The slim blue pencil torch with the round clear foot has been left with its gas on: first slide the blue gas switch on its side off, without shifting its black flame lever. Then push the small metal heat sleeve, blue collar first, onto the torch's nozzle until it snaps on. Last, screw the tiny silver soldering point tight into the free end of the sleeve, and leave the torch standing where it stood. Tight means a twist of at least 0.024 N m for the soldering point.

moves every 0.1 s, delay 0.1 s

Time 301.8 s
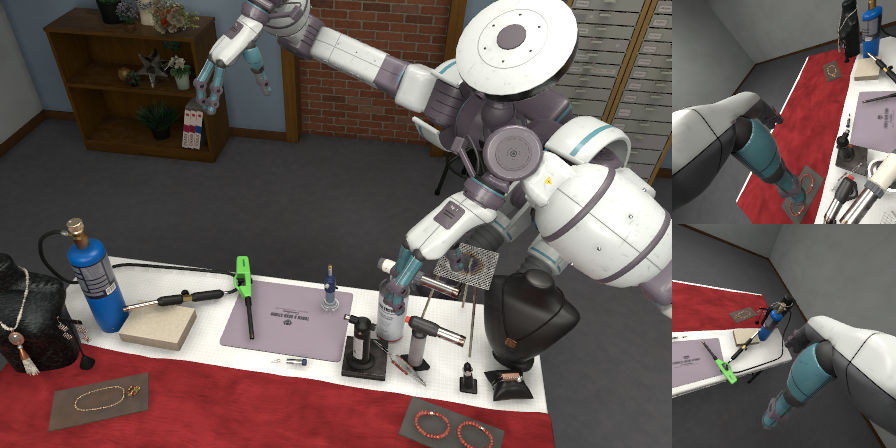C541 R441637527499600500419499442119t521486652i530630654m506630655e471645639 L536660409500600500581500559119t522514652i530370654m506370654e650655377

hold
Ri499500500m500498500
Ri497500500m500476498
Ri494500500m501446482
Ri493500499m502433454
Rm502451448
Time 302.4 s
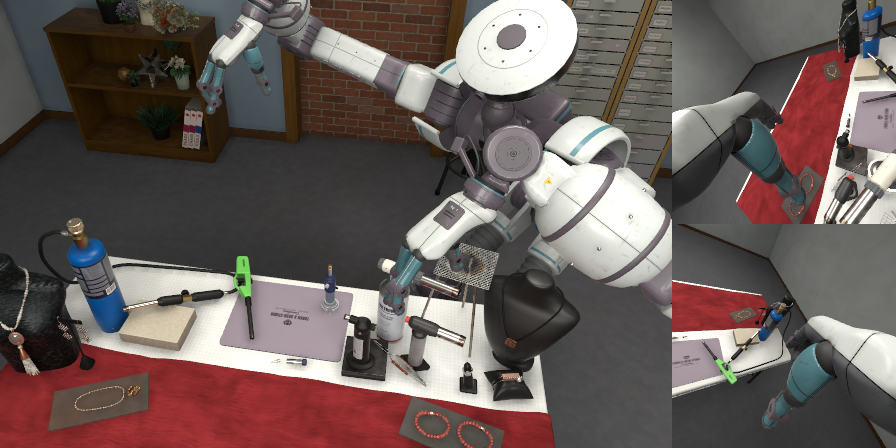C541 R441637527499600500419499442095t521486652i524628654m507576636e471645639 L536660408500600500581500559119t522514652i530370654m506370654e650655377

Rm502478462
hold
Rm501498492
Rm500500494
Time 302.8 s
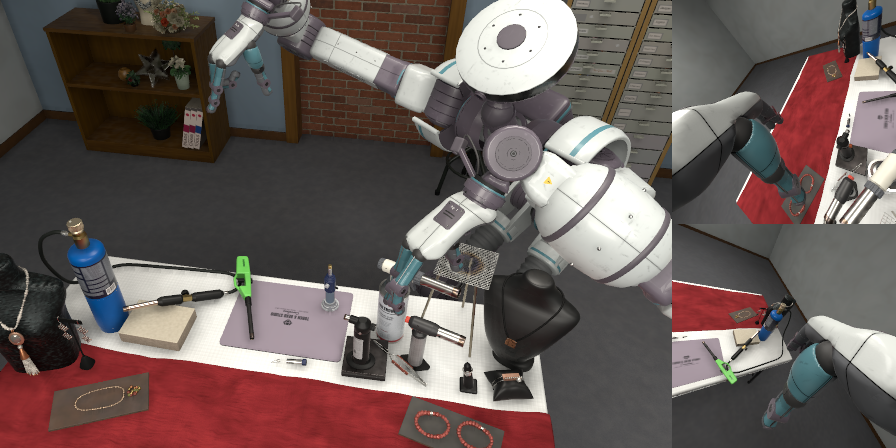C541 R441637527499600500419499442083t521486652i522625654m508554598e471645639 L536660409500600500581500559119t522514652i530370654m506370654e650655377

hold
R501501498
R502504496499499499500
R503507493498498498500
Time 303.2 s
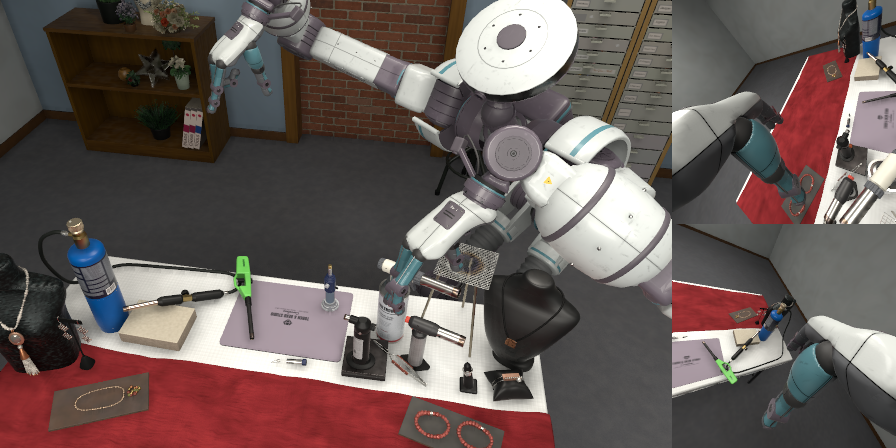C541 R441637527499600500419499442083t521486652i522625654m508555593e471645639 L536660409500600500581500559119t522514652i530370654m506370654e650655377

R505509491498498496500
R507511488497498495500
R508513485496497495500
R510515483496496494500
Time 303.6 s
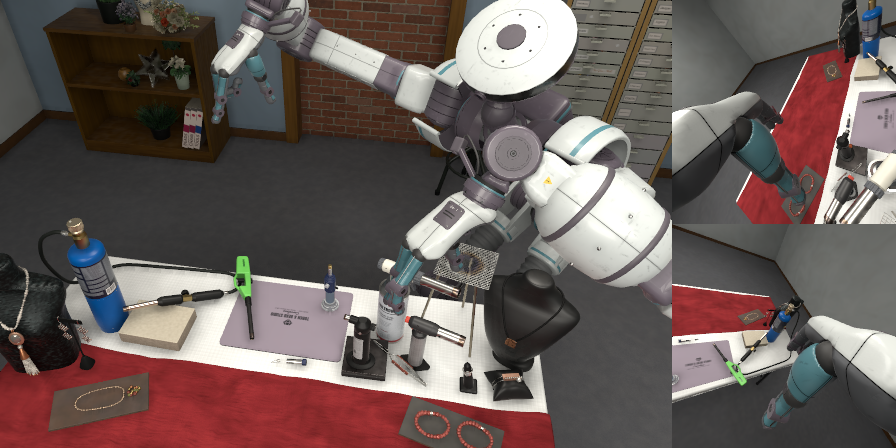C541 R444641522505600496421502439083t521486652i522625654m508555593e470646638 L536660409500600500581500559119t522514652i530370654m506370654e650655377

R512517481495496493500
R515520479495496491500
R518521477494495490500
R520522476493495488500
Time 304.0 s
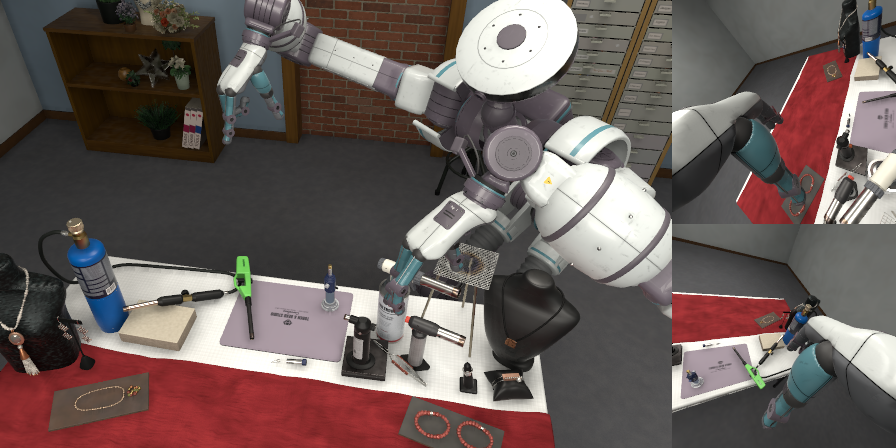C541 R451650512518598490426507433083t521486652i522625654m508555593e468651636 L536660409500600500581500559119t522514652i530370654m506370654e650655377

R522522475492496487500
R525522475492496485500
R528522474492496484500e497512497
R530522474491496482500e498514499
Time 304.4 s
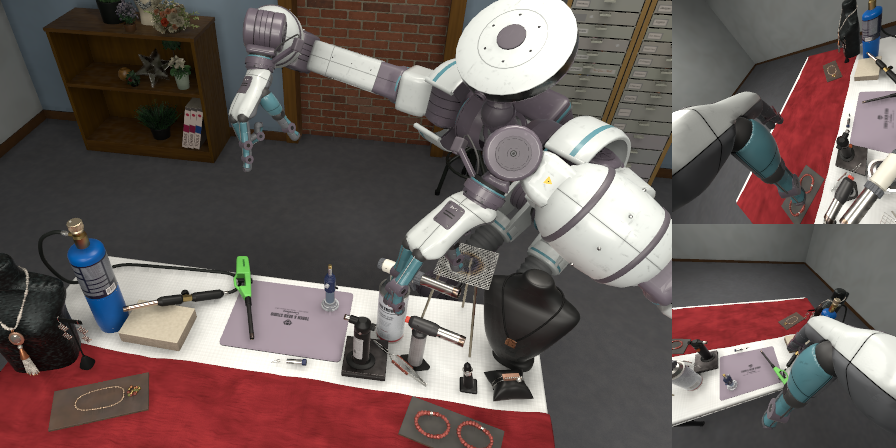C541 R462659501538591482432514428083t521486652i522625654m508555593e467656635 L536660409500600500581500559119t522514652i530370654m506370654e650655377

R531521475491497481500e498516499
R532519476491498479500
R533517476491499477500
R534516477491500475500
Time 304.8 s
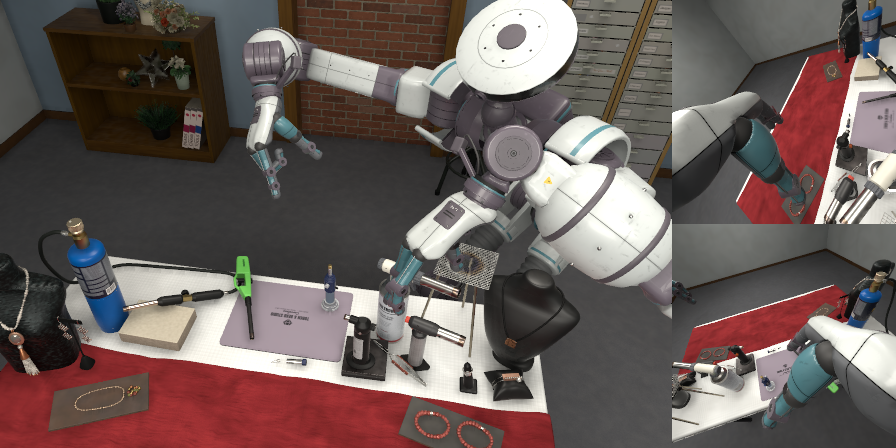C541 R477666491563573473440523423083t521486652i522625654m508555593e465663633 L536660409500600500581500559119t522514652i530370654m506370654e650655377

R533513479491502474500
R533509480492503471500
R531504481493505467500
R528499481494507461500
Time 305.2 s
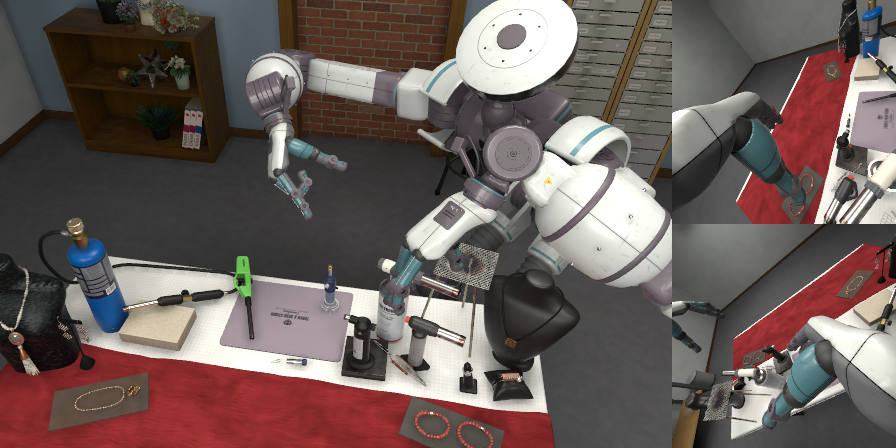C541 R490669483582545466448535422083t521486652i522625654m508555593e465670633 L536660409500600500581500559119t522514652i530370654m506370654e650655377

R522493483497510454500e503521503
R511486485501513448500e504518504
R499481487506514444500e505516507
R488478489509514442500e505512507
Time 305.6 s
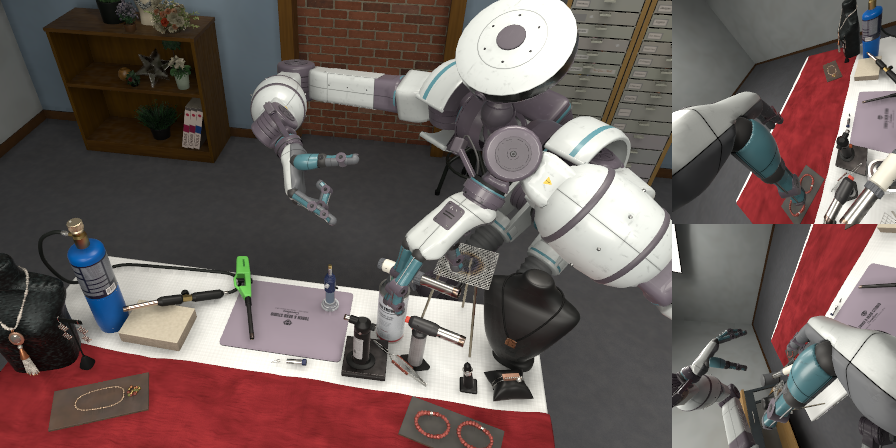C541 R498661474583478450475566430083t521486652i522625654m508555593e466680634 L536660408500600500581500559119t522514652i530370654m506370654e650655377

R478477490510513442500e504507506
R470478492510511443500e503504506
R464479493510510444500
R459482494510510444500
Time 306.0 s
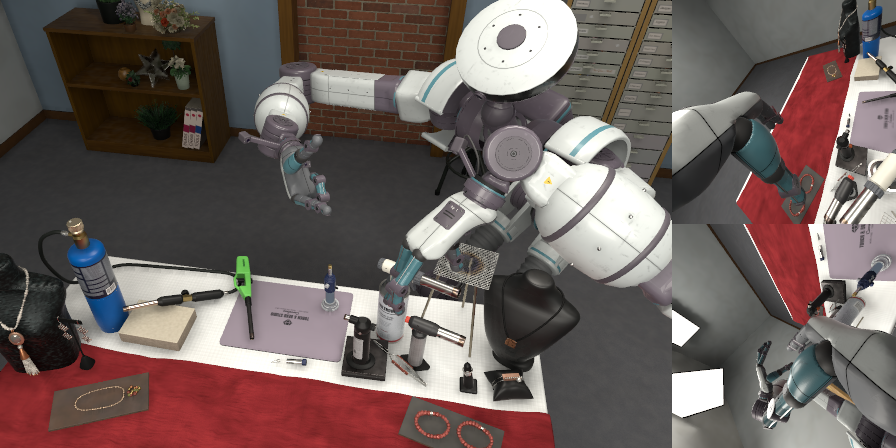C541 R486651470543438434520578440083t521486652i522625654m508555593e467682636 L536660408500600500581500559119t522514652i530370654m506370654e650655377

R456485496509510445500
R455488498508510445500
R454492500507510445500
R456497502505509445500
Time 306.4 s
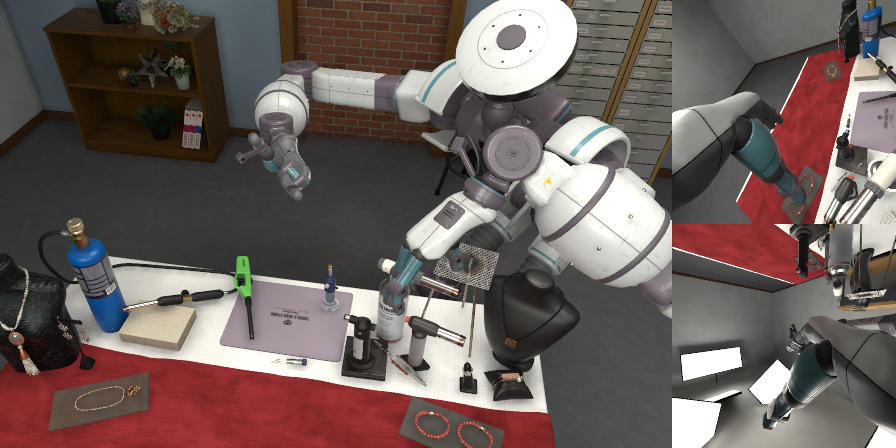C541 R462644468473442423569544443083t521486652i522625654m508555593e468680638 L536660409500600500581500559119t522514652i530370654m506370654e650655377

R459503504504509445500
R463508505504508445500
R469511507503508446500
R475514508502508448500
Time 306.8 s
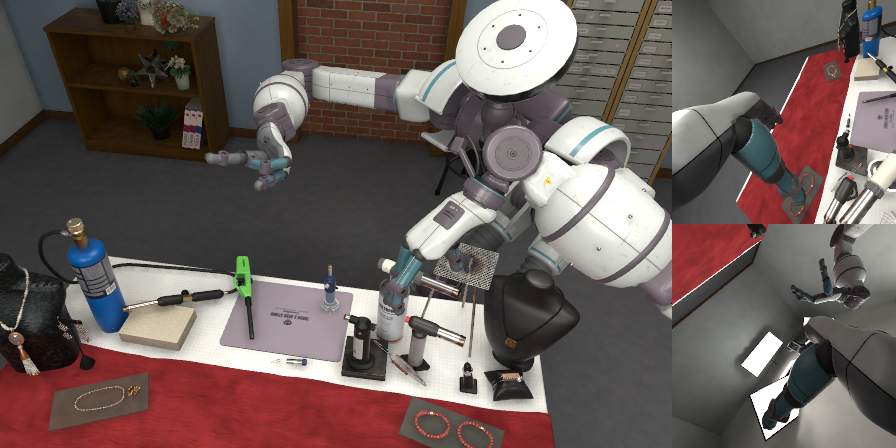C541 R446648470436480426577494436083t521486652i522625654m508555593e469680638 L536660409500600500581500559119t522514652i530370654m506370654e650655377

R481517509502508449500e501497502
R487519509502508450500
R493519510502508452500
R498520510502508454500
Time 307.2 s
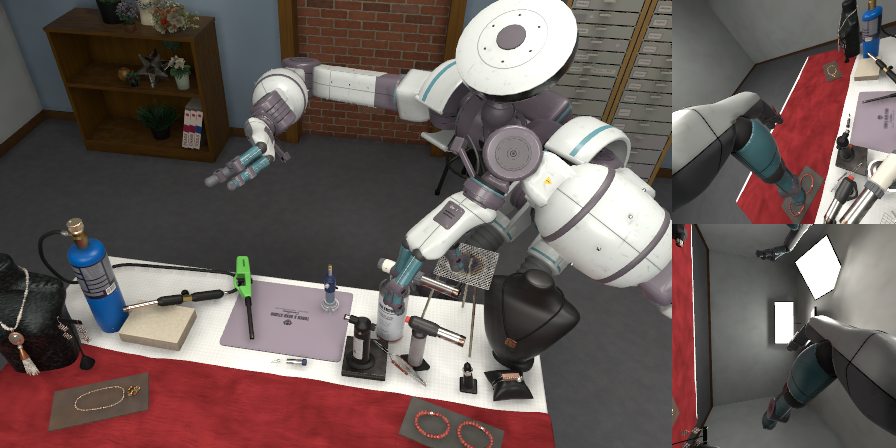C541 R439658474433533434546449428083t521486652i522625654m508555593e469679639 L536660409500600500581500559119t522514652i530370654m506370654e650655377

R501519511502508456500e501495502
R504519512503509457500
R508518514504510459500
R511518515505510461500
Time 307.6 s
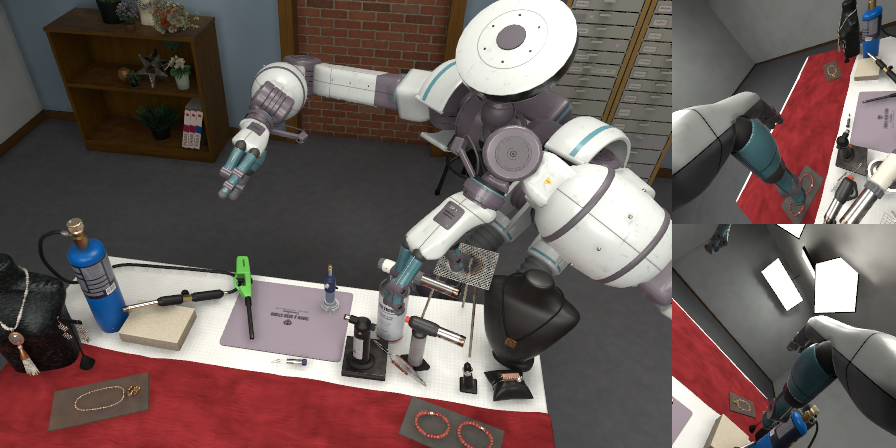C541 R441668479459571442499437423083t521486652i522625654m508555593e469677640 L536660409500600500581500559119t522514652i530370654m506370654e650655377

R512516515505510464500
R513515515506510467500
R515513516507509470500
R516511516508508473500
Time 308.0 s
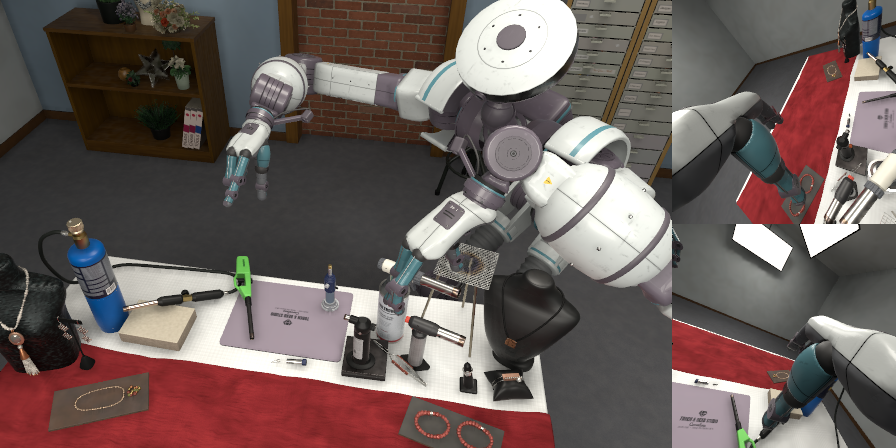C541 R448676487497588453455457422083t521486652i522625654m508555593e470676642 L536660408500600500581500559119t522514652i530370654m506370654e650655377

R515509515508507476500
R514508514507507479500
R513507514507506482500
R513506513507505484500
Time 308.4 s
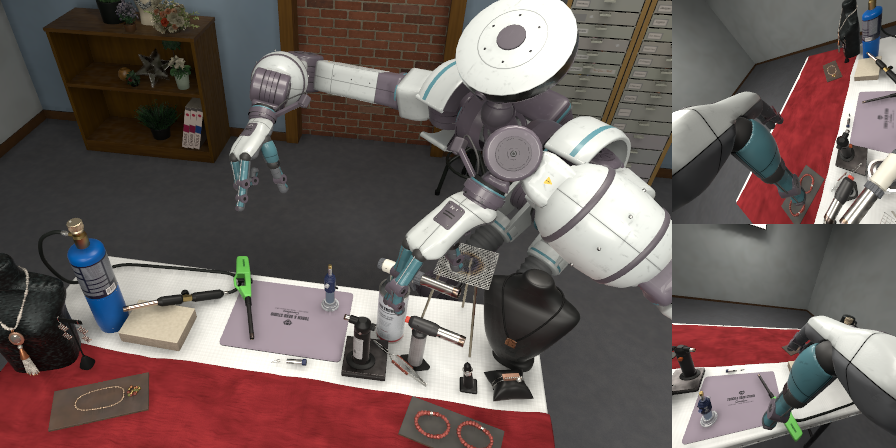C541 R456680494521590461437482424083t521486652i522625654m508555593e471675643 L536660408500600500581500559119t522514652i530370654m506370654e650655377

R511504511506504486500
R510503509505504488500e500502500
R508502508504503491500e500503499
R507502507504502493500
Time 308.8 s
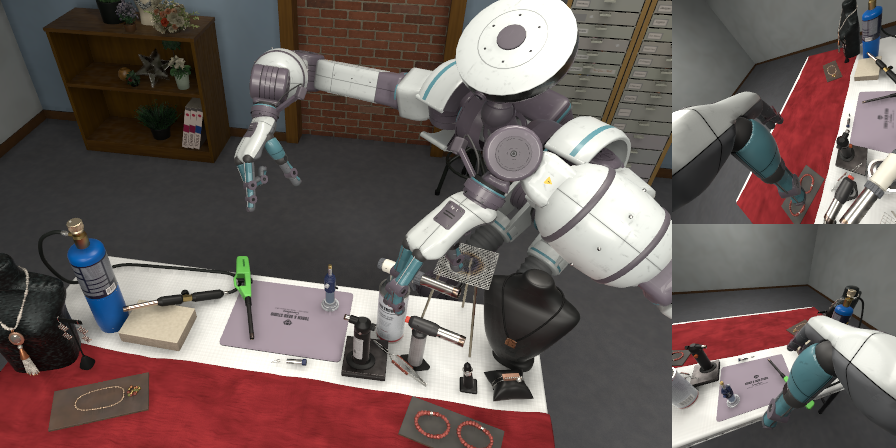C541 R460681498534587466431499428083t521486652i522625654m508555593e471675644 L536660408500600500581500559119t522514652i530370654m506370654e650655377

R504501505503501495500
R503501502502501497500
hold
R500500500
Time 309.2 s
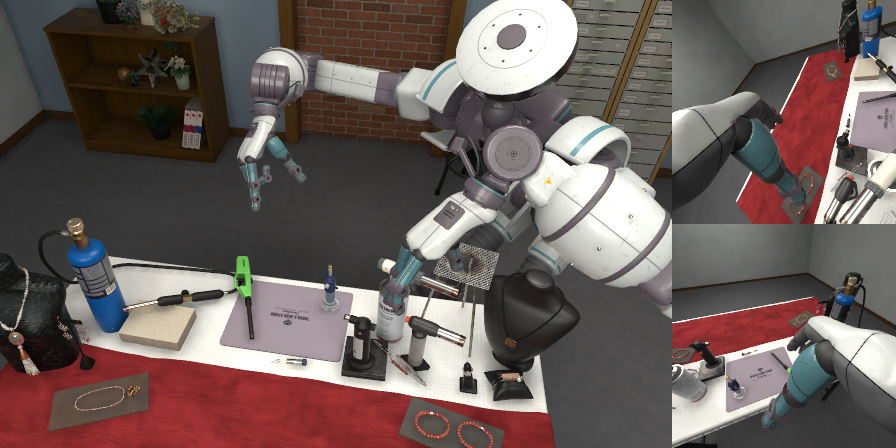C541 R462681499538587468430505429083t521486652i522625654m508555593e471675644 L536660408500600500581500559119t522514652i530370654m506370654e650655377

hold
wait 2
Li499500500m500504500
Li497500500m500529496
Li494500499m501562475
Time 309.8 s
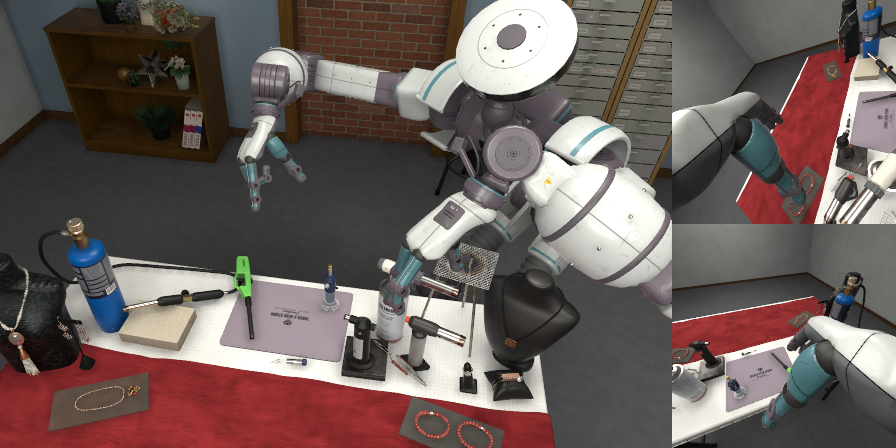C541 R462681499538587468430504429083t521486652i522625654m508555593e471675644 L536660408500600500581500559119t522514652i529370654m506373654e650655377

Li493500499m502564452
Lm502542448
Lm502516467
Lm501505488
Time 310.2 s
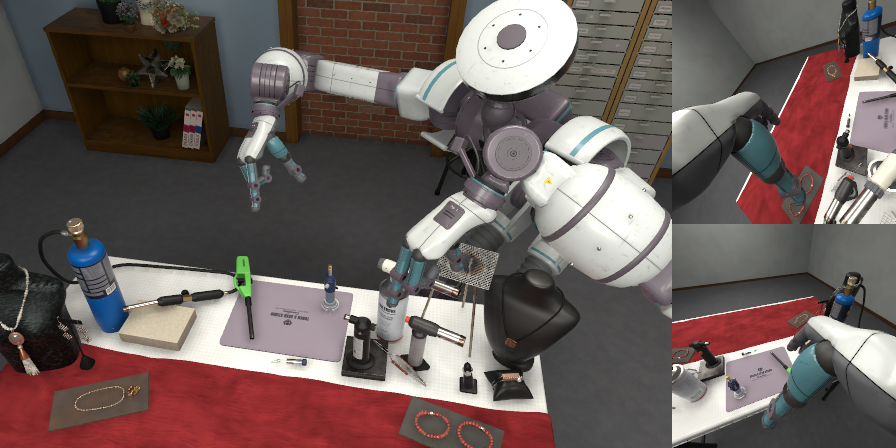C541 R462681499538587468430504429083t521486652i522625654m508555593e471675644 L536660409500600500581500559087t522514652i522371653m508443604e650655377

Lm500502493
Lm500501495
hold
Le503496501
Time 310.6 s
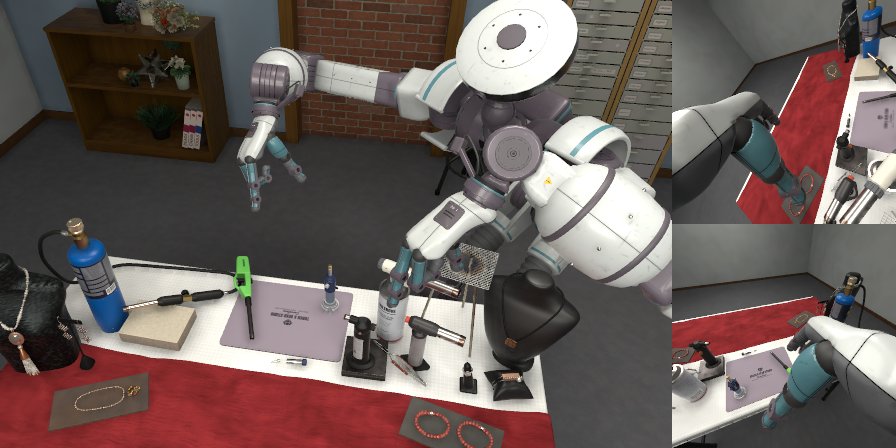C541 R462681499538587468430504429083t521486652i522625654m508555593e471675644 L536660409500600500581500559085t522514652i522371653m508446594e650655377

Re501498502 Le507490502
Le509486503
Le509487503
Le508485504
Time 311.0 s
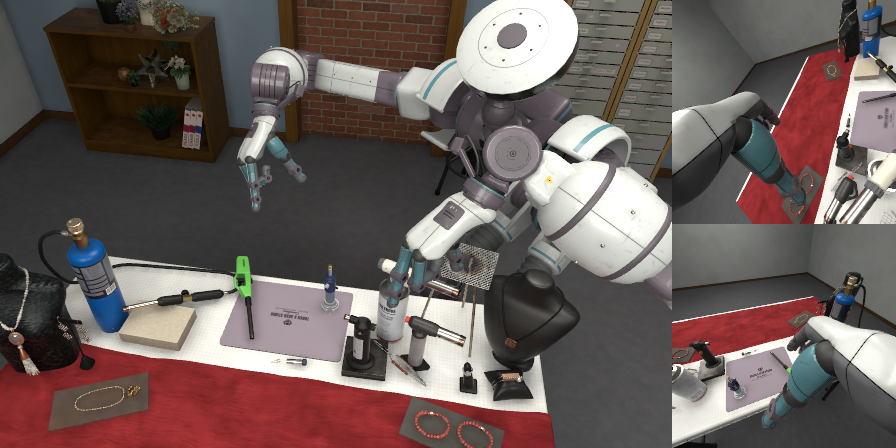C541 R462681499538587468430504429083t521486652i522625654m508555593e471675644 L536660409500600500581500559085t522514652i522371653m508446593e652652377

Le509485504
Le508486504
Le508487504
Le509487504
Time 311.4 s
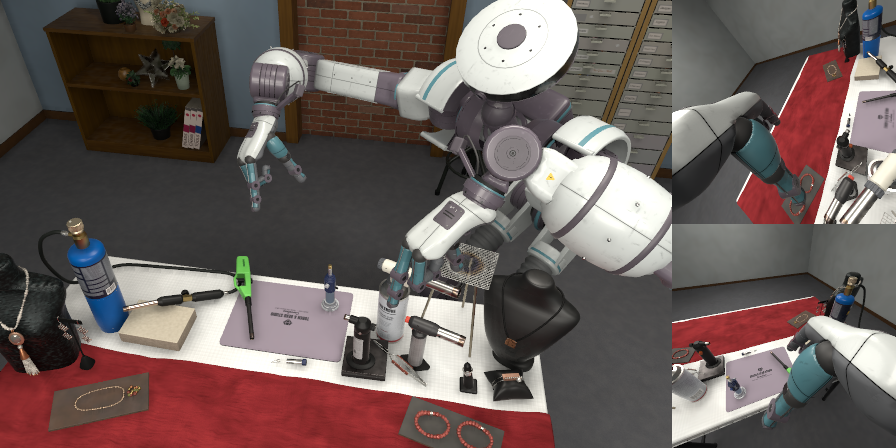C541 R462681499538587468430504429083t521486652i522625654m508555593e471675644 L536660409500600500581500559085t522514652i522371653m508446593e656646379

Le508485505
Le506488504
hold
hold
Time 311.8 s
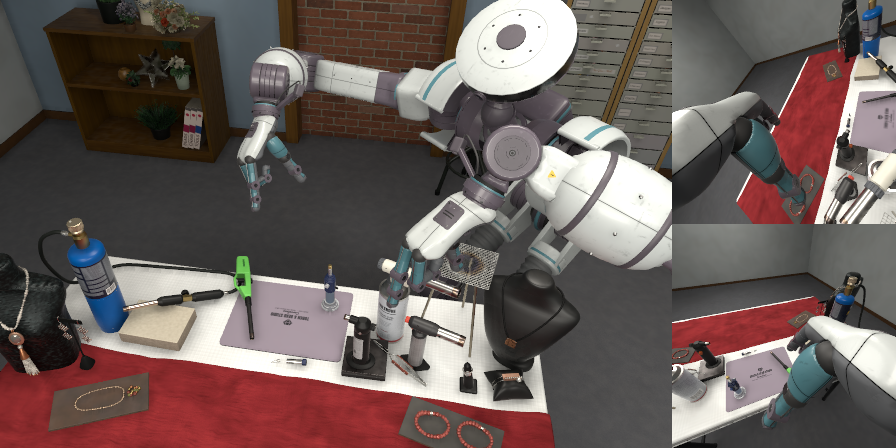C541 R462681500538587468430504429083t521486652i522625654m508555593e471675644 L536660409500600500581500559085t522514652i522371653m508446593e659640381

hold
hold
R504508496497499497500t500503501i499496501 L497502507498504499500t500497501i500510502
R507517490494497494500t500506501i499493500 L493503515497509498500t500494501i500514502e485503497
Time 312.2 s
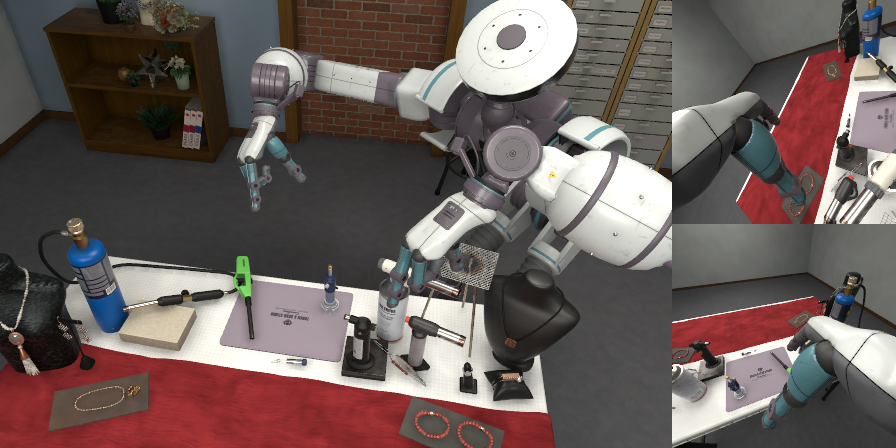C541 R463682499539586467430504428082t521487652i522624654m508555593e471676644 L536660409500600499582500557084t522513652i522373653m508446593e658640381

R510528485491496490500t500509501i500491500 L488506523495513497500t500491501i500515501e476508494
R511533482489495488500t500510500i500491499 L485508527495516496500t500490500i500512500e471508494
R513536481487495487500t500511500i500491499 L484509529495517496500t500489500i500510500e470501497
R514536481487495487500t500511500i500490500 L485507529494517496500t499489500i499510500e472495499
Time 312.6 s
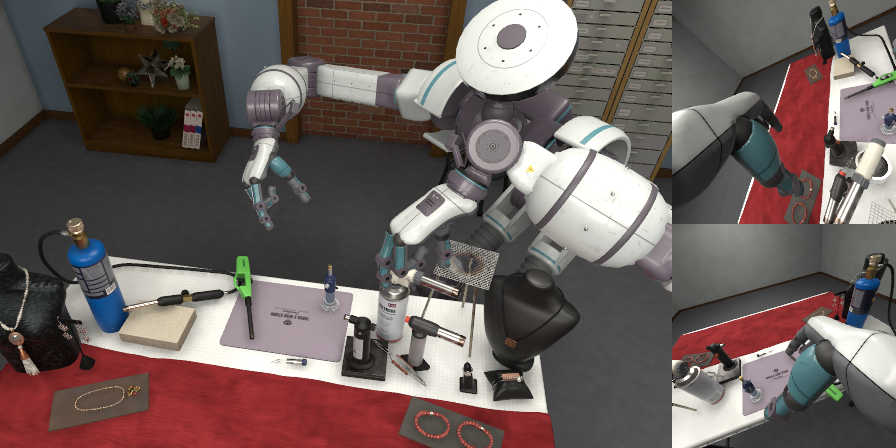C541 R467693492552575460436504424066t522497653i521613655m508555593e472680645 L531663418504600492591499541065t522503653i522389654m508446593e650642379

R514536480487496488500t500511500i500490496 L486507530494517496500t499489500i499511500e474492500
R514536480488496488500t500510499i501490490 L486507530494517496500t500489500i500511500
R515538479489496489500t500510494i502490485 L485508529495517496500t500489500i500511500
R518541479491497491500t502511487i503491485 L485508529495517496500t500489500i501511500
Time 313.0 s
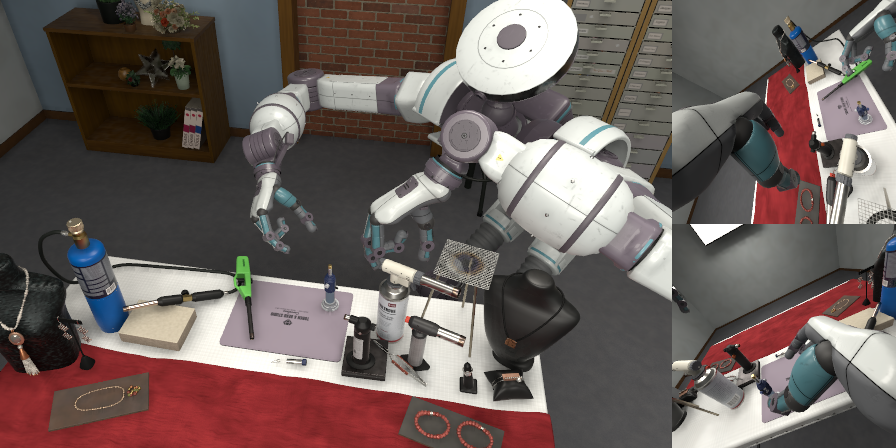C541 R474707484567558453442501419045t522511653i522599647m508555593e474691643 L525666430507598482598496518045t521489653i521403654m508446593e639639379

R522542481495498495500t502511482i502491491 L486508529495518496500t500489500i500505500
R523541483i501496496e500520489 L486508529495518496500t500490500i500504500e471493504
R521535486t500506492i500497499e499514491 L486508529495517496500t500501500i500501500e470492504
R518530489i500497499e500512492 L486507529494517496500t500496499i501509499m500500498e469492506
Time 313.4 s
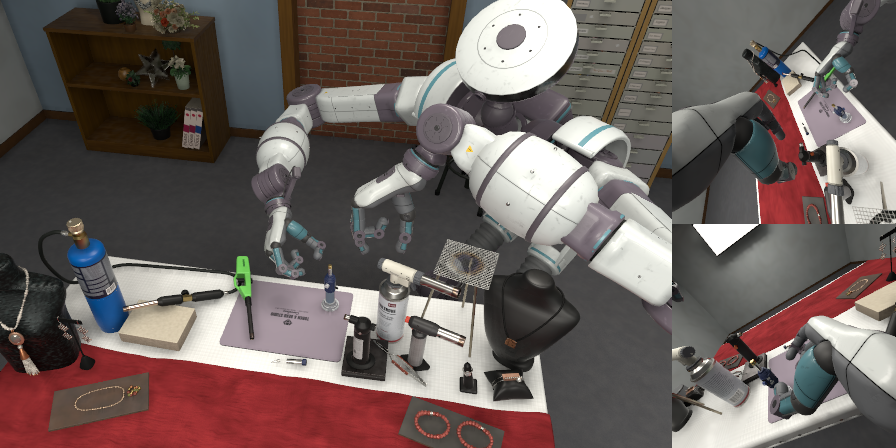C541 R483724476572550452444500417028t524523635i525589636m508555593e474703638 L519669441507596472599490493028t521477653i522410655m508446593e626637379

R512522492t500503499e500510494 L486508529494517496500t501500500i500501500m500499500e468495506
R508514494i500498500e500507495 L486508529495517496500t500495500e468495507
R504508497t500503500e500503498 L487508529495517496500t500496501m500500501e468496508
Rt500501500i500499500 L487508529495517497500t500496500i500504500e469496509
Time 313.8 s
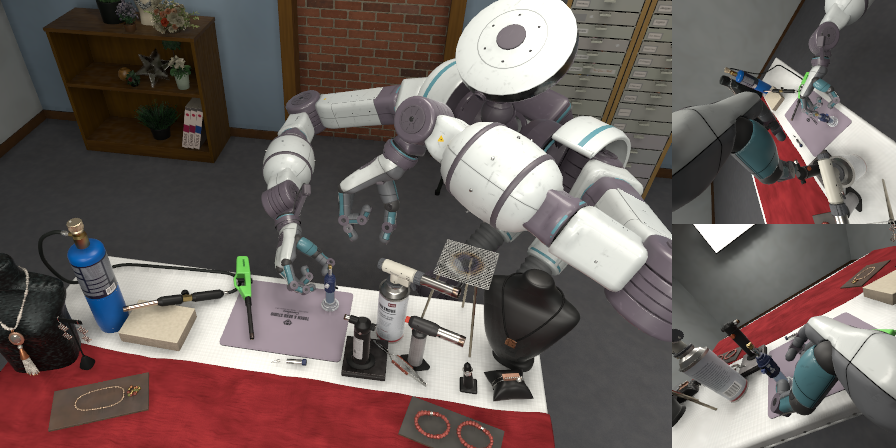C541 R488732473572550452444500417023t524527633i525587635m508555593e474707635 L512672454505592462593482467026t521474653i522412655m508445593e609634383

Rt501503499i501497499m500500498 L487508530494517497500t501489498i502513498m500500496
Rt501500500i500500499m500499500 L486508529494517496500t500498500i500501500m499500500
Rt500501500i500501500m500500501 L486509529494517496500t499501500i499495500m500500501
R500500500 L487513527495516496500t499505501i499492501
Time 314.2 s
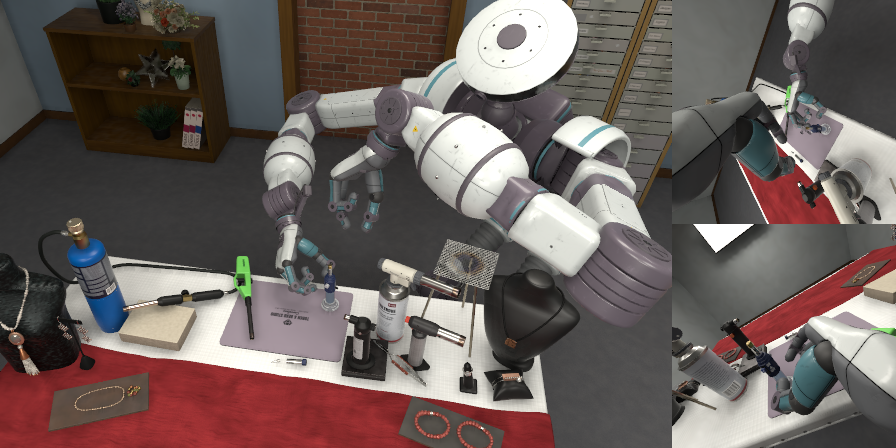C541 R488732473572550452444500417020t524529633i525586634m508554592e474707635 L506676466499588453581473448019t522470653i523416654m508446592e594632388

L491527520497513497500e477507508
L495542512498508498500t500501500
L498551504
L499552501e495527494
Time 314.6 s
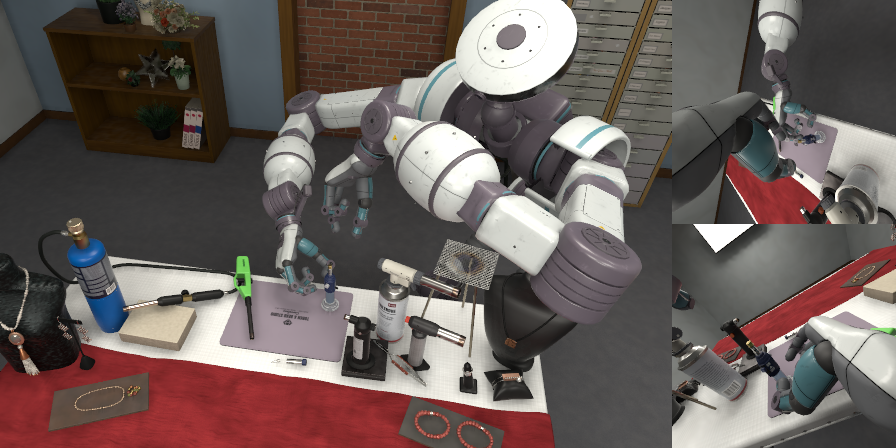C541 R488732473571550452444500417020t524529633i525586635m508555593e474707635 L503688472496586450572468439023t521472653i522412655m509446593e587635390

L500546500e497524495
L501538501e498521496
L501528501e499515497
L500519500
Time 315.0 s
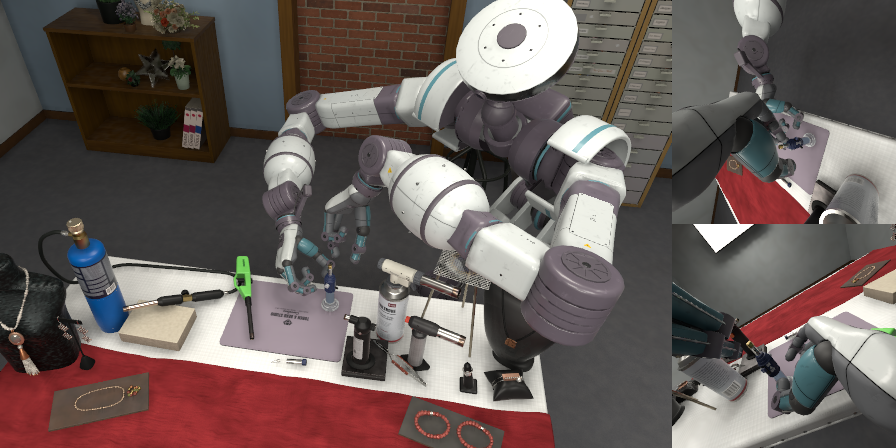C541 R488732473571551452444500417020t524529633i525586635m508555593e474707635 L503706472496587450573468439023t521472653i522412655m509446593e585645388

L500509499
hold
hold
hold
L500500500
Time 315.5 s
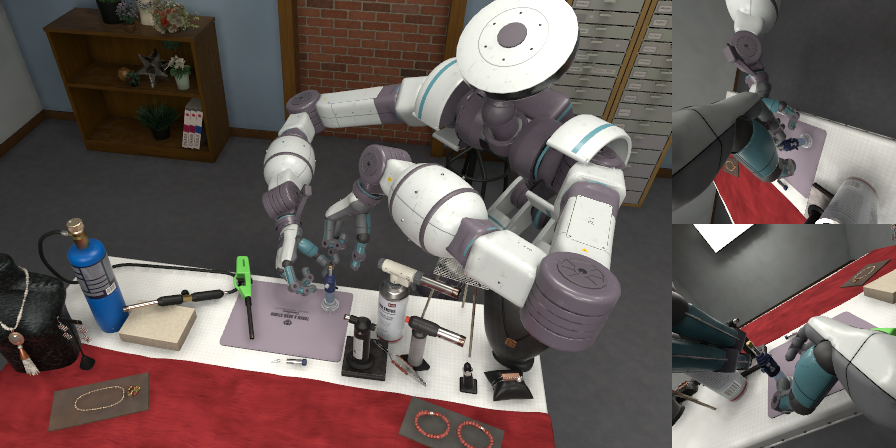C541 R488732473572550452444500417020t524529633i525586635m508555593e474707635 L503710472496587450573468439023t521472653i522412655m509446593e585648388

R502502498 L499505499
R507506495 L499513497
R511510491500500499500 L499515496
R512512490 L499509497
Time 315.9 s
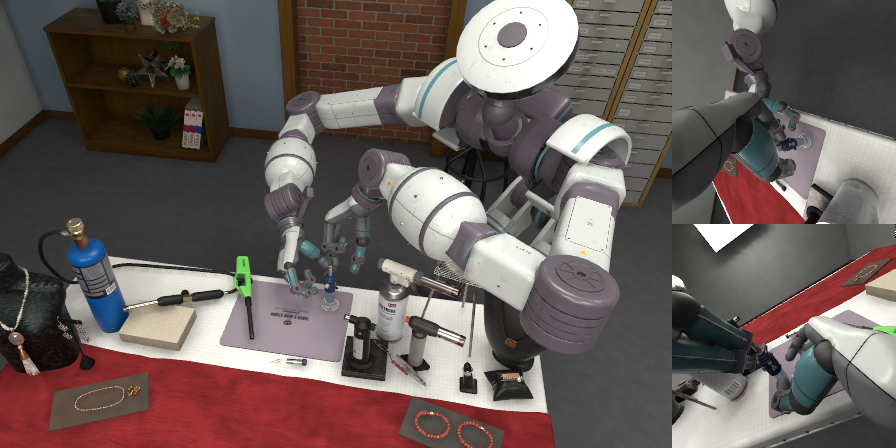C541 R490734471572550452444500417021t524529633i525586635m508555593e474708634 L502714471496587450573468439023t521472653i522412655m509446593e585651387

R511510491
R508507494 L500500501
R505504496
hold
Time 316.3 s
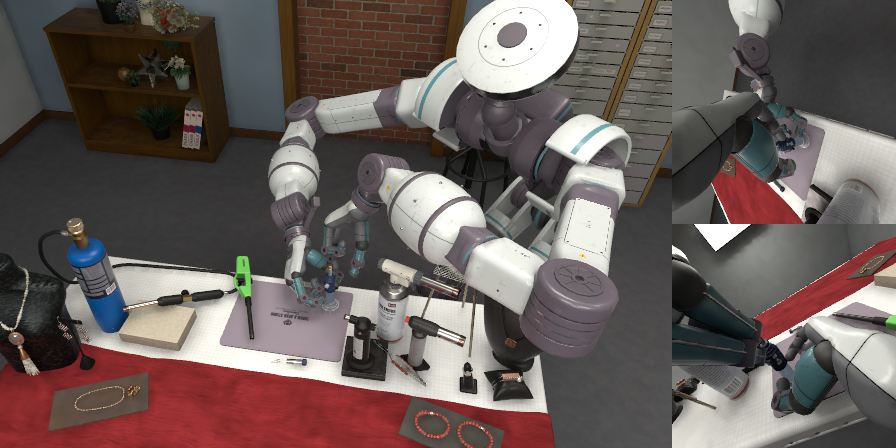C541 R494738468572550452444500417021t524529633i525586635m508555593e474711631 L502714471496587450573468439023t521472653i522412655m509446593e585651387

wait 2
Rt500501500i500499500
Rt500505500i500495500
hold
Ri501495500
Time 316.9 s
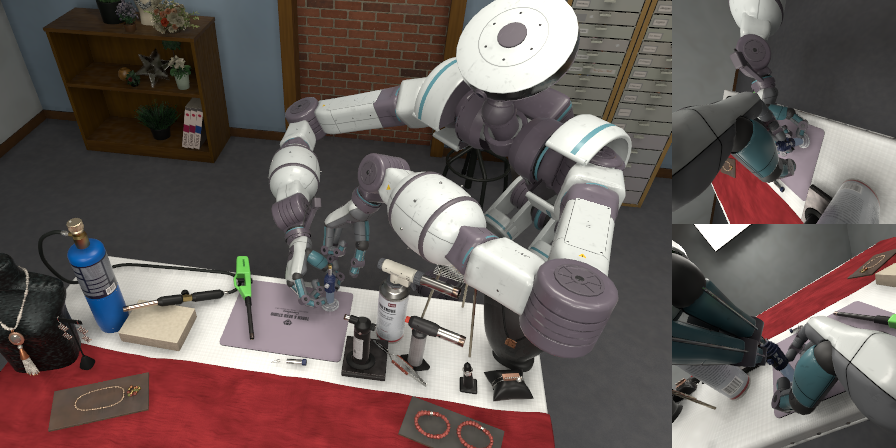C541 R494738468572550452444500417017t524532633i525584635m508555593e474711631 L502714471496587450573468439023t521472653i522412655m509446593e585651387

Rt500502500i501495500
hold
Rt500502500i500496500
Rt500503500i500496500
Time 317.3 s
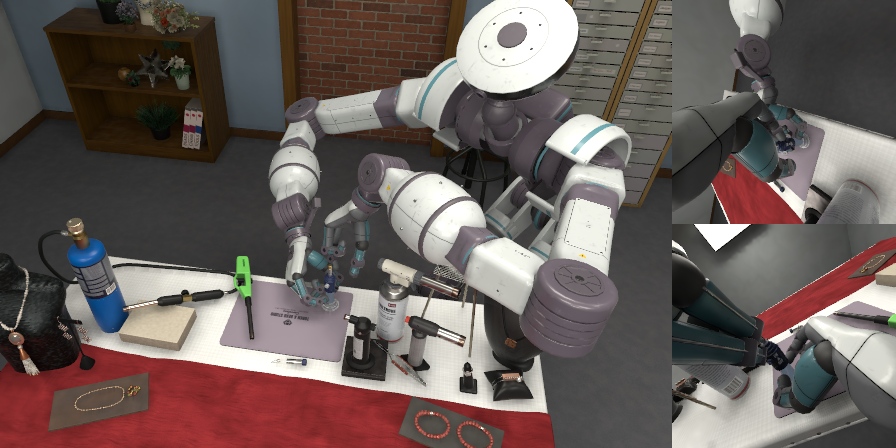C541 R494738468572550452444500417010t524535633i527578635m508555593e474711631 L502714471496587450573468439023t521472653i522412655m509446593e585651387

Rt500503500i500496500
Rt500499500i500500501
Rt500502499i500498499m500500498
Rt500506497i501494497m500499496
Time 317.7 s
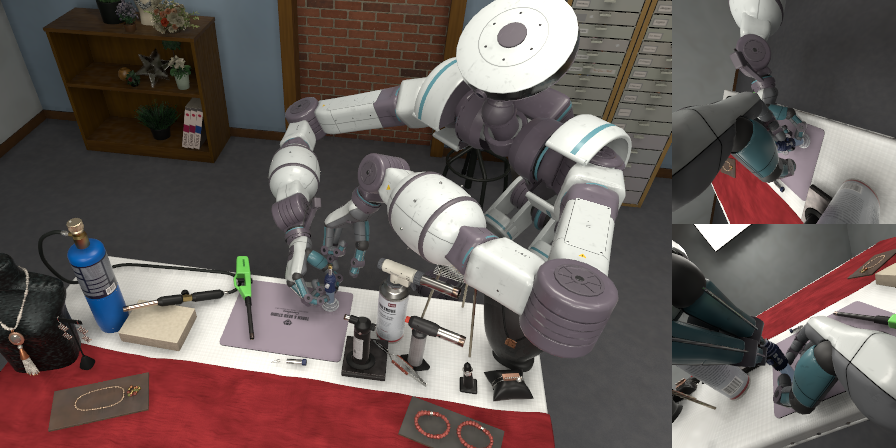C541 R494738468572550452444500417009t524536633i526576636m508555593e474711631 L502714471496587450573468439023t521472653i522412655m509446593e585651387

Rt501509496i502491495
Rm500500496
Rt501509497i501491496m500500496
Rm500500496
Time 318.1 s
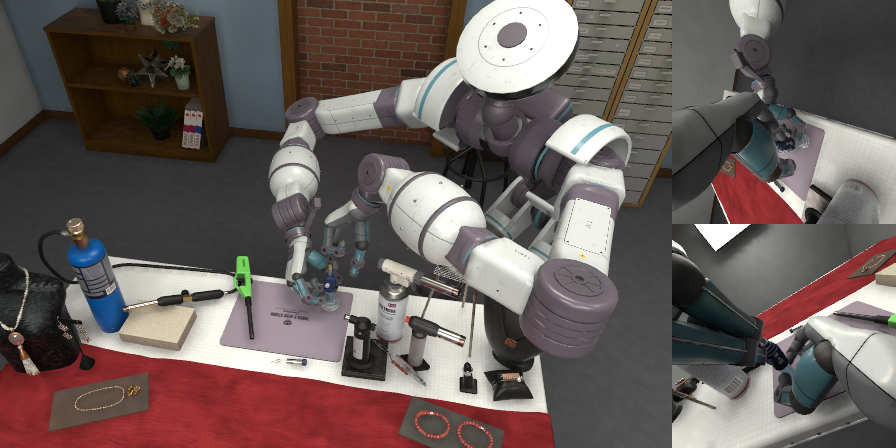C541 R494738468572550452444500417006t524538632i527575634m508554588e474711631 L502714471496587450573468439023t521472653i522412655m509446593e585651387

Rm500500496
R500501500m500500496
R500502500
R500502500m500500496
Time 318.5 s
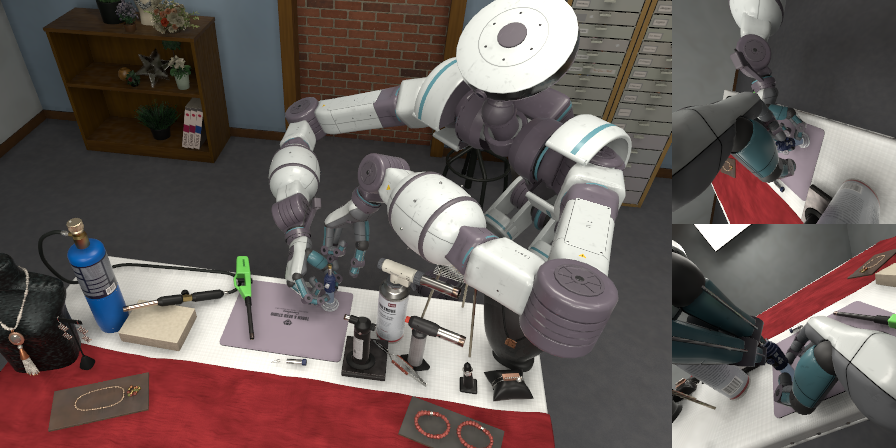C541 R494738468572550452444500417005t524538632i527575635m508554583e474711631 L502714471496587450573468439023t521472653i522412655m509446593e585651387

hold
R500502500
Ri502491496m500501498
hold
L500501499
L500503499
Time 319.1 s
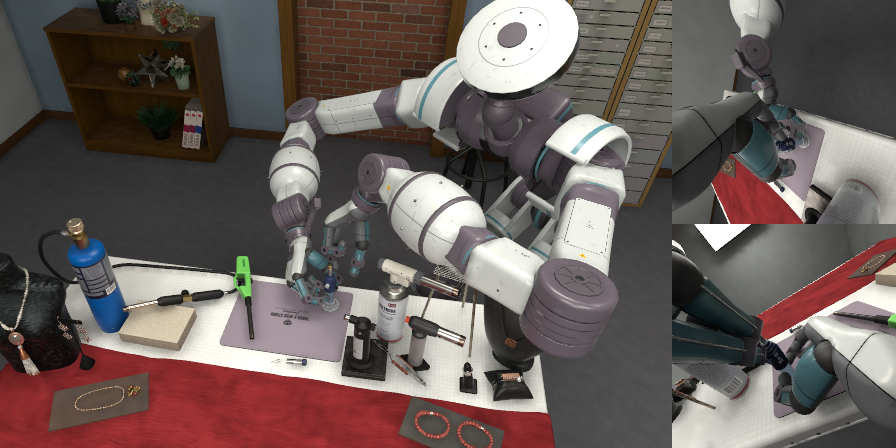C541 R494738468572550452444500417006t524538632i527575635m508555579e474711631 L502714471496587450573468439023t521472653i522412655m509446593e585651387

L500505498
L500505498
L500505498
L500506499
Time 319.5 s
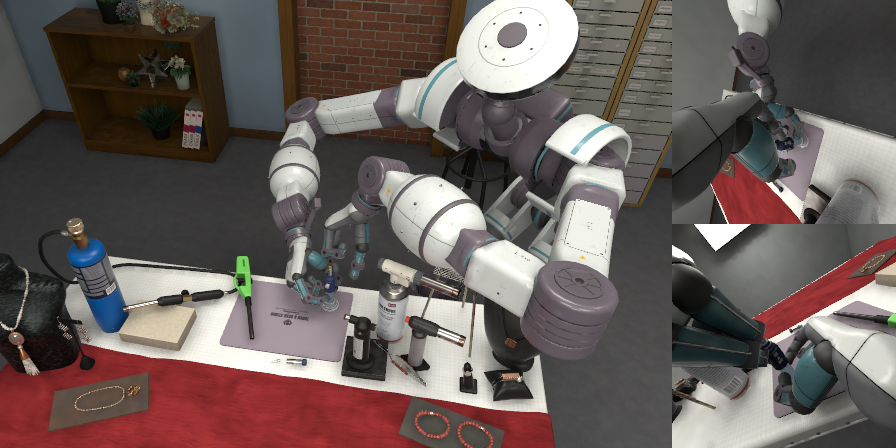C541 R494738468572550452444500417006t524538632i527575635m508555579e474711631 L502716470496587450573468439023t521472653i522412655m509446593e585653387

L500506499
L500507499
L499508498
L499508499i499499500
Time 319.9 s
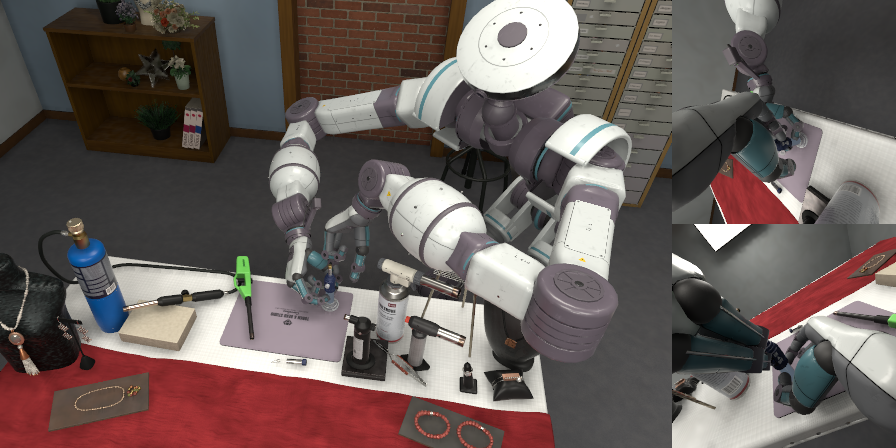C541 R494738468572550452444500417006t525539632i527575635m508555579e474711631 L503718470496587450573469439023t521472653i523413654m509446593e585654387

L499506499
L500506499i499497501
L500506498
L500506497i499496501
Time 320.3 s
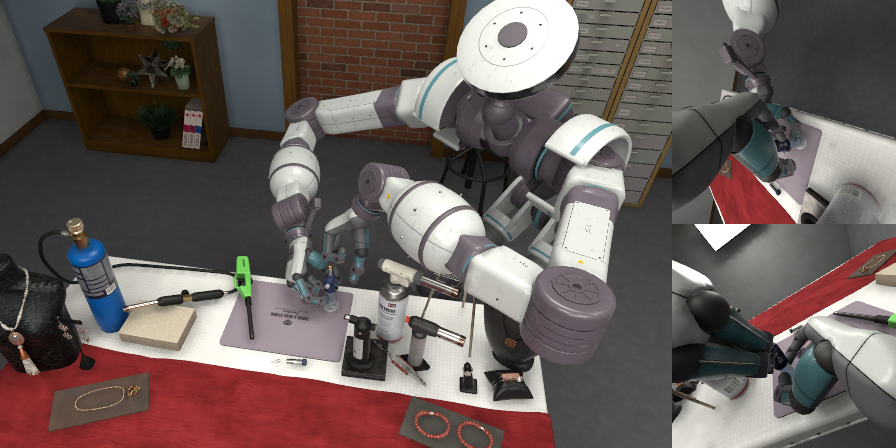C541 R494738468572550452444500417006t525539632i527575635m508555579e474711631 L502719471495587451573469438022t521472653i522414654m509446593e585655387

Li499495501
hold
Li499494501
hold
R499501500 Li499494501
Li499493501
L499506497
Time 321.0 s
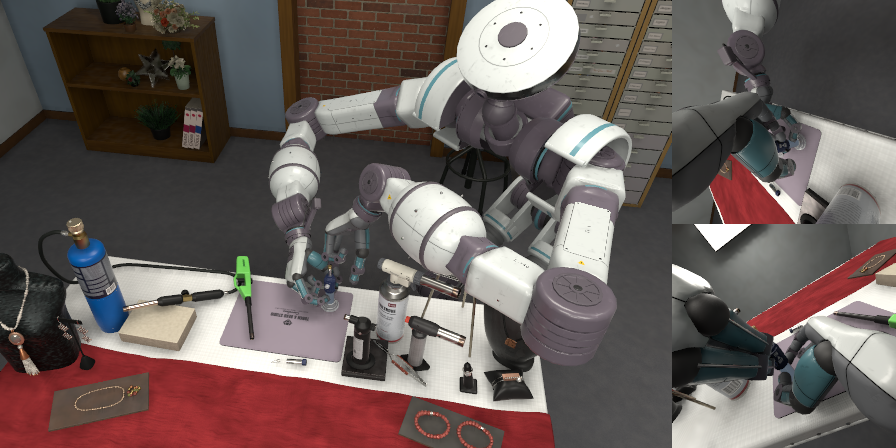C541 R494738467572550452444500417006t524539632i527575635m508556579e474711630 L502720471495587451573470438022t521472653i522414654m509446593e586656387

R500501500t501507498i501490495m500501500
R499501500
Li498492501
R499501500
Li498491502
hold
Rt501503499i501495498 L500497499
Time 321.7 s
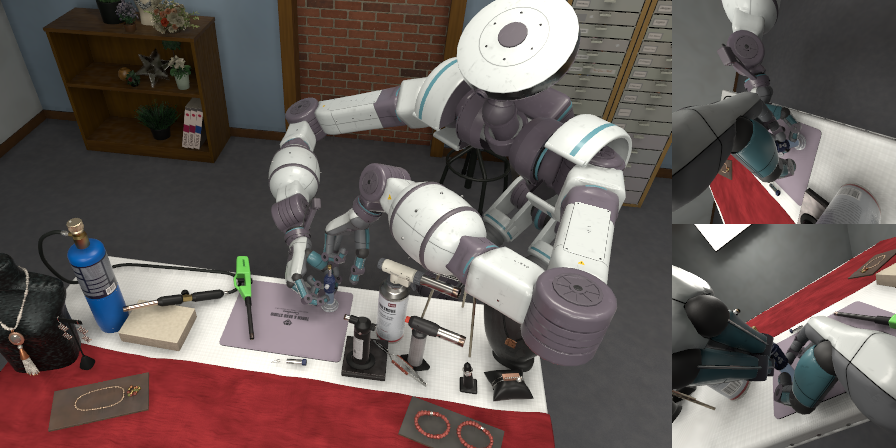C541 R494738467572550452444500417006t524539633i527575635m508556579e474711630 L502720471495587451573470438022t521472653i522414655m509446593e586656387

Rt500499500i500499500 L501485502i498490501
Ri500501500 L501468504i499494500
L502452505i500504499e500471504
Rt500499500i500502500e500500499 L502444502i501507499e504465504
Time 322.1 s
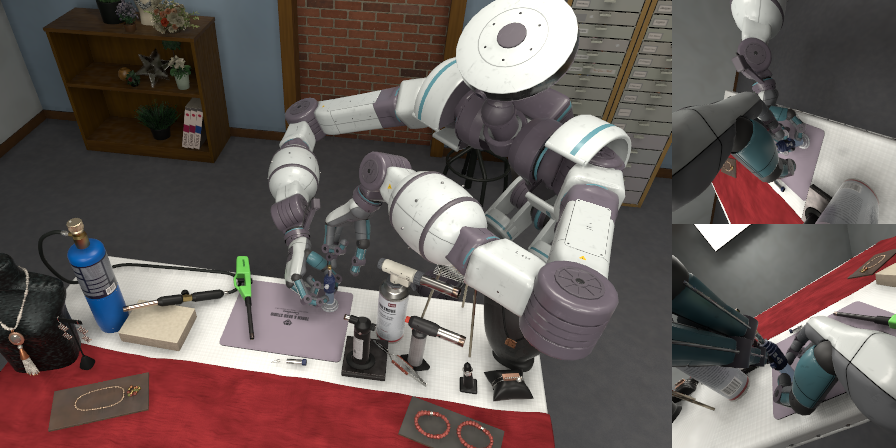C541 R494738467572550452444500417009t525537633i526576635m508556579e474711630 L503708472495587450573469439026t521472653i521405656m509446593e585649388

Ri500502500 L501443500e505465505
Rt500495500i499506499m500500501 L500452497502496501500
Rt500491502i499510500m500499506 L501466495505490502500
Rt500493501i499508500m500498509 L502482491507485503500
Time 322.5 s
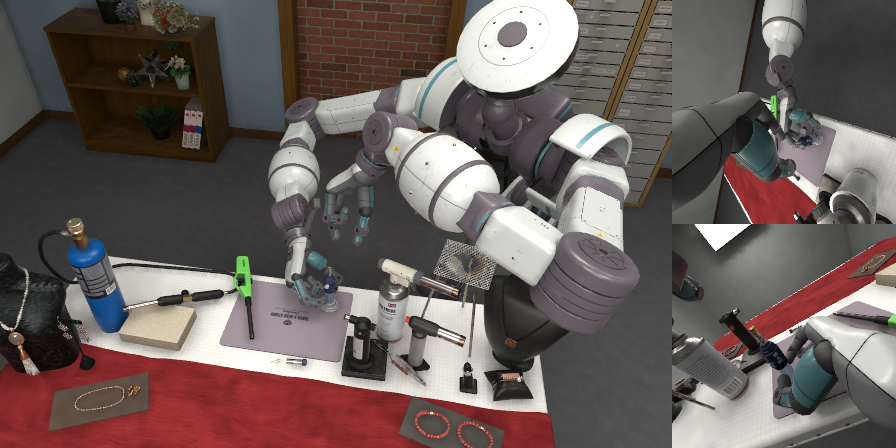C541 R494738468572550452444500417016t524532633i526582635m508556580e474711630 L504688471497588453577472442024t521472653i522411655m509446593e589638388

Rt500498500m500498509 L502491490508483503500
R495496504t500501499m500500507 L503496490508482504500
R486490511m500500505 L503496490508482504500e517502492
R478479516501499502500m500500504 L503496490508483504500e517501493
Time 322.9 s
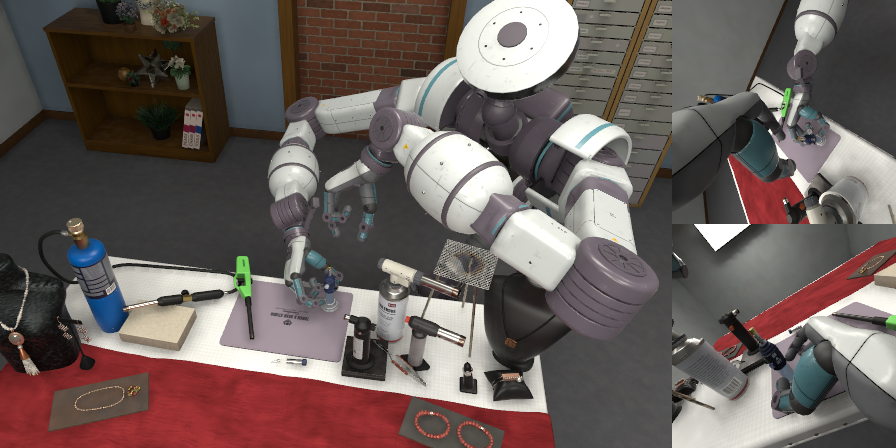C541 R491737469572550452444500417020t524530633i525587635m508554591e474710632 L505685468503593464590482461024t521472653i522411655m509446593e595639386

R474467518502497506500m500500502 L503496490508483504500e515503494
R476462512503495510500 L503497490508483504500e516503493
R482466503505493513500 L503498490509483504500
R490478488506492515500 L503497489509483504500
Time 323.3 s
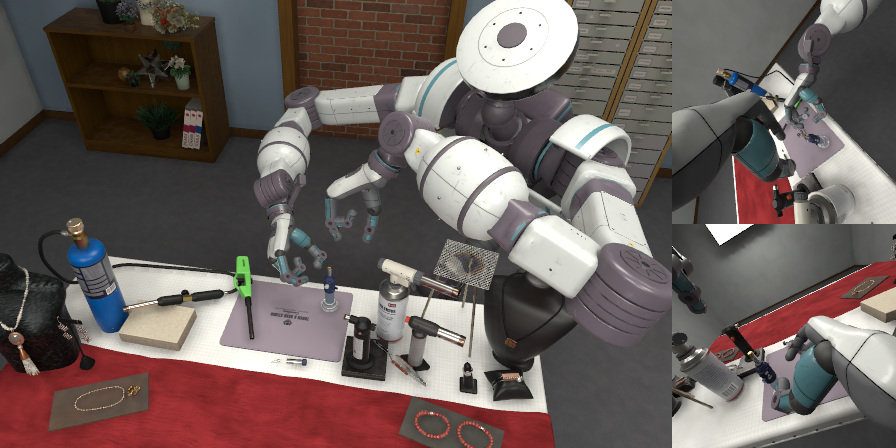C541 R482723475568561458449497414020t524530633i525587635m508554593e471702634 L507684464505597477598491483024t521472653i522411655m509446593e602640383

R494492474506492516500 L503497489508483503500
R496503466506492516500 L504497489508483503500
R496507464506492517500e482499451 L503497490508483504500
R497507464506492517500e483495451 L504497489508483504500
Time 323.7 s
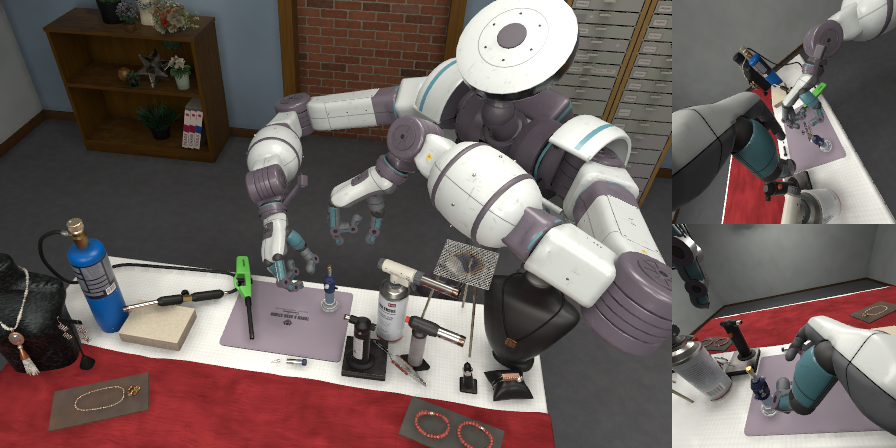C541 R479723463556578471461494408020t524530633i525587635m508554593e464701616 L508683460504599490600497507024t521472653i522411655m509446593e607642381

R498506464506492517500e485493450 L506497488508483504500
R498506464506492517500e487494450 L510498477507486503500
R498506463506492517500e489493451 L515499462504492502500
R498508463506493517500e491491451 L518500455502496501500
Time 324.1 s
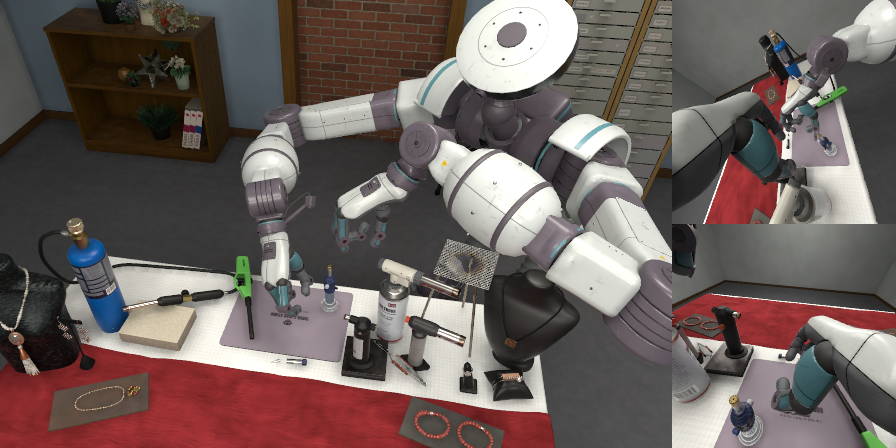C541 R477726448538591484474495404020t524530633i525587635m508554593e459699595 L512682451500600500597500526024t521472653i522411655m509446593e619646378

R498507464506493517500 L517499458
R498507465505492516500 L513499469
R498508465505492516500 L509500479e524502499
R498513470505494514500 L505501488e514499500
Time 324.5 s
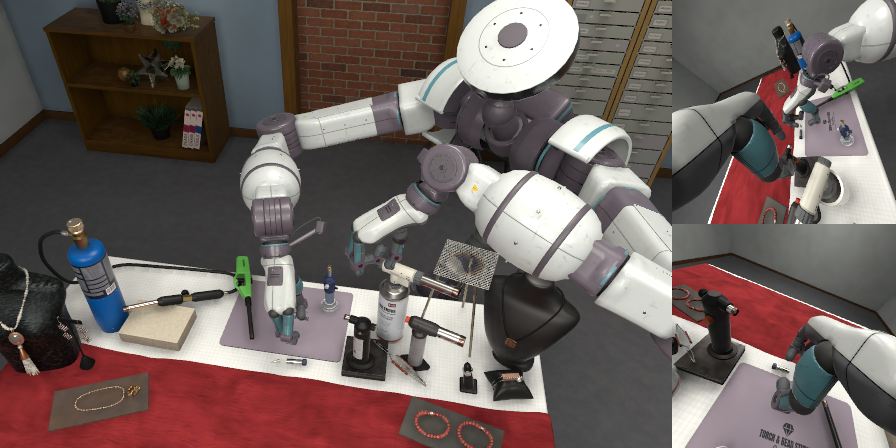C541 R476729436520598494484497401020t524530633i525587635m508554593e457696580 L517681438500600500596500527024t521472653i522411655m509446593e632649377

R499520477503496511500 L502500494e505501500
R499523488501497507500 Le501500500
R499521496 L499500501
R500512499
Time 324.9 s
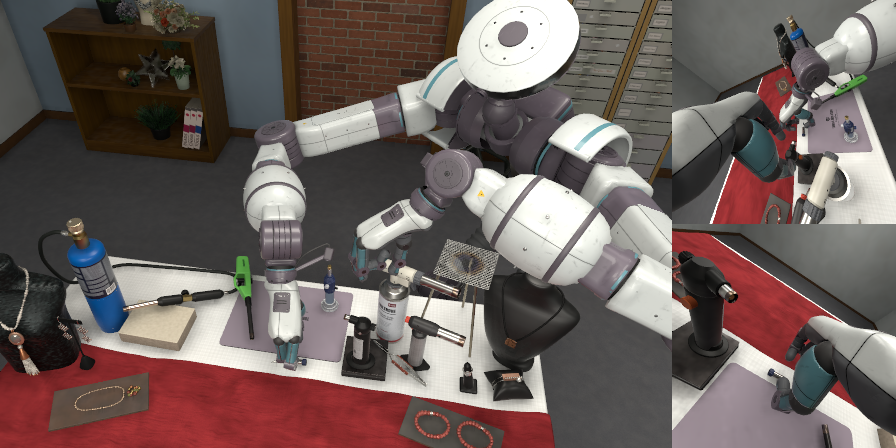C541 R475737427507600499490500400020t524530633i525587635m508554593e458695567 L518682436500600500596500527024t521472653i522411655m509446593e636649376

R501507501
R500501500500500500500
hold
hold
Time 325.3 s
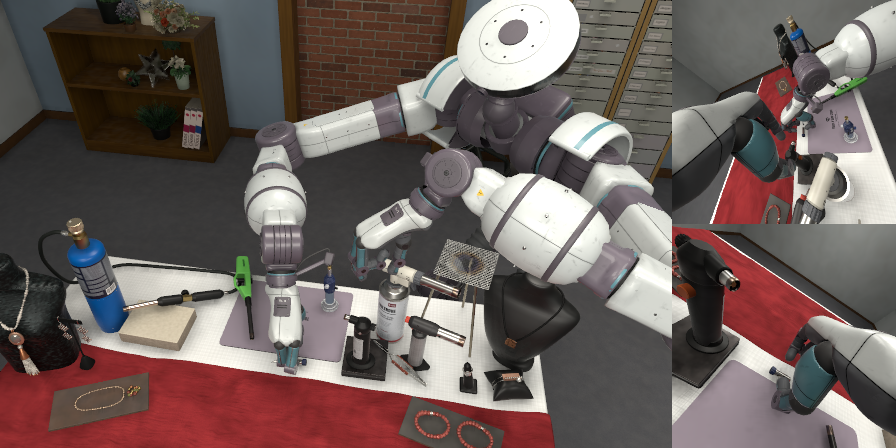C541 R475740427507600499490500400020t524530633i525587635m508554593e458696567 L518682436500600500596500527024t521472653i522411655m509446593e636649377

R500501500t500504500i500496500
R500502500t500505500i501495500
R500504500
R499505500i501495500
R499505500i500497500
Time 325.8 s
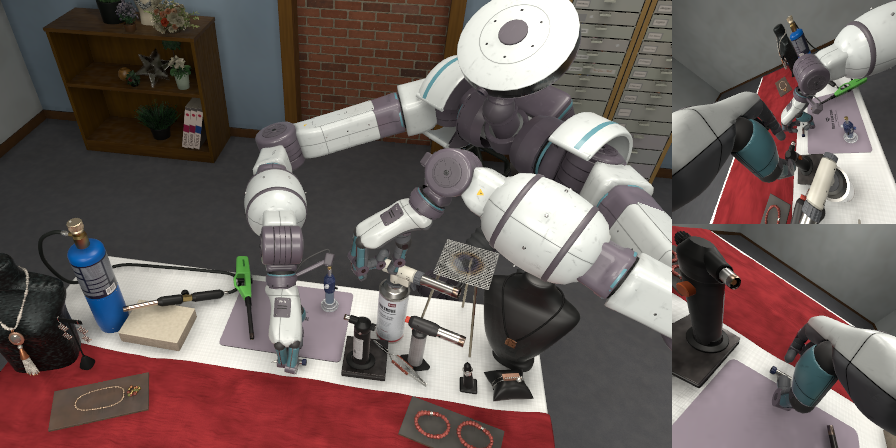C541 R475741427507600499490500400013t524534633i526582635m508554593e459697567 L518682436500600500596500527024t521472653i522411655m509446593e636649377

R500505500t500501500
R500505499t500502500
R500506499t500500499i500497499
R500505500t499500500i500499500
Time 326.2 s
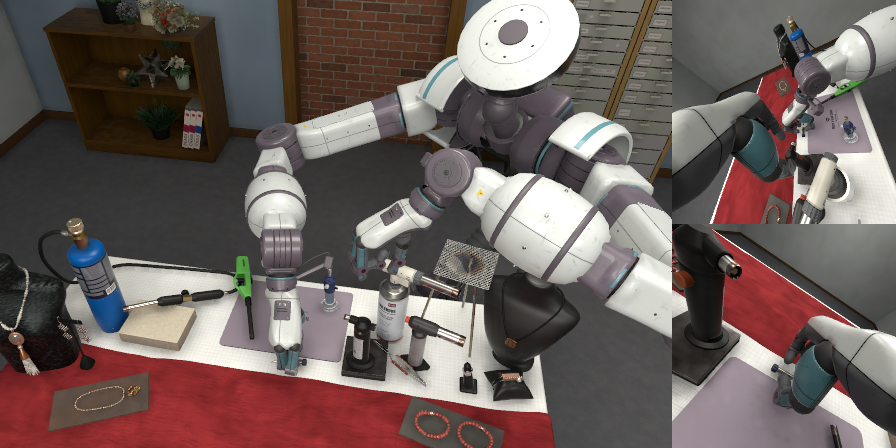C541 R475743427507600499490500400010t524536633i526580635m508554593e459698567 L518682436500600500596500527024t521472653i522411655m509446593e636649377

R500505500t499500500
R499505500t500503499i500498499m500500498
R500506500t501500500i500501500m500500501
R500506500t500501500m500500501
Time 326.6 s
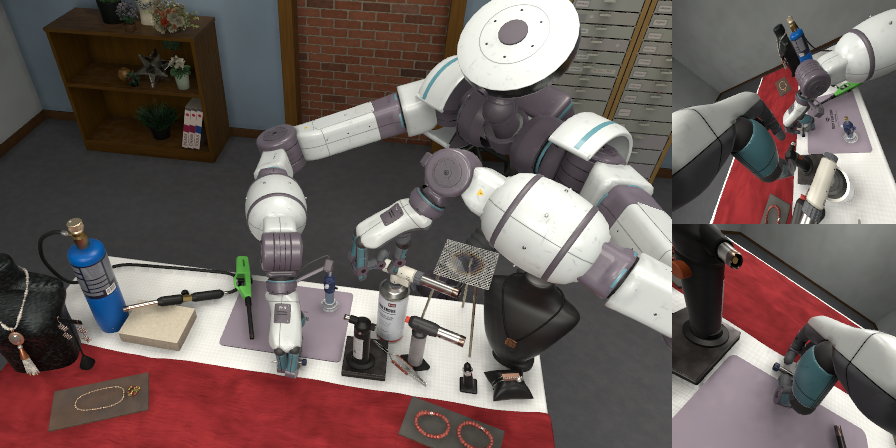C541 R474745427507600499491500400009t524537633i526578635m508554592e459699567 L518682436500600500596500527024t521472653i522411655m509446593e636649377

R500506500t500500501
R500505500
R500500500
hold
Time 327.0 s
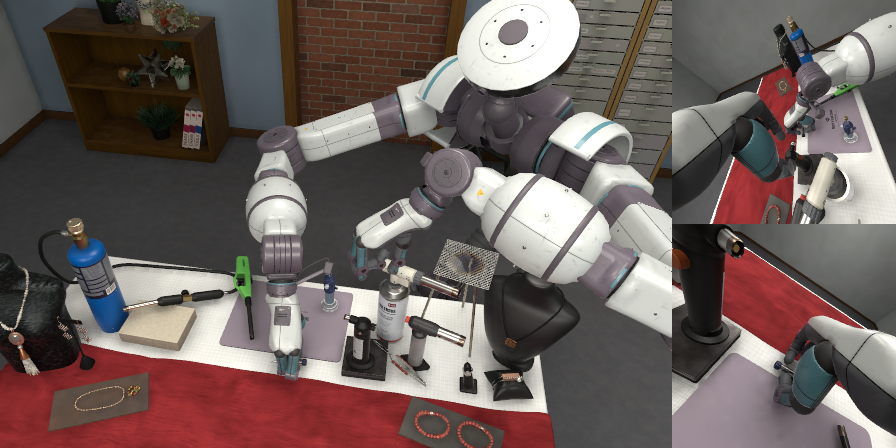C541 R475746427507600499490500400008t524538632i526579635m508554593e460700567 L518681436500600500596500527024t521472653i522411655m509446593e636649377

hold
hold
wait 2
Rt500502500i500499500
Rt500505500i500496500
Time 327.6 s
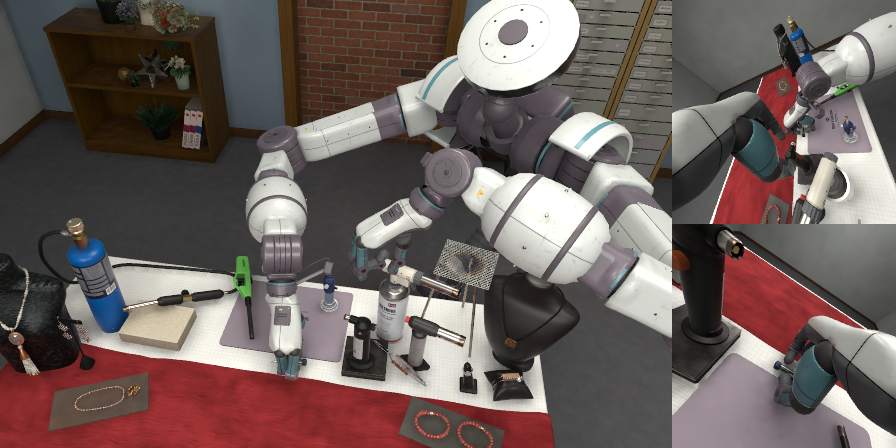C541 R475746427507600499490500400009t524538633i526579635m508554593e460699567 L518682436500600500596500527024t521472653i522411655m509446593e636649377

hold
Ri500496500
Rt500502500i500496500
Rt500502500i501496500
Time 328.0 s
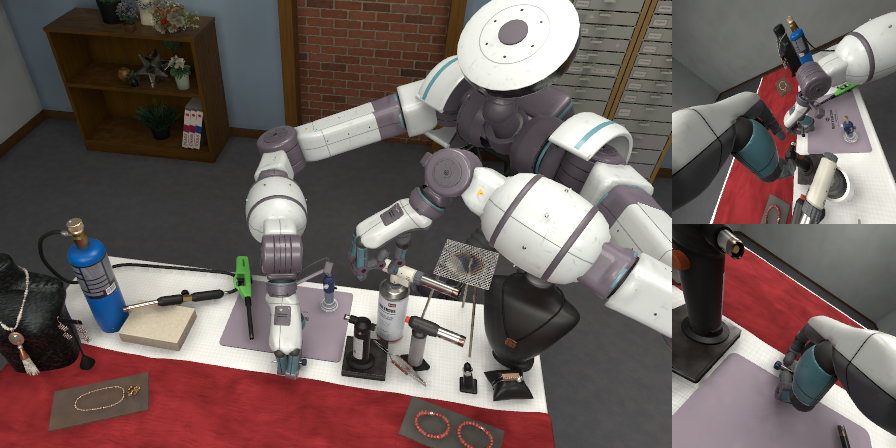C541 R475746427507600499490500400002t524542633i527575635m508554593e460700567 L518682436500600500596500527024t521472653i522411655m509446593e636649377

Rt500503500i501495500
Rt500503500i501495500
Rt500504500i500496500
Rt500500499i500500499
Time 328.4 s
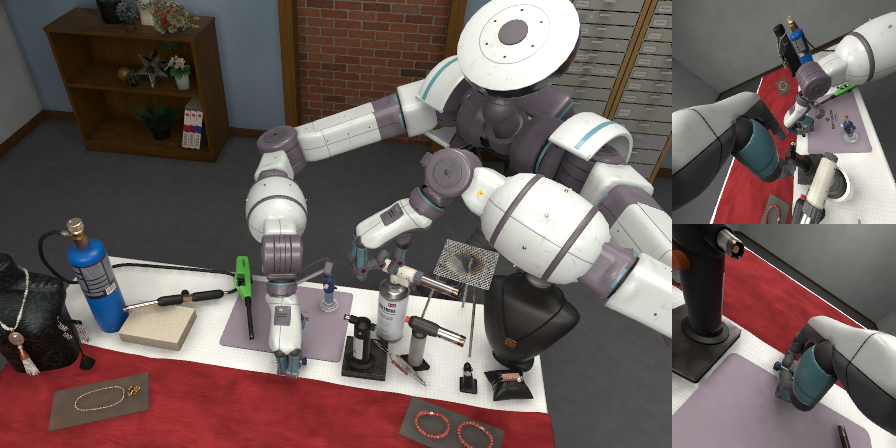C541 R475746427507600499490500400000t524544634i527570636m508554593e460699567 L518682436500600500596500527024t521472653i522411655m509446593e636649377

Rt500502498i500498498m500500497
R500502500m500499496
Rt501503499i501497499
Rm500500496
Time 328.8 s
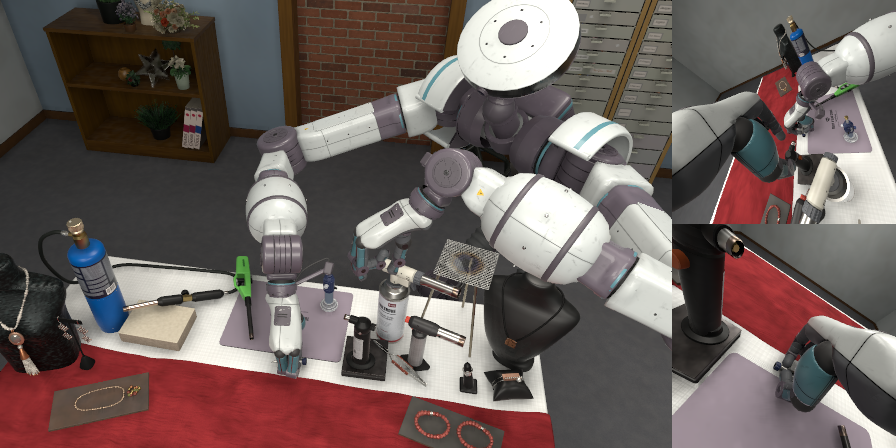C541 R475746427507600499490500400000t524544632i527570635m509554590e460700567 L518682436500600500596500527024t521472653i522411655m509446593e636649377

Rm500500496
Rm500500496
R500502500m500500497
hold
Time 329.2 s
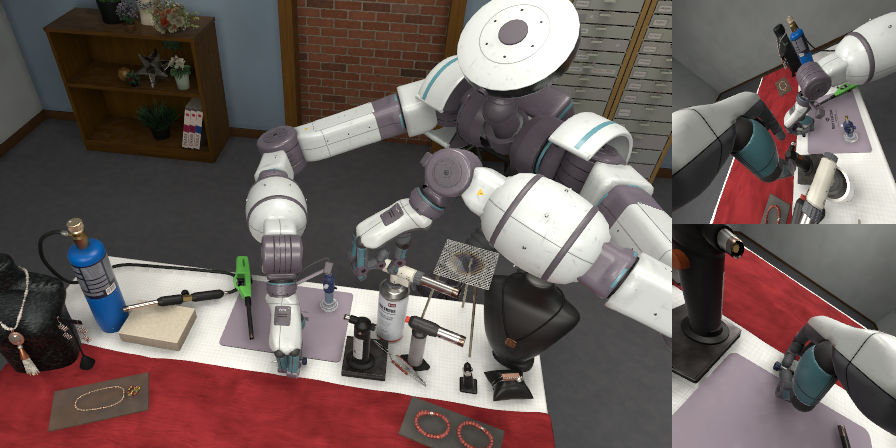C541 R474746427507600499490500400000t524544633i528570635m509554585e460700567 L518682436500600500596500527024t521472653i522411655m509446593e636649377

hold
R500498500
R500493500
R500487500i500497499m500501499
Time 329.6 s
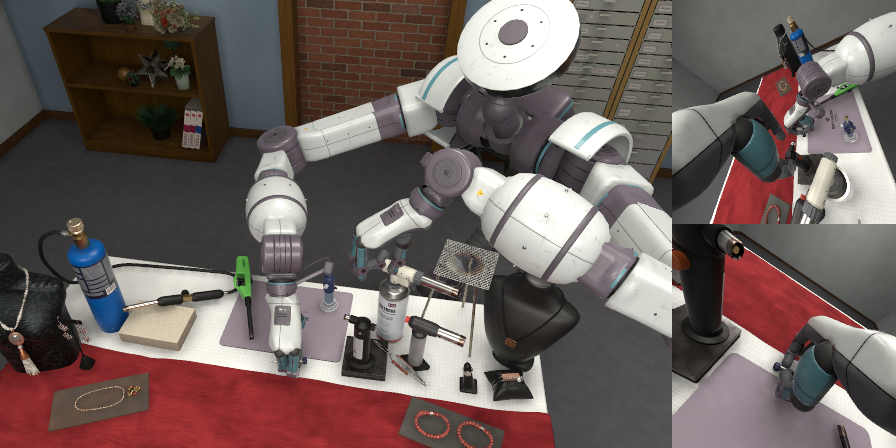C541 R474745427507600499490500400000t524544633i528570635m509554584e459699567 L518682436500600500596500527024t521472653i522411655m509446593e636649377

R500482500t501504499m500501498
R501475501498499501500i500496498m500501497
R501470502496497502500t500505498m500501497
R502470504493493504500m500501497e496490513
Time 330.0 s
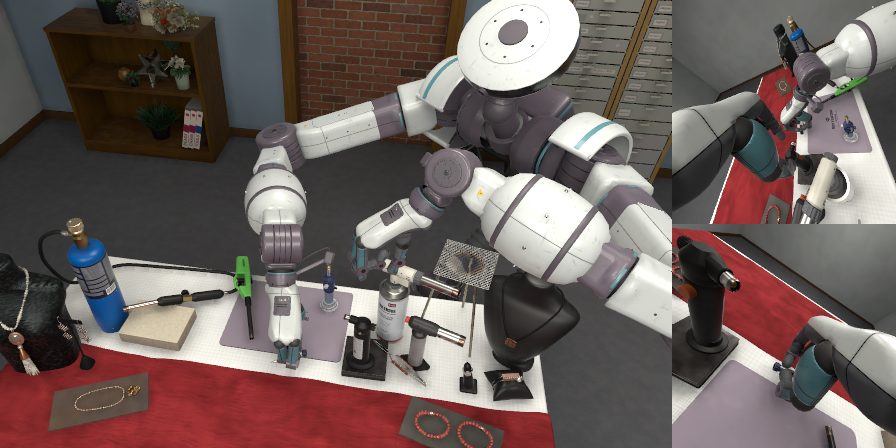C541 R475736427505600497492497400000t524545633i527569635m509555581e458696568 L518682436500600500596500527024t521472653i522411655m509446593e636649377

R503472506490489505500t501505498e497493519
R503473507487488506500e498498524
R503474507486488506500e499500524
R503476508487488507500
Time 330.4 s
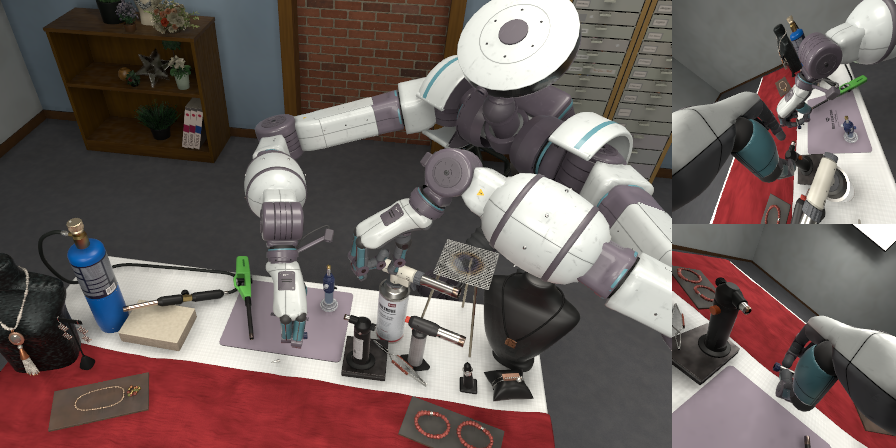C541 R475725429499598483507483402000t524545633i527569635m509556579e457694574 L518682436500600500596500527024t521472653i522411655m509446593e636649377

R503475507487488507500
R503475507487488506500
R503475507487488506500
R502475507487488506500
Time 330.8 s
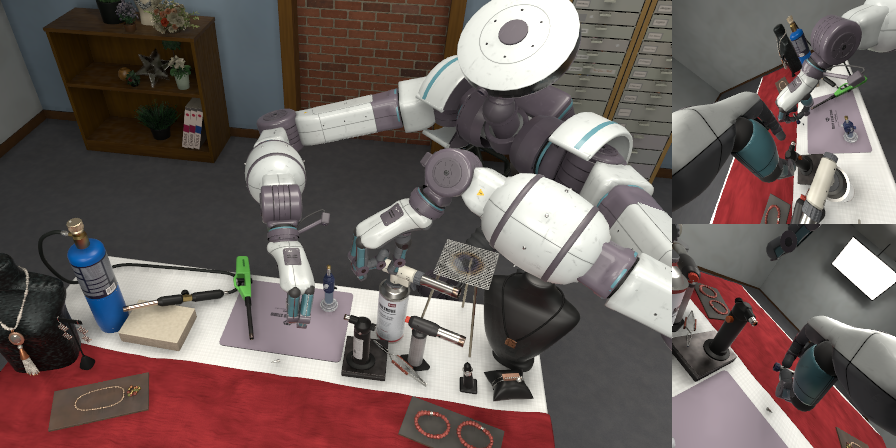C541 R477713432494592462528465411000t524545633i527569635m509556579e457695585 L518682436500600500596500527024t521472653i522411655m509446593e636649377

R502477507487487506500
R502478507487487506500e502503515
R503479507487488506500
R504486510487488506500
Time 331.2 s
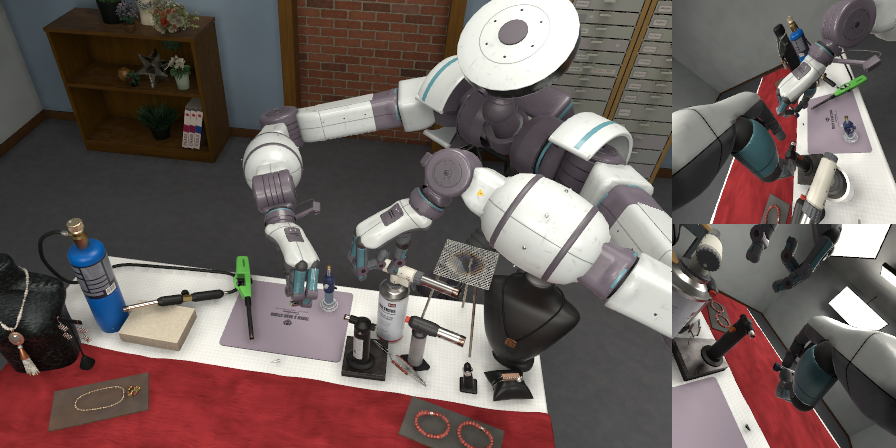C541 R477704434494584446545454423000t524545633i527569635m509556579e458696590 L518682436500600500596500527024t521472653i522411655m509446593e636649376

R506494513487487506500
R506499515487487506500
R505501515487488507500
R506502515487488507500
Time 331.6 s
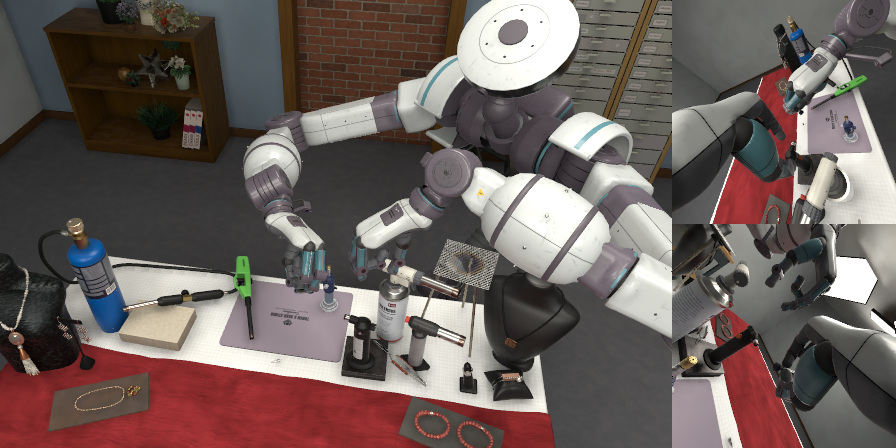C541 R480701439498570429564446445000t524545633i527569635m509556579e462706598 L518682436500600500596500527024t521472653i522411655m509446593e636649377

R506502515487488506500e514531509
R506502515487487506500e515531506
R506502515487487507500e515531503
R506502514487488507500e516530501
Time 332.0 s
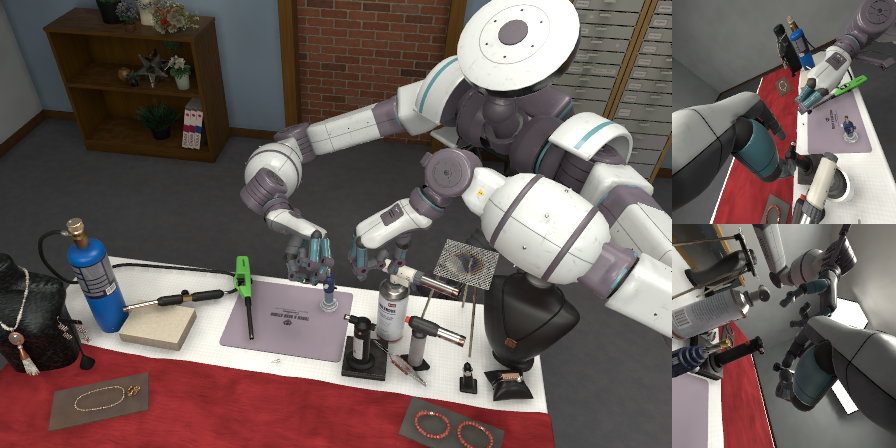C541 R483700445504558418575445465000t524545633i527569635m509556579e467716601 L518682436500600500596500527024t521472653i522411655m509446593e636649376

R506502514487488506500e515527499
R506502515487487506500
R506502515487487507500
R505502514487487507500
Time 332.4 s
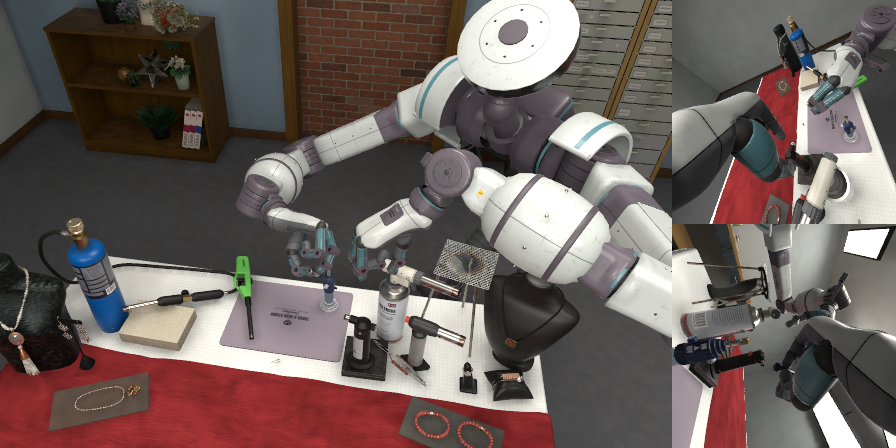C541 R485700451514542410585448489000t524545633i527569635m509556579e473727602 L518682436500600500596500527024t521472653i522411655m509446593e636649377

R505502513487487507500
R506503513488488507500e508514492
R506503513488488507500e506511492
R506502514488487507500e505509491
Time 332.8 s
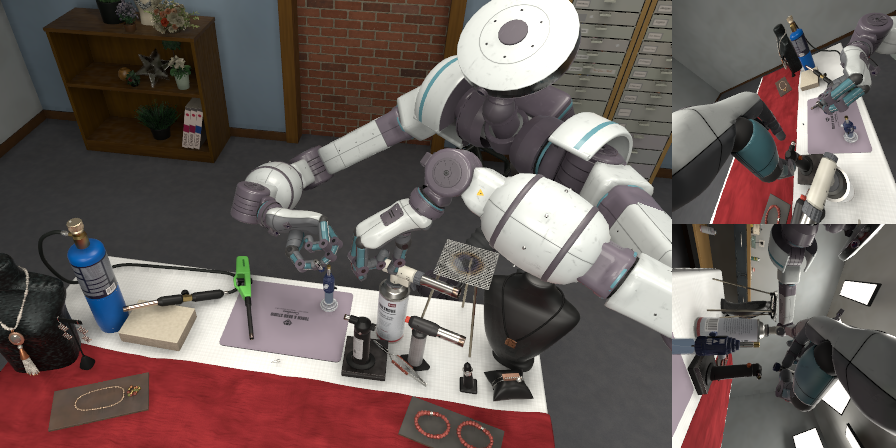C541 R488700457528525407589458516000t524545633i527569635m509556579e478736599 L518682436500600500596500527024t521472653i522411655m509446593e636649377

R505502513487487507500e505509489
R505502512487487507500e504507488
R505502513488487507500
R506501513488487507500
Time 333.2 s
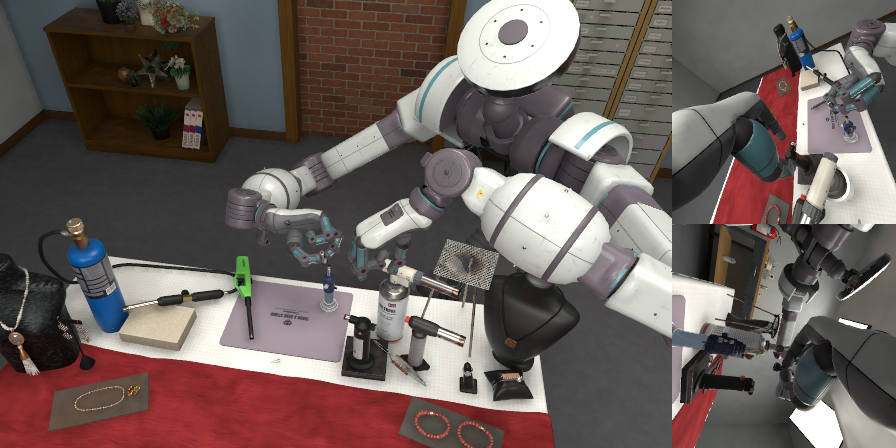C541 R491700463543511410588472539000t524545633i527569635m509556579e480739595 L518682436500600500596500527024t521472653i522411655m509446593e636649377

R506502512488488507500e506511481
R504503510490489506500e509515478
R504505508492491505500e508512481
R503507505495494504500e504506490
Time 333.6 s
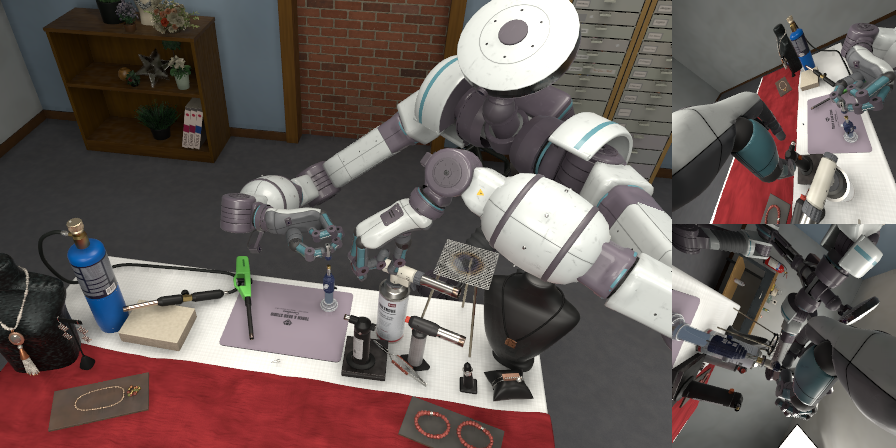C541 R493700468554502416583485554000t524545633i527569635m509556579e483743590 L518682436500600500596500527024t521472653i522411655m509446593e636649377

R502510503497496503500e502503496
hold
hold
R500500499
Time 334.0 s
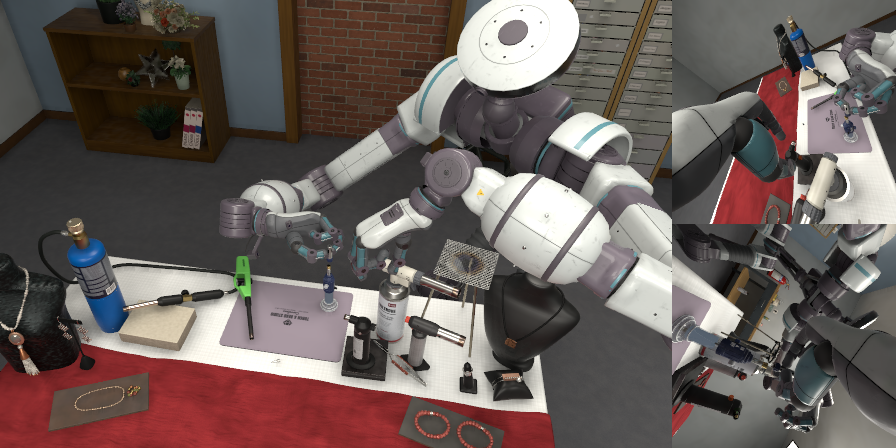C541 R494703469558500419581490558000t524545633i527569635m509556579e484745587 L518682436500600500596500527024t521472653i522411655m509446593e636649377

hold
R500501500
R499504497502500501500
R499507495504500502500
R499505496503500502500
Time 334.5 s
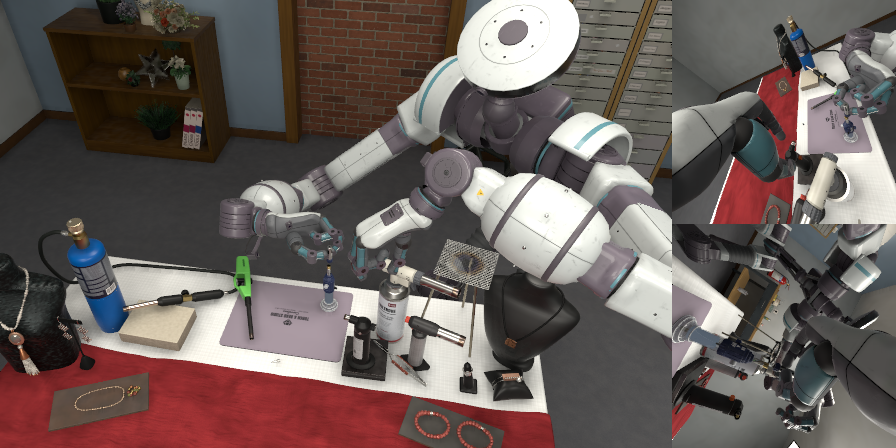C541 R494704468558502419581490558000t524545633i527569635m509556579e484745586 L518682436500600500596500527024t521472653i522411655m509446593e636649376

hold
hold
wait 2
R500501500
hold
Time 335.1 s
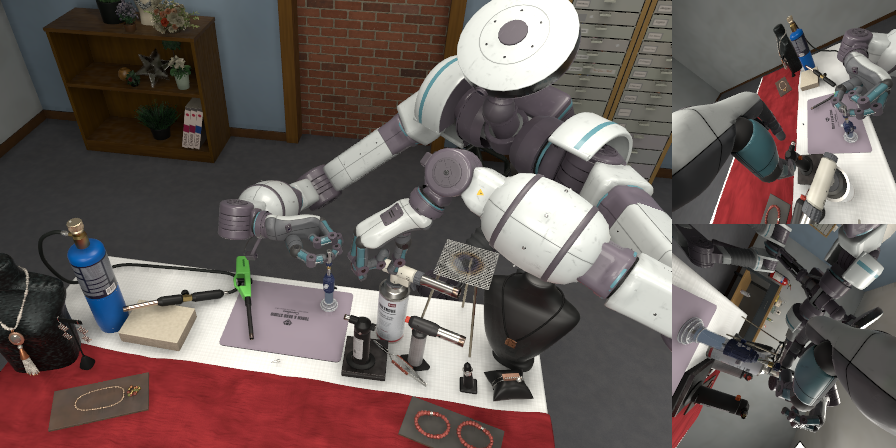C541 R494705467558504419581490558000t524545633i527569635m509556579e483744586 L518682436500600500596500527024t521472653i522411655m509446593e636649376

R500502500
R500502500
R500502500
R500502500
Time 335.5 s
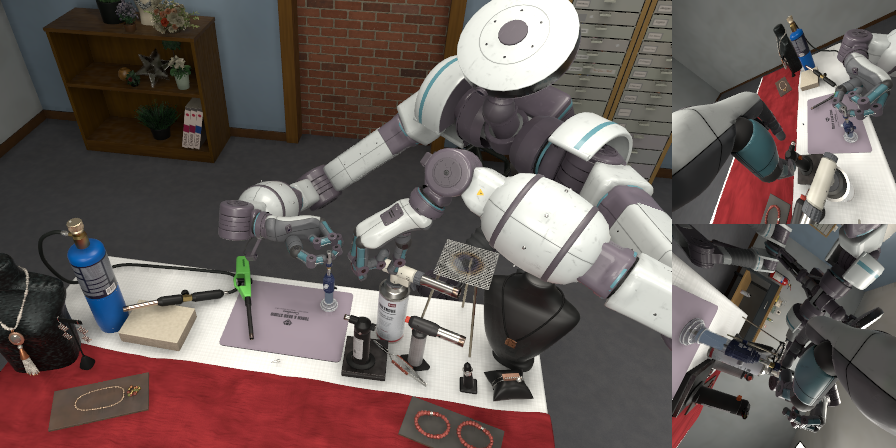C541 R494706467558504419581490558000t524545633i527569635m509556579e484744586 L518682436500600500596500527024t521472653i522411655m509446593e636649376

R500502500
R500503500
R500503500t501505497i501497499m500500499
R500503500
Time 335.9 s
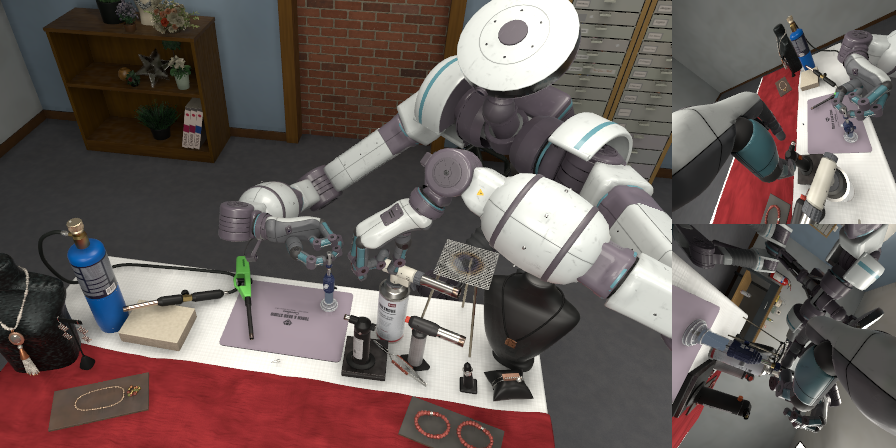C541 R494707467558504419581490558000t524545633i527569635m509556579e484745586 L518682436500600500596500527024t521472653i522411655m509446593e636649377

R500503500
R500503500
R500503500
R500502500
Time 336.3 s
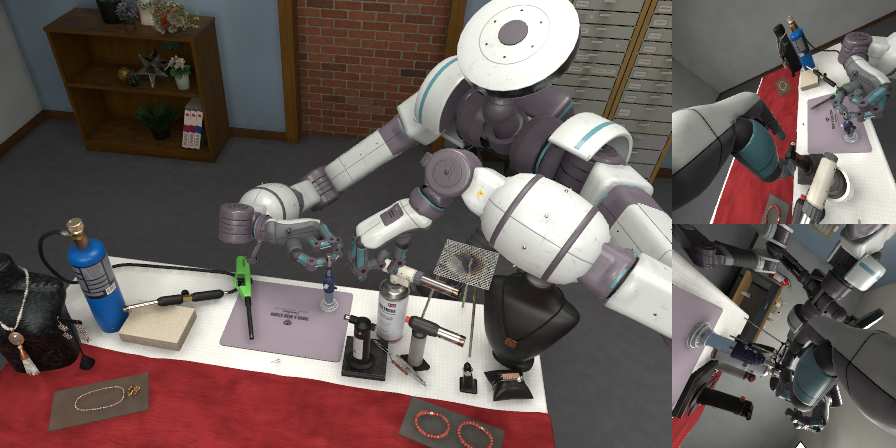C541 R494708467558504419581490558000t524545633i528569635m509556579e484745587 L518682436500600500596500527024t521472653i522411655m509446593e636649377

hold
R500501500
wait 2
Rt501503499i500498500
Rt501500500i500499500
Rt500499500i500501500
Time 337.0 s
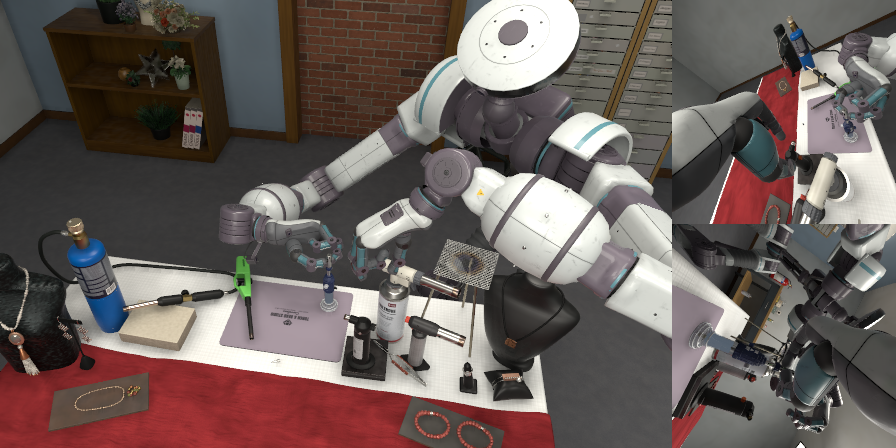C541 R494709467558504419581490558000t524545633i528570636m509556579e484746587 L518682436500600500596500527024t521472653i522411655m509446593e636649376

hold
Rt500499500i500502500
Rt500498500i500502500
Rt500495500i499505500m500500501
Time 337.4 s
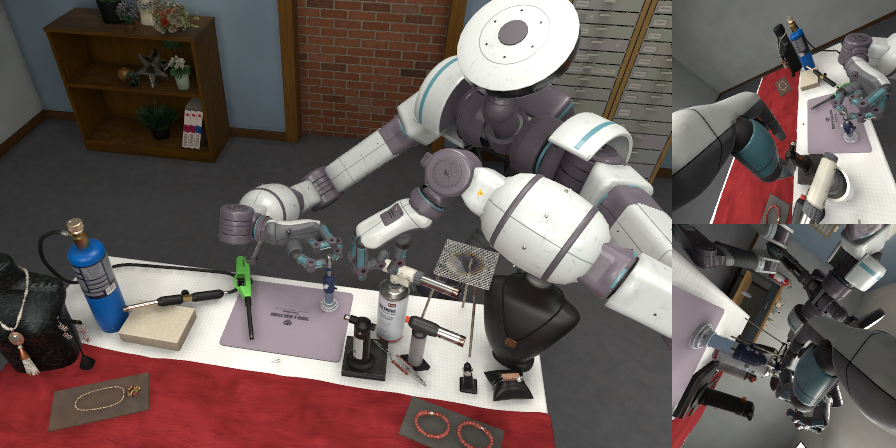C541 R494709467558504419581490558000t524544633i528571636m509556579e484746587 L518682436500600500596500527024t521472653i522411655m509446593e636649376

Rt500492500i499509499m500499506
Rt500492501i498509500m500500507
Rt500495500i499506500m500500507
Rm500500507
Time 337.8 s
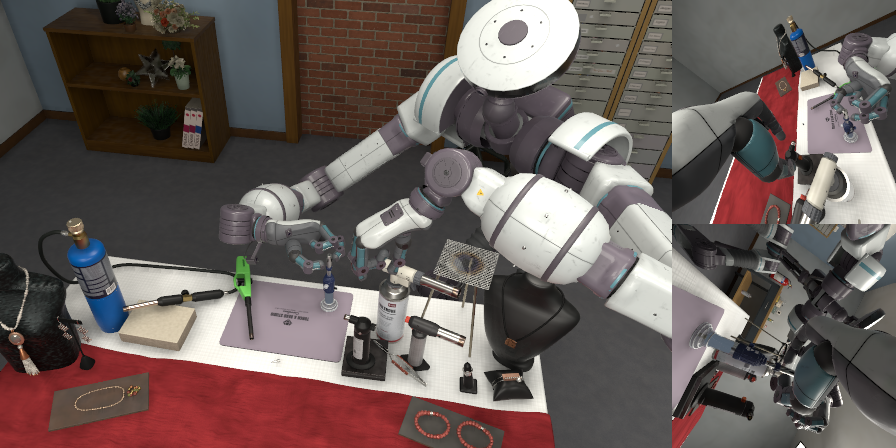C541 R494709467558504419581490558012t524536634i526580635m509555584e484746587 L518682436500600500596500527024t521472653i522411655m509446593e636649377

Rm500499506
Rm500499505
hold
R498499503m500500502
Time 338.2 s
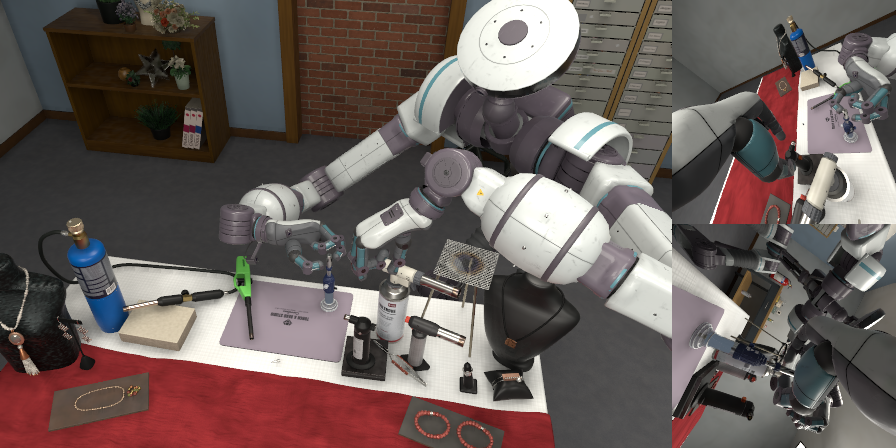C541 R494709467558504419581490558013t524535633i526582635m509554592e484746587 L518682436500600500596500527024t521472653i522411655m509446593e636649377

R495499508
R492498512e497495510
R491498512
R493498510
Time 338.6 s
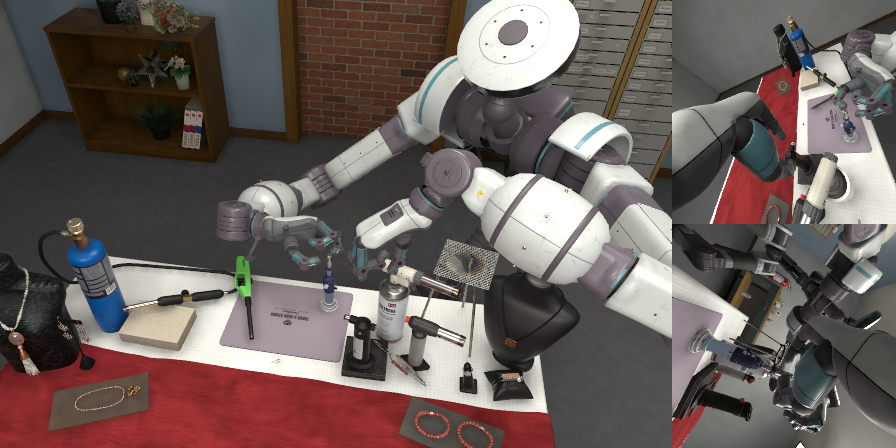C541 R491708471558504419581490558013t524535633i526582635m509554593e484745589 L518682436500600500596500527024t521472653i522411655m509446593e636649377

hold
hold
hold
R500498500504503499500t500503500i500497500
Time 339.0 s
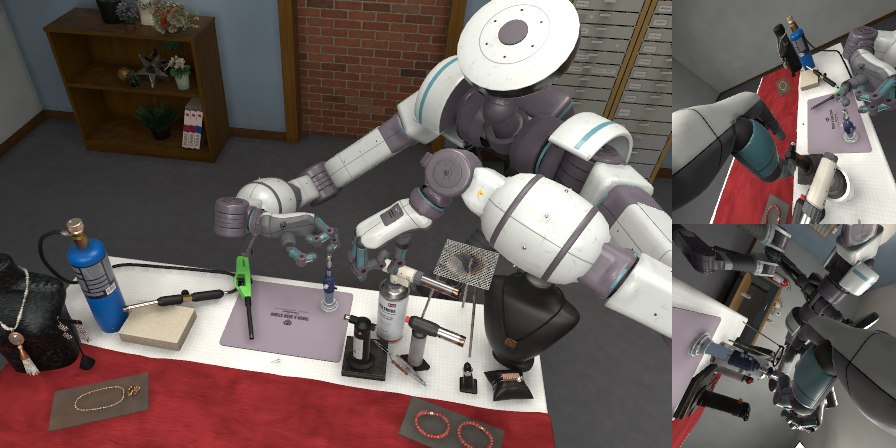C541 R490708473558504419581490558013t524535633i526582635m509554593e484744591 L518682436500600500596500527024t521472653i522411655m509446593e636649377

R501496501507506498500t500505500i500495500
R501494502511509498500
R501493502513510497500i500495500
R501492502514511497500i500495500
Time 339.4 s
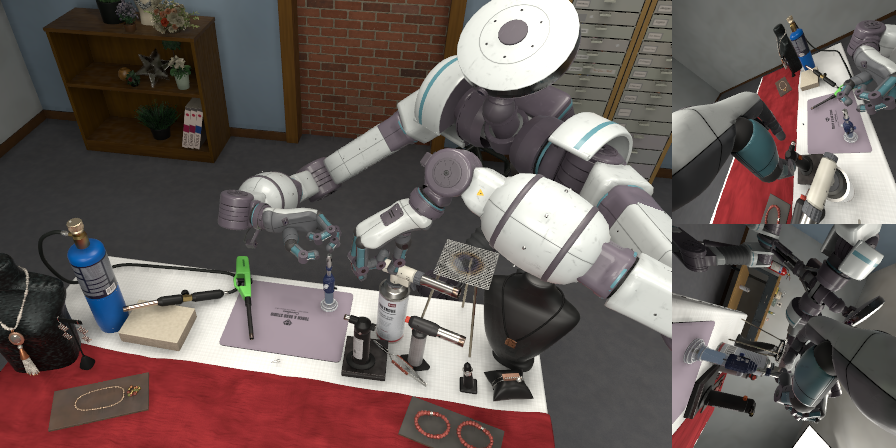C541 R490706473549515414587480546006t524539633i526577635m509554593e483742597 L518682436500600500596500527024t521472653i522411655m509446593e636649376

R501493501514511497500t500501500i500495500e494486524
R501492501514511497500t500502500i500495500
R501492501514512497500t500504500i500495500
R502492501515512497500t500504500i500495500
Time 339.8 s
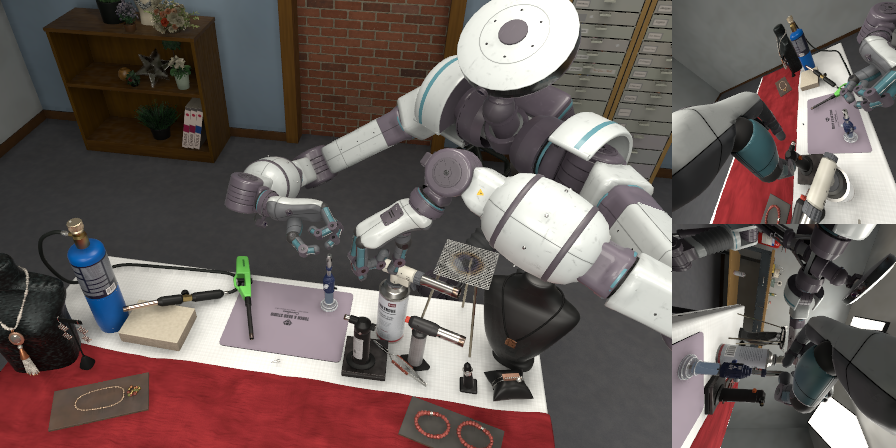C541 R490704473535532412591469526001t524541633i527570636m509554593e480736606 L518682436500600500596500527024t521472653i522411655m509446593e636649377

R501492501515511497500t500504500i500495500
R501493500514511496500t500504500i500496500
R501494498514511496500t500504500
R501495498514511497500t500504500i500499500
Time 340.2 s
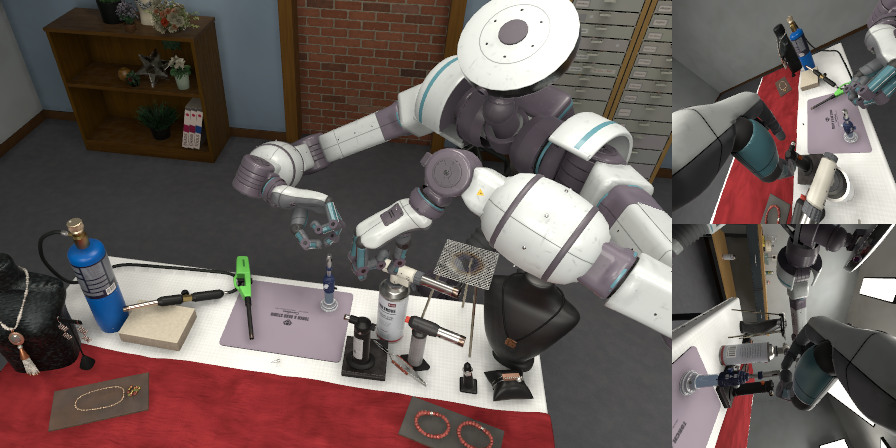C541 R490702473525547415592462506000t524546633i528566636m509554593e477730611 L518682436500600500596500527024t521472653i522411655m509446593e636649377

R501494497514511497500t500504500
R501495497514512497500t500501500e488474510
R501494497514512497500t501502498i501497498m500500499
R500494497514511497500m500500496
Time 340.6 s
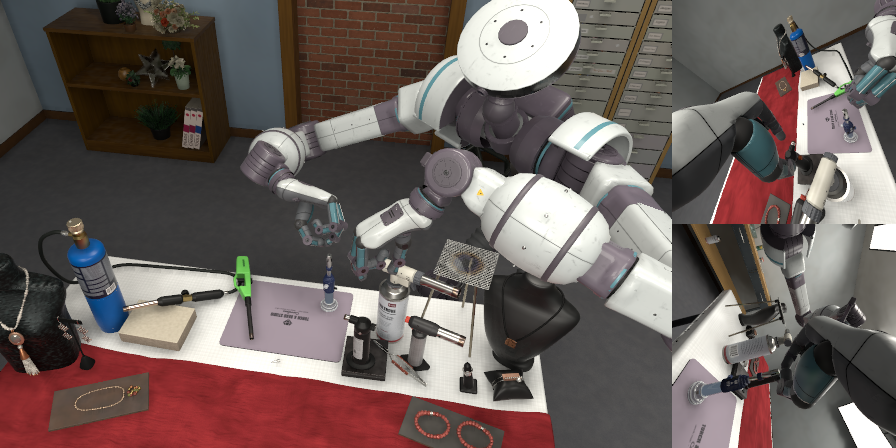C541 R489700472513563423590459482000t524548634i528566636m509554593e473721615 L518682436500600500596500527024t521472653i522411655m509446593e636649377

R501495497514511497500t501502499
R500495496515511497500i500498499m500500496
R500495496515511497500m500500496
R501496496514511497500
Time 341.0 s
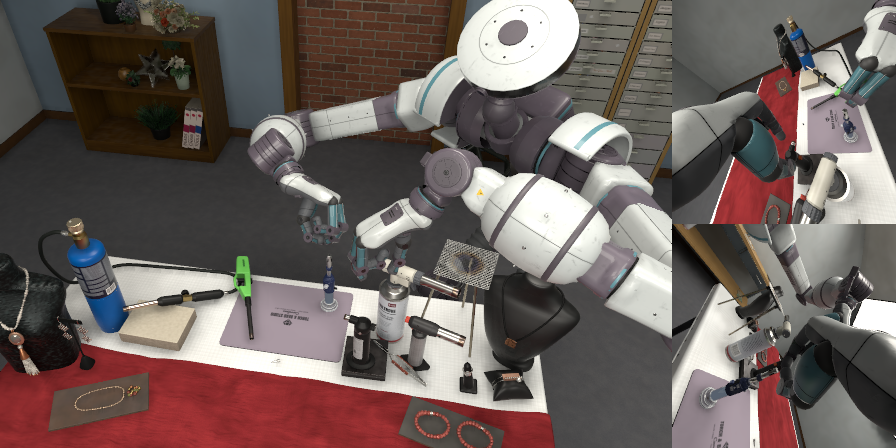C541 R489698471504579439582463457000t524548633i528565635m509555588e466708615 L518682436500600500596500527024t521472653i522411655m509446593e636649377

R502499496514512497500
R502500496515512497500m500500499
R502501496515511497500
R502501495514511497500t500501499
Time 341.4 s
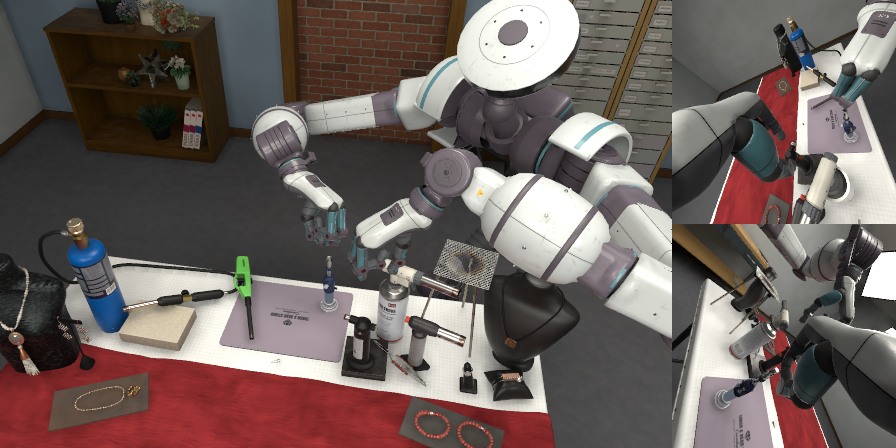C541 R490699470499590457572470437000t524548633i528565635m509555586e462700610 L518682436500600500596500527024t521472653i522411655m509446593e636649377

R502502495514511497500i500499499
R502502495515511498500
R502502495515511498500e491481481
R502502494514511497500
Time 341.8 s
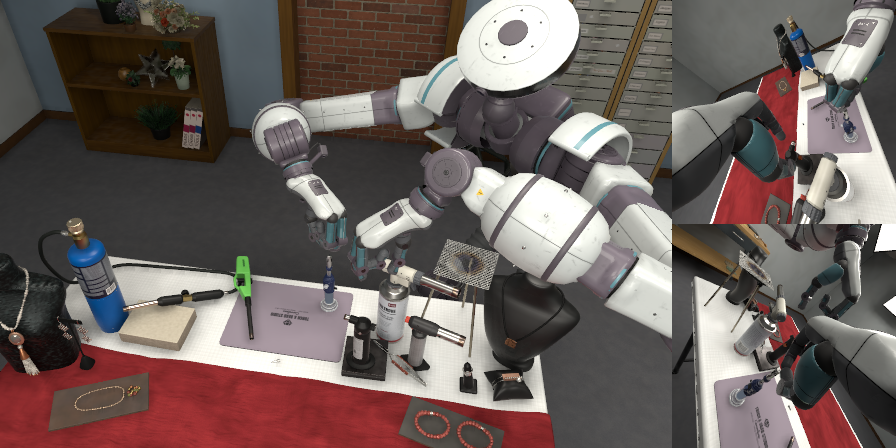C541 R490700469497597475561481423000t524548633i528565635m509555586e460695605 L518682436500600500596500527024t521472653i522411655m509446593e636649376

R501502495514511497500
R501503496513510498500
R501502496510508498500
R501501497507506499500
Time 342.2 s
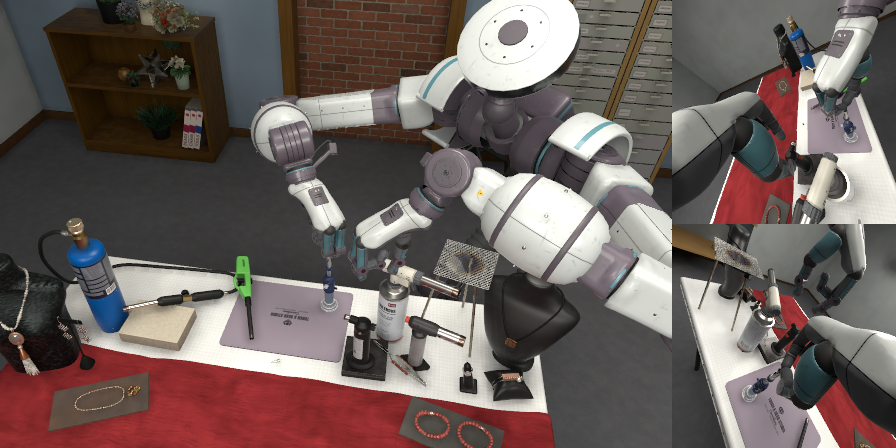C541 R491701468499600494548495412000t524548633i528565635m509555586e457689597 L518682436500600500596500527024t521472653i522411655m509446593e636649376

R500501499505504499500
R500500499
hold
R500500500500500500500
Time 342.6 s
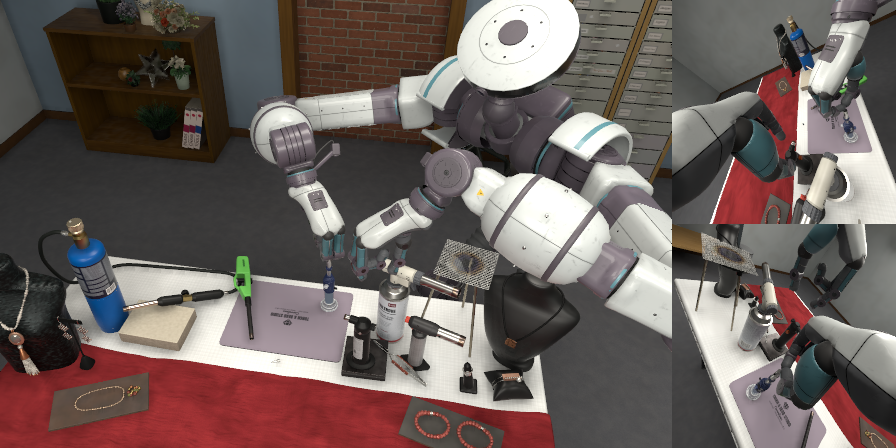C541 R491701467500600500543500410000t524548633i528565635m509555586e456687593 L518682436500600500596500527024t521472653i522411655m509446593e636649376

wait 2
R500502500
R500503500
R500505501
R500505501
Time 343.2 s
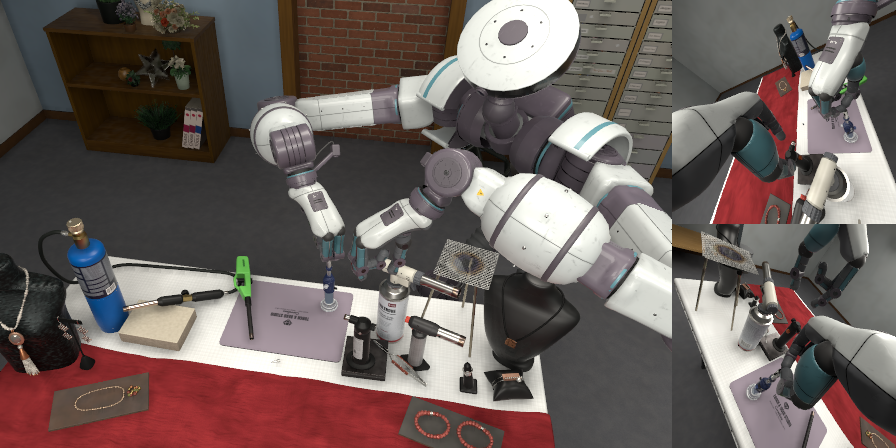C541 R491702467500600500543500410000t524548633i528565635m509555586e456687593 L518682436500600500596500527024t521472653i522411655m509446593e636649376

R500506501
R500505500
R499506500
R499507500
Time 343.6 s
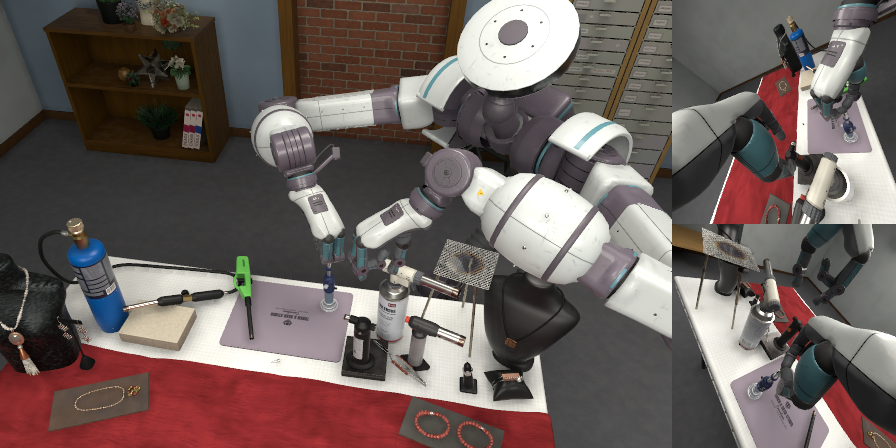C541 R491704468500600500543500410000t524548633i528565634m509555586e457689594 L518682436500600500596500527024t521472653i522411655m509446593e636649376

R500508500
R500508500
R500508500
R500509500t501504498i501497499
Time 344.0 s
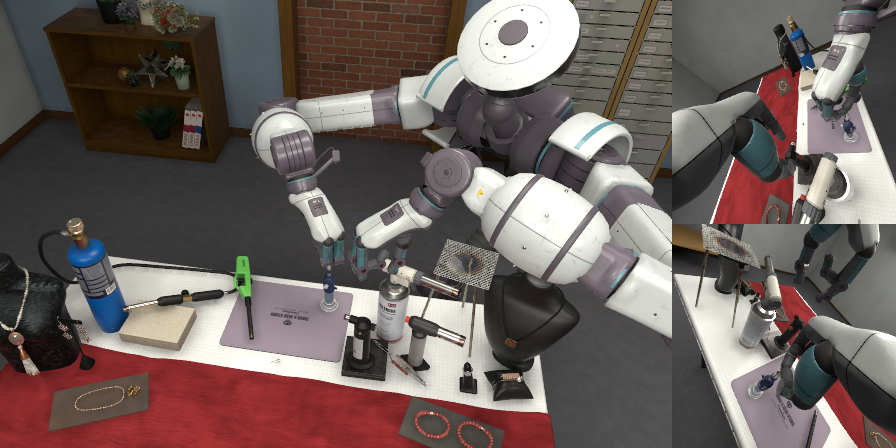C541 R491706468500600500543500410000t524548632i528564634m509555586e457689594 L518682436500600500596500527024t521472653i522411655m509446593e636649376

R500510500t501507497i501494498m500500498
R499511500t501508497i501493498m500500496
R499511500
R500511500m500500496
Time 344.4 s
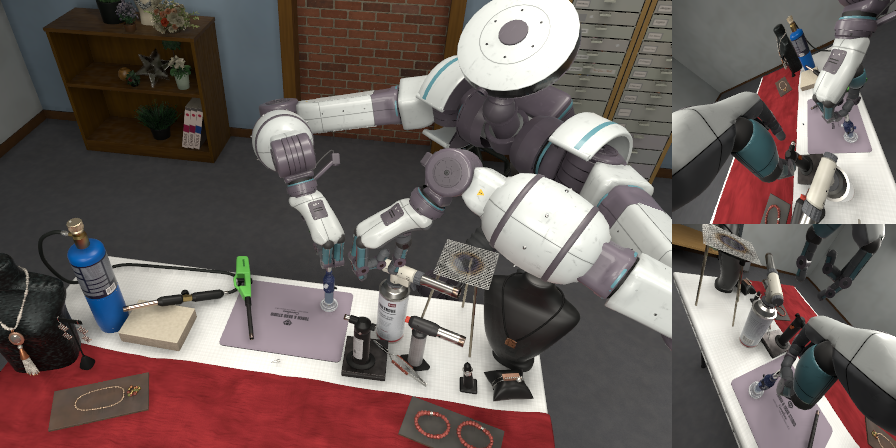C541 R491708468500600500543499410000t524549632i528563633m509555582e457691595 L518682436500600500596500527024t521472653i522411655m509446593e636649376

R500510500m500501497
R499511500
R499512500
Rm500500499
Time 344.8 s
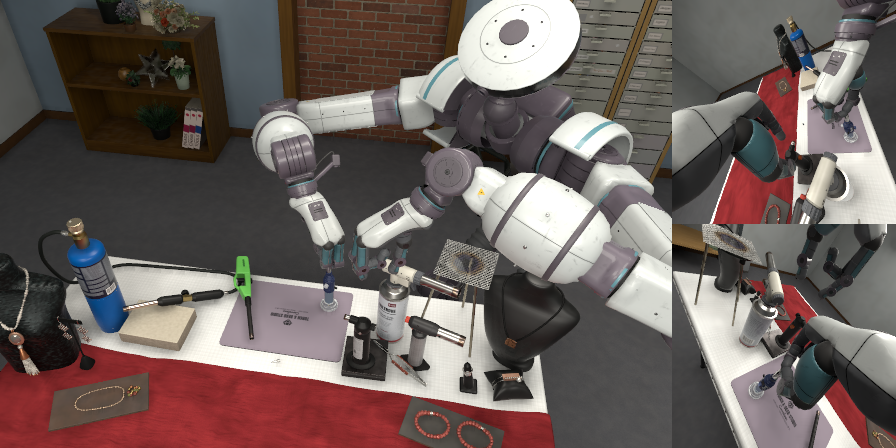C541 R491709467500600499543499410000t524549632i528563633m509556579e457691595 L519681436500600500596500527024t521472653i522411655m509446593e636649376

hold
R499512501
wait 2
R499499499t501505498i501497499m500500501e499495499
R496488495501501499500t501495502i499507502m500499506e497490494
R485484479500505498500t500487500i498514501m500499511
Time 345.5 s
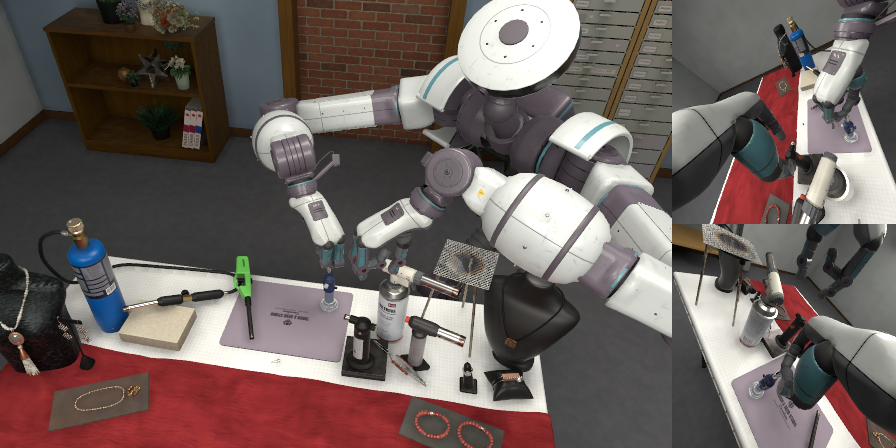C541 R490707467501600500543500410000t524548632i528565634m509555580e457689594 L518682436500600500596500527024t521472653i522411655m509446593e636649376

R475489464501508497500t500484502i497517501m500501509
R468498456501509496500t500485503i498517501m500501508
R467507454501509495500t500492501m500500505e499499465
R469520458501509496500e501505469
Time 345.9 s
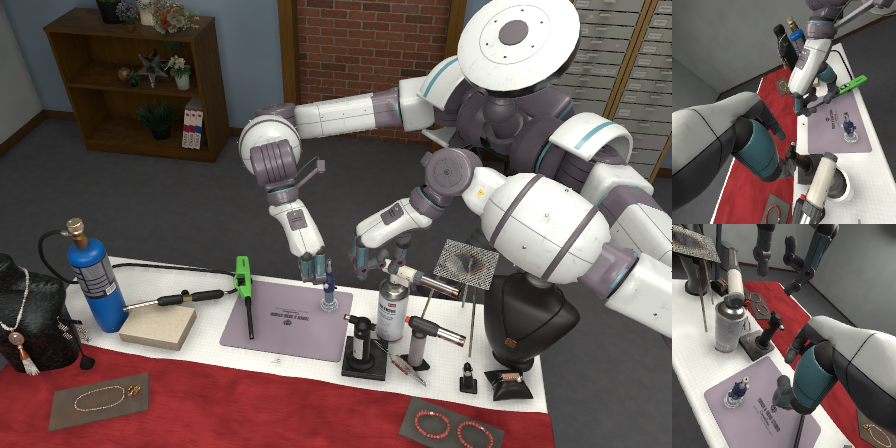C541 R479705451507600501532499405018t524531635i526585635m509555592e456688580 L518682436500600500596500527024t521472653i522411655m509446593e635649377

R472531463501508497500e503511472
R476539467501506498500
R477543470500505499500
R479546471500505499500
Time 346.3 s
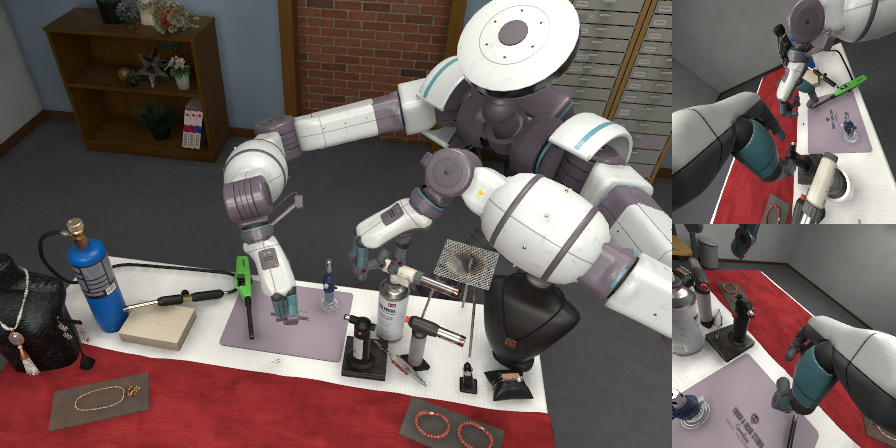C541 R469720436512599503523500403019t524530634i526586635m509555593e458694569 L518682436500600500596500527024t521472653i522411655m509446593e636649377

R480546474500505499500
R486543481500504499500e507516487
R492538489e506515495
R497529496499501501500e504512500
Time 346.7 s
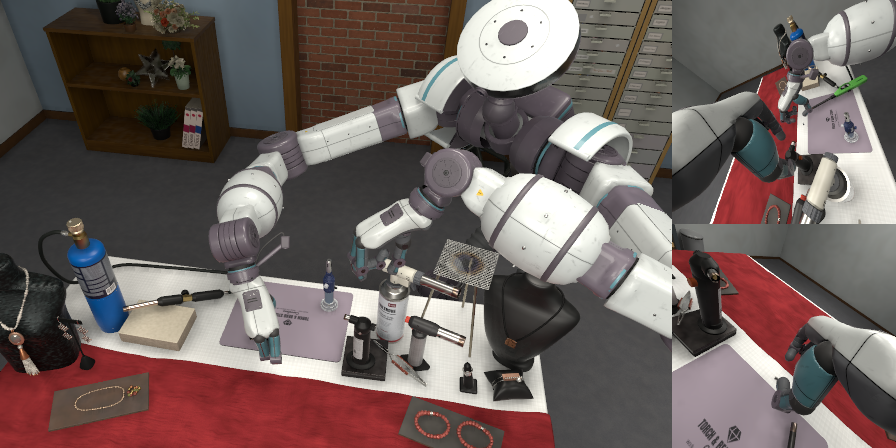C541 R464736429515599503519501402020t524530634i526586635m509555593e460700563 L518682436500600500596500527024t521472653i522411655m509446593e636649377

R499520499
R500510500
hold
hold
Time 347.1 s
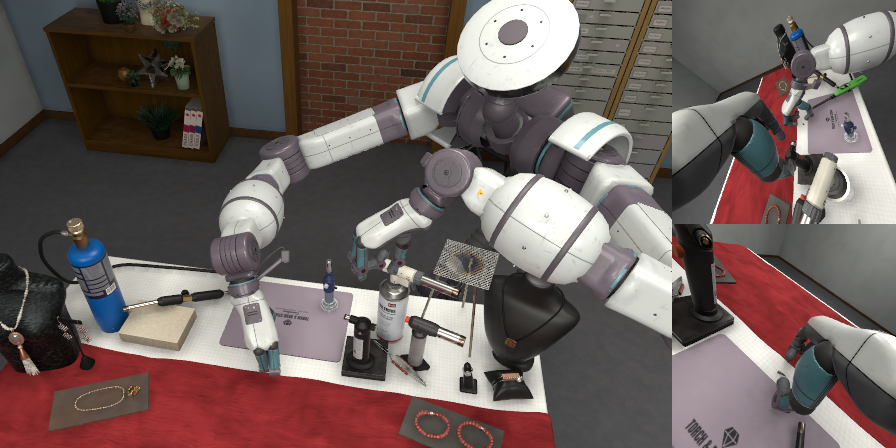C541 R463743428514599503518500402020t524530634i526586635m509555593e462704563 L518682436500600500596500527024t521472653i522411655m509446593e636649376

hold
Rt500504500i500496500
R501501500t500505500i500495500
R501503500i500495500
R501504500i501495500
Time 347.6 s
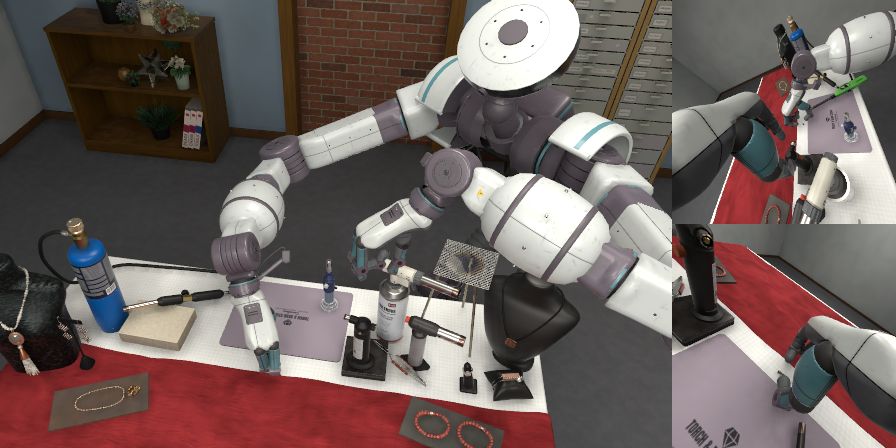C541 R463743428514599503518500402013t524535634i526582635m509555593e462704563 L518682436500600500596500527024t521472653i522411655m509446593e636649376

R500504500i501495500
R500504500t500501500i501496500
R500504500t500502500i500497500
R501504500t500503500
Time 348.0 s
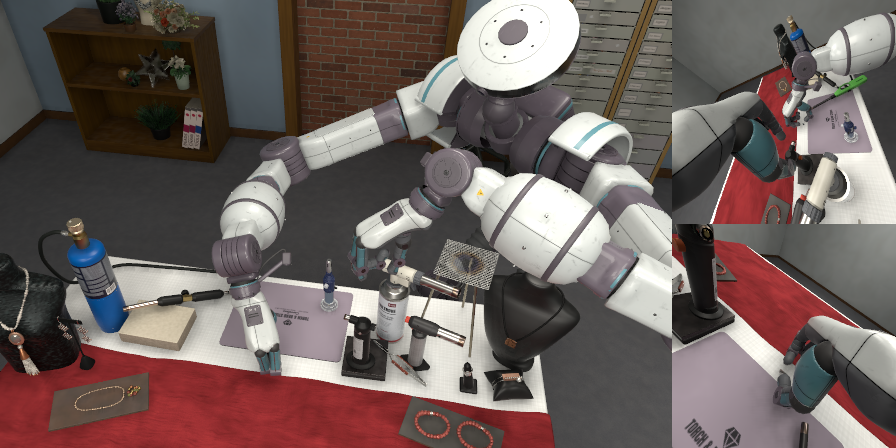C541 R463745428514599503518500402009t524536634i527577635m509555593e462705563 L518682436500600500596500527024t521472653i522411655m509446593e636649376

R501504500t500504500
R500505500t500500499i500498499
R500505500t500502498i500497498m500500497
R500504500t500501500i500501500m499500500
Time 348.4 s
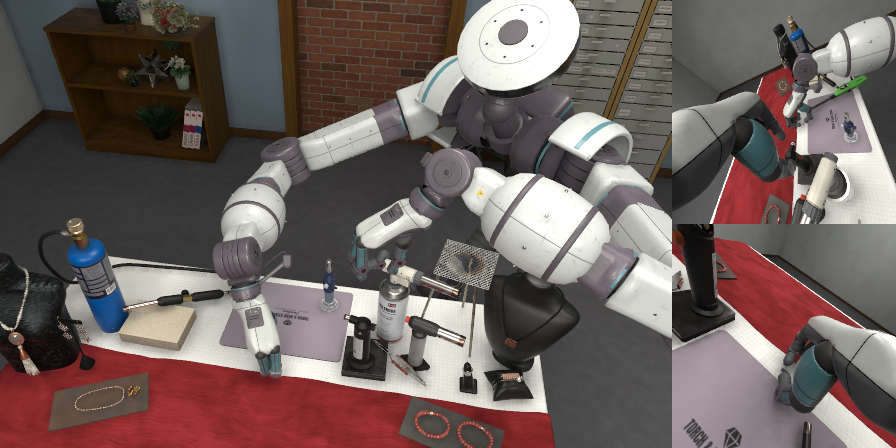C541 R464747428514599502518500402005t524539633i527575635m509555592e462706563 L518682436500600500596500527024t521472653i522411655m509446593e636649376

R500504500m500500501
R500500500t500501501i500502501
hold
Rt500501501
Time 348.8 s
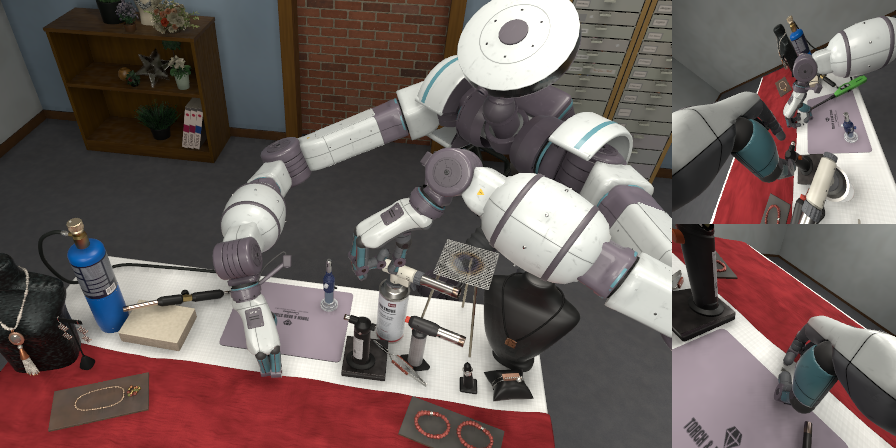C541 R464746428513599503518500402005t524540633i527576635m509555593e462706563 L518682436500600500596500527024t521472653i522411655m509446593e636649377

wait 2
Rt499500500
Rt500501500i500499500
Rt500504500i500495500
Rt500504500
Rt500504500i501495500
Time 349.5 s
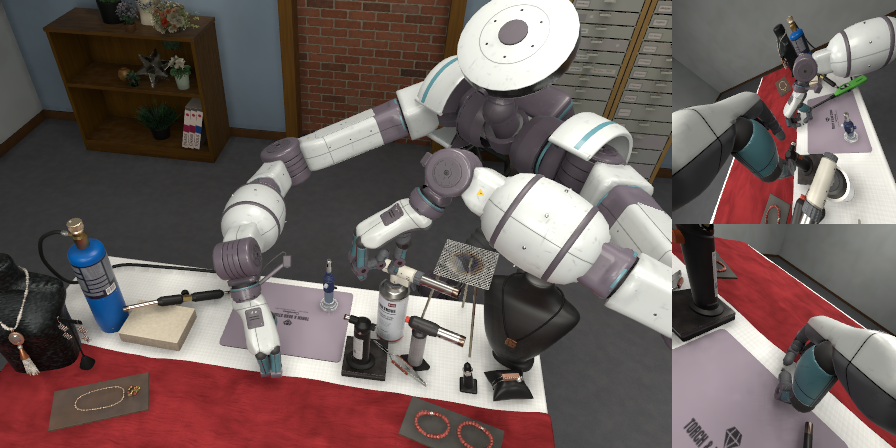C541 R464747428514599503518500402002t524542633i527575635m509555593e462706563 L518682436500600500596500527024t521472653i522411655m509446593e636649376

Rt500503500i501495500
Rt500503500i501495500
Rt500503500i500495500
Rt500504500
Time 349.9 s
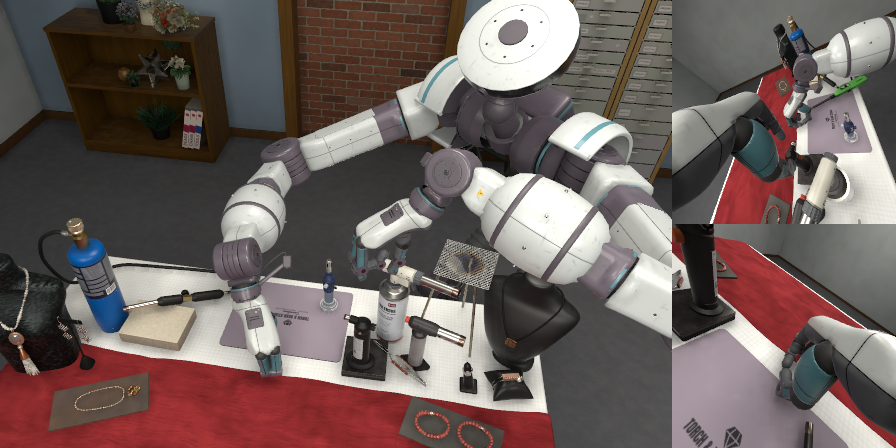C541 R464747428514599503518500402000t524546633i528568635m509555593e462706563 L518682436500600500596500527024t521472653i522411655m509446593e636649376

R500501500t500501500i499500500
Rt500501499i500498499m500500499
Rt501502498i501496498m500499496
hold
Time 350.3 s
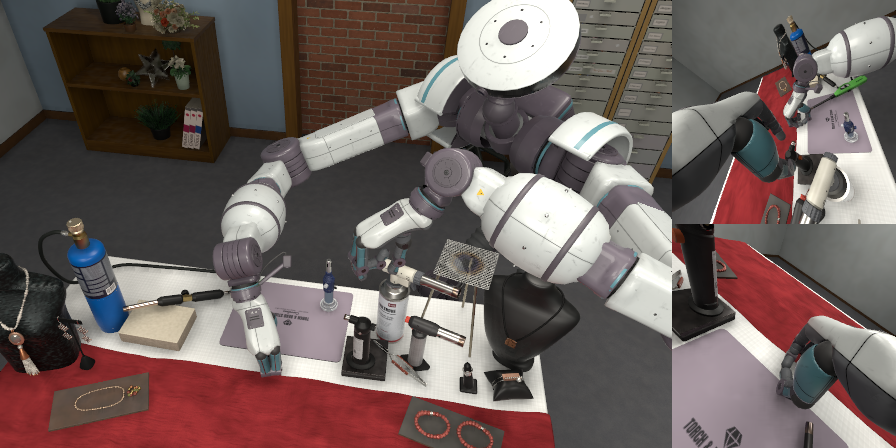C541 R464747428514599502518500402000t524548633i527567636m509555593e462706563 L518682436500600500596500527024t521472653i522411655m509446593e636649376

Rt501503498m500499496
Rt500503498m500500496
R500497500m500500496
R500493500m500500496
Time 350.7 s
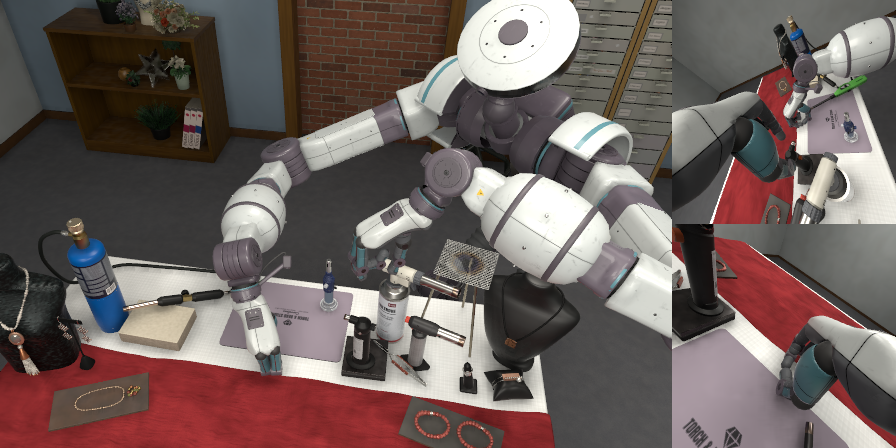C541 R464747428514599503518500402000t524547633i528566635m509554587e462706563 L518682436500600500596500527024t521472653i522411655m509446593e636649376

R500487500
R500482500m500500496
R501476500498500501500
R501471502497498502500
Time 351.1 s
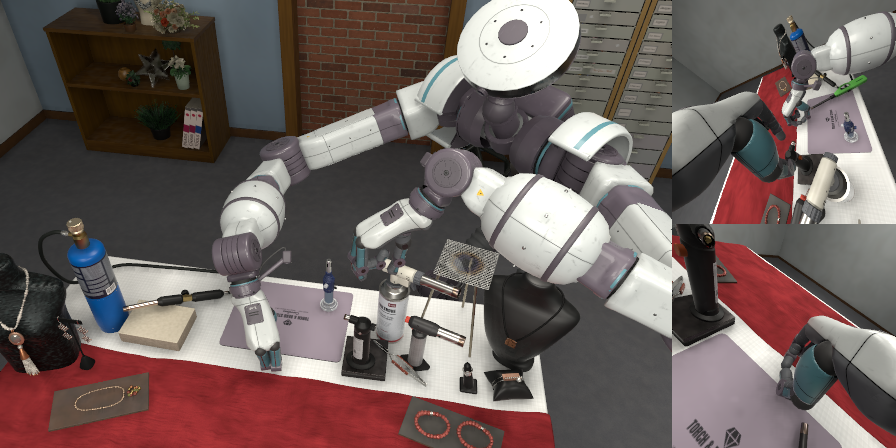C541 R464742428514599502518500402000t524547633i528566635m509554584e462704563 L518682436500600500596500527024t521472653i522411655m509446593e636649376

R503467505493495505500m500501499
R505466507490493508500e495491518
R506467508488492510500e495492522
R506467508487491510500
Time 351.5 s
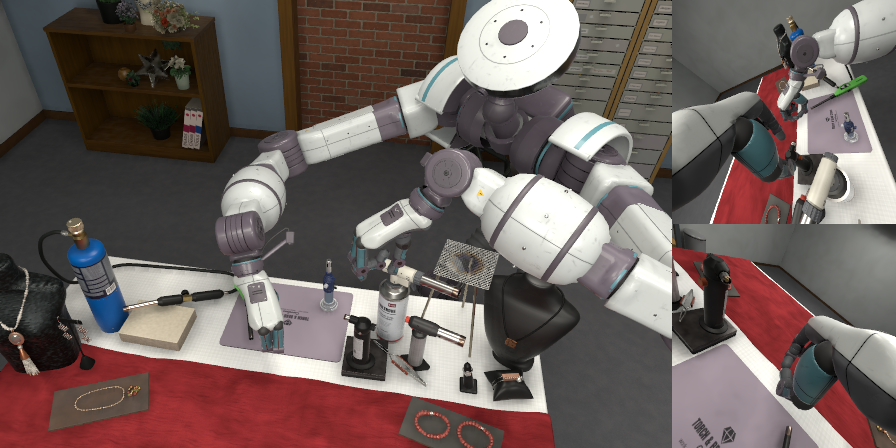C541 R465727429505600492526491404000t524547633i528566635m509555581e459700569 L518682436500600500596500527024t521472653i522411655m509446593e636649377

R505469508487491510500
R505470508487491510500
R505470507487491510500
R505470508487491510500
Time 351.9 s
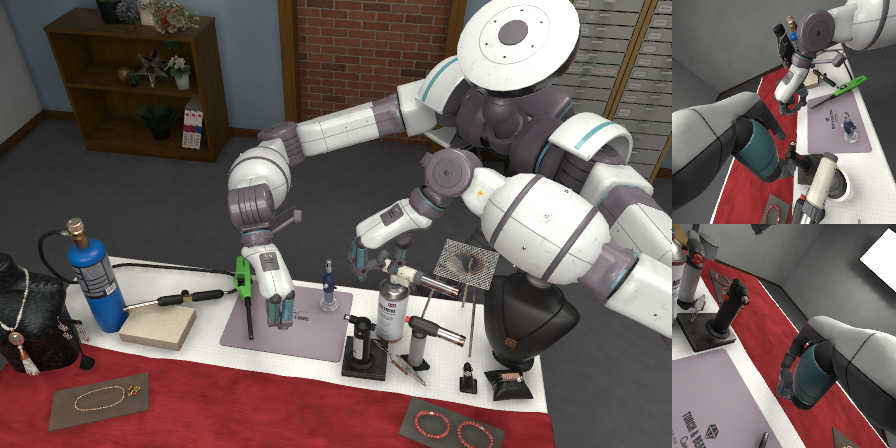C541 R466715432493597475538479410000t524547633i528566635m509555581e459699576 L518682436500600500596500527024t521472653i522411655m509446593e636649376

R506471508487491510500e500499518
R506474509487491510500e500499519
R508483512487491510500
R510492515487491510500
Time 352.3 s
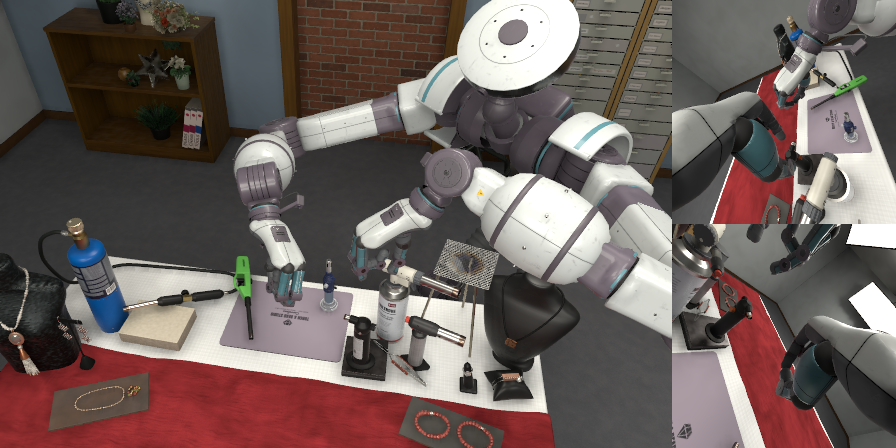C541 R468703434484588456553470421000t524547633i528566635m509555581e459699583 L518682436500600500596500527024t521472653i522411655m509446593e636649377

R512498517487490510500
R512501518487491510500
R513502518487491509500
R512502518487491510500
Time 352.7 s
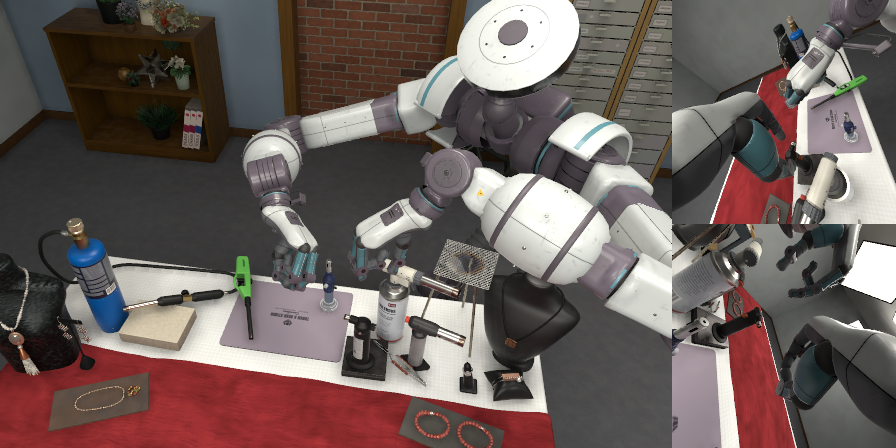C541 R473700441478573436569466437000t524547633i528566635m509555581e462707598 L518682436500600500596500527024t521472653i522411655m509446593e636649376

R512502518487491510500
R512502517487491510500
R511502517487491510500e513516524
R511502517487490510500
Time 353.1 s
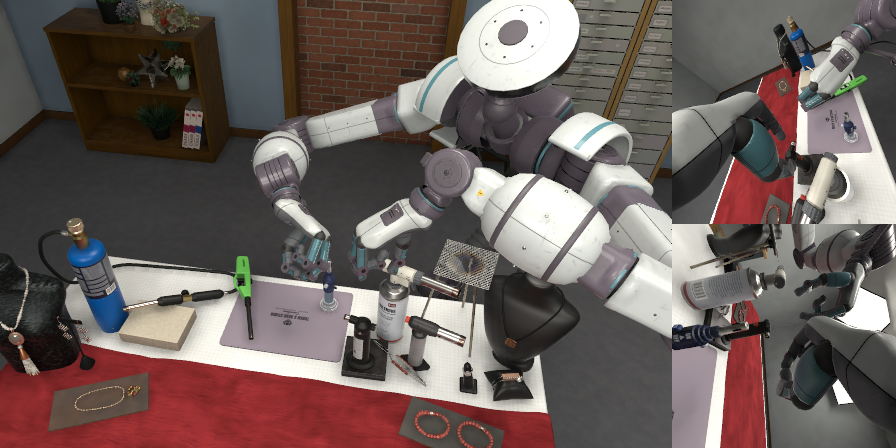C541 R478700448478557421582466453000t524547633i528566635m509555581e467714609 L518682436500600500596500527024t521472653i522411655m509446593e636649376

R511502517487491510500
R512502516487491510500
R511502516487491510500
R511502516487490510500
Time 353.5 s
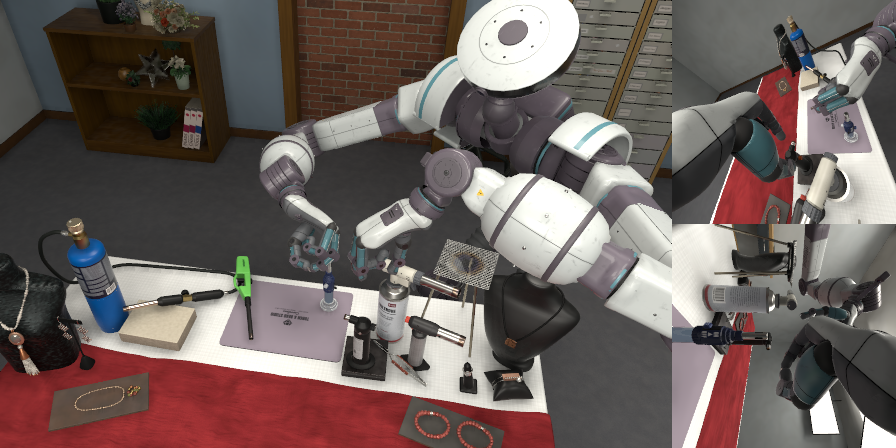C541 R482700454481540410590471468000t524547633i528566635m509555581e473721615 L518682436500600500596500527024t521472653i522411655m509446593e636649376

R511502516487491511500e520524510
R511502516487491511500e520523508
R510501516487491510500e520524506
R510502516487491510500e520525503
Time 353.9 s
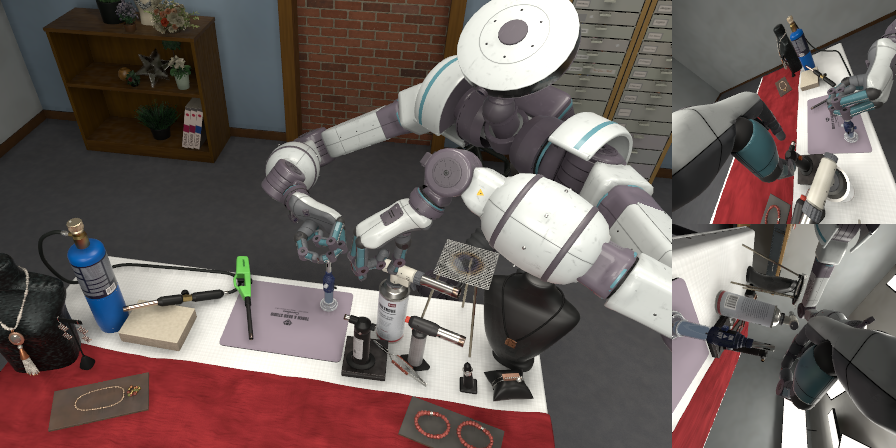C541 R488700462490518402598482487000t524547633i528566635m509555581e483734620 L518682436500600500596500527024t521472653i522411655m509446593e636649377

R509503513489492509500e517521501
R508504510491493507500e515517500
R505507507494495505500e511513500
R503510504496498503500e509510501
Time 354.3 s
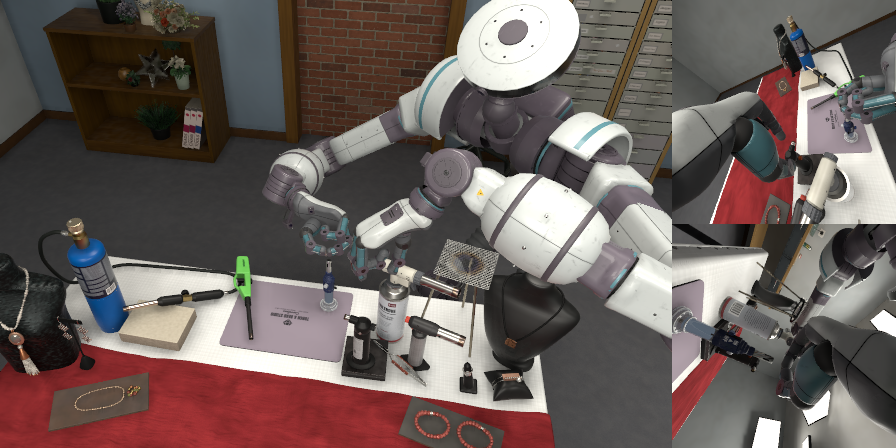C541 R491700467499503400600492498000t524547633i528566635m509555581e488740621 L518682436500600500596500527024t521472653i522411655m509446593e636649377

R501507501
hold
hold
hold
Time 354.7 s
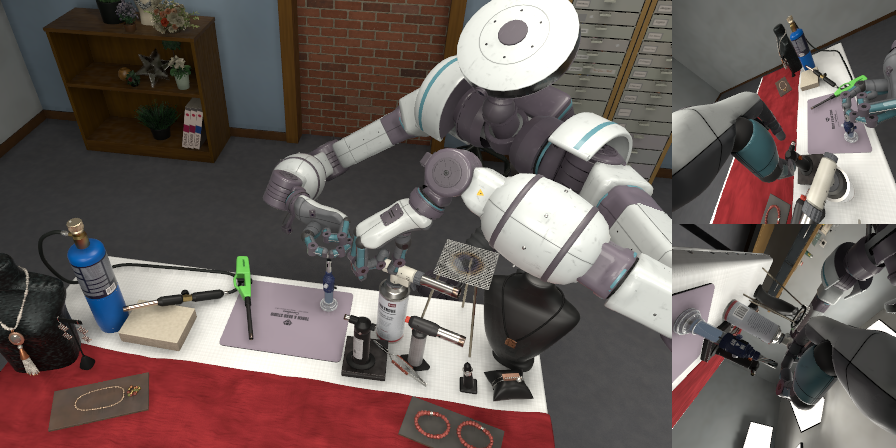C541 R492703468500500400600495501000t524547633i528566635m509555581e491743621 L518682436500600500596500527024t521472653i522411655m509446593e636649376

R500501500
R500502500501499500500
R500502500502499500500
R500502501502500500500
R500503501
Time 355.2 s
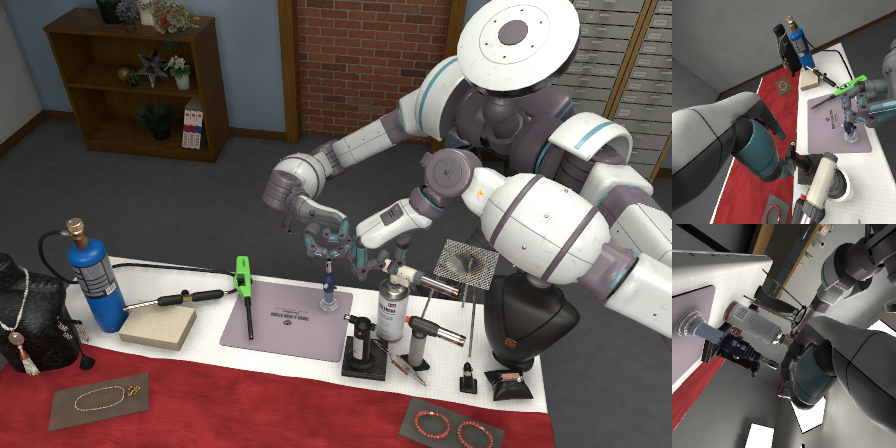C541 R492703468501501400600494501000t524547633i528566635m509555581e490742621 L518682436500600500596500527024t521472653i522411655m509446593e636649376

R501504501501500500500
R500504500
R500503500
R500502500
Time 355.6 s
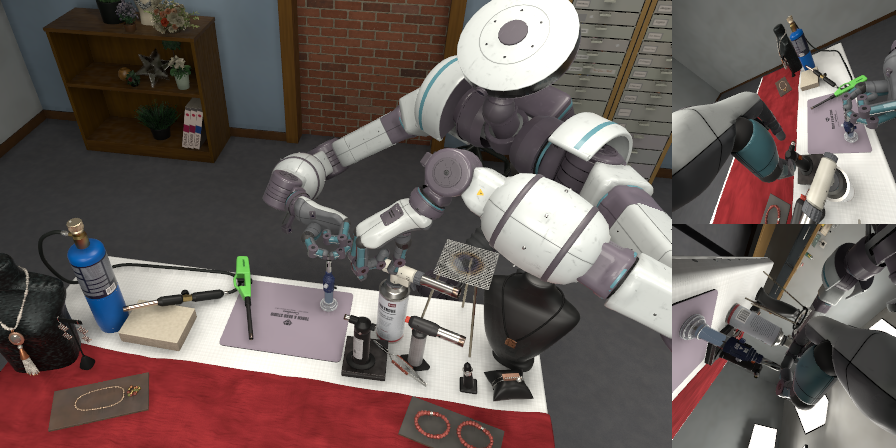C541 R492705468501502400600495501000t524547633i528566635m509555581e490742622 L518682436500600500596500527024t521472653i522411655m509446593e636649376

R500501500
Rt500502499
R500500500m500500501
Rt500503499
hold
Rt501503499
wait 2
R500499500t500502499i500498498
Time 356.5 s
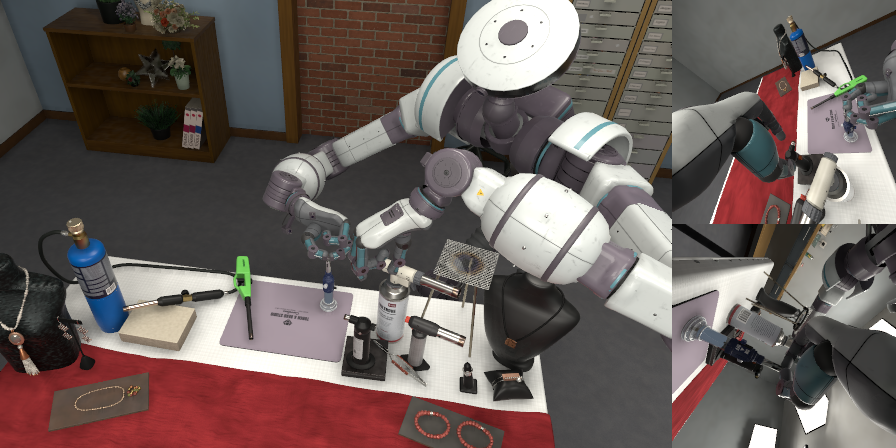C541 R492705468501503400600495501000t524547633i528566636m509555582e491742622 L518682436500600500596500527024t521472653i522411655m509446593e636649376

Rt500501500i500499500
R500498500t500499500i500501500
R500498500
Rt500499500i500501500
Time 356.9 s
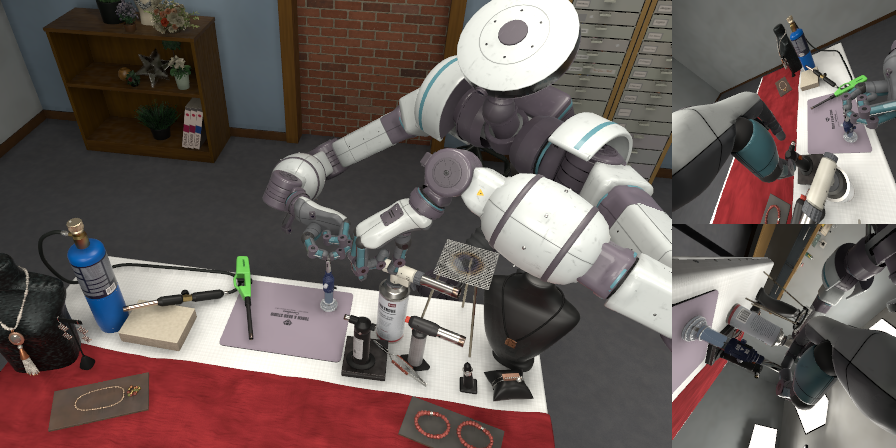C541 R492705468501502400600495501000t524546633i528567635m509555582e490742622 L518682436500600500596500527024t521472653i522411655m509446593e636649376

Rt500498500i500502500
Rt500496500i500504500
R500500501t500493500i499508500m500500503
R500499506t500491500i498511500m500499507
R500499512m500500507
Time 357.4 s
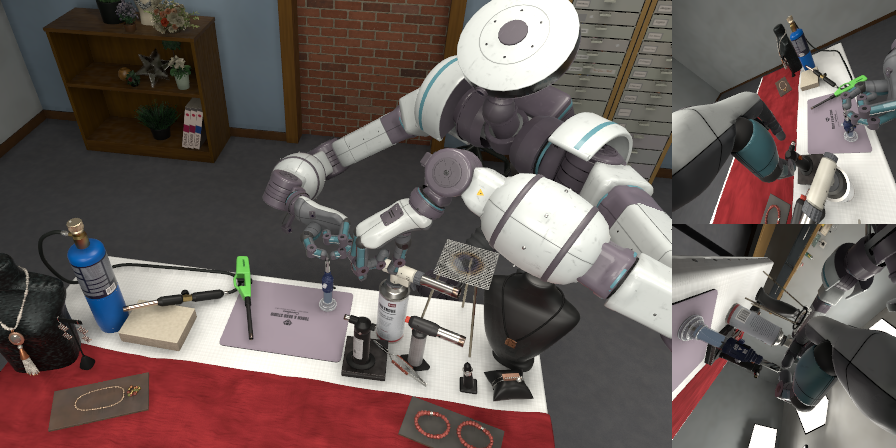C541 R492704468501502400600495501002t524541633i527573635m509555584e491742622 L518682436500600500596500527024t521472653i522411655m509446593e636649376

R500498515t500497500m500500507
R500499514
R500499509
Rm500500501
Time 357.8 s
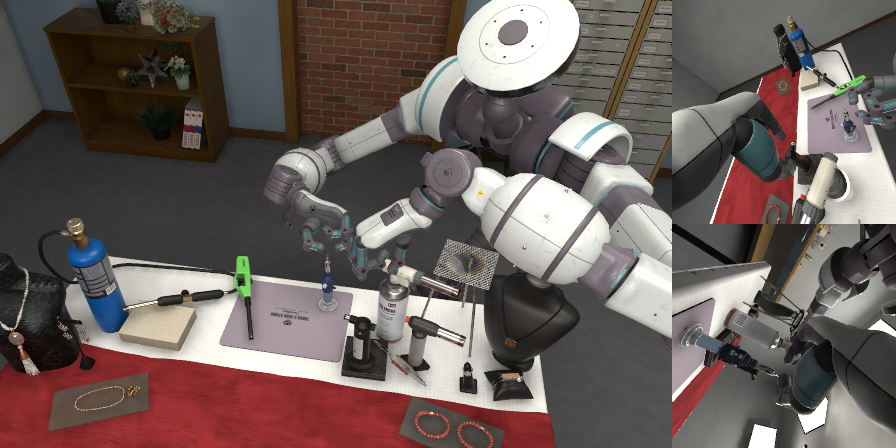C541 R492704474501503400600495501010t524537633i526579636m509554591e492741627 L518682436500600500596500527024t521472653i522411655m509446593e636649376

hold
hold
R498498505503501496500t500499500i500501500 Li500503499
R496497511505502492500t500496500i500505500 Lt500496500i501507500
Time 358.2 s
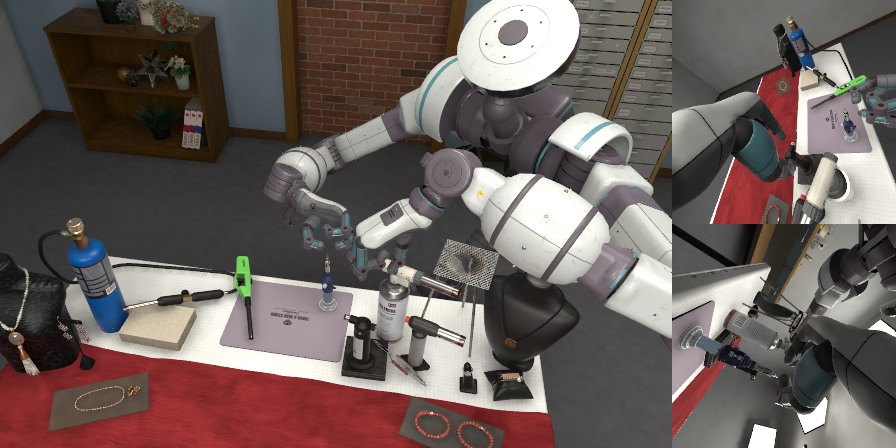C541 R492704475501504400600493500010t524537633i526580636m509554592e492740628 L518682436500600500596500527024t521472653i522411655m509446593e636649377

R494495517507503487500t500493500i499507500e501485522 Lt500493500i501510500
R493494519508504485500e501483526 Lt500490500i501510500
R492493518509505484500e501482525 Lt500491500i500505500
R492496515509505483500e502484522 Lt500497500i500503500
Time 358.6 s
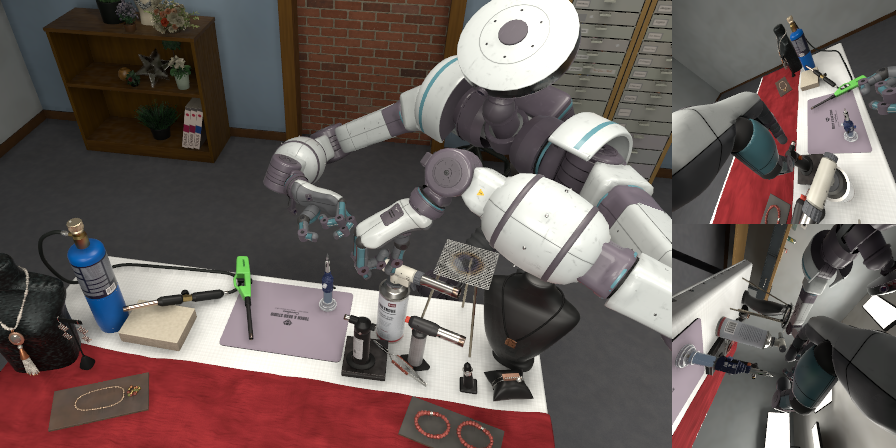C541 R490702481497514401597476494019t524530633i525586636m509554592e492735635 L518682436500600500596500527011t521465653i523421655m509446593e636649376

R493497509508504483500e500485516 Lt500498500i500501500
R494500503508504483500e497486510 Lt500499499i501505499m500500499
R494501499509504483500 Lt500500501i500501500m500499500
R494501498509505484500 Lt500499500i500501500m500499500
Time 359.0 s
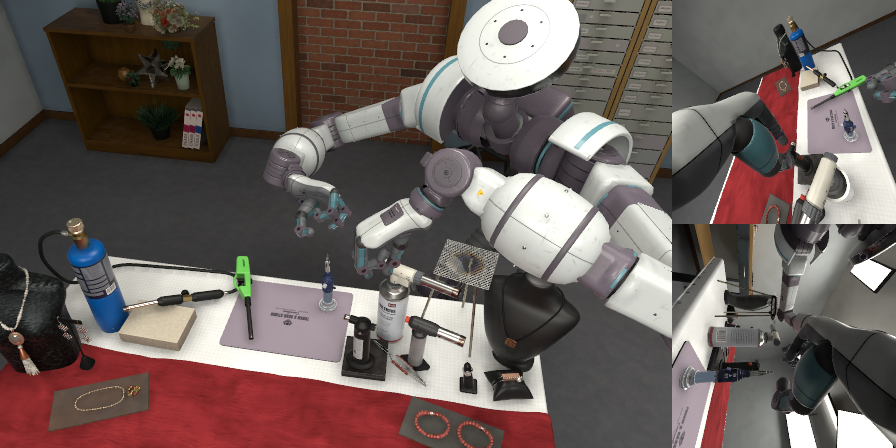C541 R486702485496529404586452482020t524530633i525587636m509554592e491727643 L518682436500600500596500527006t522461653i524425655m509446592e636649376

R494501498509505484500 Lt500496499i500503499m500500499
R494501498509505483500 Lt500499500i500499500m500501500
R493501498509504483500e492483504
R493501498508504484500e492482505 L500500500500499500500m500500501
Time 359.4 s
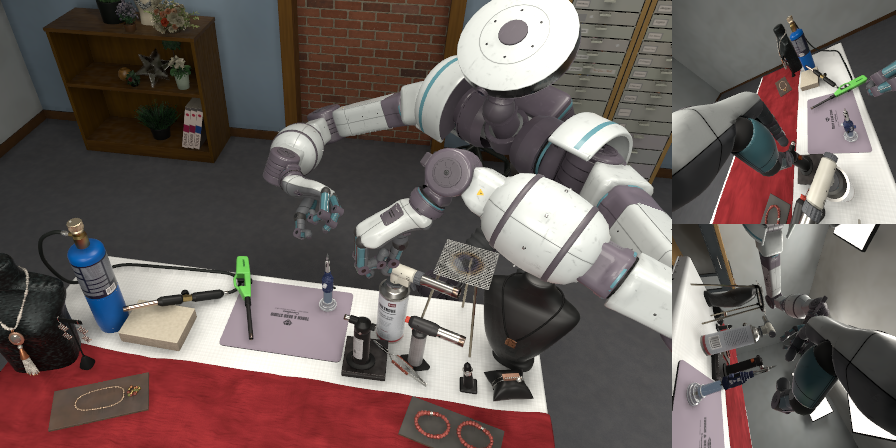C541 R484703484498541409573438470020t524530633i525587636m509554592e489723645 L518682436500600500596500527004t522460653i524425654m509446592e636649376

R494501498508505484500 L498500503500495500500
R494501498509505484500 L495500507500490500500
R493501498509505483500 L493500510500485500500
R492502498509505483500 L491500512500482500500
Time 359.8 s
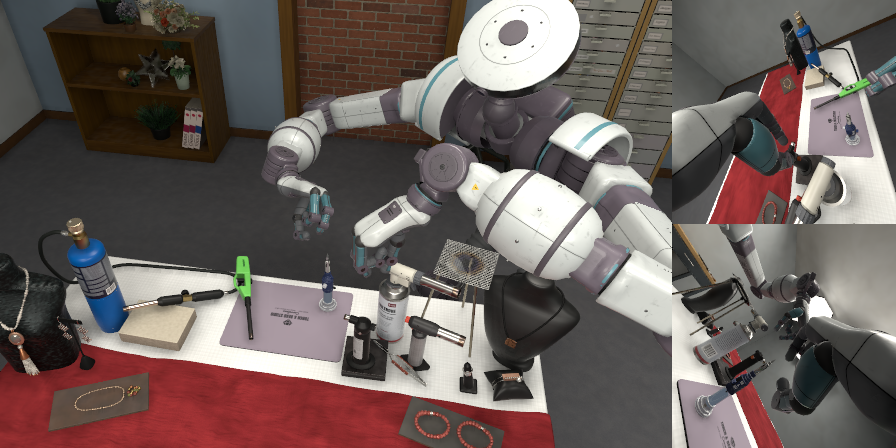C541 R482703483503552415554428457020t524530633i525587636m509554592e486715647 L517681438500600500593500537006t521461653i524424655m509446593e632648377

R493502498509504483500 L491500513499481500500
R493501498509504484500e491479502 L491500513499480500500e463484508
R493501498509505484500e491478502 L491500513500480500500e463483508
R493501498509505484500e492479502 L491500513500480500500e462484511
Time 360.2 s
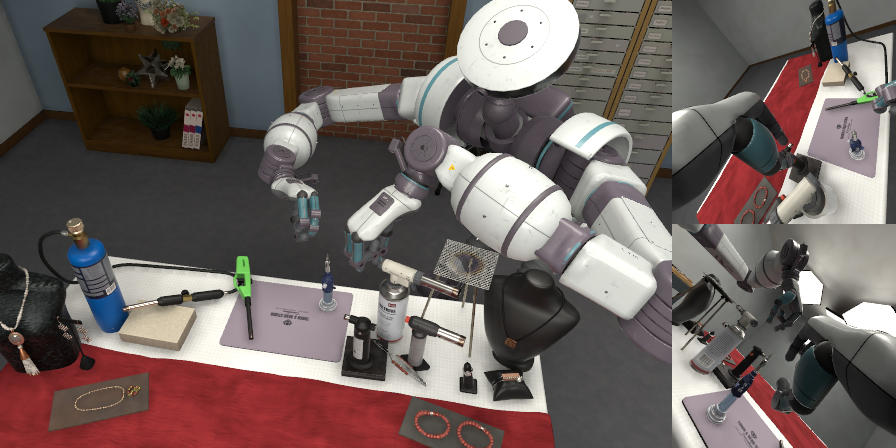C541 R479705482512561422533423445020t524530633i525587636m509554592e483708647 L513682443499600500579500561006t521461653i524424655m509446593e619643379

R493502498509505484500e493482500 L491500513499480499500
R493502498509505483500e493482499 L491500513499480499500e463477515
R492502498509505483500e493482499 L491500513500480500500e468471518
R493502498509504484500e493483498 L492499513500480500500e471465521
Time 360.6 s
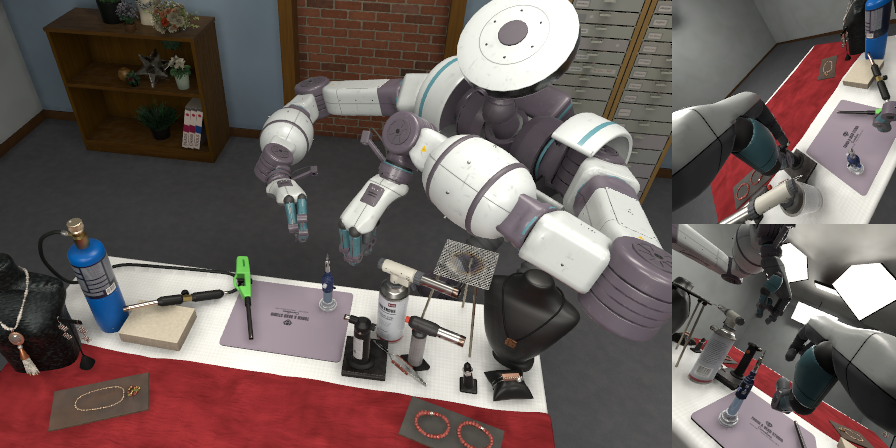C541 R476706482523567430510426433020t524530633i525587636m509554592e479700647 L510682448500600500558500581006t521461653i524424655m509446593e603636384

R493502498509504484500e493484498 L491499513499480500500e470465523
R493503498509505484500e494484498 L491500513499481499500e470473523
R495506498509505484500e494486498 L491500513500481499500e472472524
R498508496509505484500e494488497 L491500512500480500500e473474525
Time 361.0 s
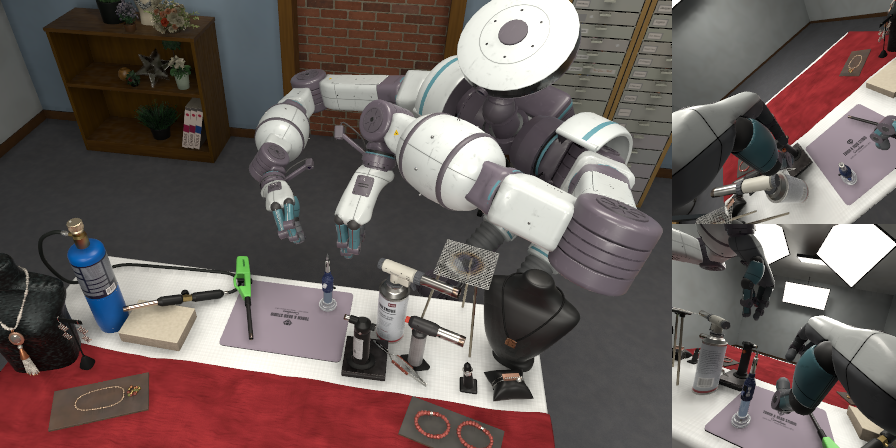C541 R474707481535569437489436424020t524530633i525587636m509554592e476693646 L506682454500600500533500594006t521461653i524424655m509446593e591623392

R501511496509505484500e494490496 L491499512499480500500e472480524
R503515496509505483500e495491496 L491501513500481500500e474482525
R503517496509505483500 L491504512500480500500e477479526
R503516496509505484500 L492506511500480500500e477486524
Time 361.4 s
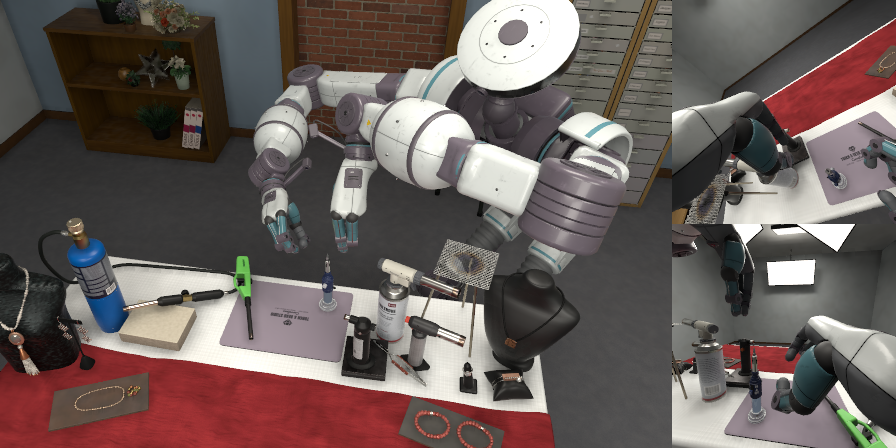C541 R476713479549566444467454417020t524530633i525587636m509554592e474688644 L502682459500600500501500600006t521461653i524424655m509446593e578612405

R504516496509504484500 L493509511500480500500e478490522
R504516495509504484500 L492510511500481500500e480485525
R504517495509505484500 L492510510500481500500e480487525
R504517496509505484500 L493510511500480499500e482487525
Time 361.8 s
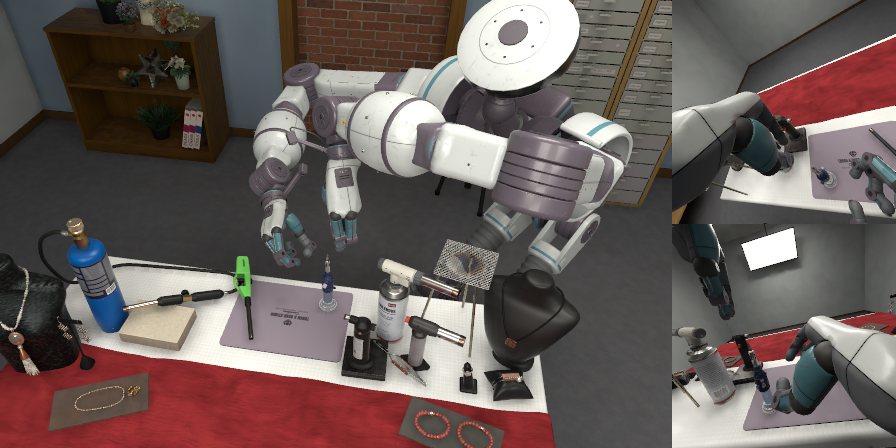C541 R477719478560561448455472415020t524530633i525587636m509554592e472687641 L499686463500600500476500597006t521461653i524424655m509446593e571608412

R505517496509505484500 L493511511500480500500e483487526
R505518495509504484500 L492510510500481500500e483492523
R508519493507503487500 L493514509500483500500e483502515
R512522491505502491500 L495517507500487500500e485506511
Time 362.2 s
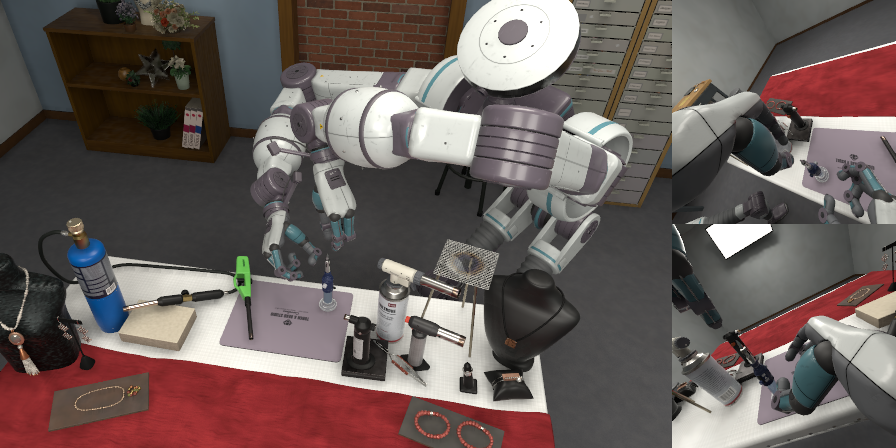C541 R481727476571551451445496416020t524530633i525587636m509554592e469686637 L495691468500600500447500585006t521461653i524424655m509446593e562604424

R514519491503502496500 L497519503500493500500e491502508
R511514493 L499516501e495499507
R506506496 L501509500e498498504
R503503499
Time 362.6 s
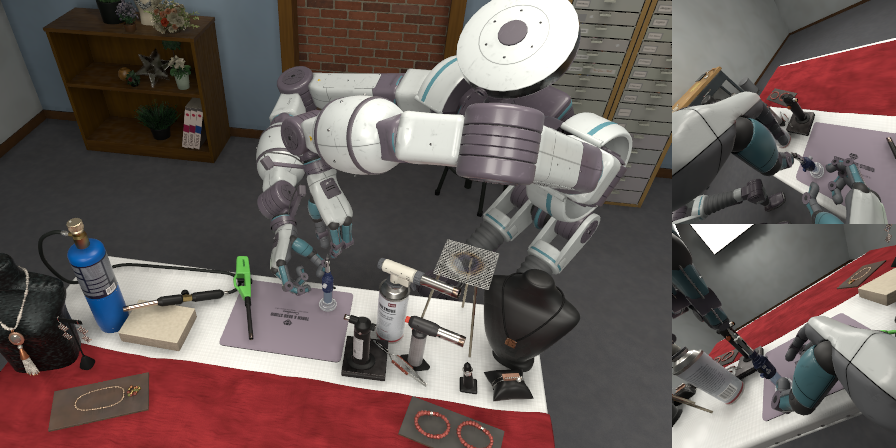C541 R485733473572550451444500417020t524530633i525587636m509554592e468687633 L495697469500600500442500581006t521461653i524424655m509446593e559604426

L500500500
hold
R500500500 L500501500
R503502498 L499506501
R507504495 L497511501e495502504
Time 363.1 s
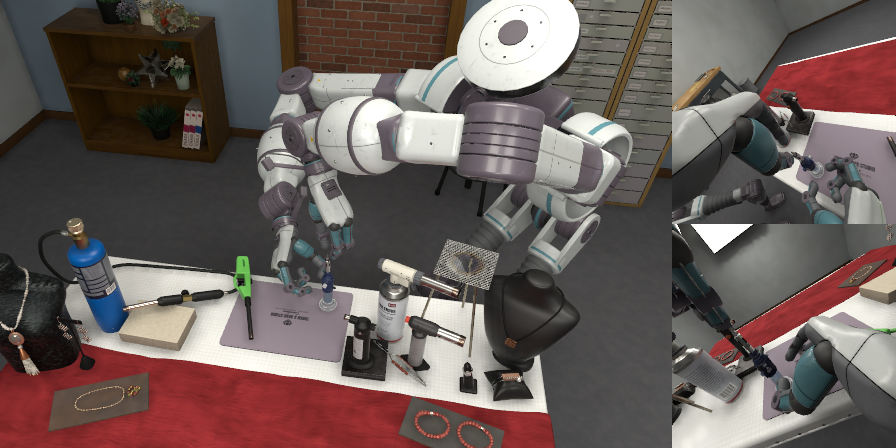C541 R485733473571550451444500417020t524530633i525587636m509554592e468687633 L495698469500600500442500581006t521461653i524424655m509446593e559604426

R511507492 L496514500e494500507
R513508491 L497512500e495500506
R513507492 L499508500e497502502
R511506493 L500503500e499501501
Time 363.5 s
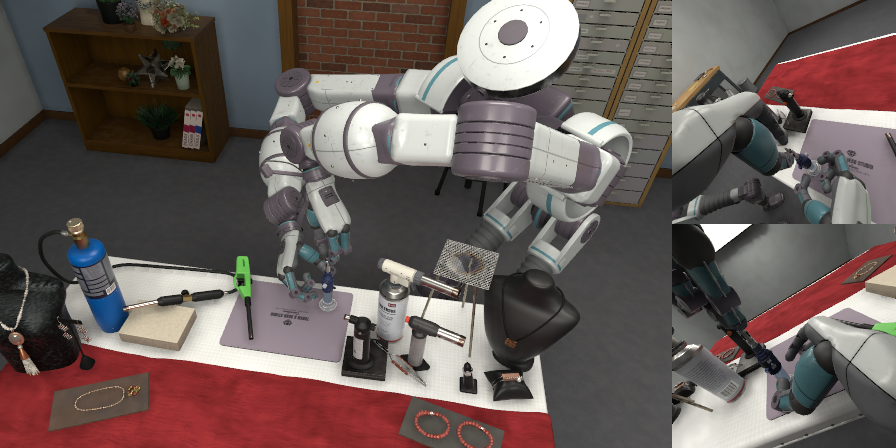C541 R489736470572550451444500417020t524530633i525587636m509554592e466687630 L493702469500600500442500581006t521461653i524424655m509446593e557605428

R508505495 Le500500500
R504503496
hold
hold
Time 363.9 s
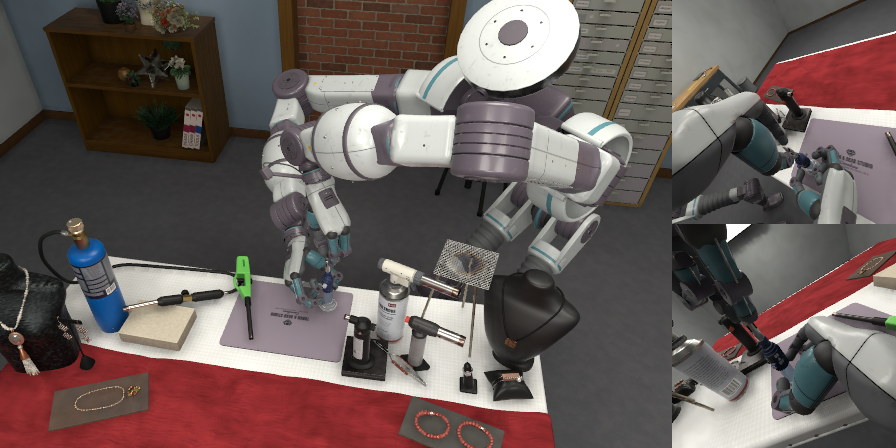C541 R493738468572550451444500417020t524530633i525587636m509554592e465686627 L493703469500600500442500581006t521461653i524424655m509446593e557605428

R500500500
hold
Rt500502500i500498500
Rt500505500i501494500
hold
Ri501494500
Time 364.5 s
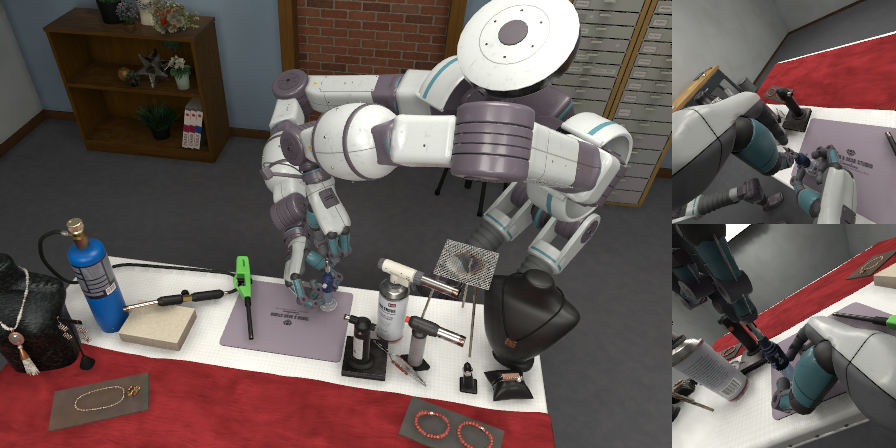C541 R493738467572550451444500417016t524532633i526583636m509554592e465686627 L493703469500600500442500581006t521461653i524424655m509446593e557605428

Rt500502500i501495500
Ri501495500
Rt500502500i501495500
Rt500503500i500495500
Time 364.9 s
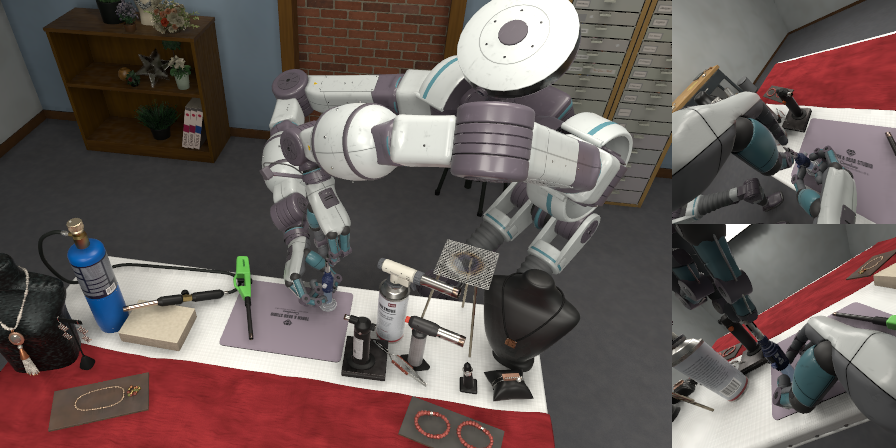C541 R493738467572550451444500417009t524535633i527577636m509554592e465686627 L493703469500600500442500581006t521461653i524424655m509446593e557605428

Rt500499500i500499500
Rt500503498i500496497m500500499
Rt501508496i502492495m500500496
Rt501512495i502489494
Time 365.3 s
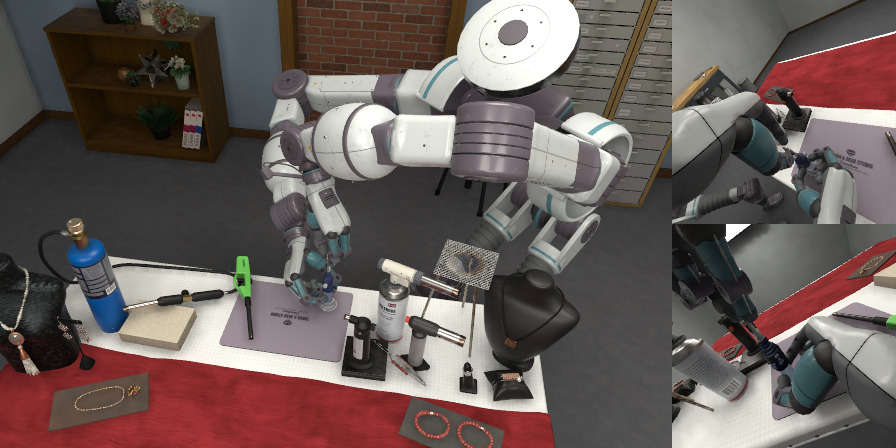C541 R493738467572550451444500417008t524536633i527575636m509554592e465686627 L493703469500600500442500581006t521461653i524424655m509446593e557605428

Rm500500496
Rt501512496i502488495m500500496
Rm500500496
Rm500500496
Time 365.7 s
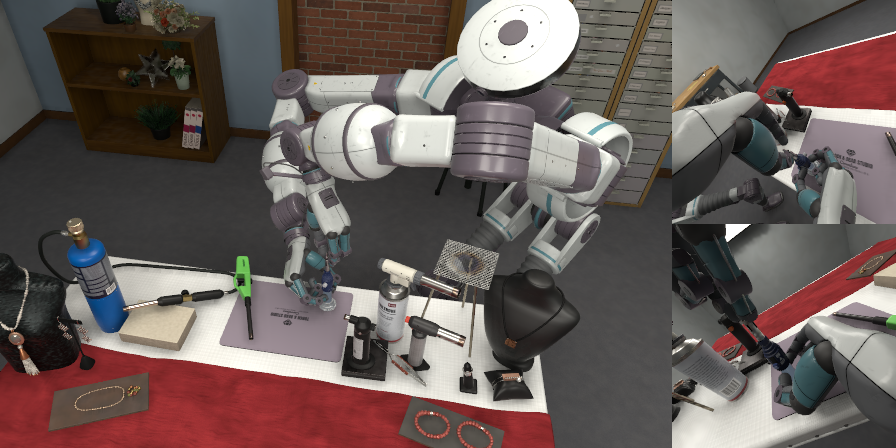C541 R493738467572550451444500417006t524538632i527574635m509554587e465686627 L493703469500600500442500581006t521461653i524424655m509446593e557605428

Rm500500496
R500502500
R500504500m500500496
hold
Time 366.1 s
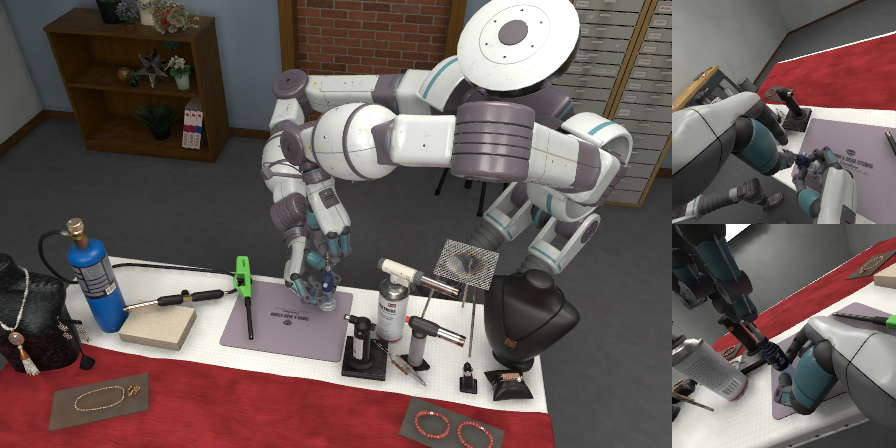C541 R493738467571550451444500417005t524538632i527574635m509554582e465687627 L493703469500600500442500581006t521461653i524424655m509446593e557605428

hold
Rt501511496m500501499
R501503500
Lt500497500i500501500
Lt500494500i500504500
L499500501t500494500
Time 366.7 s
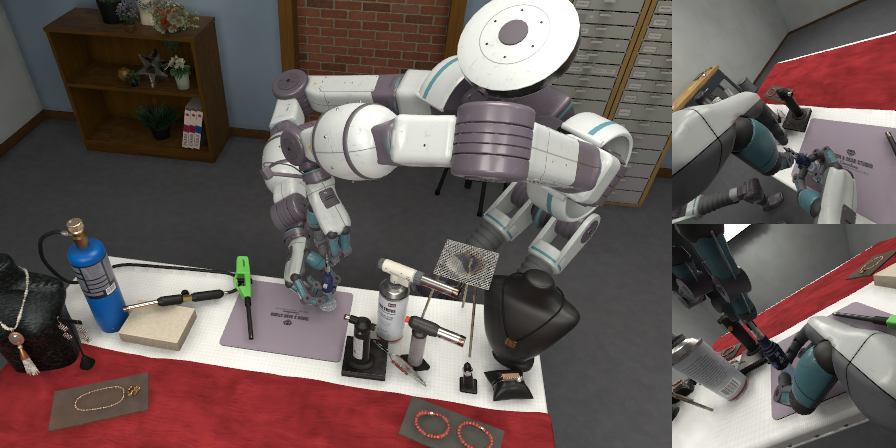C541 R493738467571550451444500417006t525538632i527574635m509555579e465686627 L493703469500600500442500581006t521461653i524424655m509446593e556605428

Lt500494500i501505500
Lt500495500i501505500
Lt500495500
Lt500495500i499500500
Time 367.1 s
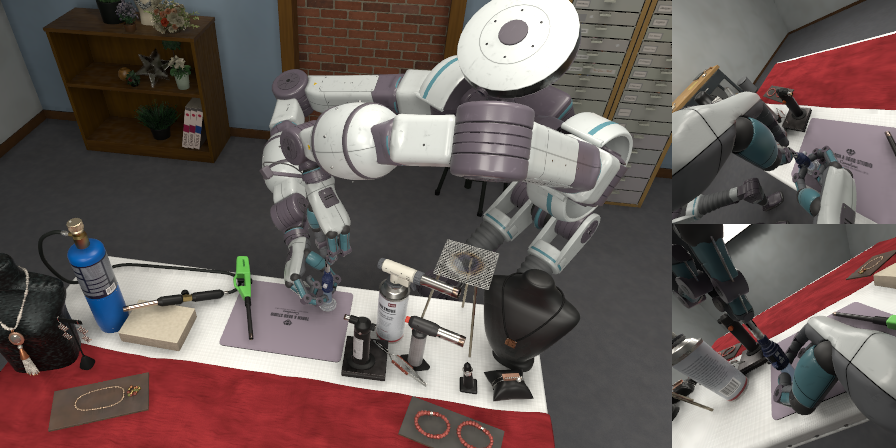C541 R493738467571550451444500417006t525538632i527574635m509555579e465686627 L493703469500600500442500581000t521453654i525429655m509446593e556605428

Lt500496498i500504498m500500499
Lt501493497i501508497m500500496
hold
Lt501497499i501504499m500500496
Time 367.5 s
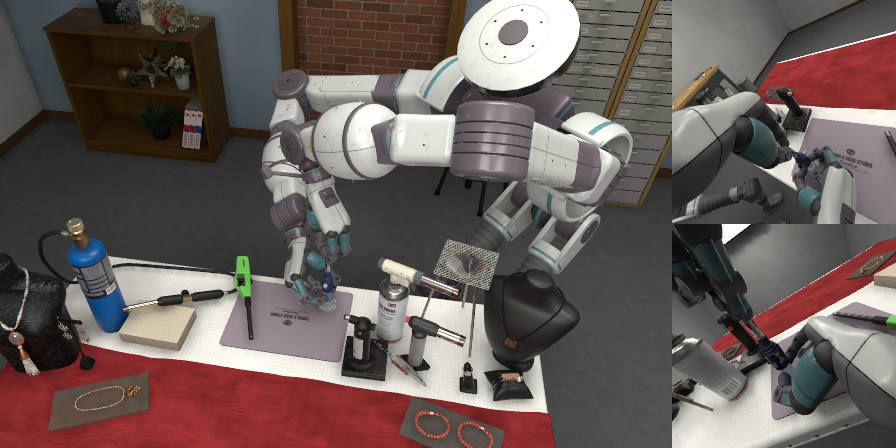C541 R493738467571550451444500417006t525538632i527574635m509555579e465686627 L493703470500600500442500581000t521452653i524430655m509445591e556605428

Lm500500496
Lm500500496
Lm500500496
L500500499500501500500
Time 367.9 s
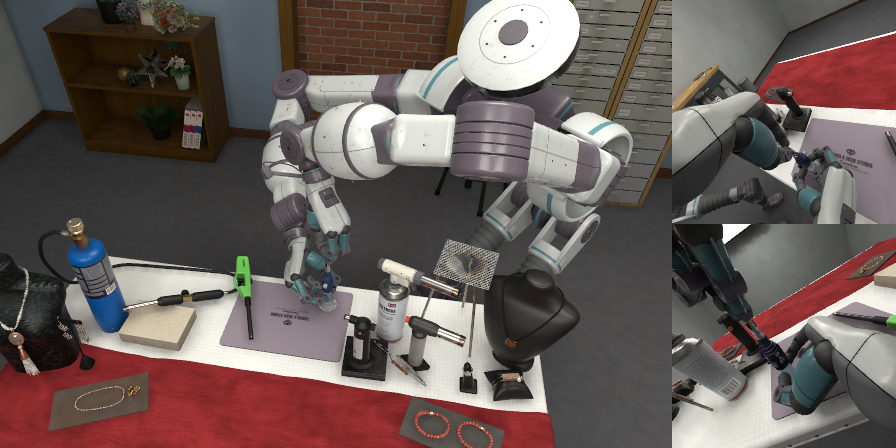C541 R493738467571550451444500417006t525538632i527574635m509555579e465686627 L493703469500600500442500581000t522452653i525430655m509445586e556605428

L500500499500512500500
L500500499500526500500e510494494
L500500499501540500500e515503481
L500500499501548500500t500495498i500505498m500500498e521511468
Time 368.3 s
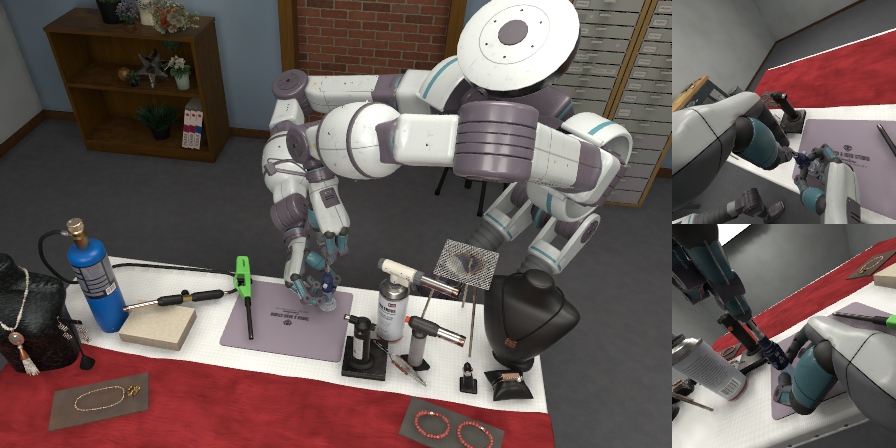C541 R493738467571550451444500417006t525538632i527573635m509555579e465686627 L493703469500600500457500590000t522452653i525430655m509445584e558604427

L499501498500552500500t500494498i500505498m500499497
L499501499500553501500t501493498i501506498e532520457
L500500501501553501500t501492498i501507498m500499497e537536447
L500500499501553501500t501491497i501508497e542542446
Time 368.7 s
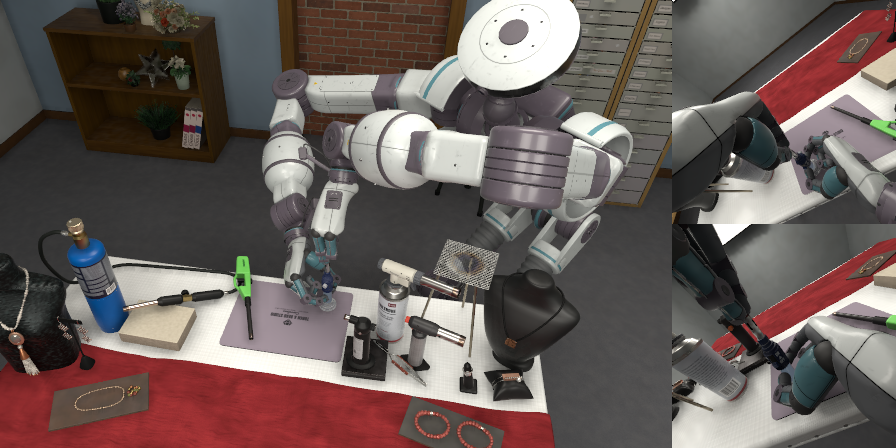C541 R493738468571550451444500417006t525538632i527574635m509555579e465686627 L493703469501600500528500596000t521451653i525431654m509444581e568609414

L499501497501553501500i501509497m500500498
L499501499501553501500e550526460
L499500500501551500500
L499500500502548500500e543521473
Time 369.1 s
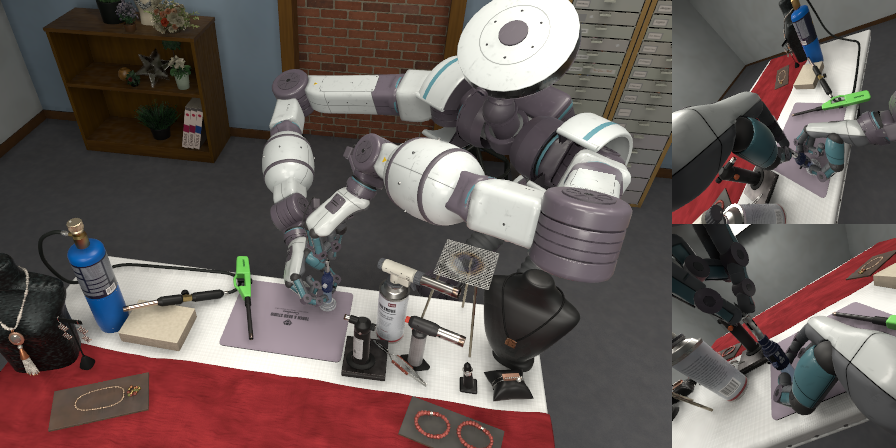C541 R493738468571550451444500417006t525538632i528573635m509555579e465686627 L493703469501600499591500542000t521451653i525431654m509444579e590625392

L498501499502544500500
L498500499502539501500
L498500500502536500500e519517487
L499501500502535500500
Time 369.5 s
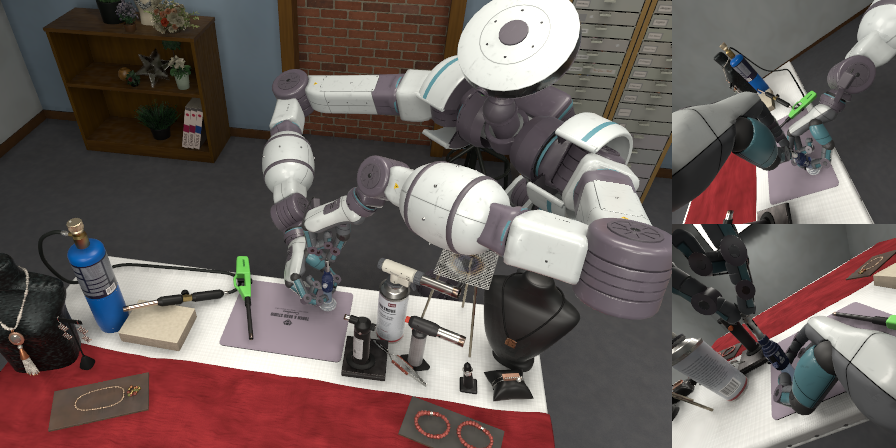C541 R493738467571550451444500417006t525538632i528573635m509555579e465686627 L493703469500600498599500483000t521451653i525432654m509444579e601632386

L499500500502534500500
L498500500502533499500e497536492
L498501500502532499500
L499501500502529499500
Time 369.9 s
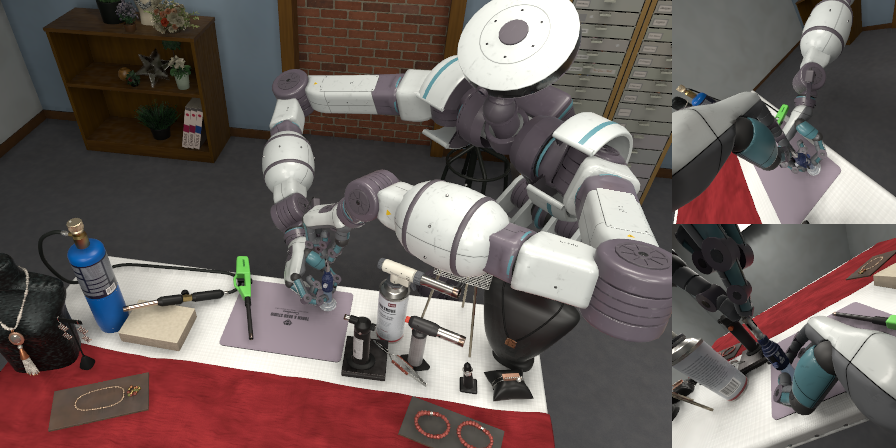C541 R493738468571550451444500417006t525538632i528573635m509555579e465686627 L493703469499600499583500444000t521451653i525432654m509444579e602639383

L499500501501522499500
L499500501501511499500
Rt502510497i502488493 L499500501
hold
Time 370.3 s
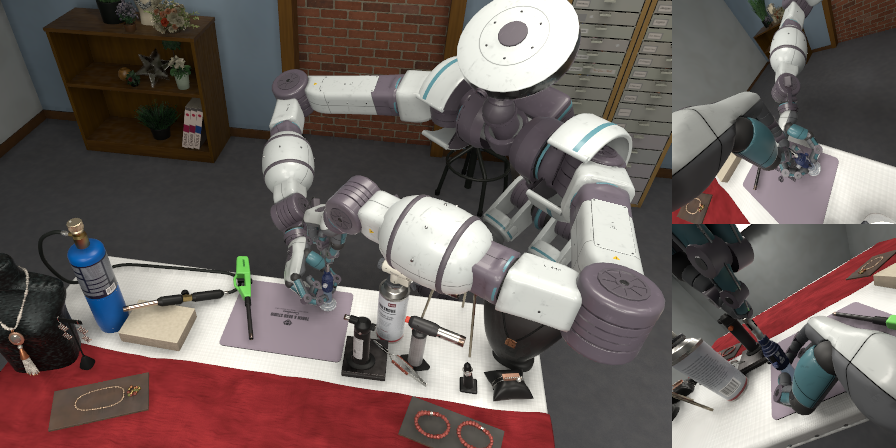C541 R493738467571550451444500417006t525538632i528573635m509555579e465687627 L492703469500600500561500421000t521451653i525432654m509444579e598649383

hold
Lt501495499i501504499
Lt501500500i500501500
Lt500501500i500499500
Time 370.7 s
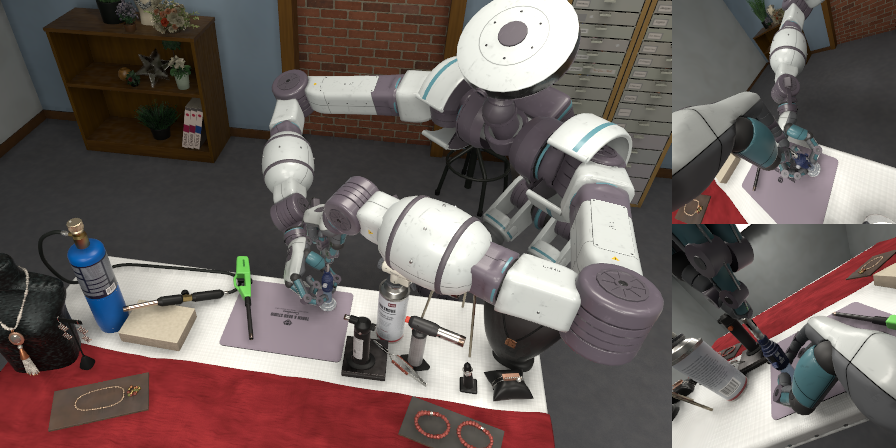C541 R493738467571550451444500417006t525538632i528573635m509555579e465687627 L492703469500600500561500421000t521452653i525431654m509444579e598649383

hold
Lt500500499i500499500
Lt500500499i500498500
Lt500503500i499496500
Lt500504500
Li499498500
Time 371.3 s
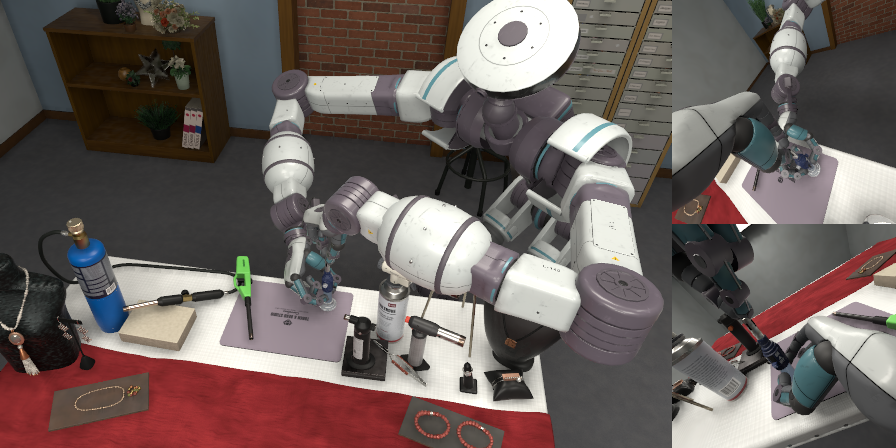C541 R493738467571550451444500417006t525538632i528573635m509555579e465687627 L492703469500600500561500421000t521455653i525429654m509444579e598649383

Lt500502500m500500501
L500500500500493500500t500502500i500499500m500502505
L500501499500481500500i500498500m500503506e511482499
L501500499500471500500i500498501m500500507
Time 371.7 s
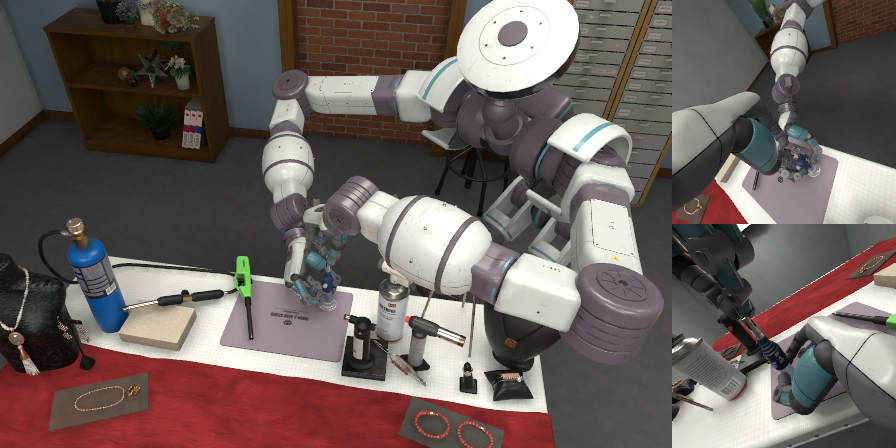C541 R493738467571550451444500417006t525538632i528573635m509555579e465687627 L492703469500600500564500423002t521458653i524427654m509445580e598648383

L501499499500467501500i500498501m500500504
L500500500500466500500m500500503e504485502
L500500499499464500500m500500503e496505500
L500501499499462500500e487522499
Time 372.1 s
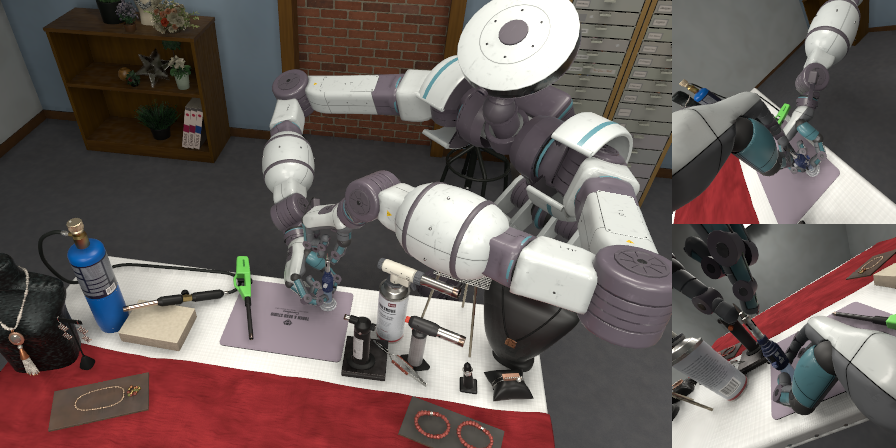C541 R493738467571550451444500417006t525538632i528573635m509555579e465687627 L493703469500600501591500458003t521459653i524424655m509446587e602639383

R500502500 L500500499499459501500m500500503
L500500500499456501500m500500503
L500499501499453501500m500500503
L500500501499451500500e455484524
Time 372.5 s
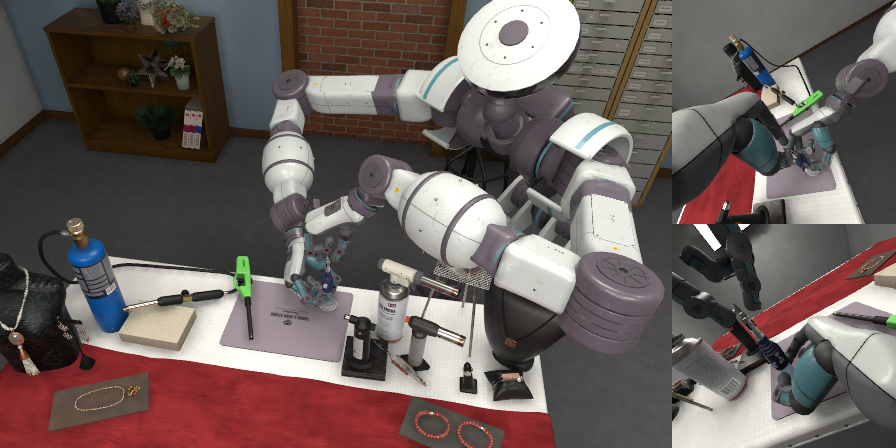C541 R493738467571550451444500417006t525538632i528573635m509555579e465687627 L493703469500600501597500522003t521459653i524424655m509446591e591642386

L500500500499448499500e449481530
L500500500498447499500e447481534
L500501501498447499500e451460544
L500501501498446499500e457449549
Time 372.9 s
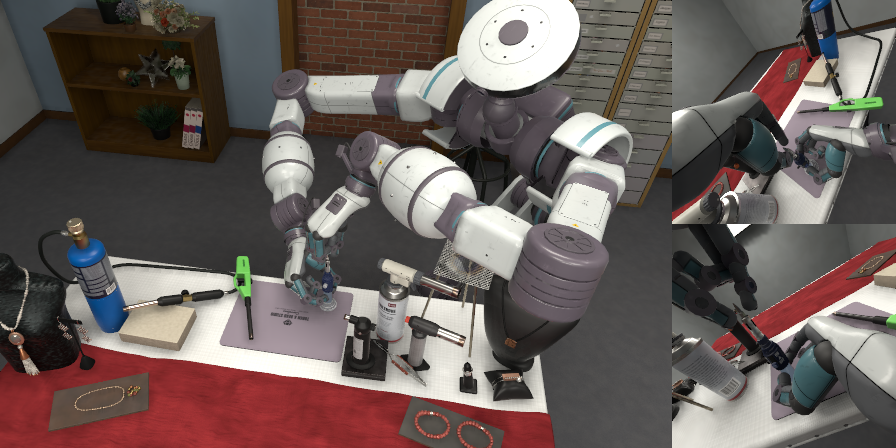C541 R493738467571550451444500417006t525538632i528573635m509555579e465687627 L493703469500600502564499576003t521459653i524424655m509446592e577637395

L500498501498446499500e464444553
L501499501498446498500e469454551
L500499500499446498500e474467544
L500500500499456498500
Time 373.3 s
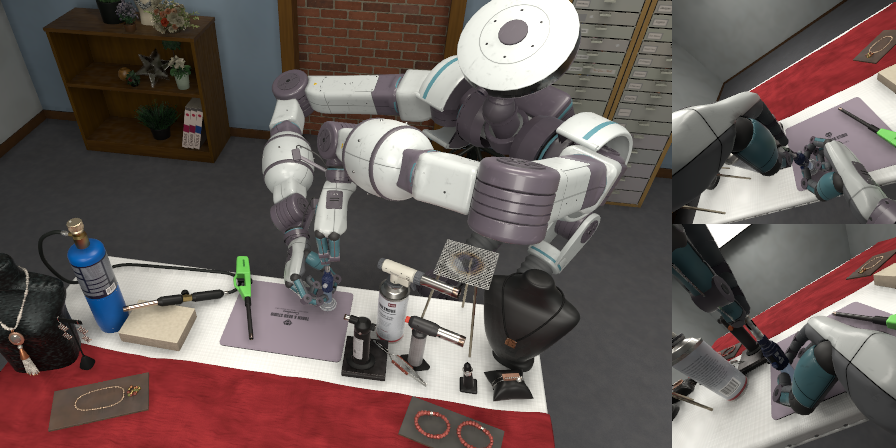C541 R493738467571550451444500417006t526538632i528573635m509555579e465687627 L493703469499600501494499600004t521459653i524424655m509446592e562617414

L500499500499471499500
L501501500500482499500e494494511
R501502500 L500500501500487499500e499467527
L499499501500491499500e501463529
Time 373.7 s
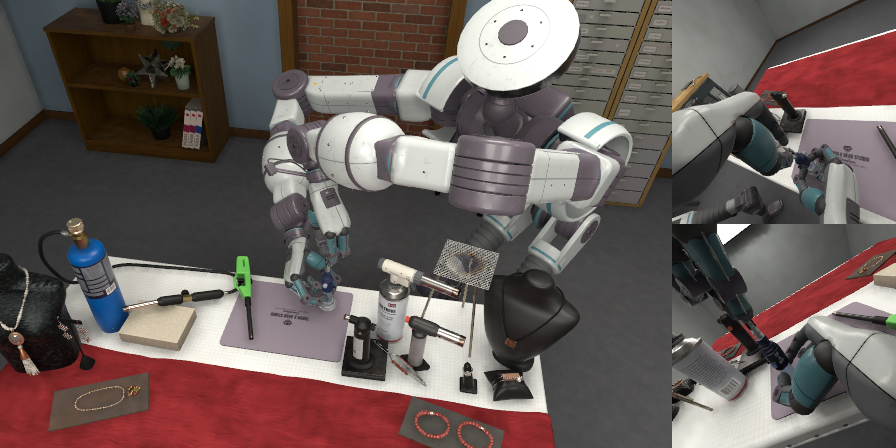C541 R493738467571550451444500417006t526538632i528573635m509555579e465687627 L494704469500600500446499584004t521459653i524424655m509446592e556609425

L499498501
hold
hold
L500500499
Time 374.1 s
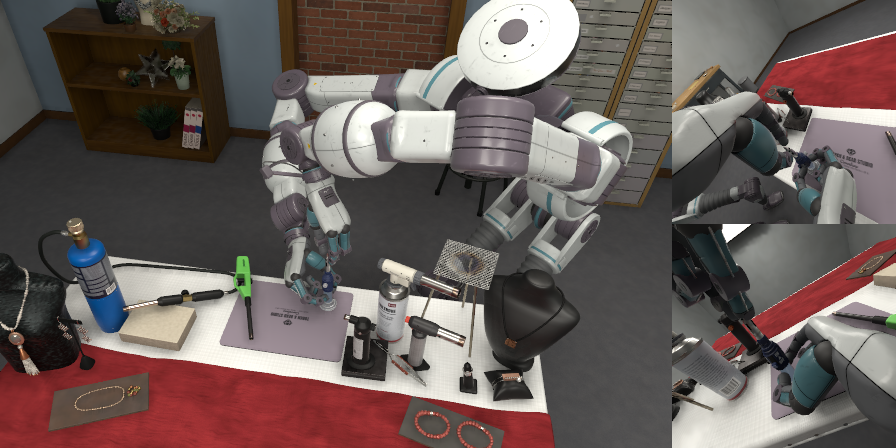C541 R493738467571550451444500417006t526538632i528573634m509555579e465687627 L493703470500600500442500581004t521459653i524424655m509446592e556604429

hold
hold
L499500500
hold
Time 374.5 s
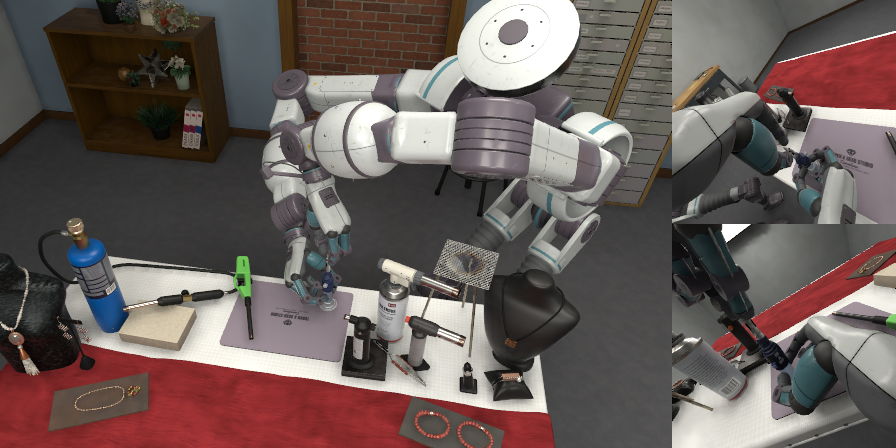C541 R493738467571550451444500417006t526537632i528573634m509555579e465687627 L493703469500600500442500581004t521459653i524424655m509446592e557604429

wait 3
Lt500499501i500503500
L500501500t500496501i500505500
Li500506500
L500501500t501494500i501506500
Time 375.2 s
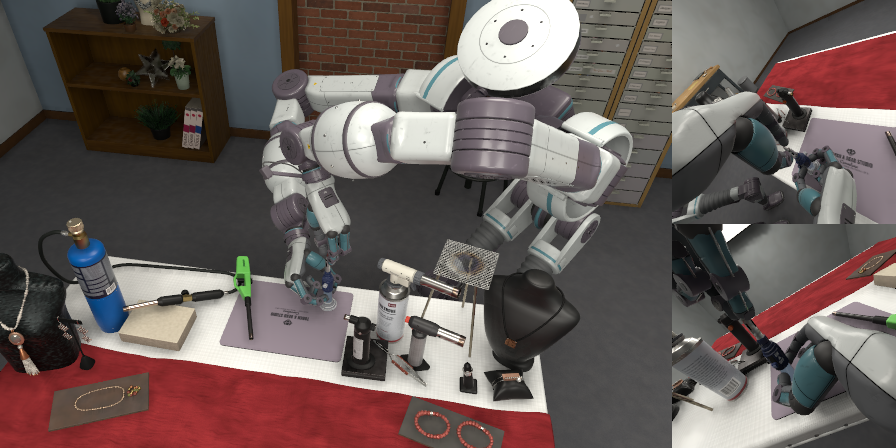C541 R493738467571550451444500417006t526537632i528573634m509555579e465686627 L493703470500600500442500581000t521457654i524428655m509446592e556604429

Lt501494500i501506500
Lt500494500i500501500
Lt500498499i500504499
Lt500495497i501508497m500500499
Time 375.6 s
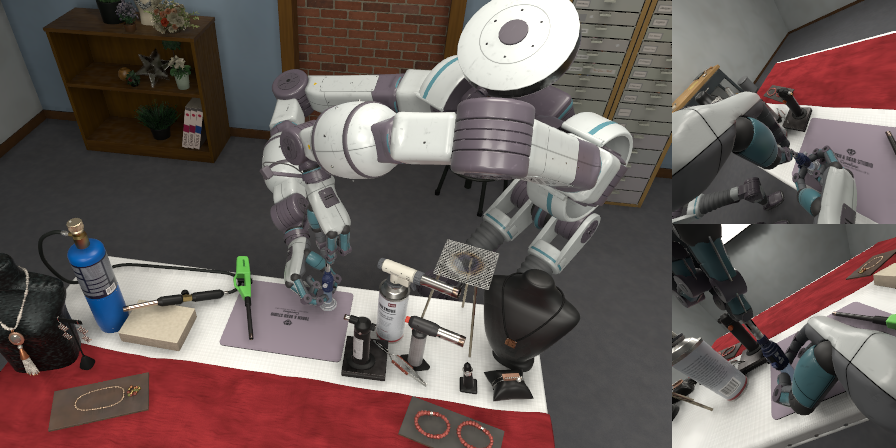C541 R493738468571550451444500417006t526537632i528573634m509555579e465687627 L493703470500600500442500581000t521453654i524431656m509446592e556604429

Lt501492496i502512496m500500496
Lt501489496i502513495
L500500500500504500500i502511496m500500496
Rt500511497 L500500500500516500500m500500496e506495498
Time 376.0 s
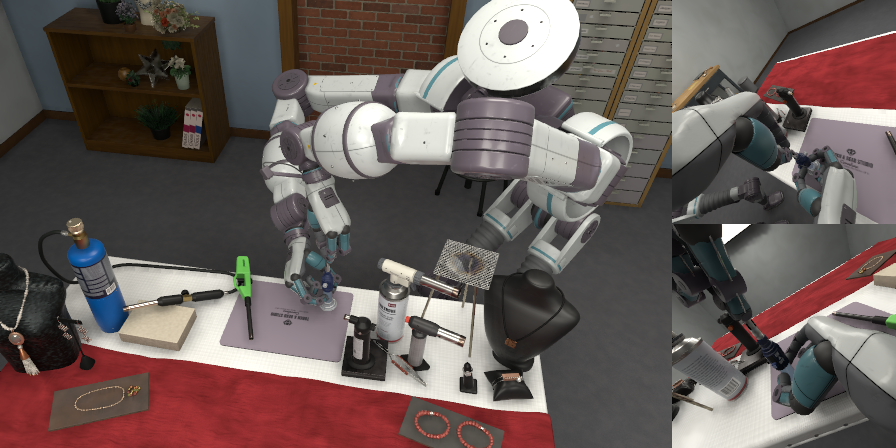C541 R493738468571550451444500417006t526537632i528573634m509555579e465686627 L493703470500600500442500581000t521453653i525433655m509446589e556604429

L500500500500530500500m500500496
L500500500500543500500t502489497m500500496e516509474
L500500499500550500500
L500501497501553500500m500500496e529517458
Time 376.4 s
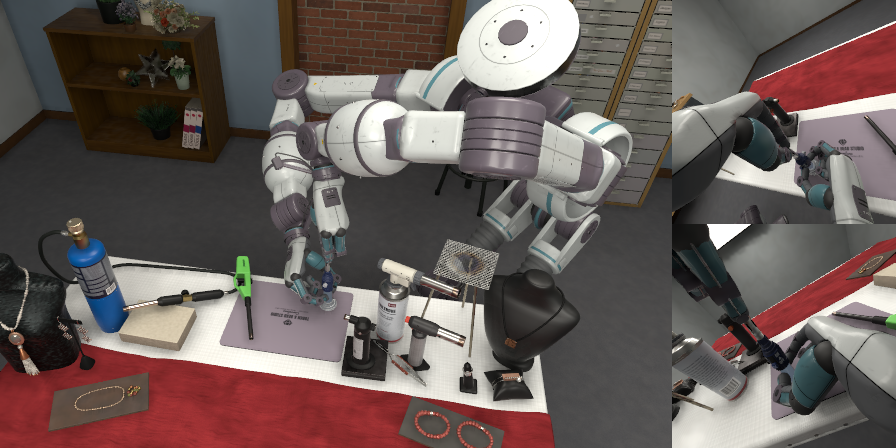C541 R493738468571550451444500417006t525537632i528573634m509555579e465687627 L493703470501600500477500597000t521453653i525433655m509446585e560604425

L500500499501554501500e535526451
L499501499501554501500e538541445
L499501498501553501500m500499498
L499501498501553501500e549527456
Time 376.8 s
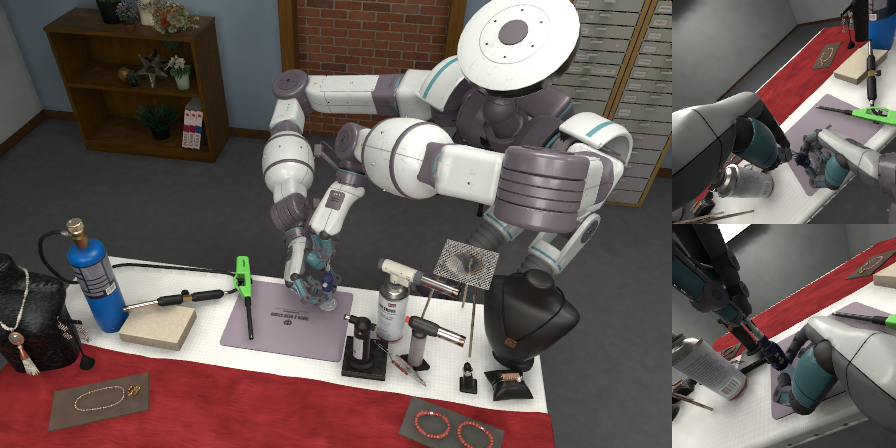C541 R493738468571550451444500417006t525537632i528573634m509555579e465686627 L493703470501600500551500586000t521453653i525433655m509446581e573615406

L500500500501553501500
L500500500501550500500e547523467
L499501498502547500500e541520475
L499501499502542501500
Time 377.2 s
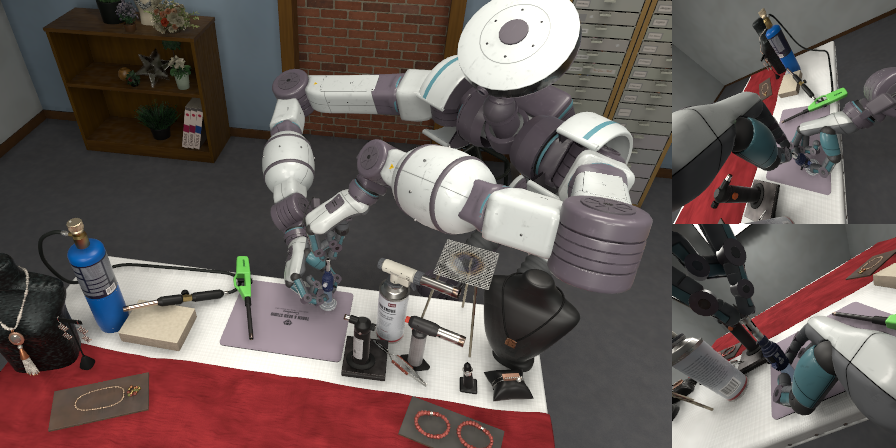C541 R493738468571550451444500417006t525537633i528573634m509555579e465686627 L493703469501600498598499521000t521453653i525433655m509445579e595626390

L499500499502538501500
L499500500502536500500
L498501500502535500500e509516492
L499501500502534500500e503526492
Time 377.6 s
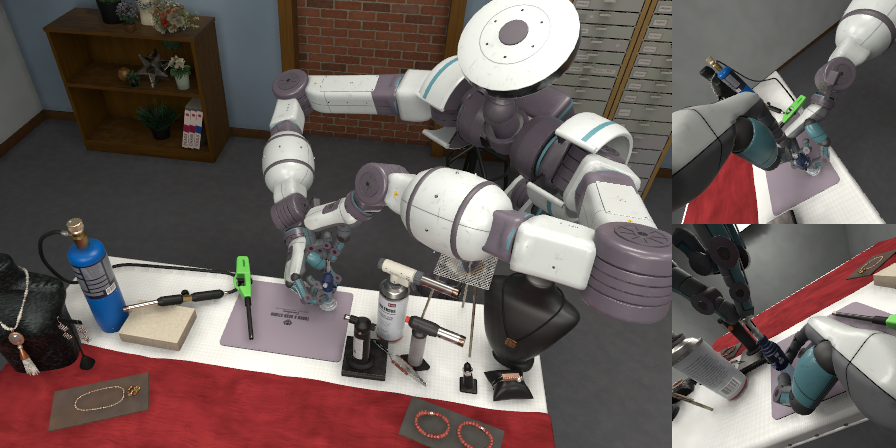C541 R493738468571550451444500417006t525537633i528573634m509555579e465686627 L493703469500600499596500473000t521453653i525433655m509445579e601631386

L499500500501533499500e496539491
L499501500501531499500
L499501499501528499500
L500500500501519499500
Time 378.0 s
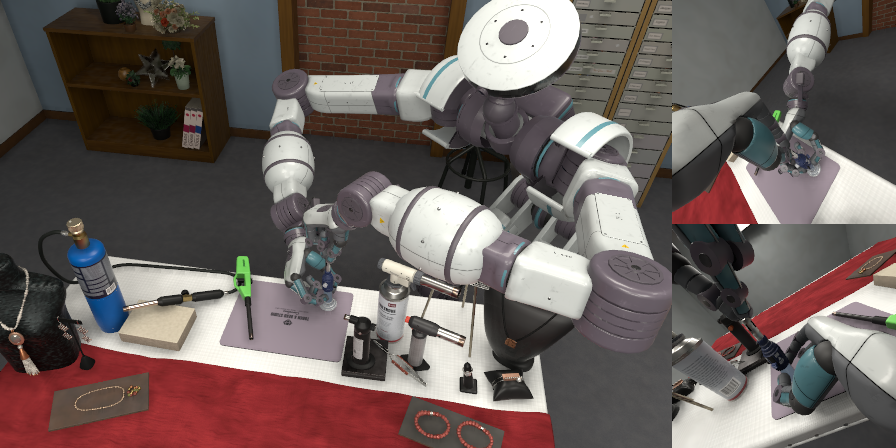C541 R493738467571550451444500417006t525537633i528573634m509555579e465686627 L492703469499600499570500429000t521453653i525433655m509445579e599646383

hold
hold
hold
hold
hold
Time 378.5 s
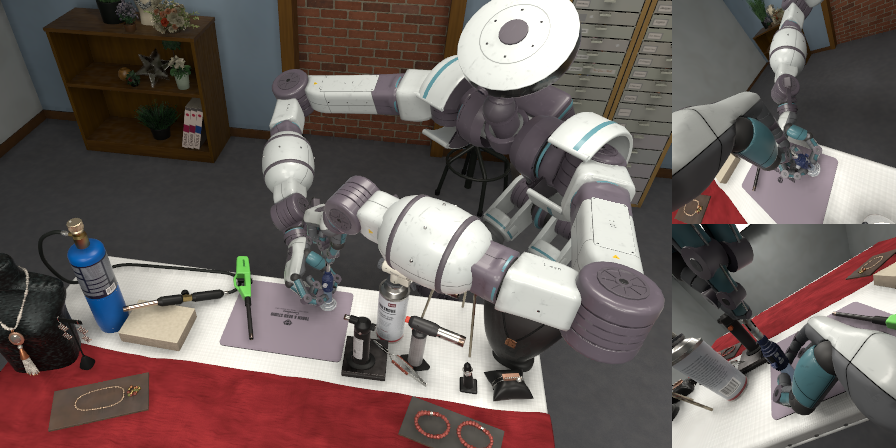C541 R493738467571550451444500417006t525537633i528573634m509555579e465686627 L492703469500600500561500421000t521453653i525433655m509445579e598648383

L499501499
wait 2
L500501500
Lt503489497i501510497m500499499
Lt503490497i501508497
Lt501496499i501503499
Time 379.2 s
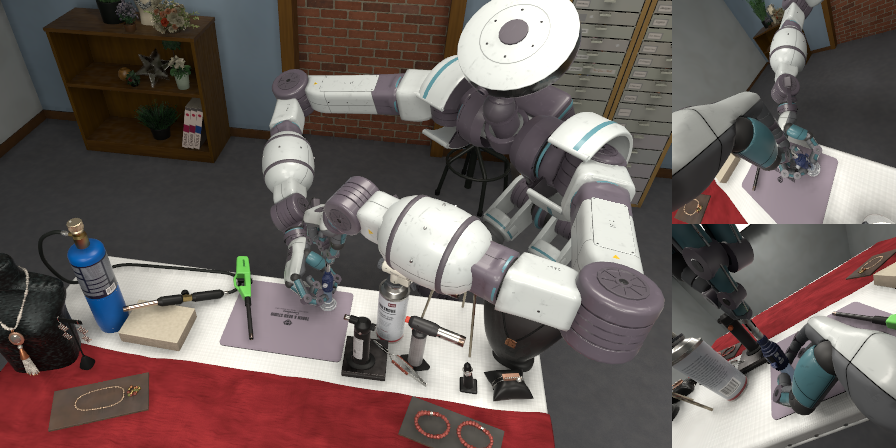C541 R493738467571550451444500417006t525537633i528573634m509555579e465686627 L492703469500600500561500421000t521453653i525433655m509444579e598648383

Lt499500500i501500500m500501501
Lt500501500i500499500
Lt500501500
Li499499500
Lt500502500i499498500
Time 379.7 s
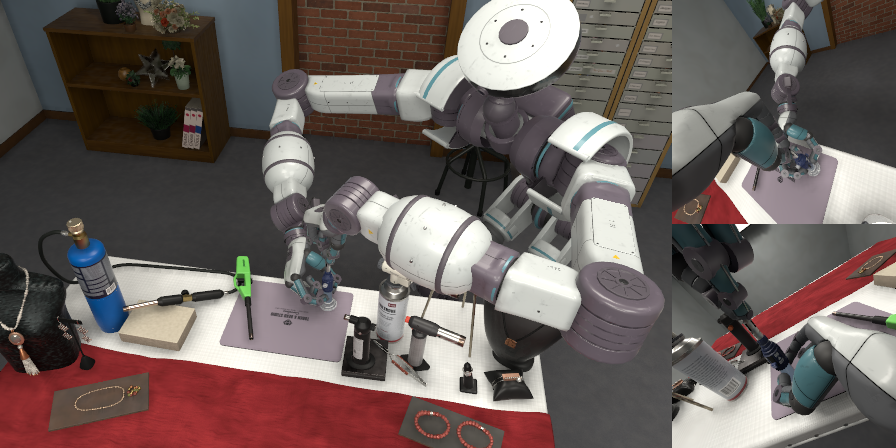C541 R493738467571550451444500417006t525537633i528573634m509555579e465686627 L492703469500600500561500421000t521455654i525431655m509445580e598648383

Lt500506499i499493499m500500503
Lt500507499i499492499m500503505
Lt500504500i499494500m500501508
L499500500500499500500m500500505
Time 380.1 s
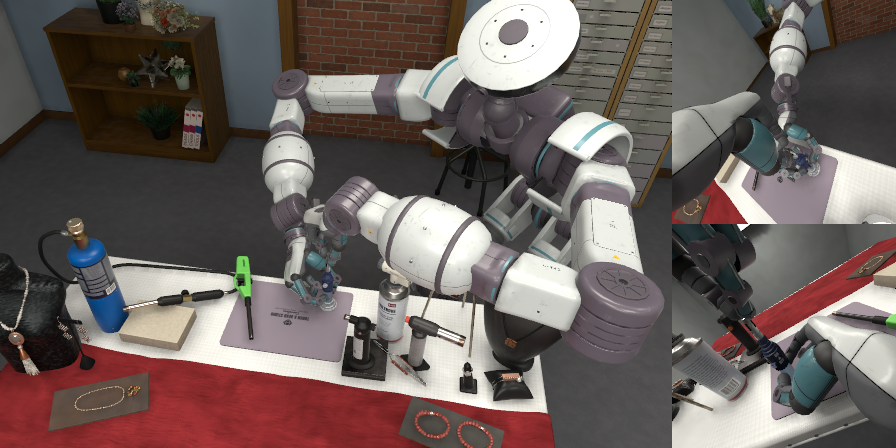C541 R493738467571550451444500417006t525537633i528573634m509555579e465686627 L492703469500600500561500421004t521460653i524425654m509447583e598648383

L500500500500490500500m500500504e506488499
L500500499500478500500t501499500i500501500m500500503
L501500499500469500500
L500500500500466501500m500500503
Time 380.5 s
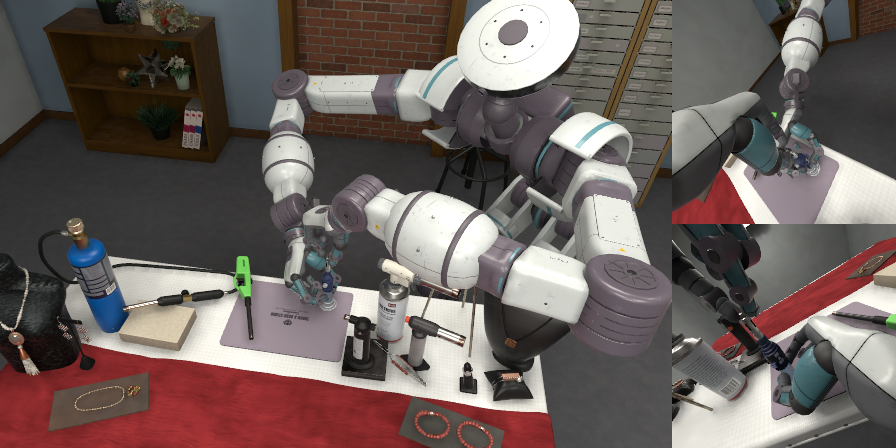C541 R493738468571550451444500417006t525537633i528573634m509555579e465686627 L492703469501600500576500435005t521460653i524424655m509447589e600644383

L500500500500466501500m500500503e503488502
L500500500500464501500m500499502e494511500
L500500499499461500500m500499502e485521500
L500500499499458500500
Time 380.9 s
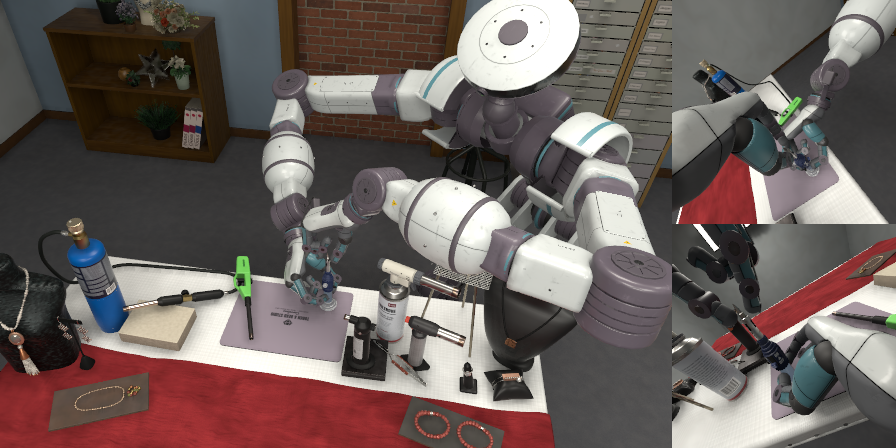C541 R493738468571550451444500417006t525537633i528573634m509555579e465687627 L493703469500600501598500480004t522460653i524424655m509446592e601640383

L500500500499455500500
L500499501499453501500
L500500500499450500500e454481526
L500500500499447499500
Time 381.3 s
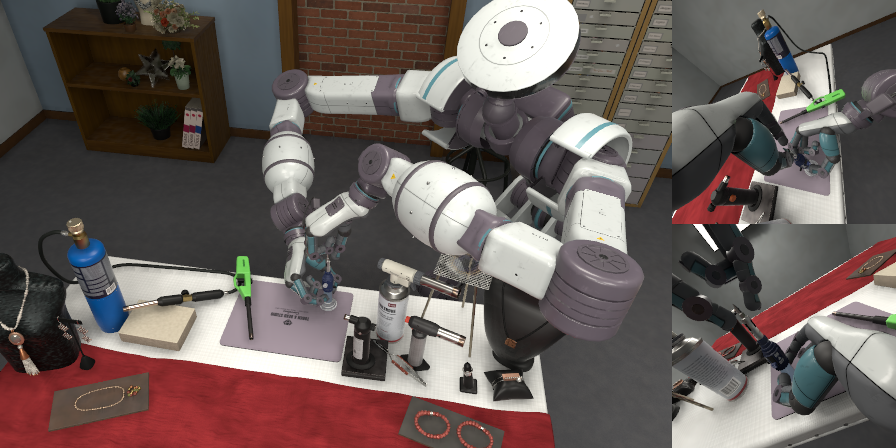C541 R493738467571550451444500417006t525537633i528573634m509555579e465687627 L493703469500600502586499552004t522460653i524424655m509446593e585639390

L500500501498446499500e446474539
L501501502498447499500e452460545
L501499501498447499500e460451548
L501499500498446498500e465451551
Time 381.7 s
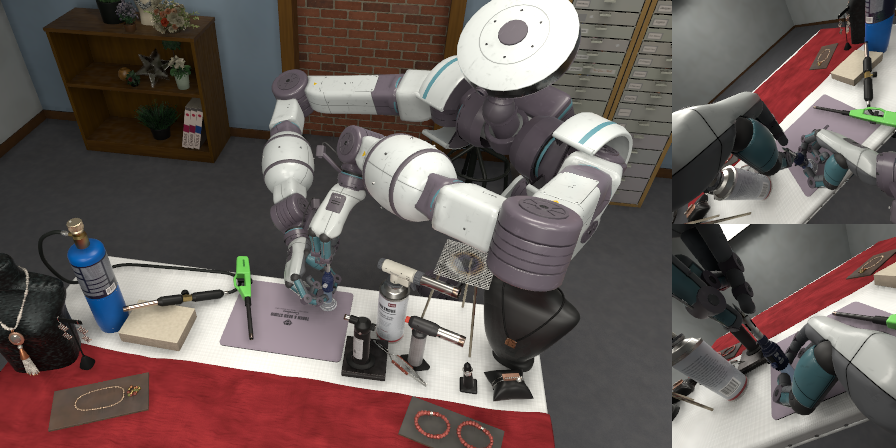C541 R493738468571550451444500417006t525537633i528573634m509555579e465686627 L493704469499600502526499597004t522460653i524424655m509446593e567625405

L500499500498446498500e470457550
L499499501499448498500e475471542
L500500501499460499500
L500500500500474499500e490498512
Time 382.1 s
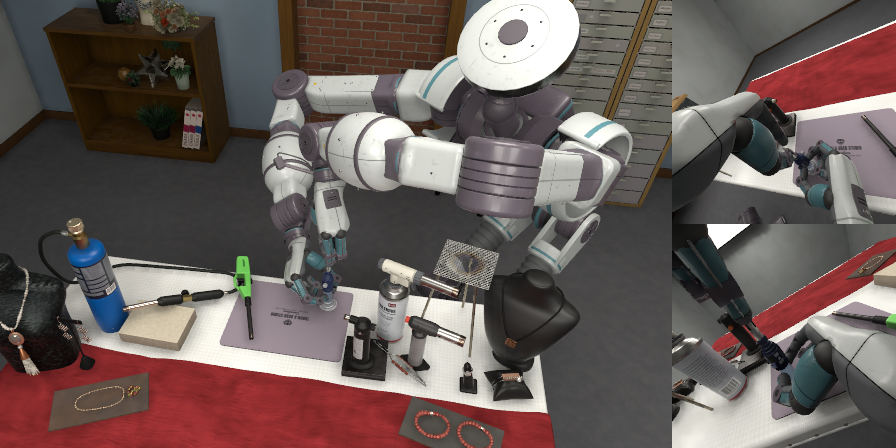C541 R493738468571550451444500417006t525537633i528573634m509555579e465687627 L493703469499600500462499593004t522460653i524424655m509446593e559614419

L501501500500483498500e495481520
Rt500512496i501489495 L500500501500488499500e499465530
L499498501500493500500e501472523
hold
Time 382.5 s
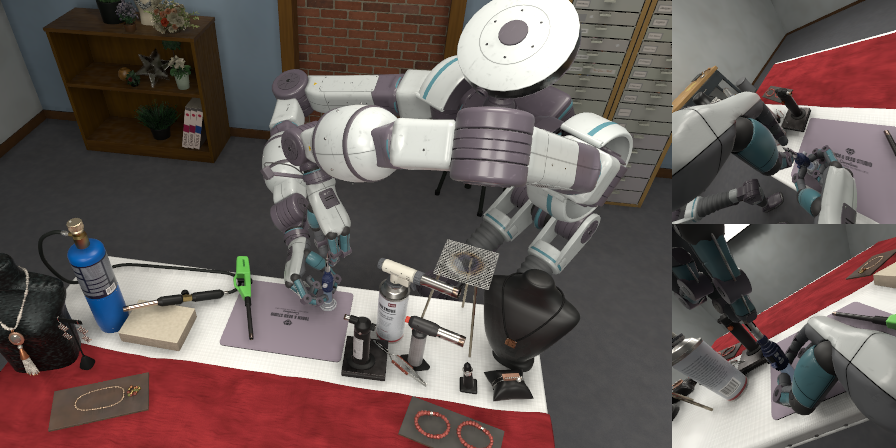C541 R493738468571550451444500417006t525537633i527573635m509555579e465686627 L493703470500600500442500582004t522460653i524424655m509446593e556606427

hold
hold
hold
hold
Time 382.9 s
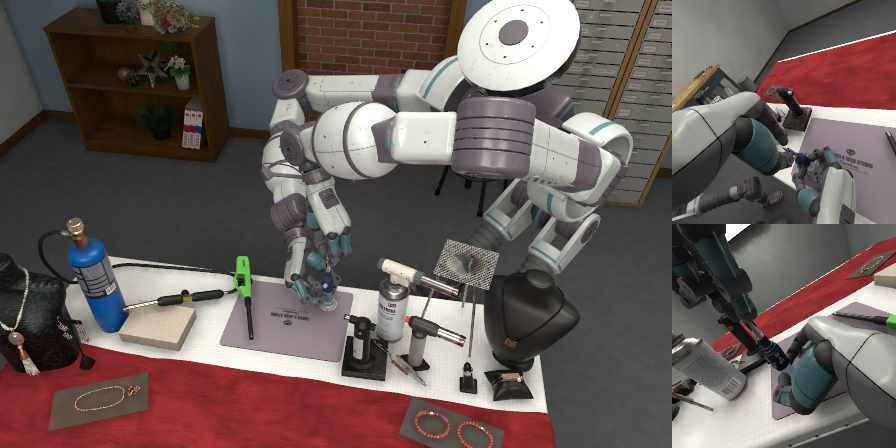C541 R493738467571550451444500417006t525538633i527573635m509555579e465686627 L493703469500600500441500581004t522460653i524424655m509446593e557604429

hold
L500500500
L500500501
hold
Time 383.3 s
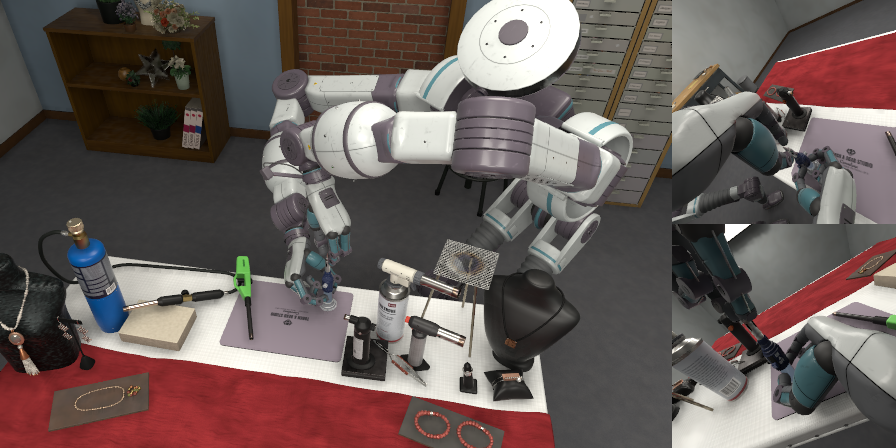C541 R493738467571550451444500417006t525538633i527573635m509555579e465686627 L493703470500600500441499581004t522460653i524424655m509446593e557604429

hold
Lt500499500i500501500
Lt500496500i501504500
L499500500t500496500i501505500
Lt500496500i501505500
Lt500496500i500505500
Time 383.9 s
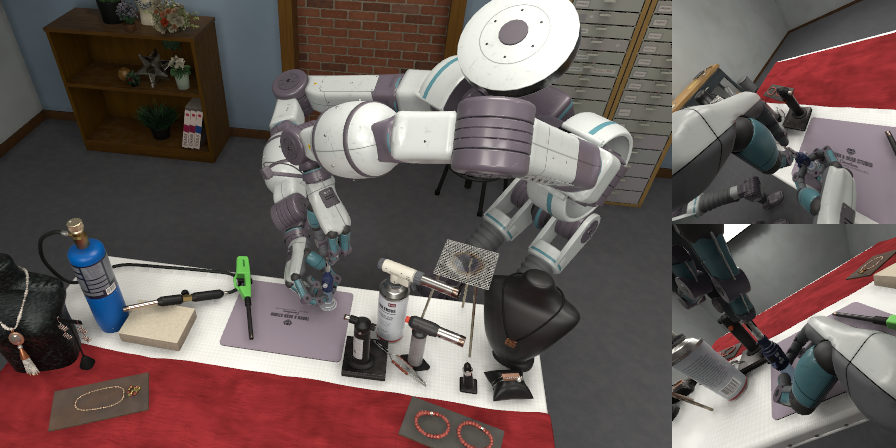C541 R493738467571550451444500417006t525538633i527573635m509555579e465686627 L493703470500600500441499581000t522457653i524428655m509446593e557604429

Lt499496500i500505500
Lt500496500i500499500
Lt500496500
Lt500498499i501505499
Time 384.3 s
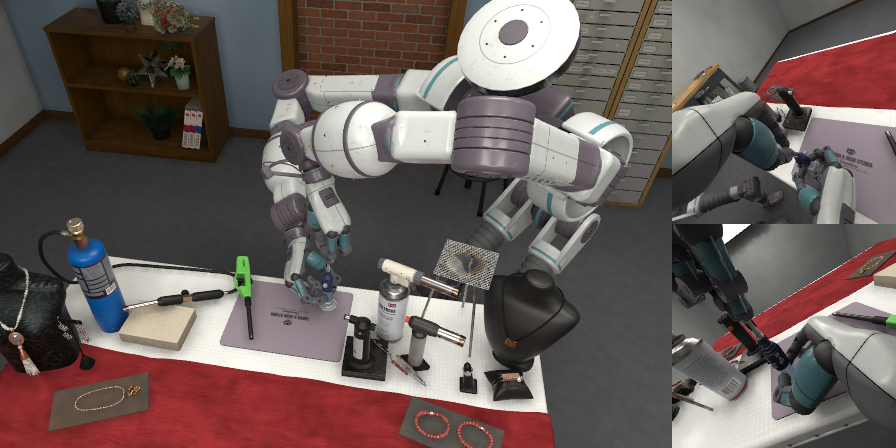C541 R493738468571550451444500417006t525538633i527573635m509555579e465686627 L493703470500600500441499581000t521453653i524430656m509446593e557604429

Lt500496498i501511497m500500497
Lt501492497i502514496m500501496
Lt501491497
Lt501490497m500500496
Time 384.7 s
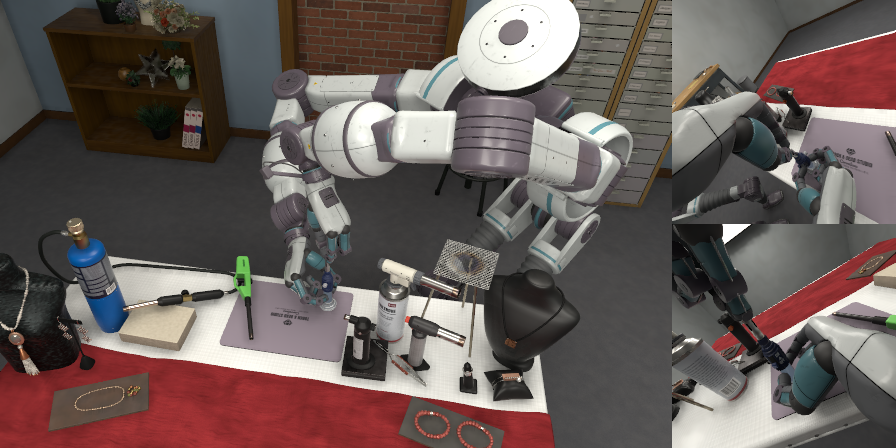C541 R493738468571550451444500417006t525538633i527573635m509555579e465686627 L493703470500600500441500581000t521453653i525432655m509446591e557604429

Lm500500496
Lm500500496
Lm500500496
L499500500500502500500
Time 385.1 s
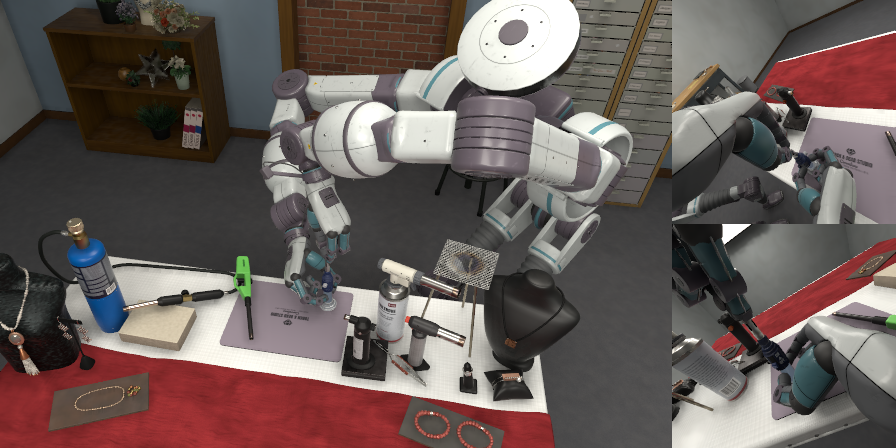C541 R493738468571550451444500417006t525538633i527573635m509555579e465686627 L493703470500600500441500581000t521452653i525433655m509446586e557604429

L499500500500512500500m500500496
L500501499500524500500
L500501499500538500500m500499497e513507479
L500500499500547500500
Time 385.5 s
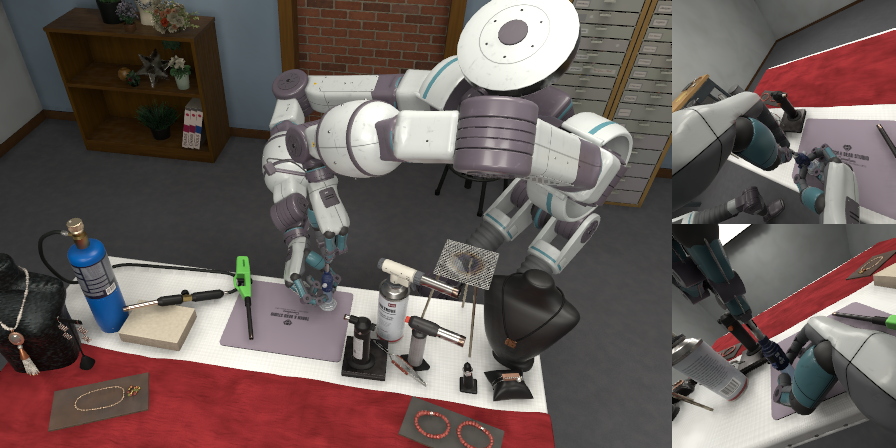C541 R493738468571550451444500417006t525538633i527573635m509555579e465686627 L493703470500600500462500592000t521452653i525433655m509446581e560604426

L500501499500552500500e527509465
L500500499500553500500t502490497m500499498e531522455
L499501500501554501500e535540445
L499501498501553501500
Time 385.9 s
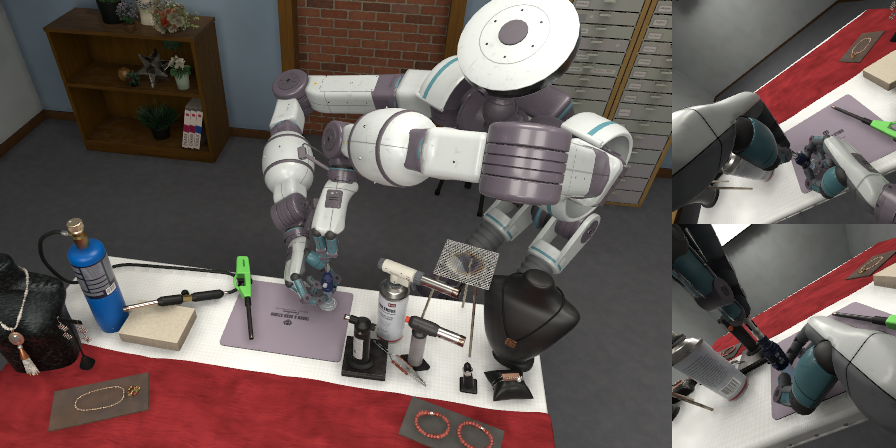C541 R493738468571550451444500417006t525538633i527573635m509555579e465686627 L493703470501600499526500597000t521452653i525433655m509445580e568608414

L499501498501553501500
L500500500501553500500
L499500500502551500500e549525464
L499501498502548500500
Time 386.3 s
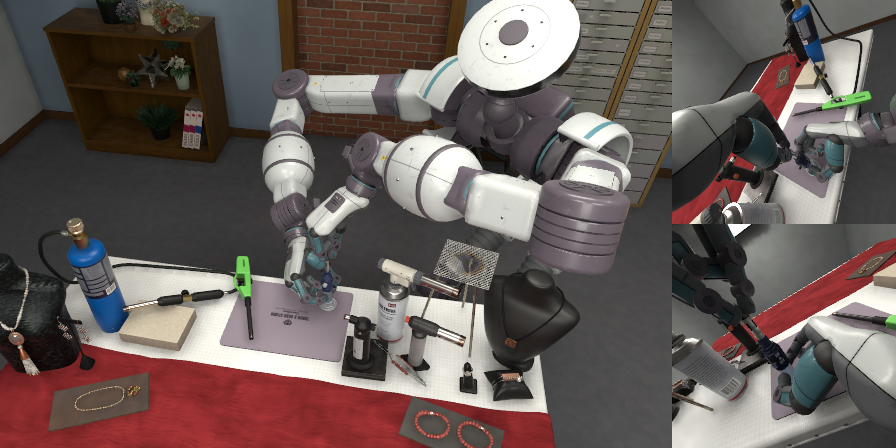C541 R493738468571550451444500417006t525538633i527573635m509555579e465686627 L493703469501600499585500552000t521452653i525433655m509444578e585621396

L499501498502544501500e537521477
L499500499502540501500
L499500500502537500500
L498501500502535499500e512516490
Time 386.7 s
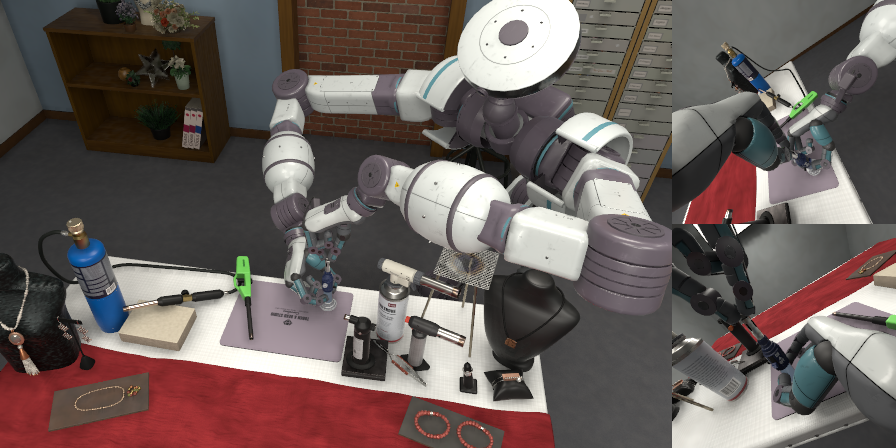C541 R493738468571550451444500417006t525538633i527573635m509555579e465686627 L493703469500600498599500484000t521452653i525433655m509444578e601631386

L498501500502533499500
L498500501502533500500e498537491
L499500501502532500500
L499501499502530499500
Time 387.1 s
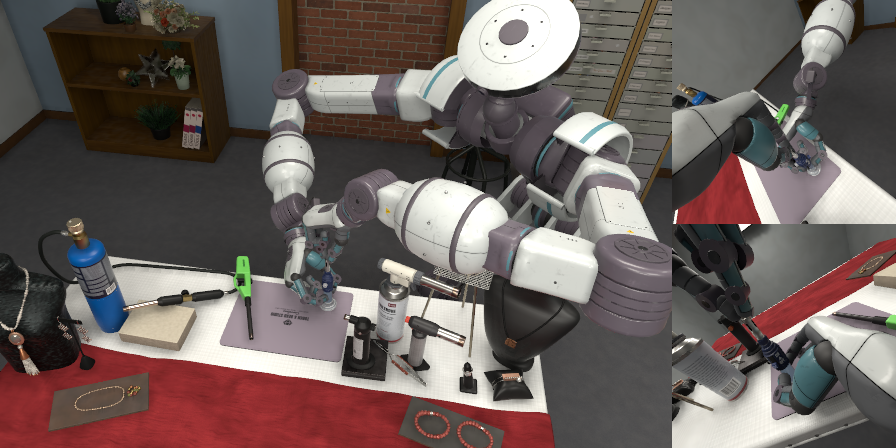C541 R493738468571550451444500417006t525538633i527573635m509555579e465687627 L492703470499600499580500440000t521452653i525433655m509444578e601643383

L499500500501523499500
hold
L500500501500503499500
hold
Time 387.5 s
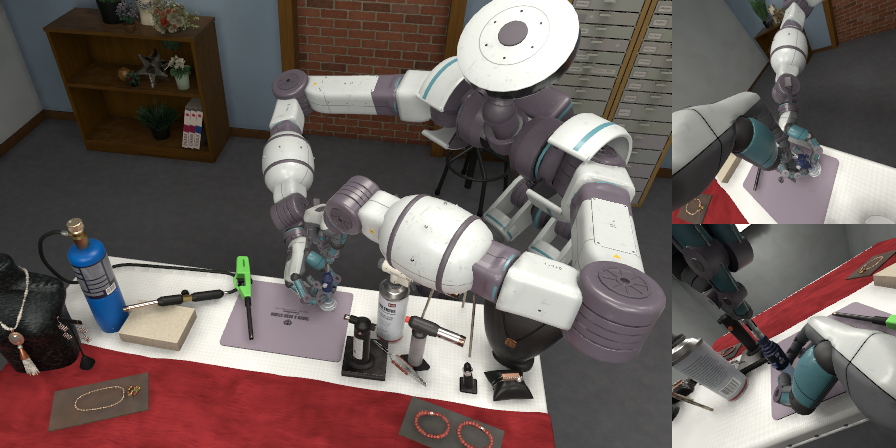C541 R493738468571550451444500417006t525538633i527573635m509555579e465686627 L492703469499600500561500421000t521453653i525433655m509444578e598648383

hold
hold
hold
L499501499t503489496i501509497
hold
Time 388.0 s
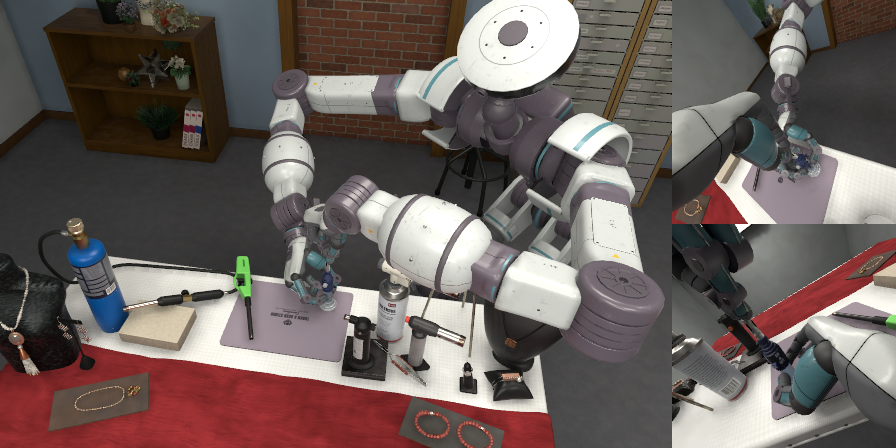C541 R493738468571550451444500417006t525538633i527573635m509555579e465687627 L492703470500600500561500421000t521453653i525433655m509444578e598648383

hold
L500501500
hold
Lt502492498i501507498
Lt501497499i501503499
Lt500501500i500499500
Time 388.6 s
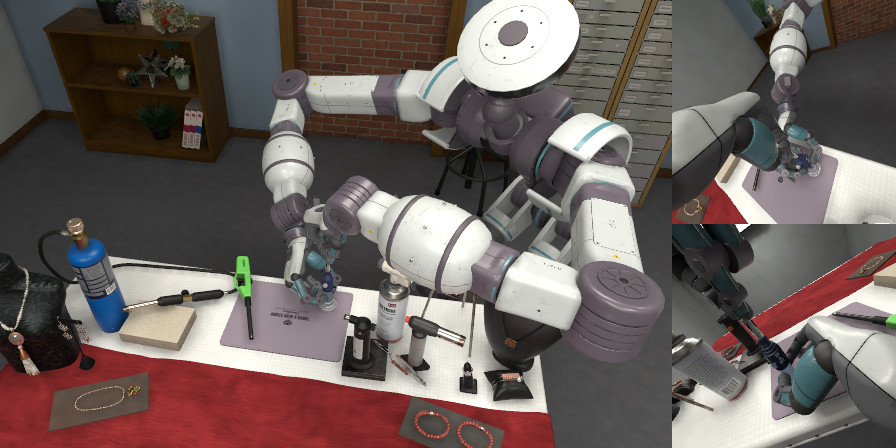C541 R493738468571550451444500417006t525538633i527573635m509555579e465687627 L492703469500600500561500421000t522453653i525433655m509444578e598648383

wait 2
Lt500500499i499499500
Lt500502500i499497500
Lt500506500i499492500m500500502
Lt500507500m500501509
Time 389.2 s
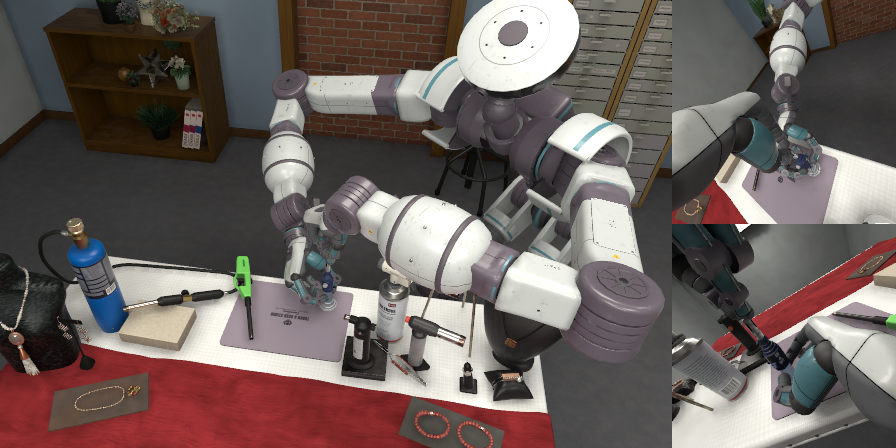C541 R493738467571550451444500417006t525538633i527573635m509555579e465687627 L492703469500600500561500421000t521455653i524431655m509444578e598648383

Lt500504500m500501506
L500500500500499500500t500501500m500501509
L500500499500489500500m500500507
L500500499500477500500e511480500
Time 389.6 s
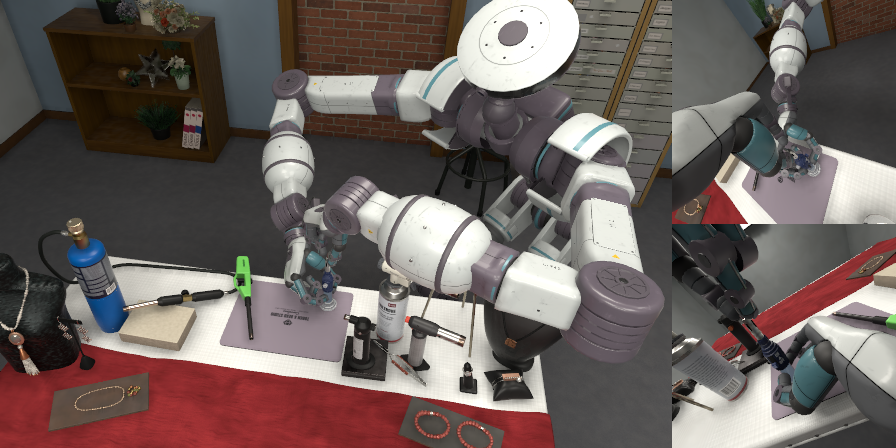C541 R493738467571550451444500417006t525538633i527573635m509555579e465687627 L492703469500600500562500421006t521461653i524424655m509446586e598648383

L500499499500469500500
L500499500500467501500m499500502
L500501500500466501500e503484503
L500501499500464500500e495502501
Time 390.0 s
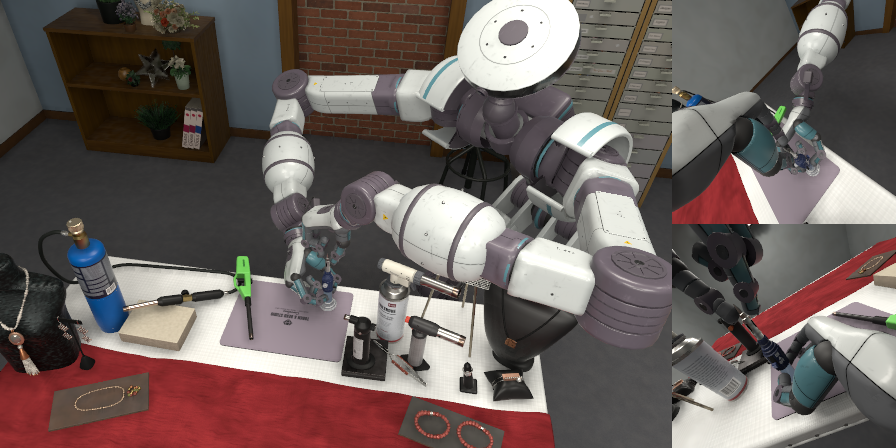C541 R493738468571550451444500417006t525538633i527573635m509555579e465687627 L492703469500600500590500456005t521460653i524424655m509446592e602638384

L500500499500462500500
L500500499499459501500
L500500500499456501500
L500500501499454500500
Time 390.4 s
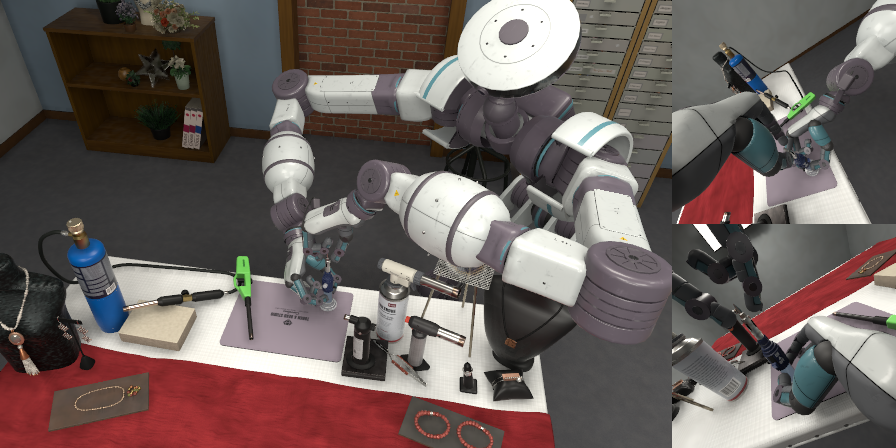C541 R493738467571550451444500417006t525538633i527573635m509555579e465686627 L493703469500600501600500502005t521460653i524424655m508446593e598638385

L500500500499451499500e455480526
L500500500498452499500
L500499501497460500500
L500500501498471499500e469490522
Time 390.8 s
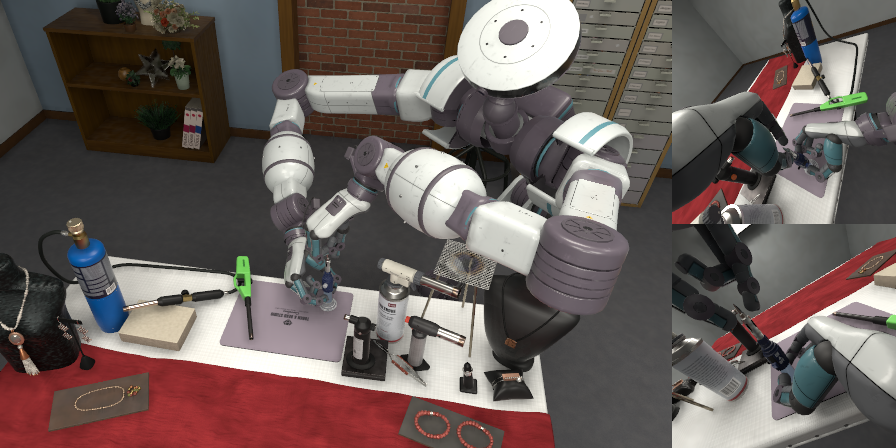C541 R493738467571550451444500417006t525538633i527573635m509555579e465686627 L493703469500600502576499565005t521460653i524424655m508446593e582632393

L500500499499484499500
L500500499
hold
hold
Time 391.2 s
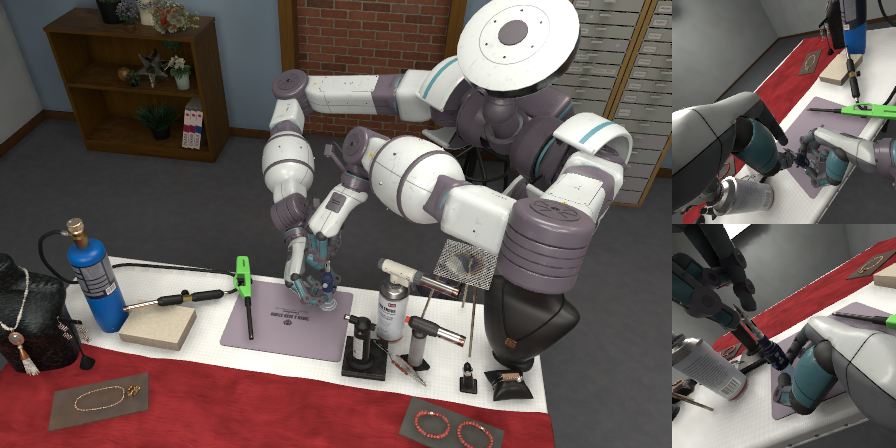C541 R493738467571550451444500417006t525538633i527573635m509555579e465686627 L493703469500600501556500583005t521460653i524424655m508446593e574630399

L501501500t500499500i500503500
L502501500t500496500i501505500
Li501506500
Li501506500
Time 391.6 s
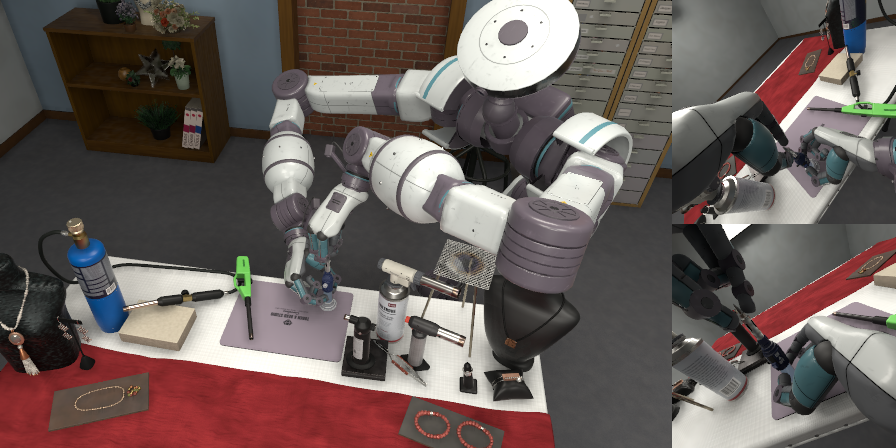C541 R493738467571550451444500417006t525538633i527573635m509555579e465686627 L494703469500600500556500583003t521459653i524426655m508446593e574630399

Lt500497500i501506500
L500500499500501500500t500497501i500501500
L500500499500509500500t500497500
L500501500500517500500t500496500
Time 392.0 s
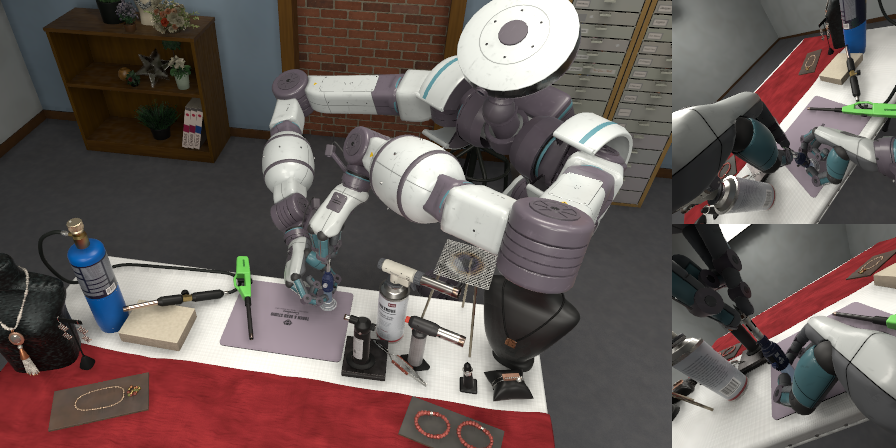C541 R493738468571550451444500417006t525538633i527573635m509555579e465686627 L494703469500600500557500582000t522455653i525431656m508446593e574630399

L500501500500520500500t500495500
L499500499500518500500e519503487
L499500500500512500500t500495498i501509497m500500499
Lt501489495i503516494m501500496
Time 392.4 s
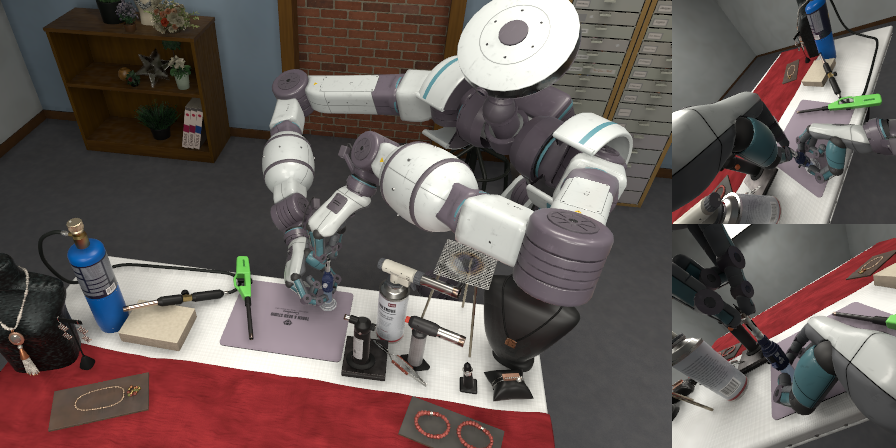C541 R493738467571550451444500417006t525538633i527573635m509555579e465686627 L494703469500600499577500564000t522452654i524429656m508446593e581631394

L500501500t502483493i504522492
R500503500 Li504519493m500500496
Li503518493m500500496
Lm500500496
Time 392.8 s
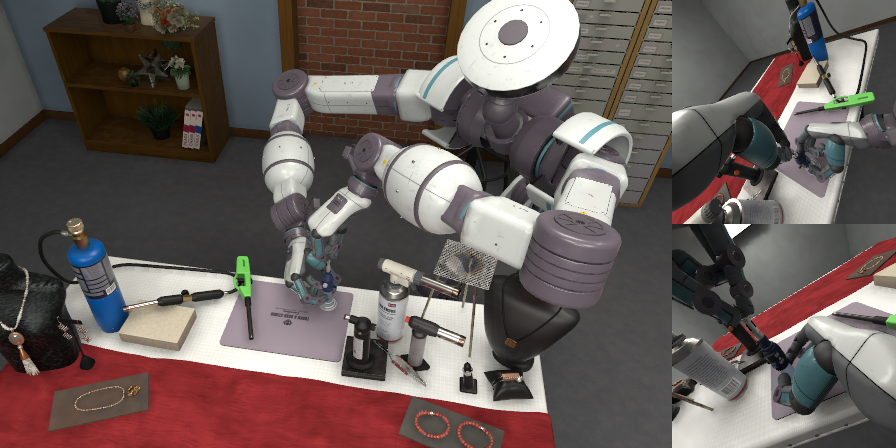C541 R493738468571550451444500417006t525538633i527573635m509555579e465687627 L494703469500600500578500563000t522452653i527433655m509446588e582632394

Rt499512496 Lm500500496
Lm500500496
hold
Lm500500496
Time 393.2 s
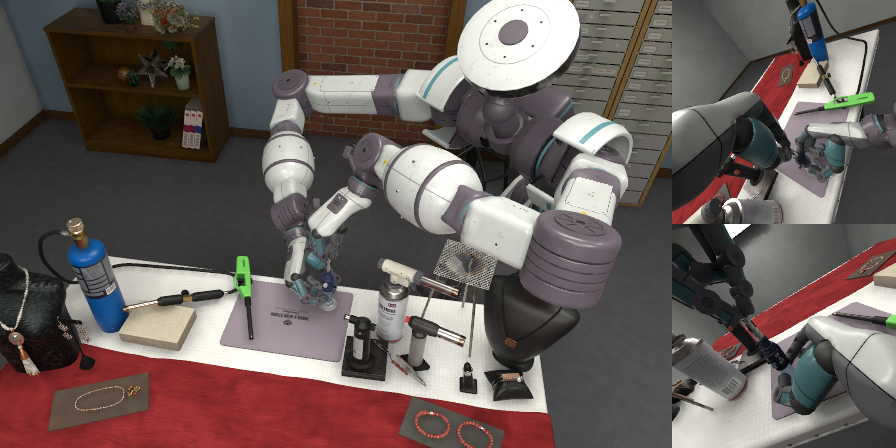C541 R493738468571550451444500417006t524538633i527573635m509555579e465686627 L494703469500600500578500563000t521452653i526433655m509446584e582632394

hold
Lm500499497
Lt505489496
Lm500499499
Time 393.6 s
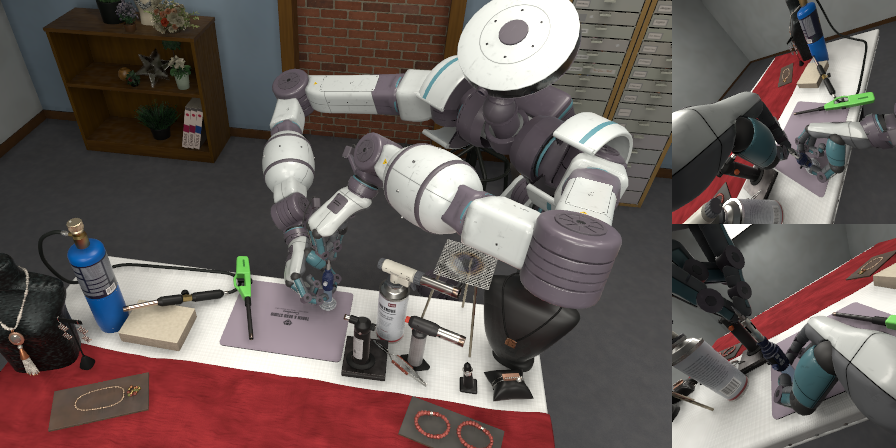C541 R493738468571550451444500417006t524537633i527572634m509555579e465686627 L494703469500600500578500563000t518446651i527437653m509445579e582632394

Li501514494
hold
Lt506494498i501508497m500500503
Lt506505501i500497500m500500507
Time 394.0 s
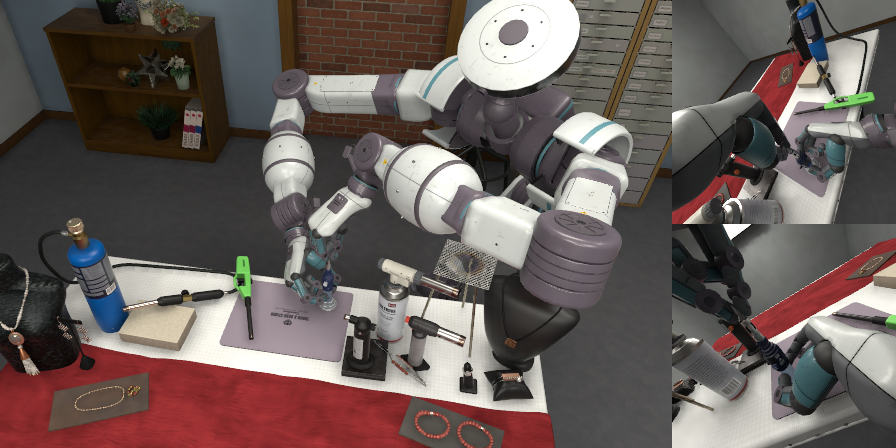C541 R493738468571550451444500417006t524537633i527572634m509555579e465686627 L494703469500600500578500563000t516447651i525437653m509444579e582632394

Lt504513503i498488502m500503511
Lt503514503i497486502m500502510
Lt502512502i498488501m500500507
Lt501504500i500495500m500499503
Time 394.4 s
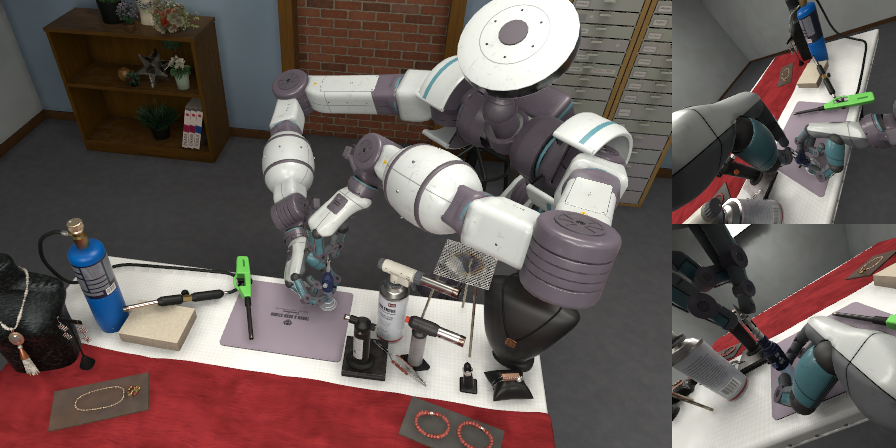C541 R493738467571550451444500417006t524537633i527573635m509555579e465686627 L494703469500600500578500563004t521460653i524424655m509447591e582632394

Li500499500m500499502
Lt500499500i500501500
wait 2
L499500500t500497500i500503500
L498500501t500495500i501504500
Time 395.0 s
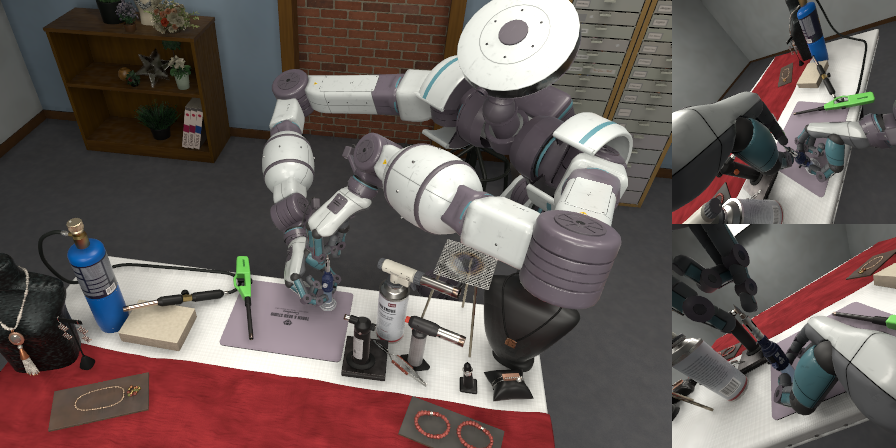C541 R493738468571550451444500417006t524537633i527573635m509555579e465686627 L494703469500600500578500563005t522460653i524424655m509446593e582632394

Lt500495500i501504500
L499501500t500495500i501505500
Lt500495500i500504500
L500501499500502500500t500495500i500504500
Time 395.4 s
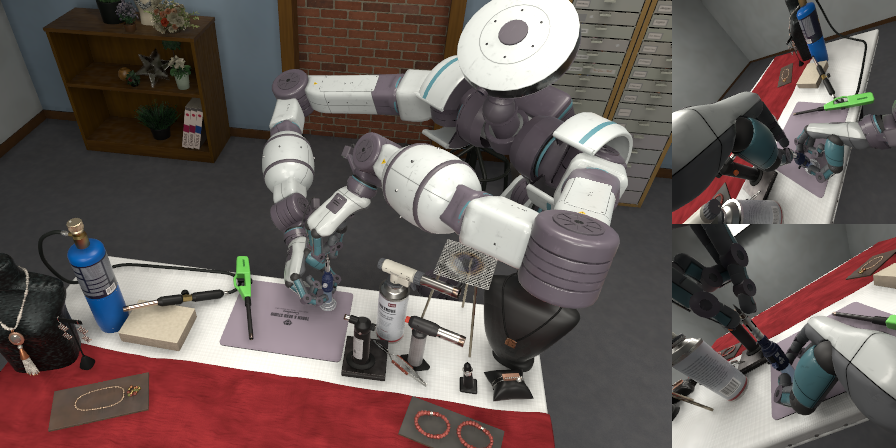C541 R493738468571550451444500417006t524537633i527573635m509555579e465686627 L493703469500600500578500563000t522454653i525429655m509446593e581632394

L499500500500512500500t500499500i500501500
L499500500501522500500t500493497i501507497m500500498
L500501499501526500500t501487495i502514495m500501496e526508485
L500501499501524500500t502481493i503518493
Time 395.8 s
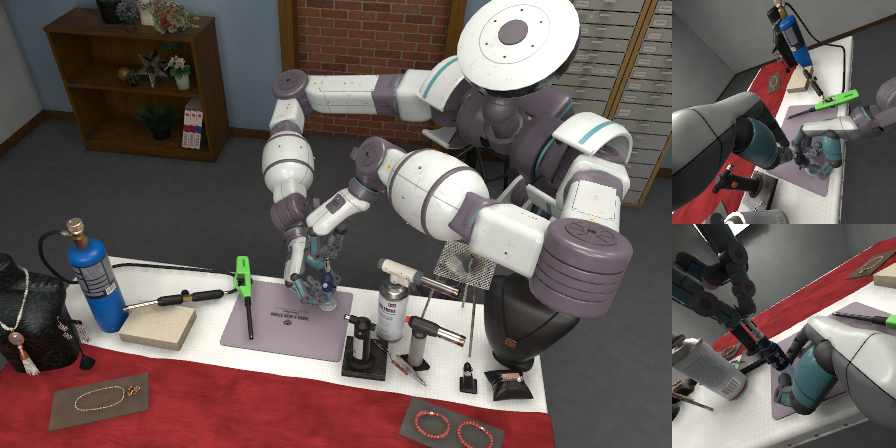C541 R493738468571550451444500417006t524537633i527573635m509555579e465686627 L493703469500600500589500545000t522452653i525431654m509446592e585634391

L499500500500515500500m500500496
Lm500500496
Lt501486495i502513495m500500496
Lt501491497i501508497m500500496
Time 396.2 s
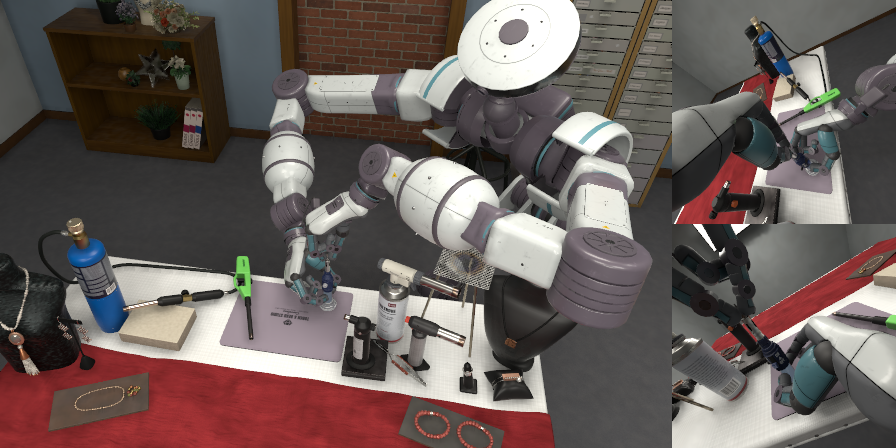C541 R493738468571550451444500417006t524537633i527573635m509555579e465686627 L493703469500600500596500529000t522451653i525432654m509446586e591635388

Lt501493498i501506498m500500496
Lm500500496
L500501500500502500500m500500496
L500501500500509500500
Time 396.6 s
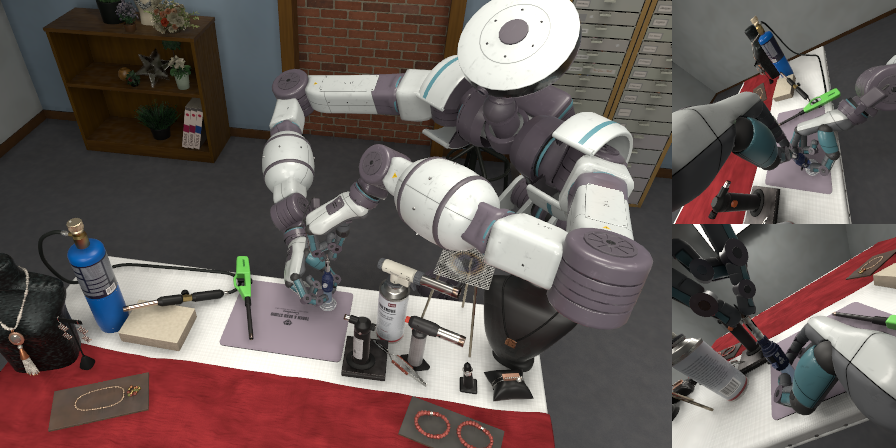C541 R493738468571550451444500417006t524537633i527573635m509555579e465686627 L493703469500600500596500528000t522452653i525432654m509446581e592636388

L500501499500515500500m500499498
L499501499501512500500t501492497i501508497m500498498
Lt501490497i502510497
Lt501489496
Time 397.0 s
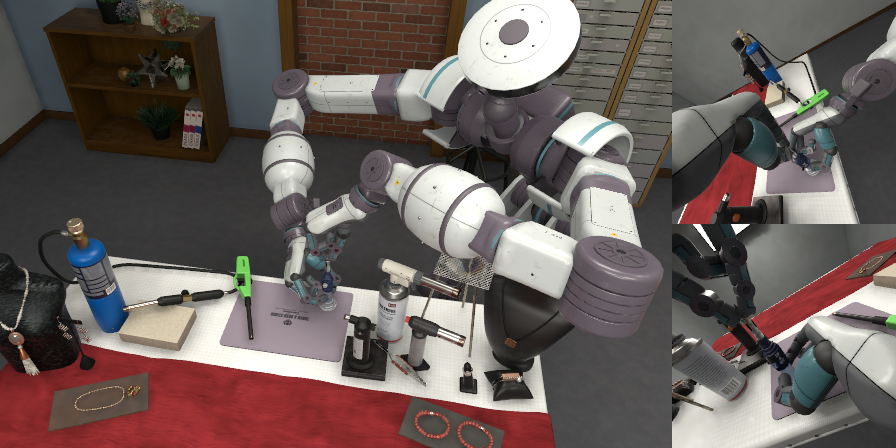C541 R493738468571550451444500417006t524537633i527573635m509555579e465686627 L493703469500600500599500514000t522452653i525432654m509444579e595638386

Rt501512495i502489495 L500500500500500500500i502511496
Lt501488496
hold
L499501500500501500500t501487496i502512496
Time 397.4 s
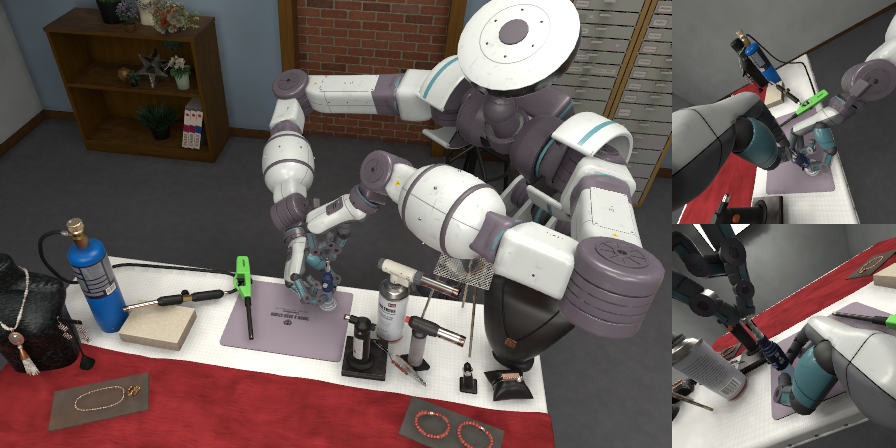C541 R493738468571550451444500417006t524538632i527573635m509555579e465686627 L493703469500600500599500514000t522451653i525432654m509444578e595638386

L499501500500509500500
L499501499500516500500i502513495e512502495
L499501499500512500500t501486495i502514495
Lt501484494i502516494
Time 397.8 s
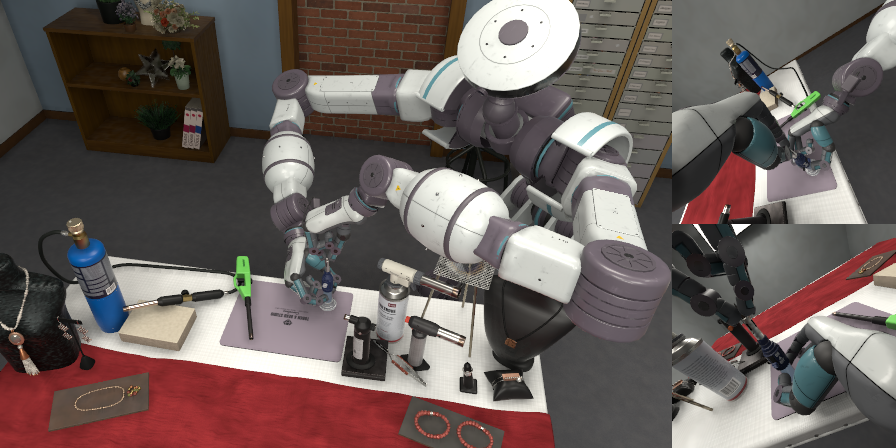C541 R493738467571550451444500417006t524538632i527573635m509555579e465687627 L493703469499600500600501500000t522451653i525432654m509444578e598639385

Lt502483493
Li503516493
hold
hold
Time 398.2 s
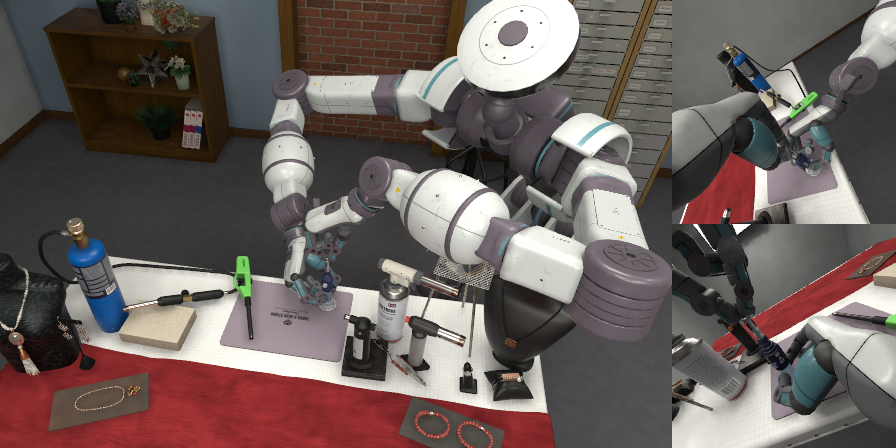C541 R493738468571550451444500417006t524538632i527573635m509555579e465687627 L493703469500600500600500498000t522451653i525433654m509444578e598638385

L500500500500509499500
L500500500500517499500
L499500499501513500500
L499501499501505500500
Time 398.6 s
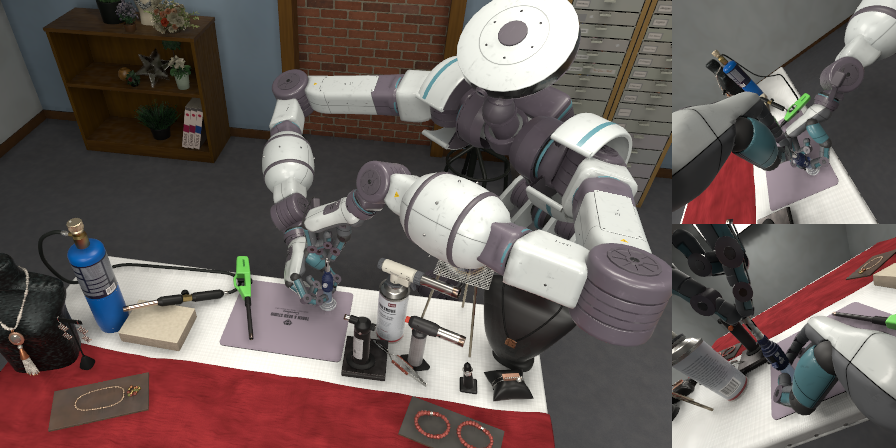C541 R493738468571550451444500417006t524538632i527573635m509555579e465687627 L493703469500600499599500484000t522451652i525432654m509444578e600640384

Lt500486495i502513495
Lt500491498i501508498
Lt500493498i501506498
hold
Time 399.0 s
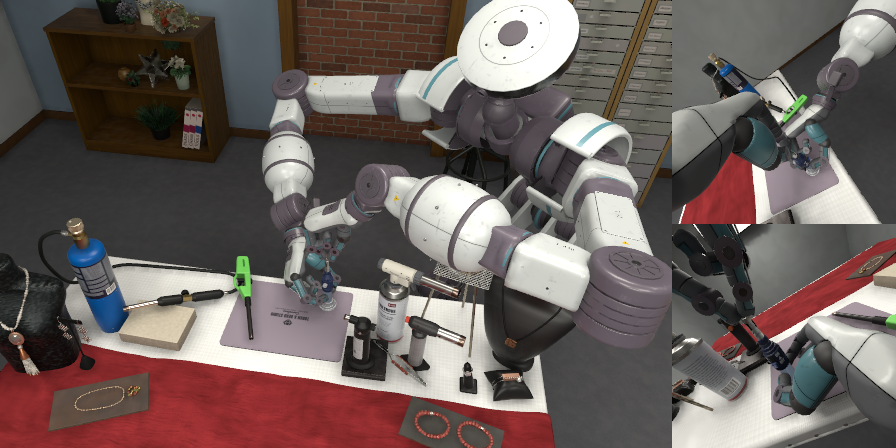C541 R493738468571550451444500417006t524538632i527573635m509555579e465687627 L493703469500600500598500482000t522451653i525432655m509444578e600641383

L500501500t500494498i501506498
Lt500498499i500502499
Lt500501500i500500501
Li500499500
Lt500501500
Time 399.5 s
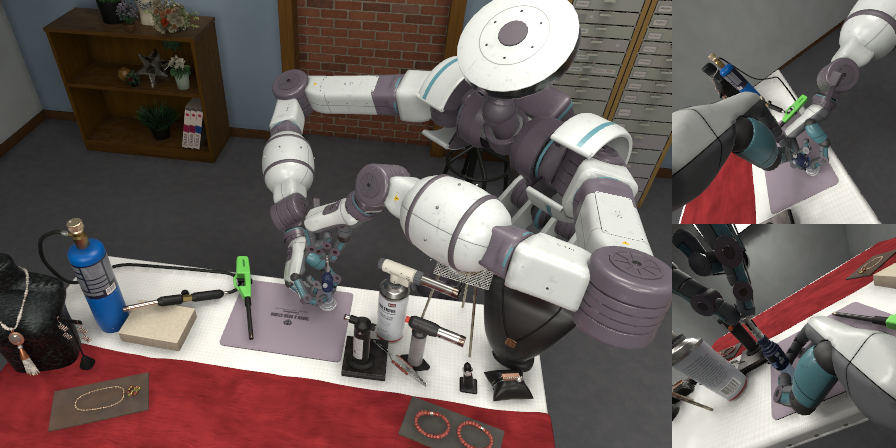C541 R493738468571550451444500417006t524538632i527573635m509555579e465687627 L493703469500600500598500482000t522453653i524430655m509444578e600641383

Lt500501500i500499499
Lt500503500i500497500
Lt500507500i499494500m500502503
Lt500506500i499494500m500500505
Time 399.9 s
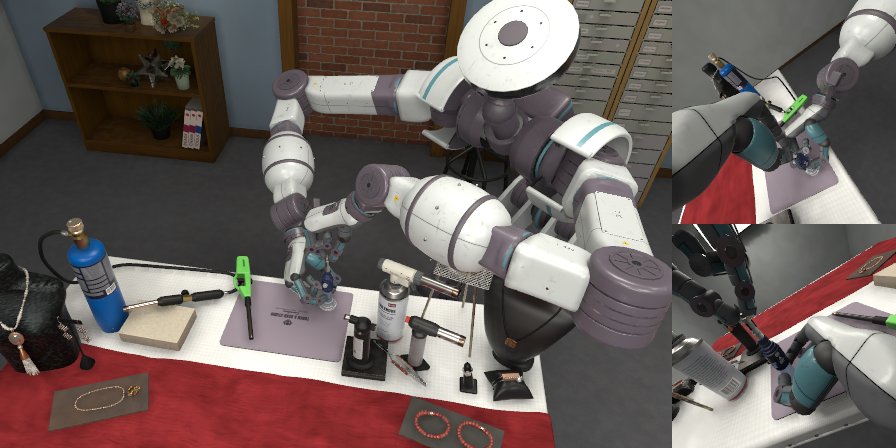C541 R493738468571550451444500417006t524538632i527573635m509555579e465687627 L493703469500600500598500482000t522454653i524429654m509444578e600641383

Li499497500m500501510
L499500500500498500500
L500500499500489500500m500499505
L500500500500478500500t499500500m500500503
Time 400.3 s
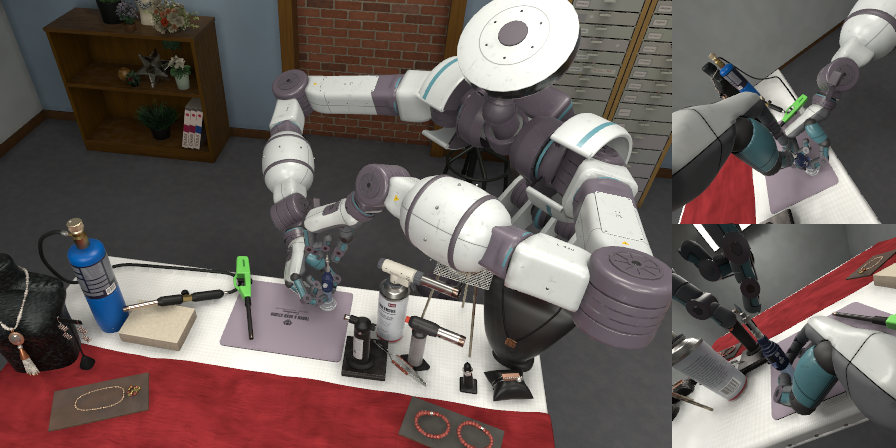C541 R493738468571550451444500417006t524538632i527573635m509555579e465687627 L493703469500600500599500485005t522460653i524424655m509446588e600640384

L500500500500466500500m500500503e479486511
L500500501499460500500
L500500500499464500500m500500502e470483517
L500501500499473500500m500500502
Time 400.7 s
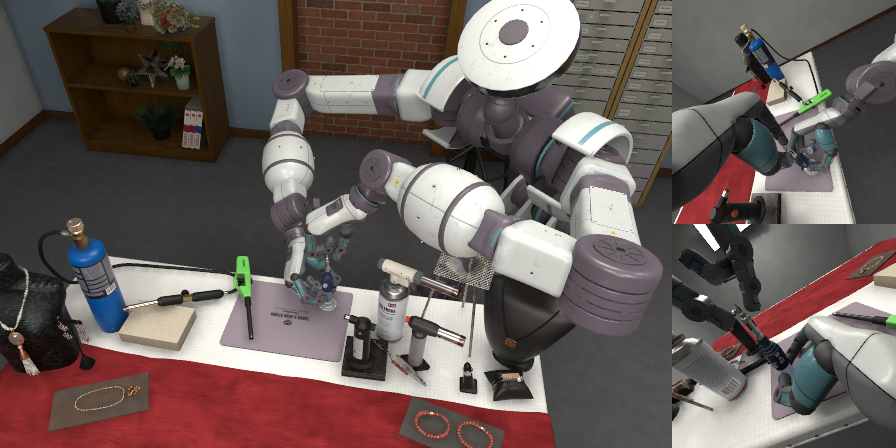C541 R493738468571550451444500417006t524538632i527573635m509555579e465687627 L493703469500600501595499532005t521460653i524424655m509445591e590635389

L500500499499485500500
L500500500499494500500
hold
L500501500
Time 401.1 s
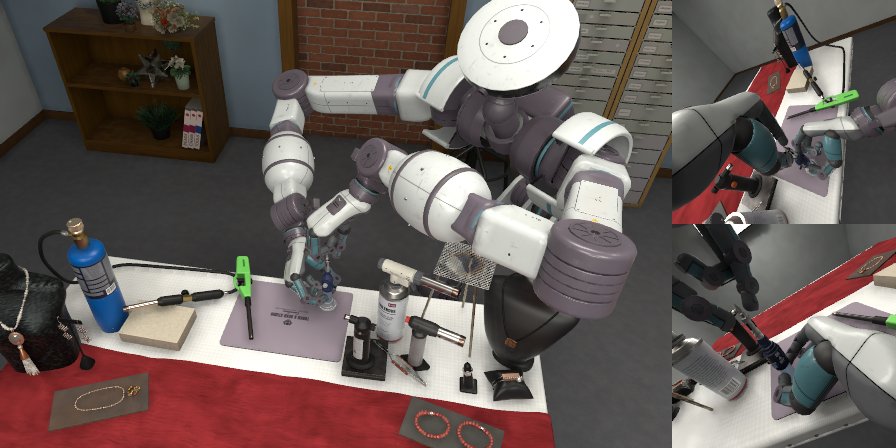C541 R493738468571550451444500417006t524538632i527573635m509555579e465687627 L493703469500600501587500550005t521460653i524424655m509445593e586633391

hold
hold
hold
L500501499
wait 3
L498500500t500497500i500503500
L498499500t500495500i500504500
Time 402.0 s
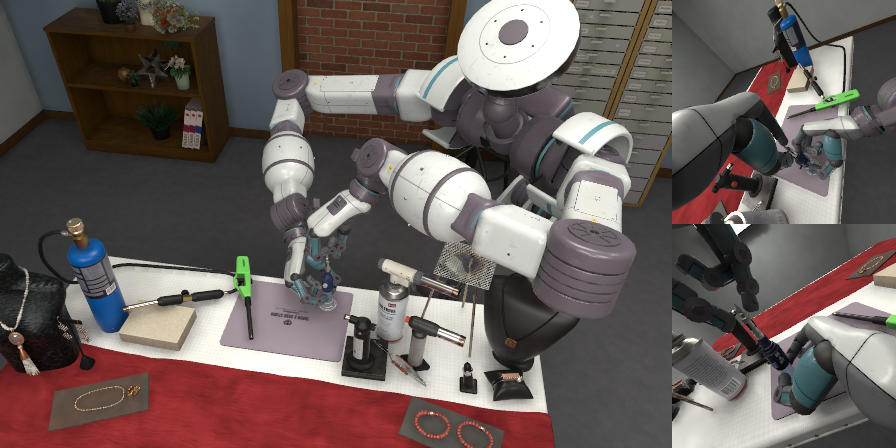C541 R493738468571550451444500417006t524538632i527573635m509555579e465687627 L493703469500600500587500550005t521460653i524424655m509445593e586633391

Li500504500
Lt500496500i500504500
Lt500496500i500504500
Lt500496500i500505500
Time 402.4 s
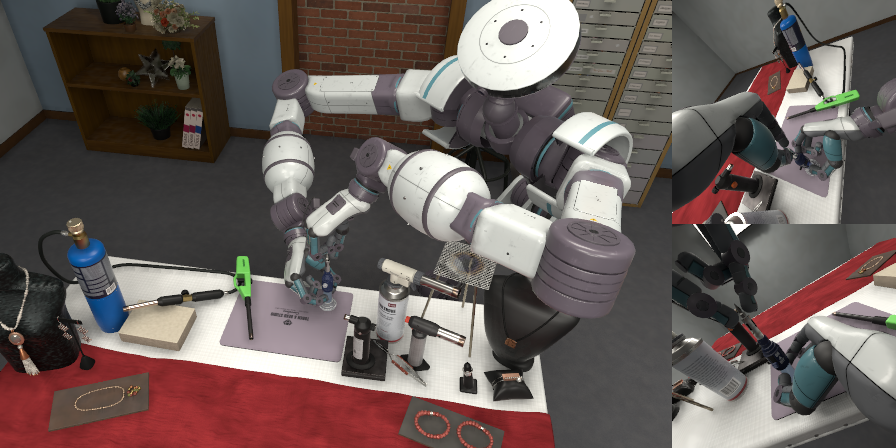C541 R493738468571550451444500417006t524538632i527573635m509555579e465687627 L493703469500600500587500550000t521455653i524429655m509445593e586633391

Lt500496500
Lt501497499i501504499
Lt501490496i502510496m500500497
Lt502484494i503517493m500501496
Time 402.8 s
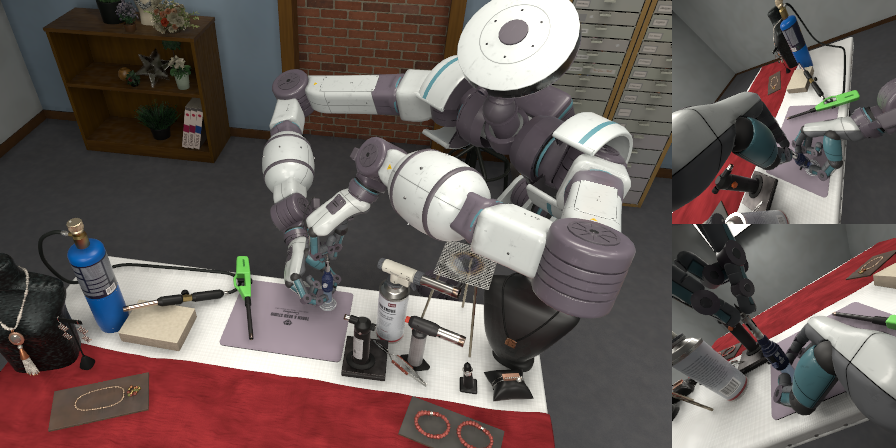C541 R493738468571550451444500417006t524538632i527573635m509555579e465687627 L493703469500600500587500550000t521453653i525432655m509445592e586633391

L499501500500503500500t502482494i503517493
L499500500500517500500t502482494i503517493m500500496e515505492
L499500499500530500500m500500496
L500500498500525500500t503485495i502514495m500500496
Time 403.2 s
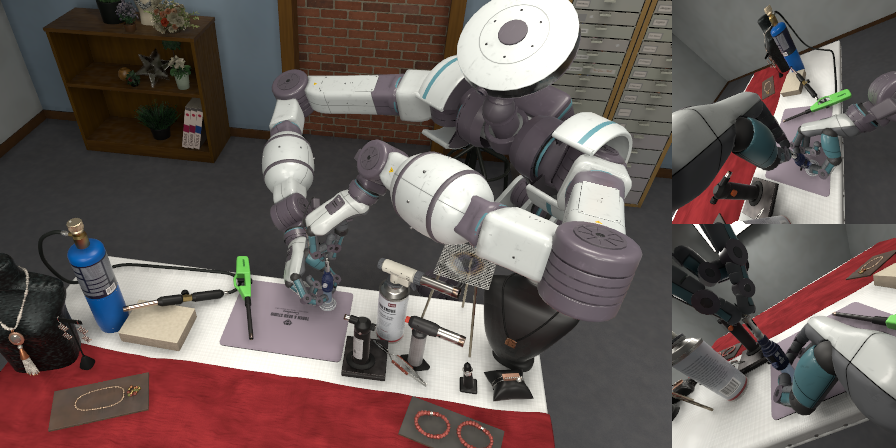C541 R493738468571550451444500417006t524538632i527573635m509555579e465687627 L493703469500600500593500536000t520451653i525433654m509446588e588634390

Lt503483494i502516494m500500496
Lt503483494m500500496
L499500500t503486495i502514495m500500496
Lt502492497i501508497m500500496
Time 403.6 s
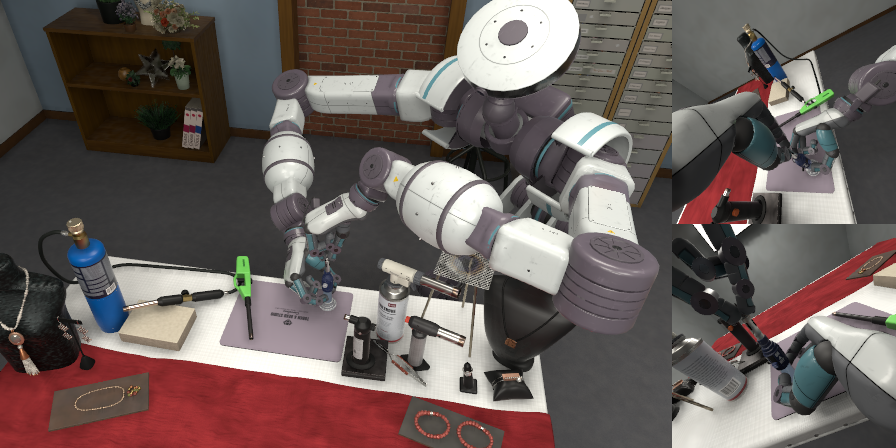C541 R493738468571550451444500417006t524538632i527573635m509555579e465687627 L493703469500600500598500521000t521451653i525433655m509446582e594637387

Lt503491497m500499497
Lt502493498i501506498
Lm500499499
L499500501m500499499
L499500501
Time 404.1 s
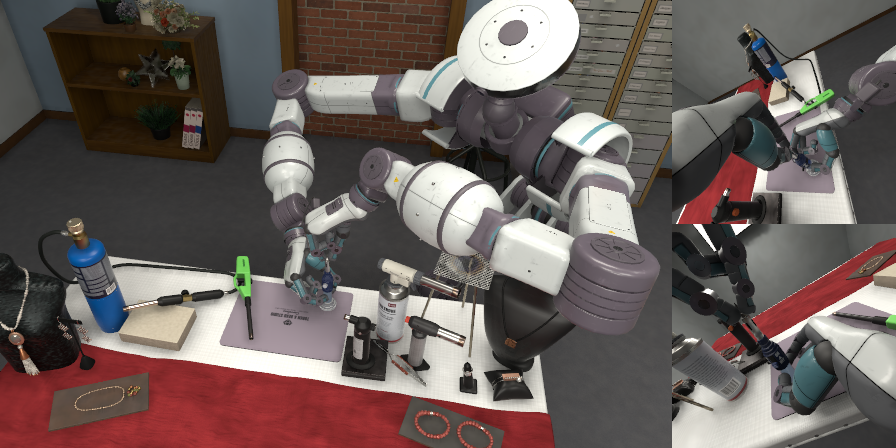C541 R493738468571550451444500417006t524538632i527573635m509555579e465687627 L493703469500600500598500521000t521452653i525433655m509445579e594637386

hold
hold
L499500500500509500500e507500497
L499500500500516500500
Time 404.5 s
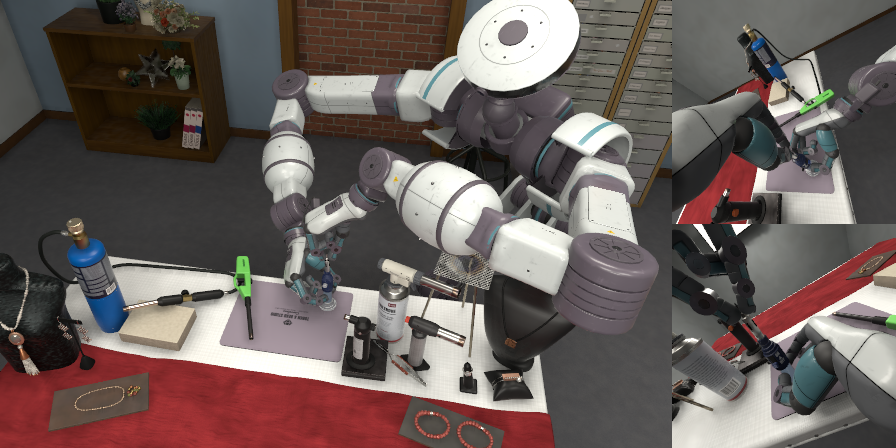C541 R493738468571550451444500417006t524538632i527573635m509555579e465687627 L493703469500600500598500520000t521452653i525433655m509444578e594637386

L500500499501513500500t502491497i501507497
Lt502490497i501508497
hold
L499500500500500500500
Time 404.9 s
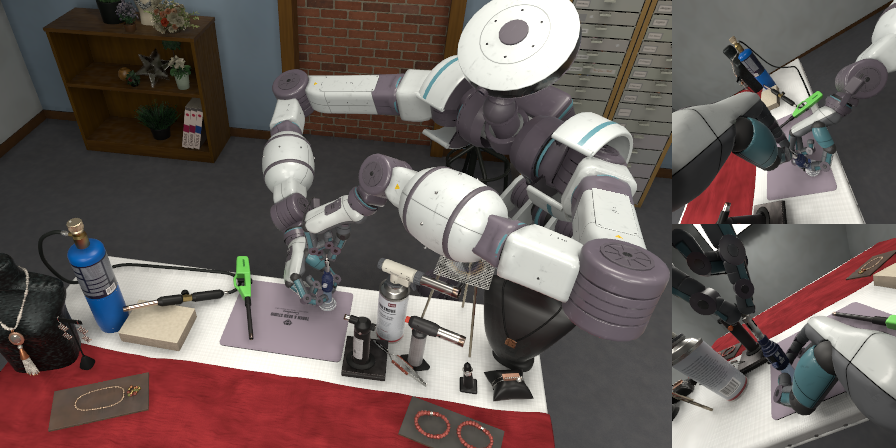C541 R493738468571550451444500417006t524538632i527573635m509555579e465687627 L493703469500600500600500505000t521452653i525433654m509444578e597638385

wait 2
L500500500
hold
L500500500
hold
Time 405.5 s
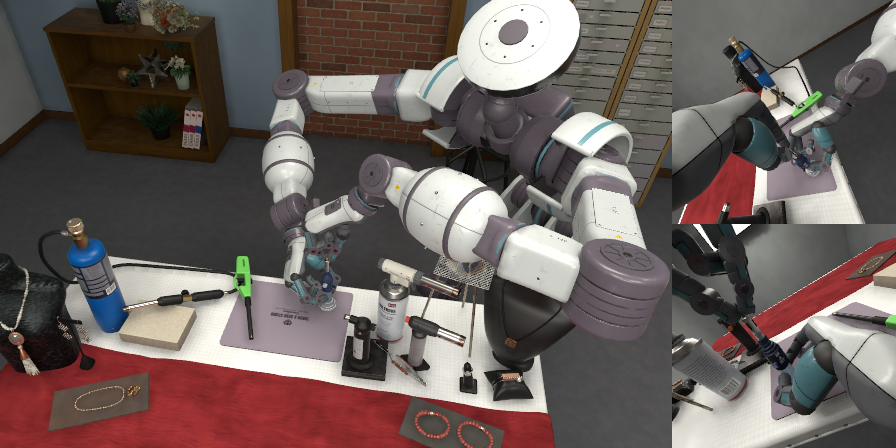C541 R493738468571550451444500417006t524538632i527573635m509555579e465687627 L493703469500600500600500505000t522452653i525433654m509444578e597638385

hold
L500500500500509500500
L500500500500516500500
L500500499500513500500t502489497i501510497
Lt502491498i501508498
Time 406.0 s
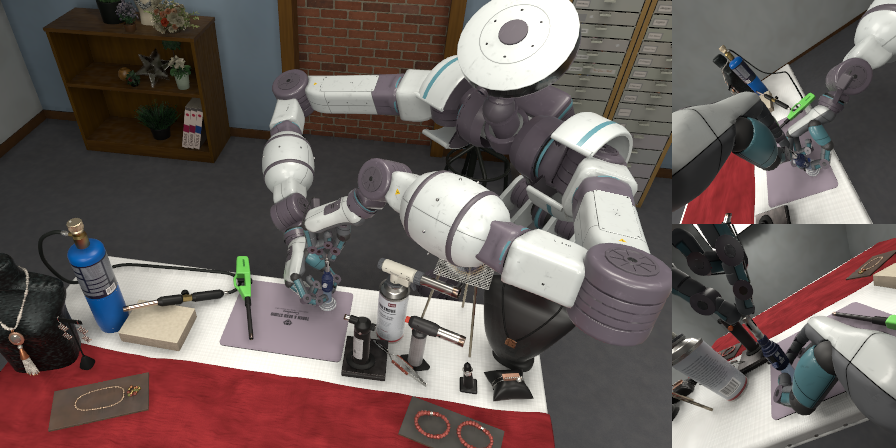C541 R493738468571550451444500417006t524538632i527573635m509555579e465687627 L493703469500600500600500491000t522452653i525432655m509444578e599640384

Rt500511496i502488494 Lt501493498i501507498
hold
hold
hold
hold
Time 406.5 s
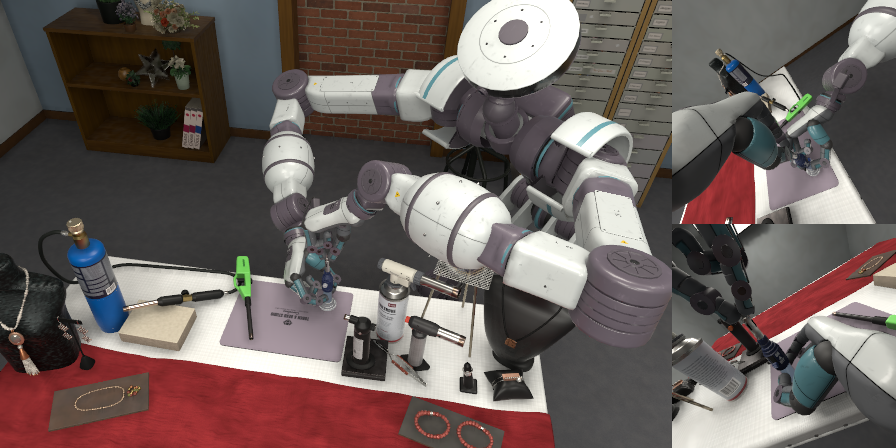C541 R493738468571550451444500417006t524538632i527573635m509555579e465687627 L493703469500600500599500489000t522452653i525432655m509444578e600640384

L500500500500509500500e504500499
L500500500500516500500
L499500499500513500500t501491497i501508497
Lt501492497i501507497
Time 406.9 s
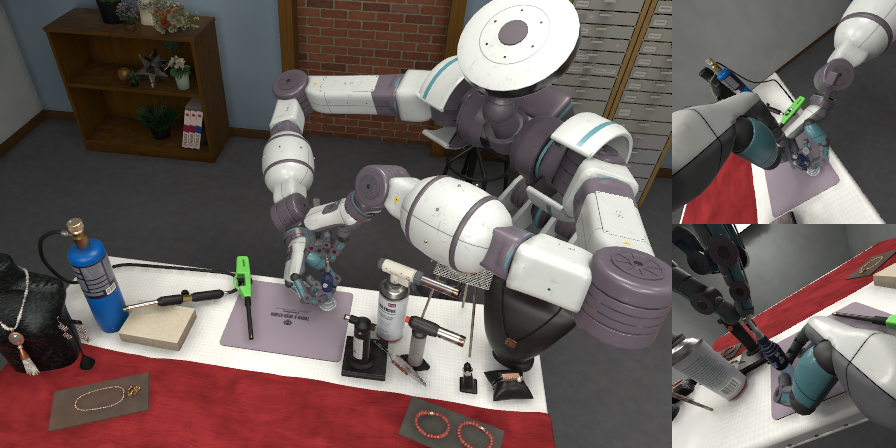C541 R493738467571550451444500417006t524538632i527573635m509555579e465687627 L493703469499600500597501474000t522452653i525432655m509444578e601641383

hold
Li501507498
L500500499
hold
hold
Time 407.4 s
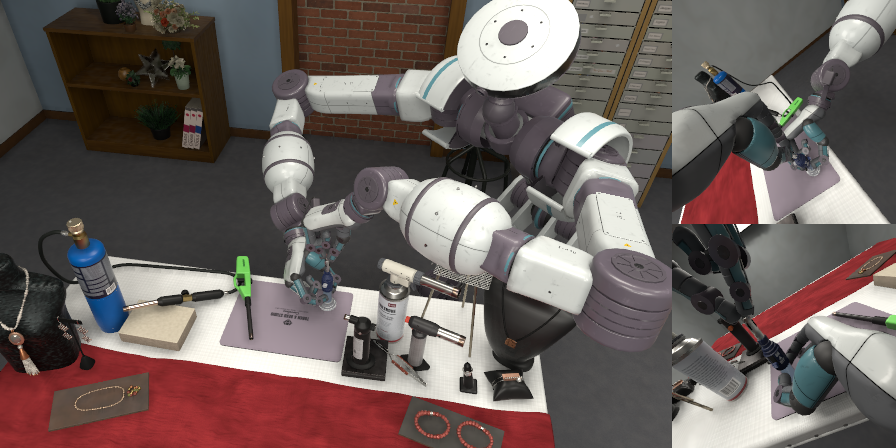C541 R493738468571550451444500417006t524538632i527573635m509555579e465687627 L493703469499600500596501474000t522452653i525432655m509444578e601641383

hold
Lt500496499i500504499
Lt500499500i500499500
Lt500501500
hold
Lt500501500i500499500
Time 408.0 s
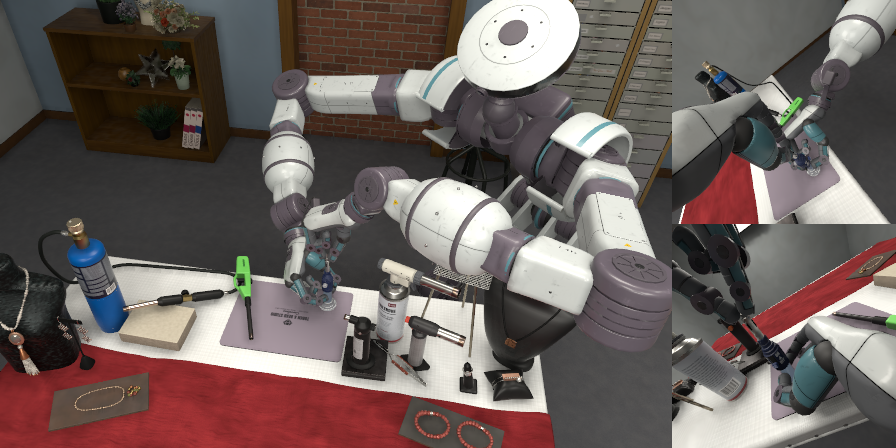C541 R493738468571550451444500417006t524538632i527573635m509555579e465687627 L493703469499600500596501474000t522453653i524431655m509444578e601641383

Lt500501500
Lt500505500i499494500m500500501
Lt500506500i499494500m500500502
Lm500502509
Lm500501506
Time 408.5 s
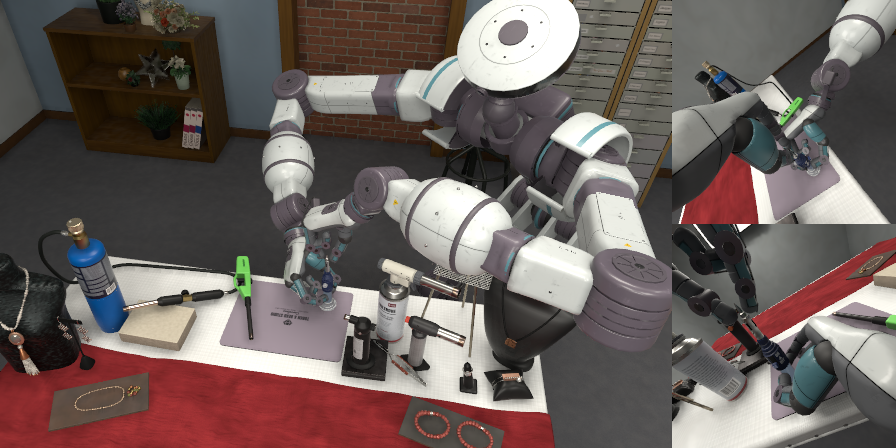C541 R493738468571550451444500417006t524538632i527573635m509555579e465687627 L493703469499600500596500474003t522458653i524425655m509444580e601641383

Lt499501500m500501509
Lm500500506
L500501500500502499500m500500506
L500502500500506499500
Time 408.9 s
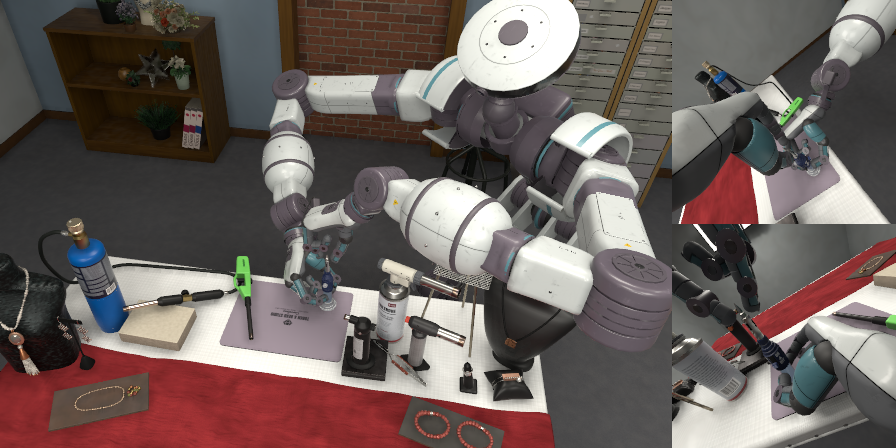C541 R493738468571550451444500417006t524538632i527573635m509555579e465687627 L493703469500600500596500473004t521460653i524424655m509446590e601641383

L499502499500510500500
L499502499500511500500
L499501500501509500500
L499501500e501499500
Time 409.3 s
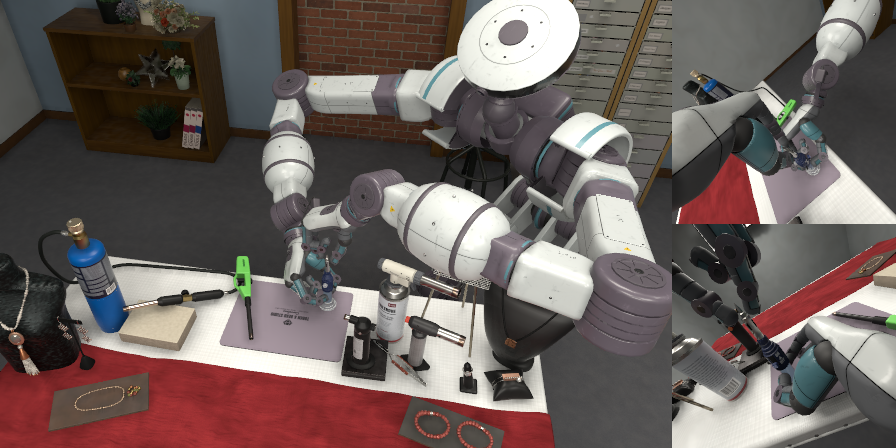C541 R493738467571550451444500417006t524538632i527573635m509555579e465687627 L493704469500600500592500461005t521460653i524424655m509446592e602643382

Le501498500
L500500500
hold
Lt500497500i501504500
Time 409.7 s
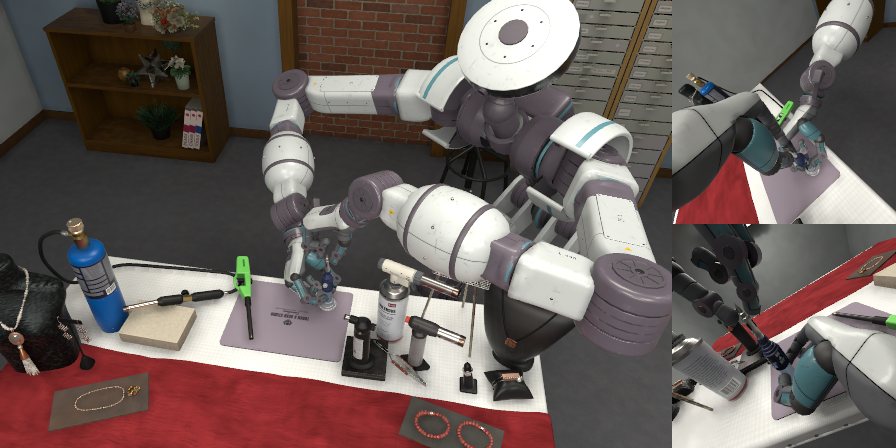C541 R493738468571550451444500417006t524538632i527573635m509555579e465687627 L493704469500600500591500459005t521460653i524424655m509446592e602643382

Lt500495500i501506500
Li501506500
Lt500495500i501506500m500500501
Lt500496500i501506500
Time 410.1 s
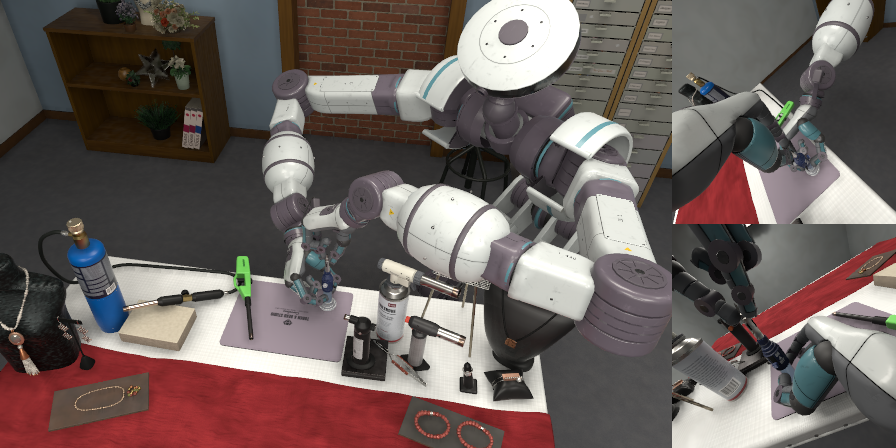C541 R493738468571550451444500417006t524538632i527573635m509555579e465687627 L493704469500600500591500459000t521455653i525430656m509446592e602643382

Lt500496500i500501499
Lt500497499i500506498
Lt501490496i502512495m500500496
Lt502483494i503519493
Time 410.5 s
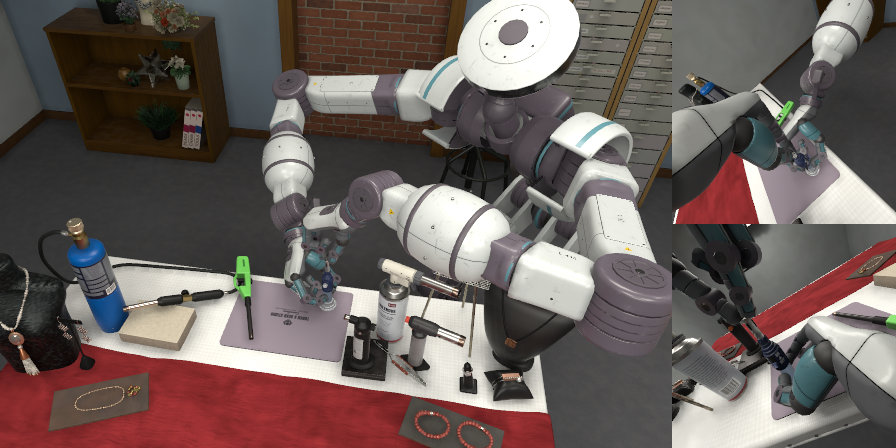C541 R493738468571550451444500417006t524538632i527573635m509555579e465687627 L493704469500600500591500459000t521454654i524431655m509446593e602643382

Lt502482493i503519492m500501496
Li503516494m500500496
Lt501487495i503514494m500500496
Lm500500496
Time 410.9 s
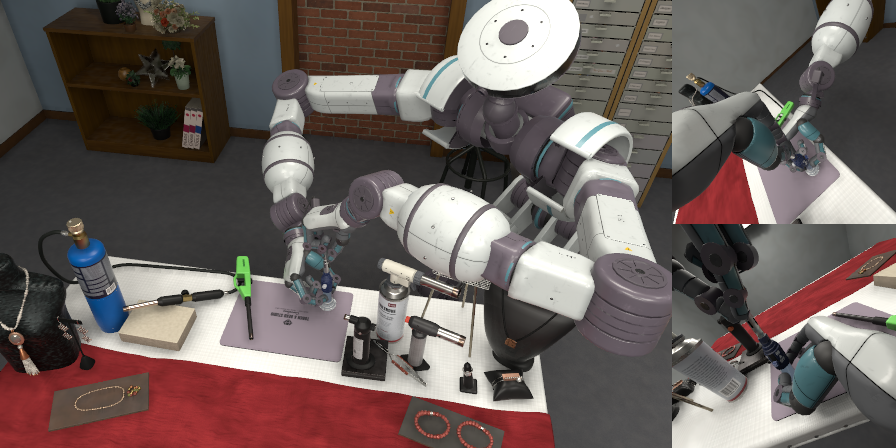C541 R493738467571550451444500417006t524538632i527573635m509555579e465687627 L493703469500600500591500459000t522448651i527437654m509446586e602643382

Lm500500496
Lm500500496
Lm500500496
Lm500500497
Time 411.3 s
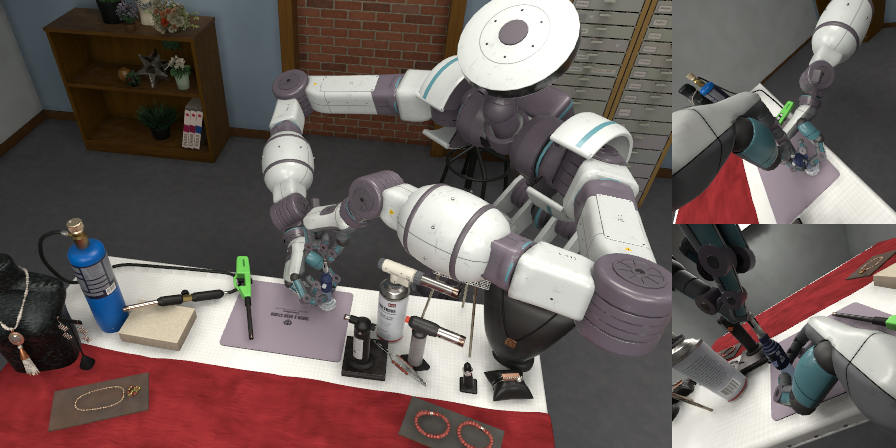C541 R493738467571550451444500417006t524538632i527573635m509555579e465687627 L493704469500600500591500459000t521449651i528438653m509446582e602643382

Lm500499497
hold
L499501500500507500500m500499499
L499501500500520500500
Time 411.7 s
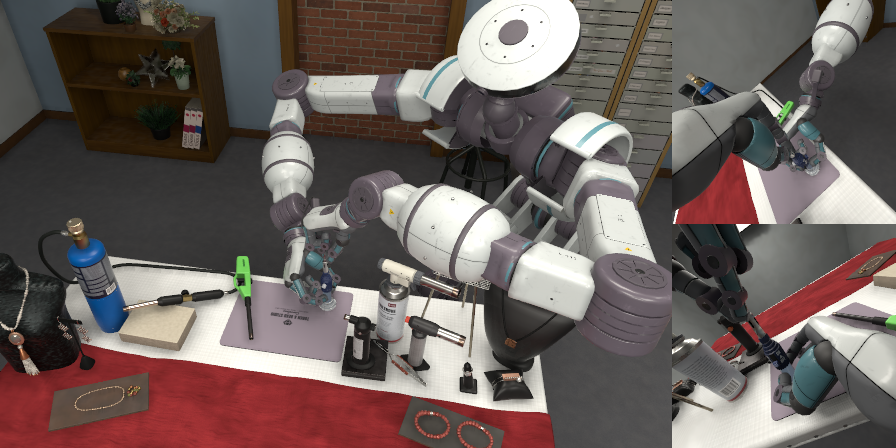C541 R493738467571550451444500417006t524538632i527573635m509555579e465687627 L493704469500600500590500456000t520449652i528437654m509445579e602644382

L499501500500523500500
L499501499500514500500
L500500500
hold
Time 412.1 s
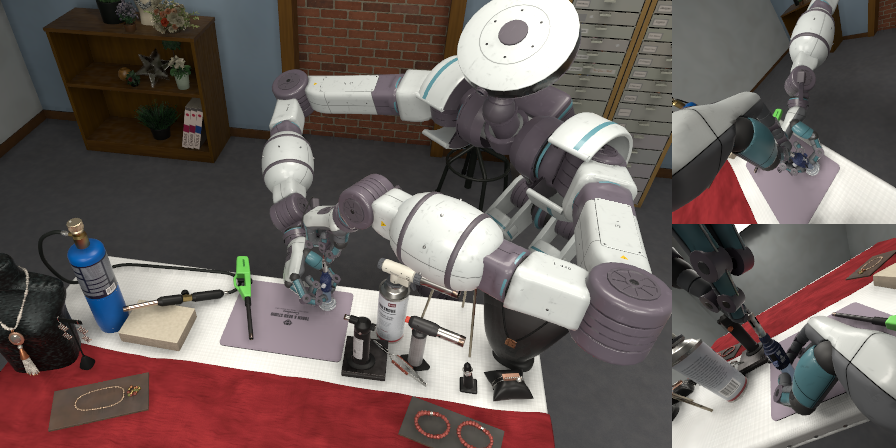C541 R493738467571550451444500417006t524538632i527573635m509555579e465687627 L493704469500600500579500438000t519449651i528439653m509445579e601648382

hold
hold
L499501500500509500500e496503501
L500501500500516500500
L500501500500513500500
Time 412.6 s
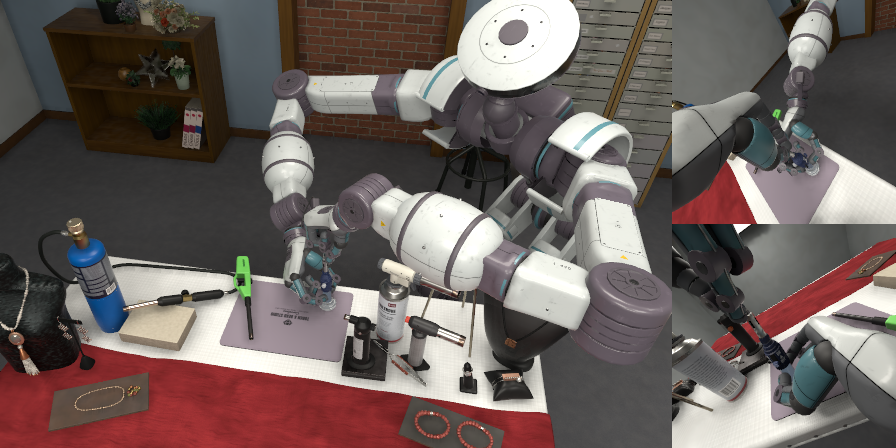C541 R493738468571550451444500417006t524538632i527573635m509555579e465687627 L493703469500600500576500435000t518449651i528438653m509445579e601648382

hold
Rt500510497i503488493 Lt505488496i500511495m500499499
Lt505487496i500512495
hold
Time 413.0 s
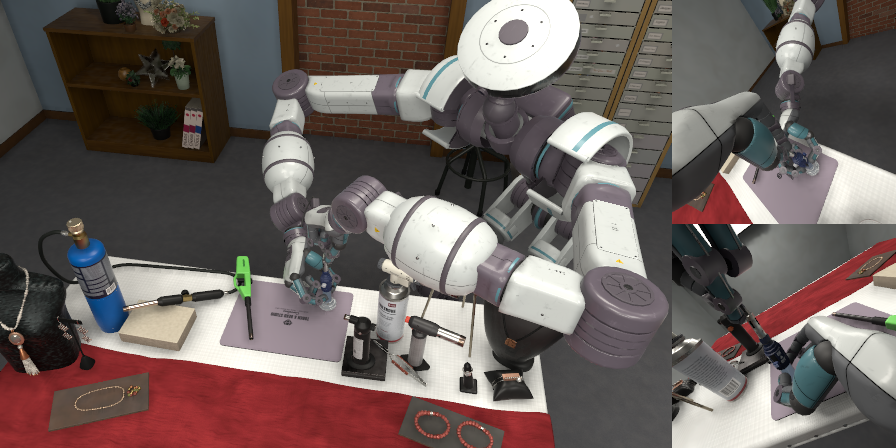C541 R493738468571550451444500417006t524538632i527573635m509555579e465687627 L493704469500600500568500427000t517449651i527440653m509444579e600650382

hold
L499501499500509500500t508485495
L500501500500516500500
L499501500501513500500t507489496i502510496m500500499
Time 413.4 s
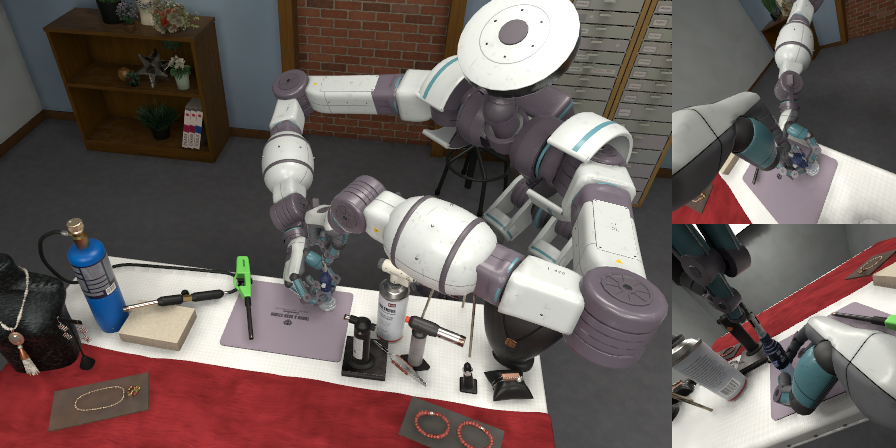C541 R493738468571550451444500417006t525538632i529573635m509555579e465687627 L493704469500600500562500422000t515449651i526439653m509444578e598653382

Lt506496499i501503499m500499497
Lt505502500i500497501m500500499
L500500500t505502500i500496501m500501503
Lt504502500m500502506
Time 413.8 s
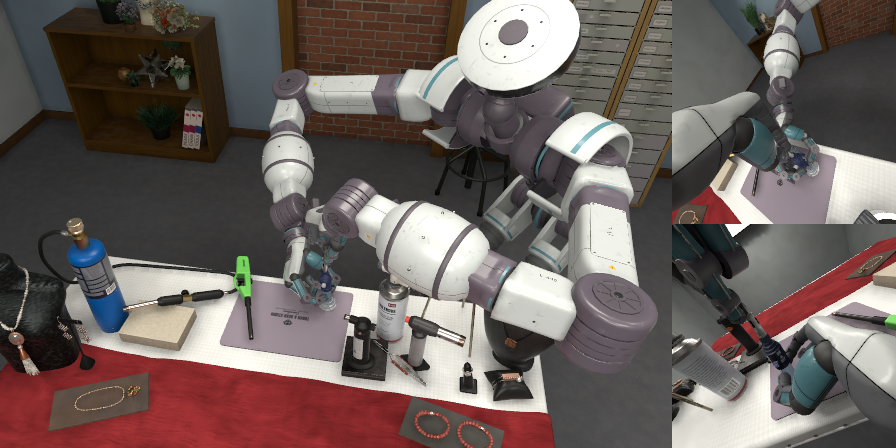C541 R493738468571550451444500417006t525538632i529573634m509555579e465687627 L493704469499600500556501417000t518450651i526439653m509443576e597654382

Lt502495499i501504499m500502507
Lt502487496i502512495m500501503
Lt502493498i501506498m500499499
L499501499t501497499i500503498m500499497
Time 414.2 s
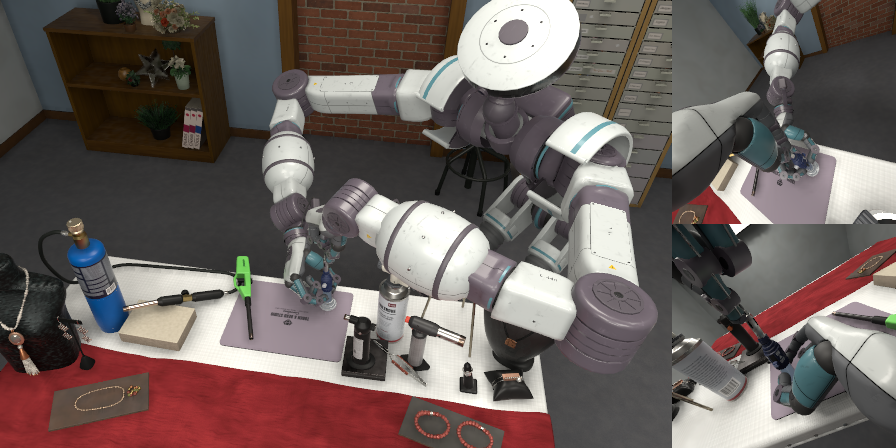C541 R493738468571550451444500417006t525538632i529573634m509555579e465687627 L493704469500600500556501417000t520449651i527439653m509445583e597654382

Li499503499m500499497
L499501499t502496499
Lt502494499i500505499
Lt503491498i501508497m500500499
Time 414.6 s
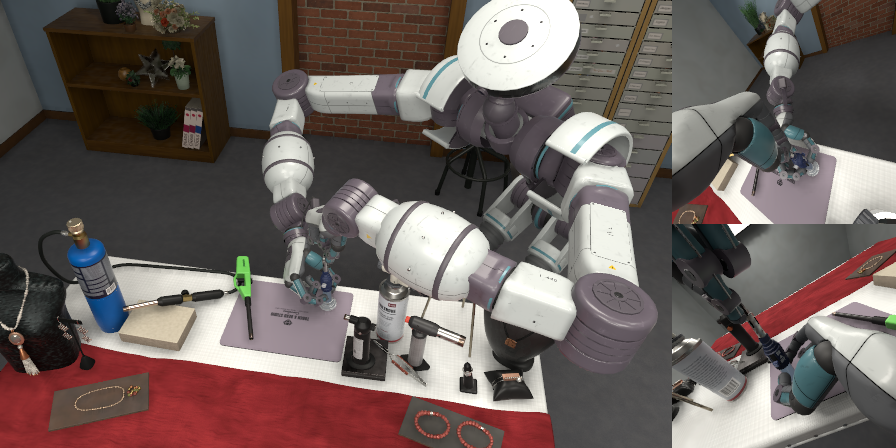C541 R493738468571550451444500417006t525538632i529573635m509555579e465687627 L493704469500600501556501417000t520450651i526438654m509444579e597654382

Lt503489497i501510496
L499501500500505500500t504486496i502513495e496497502
L500500500500513500500t504485495i502514494e491504503
L500500500499515500500
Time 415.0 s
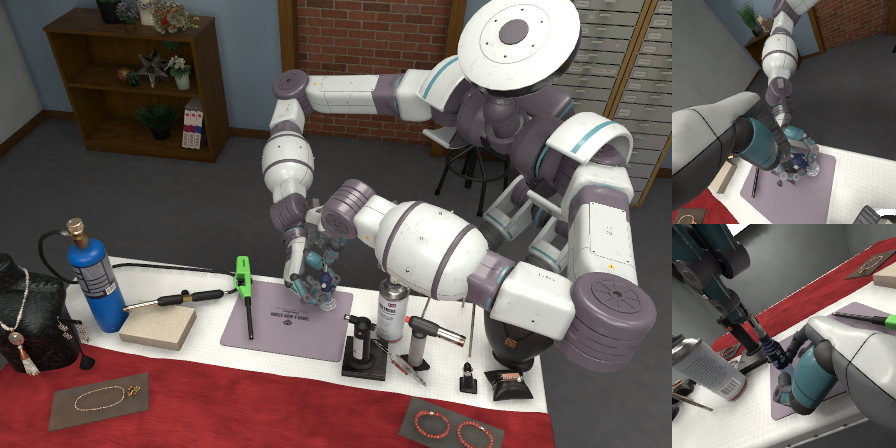C541 R493738468571550451444500417006t525538632i529573634m509555579e465687627 L493704469500600500552501414000t519449652i526440654m509444579e597654382

Lt504485495
hold
hold
hold
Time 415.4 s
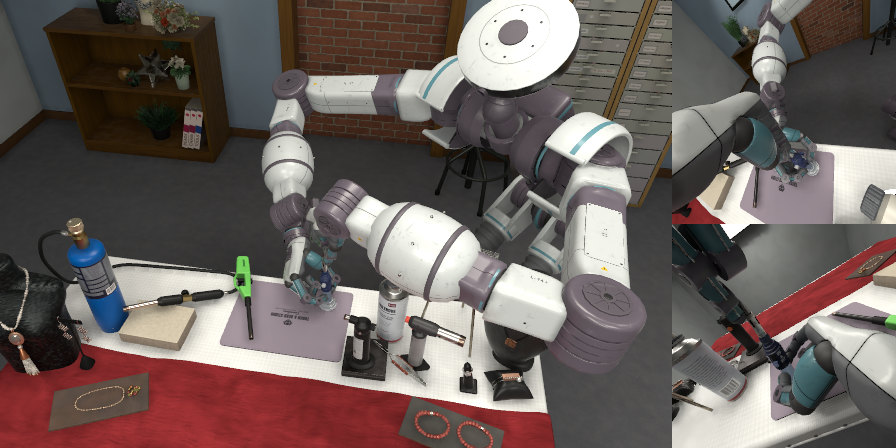C541 R493738468571550451444500417006t525538632i529573634m509555579e465687627 L493704469500600500542500409000t516450652i526439654m509444579e594655383

Lt506491497i501507497m500501503
Lt505502500i499493501m500500507
Lt505510501i498484502m500503510
Lt503512502i497483502m500501510
Li498487500m499500507
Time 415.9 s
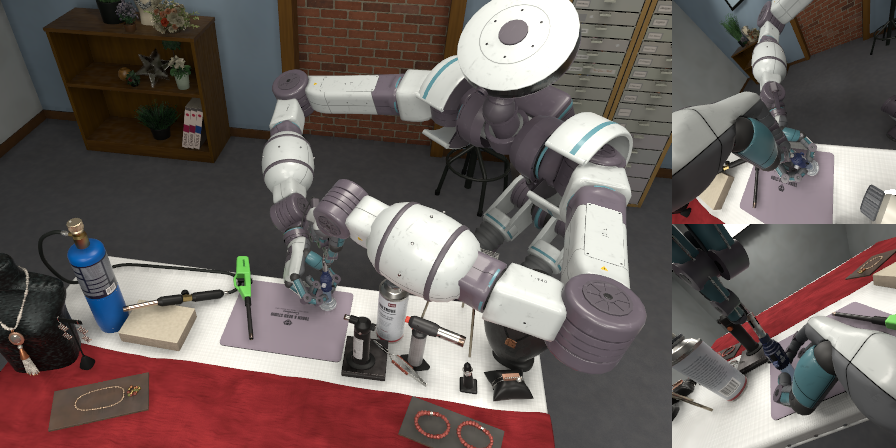C541 R493738468571550451444500417006t525538632i529573634m509555579e465687627 L493704469500600500542500409000t521452652i525434654m509445585e594655383

Li499496499m500500503
Lm500499502
Li500501500
Rt501510498
hold
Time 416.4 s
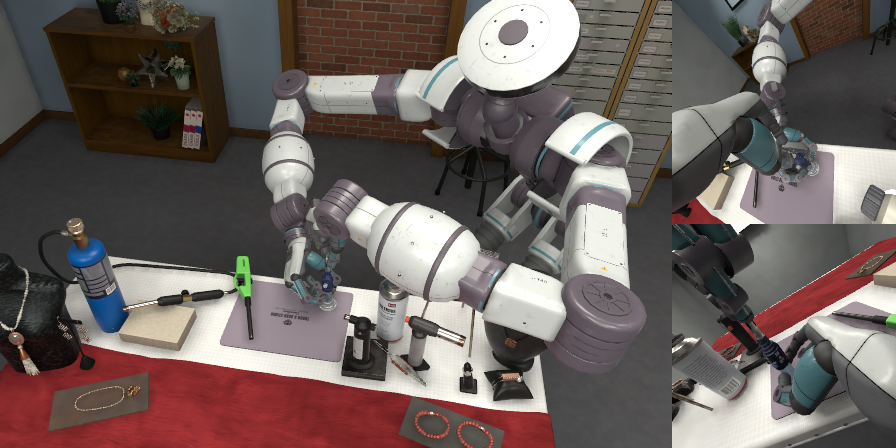C541 R493738468571550451444500417006t525538632i529573634m509555579e465687627 L493704469500600500542500409007t521461654i523422654m509446593e594655383

hold
L498501500t500498499i500499500
L497501500500498500500t500494499i500503500m500500499
L498500499500484499500t500499500i500500501m499500500
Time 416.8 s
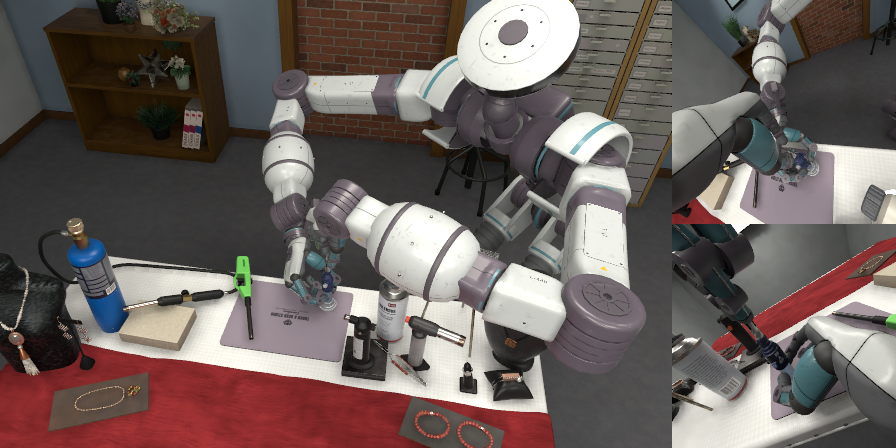C541 R493738468571550451444500417006t525538633i529573634m509555579e465687627 L493704469500600500542500409006t521460653i523422655m509445593e594655383

L499500499500470500500t500499500i500501500e518479496
L501499499500463501500t500502500m500500501
R501502500 L501499499500464501500
L500499499500464501500e511474501
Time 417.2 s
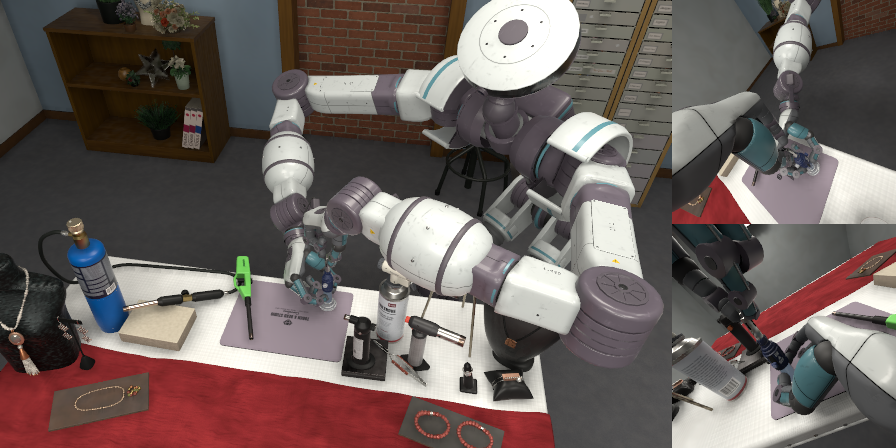C541 R493738468571550451444500417006t525538633i529573634m509555579e465687627 L493704469501600500575499434004t521459653i524424655m508445593e601647382

L500500500500464501500e504487501
Re500501500 L501500500500464501500e495511499
L500500500500463500500e484532500
L499499499500459501500
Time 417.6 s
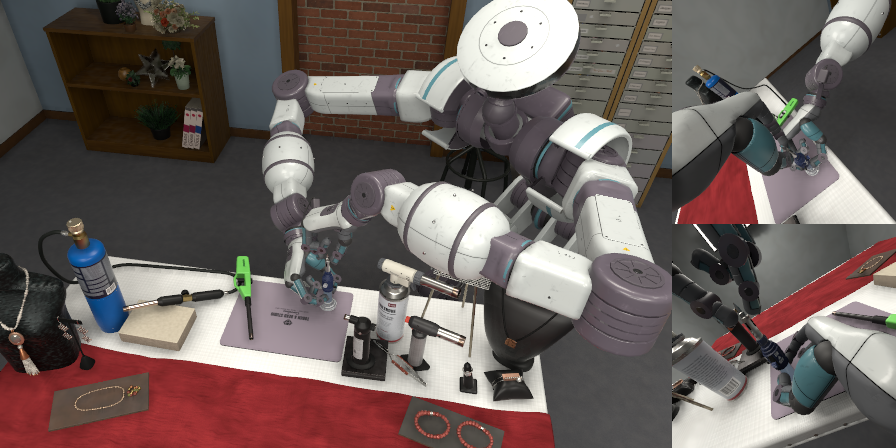C541 R493738468571550451444500417006t525538633i529573634m509555579e465687627 L493704469501600500596499473005t521460653i524424655m509445593e601645382

L500501500499458501500
L500499500498465501500
L500500500499476500500
L500500499499488500500
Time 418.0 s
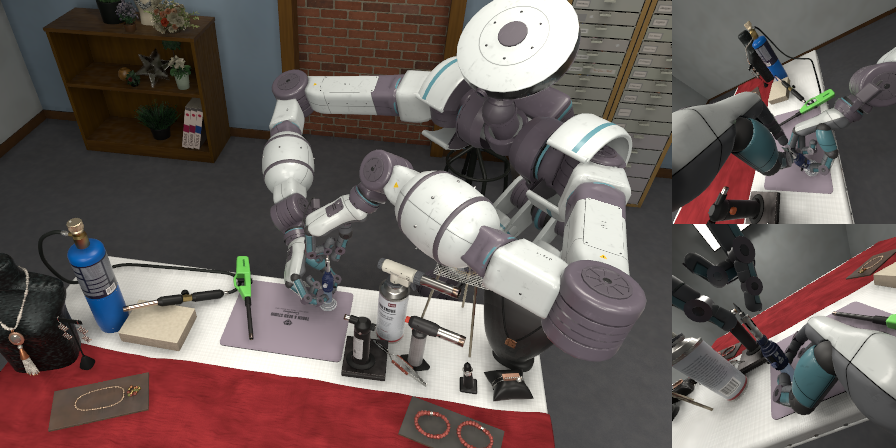C541 R493738468571550451444500417006t525537633i529573634m509555579e465687627 L493704469500600501595500531005t521460653i524424655m509445593e590649386

hold
hold
hold
L500500499
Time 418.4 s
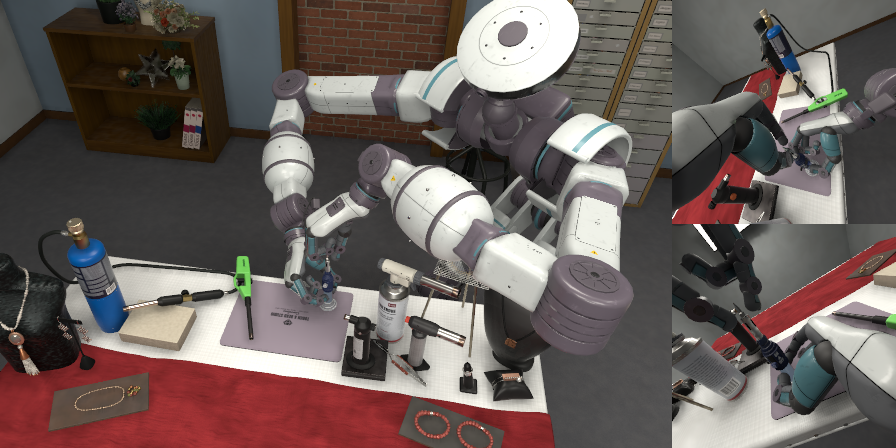C541 R493738468571550451444500417006t525537633i529573634m509555579e465687627 L493704469500600500593500537005t521460653i524424655m509445593e588648386

L500499498
hold
hold
Rt501511496i501488494
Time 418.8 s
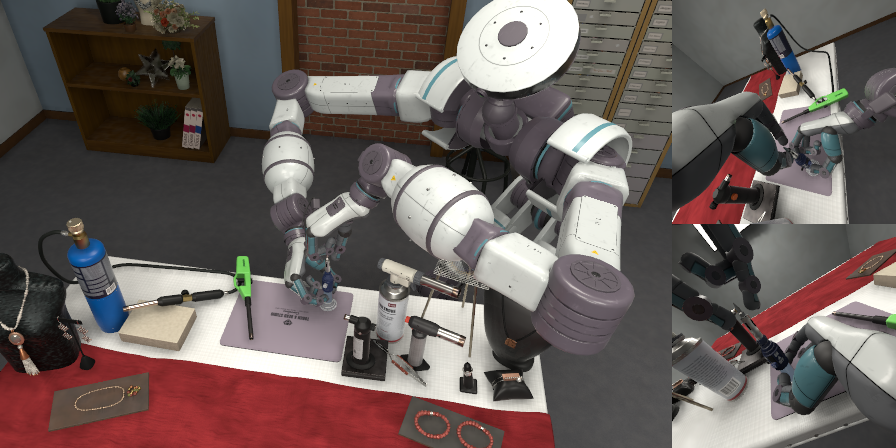C541 R493738467571550451444500417006t525537633i529573634m509555579e465687627 L493703468500600500593500537005t521460653i524424655m509445593e589648386

hold
Lt500499500i500501500
Lt500496500i500504500
hold
Lt500496500i500504500
Lt500496500i500504500
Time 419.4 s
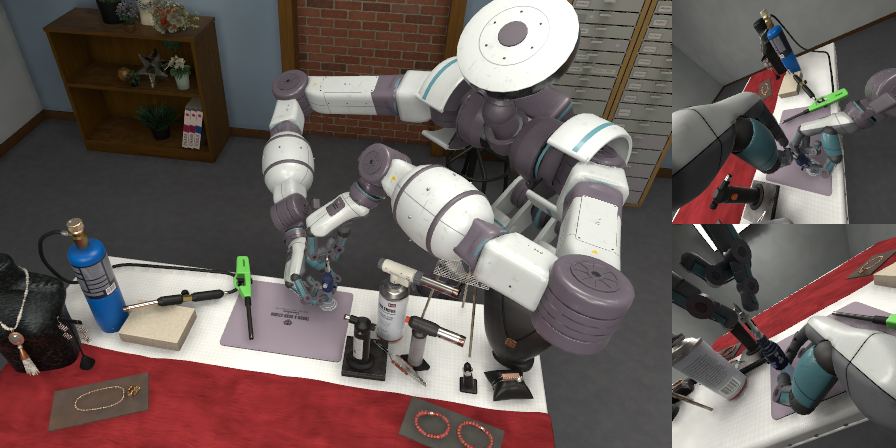C541 R493738467571550451444500417006t525537633i528573634m509555579e465687627 L493703468500600500593500537000t521456653i524427655m509445593e589648386

Lt500496500i501504500
Lt500496500i501504500
Lt500501500i500502500
Lt500497499i500504499m500500499
Lt501493497i501507497m500501496
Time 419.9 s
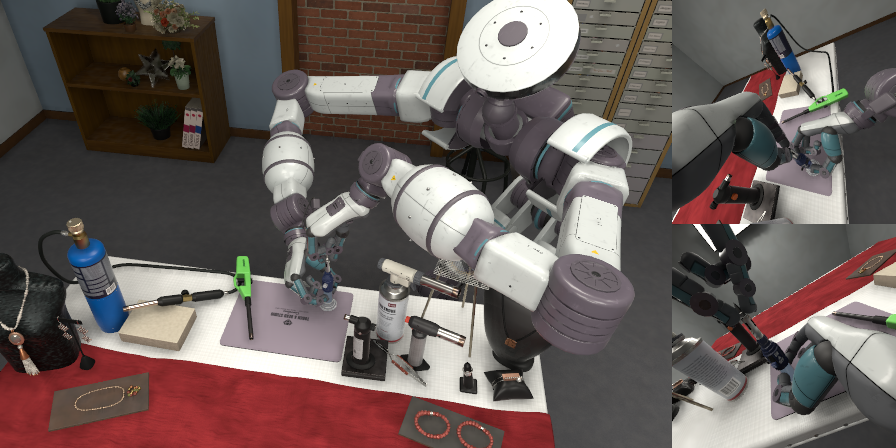C541 R493738467571550451444500417006t525537633i528573634m509555579e465687627 L493703468500600500593500537000t521454653i524431655m509445593e589648386

Lt501489496i501509496
Lt501490497m500500496
Li501509497m500500496
Lm500500496
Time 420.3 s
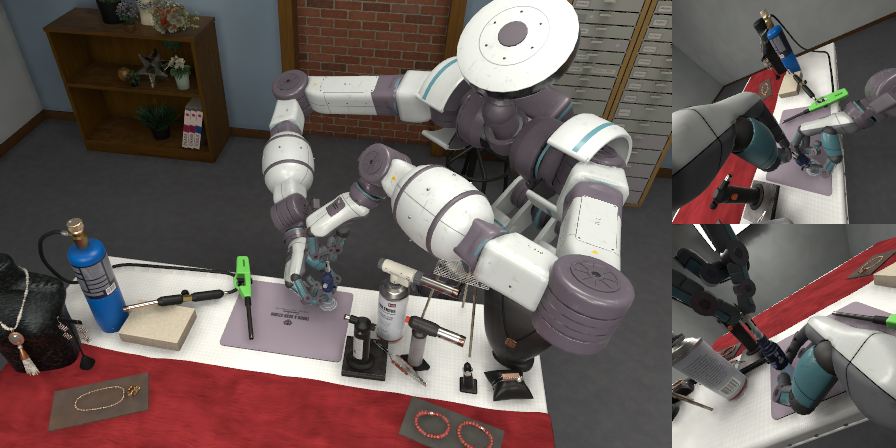C541 R493738467571550451444500417006t525537633i528573634m509555579e465687627 L493703468500600500593500537000t521452652i525432654m509446589e589648386

Lm500500496
Lm500500496
hold
Lt502491497m500500496
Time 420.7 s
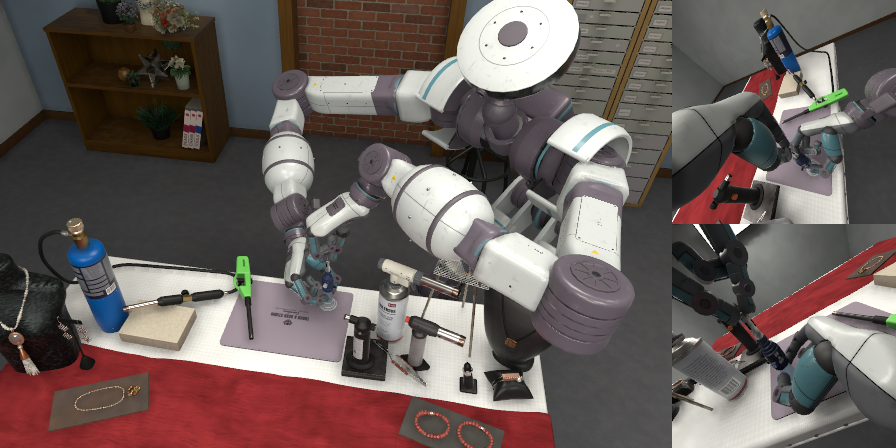C541 R493738467571550451444500417006t525537633i528573634m509555579e465687627 L493703468500600500593500537000t521452653i525432654m509446583e589648386

hold
L500500500500501500500t502489496i502511496m500499497
L500500500500506500500t503485495i503515495
L499500501500510500500t503484494i503515494
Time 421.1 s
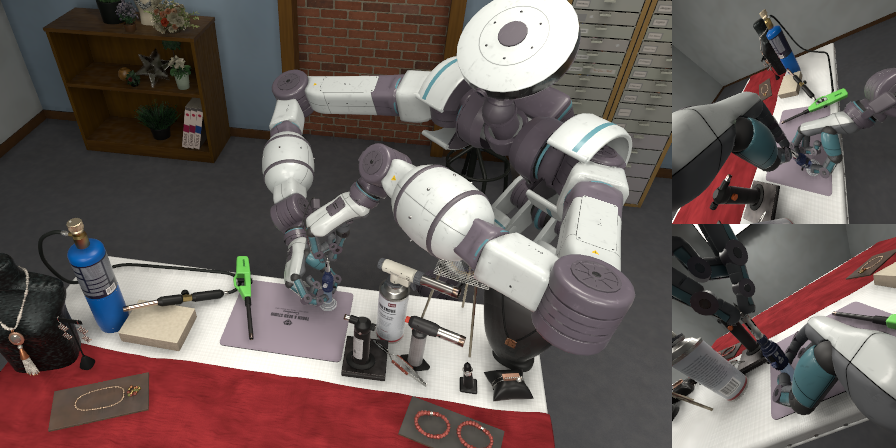C541 R493738468571550451444500417006t525537633i528573634m509555579e465687627 L493703468500600500594500534000t521452652i525432654m509445580e590648386

L499500500500508500500m500499499
Li502515494
hold
hold
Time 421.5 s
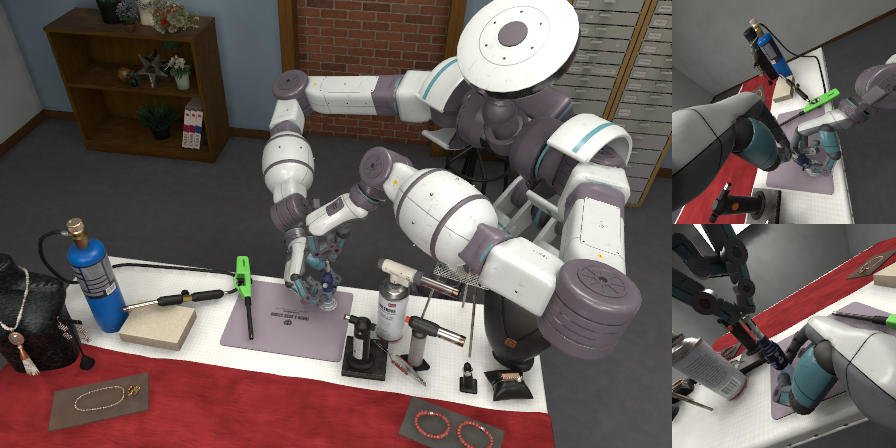C541 R493738468571550451444500417006t525537633i528573634m509555579e465687627 L493703468499600500596501527000t521451652i525433654m509444579e591649385

hold
L500501500500508499500
L500501500500514499500
L500500500501511500500
hold
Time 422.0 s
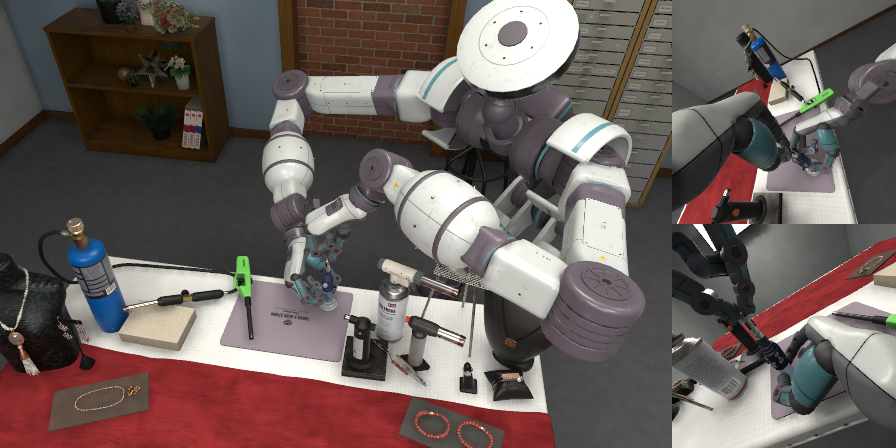C541 R493738468571550451444500417006t525537633i528573634m509555579e465687627 L493703469500600499599500515000t521451652i525433654m509444579e594651384

hold
L499500500500508500500t503489497i502511496m500500499e506500498
L499501500500514500500t502495499i500505498
L499501499500511500500t502494498i500506498
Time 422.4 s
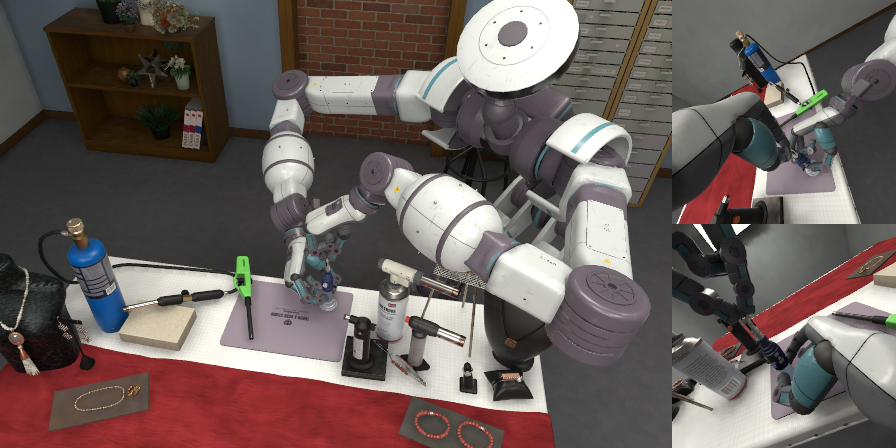C541 R493738468571550451444500417006t525537633i528573634m509555579e465687627 L493703469500600500600500510000t522451652i525433654m509444579e595651383

Lt501494498i500505498
L499500500500501500500t501492498i501507498
L500500500m500500501
hold
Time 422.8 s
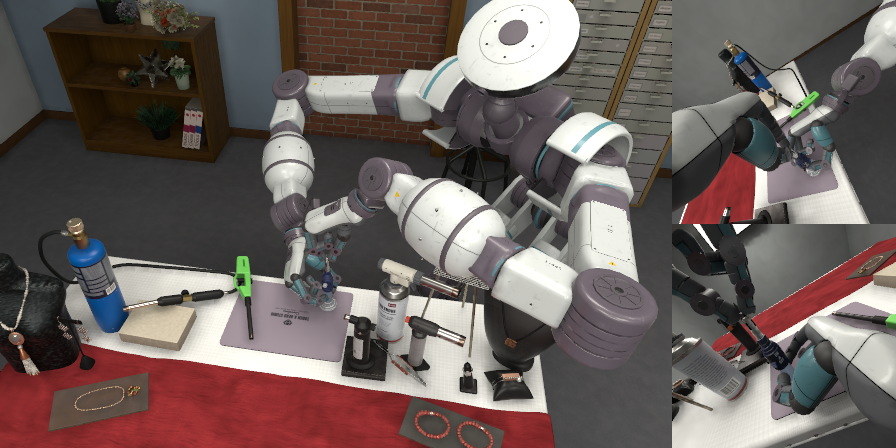C541 R493738468571550451444500417006t526537633i528573634m509555579e465687627 L493703469500600500600500500000t523452653i525432654m509444578e597652383

Lt501492497
hold
L499502500500503500500
L499502500500505500500t501493498i501506498
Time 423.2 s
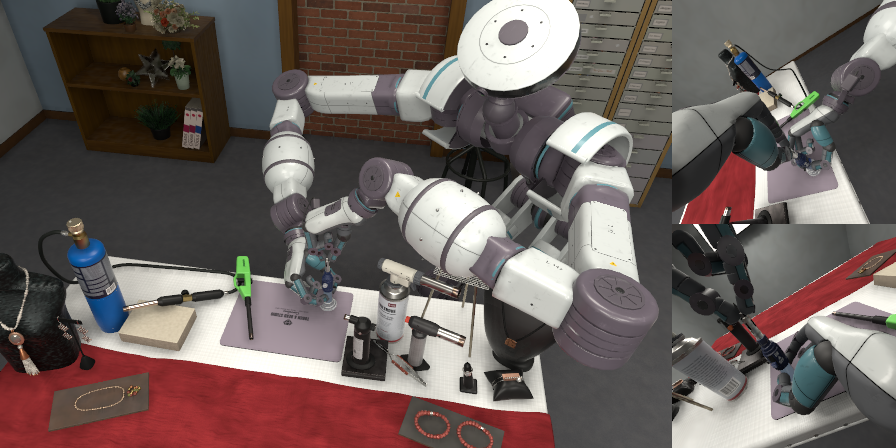C541 R493738468571550451444500417006t526537633i528573634m509555579e465687627 L493703469500600500600500500000t523452653i525432655m509444579e597652383

L500502500500504500500
Lt500491497i501508497
Lt501489496i502510496
Lt501487496i502512496
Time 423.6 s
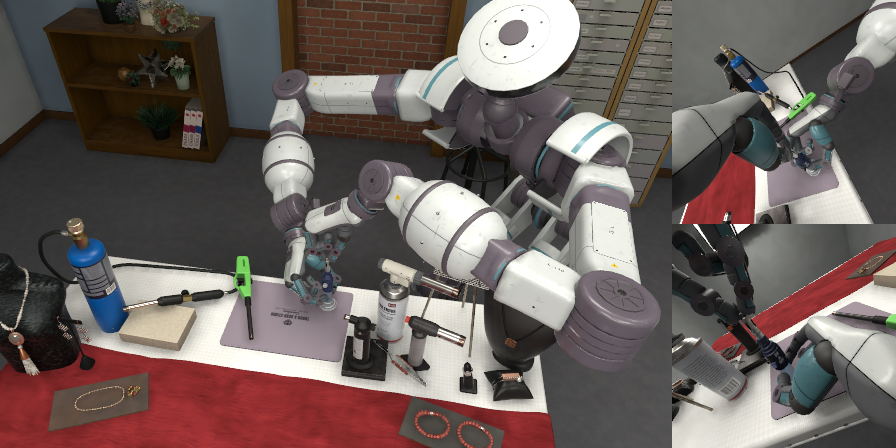C541 R493738468571550451444500417006t526537633i528573634m509555579e465687627 L493703469499600500600501495000t522452653i525432654m509444579e598653382

Lt501486495i502513495
Lt502484494i503515494
L499502500500501499500t502483494i503516494
L500502500500508499500
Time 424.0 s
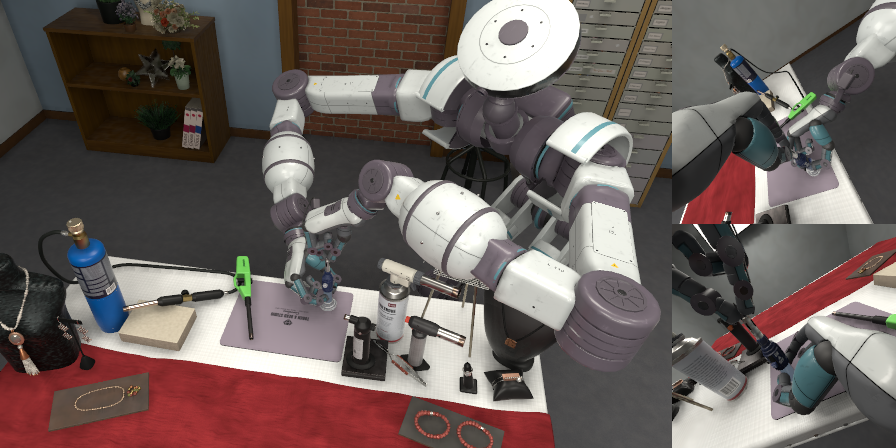C541 R493738468571550451444500417006t526537633i528573634m509555579e465687627 L493703469499600500600501495000t522452652i525433654m509444579e598653382

L500501500500514500500e508501497
Rt501512496i501489495 L500502500501511500500
hold
Lt501486495i502514494
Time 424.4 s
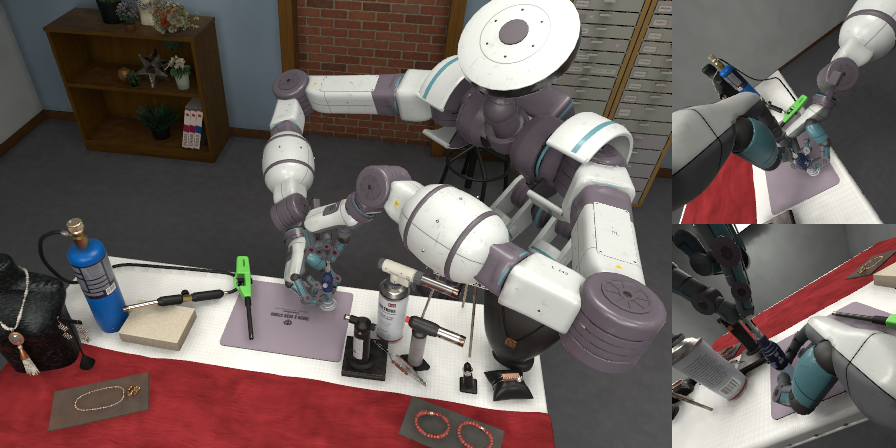C541 R493738468571550451444500417006t526537633i528573635m509555579e465687627 L493703469500600500598500481000t522451652i525433654m509444579e600653382

Lt501484494i502516493
hold
Lt502484494i503516494
L500501500500502500500
L499501500500508500500
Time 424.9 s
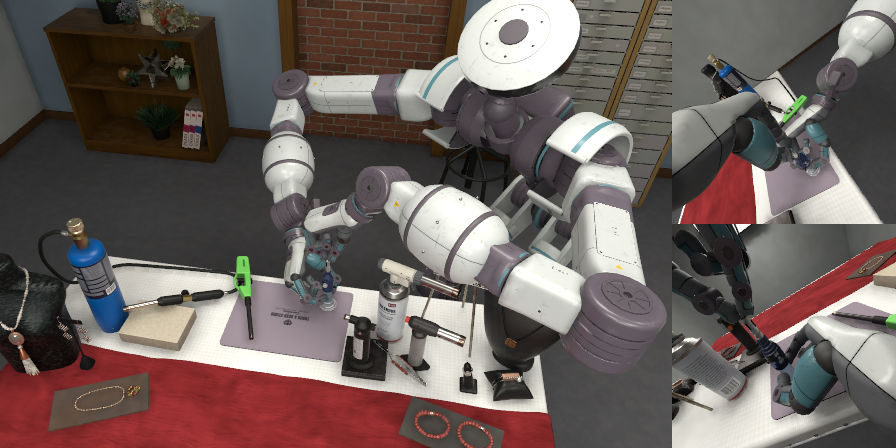C541 R493738468571550451444500417006t526537633i528573635m509555579e465687627 L493703469500600500598500481000t522451652i525433654m509444579e600653382

L499502500500513500500
L500502499500511500500
hold
hold
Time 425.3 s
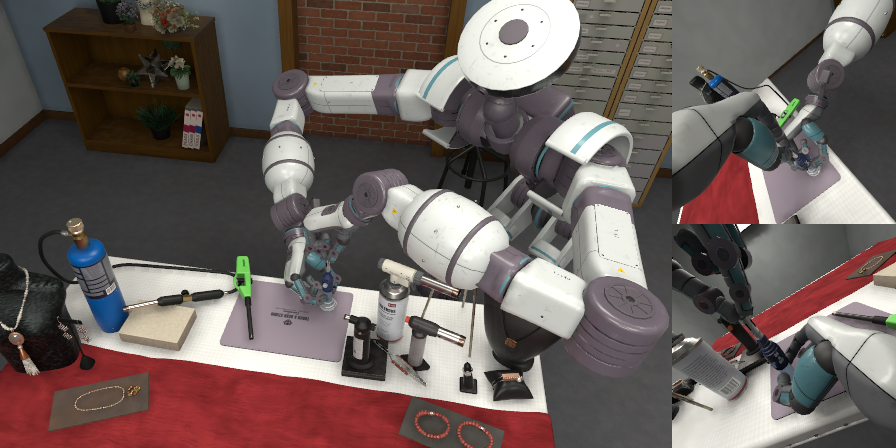C541 R493738468571550451444500417006t526537633i528573635m509555579e465687627 L493703469499600500594501467000t523451652i525432654m509444579e601654381

hold
L499502501500508499500
L499502501500514499500
L499502501500511500500
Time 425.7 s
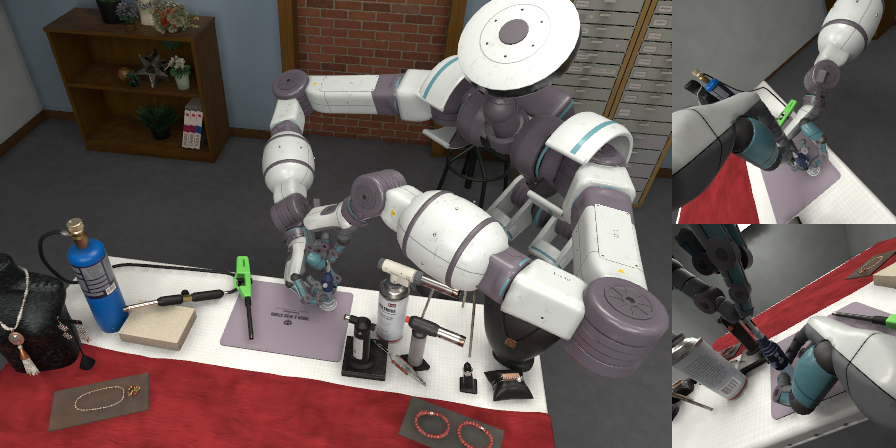C541 R493738468571550451444500417006t526537633i528573635m509555579e465687627 L493703469500600500592500461000t523451652i525433654m509444579e601655381

L500502500500505500500
hold
hold
L499500500
hold
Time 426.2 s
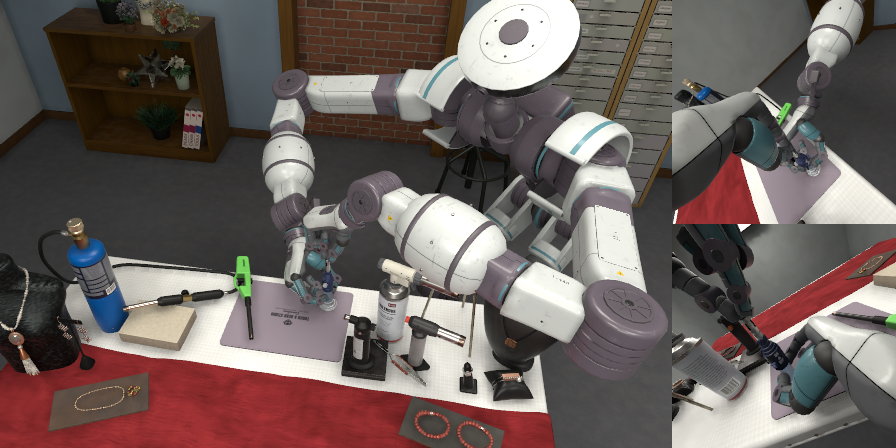C541 R493738468571550451444500417006t526537633i528573635m509555579e465687627 L493703469499600500589501454000t523451652i525432654m509444579e601656381

L500501500
hold
L500500500
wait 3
Lt500485495
Lt500493498i501508498
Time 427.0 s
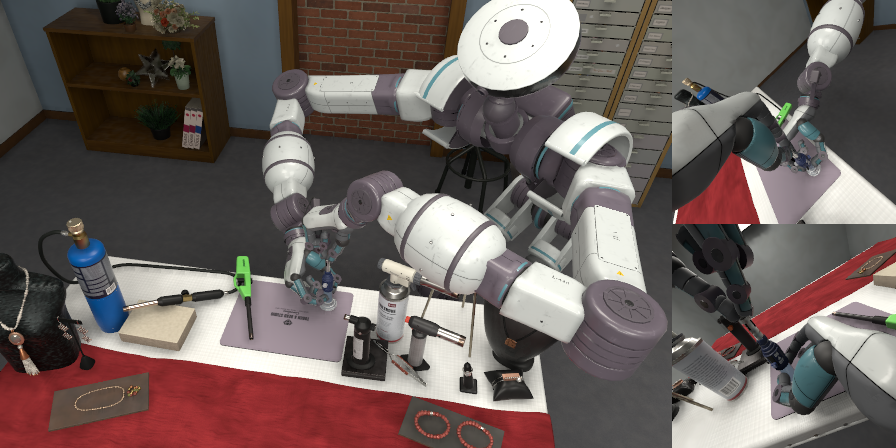C541 R493738468571550451444500417006t526537633i528573635m509555579e465687627 L493703469500600500589500454000t523451652i525432654m509444579e601656381

L500501501t501500500i500499500
Lt500500499
Lt500500499
Lt500500499i500499500
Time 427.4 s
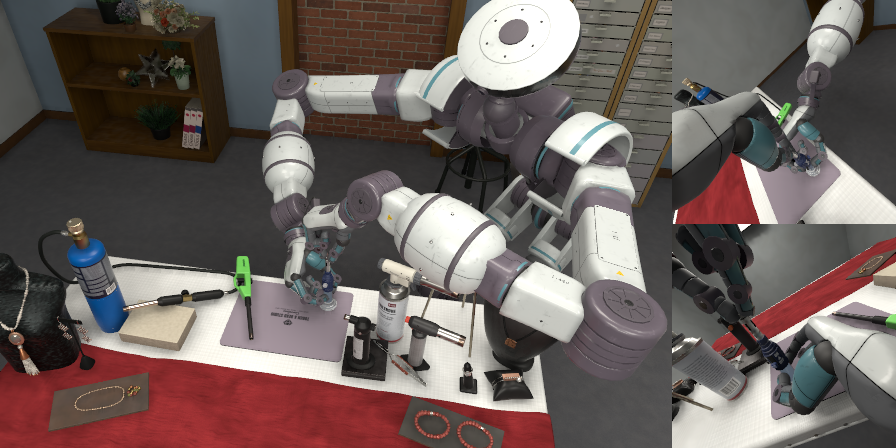C541 R493738468571550451444500417006t526537633i528573635m509555579e465687627 L493703469500600500589500454000t523453653i525431655m509444579e601656381

Lt500501500
Lt500505500i499494499m500500501
Lt500508501i499492500m500502505
Lt499507501i499494500m500504507
Lt499503501i499497501m500501506
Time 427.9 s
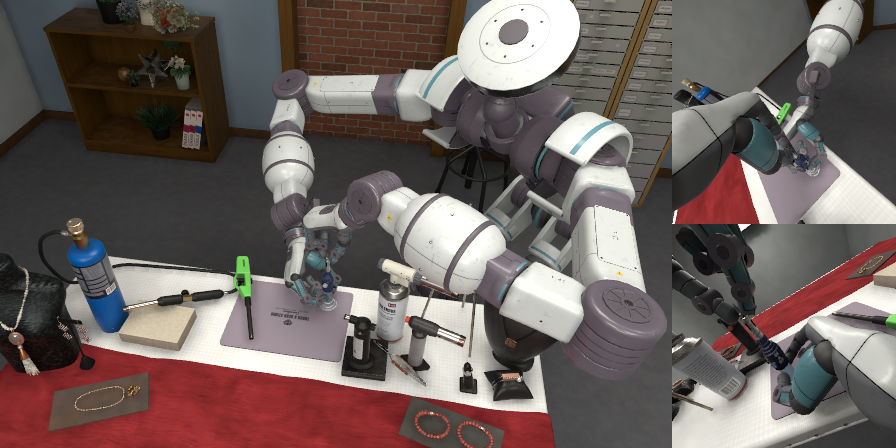C541 R493738468571550451444500417006t526537633i528573635m509555579e465687627 L493703469500600500589500454004t523459653i524424654m509445582e601656381

Lm500500504
L500499499m500500503
Lm500500503
Lm500500503
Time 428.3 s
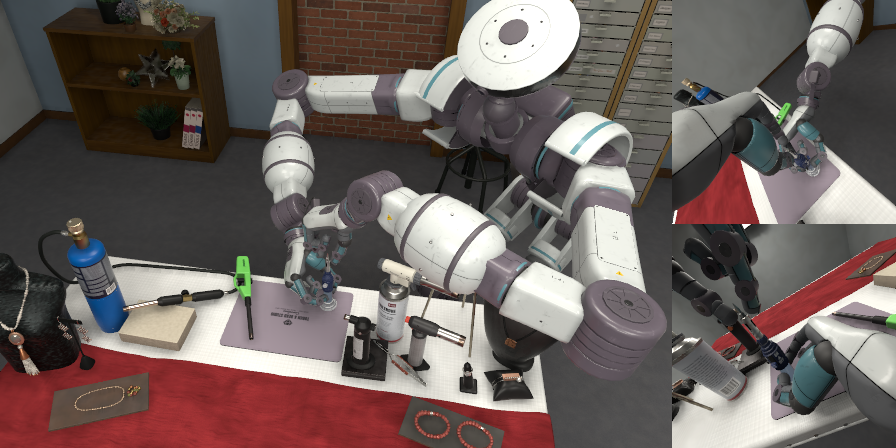C541 R493738468571550451444500417006t526537633i528573635m509555579e465687627 L493703469500600500589500454006t522461654i523423655m509446587e601656381

L499500500m500500503
Lm500500503
Ri501490495
R500501500t500506498i500495498 L500493500m500499502
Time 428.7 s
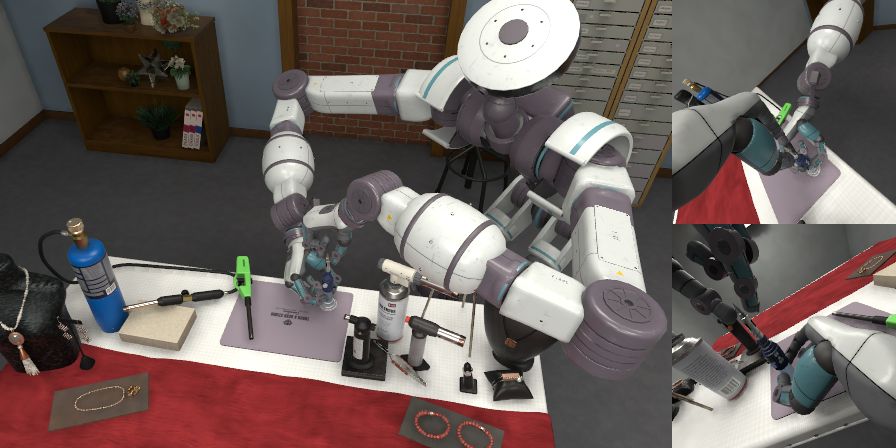C541 R493738468571550451444500417006t526537633i528573635m509555579e465687627 L493703469500600500589500454006t522461654i523423655m509447591e601656381

R500500500t500499500i500499500 L500482500
R501499500i501500500 L503469498
Rt500499500i500501500 L508460494e509479500
L511460491
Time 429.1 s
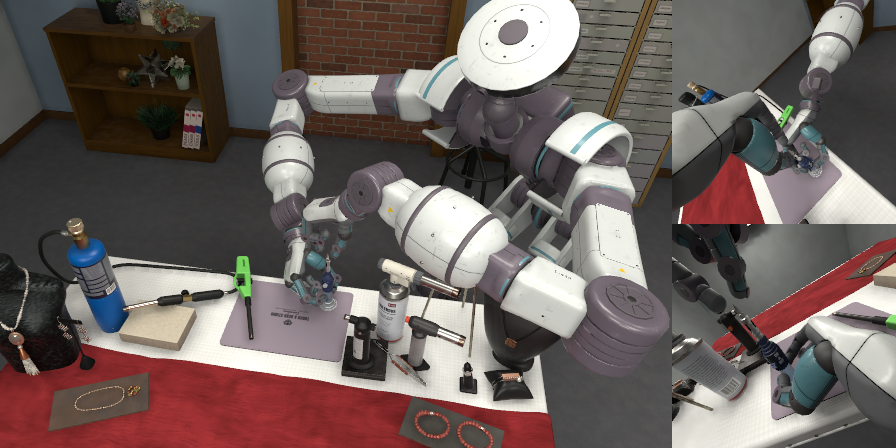C541 R493738468571550451444500417008t525536633i528574635m509555579e465686627 L493694468500600500589500454006t522461654i523423655m509446593e602651381

Rt500498499i500501499 L513466491
Rt501494501i500506499m500500501 L511476492
R499500499t500492501i499513500m500499507 L507483493500500499500
Rt499492500i498512500m500498509 L504490496
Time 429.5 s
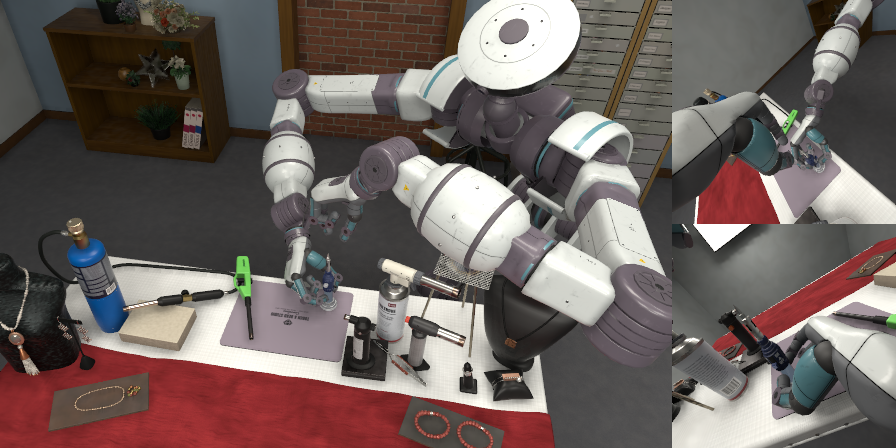C541 R493738468571550451444500417014t526532633i527578634m509555579e465686627 L498681465499600500589501454006t522461654i523423655m509446593e607646380

Rt499497499i498507500m500498509
R495497504t499501499i499502500m500500507
R488491509m500501505 L500500500
R479484514
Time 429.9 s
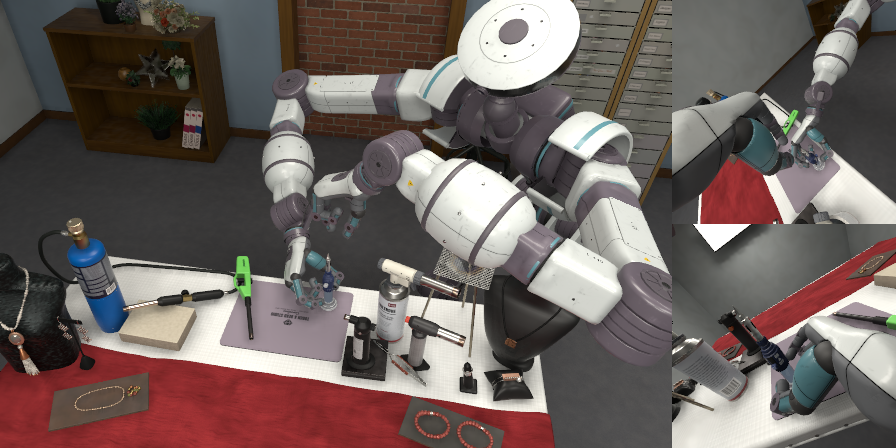C541 R493738468572550451444500417023t524527633i525588635m509553589e465687628 L499679464500600500589500454006t522461654i523423655m509446593e608646380

R474478518
R473472519
R474468518e507488518
R478468514
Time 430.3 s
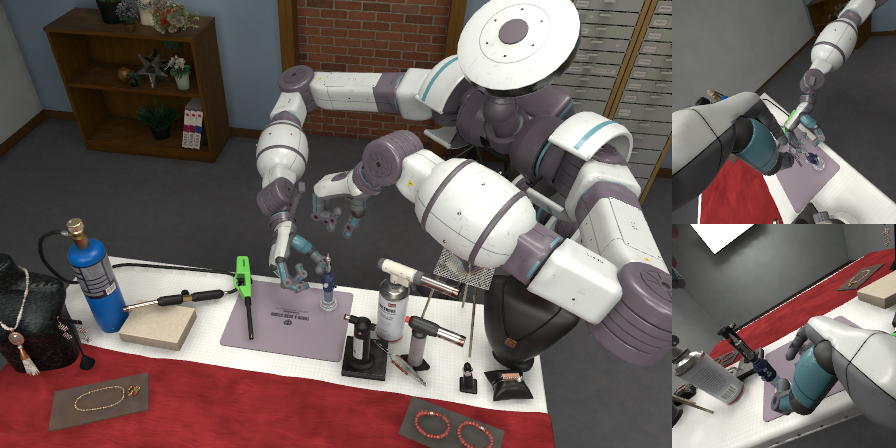C541 R481727476571550451444500417022t524528633i525588635m509554592e469684637 L499679464500600500589500454006t522461654i523423655m509446593e608646380

R483472511
R487479509
R491485507
R495492504
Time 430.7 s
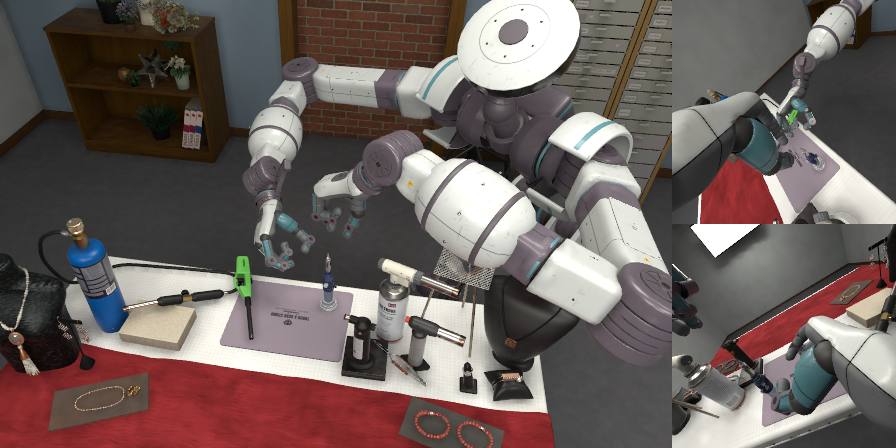C541 R475717480571550451443500418022t524528633i525588635m509554592e471682640 L499679464500600500589500454006t522461654i523423655m509446593e608646380

R498496501
R499499500
hold
hold
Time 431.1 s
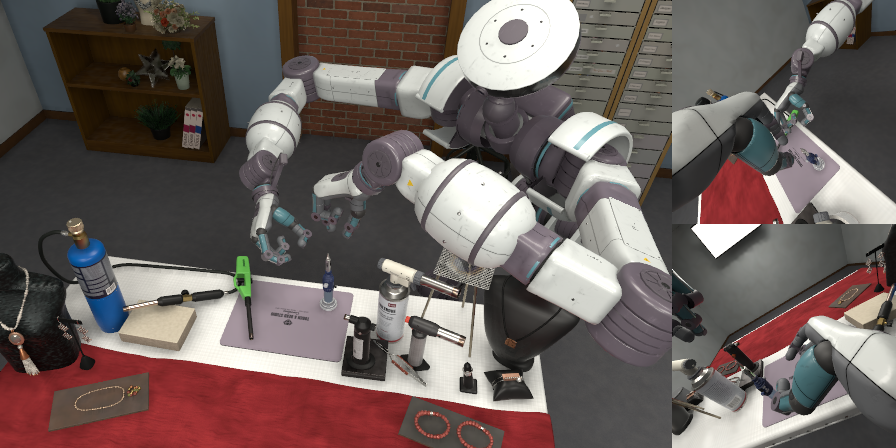C541 R473715481571550451444500417022t524528633i525588635m509554592e471681641 L499679464500600500589500454006t522461654i523423655m509446593e608646380

hold
hold
hold
hold
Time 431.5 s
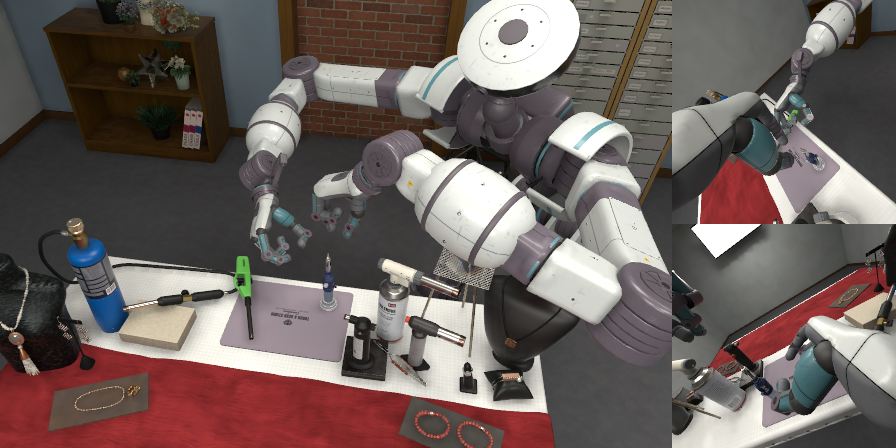C541 R473715481571550451444500417022t524528633i525588635m509554592e471681641 L499679464500600500589500454006t522461654i523423655m509446593e608646380

hold
hold
hold
hold
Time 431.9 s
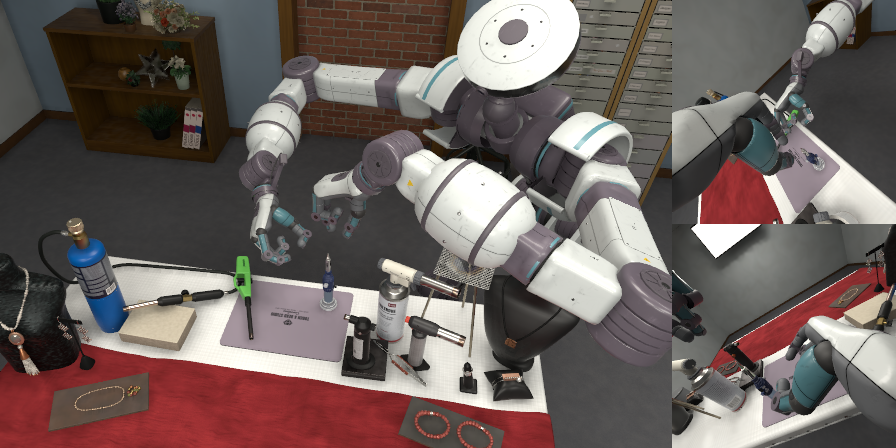C541 R473715481571550451444500417022t524528633i525588635m509554592e471681641 L499679464500600500589500454006t522461654i523423655m509446593e608646380

done
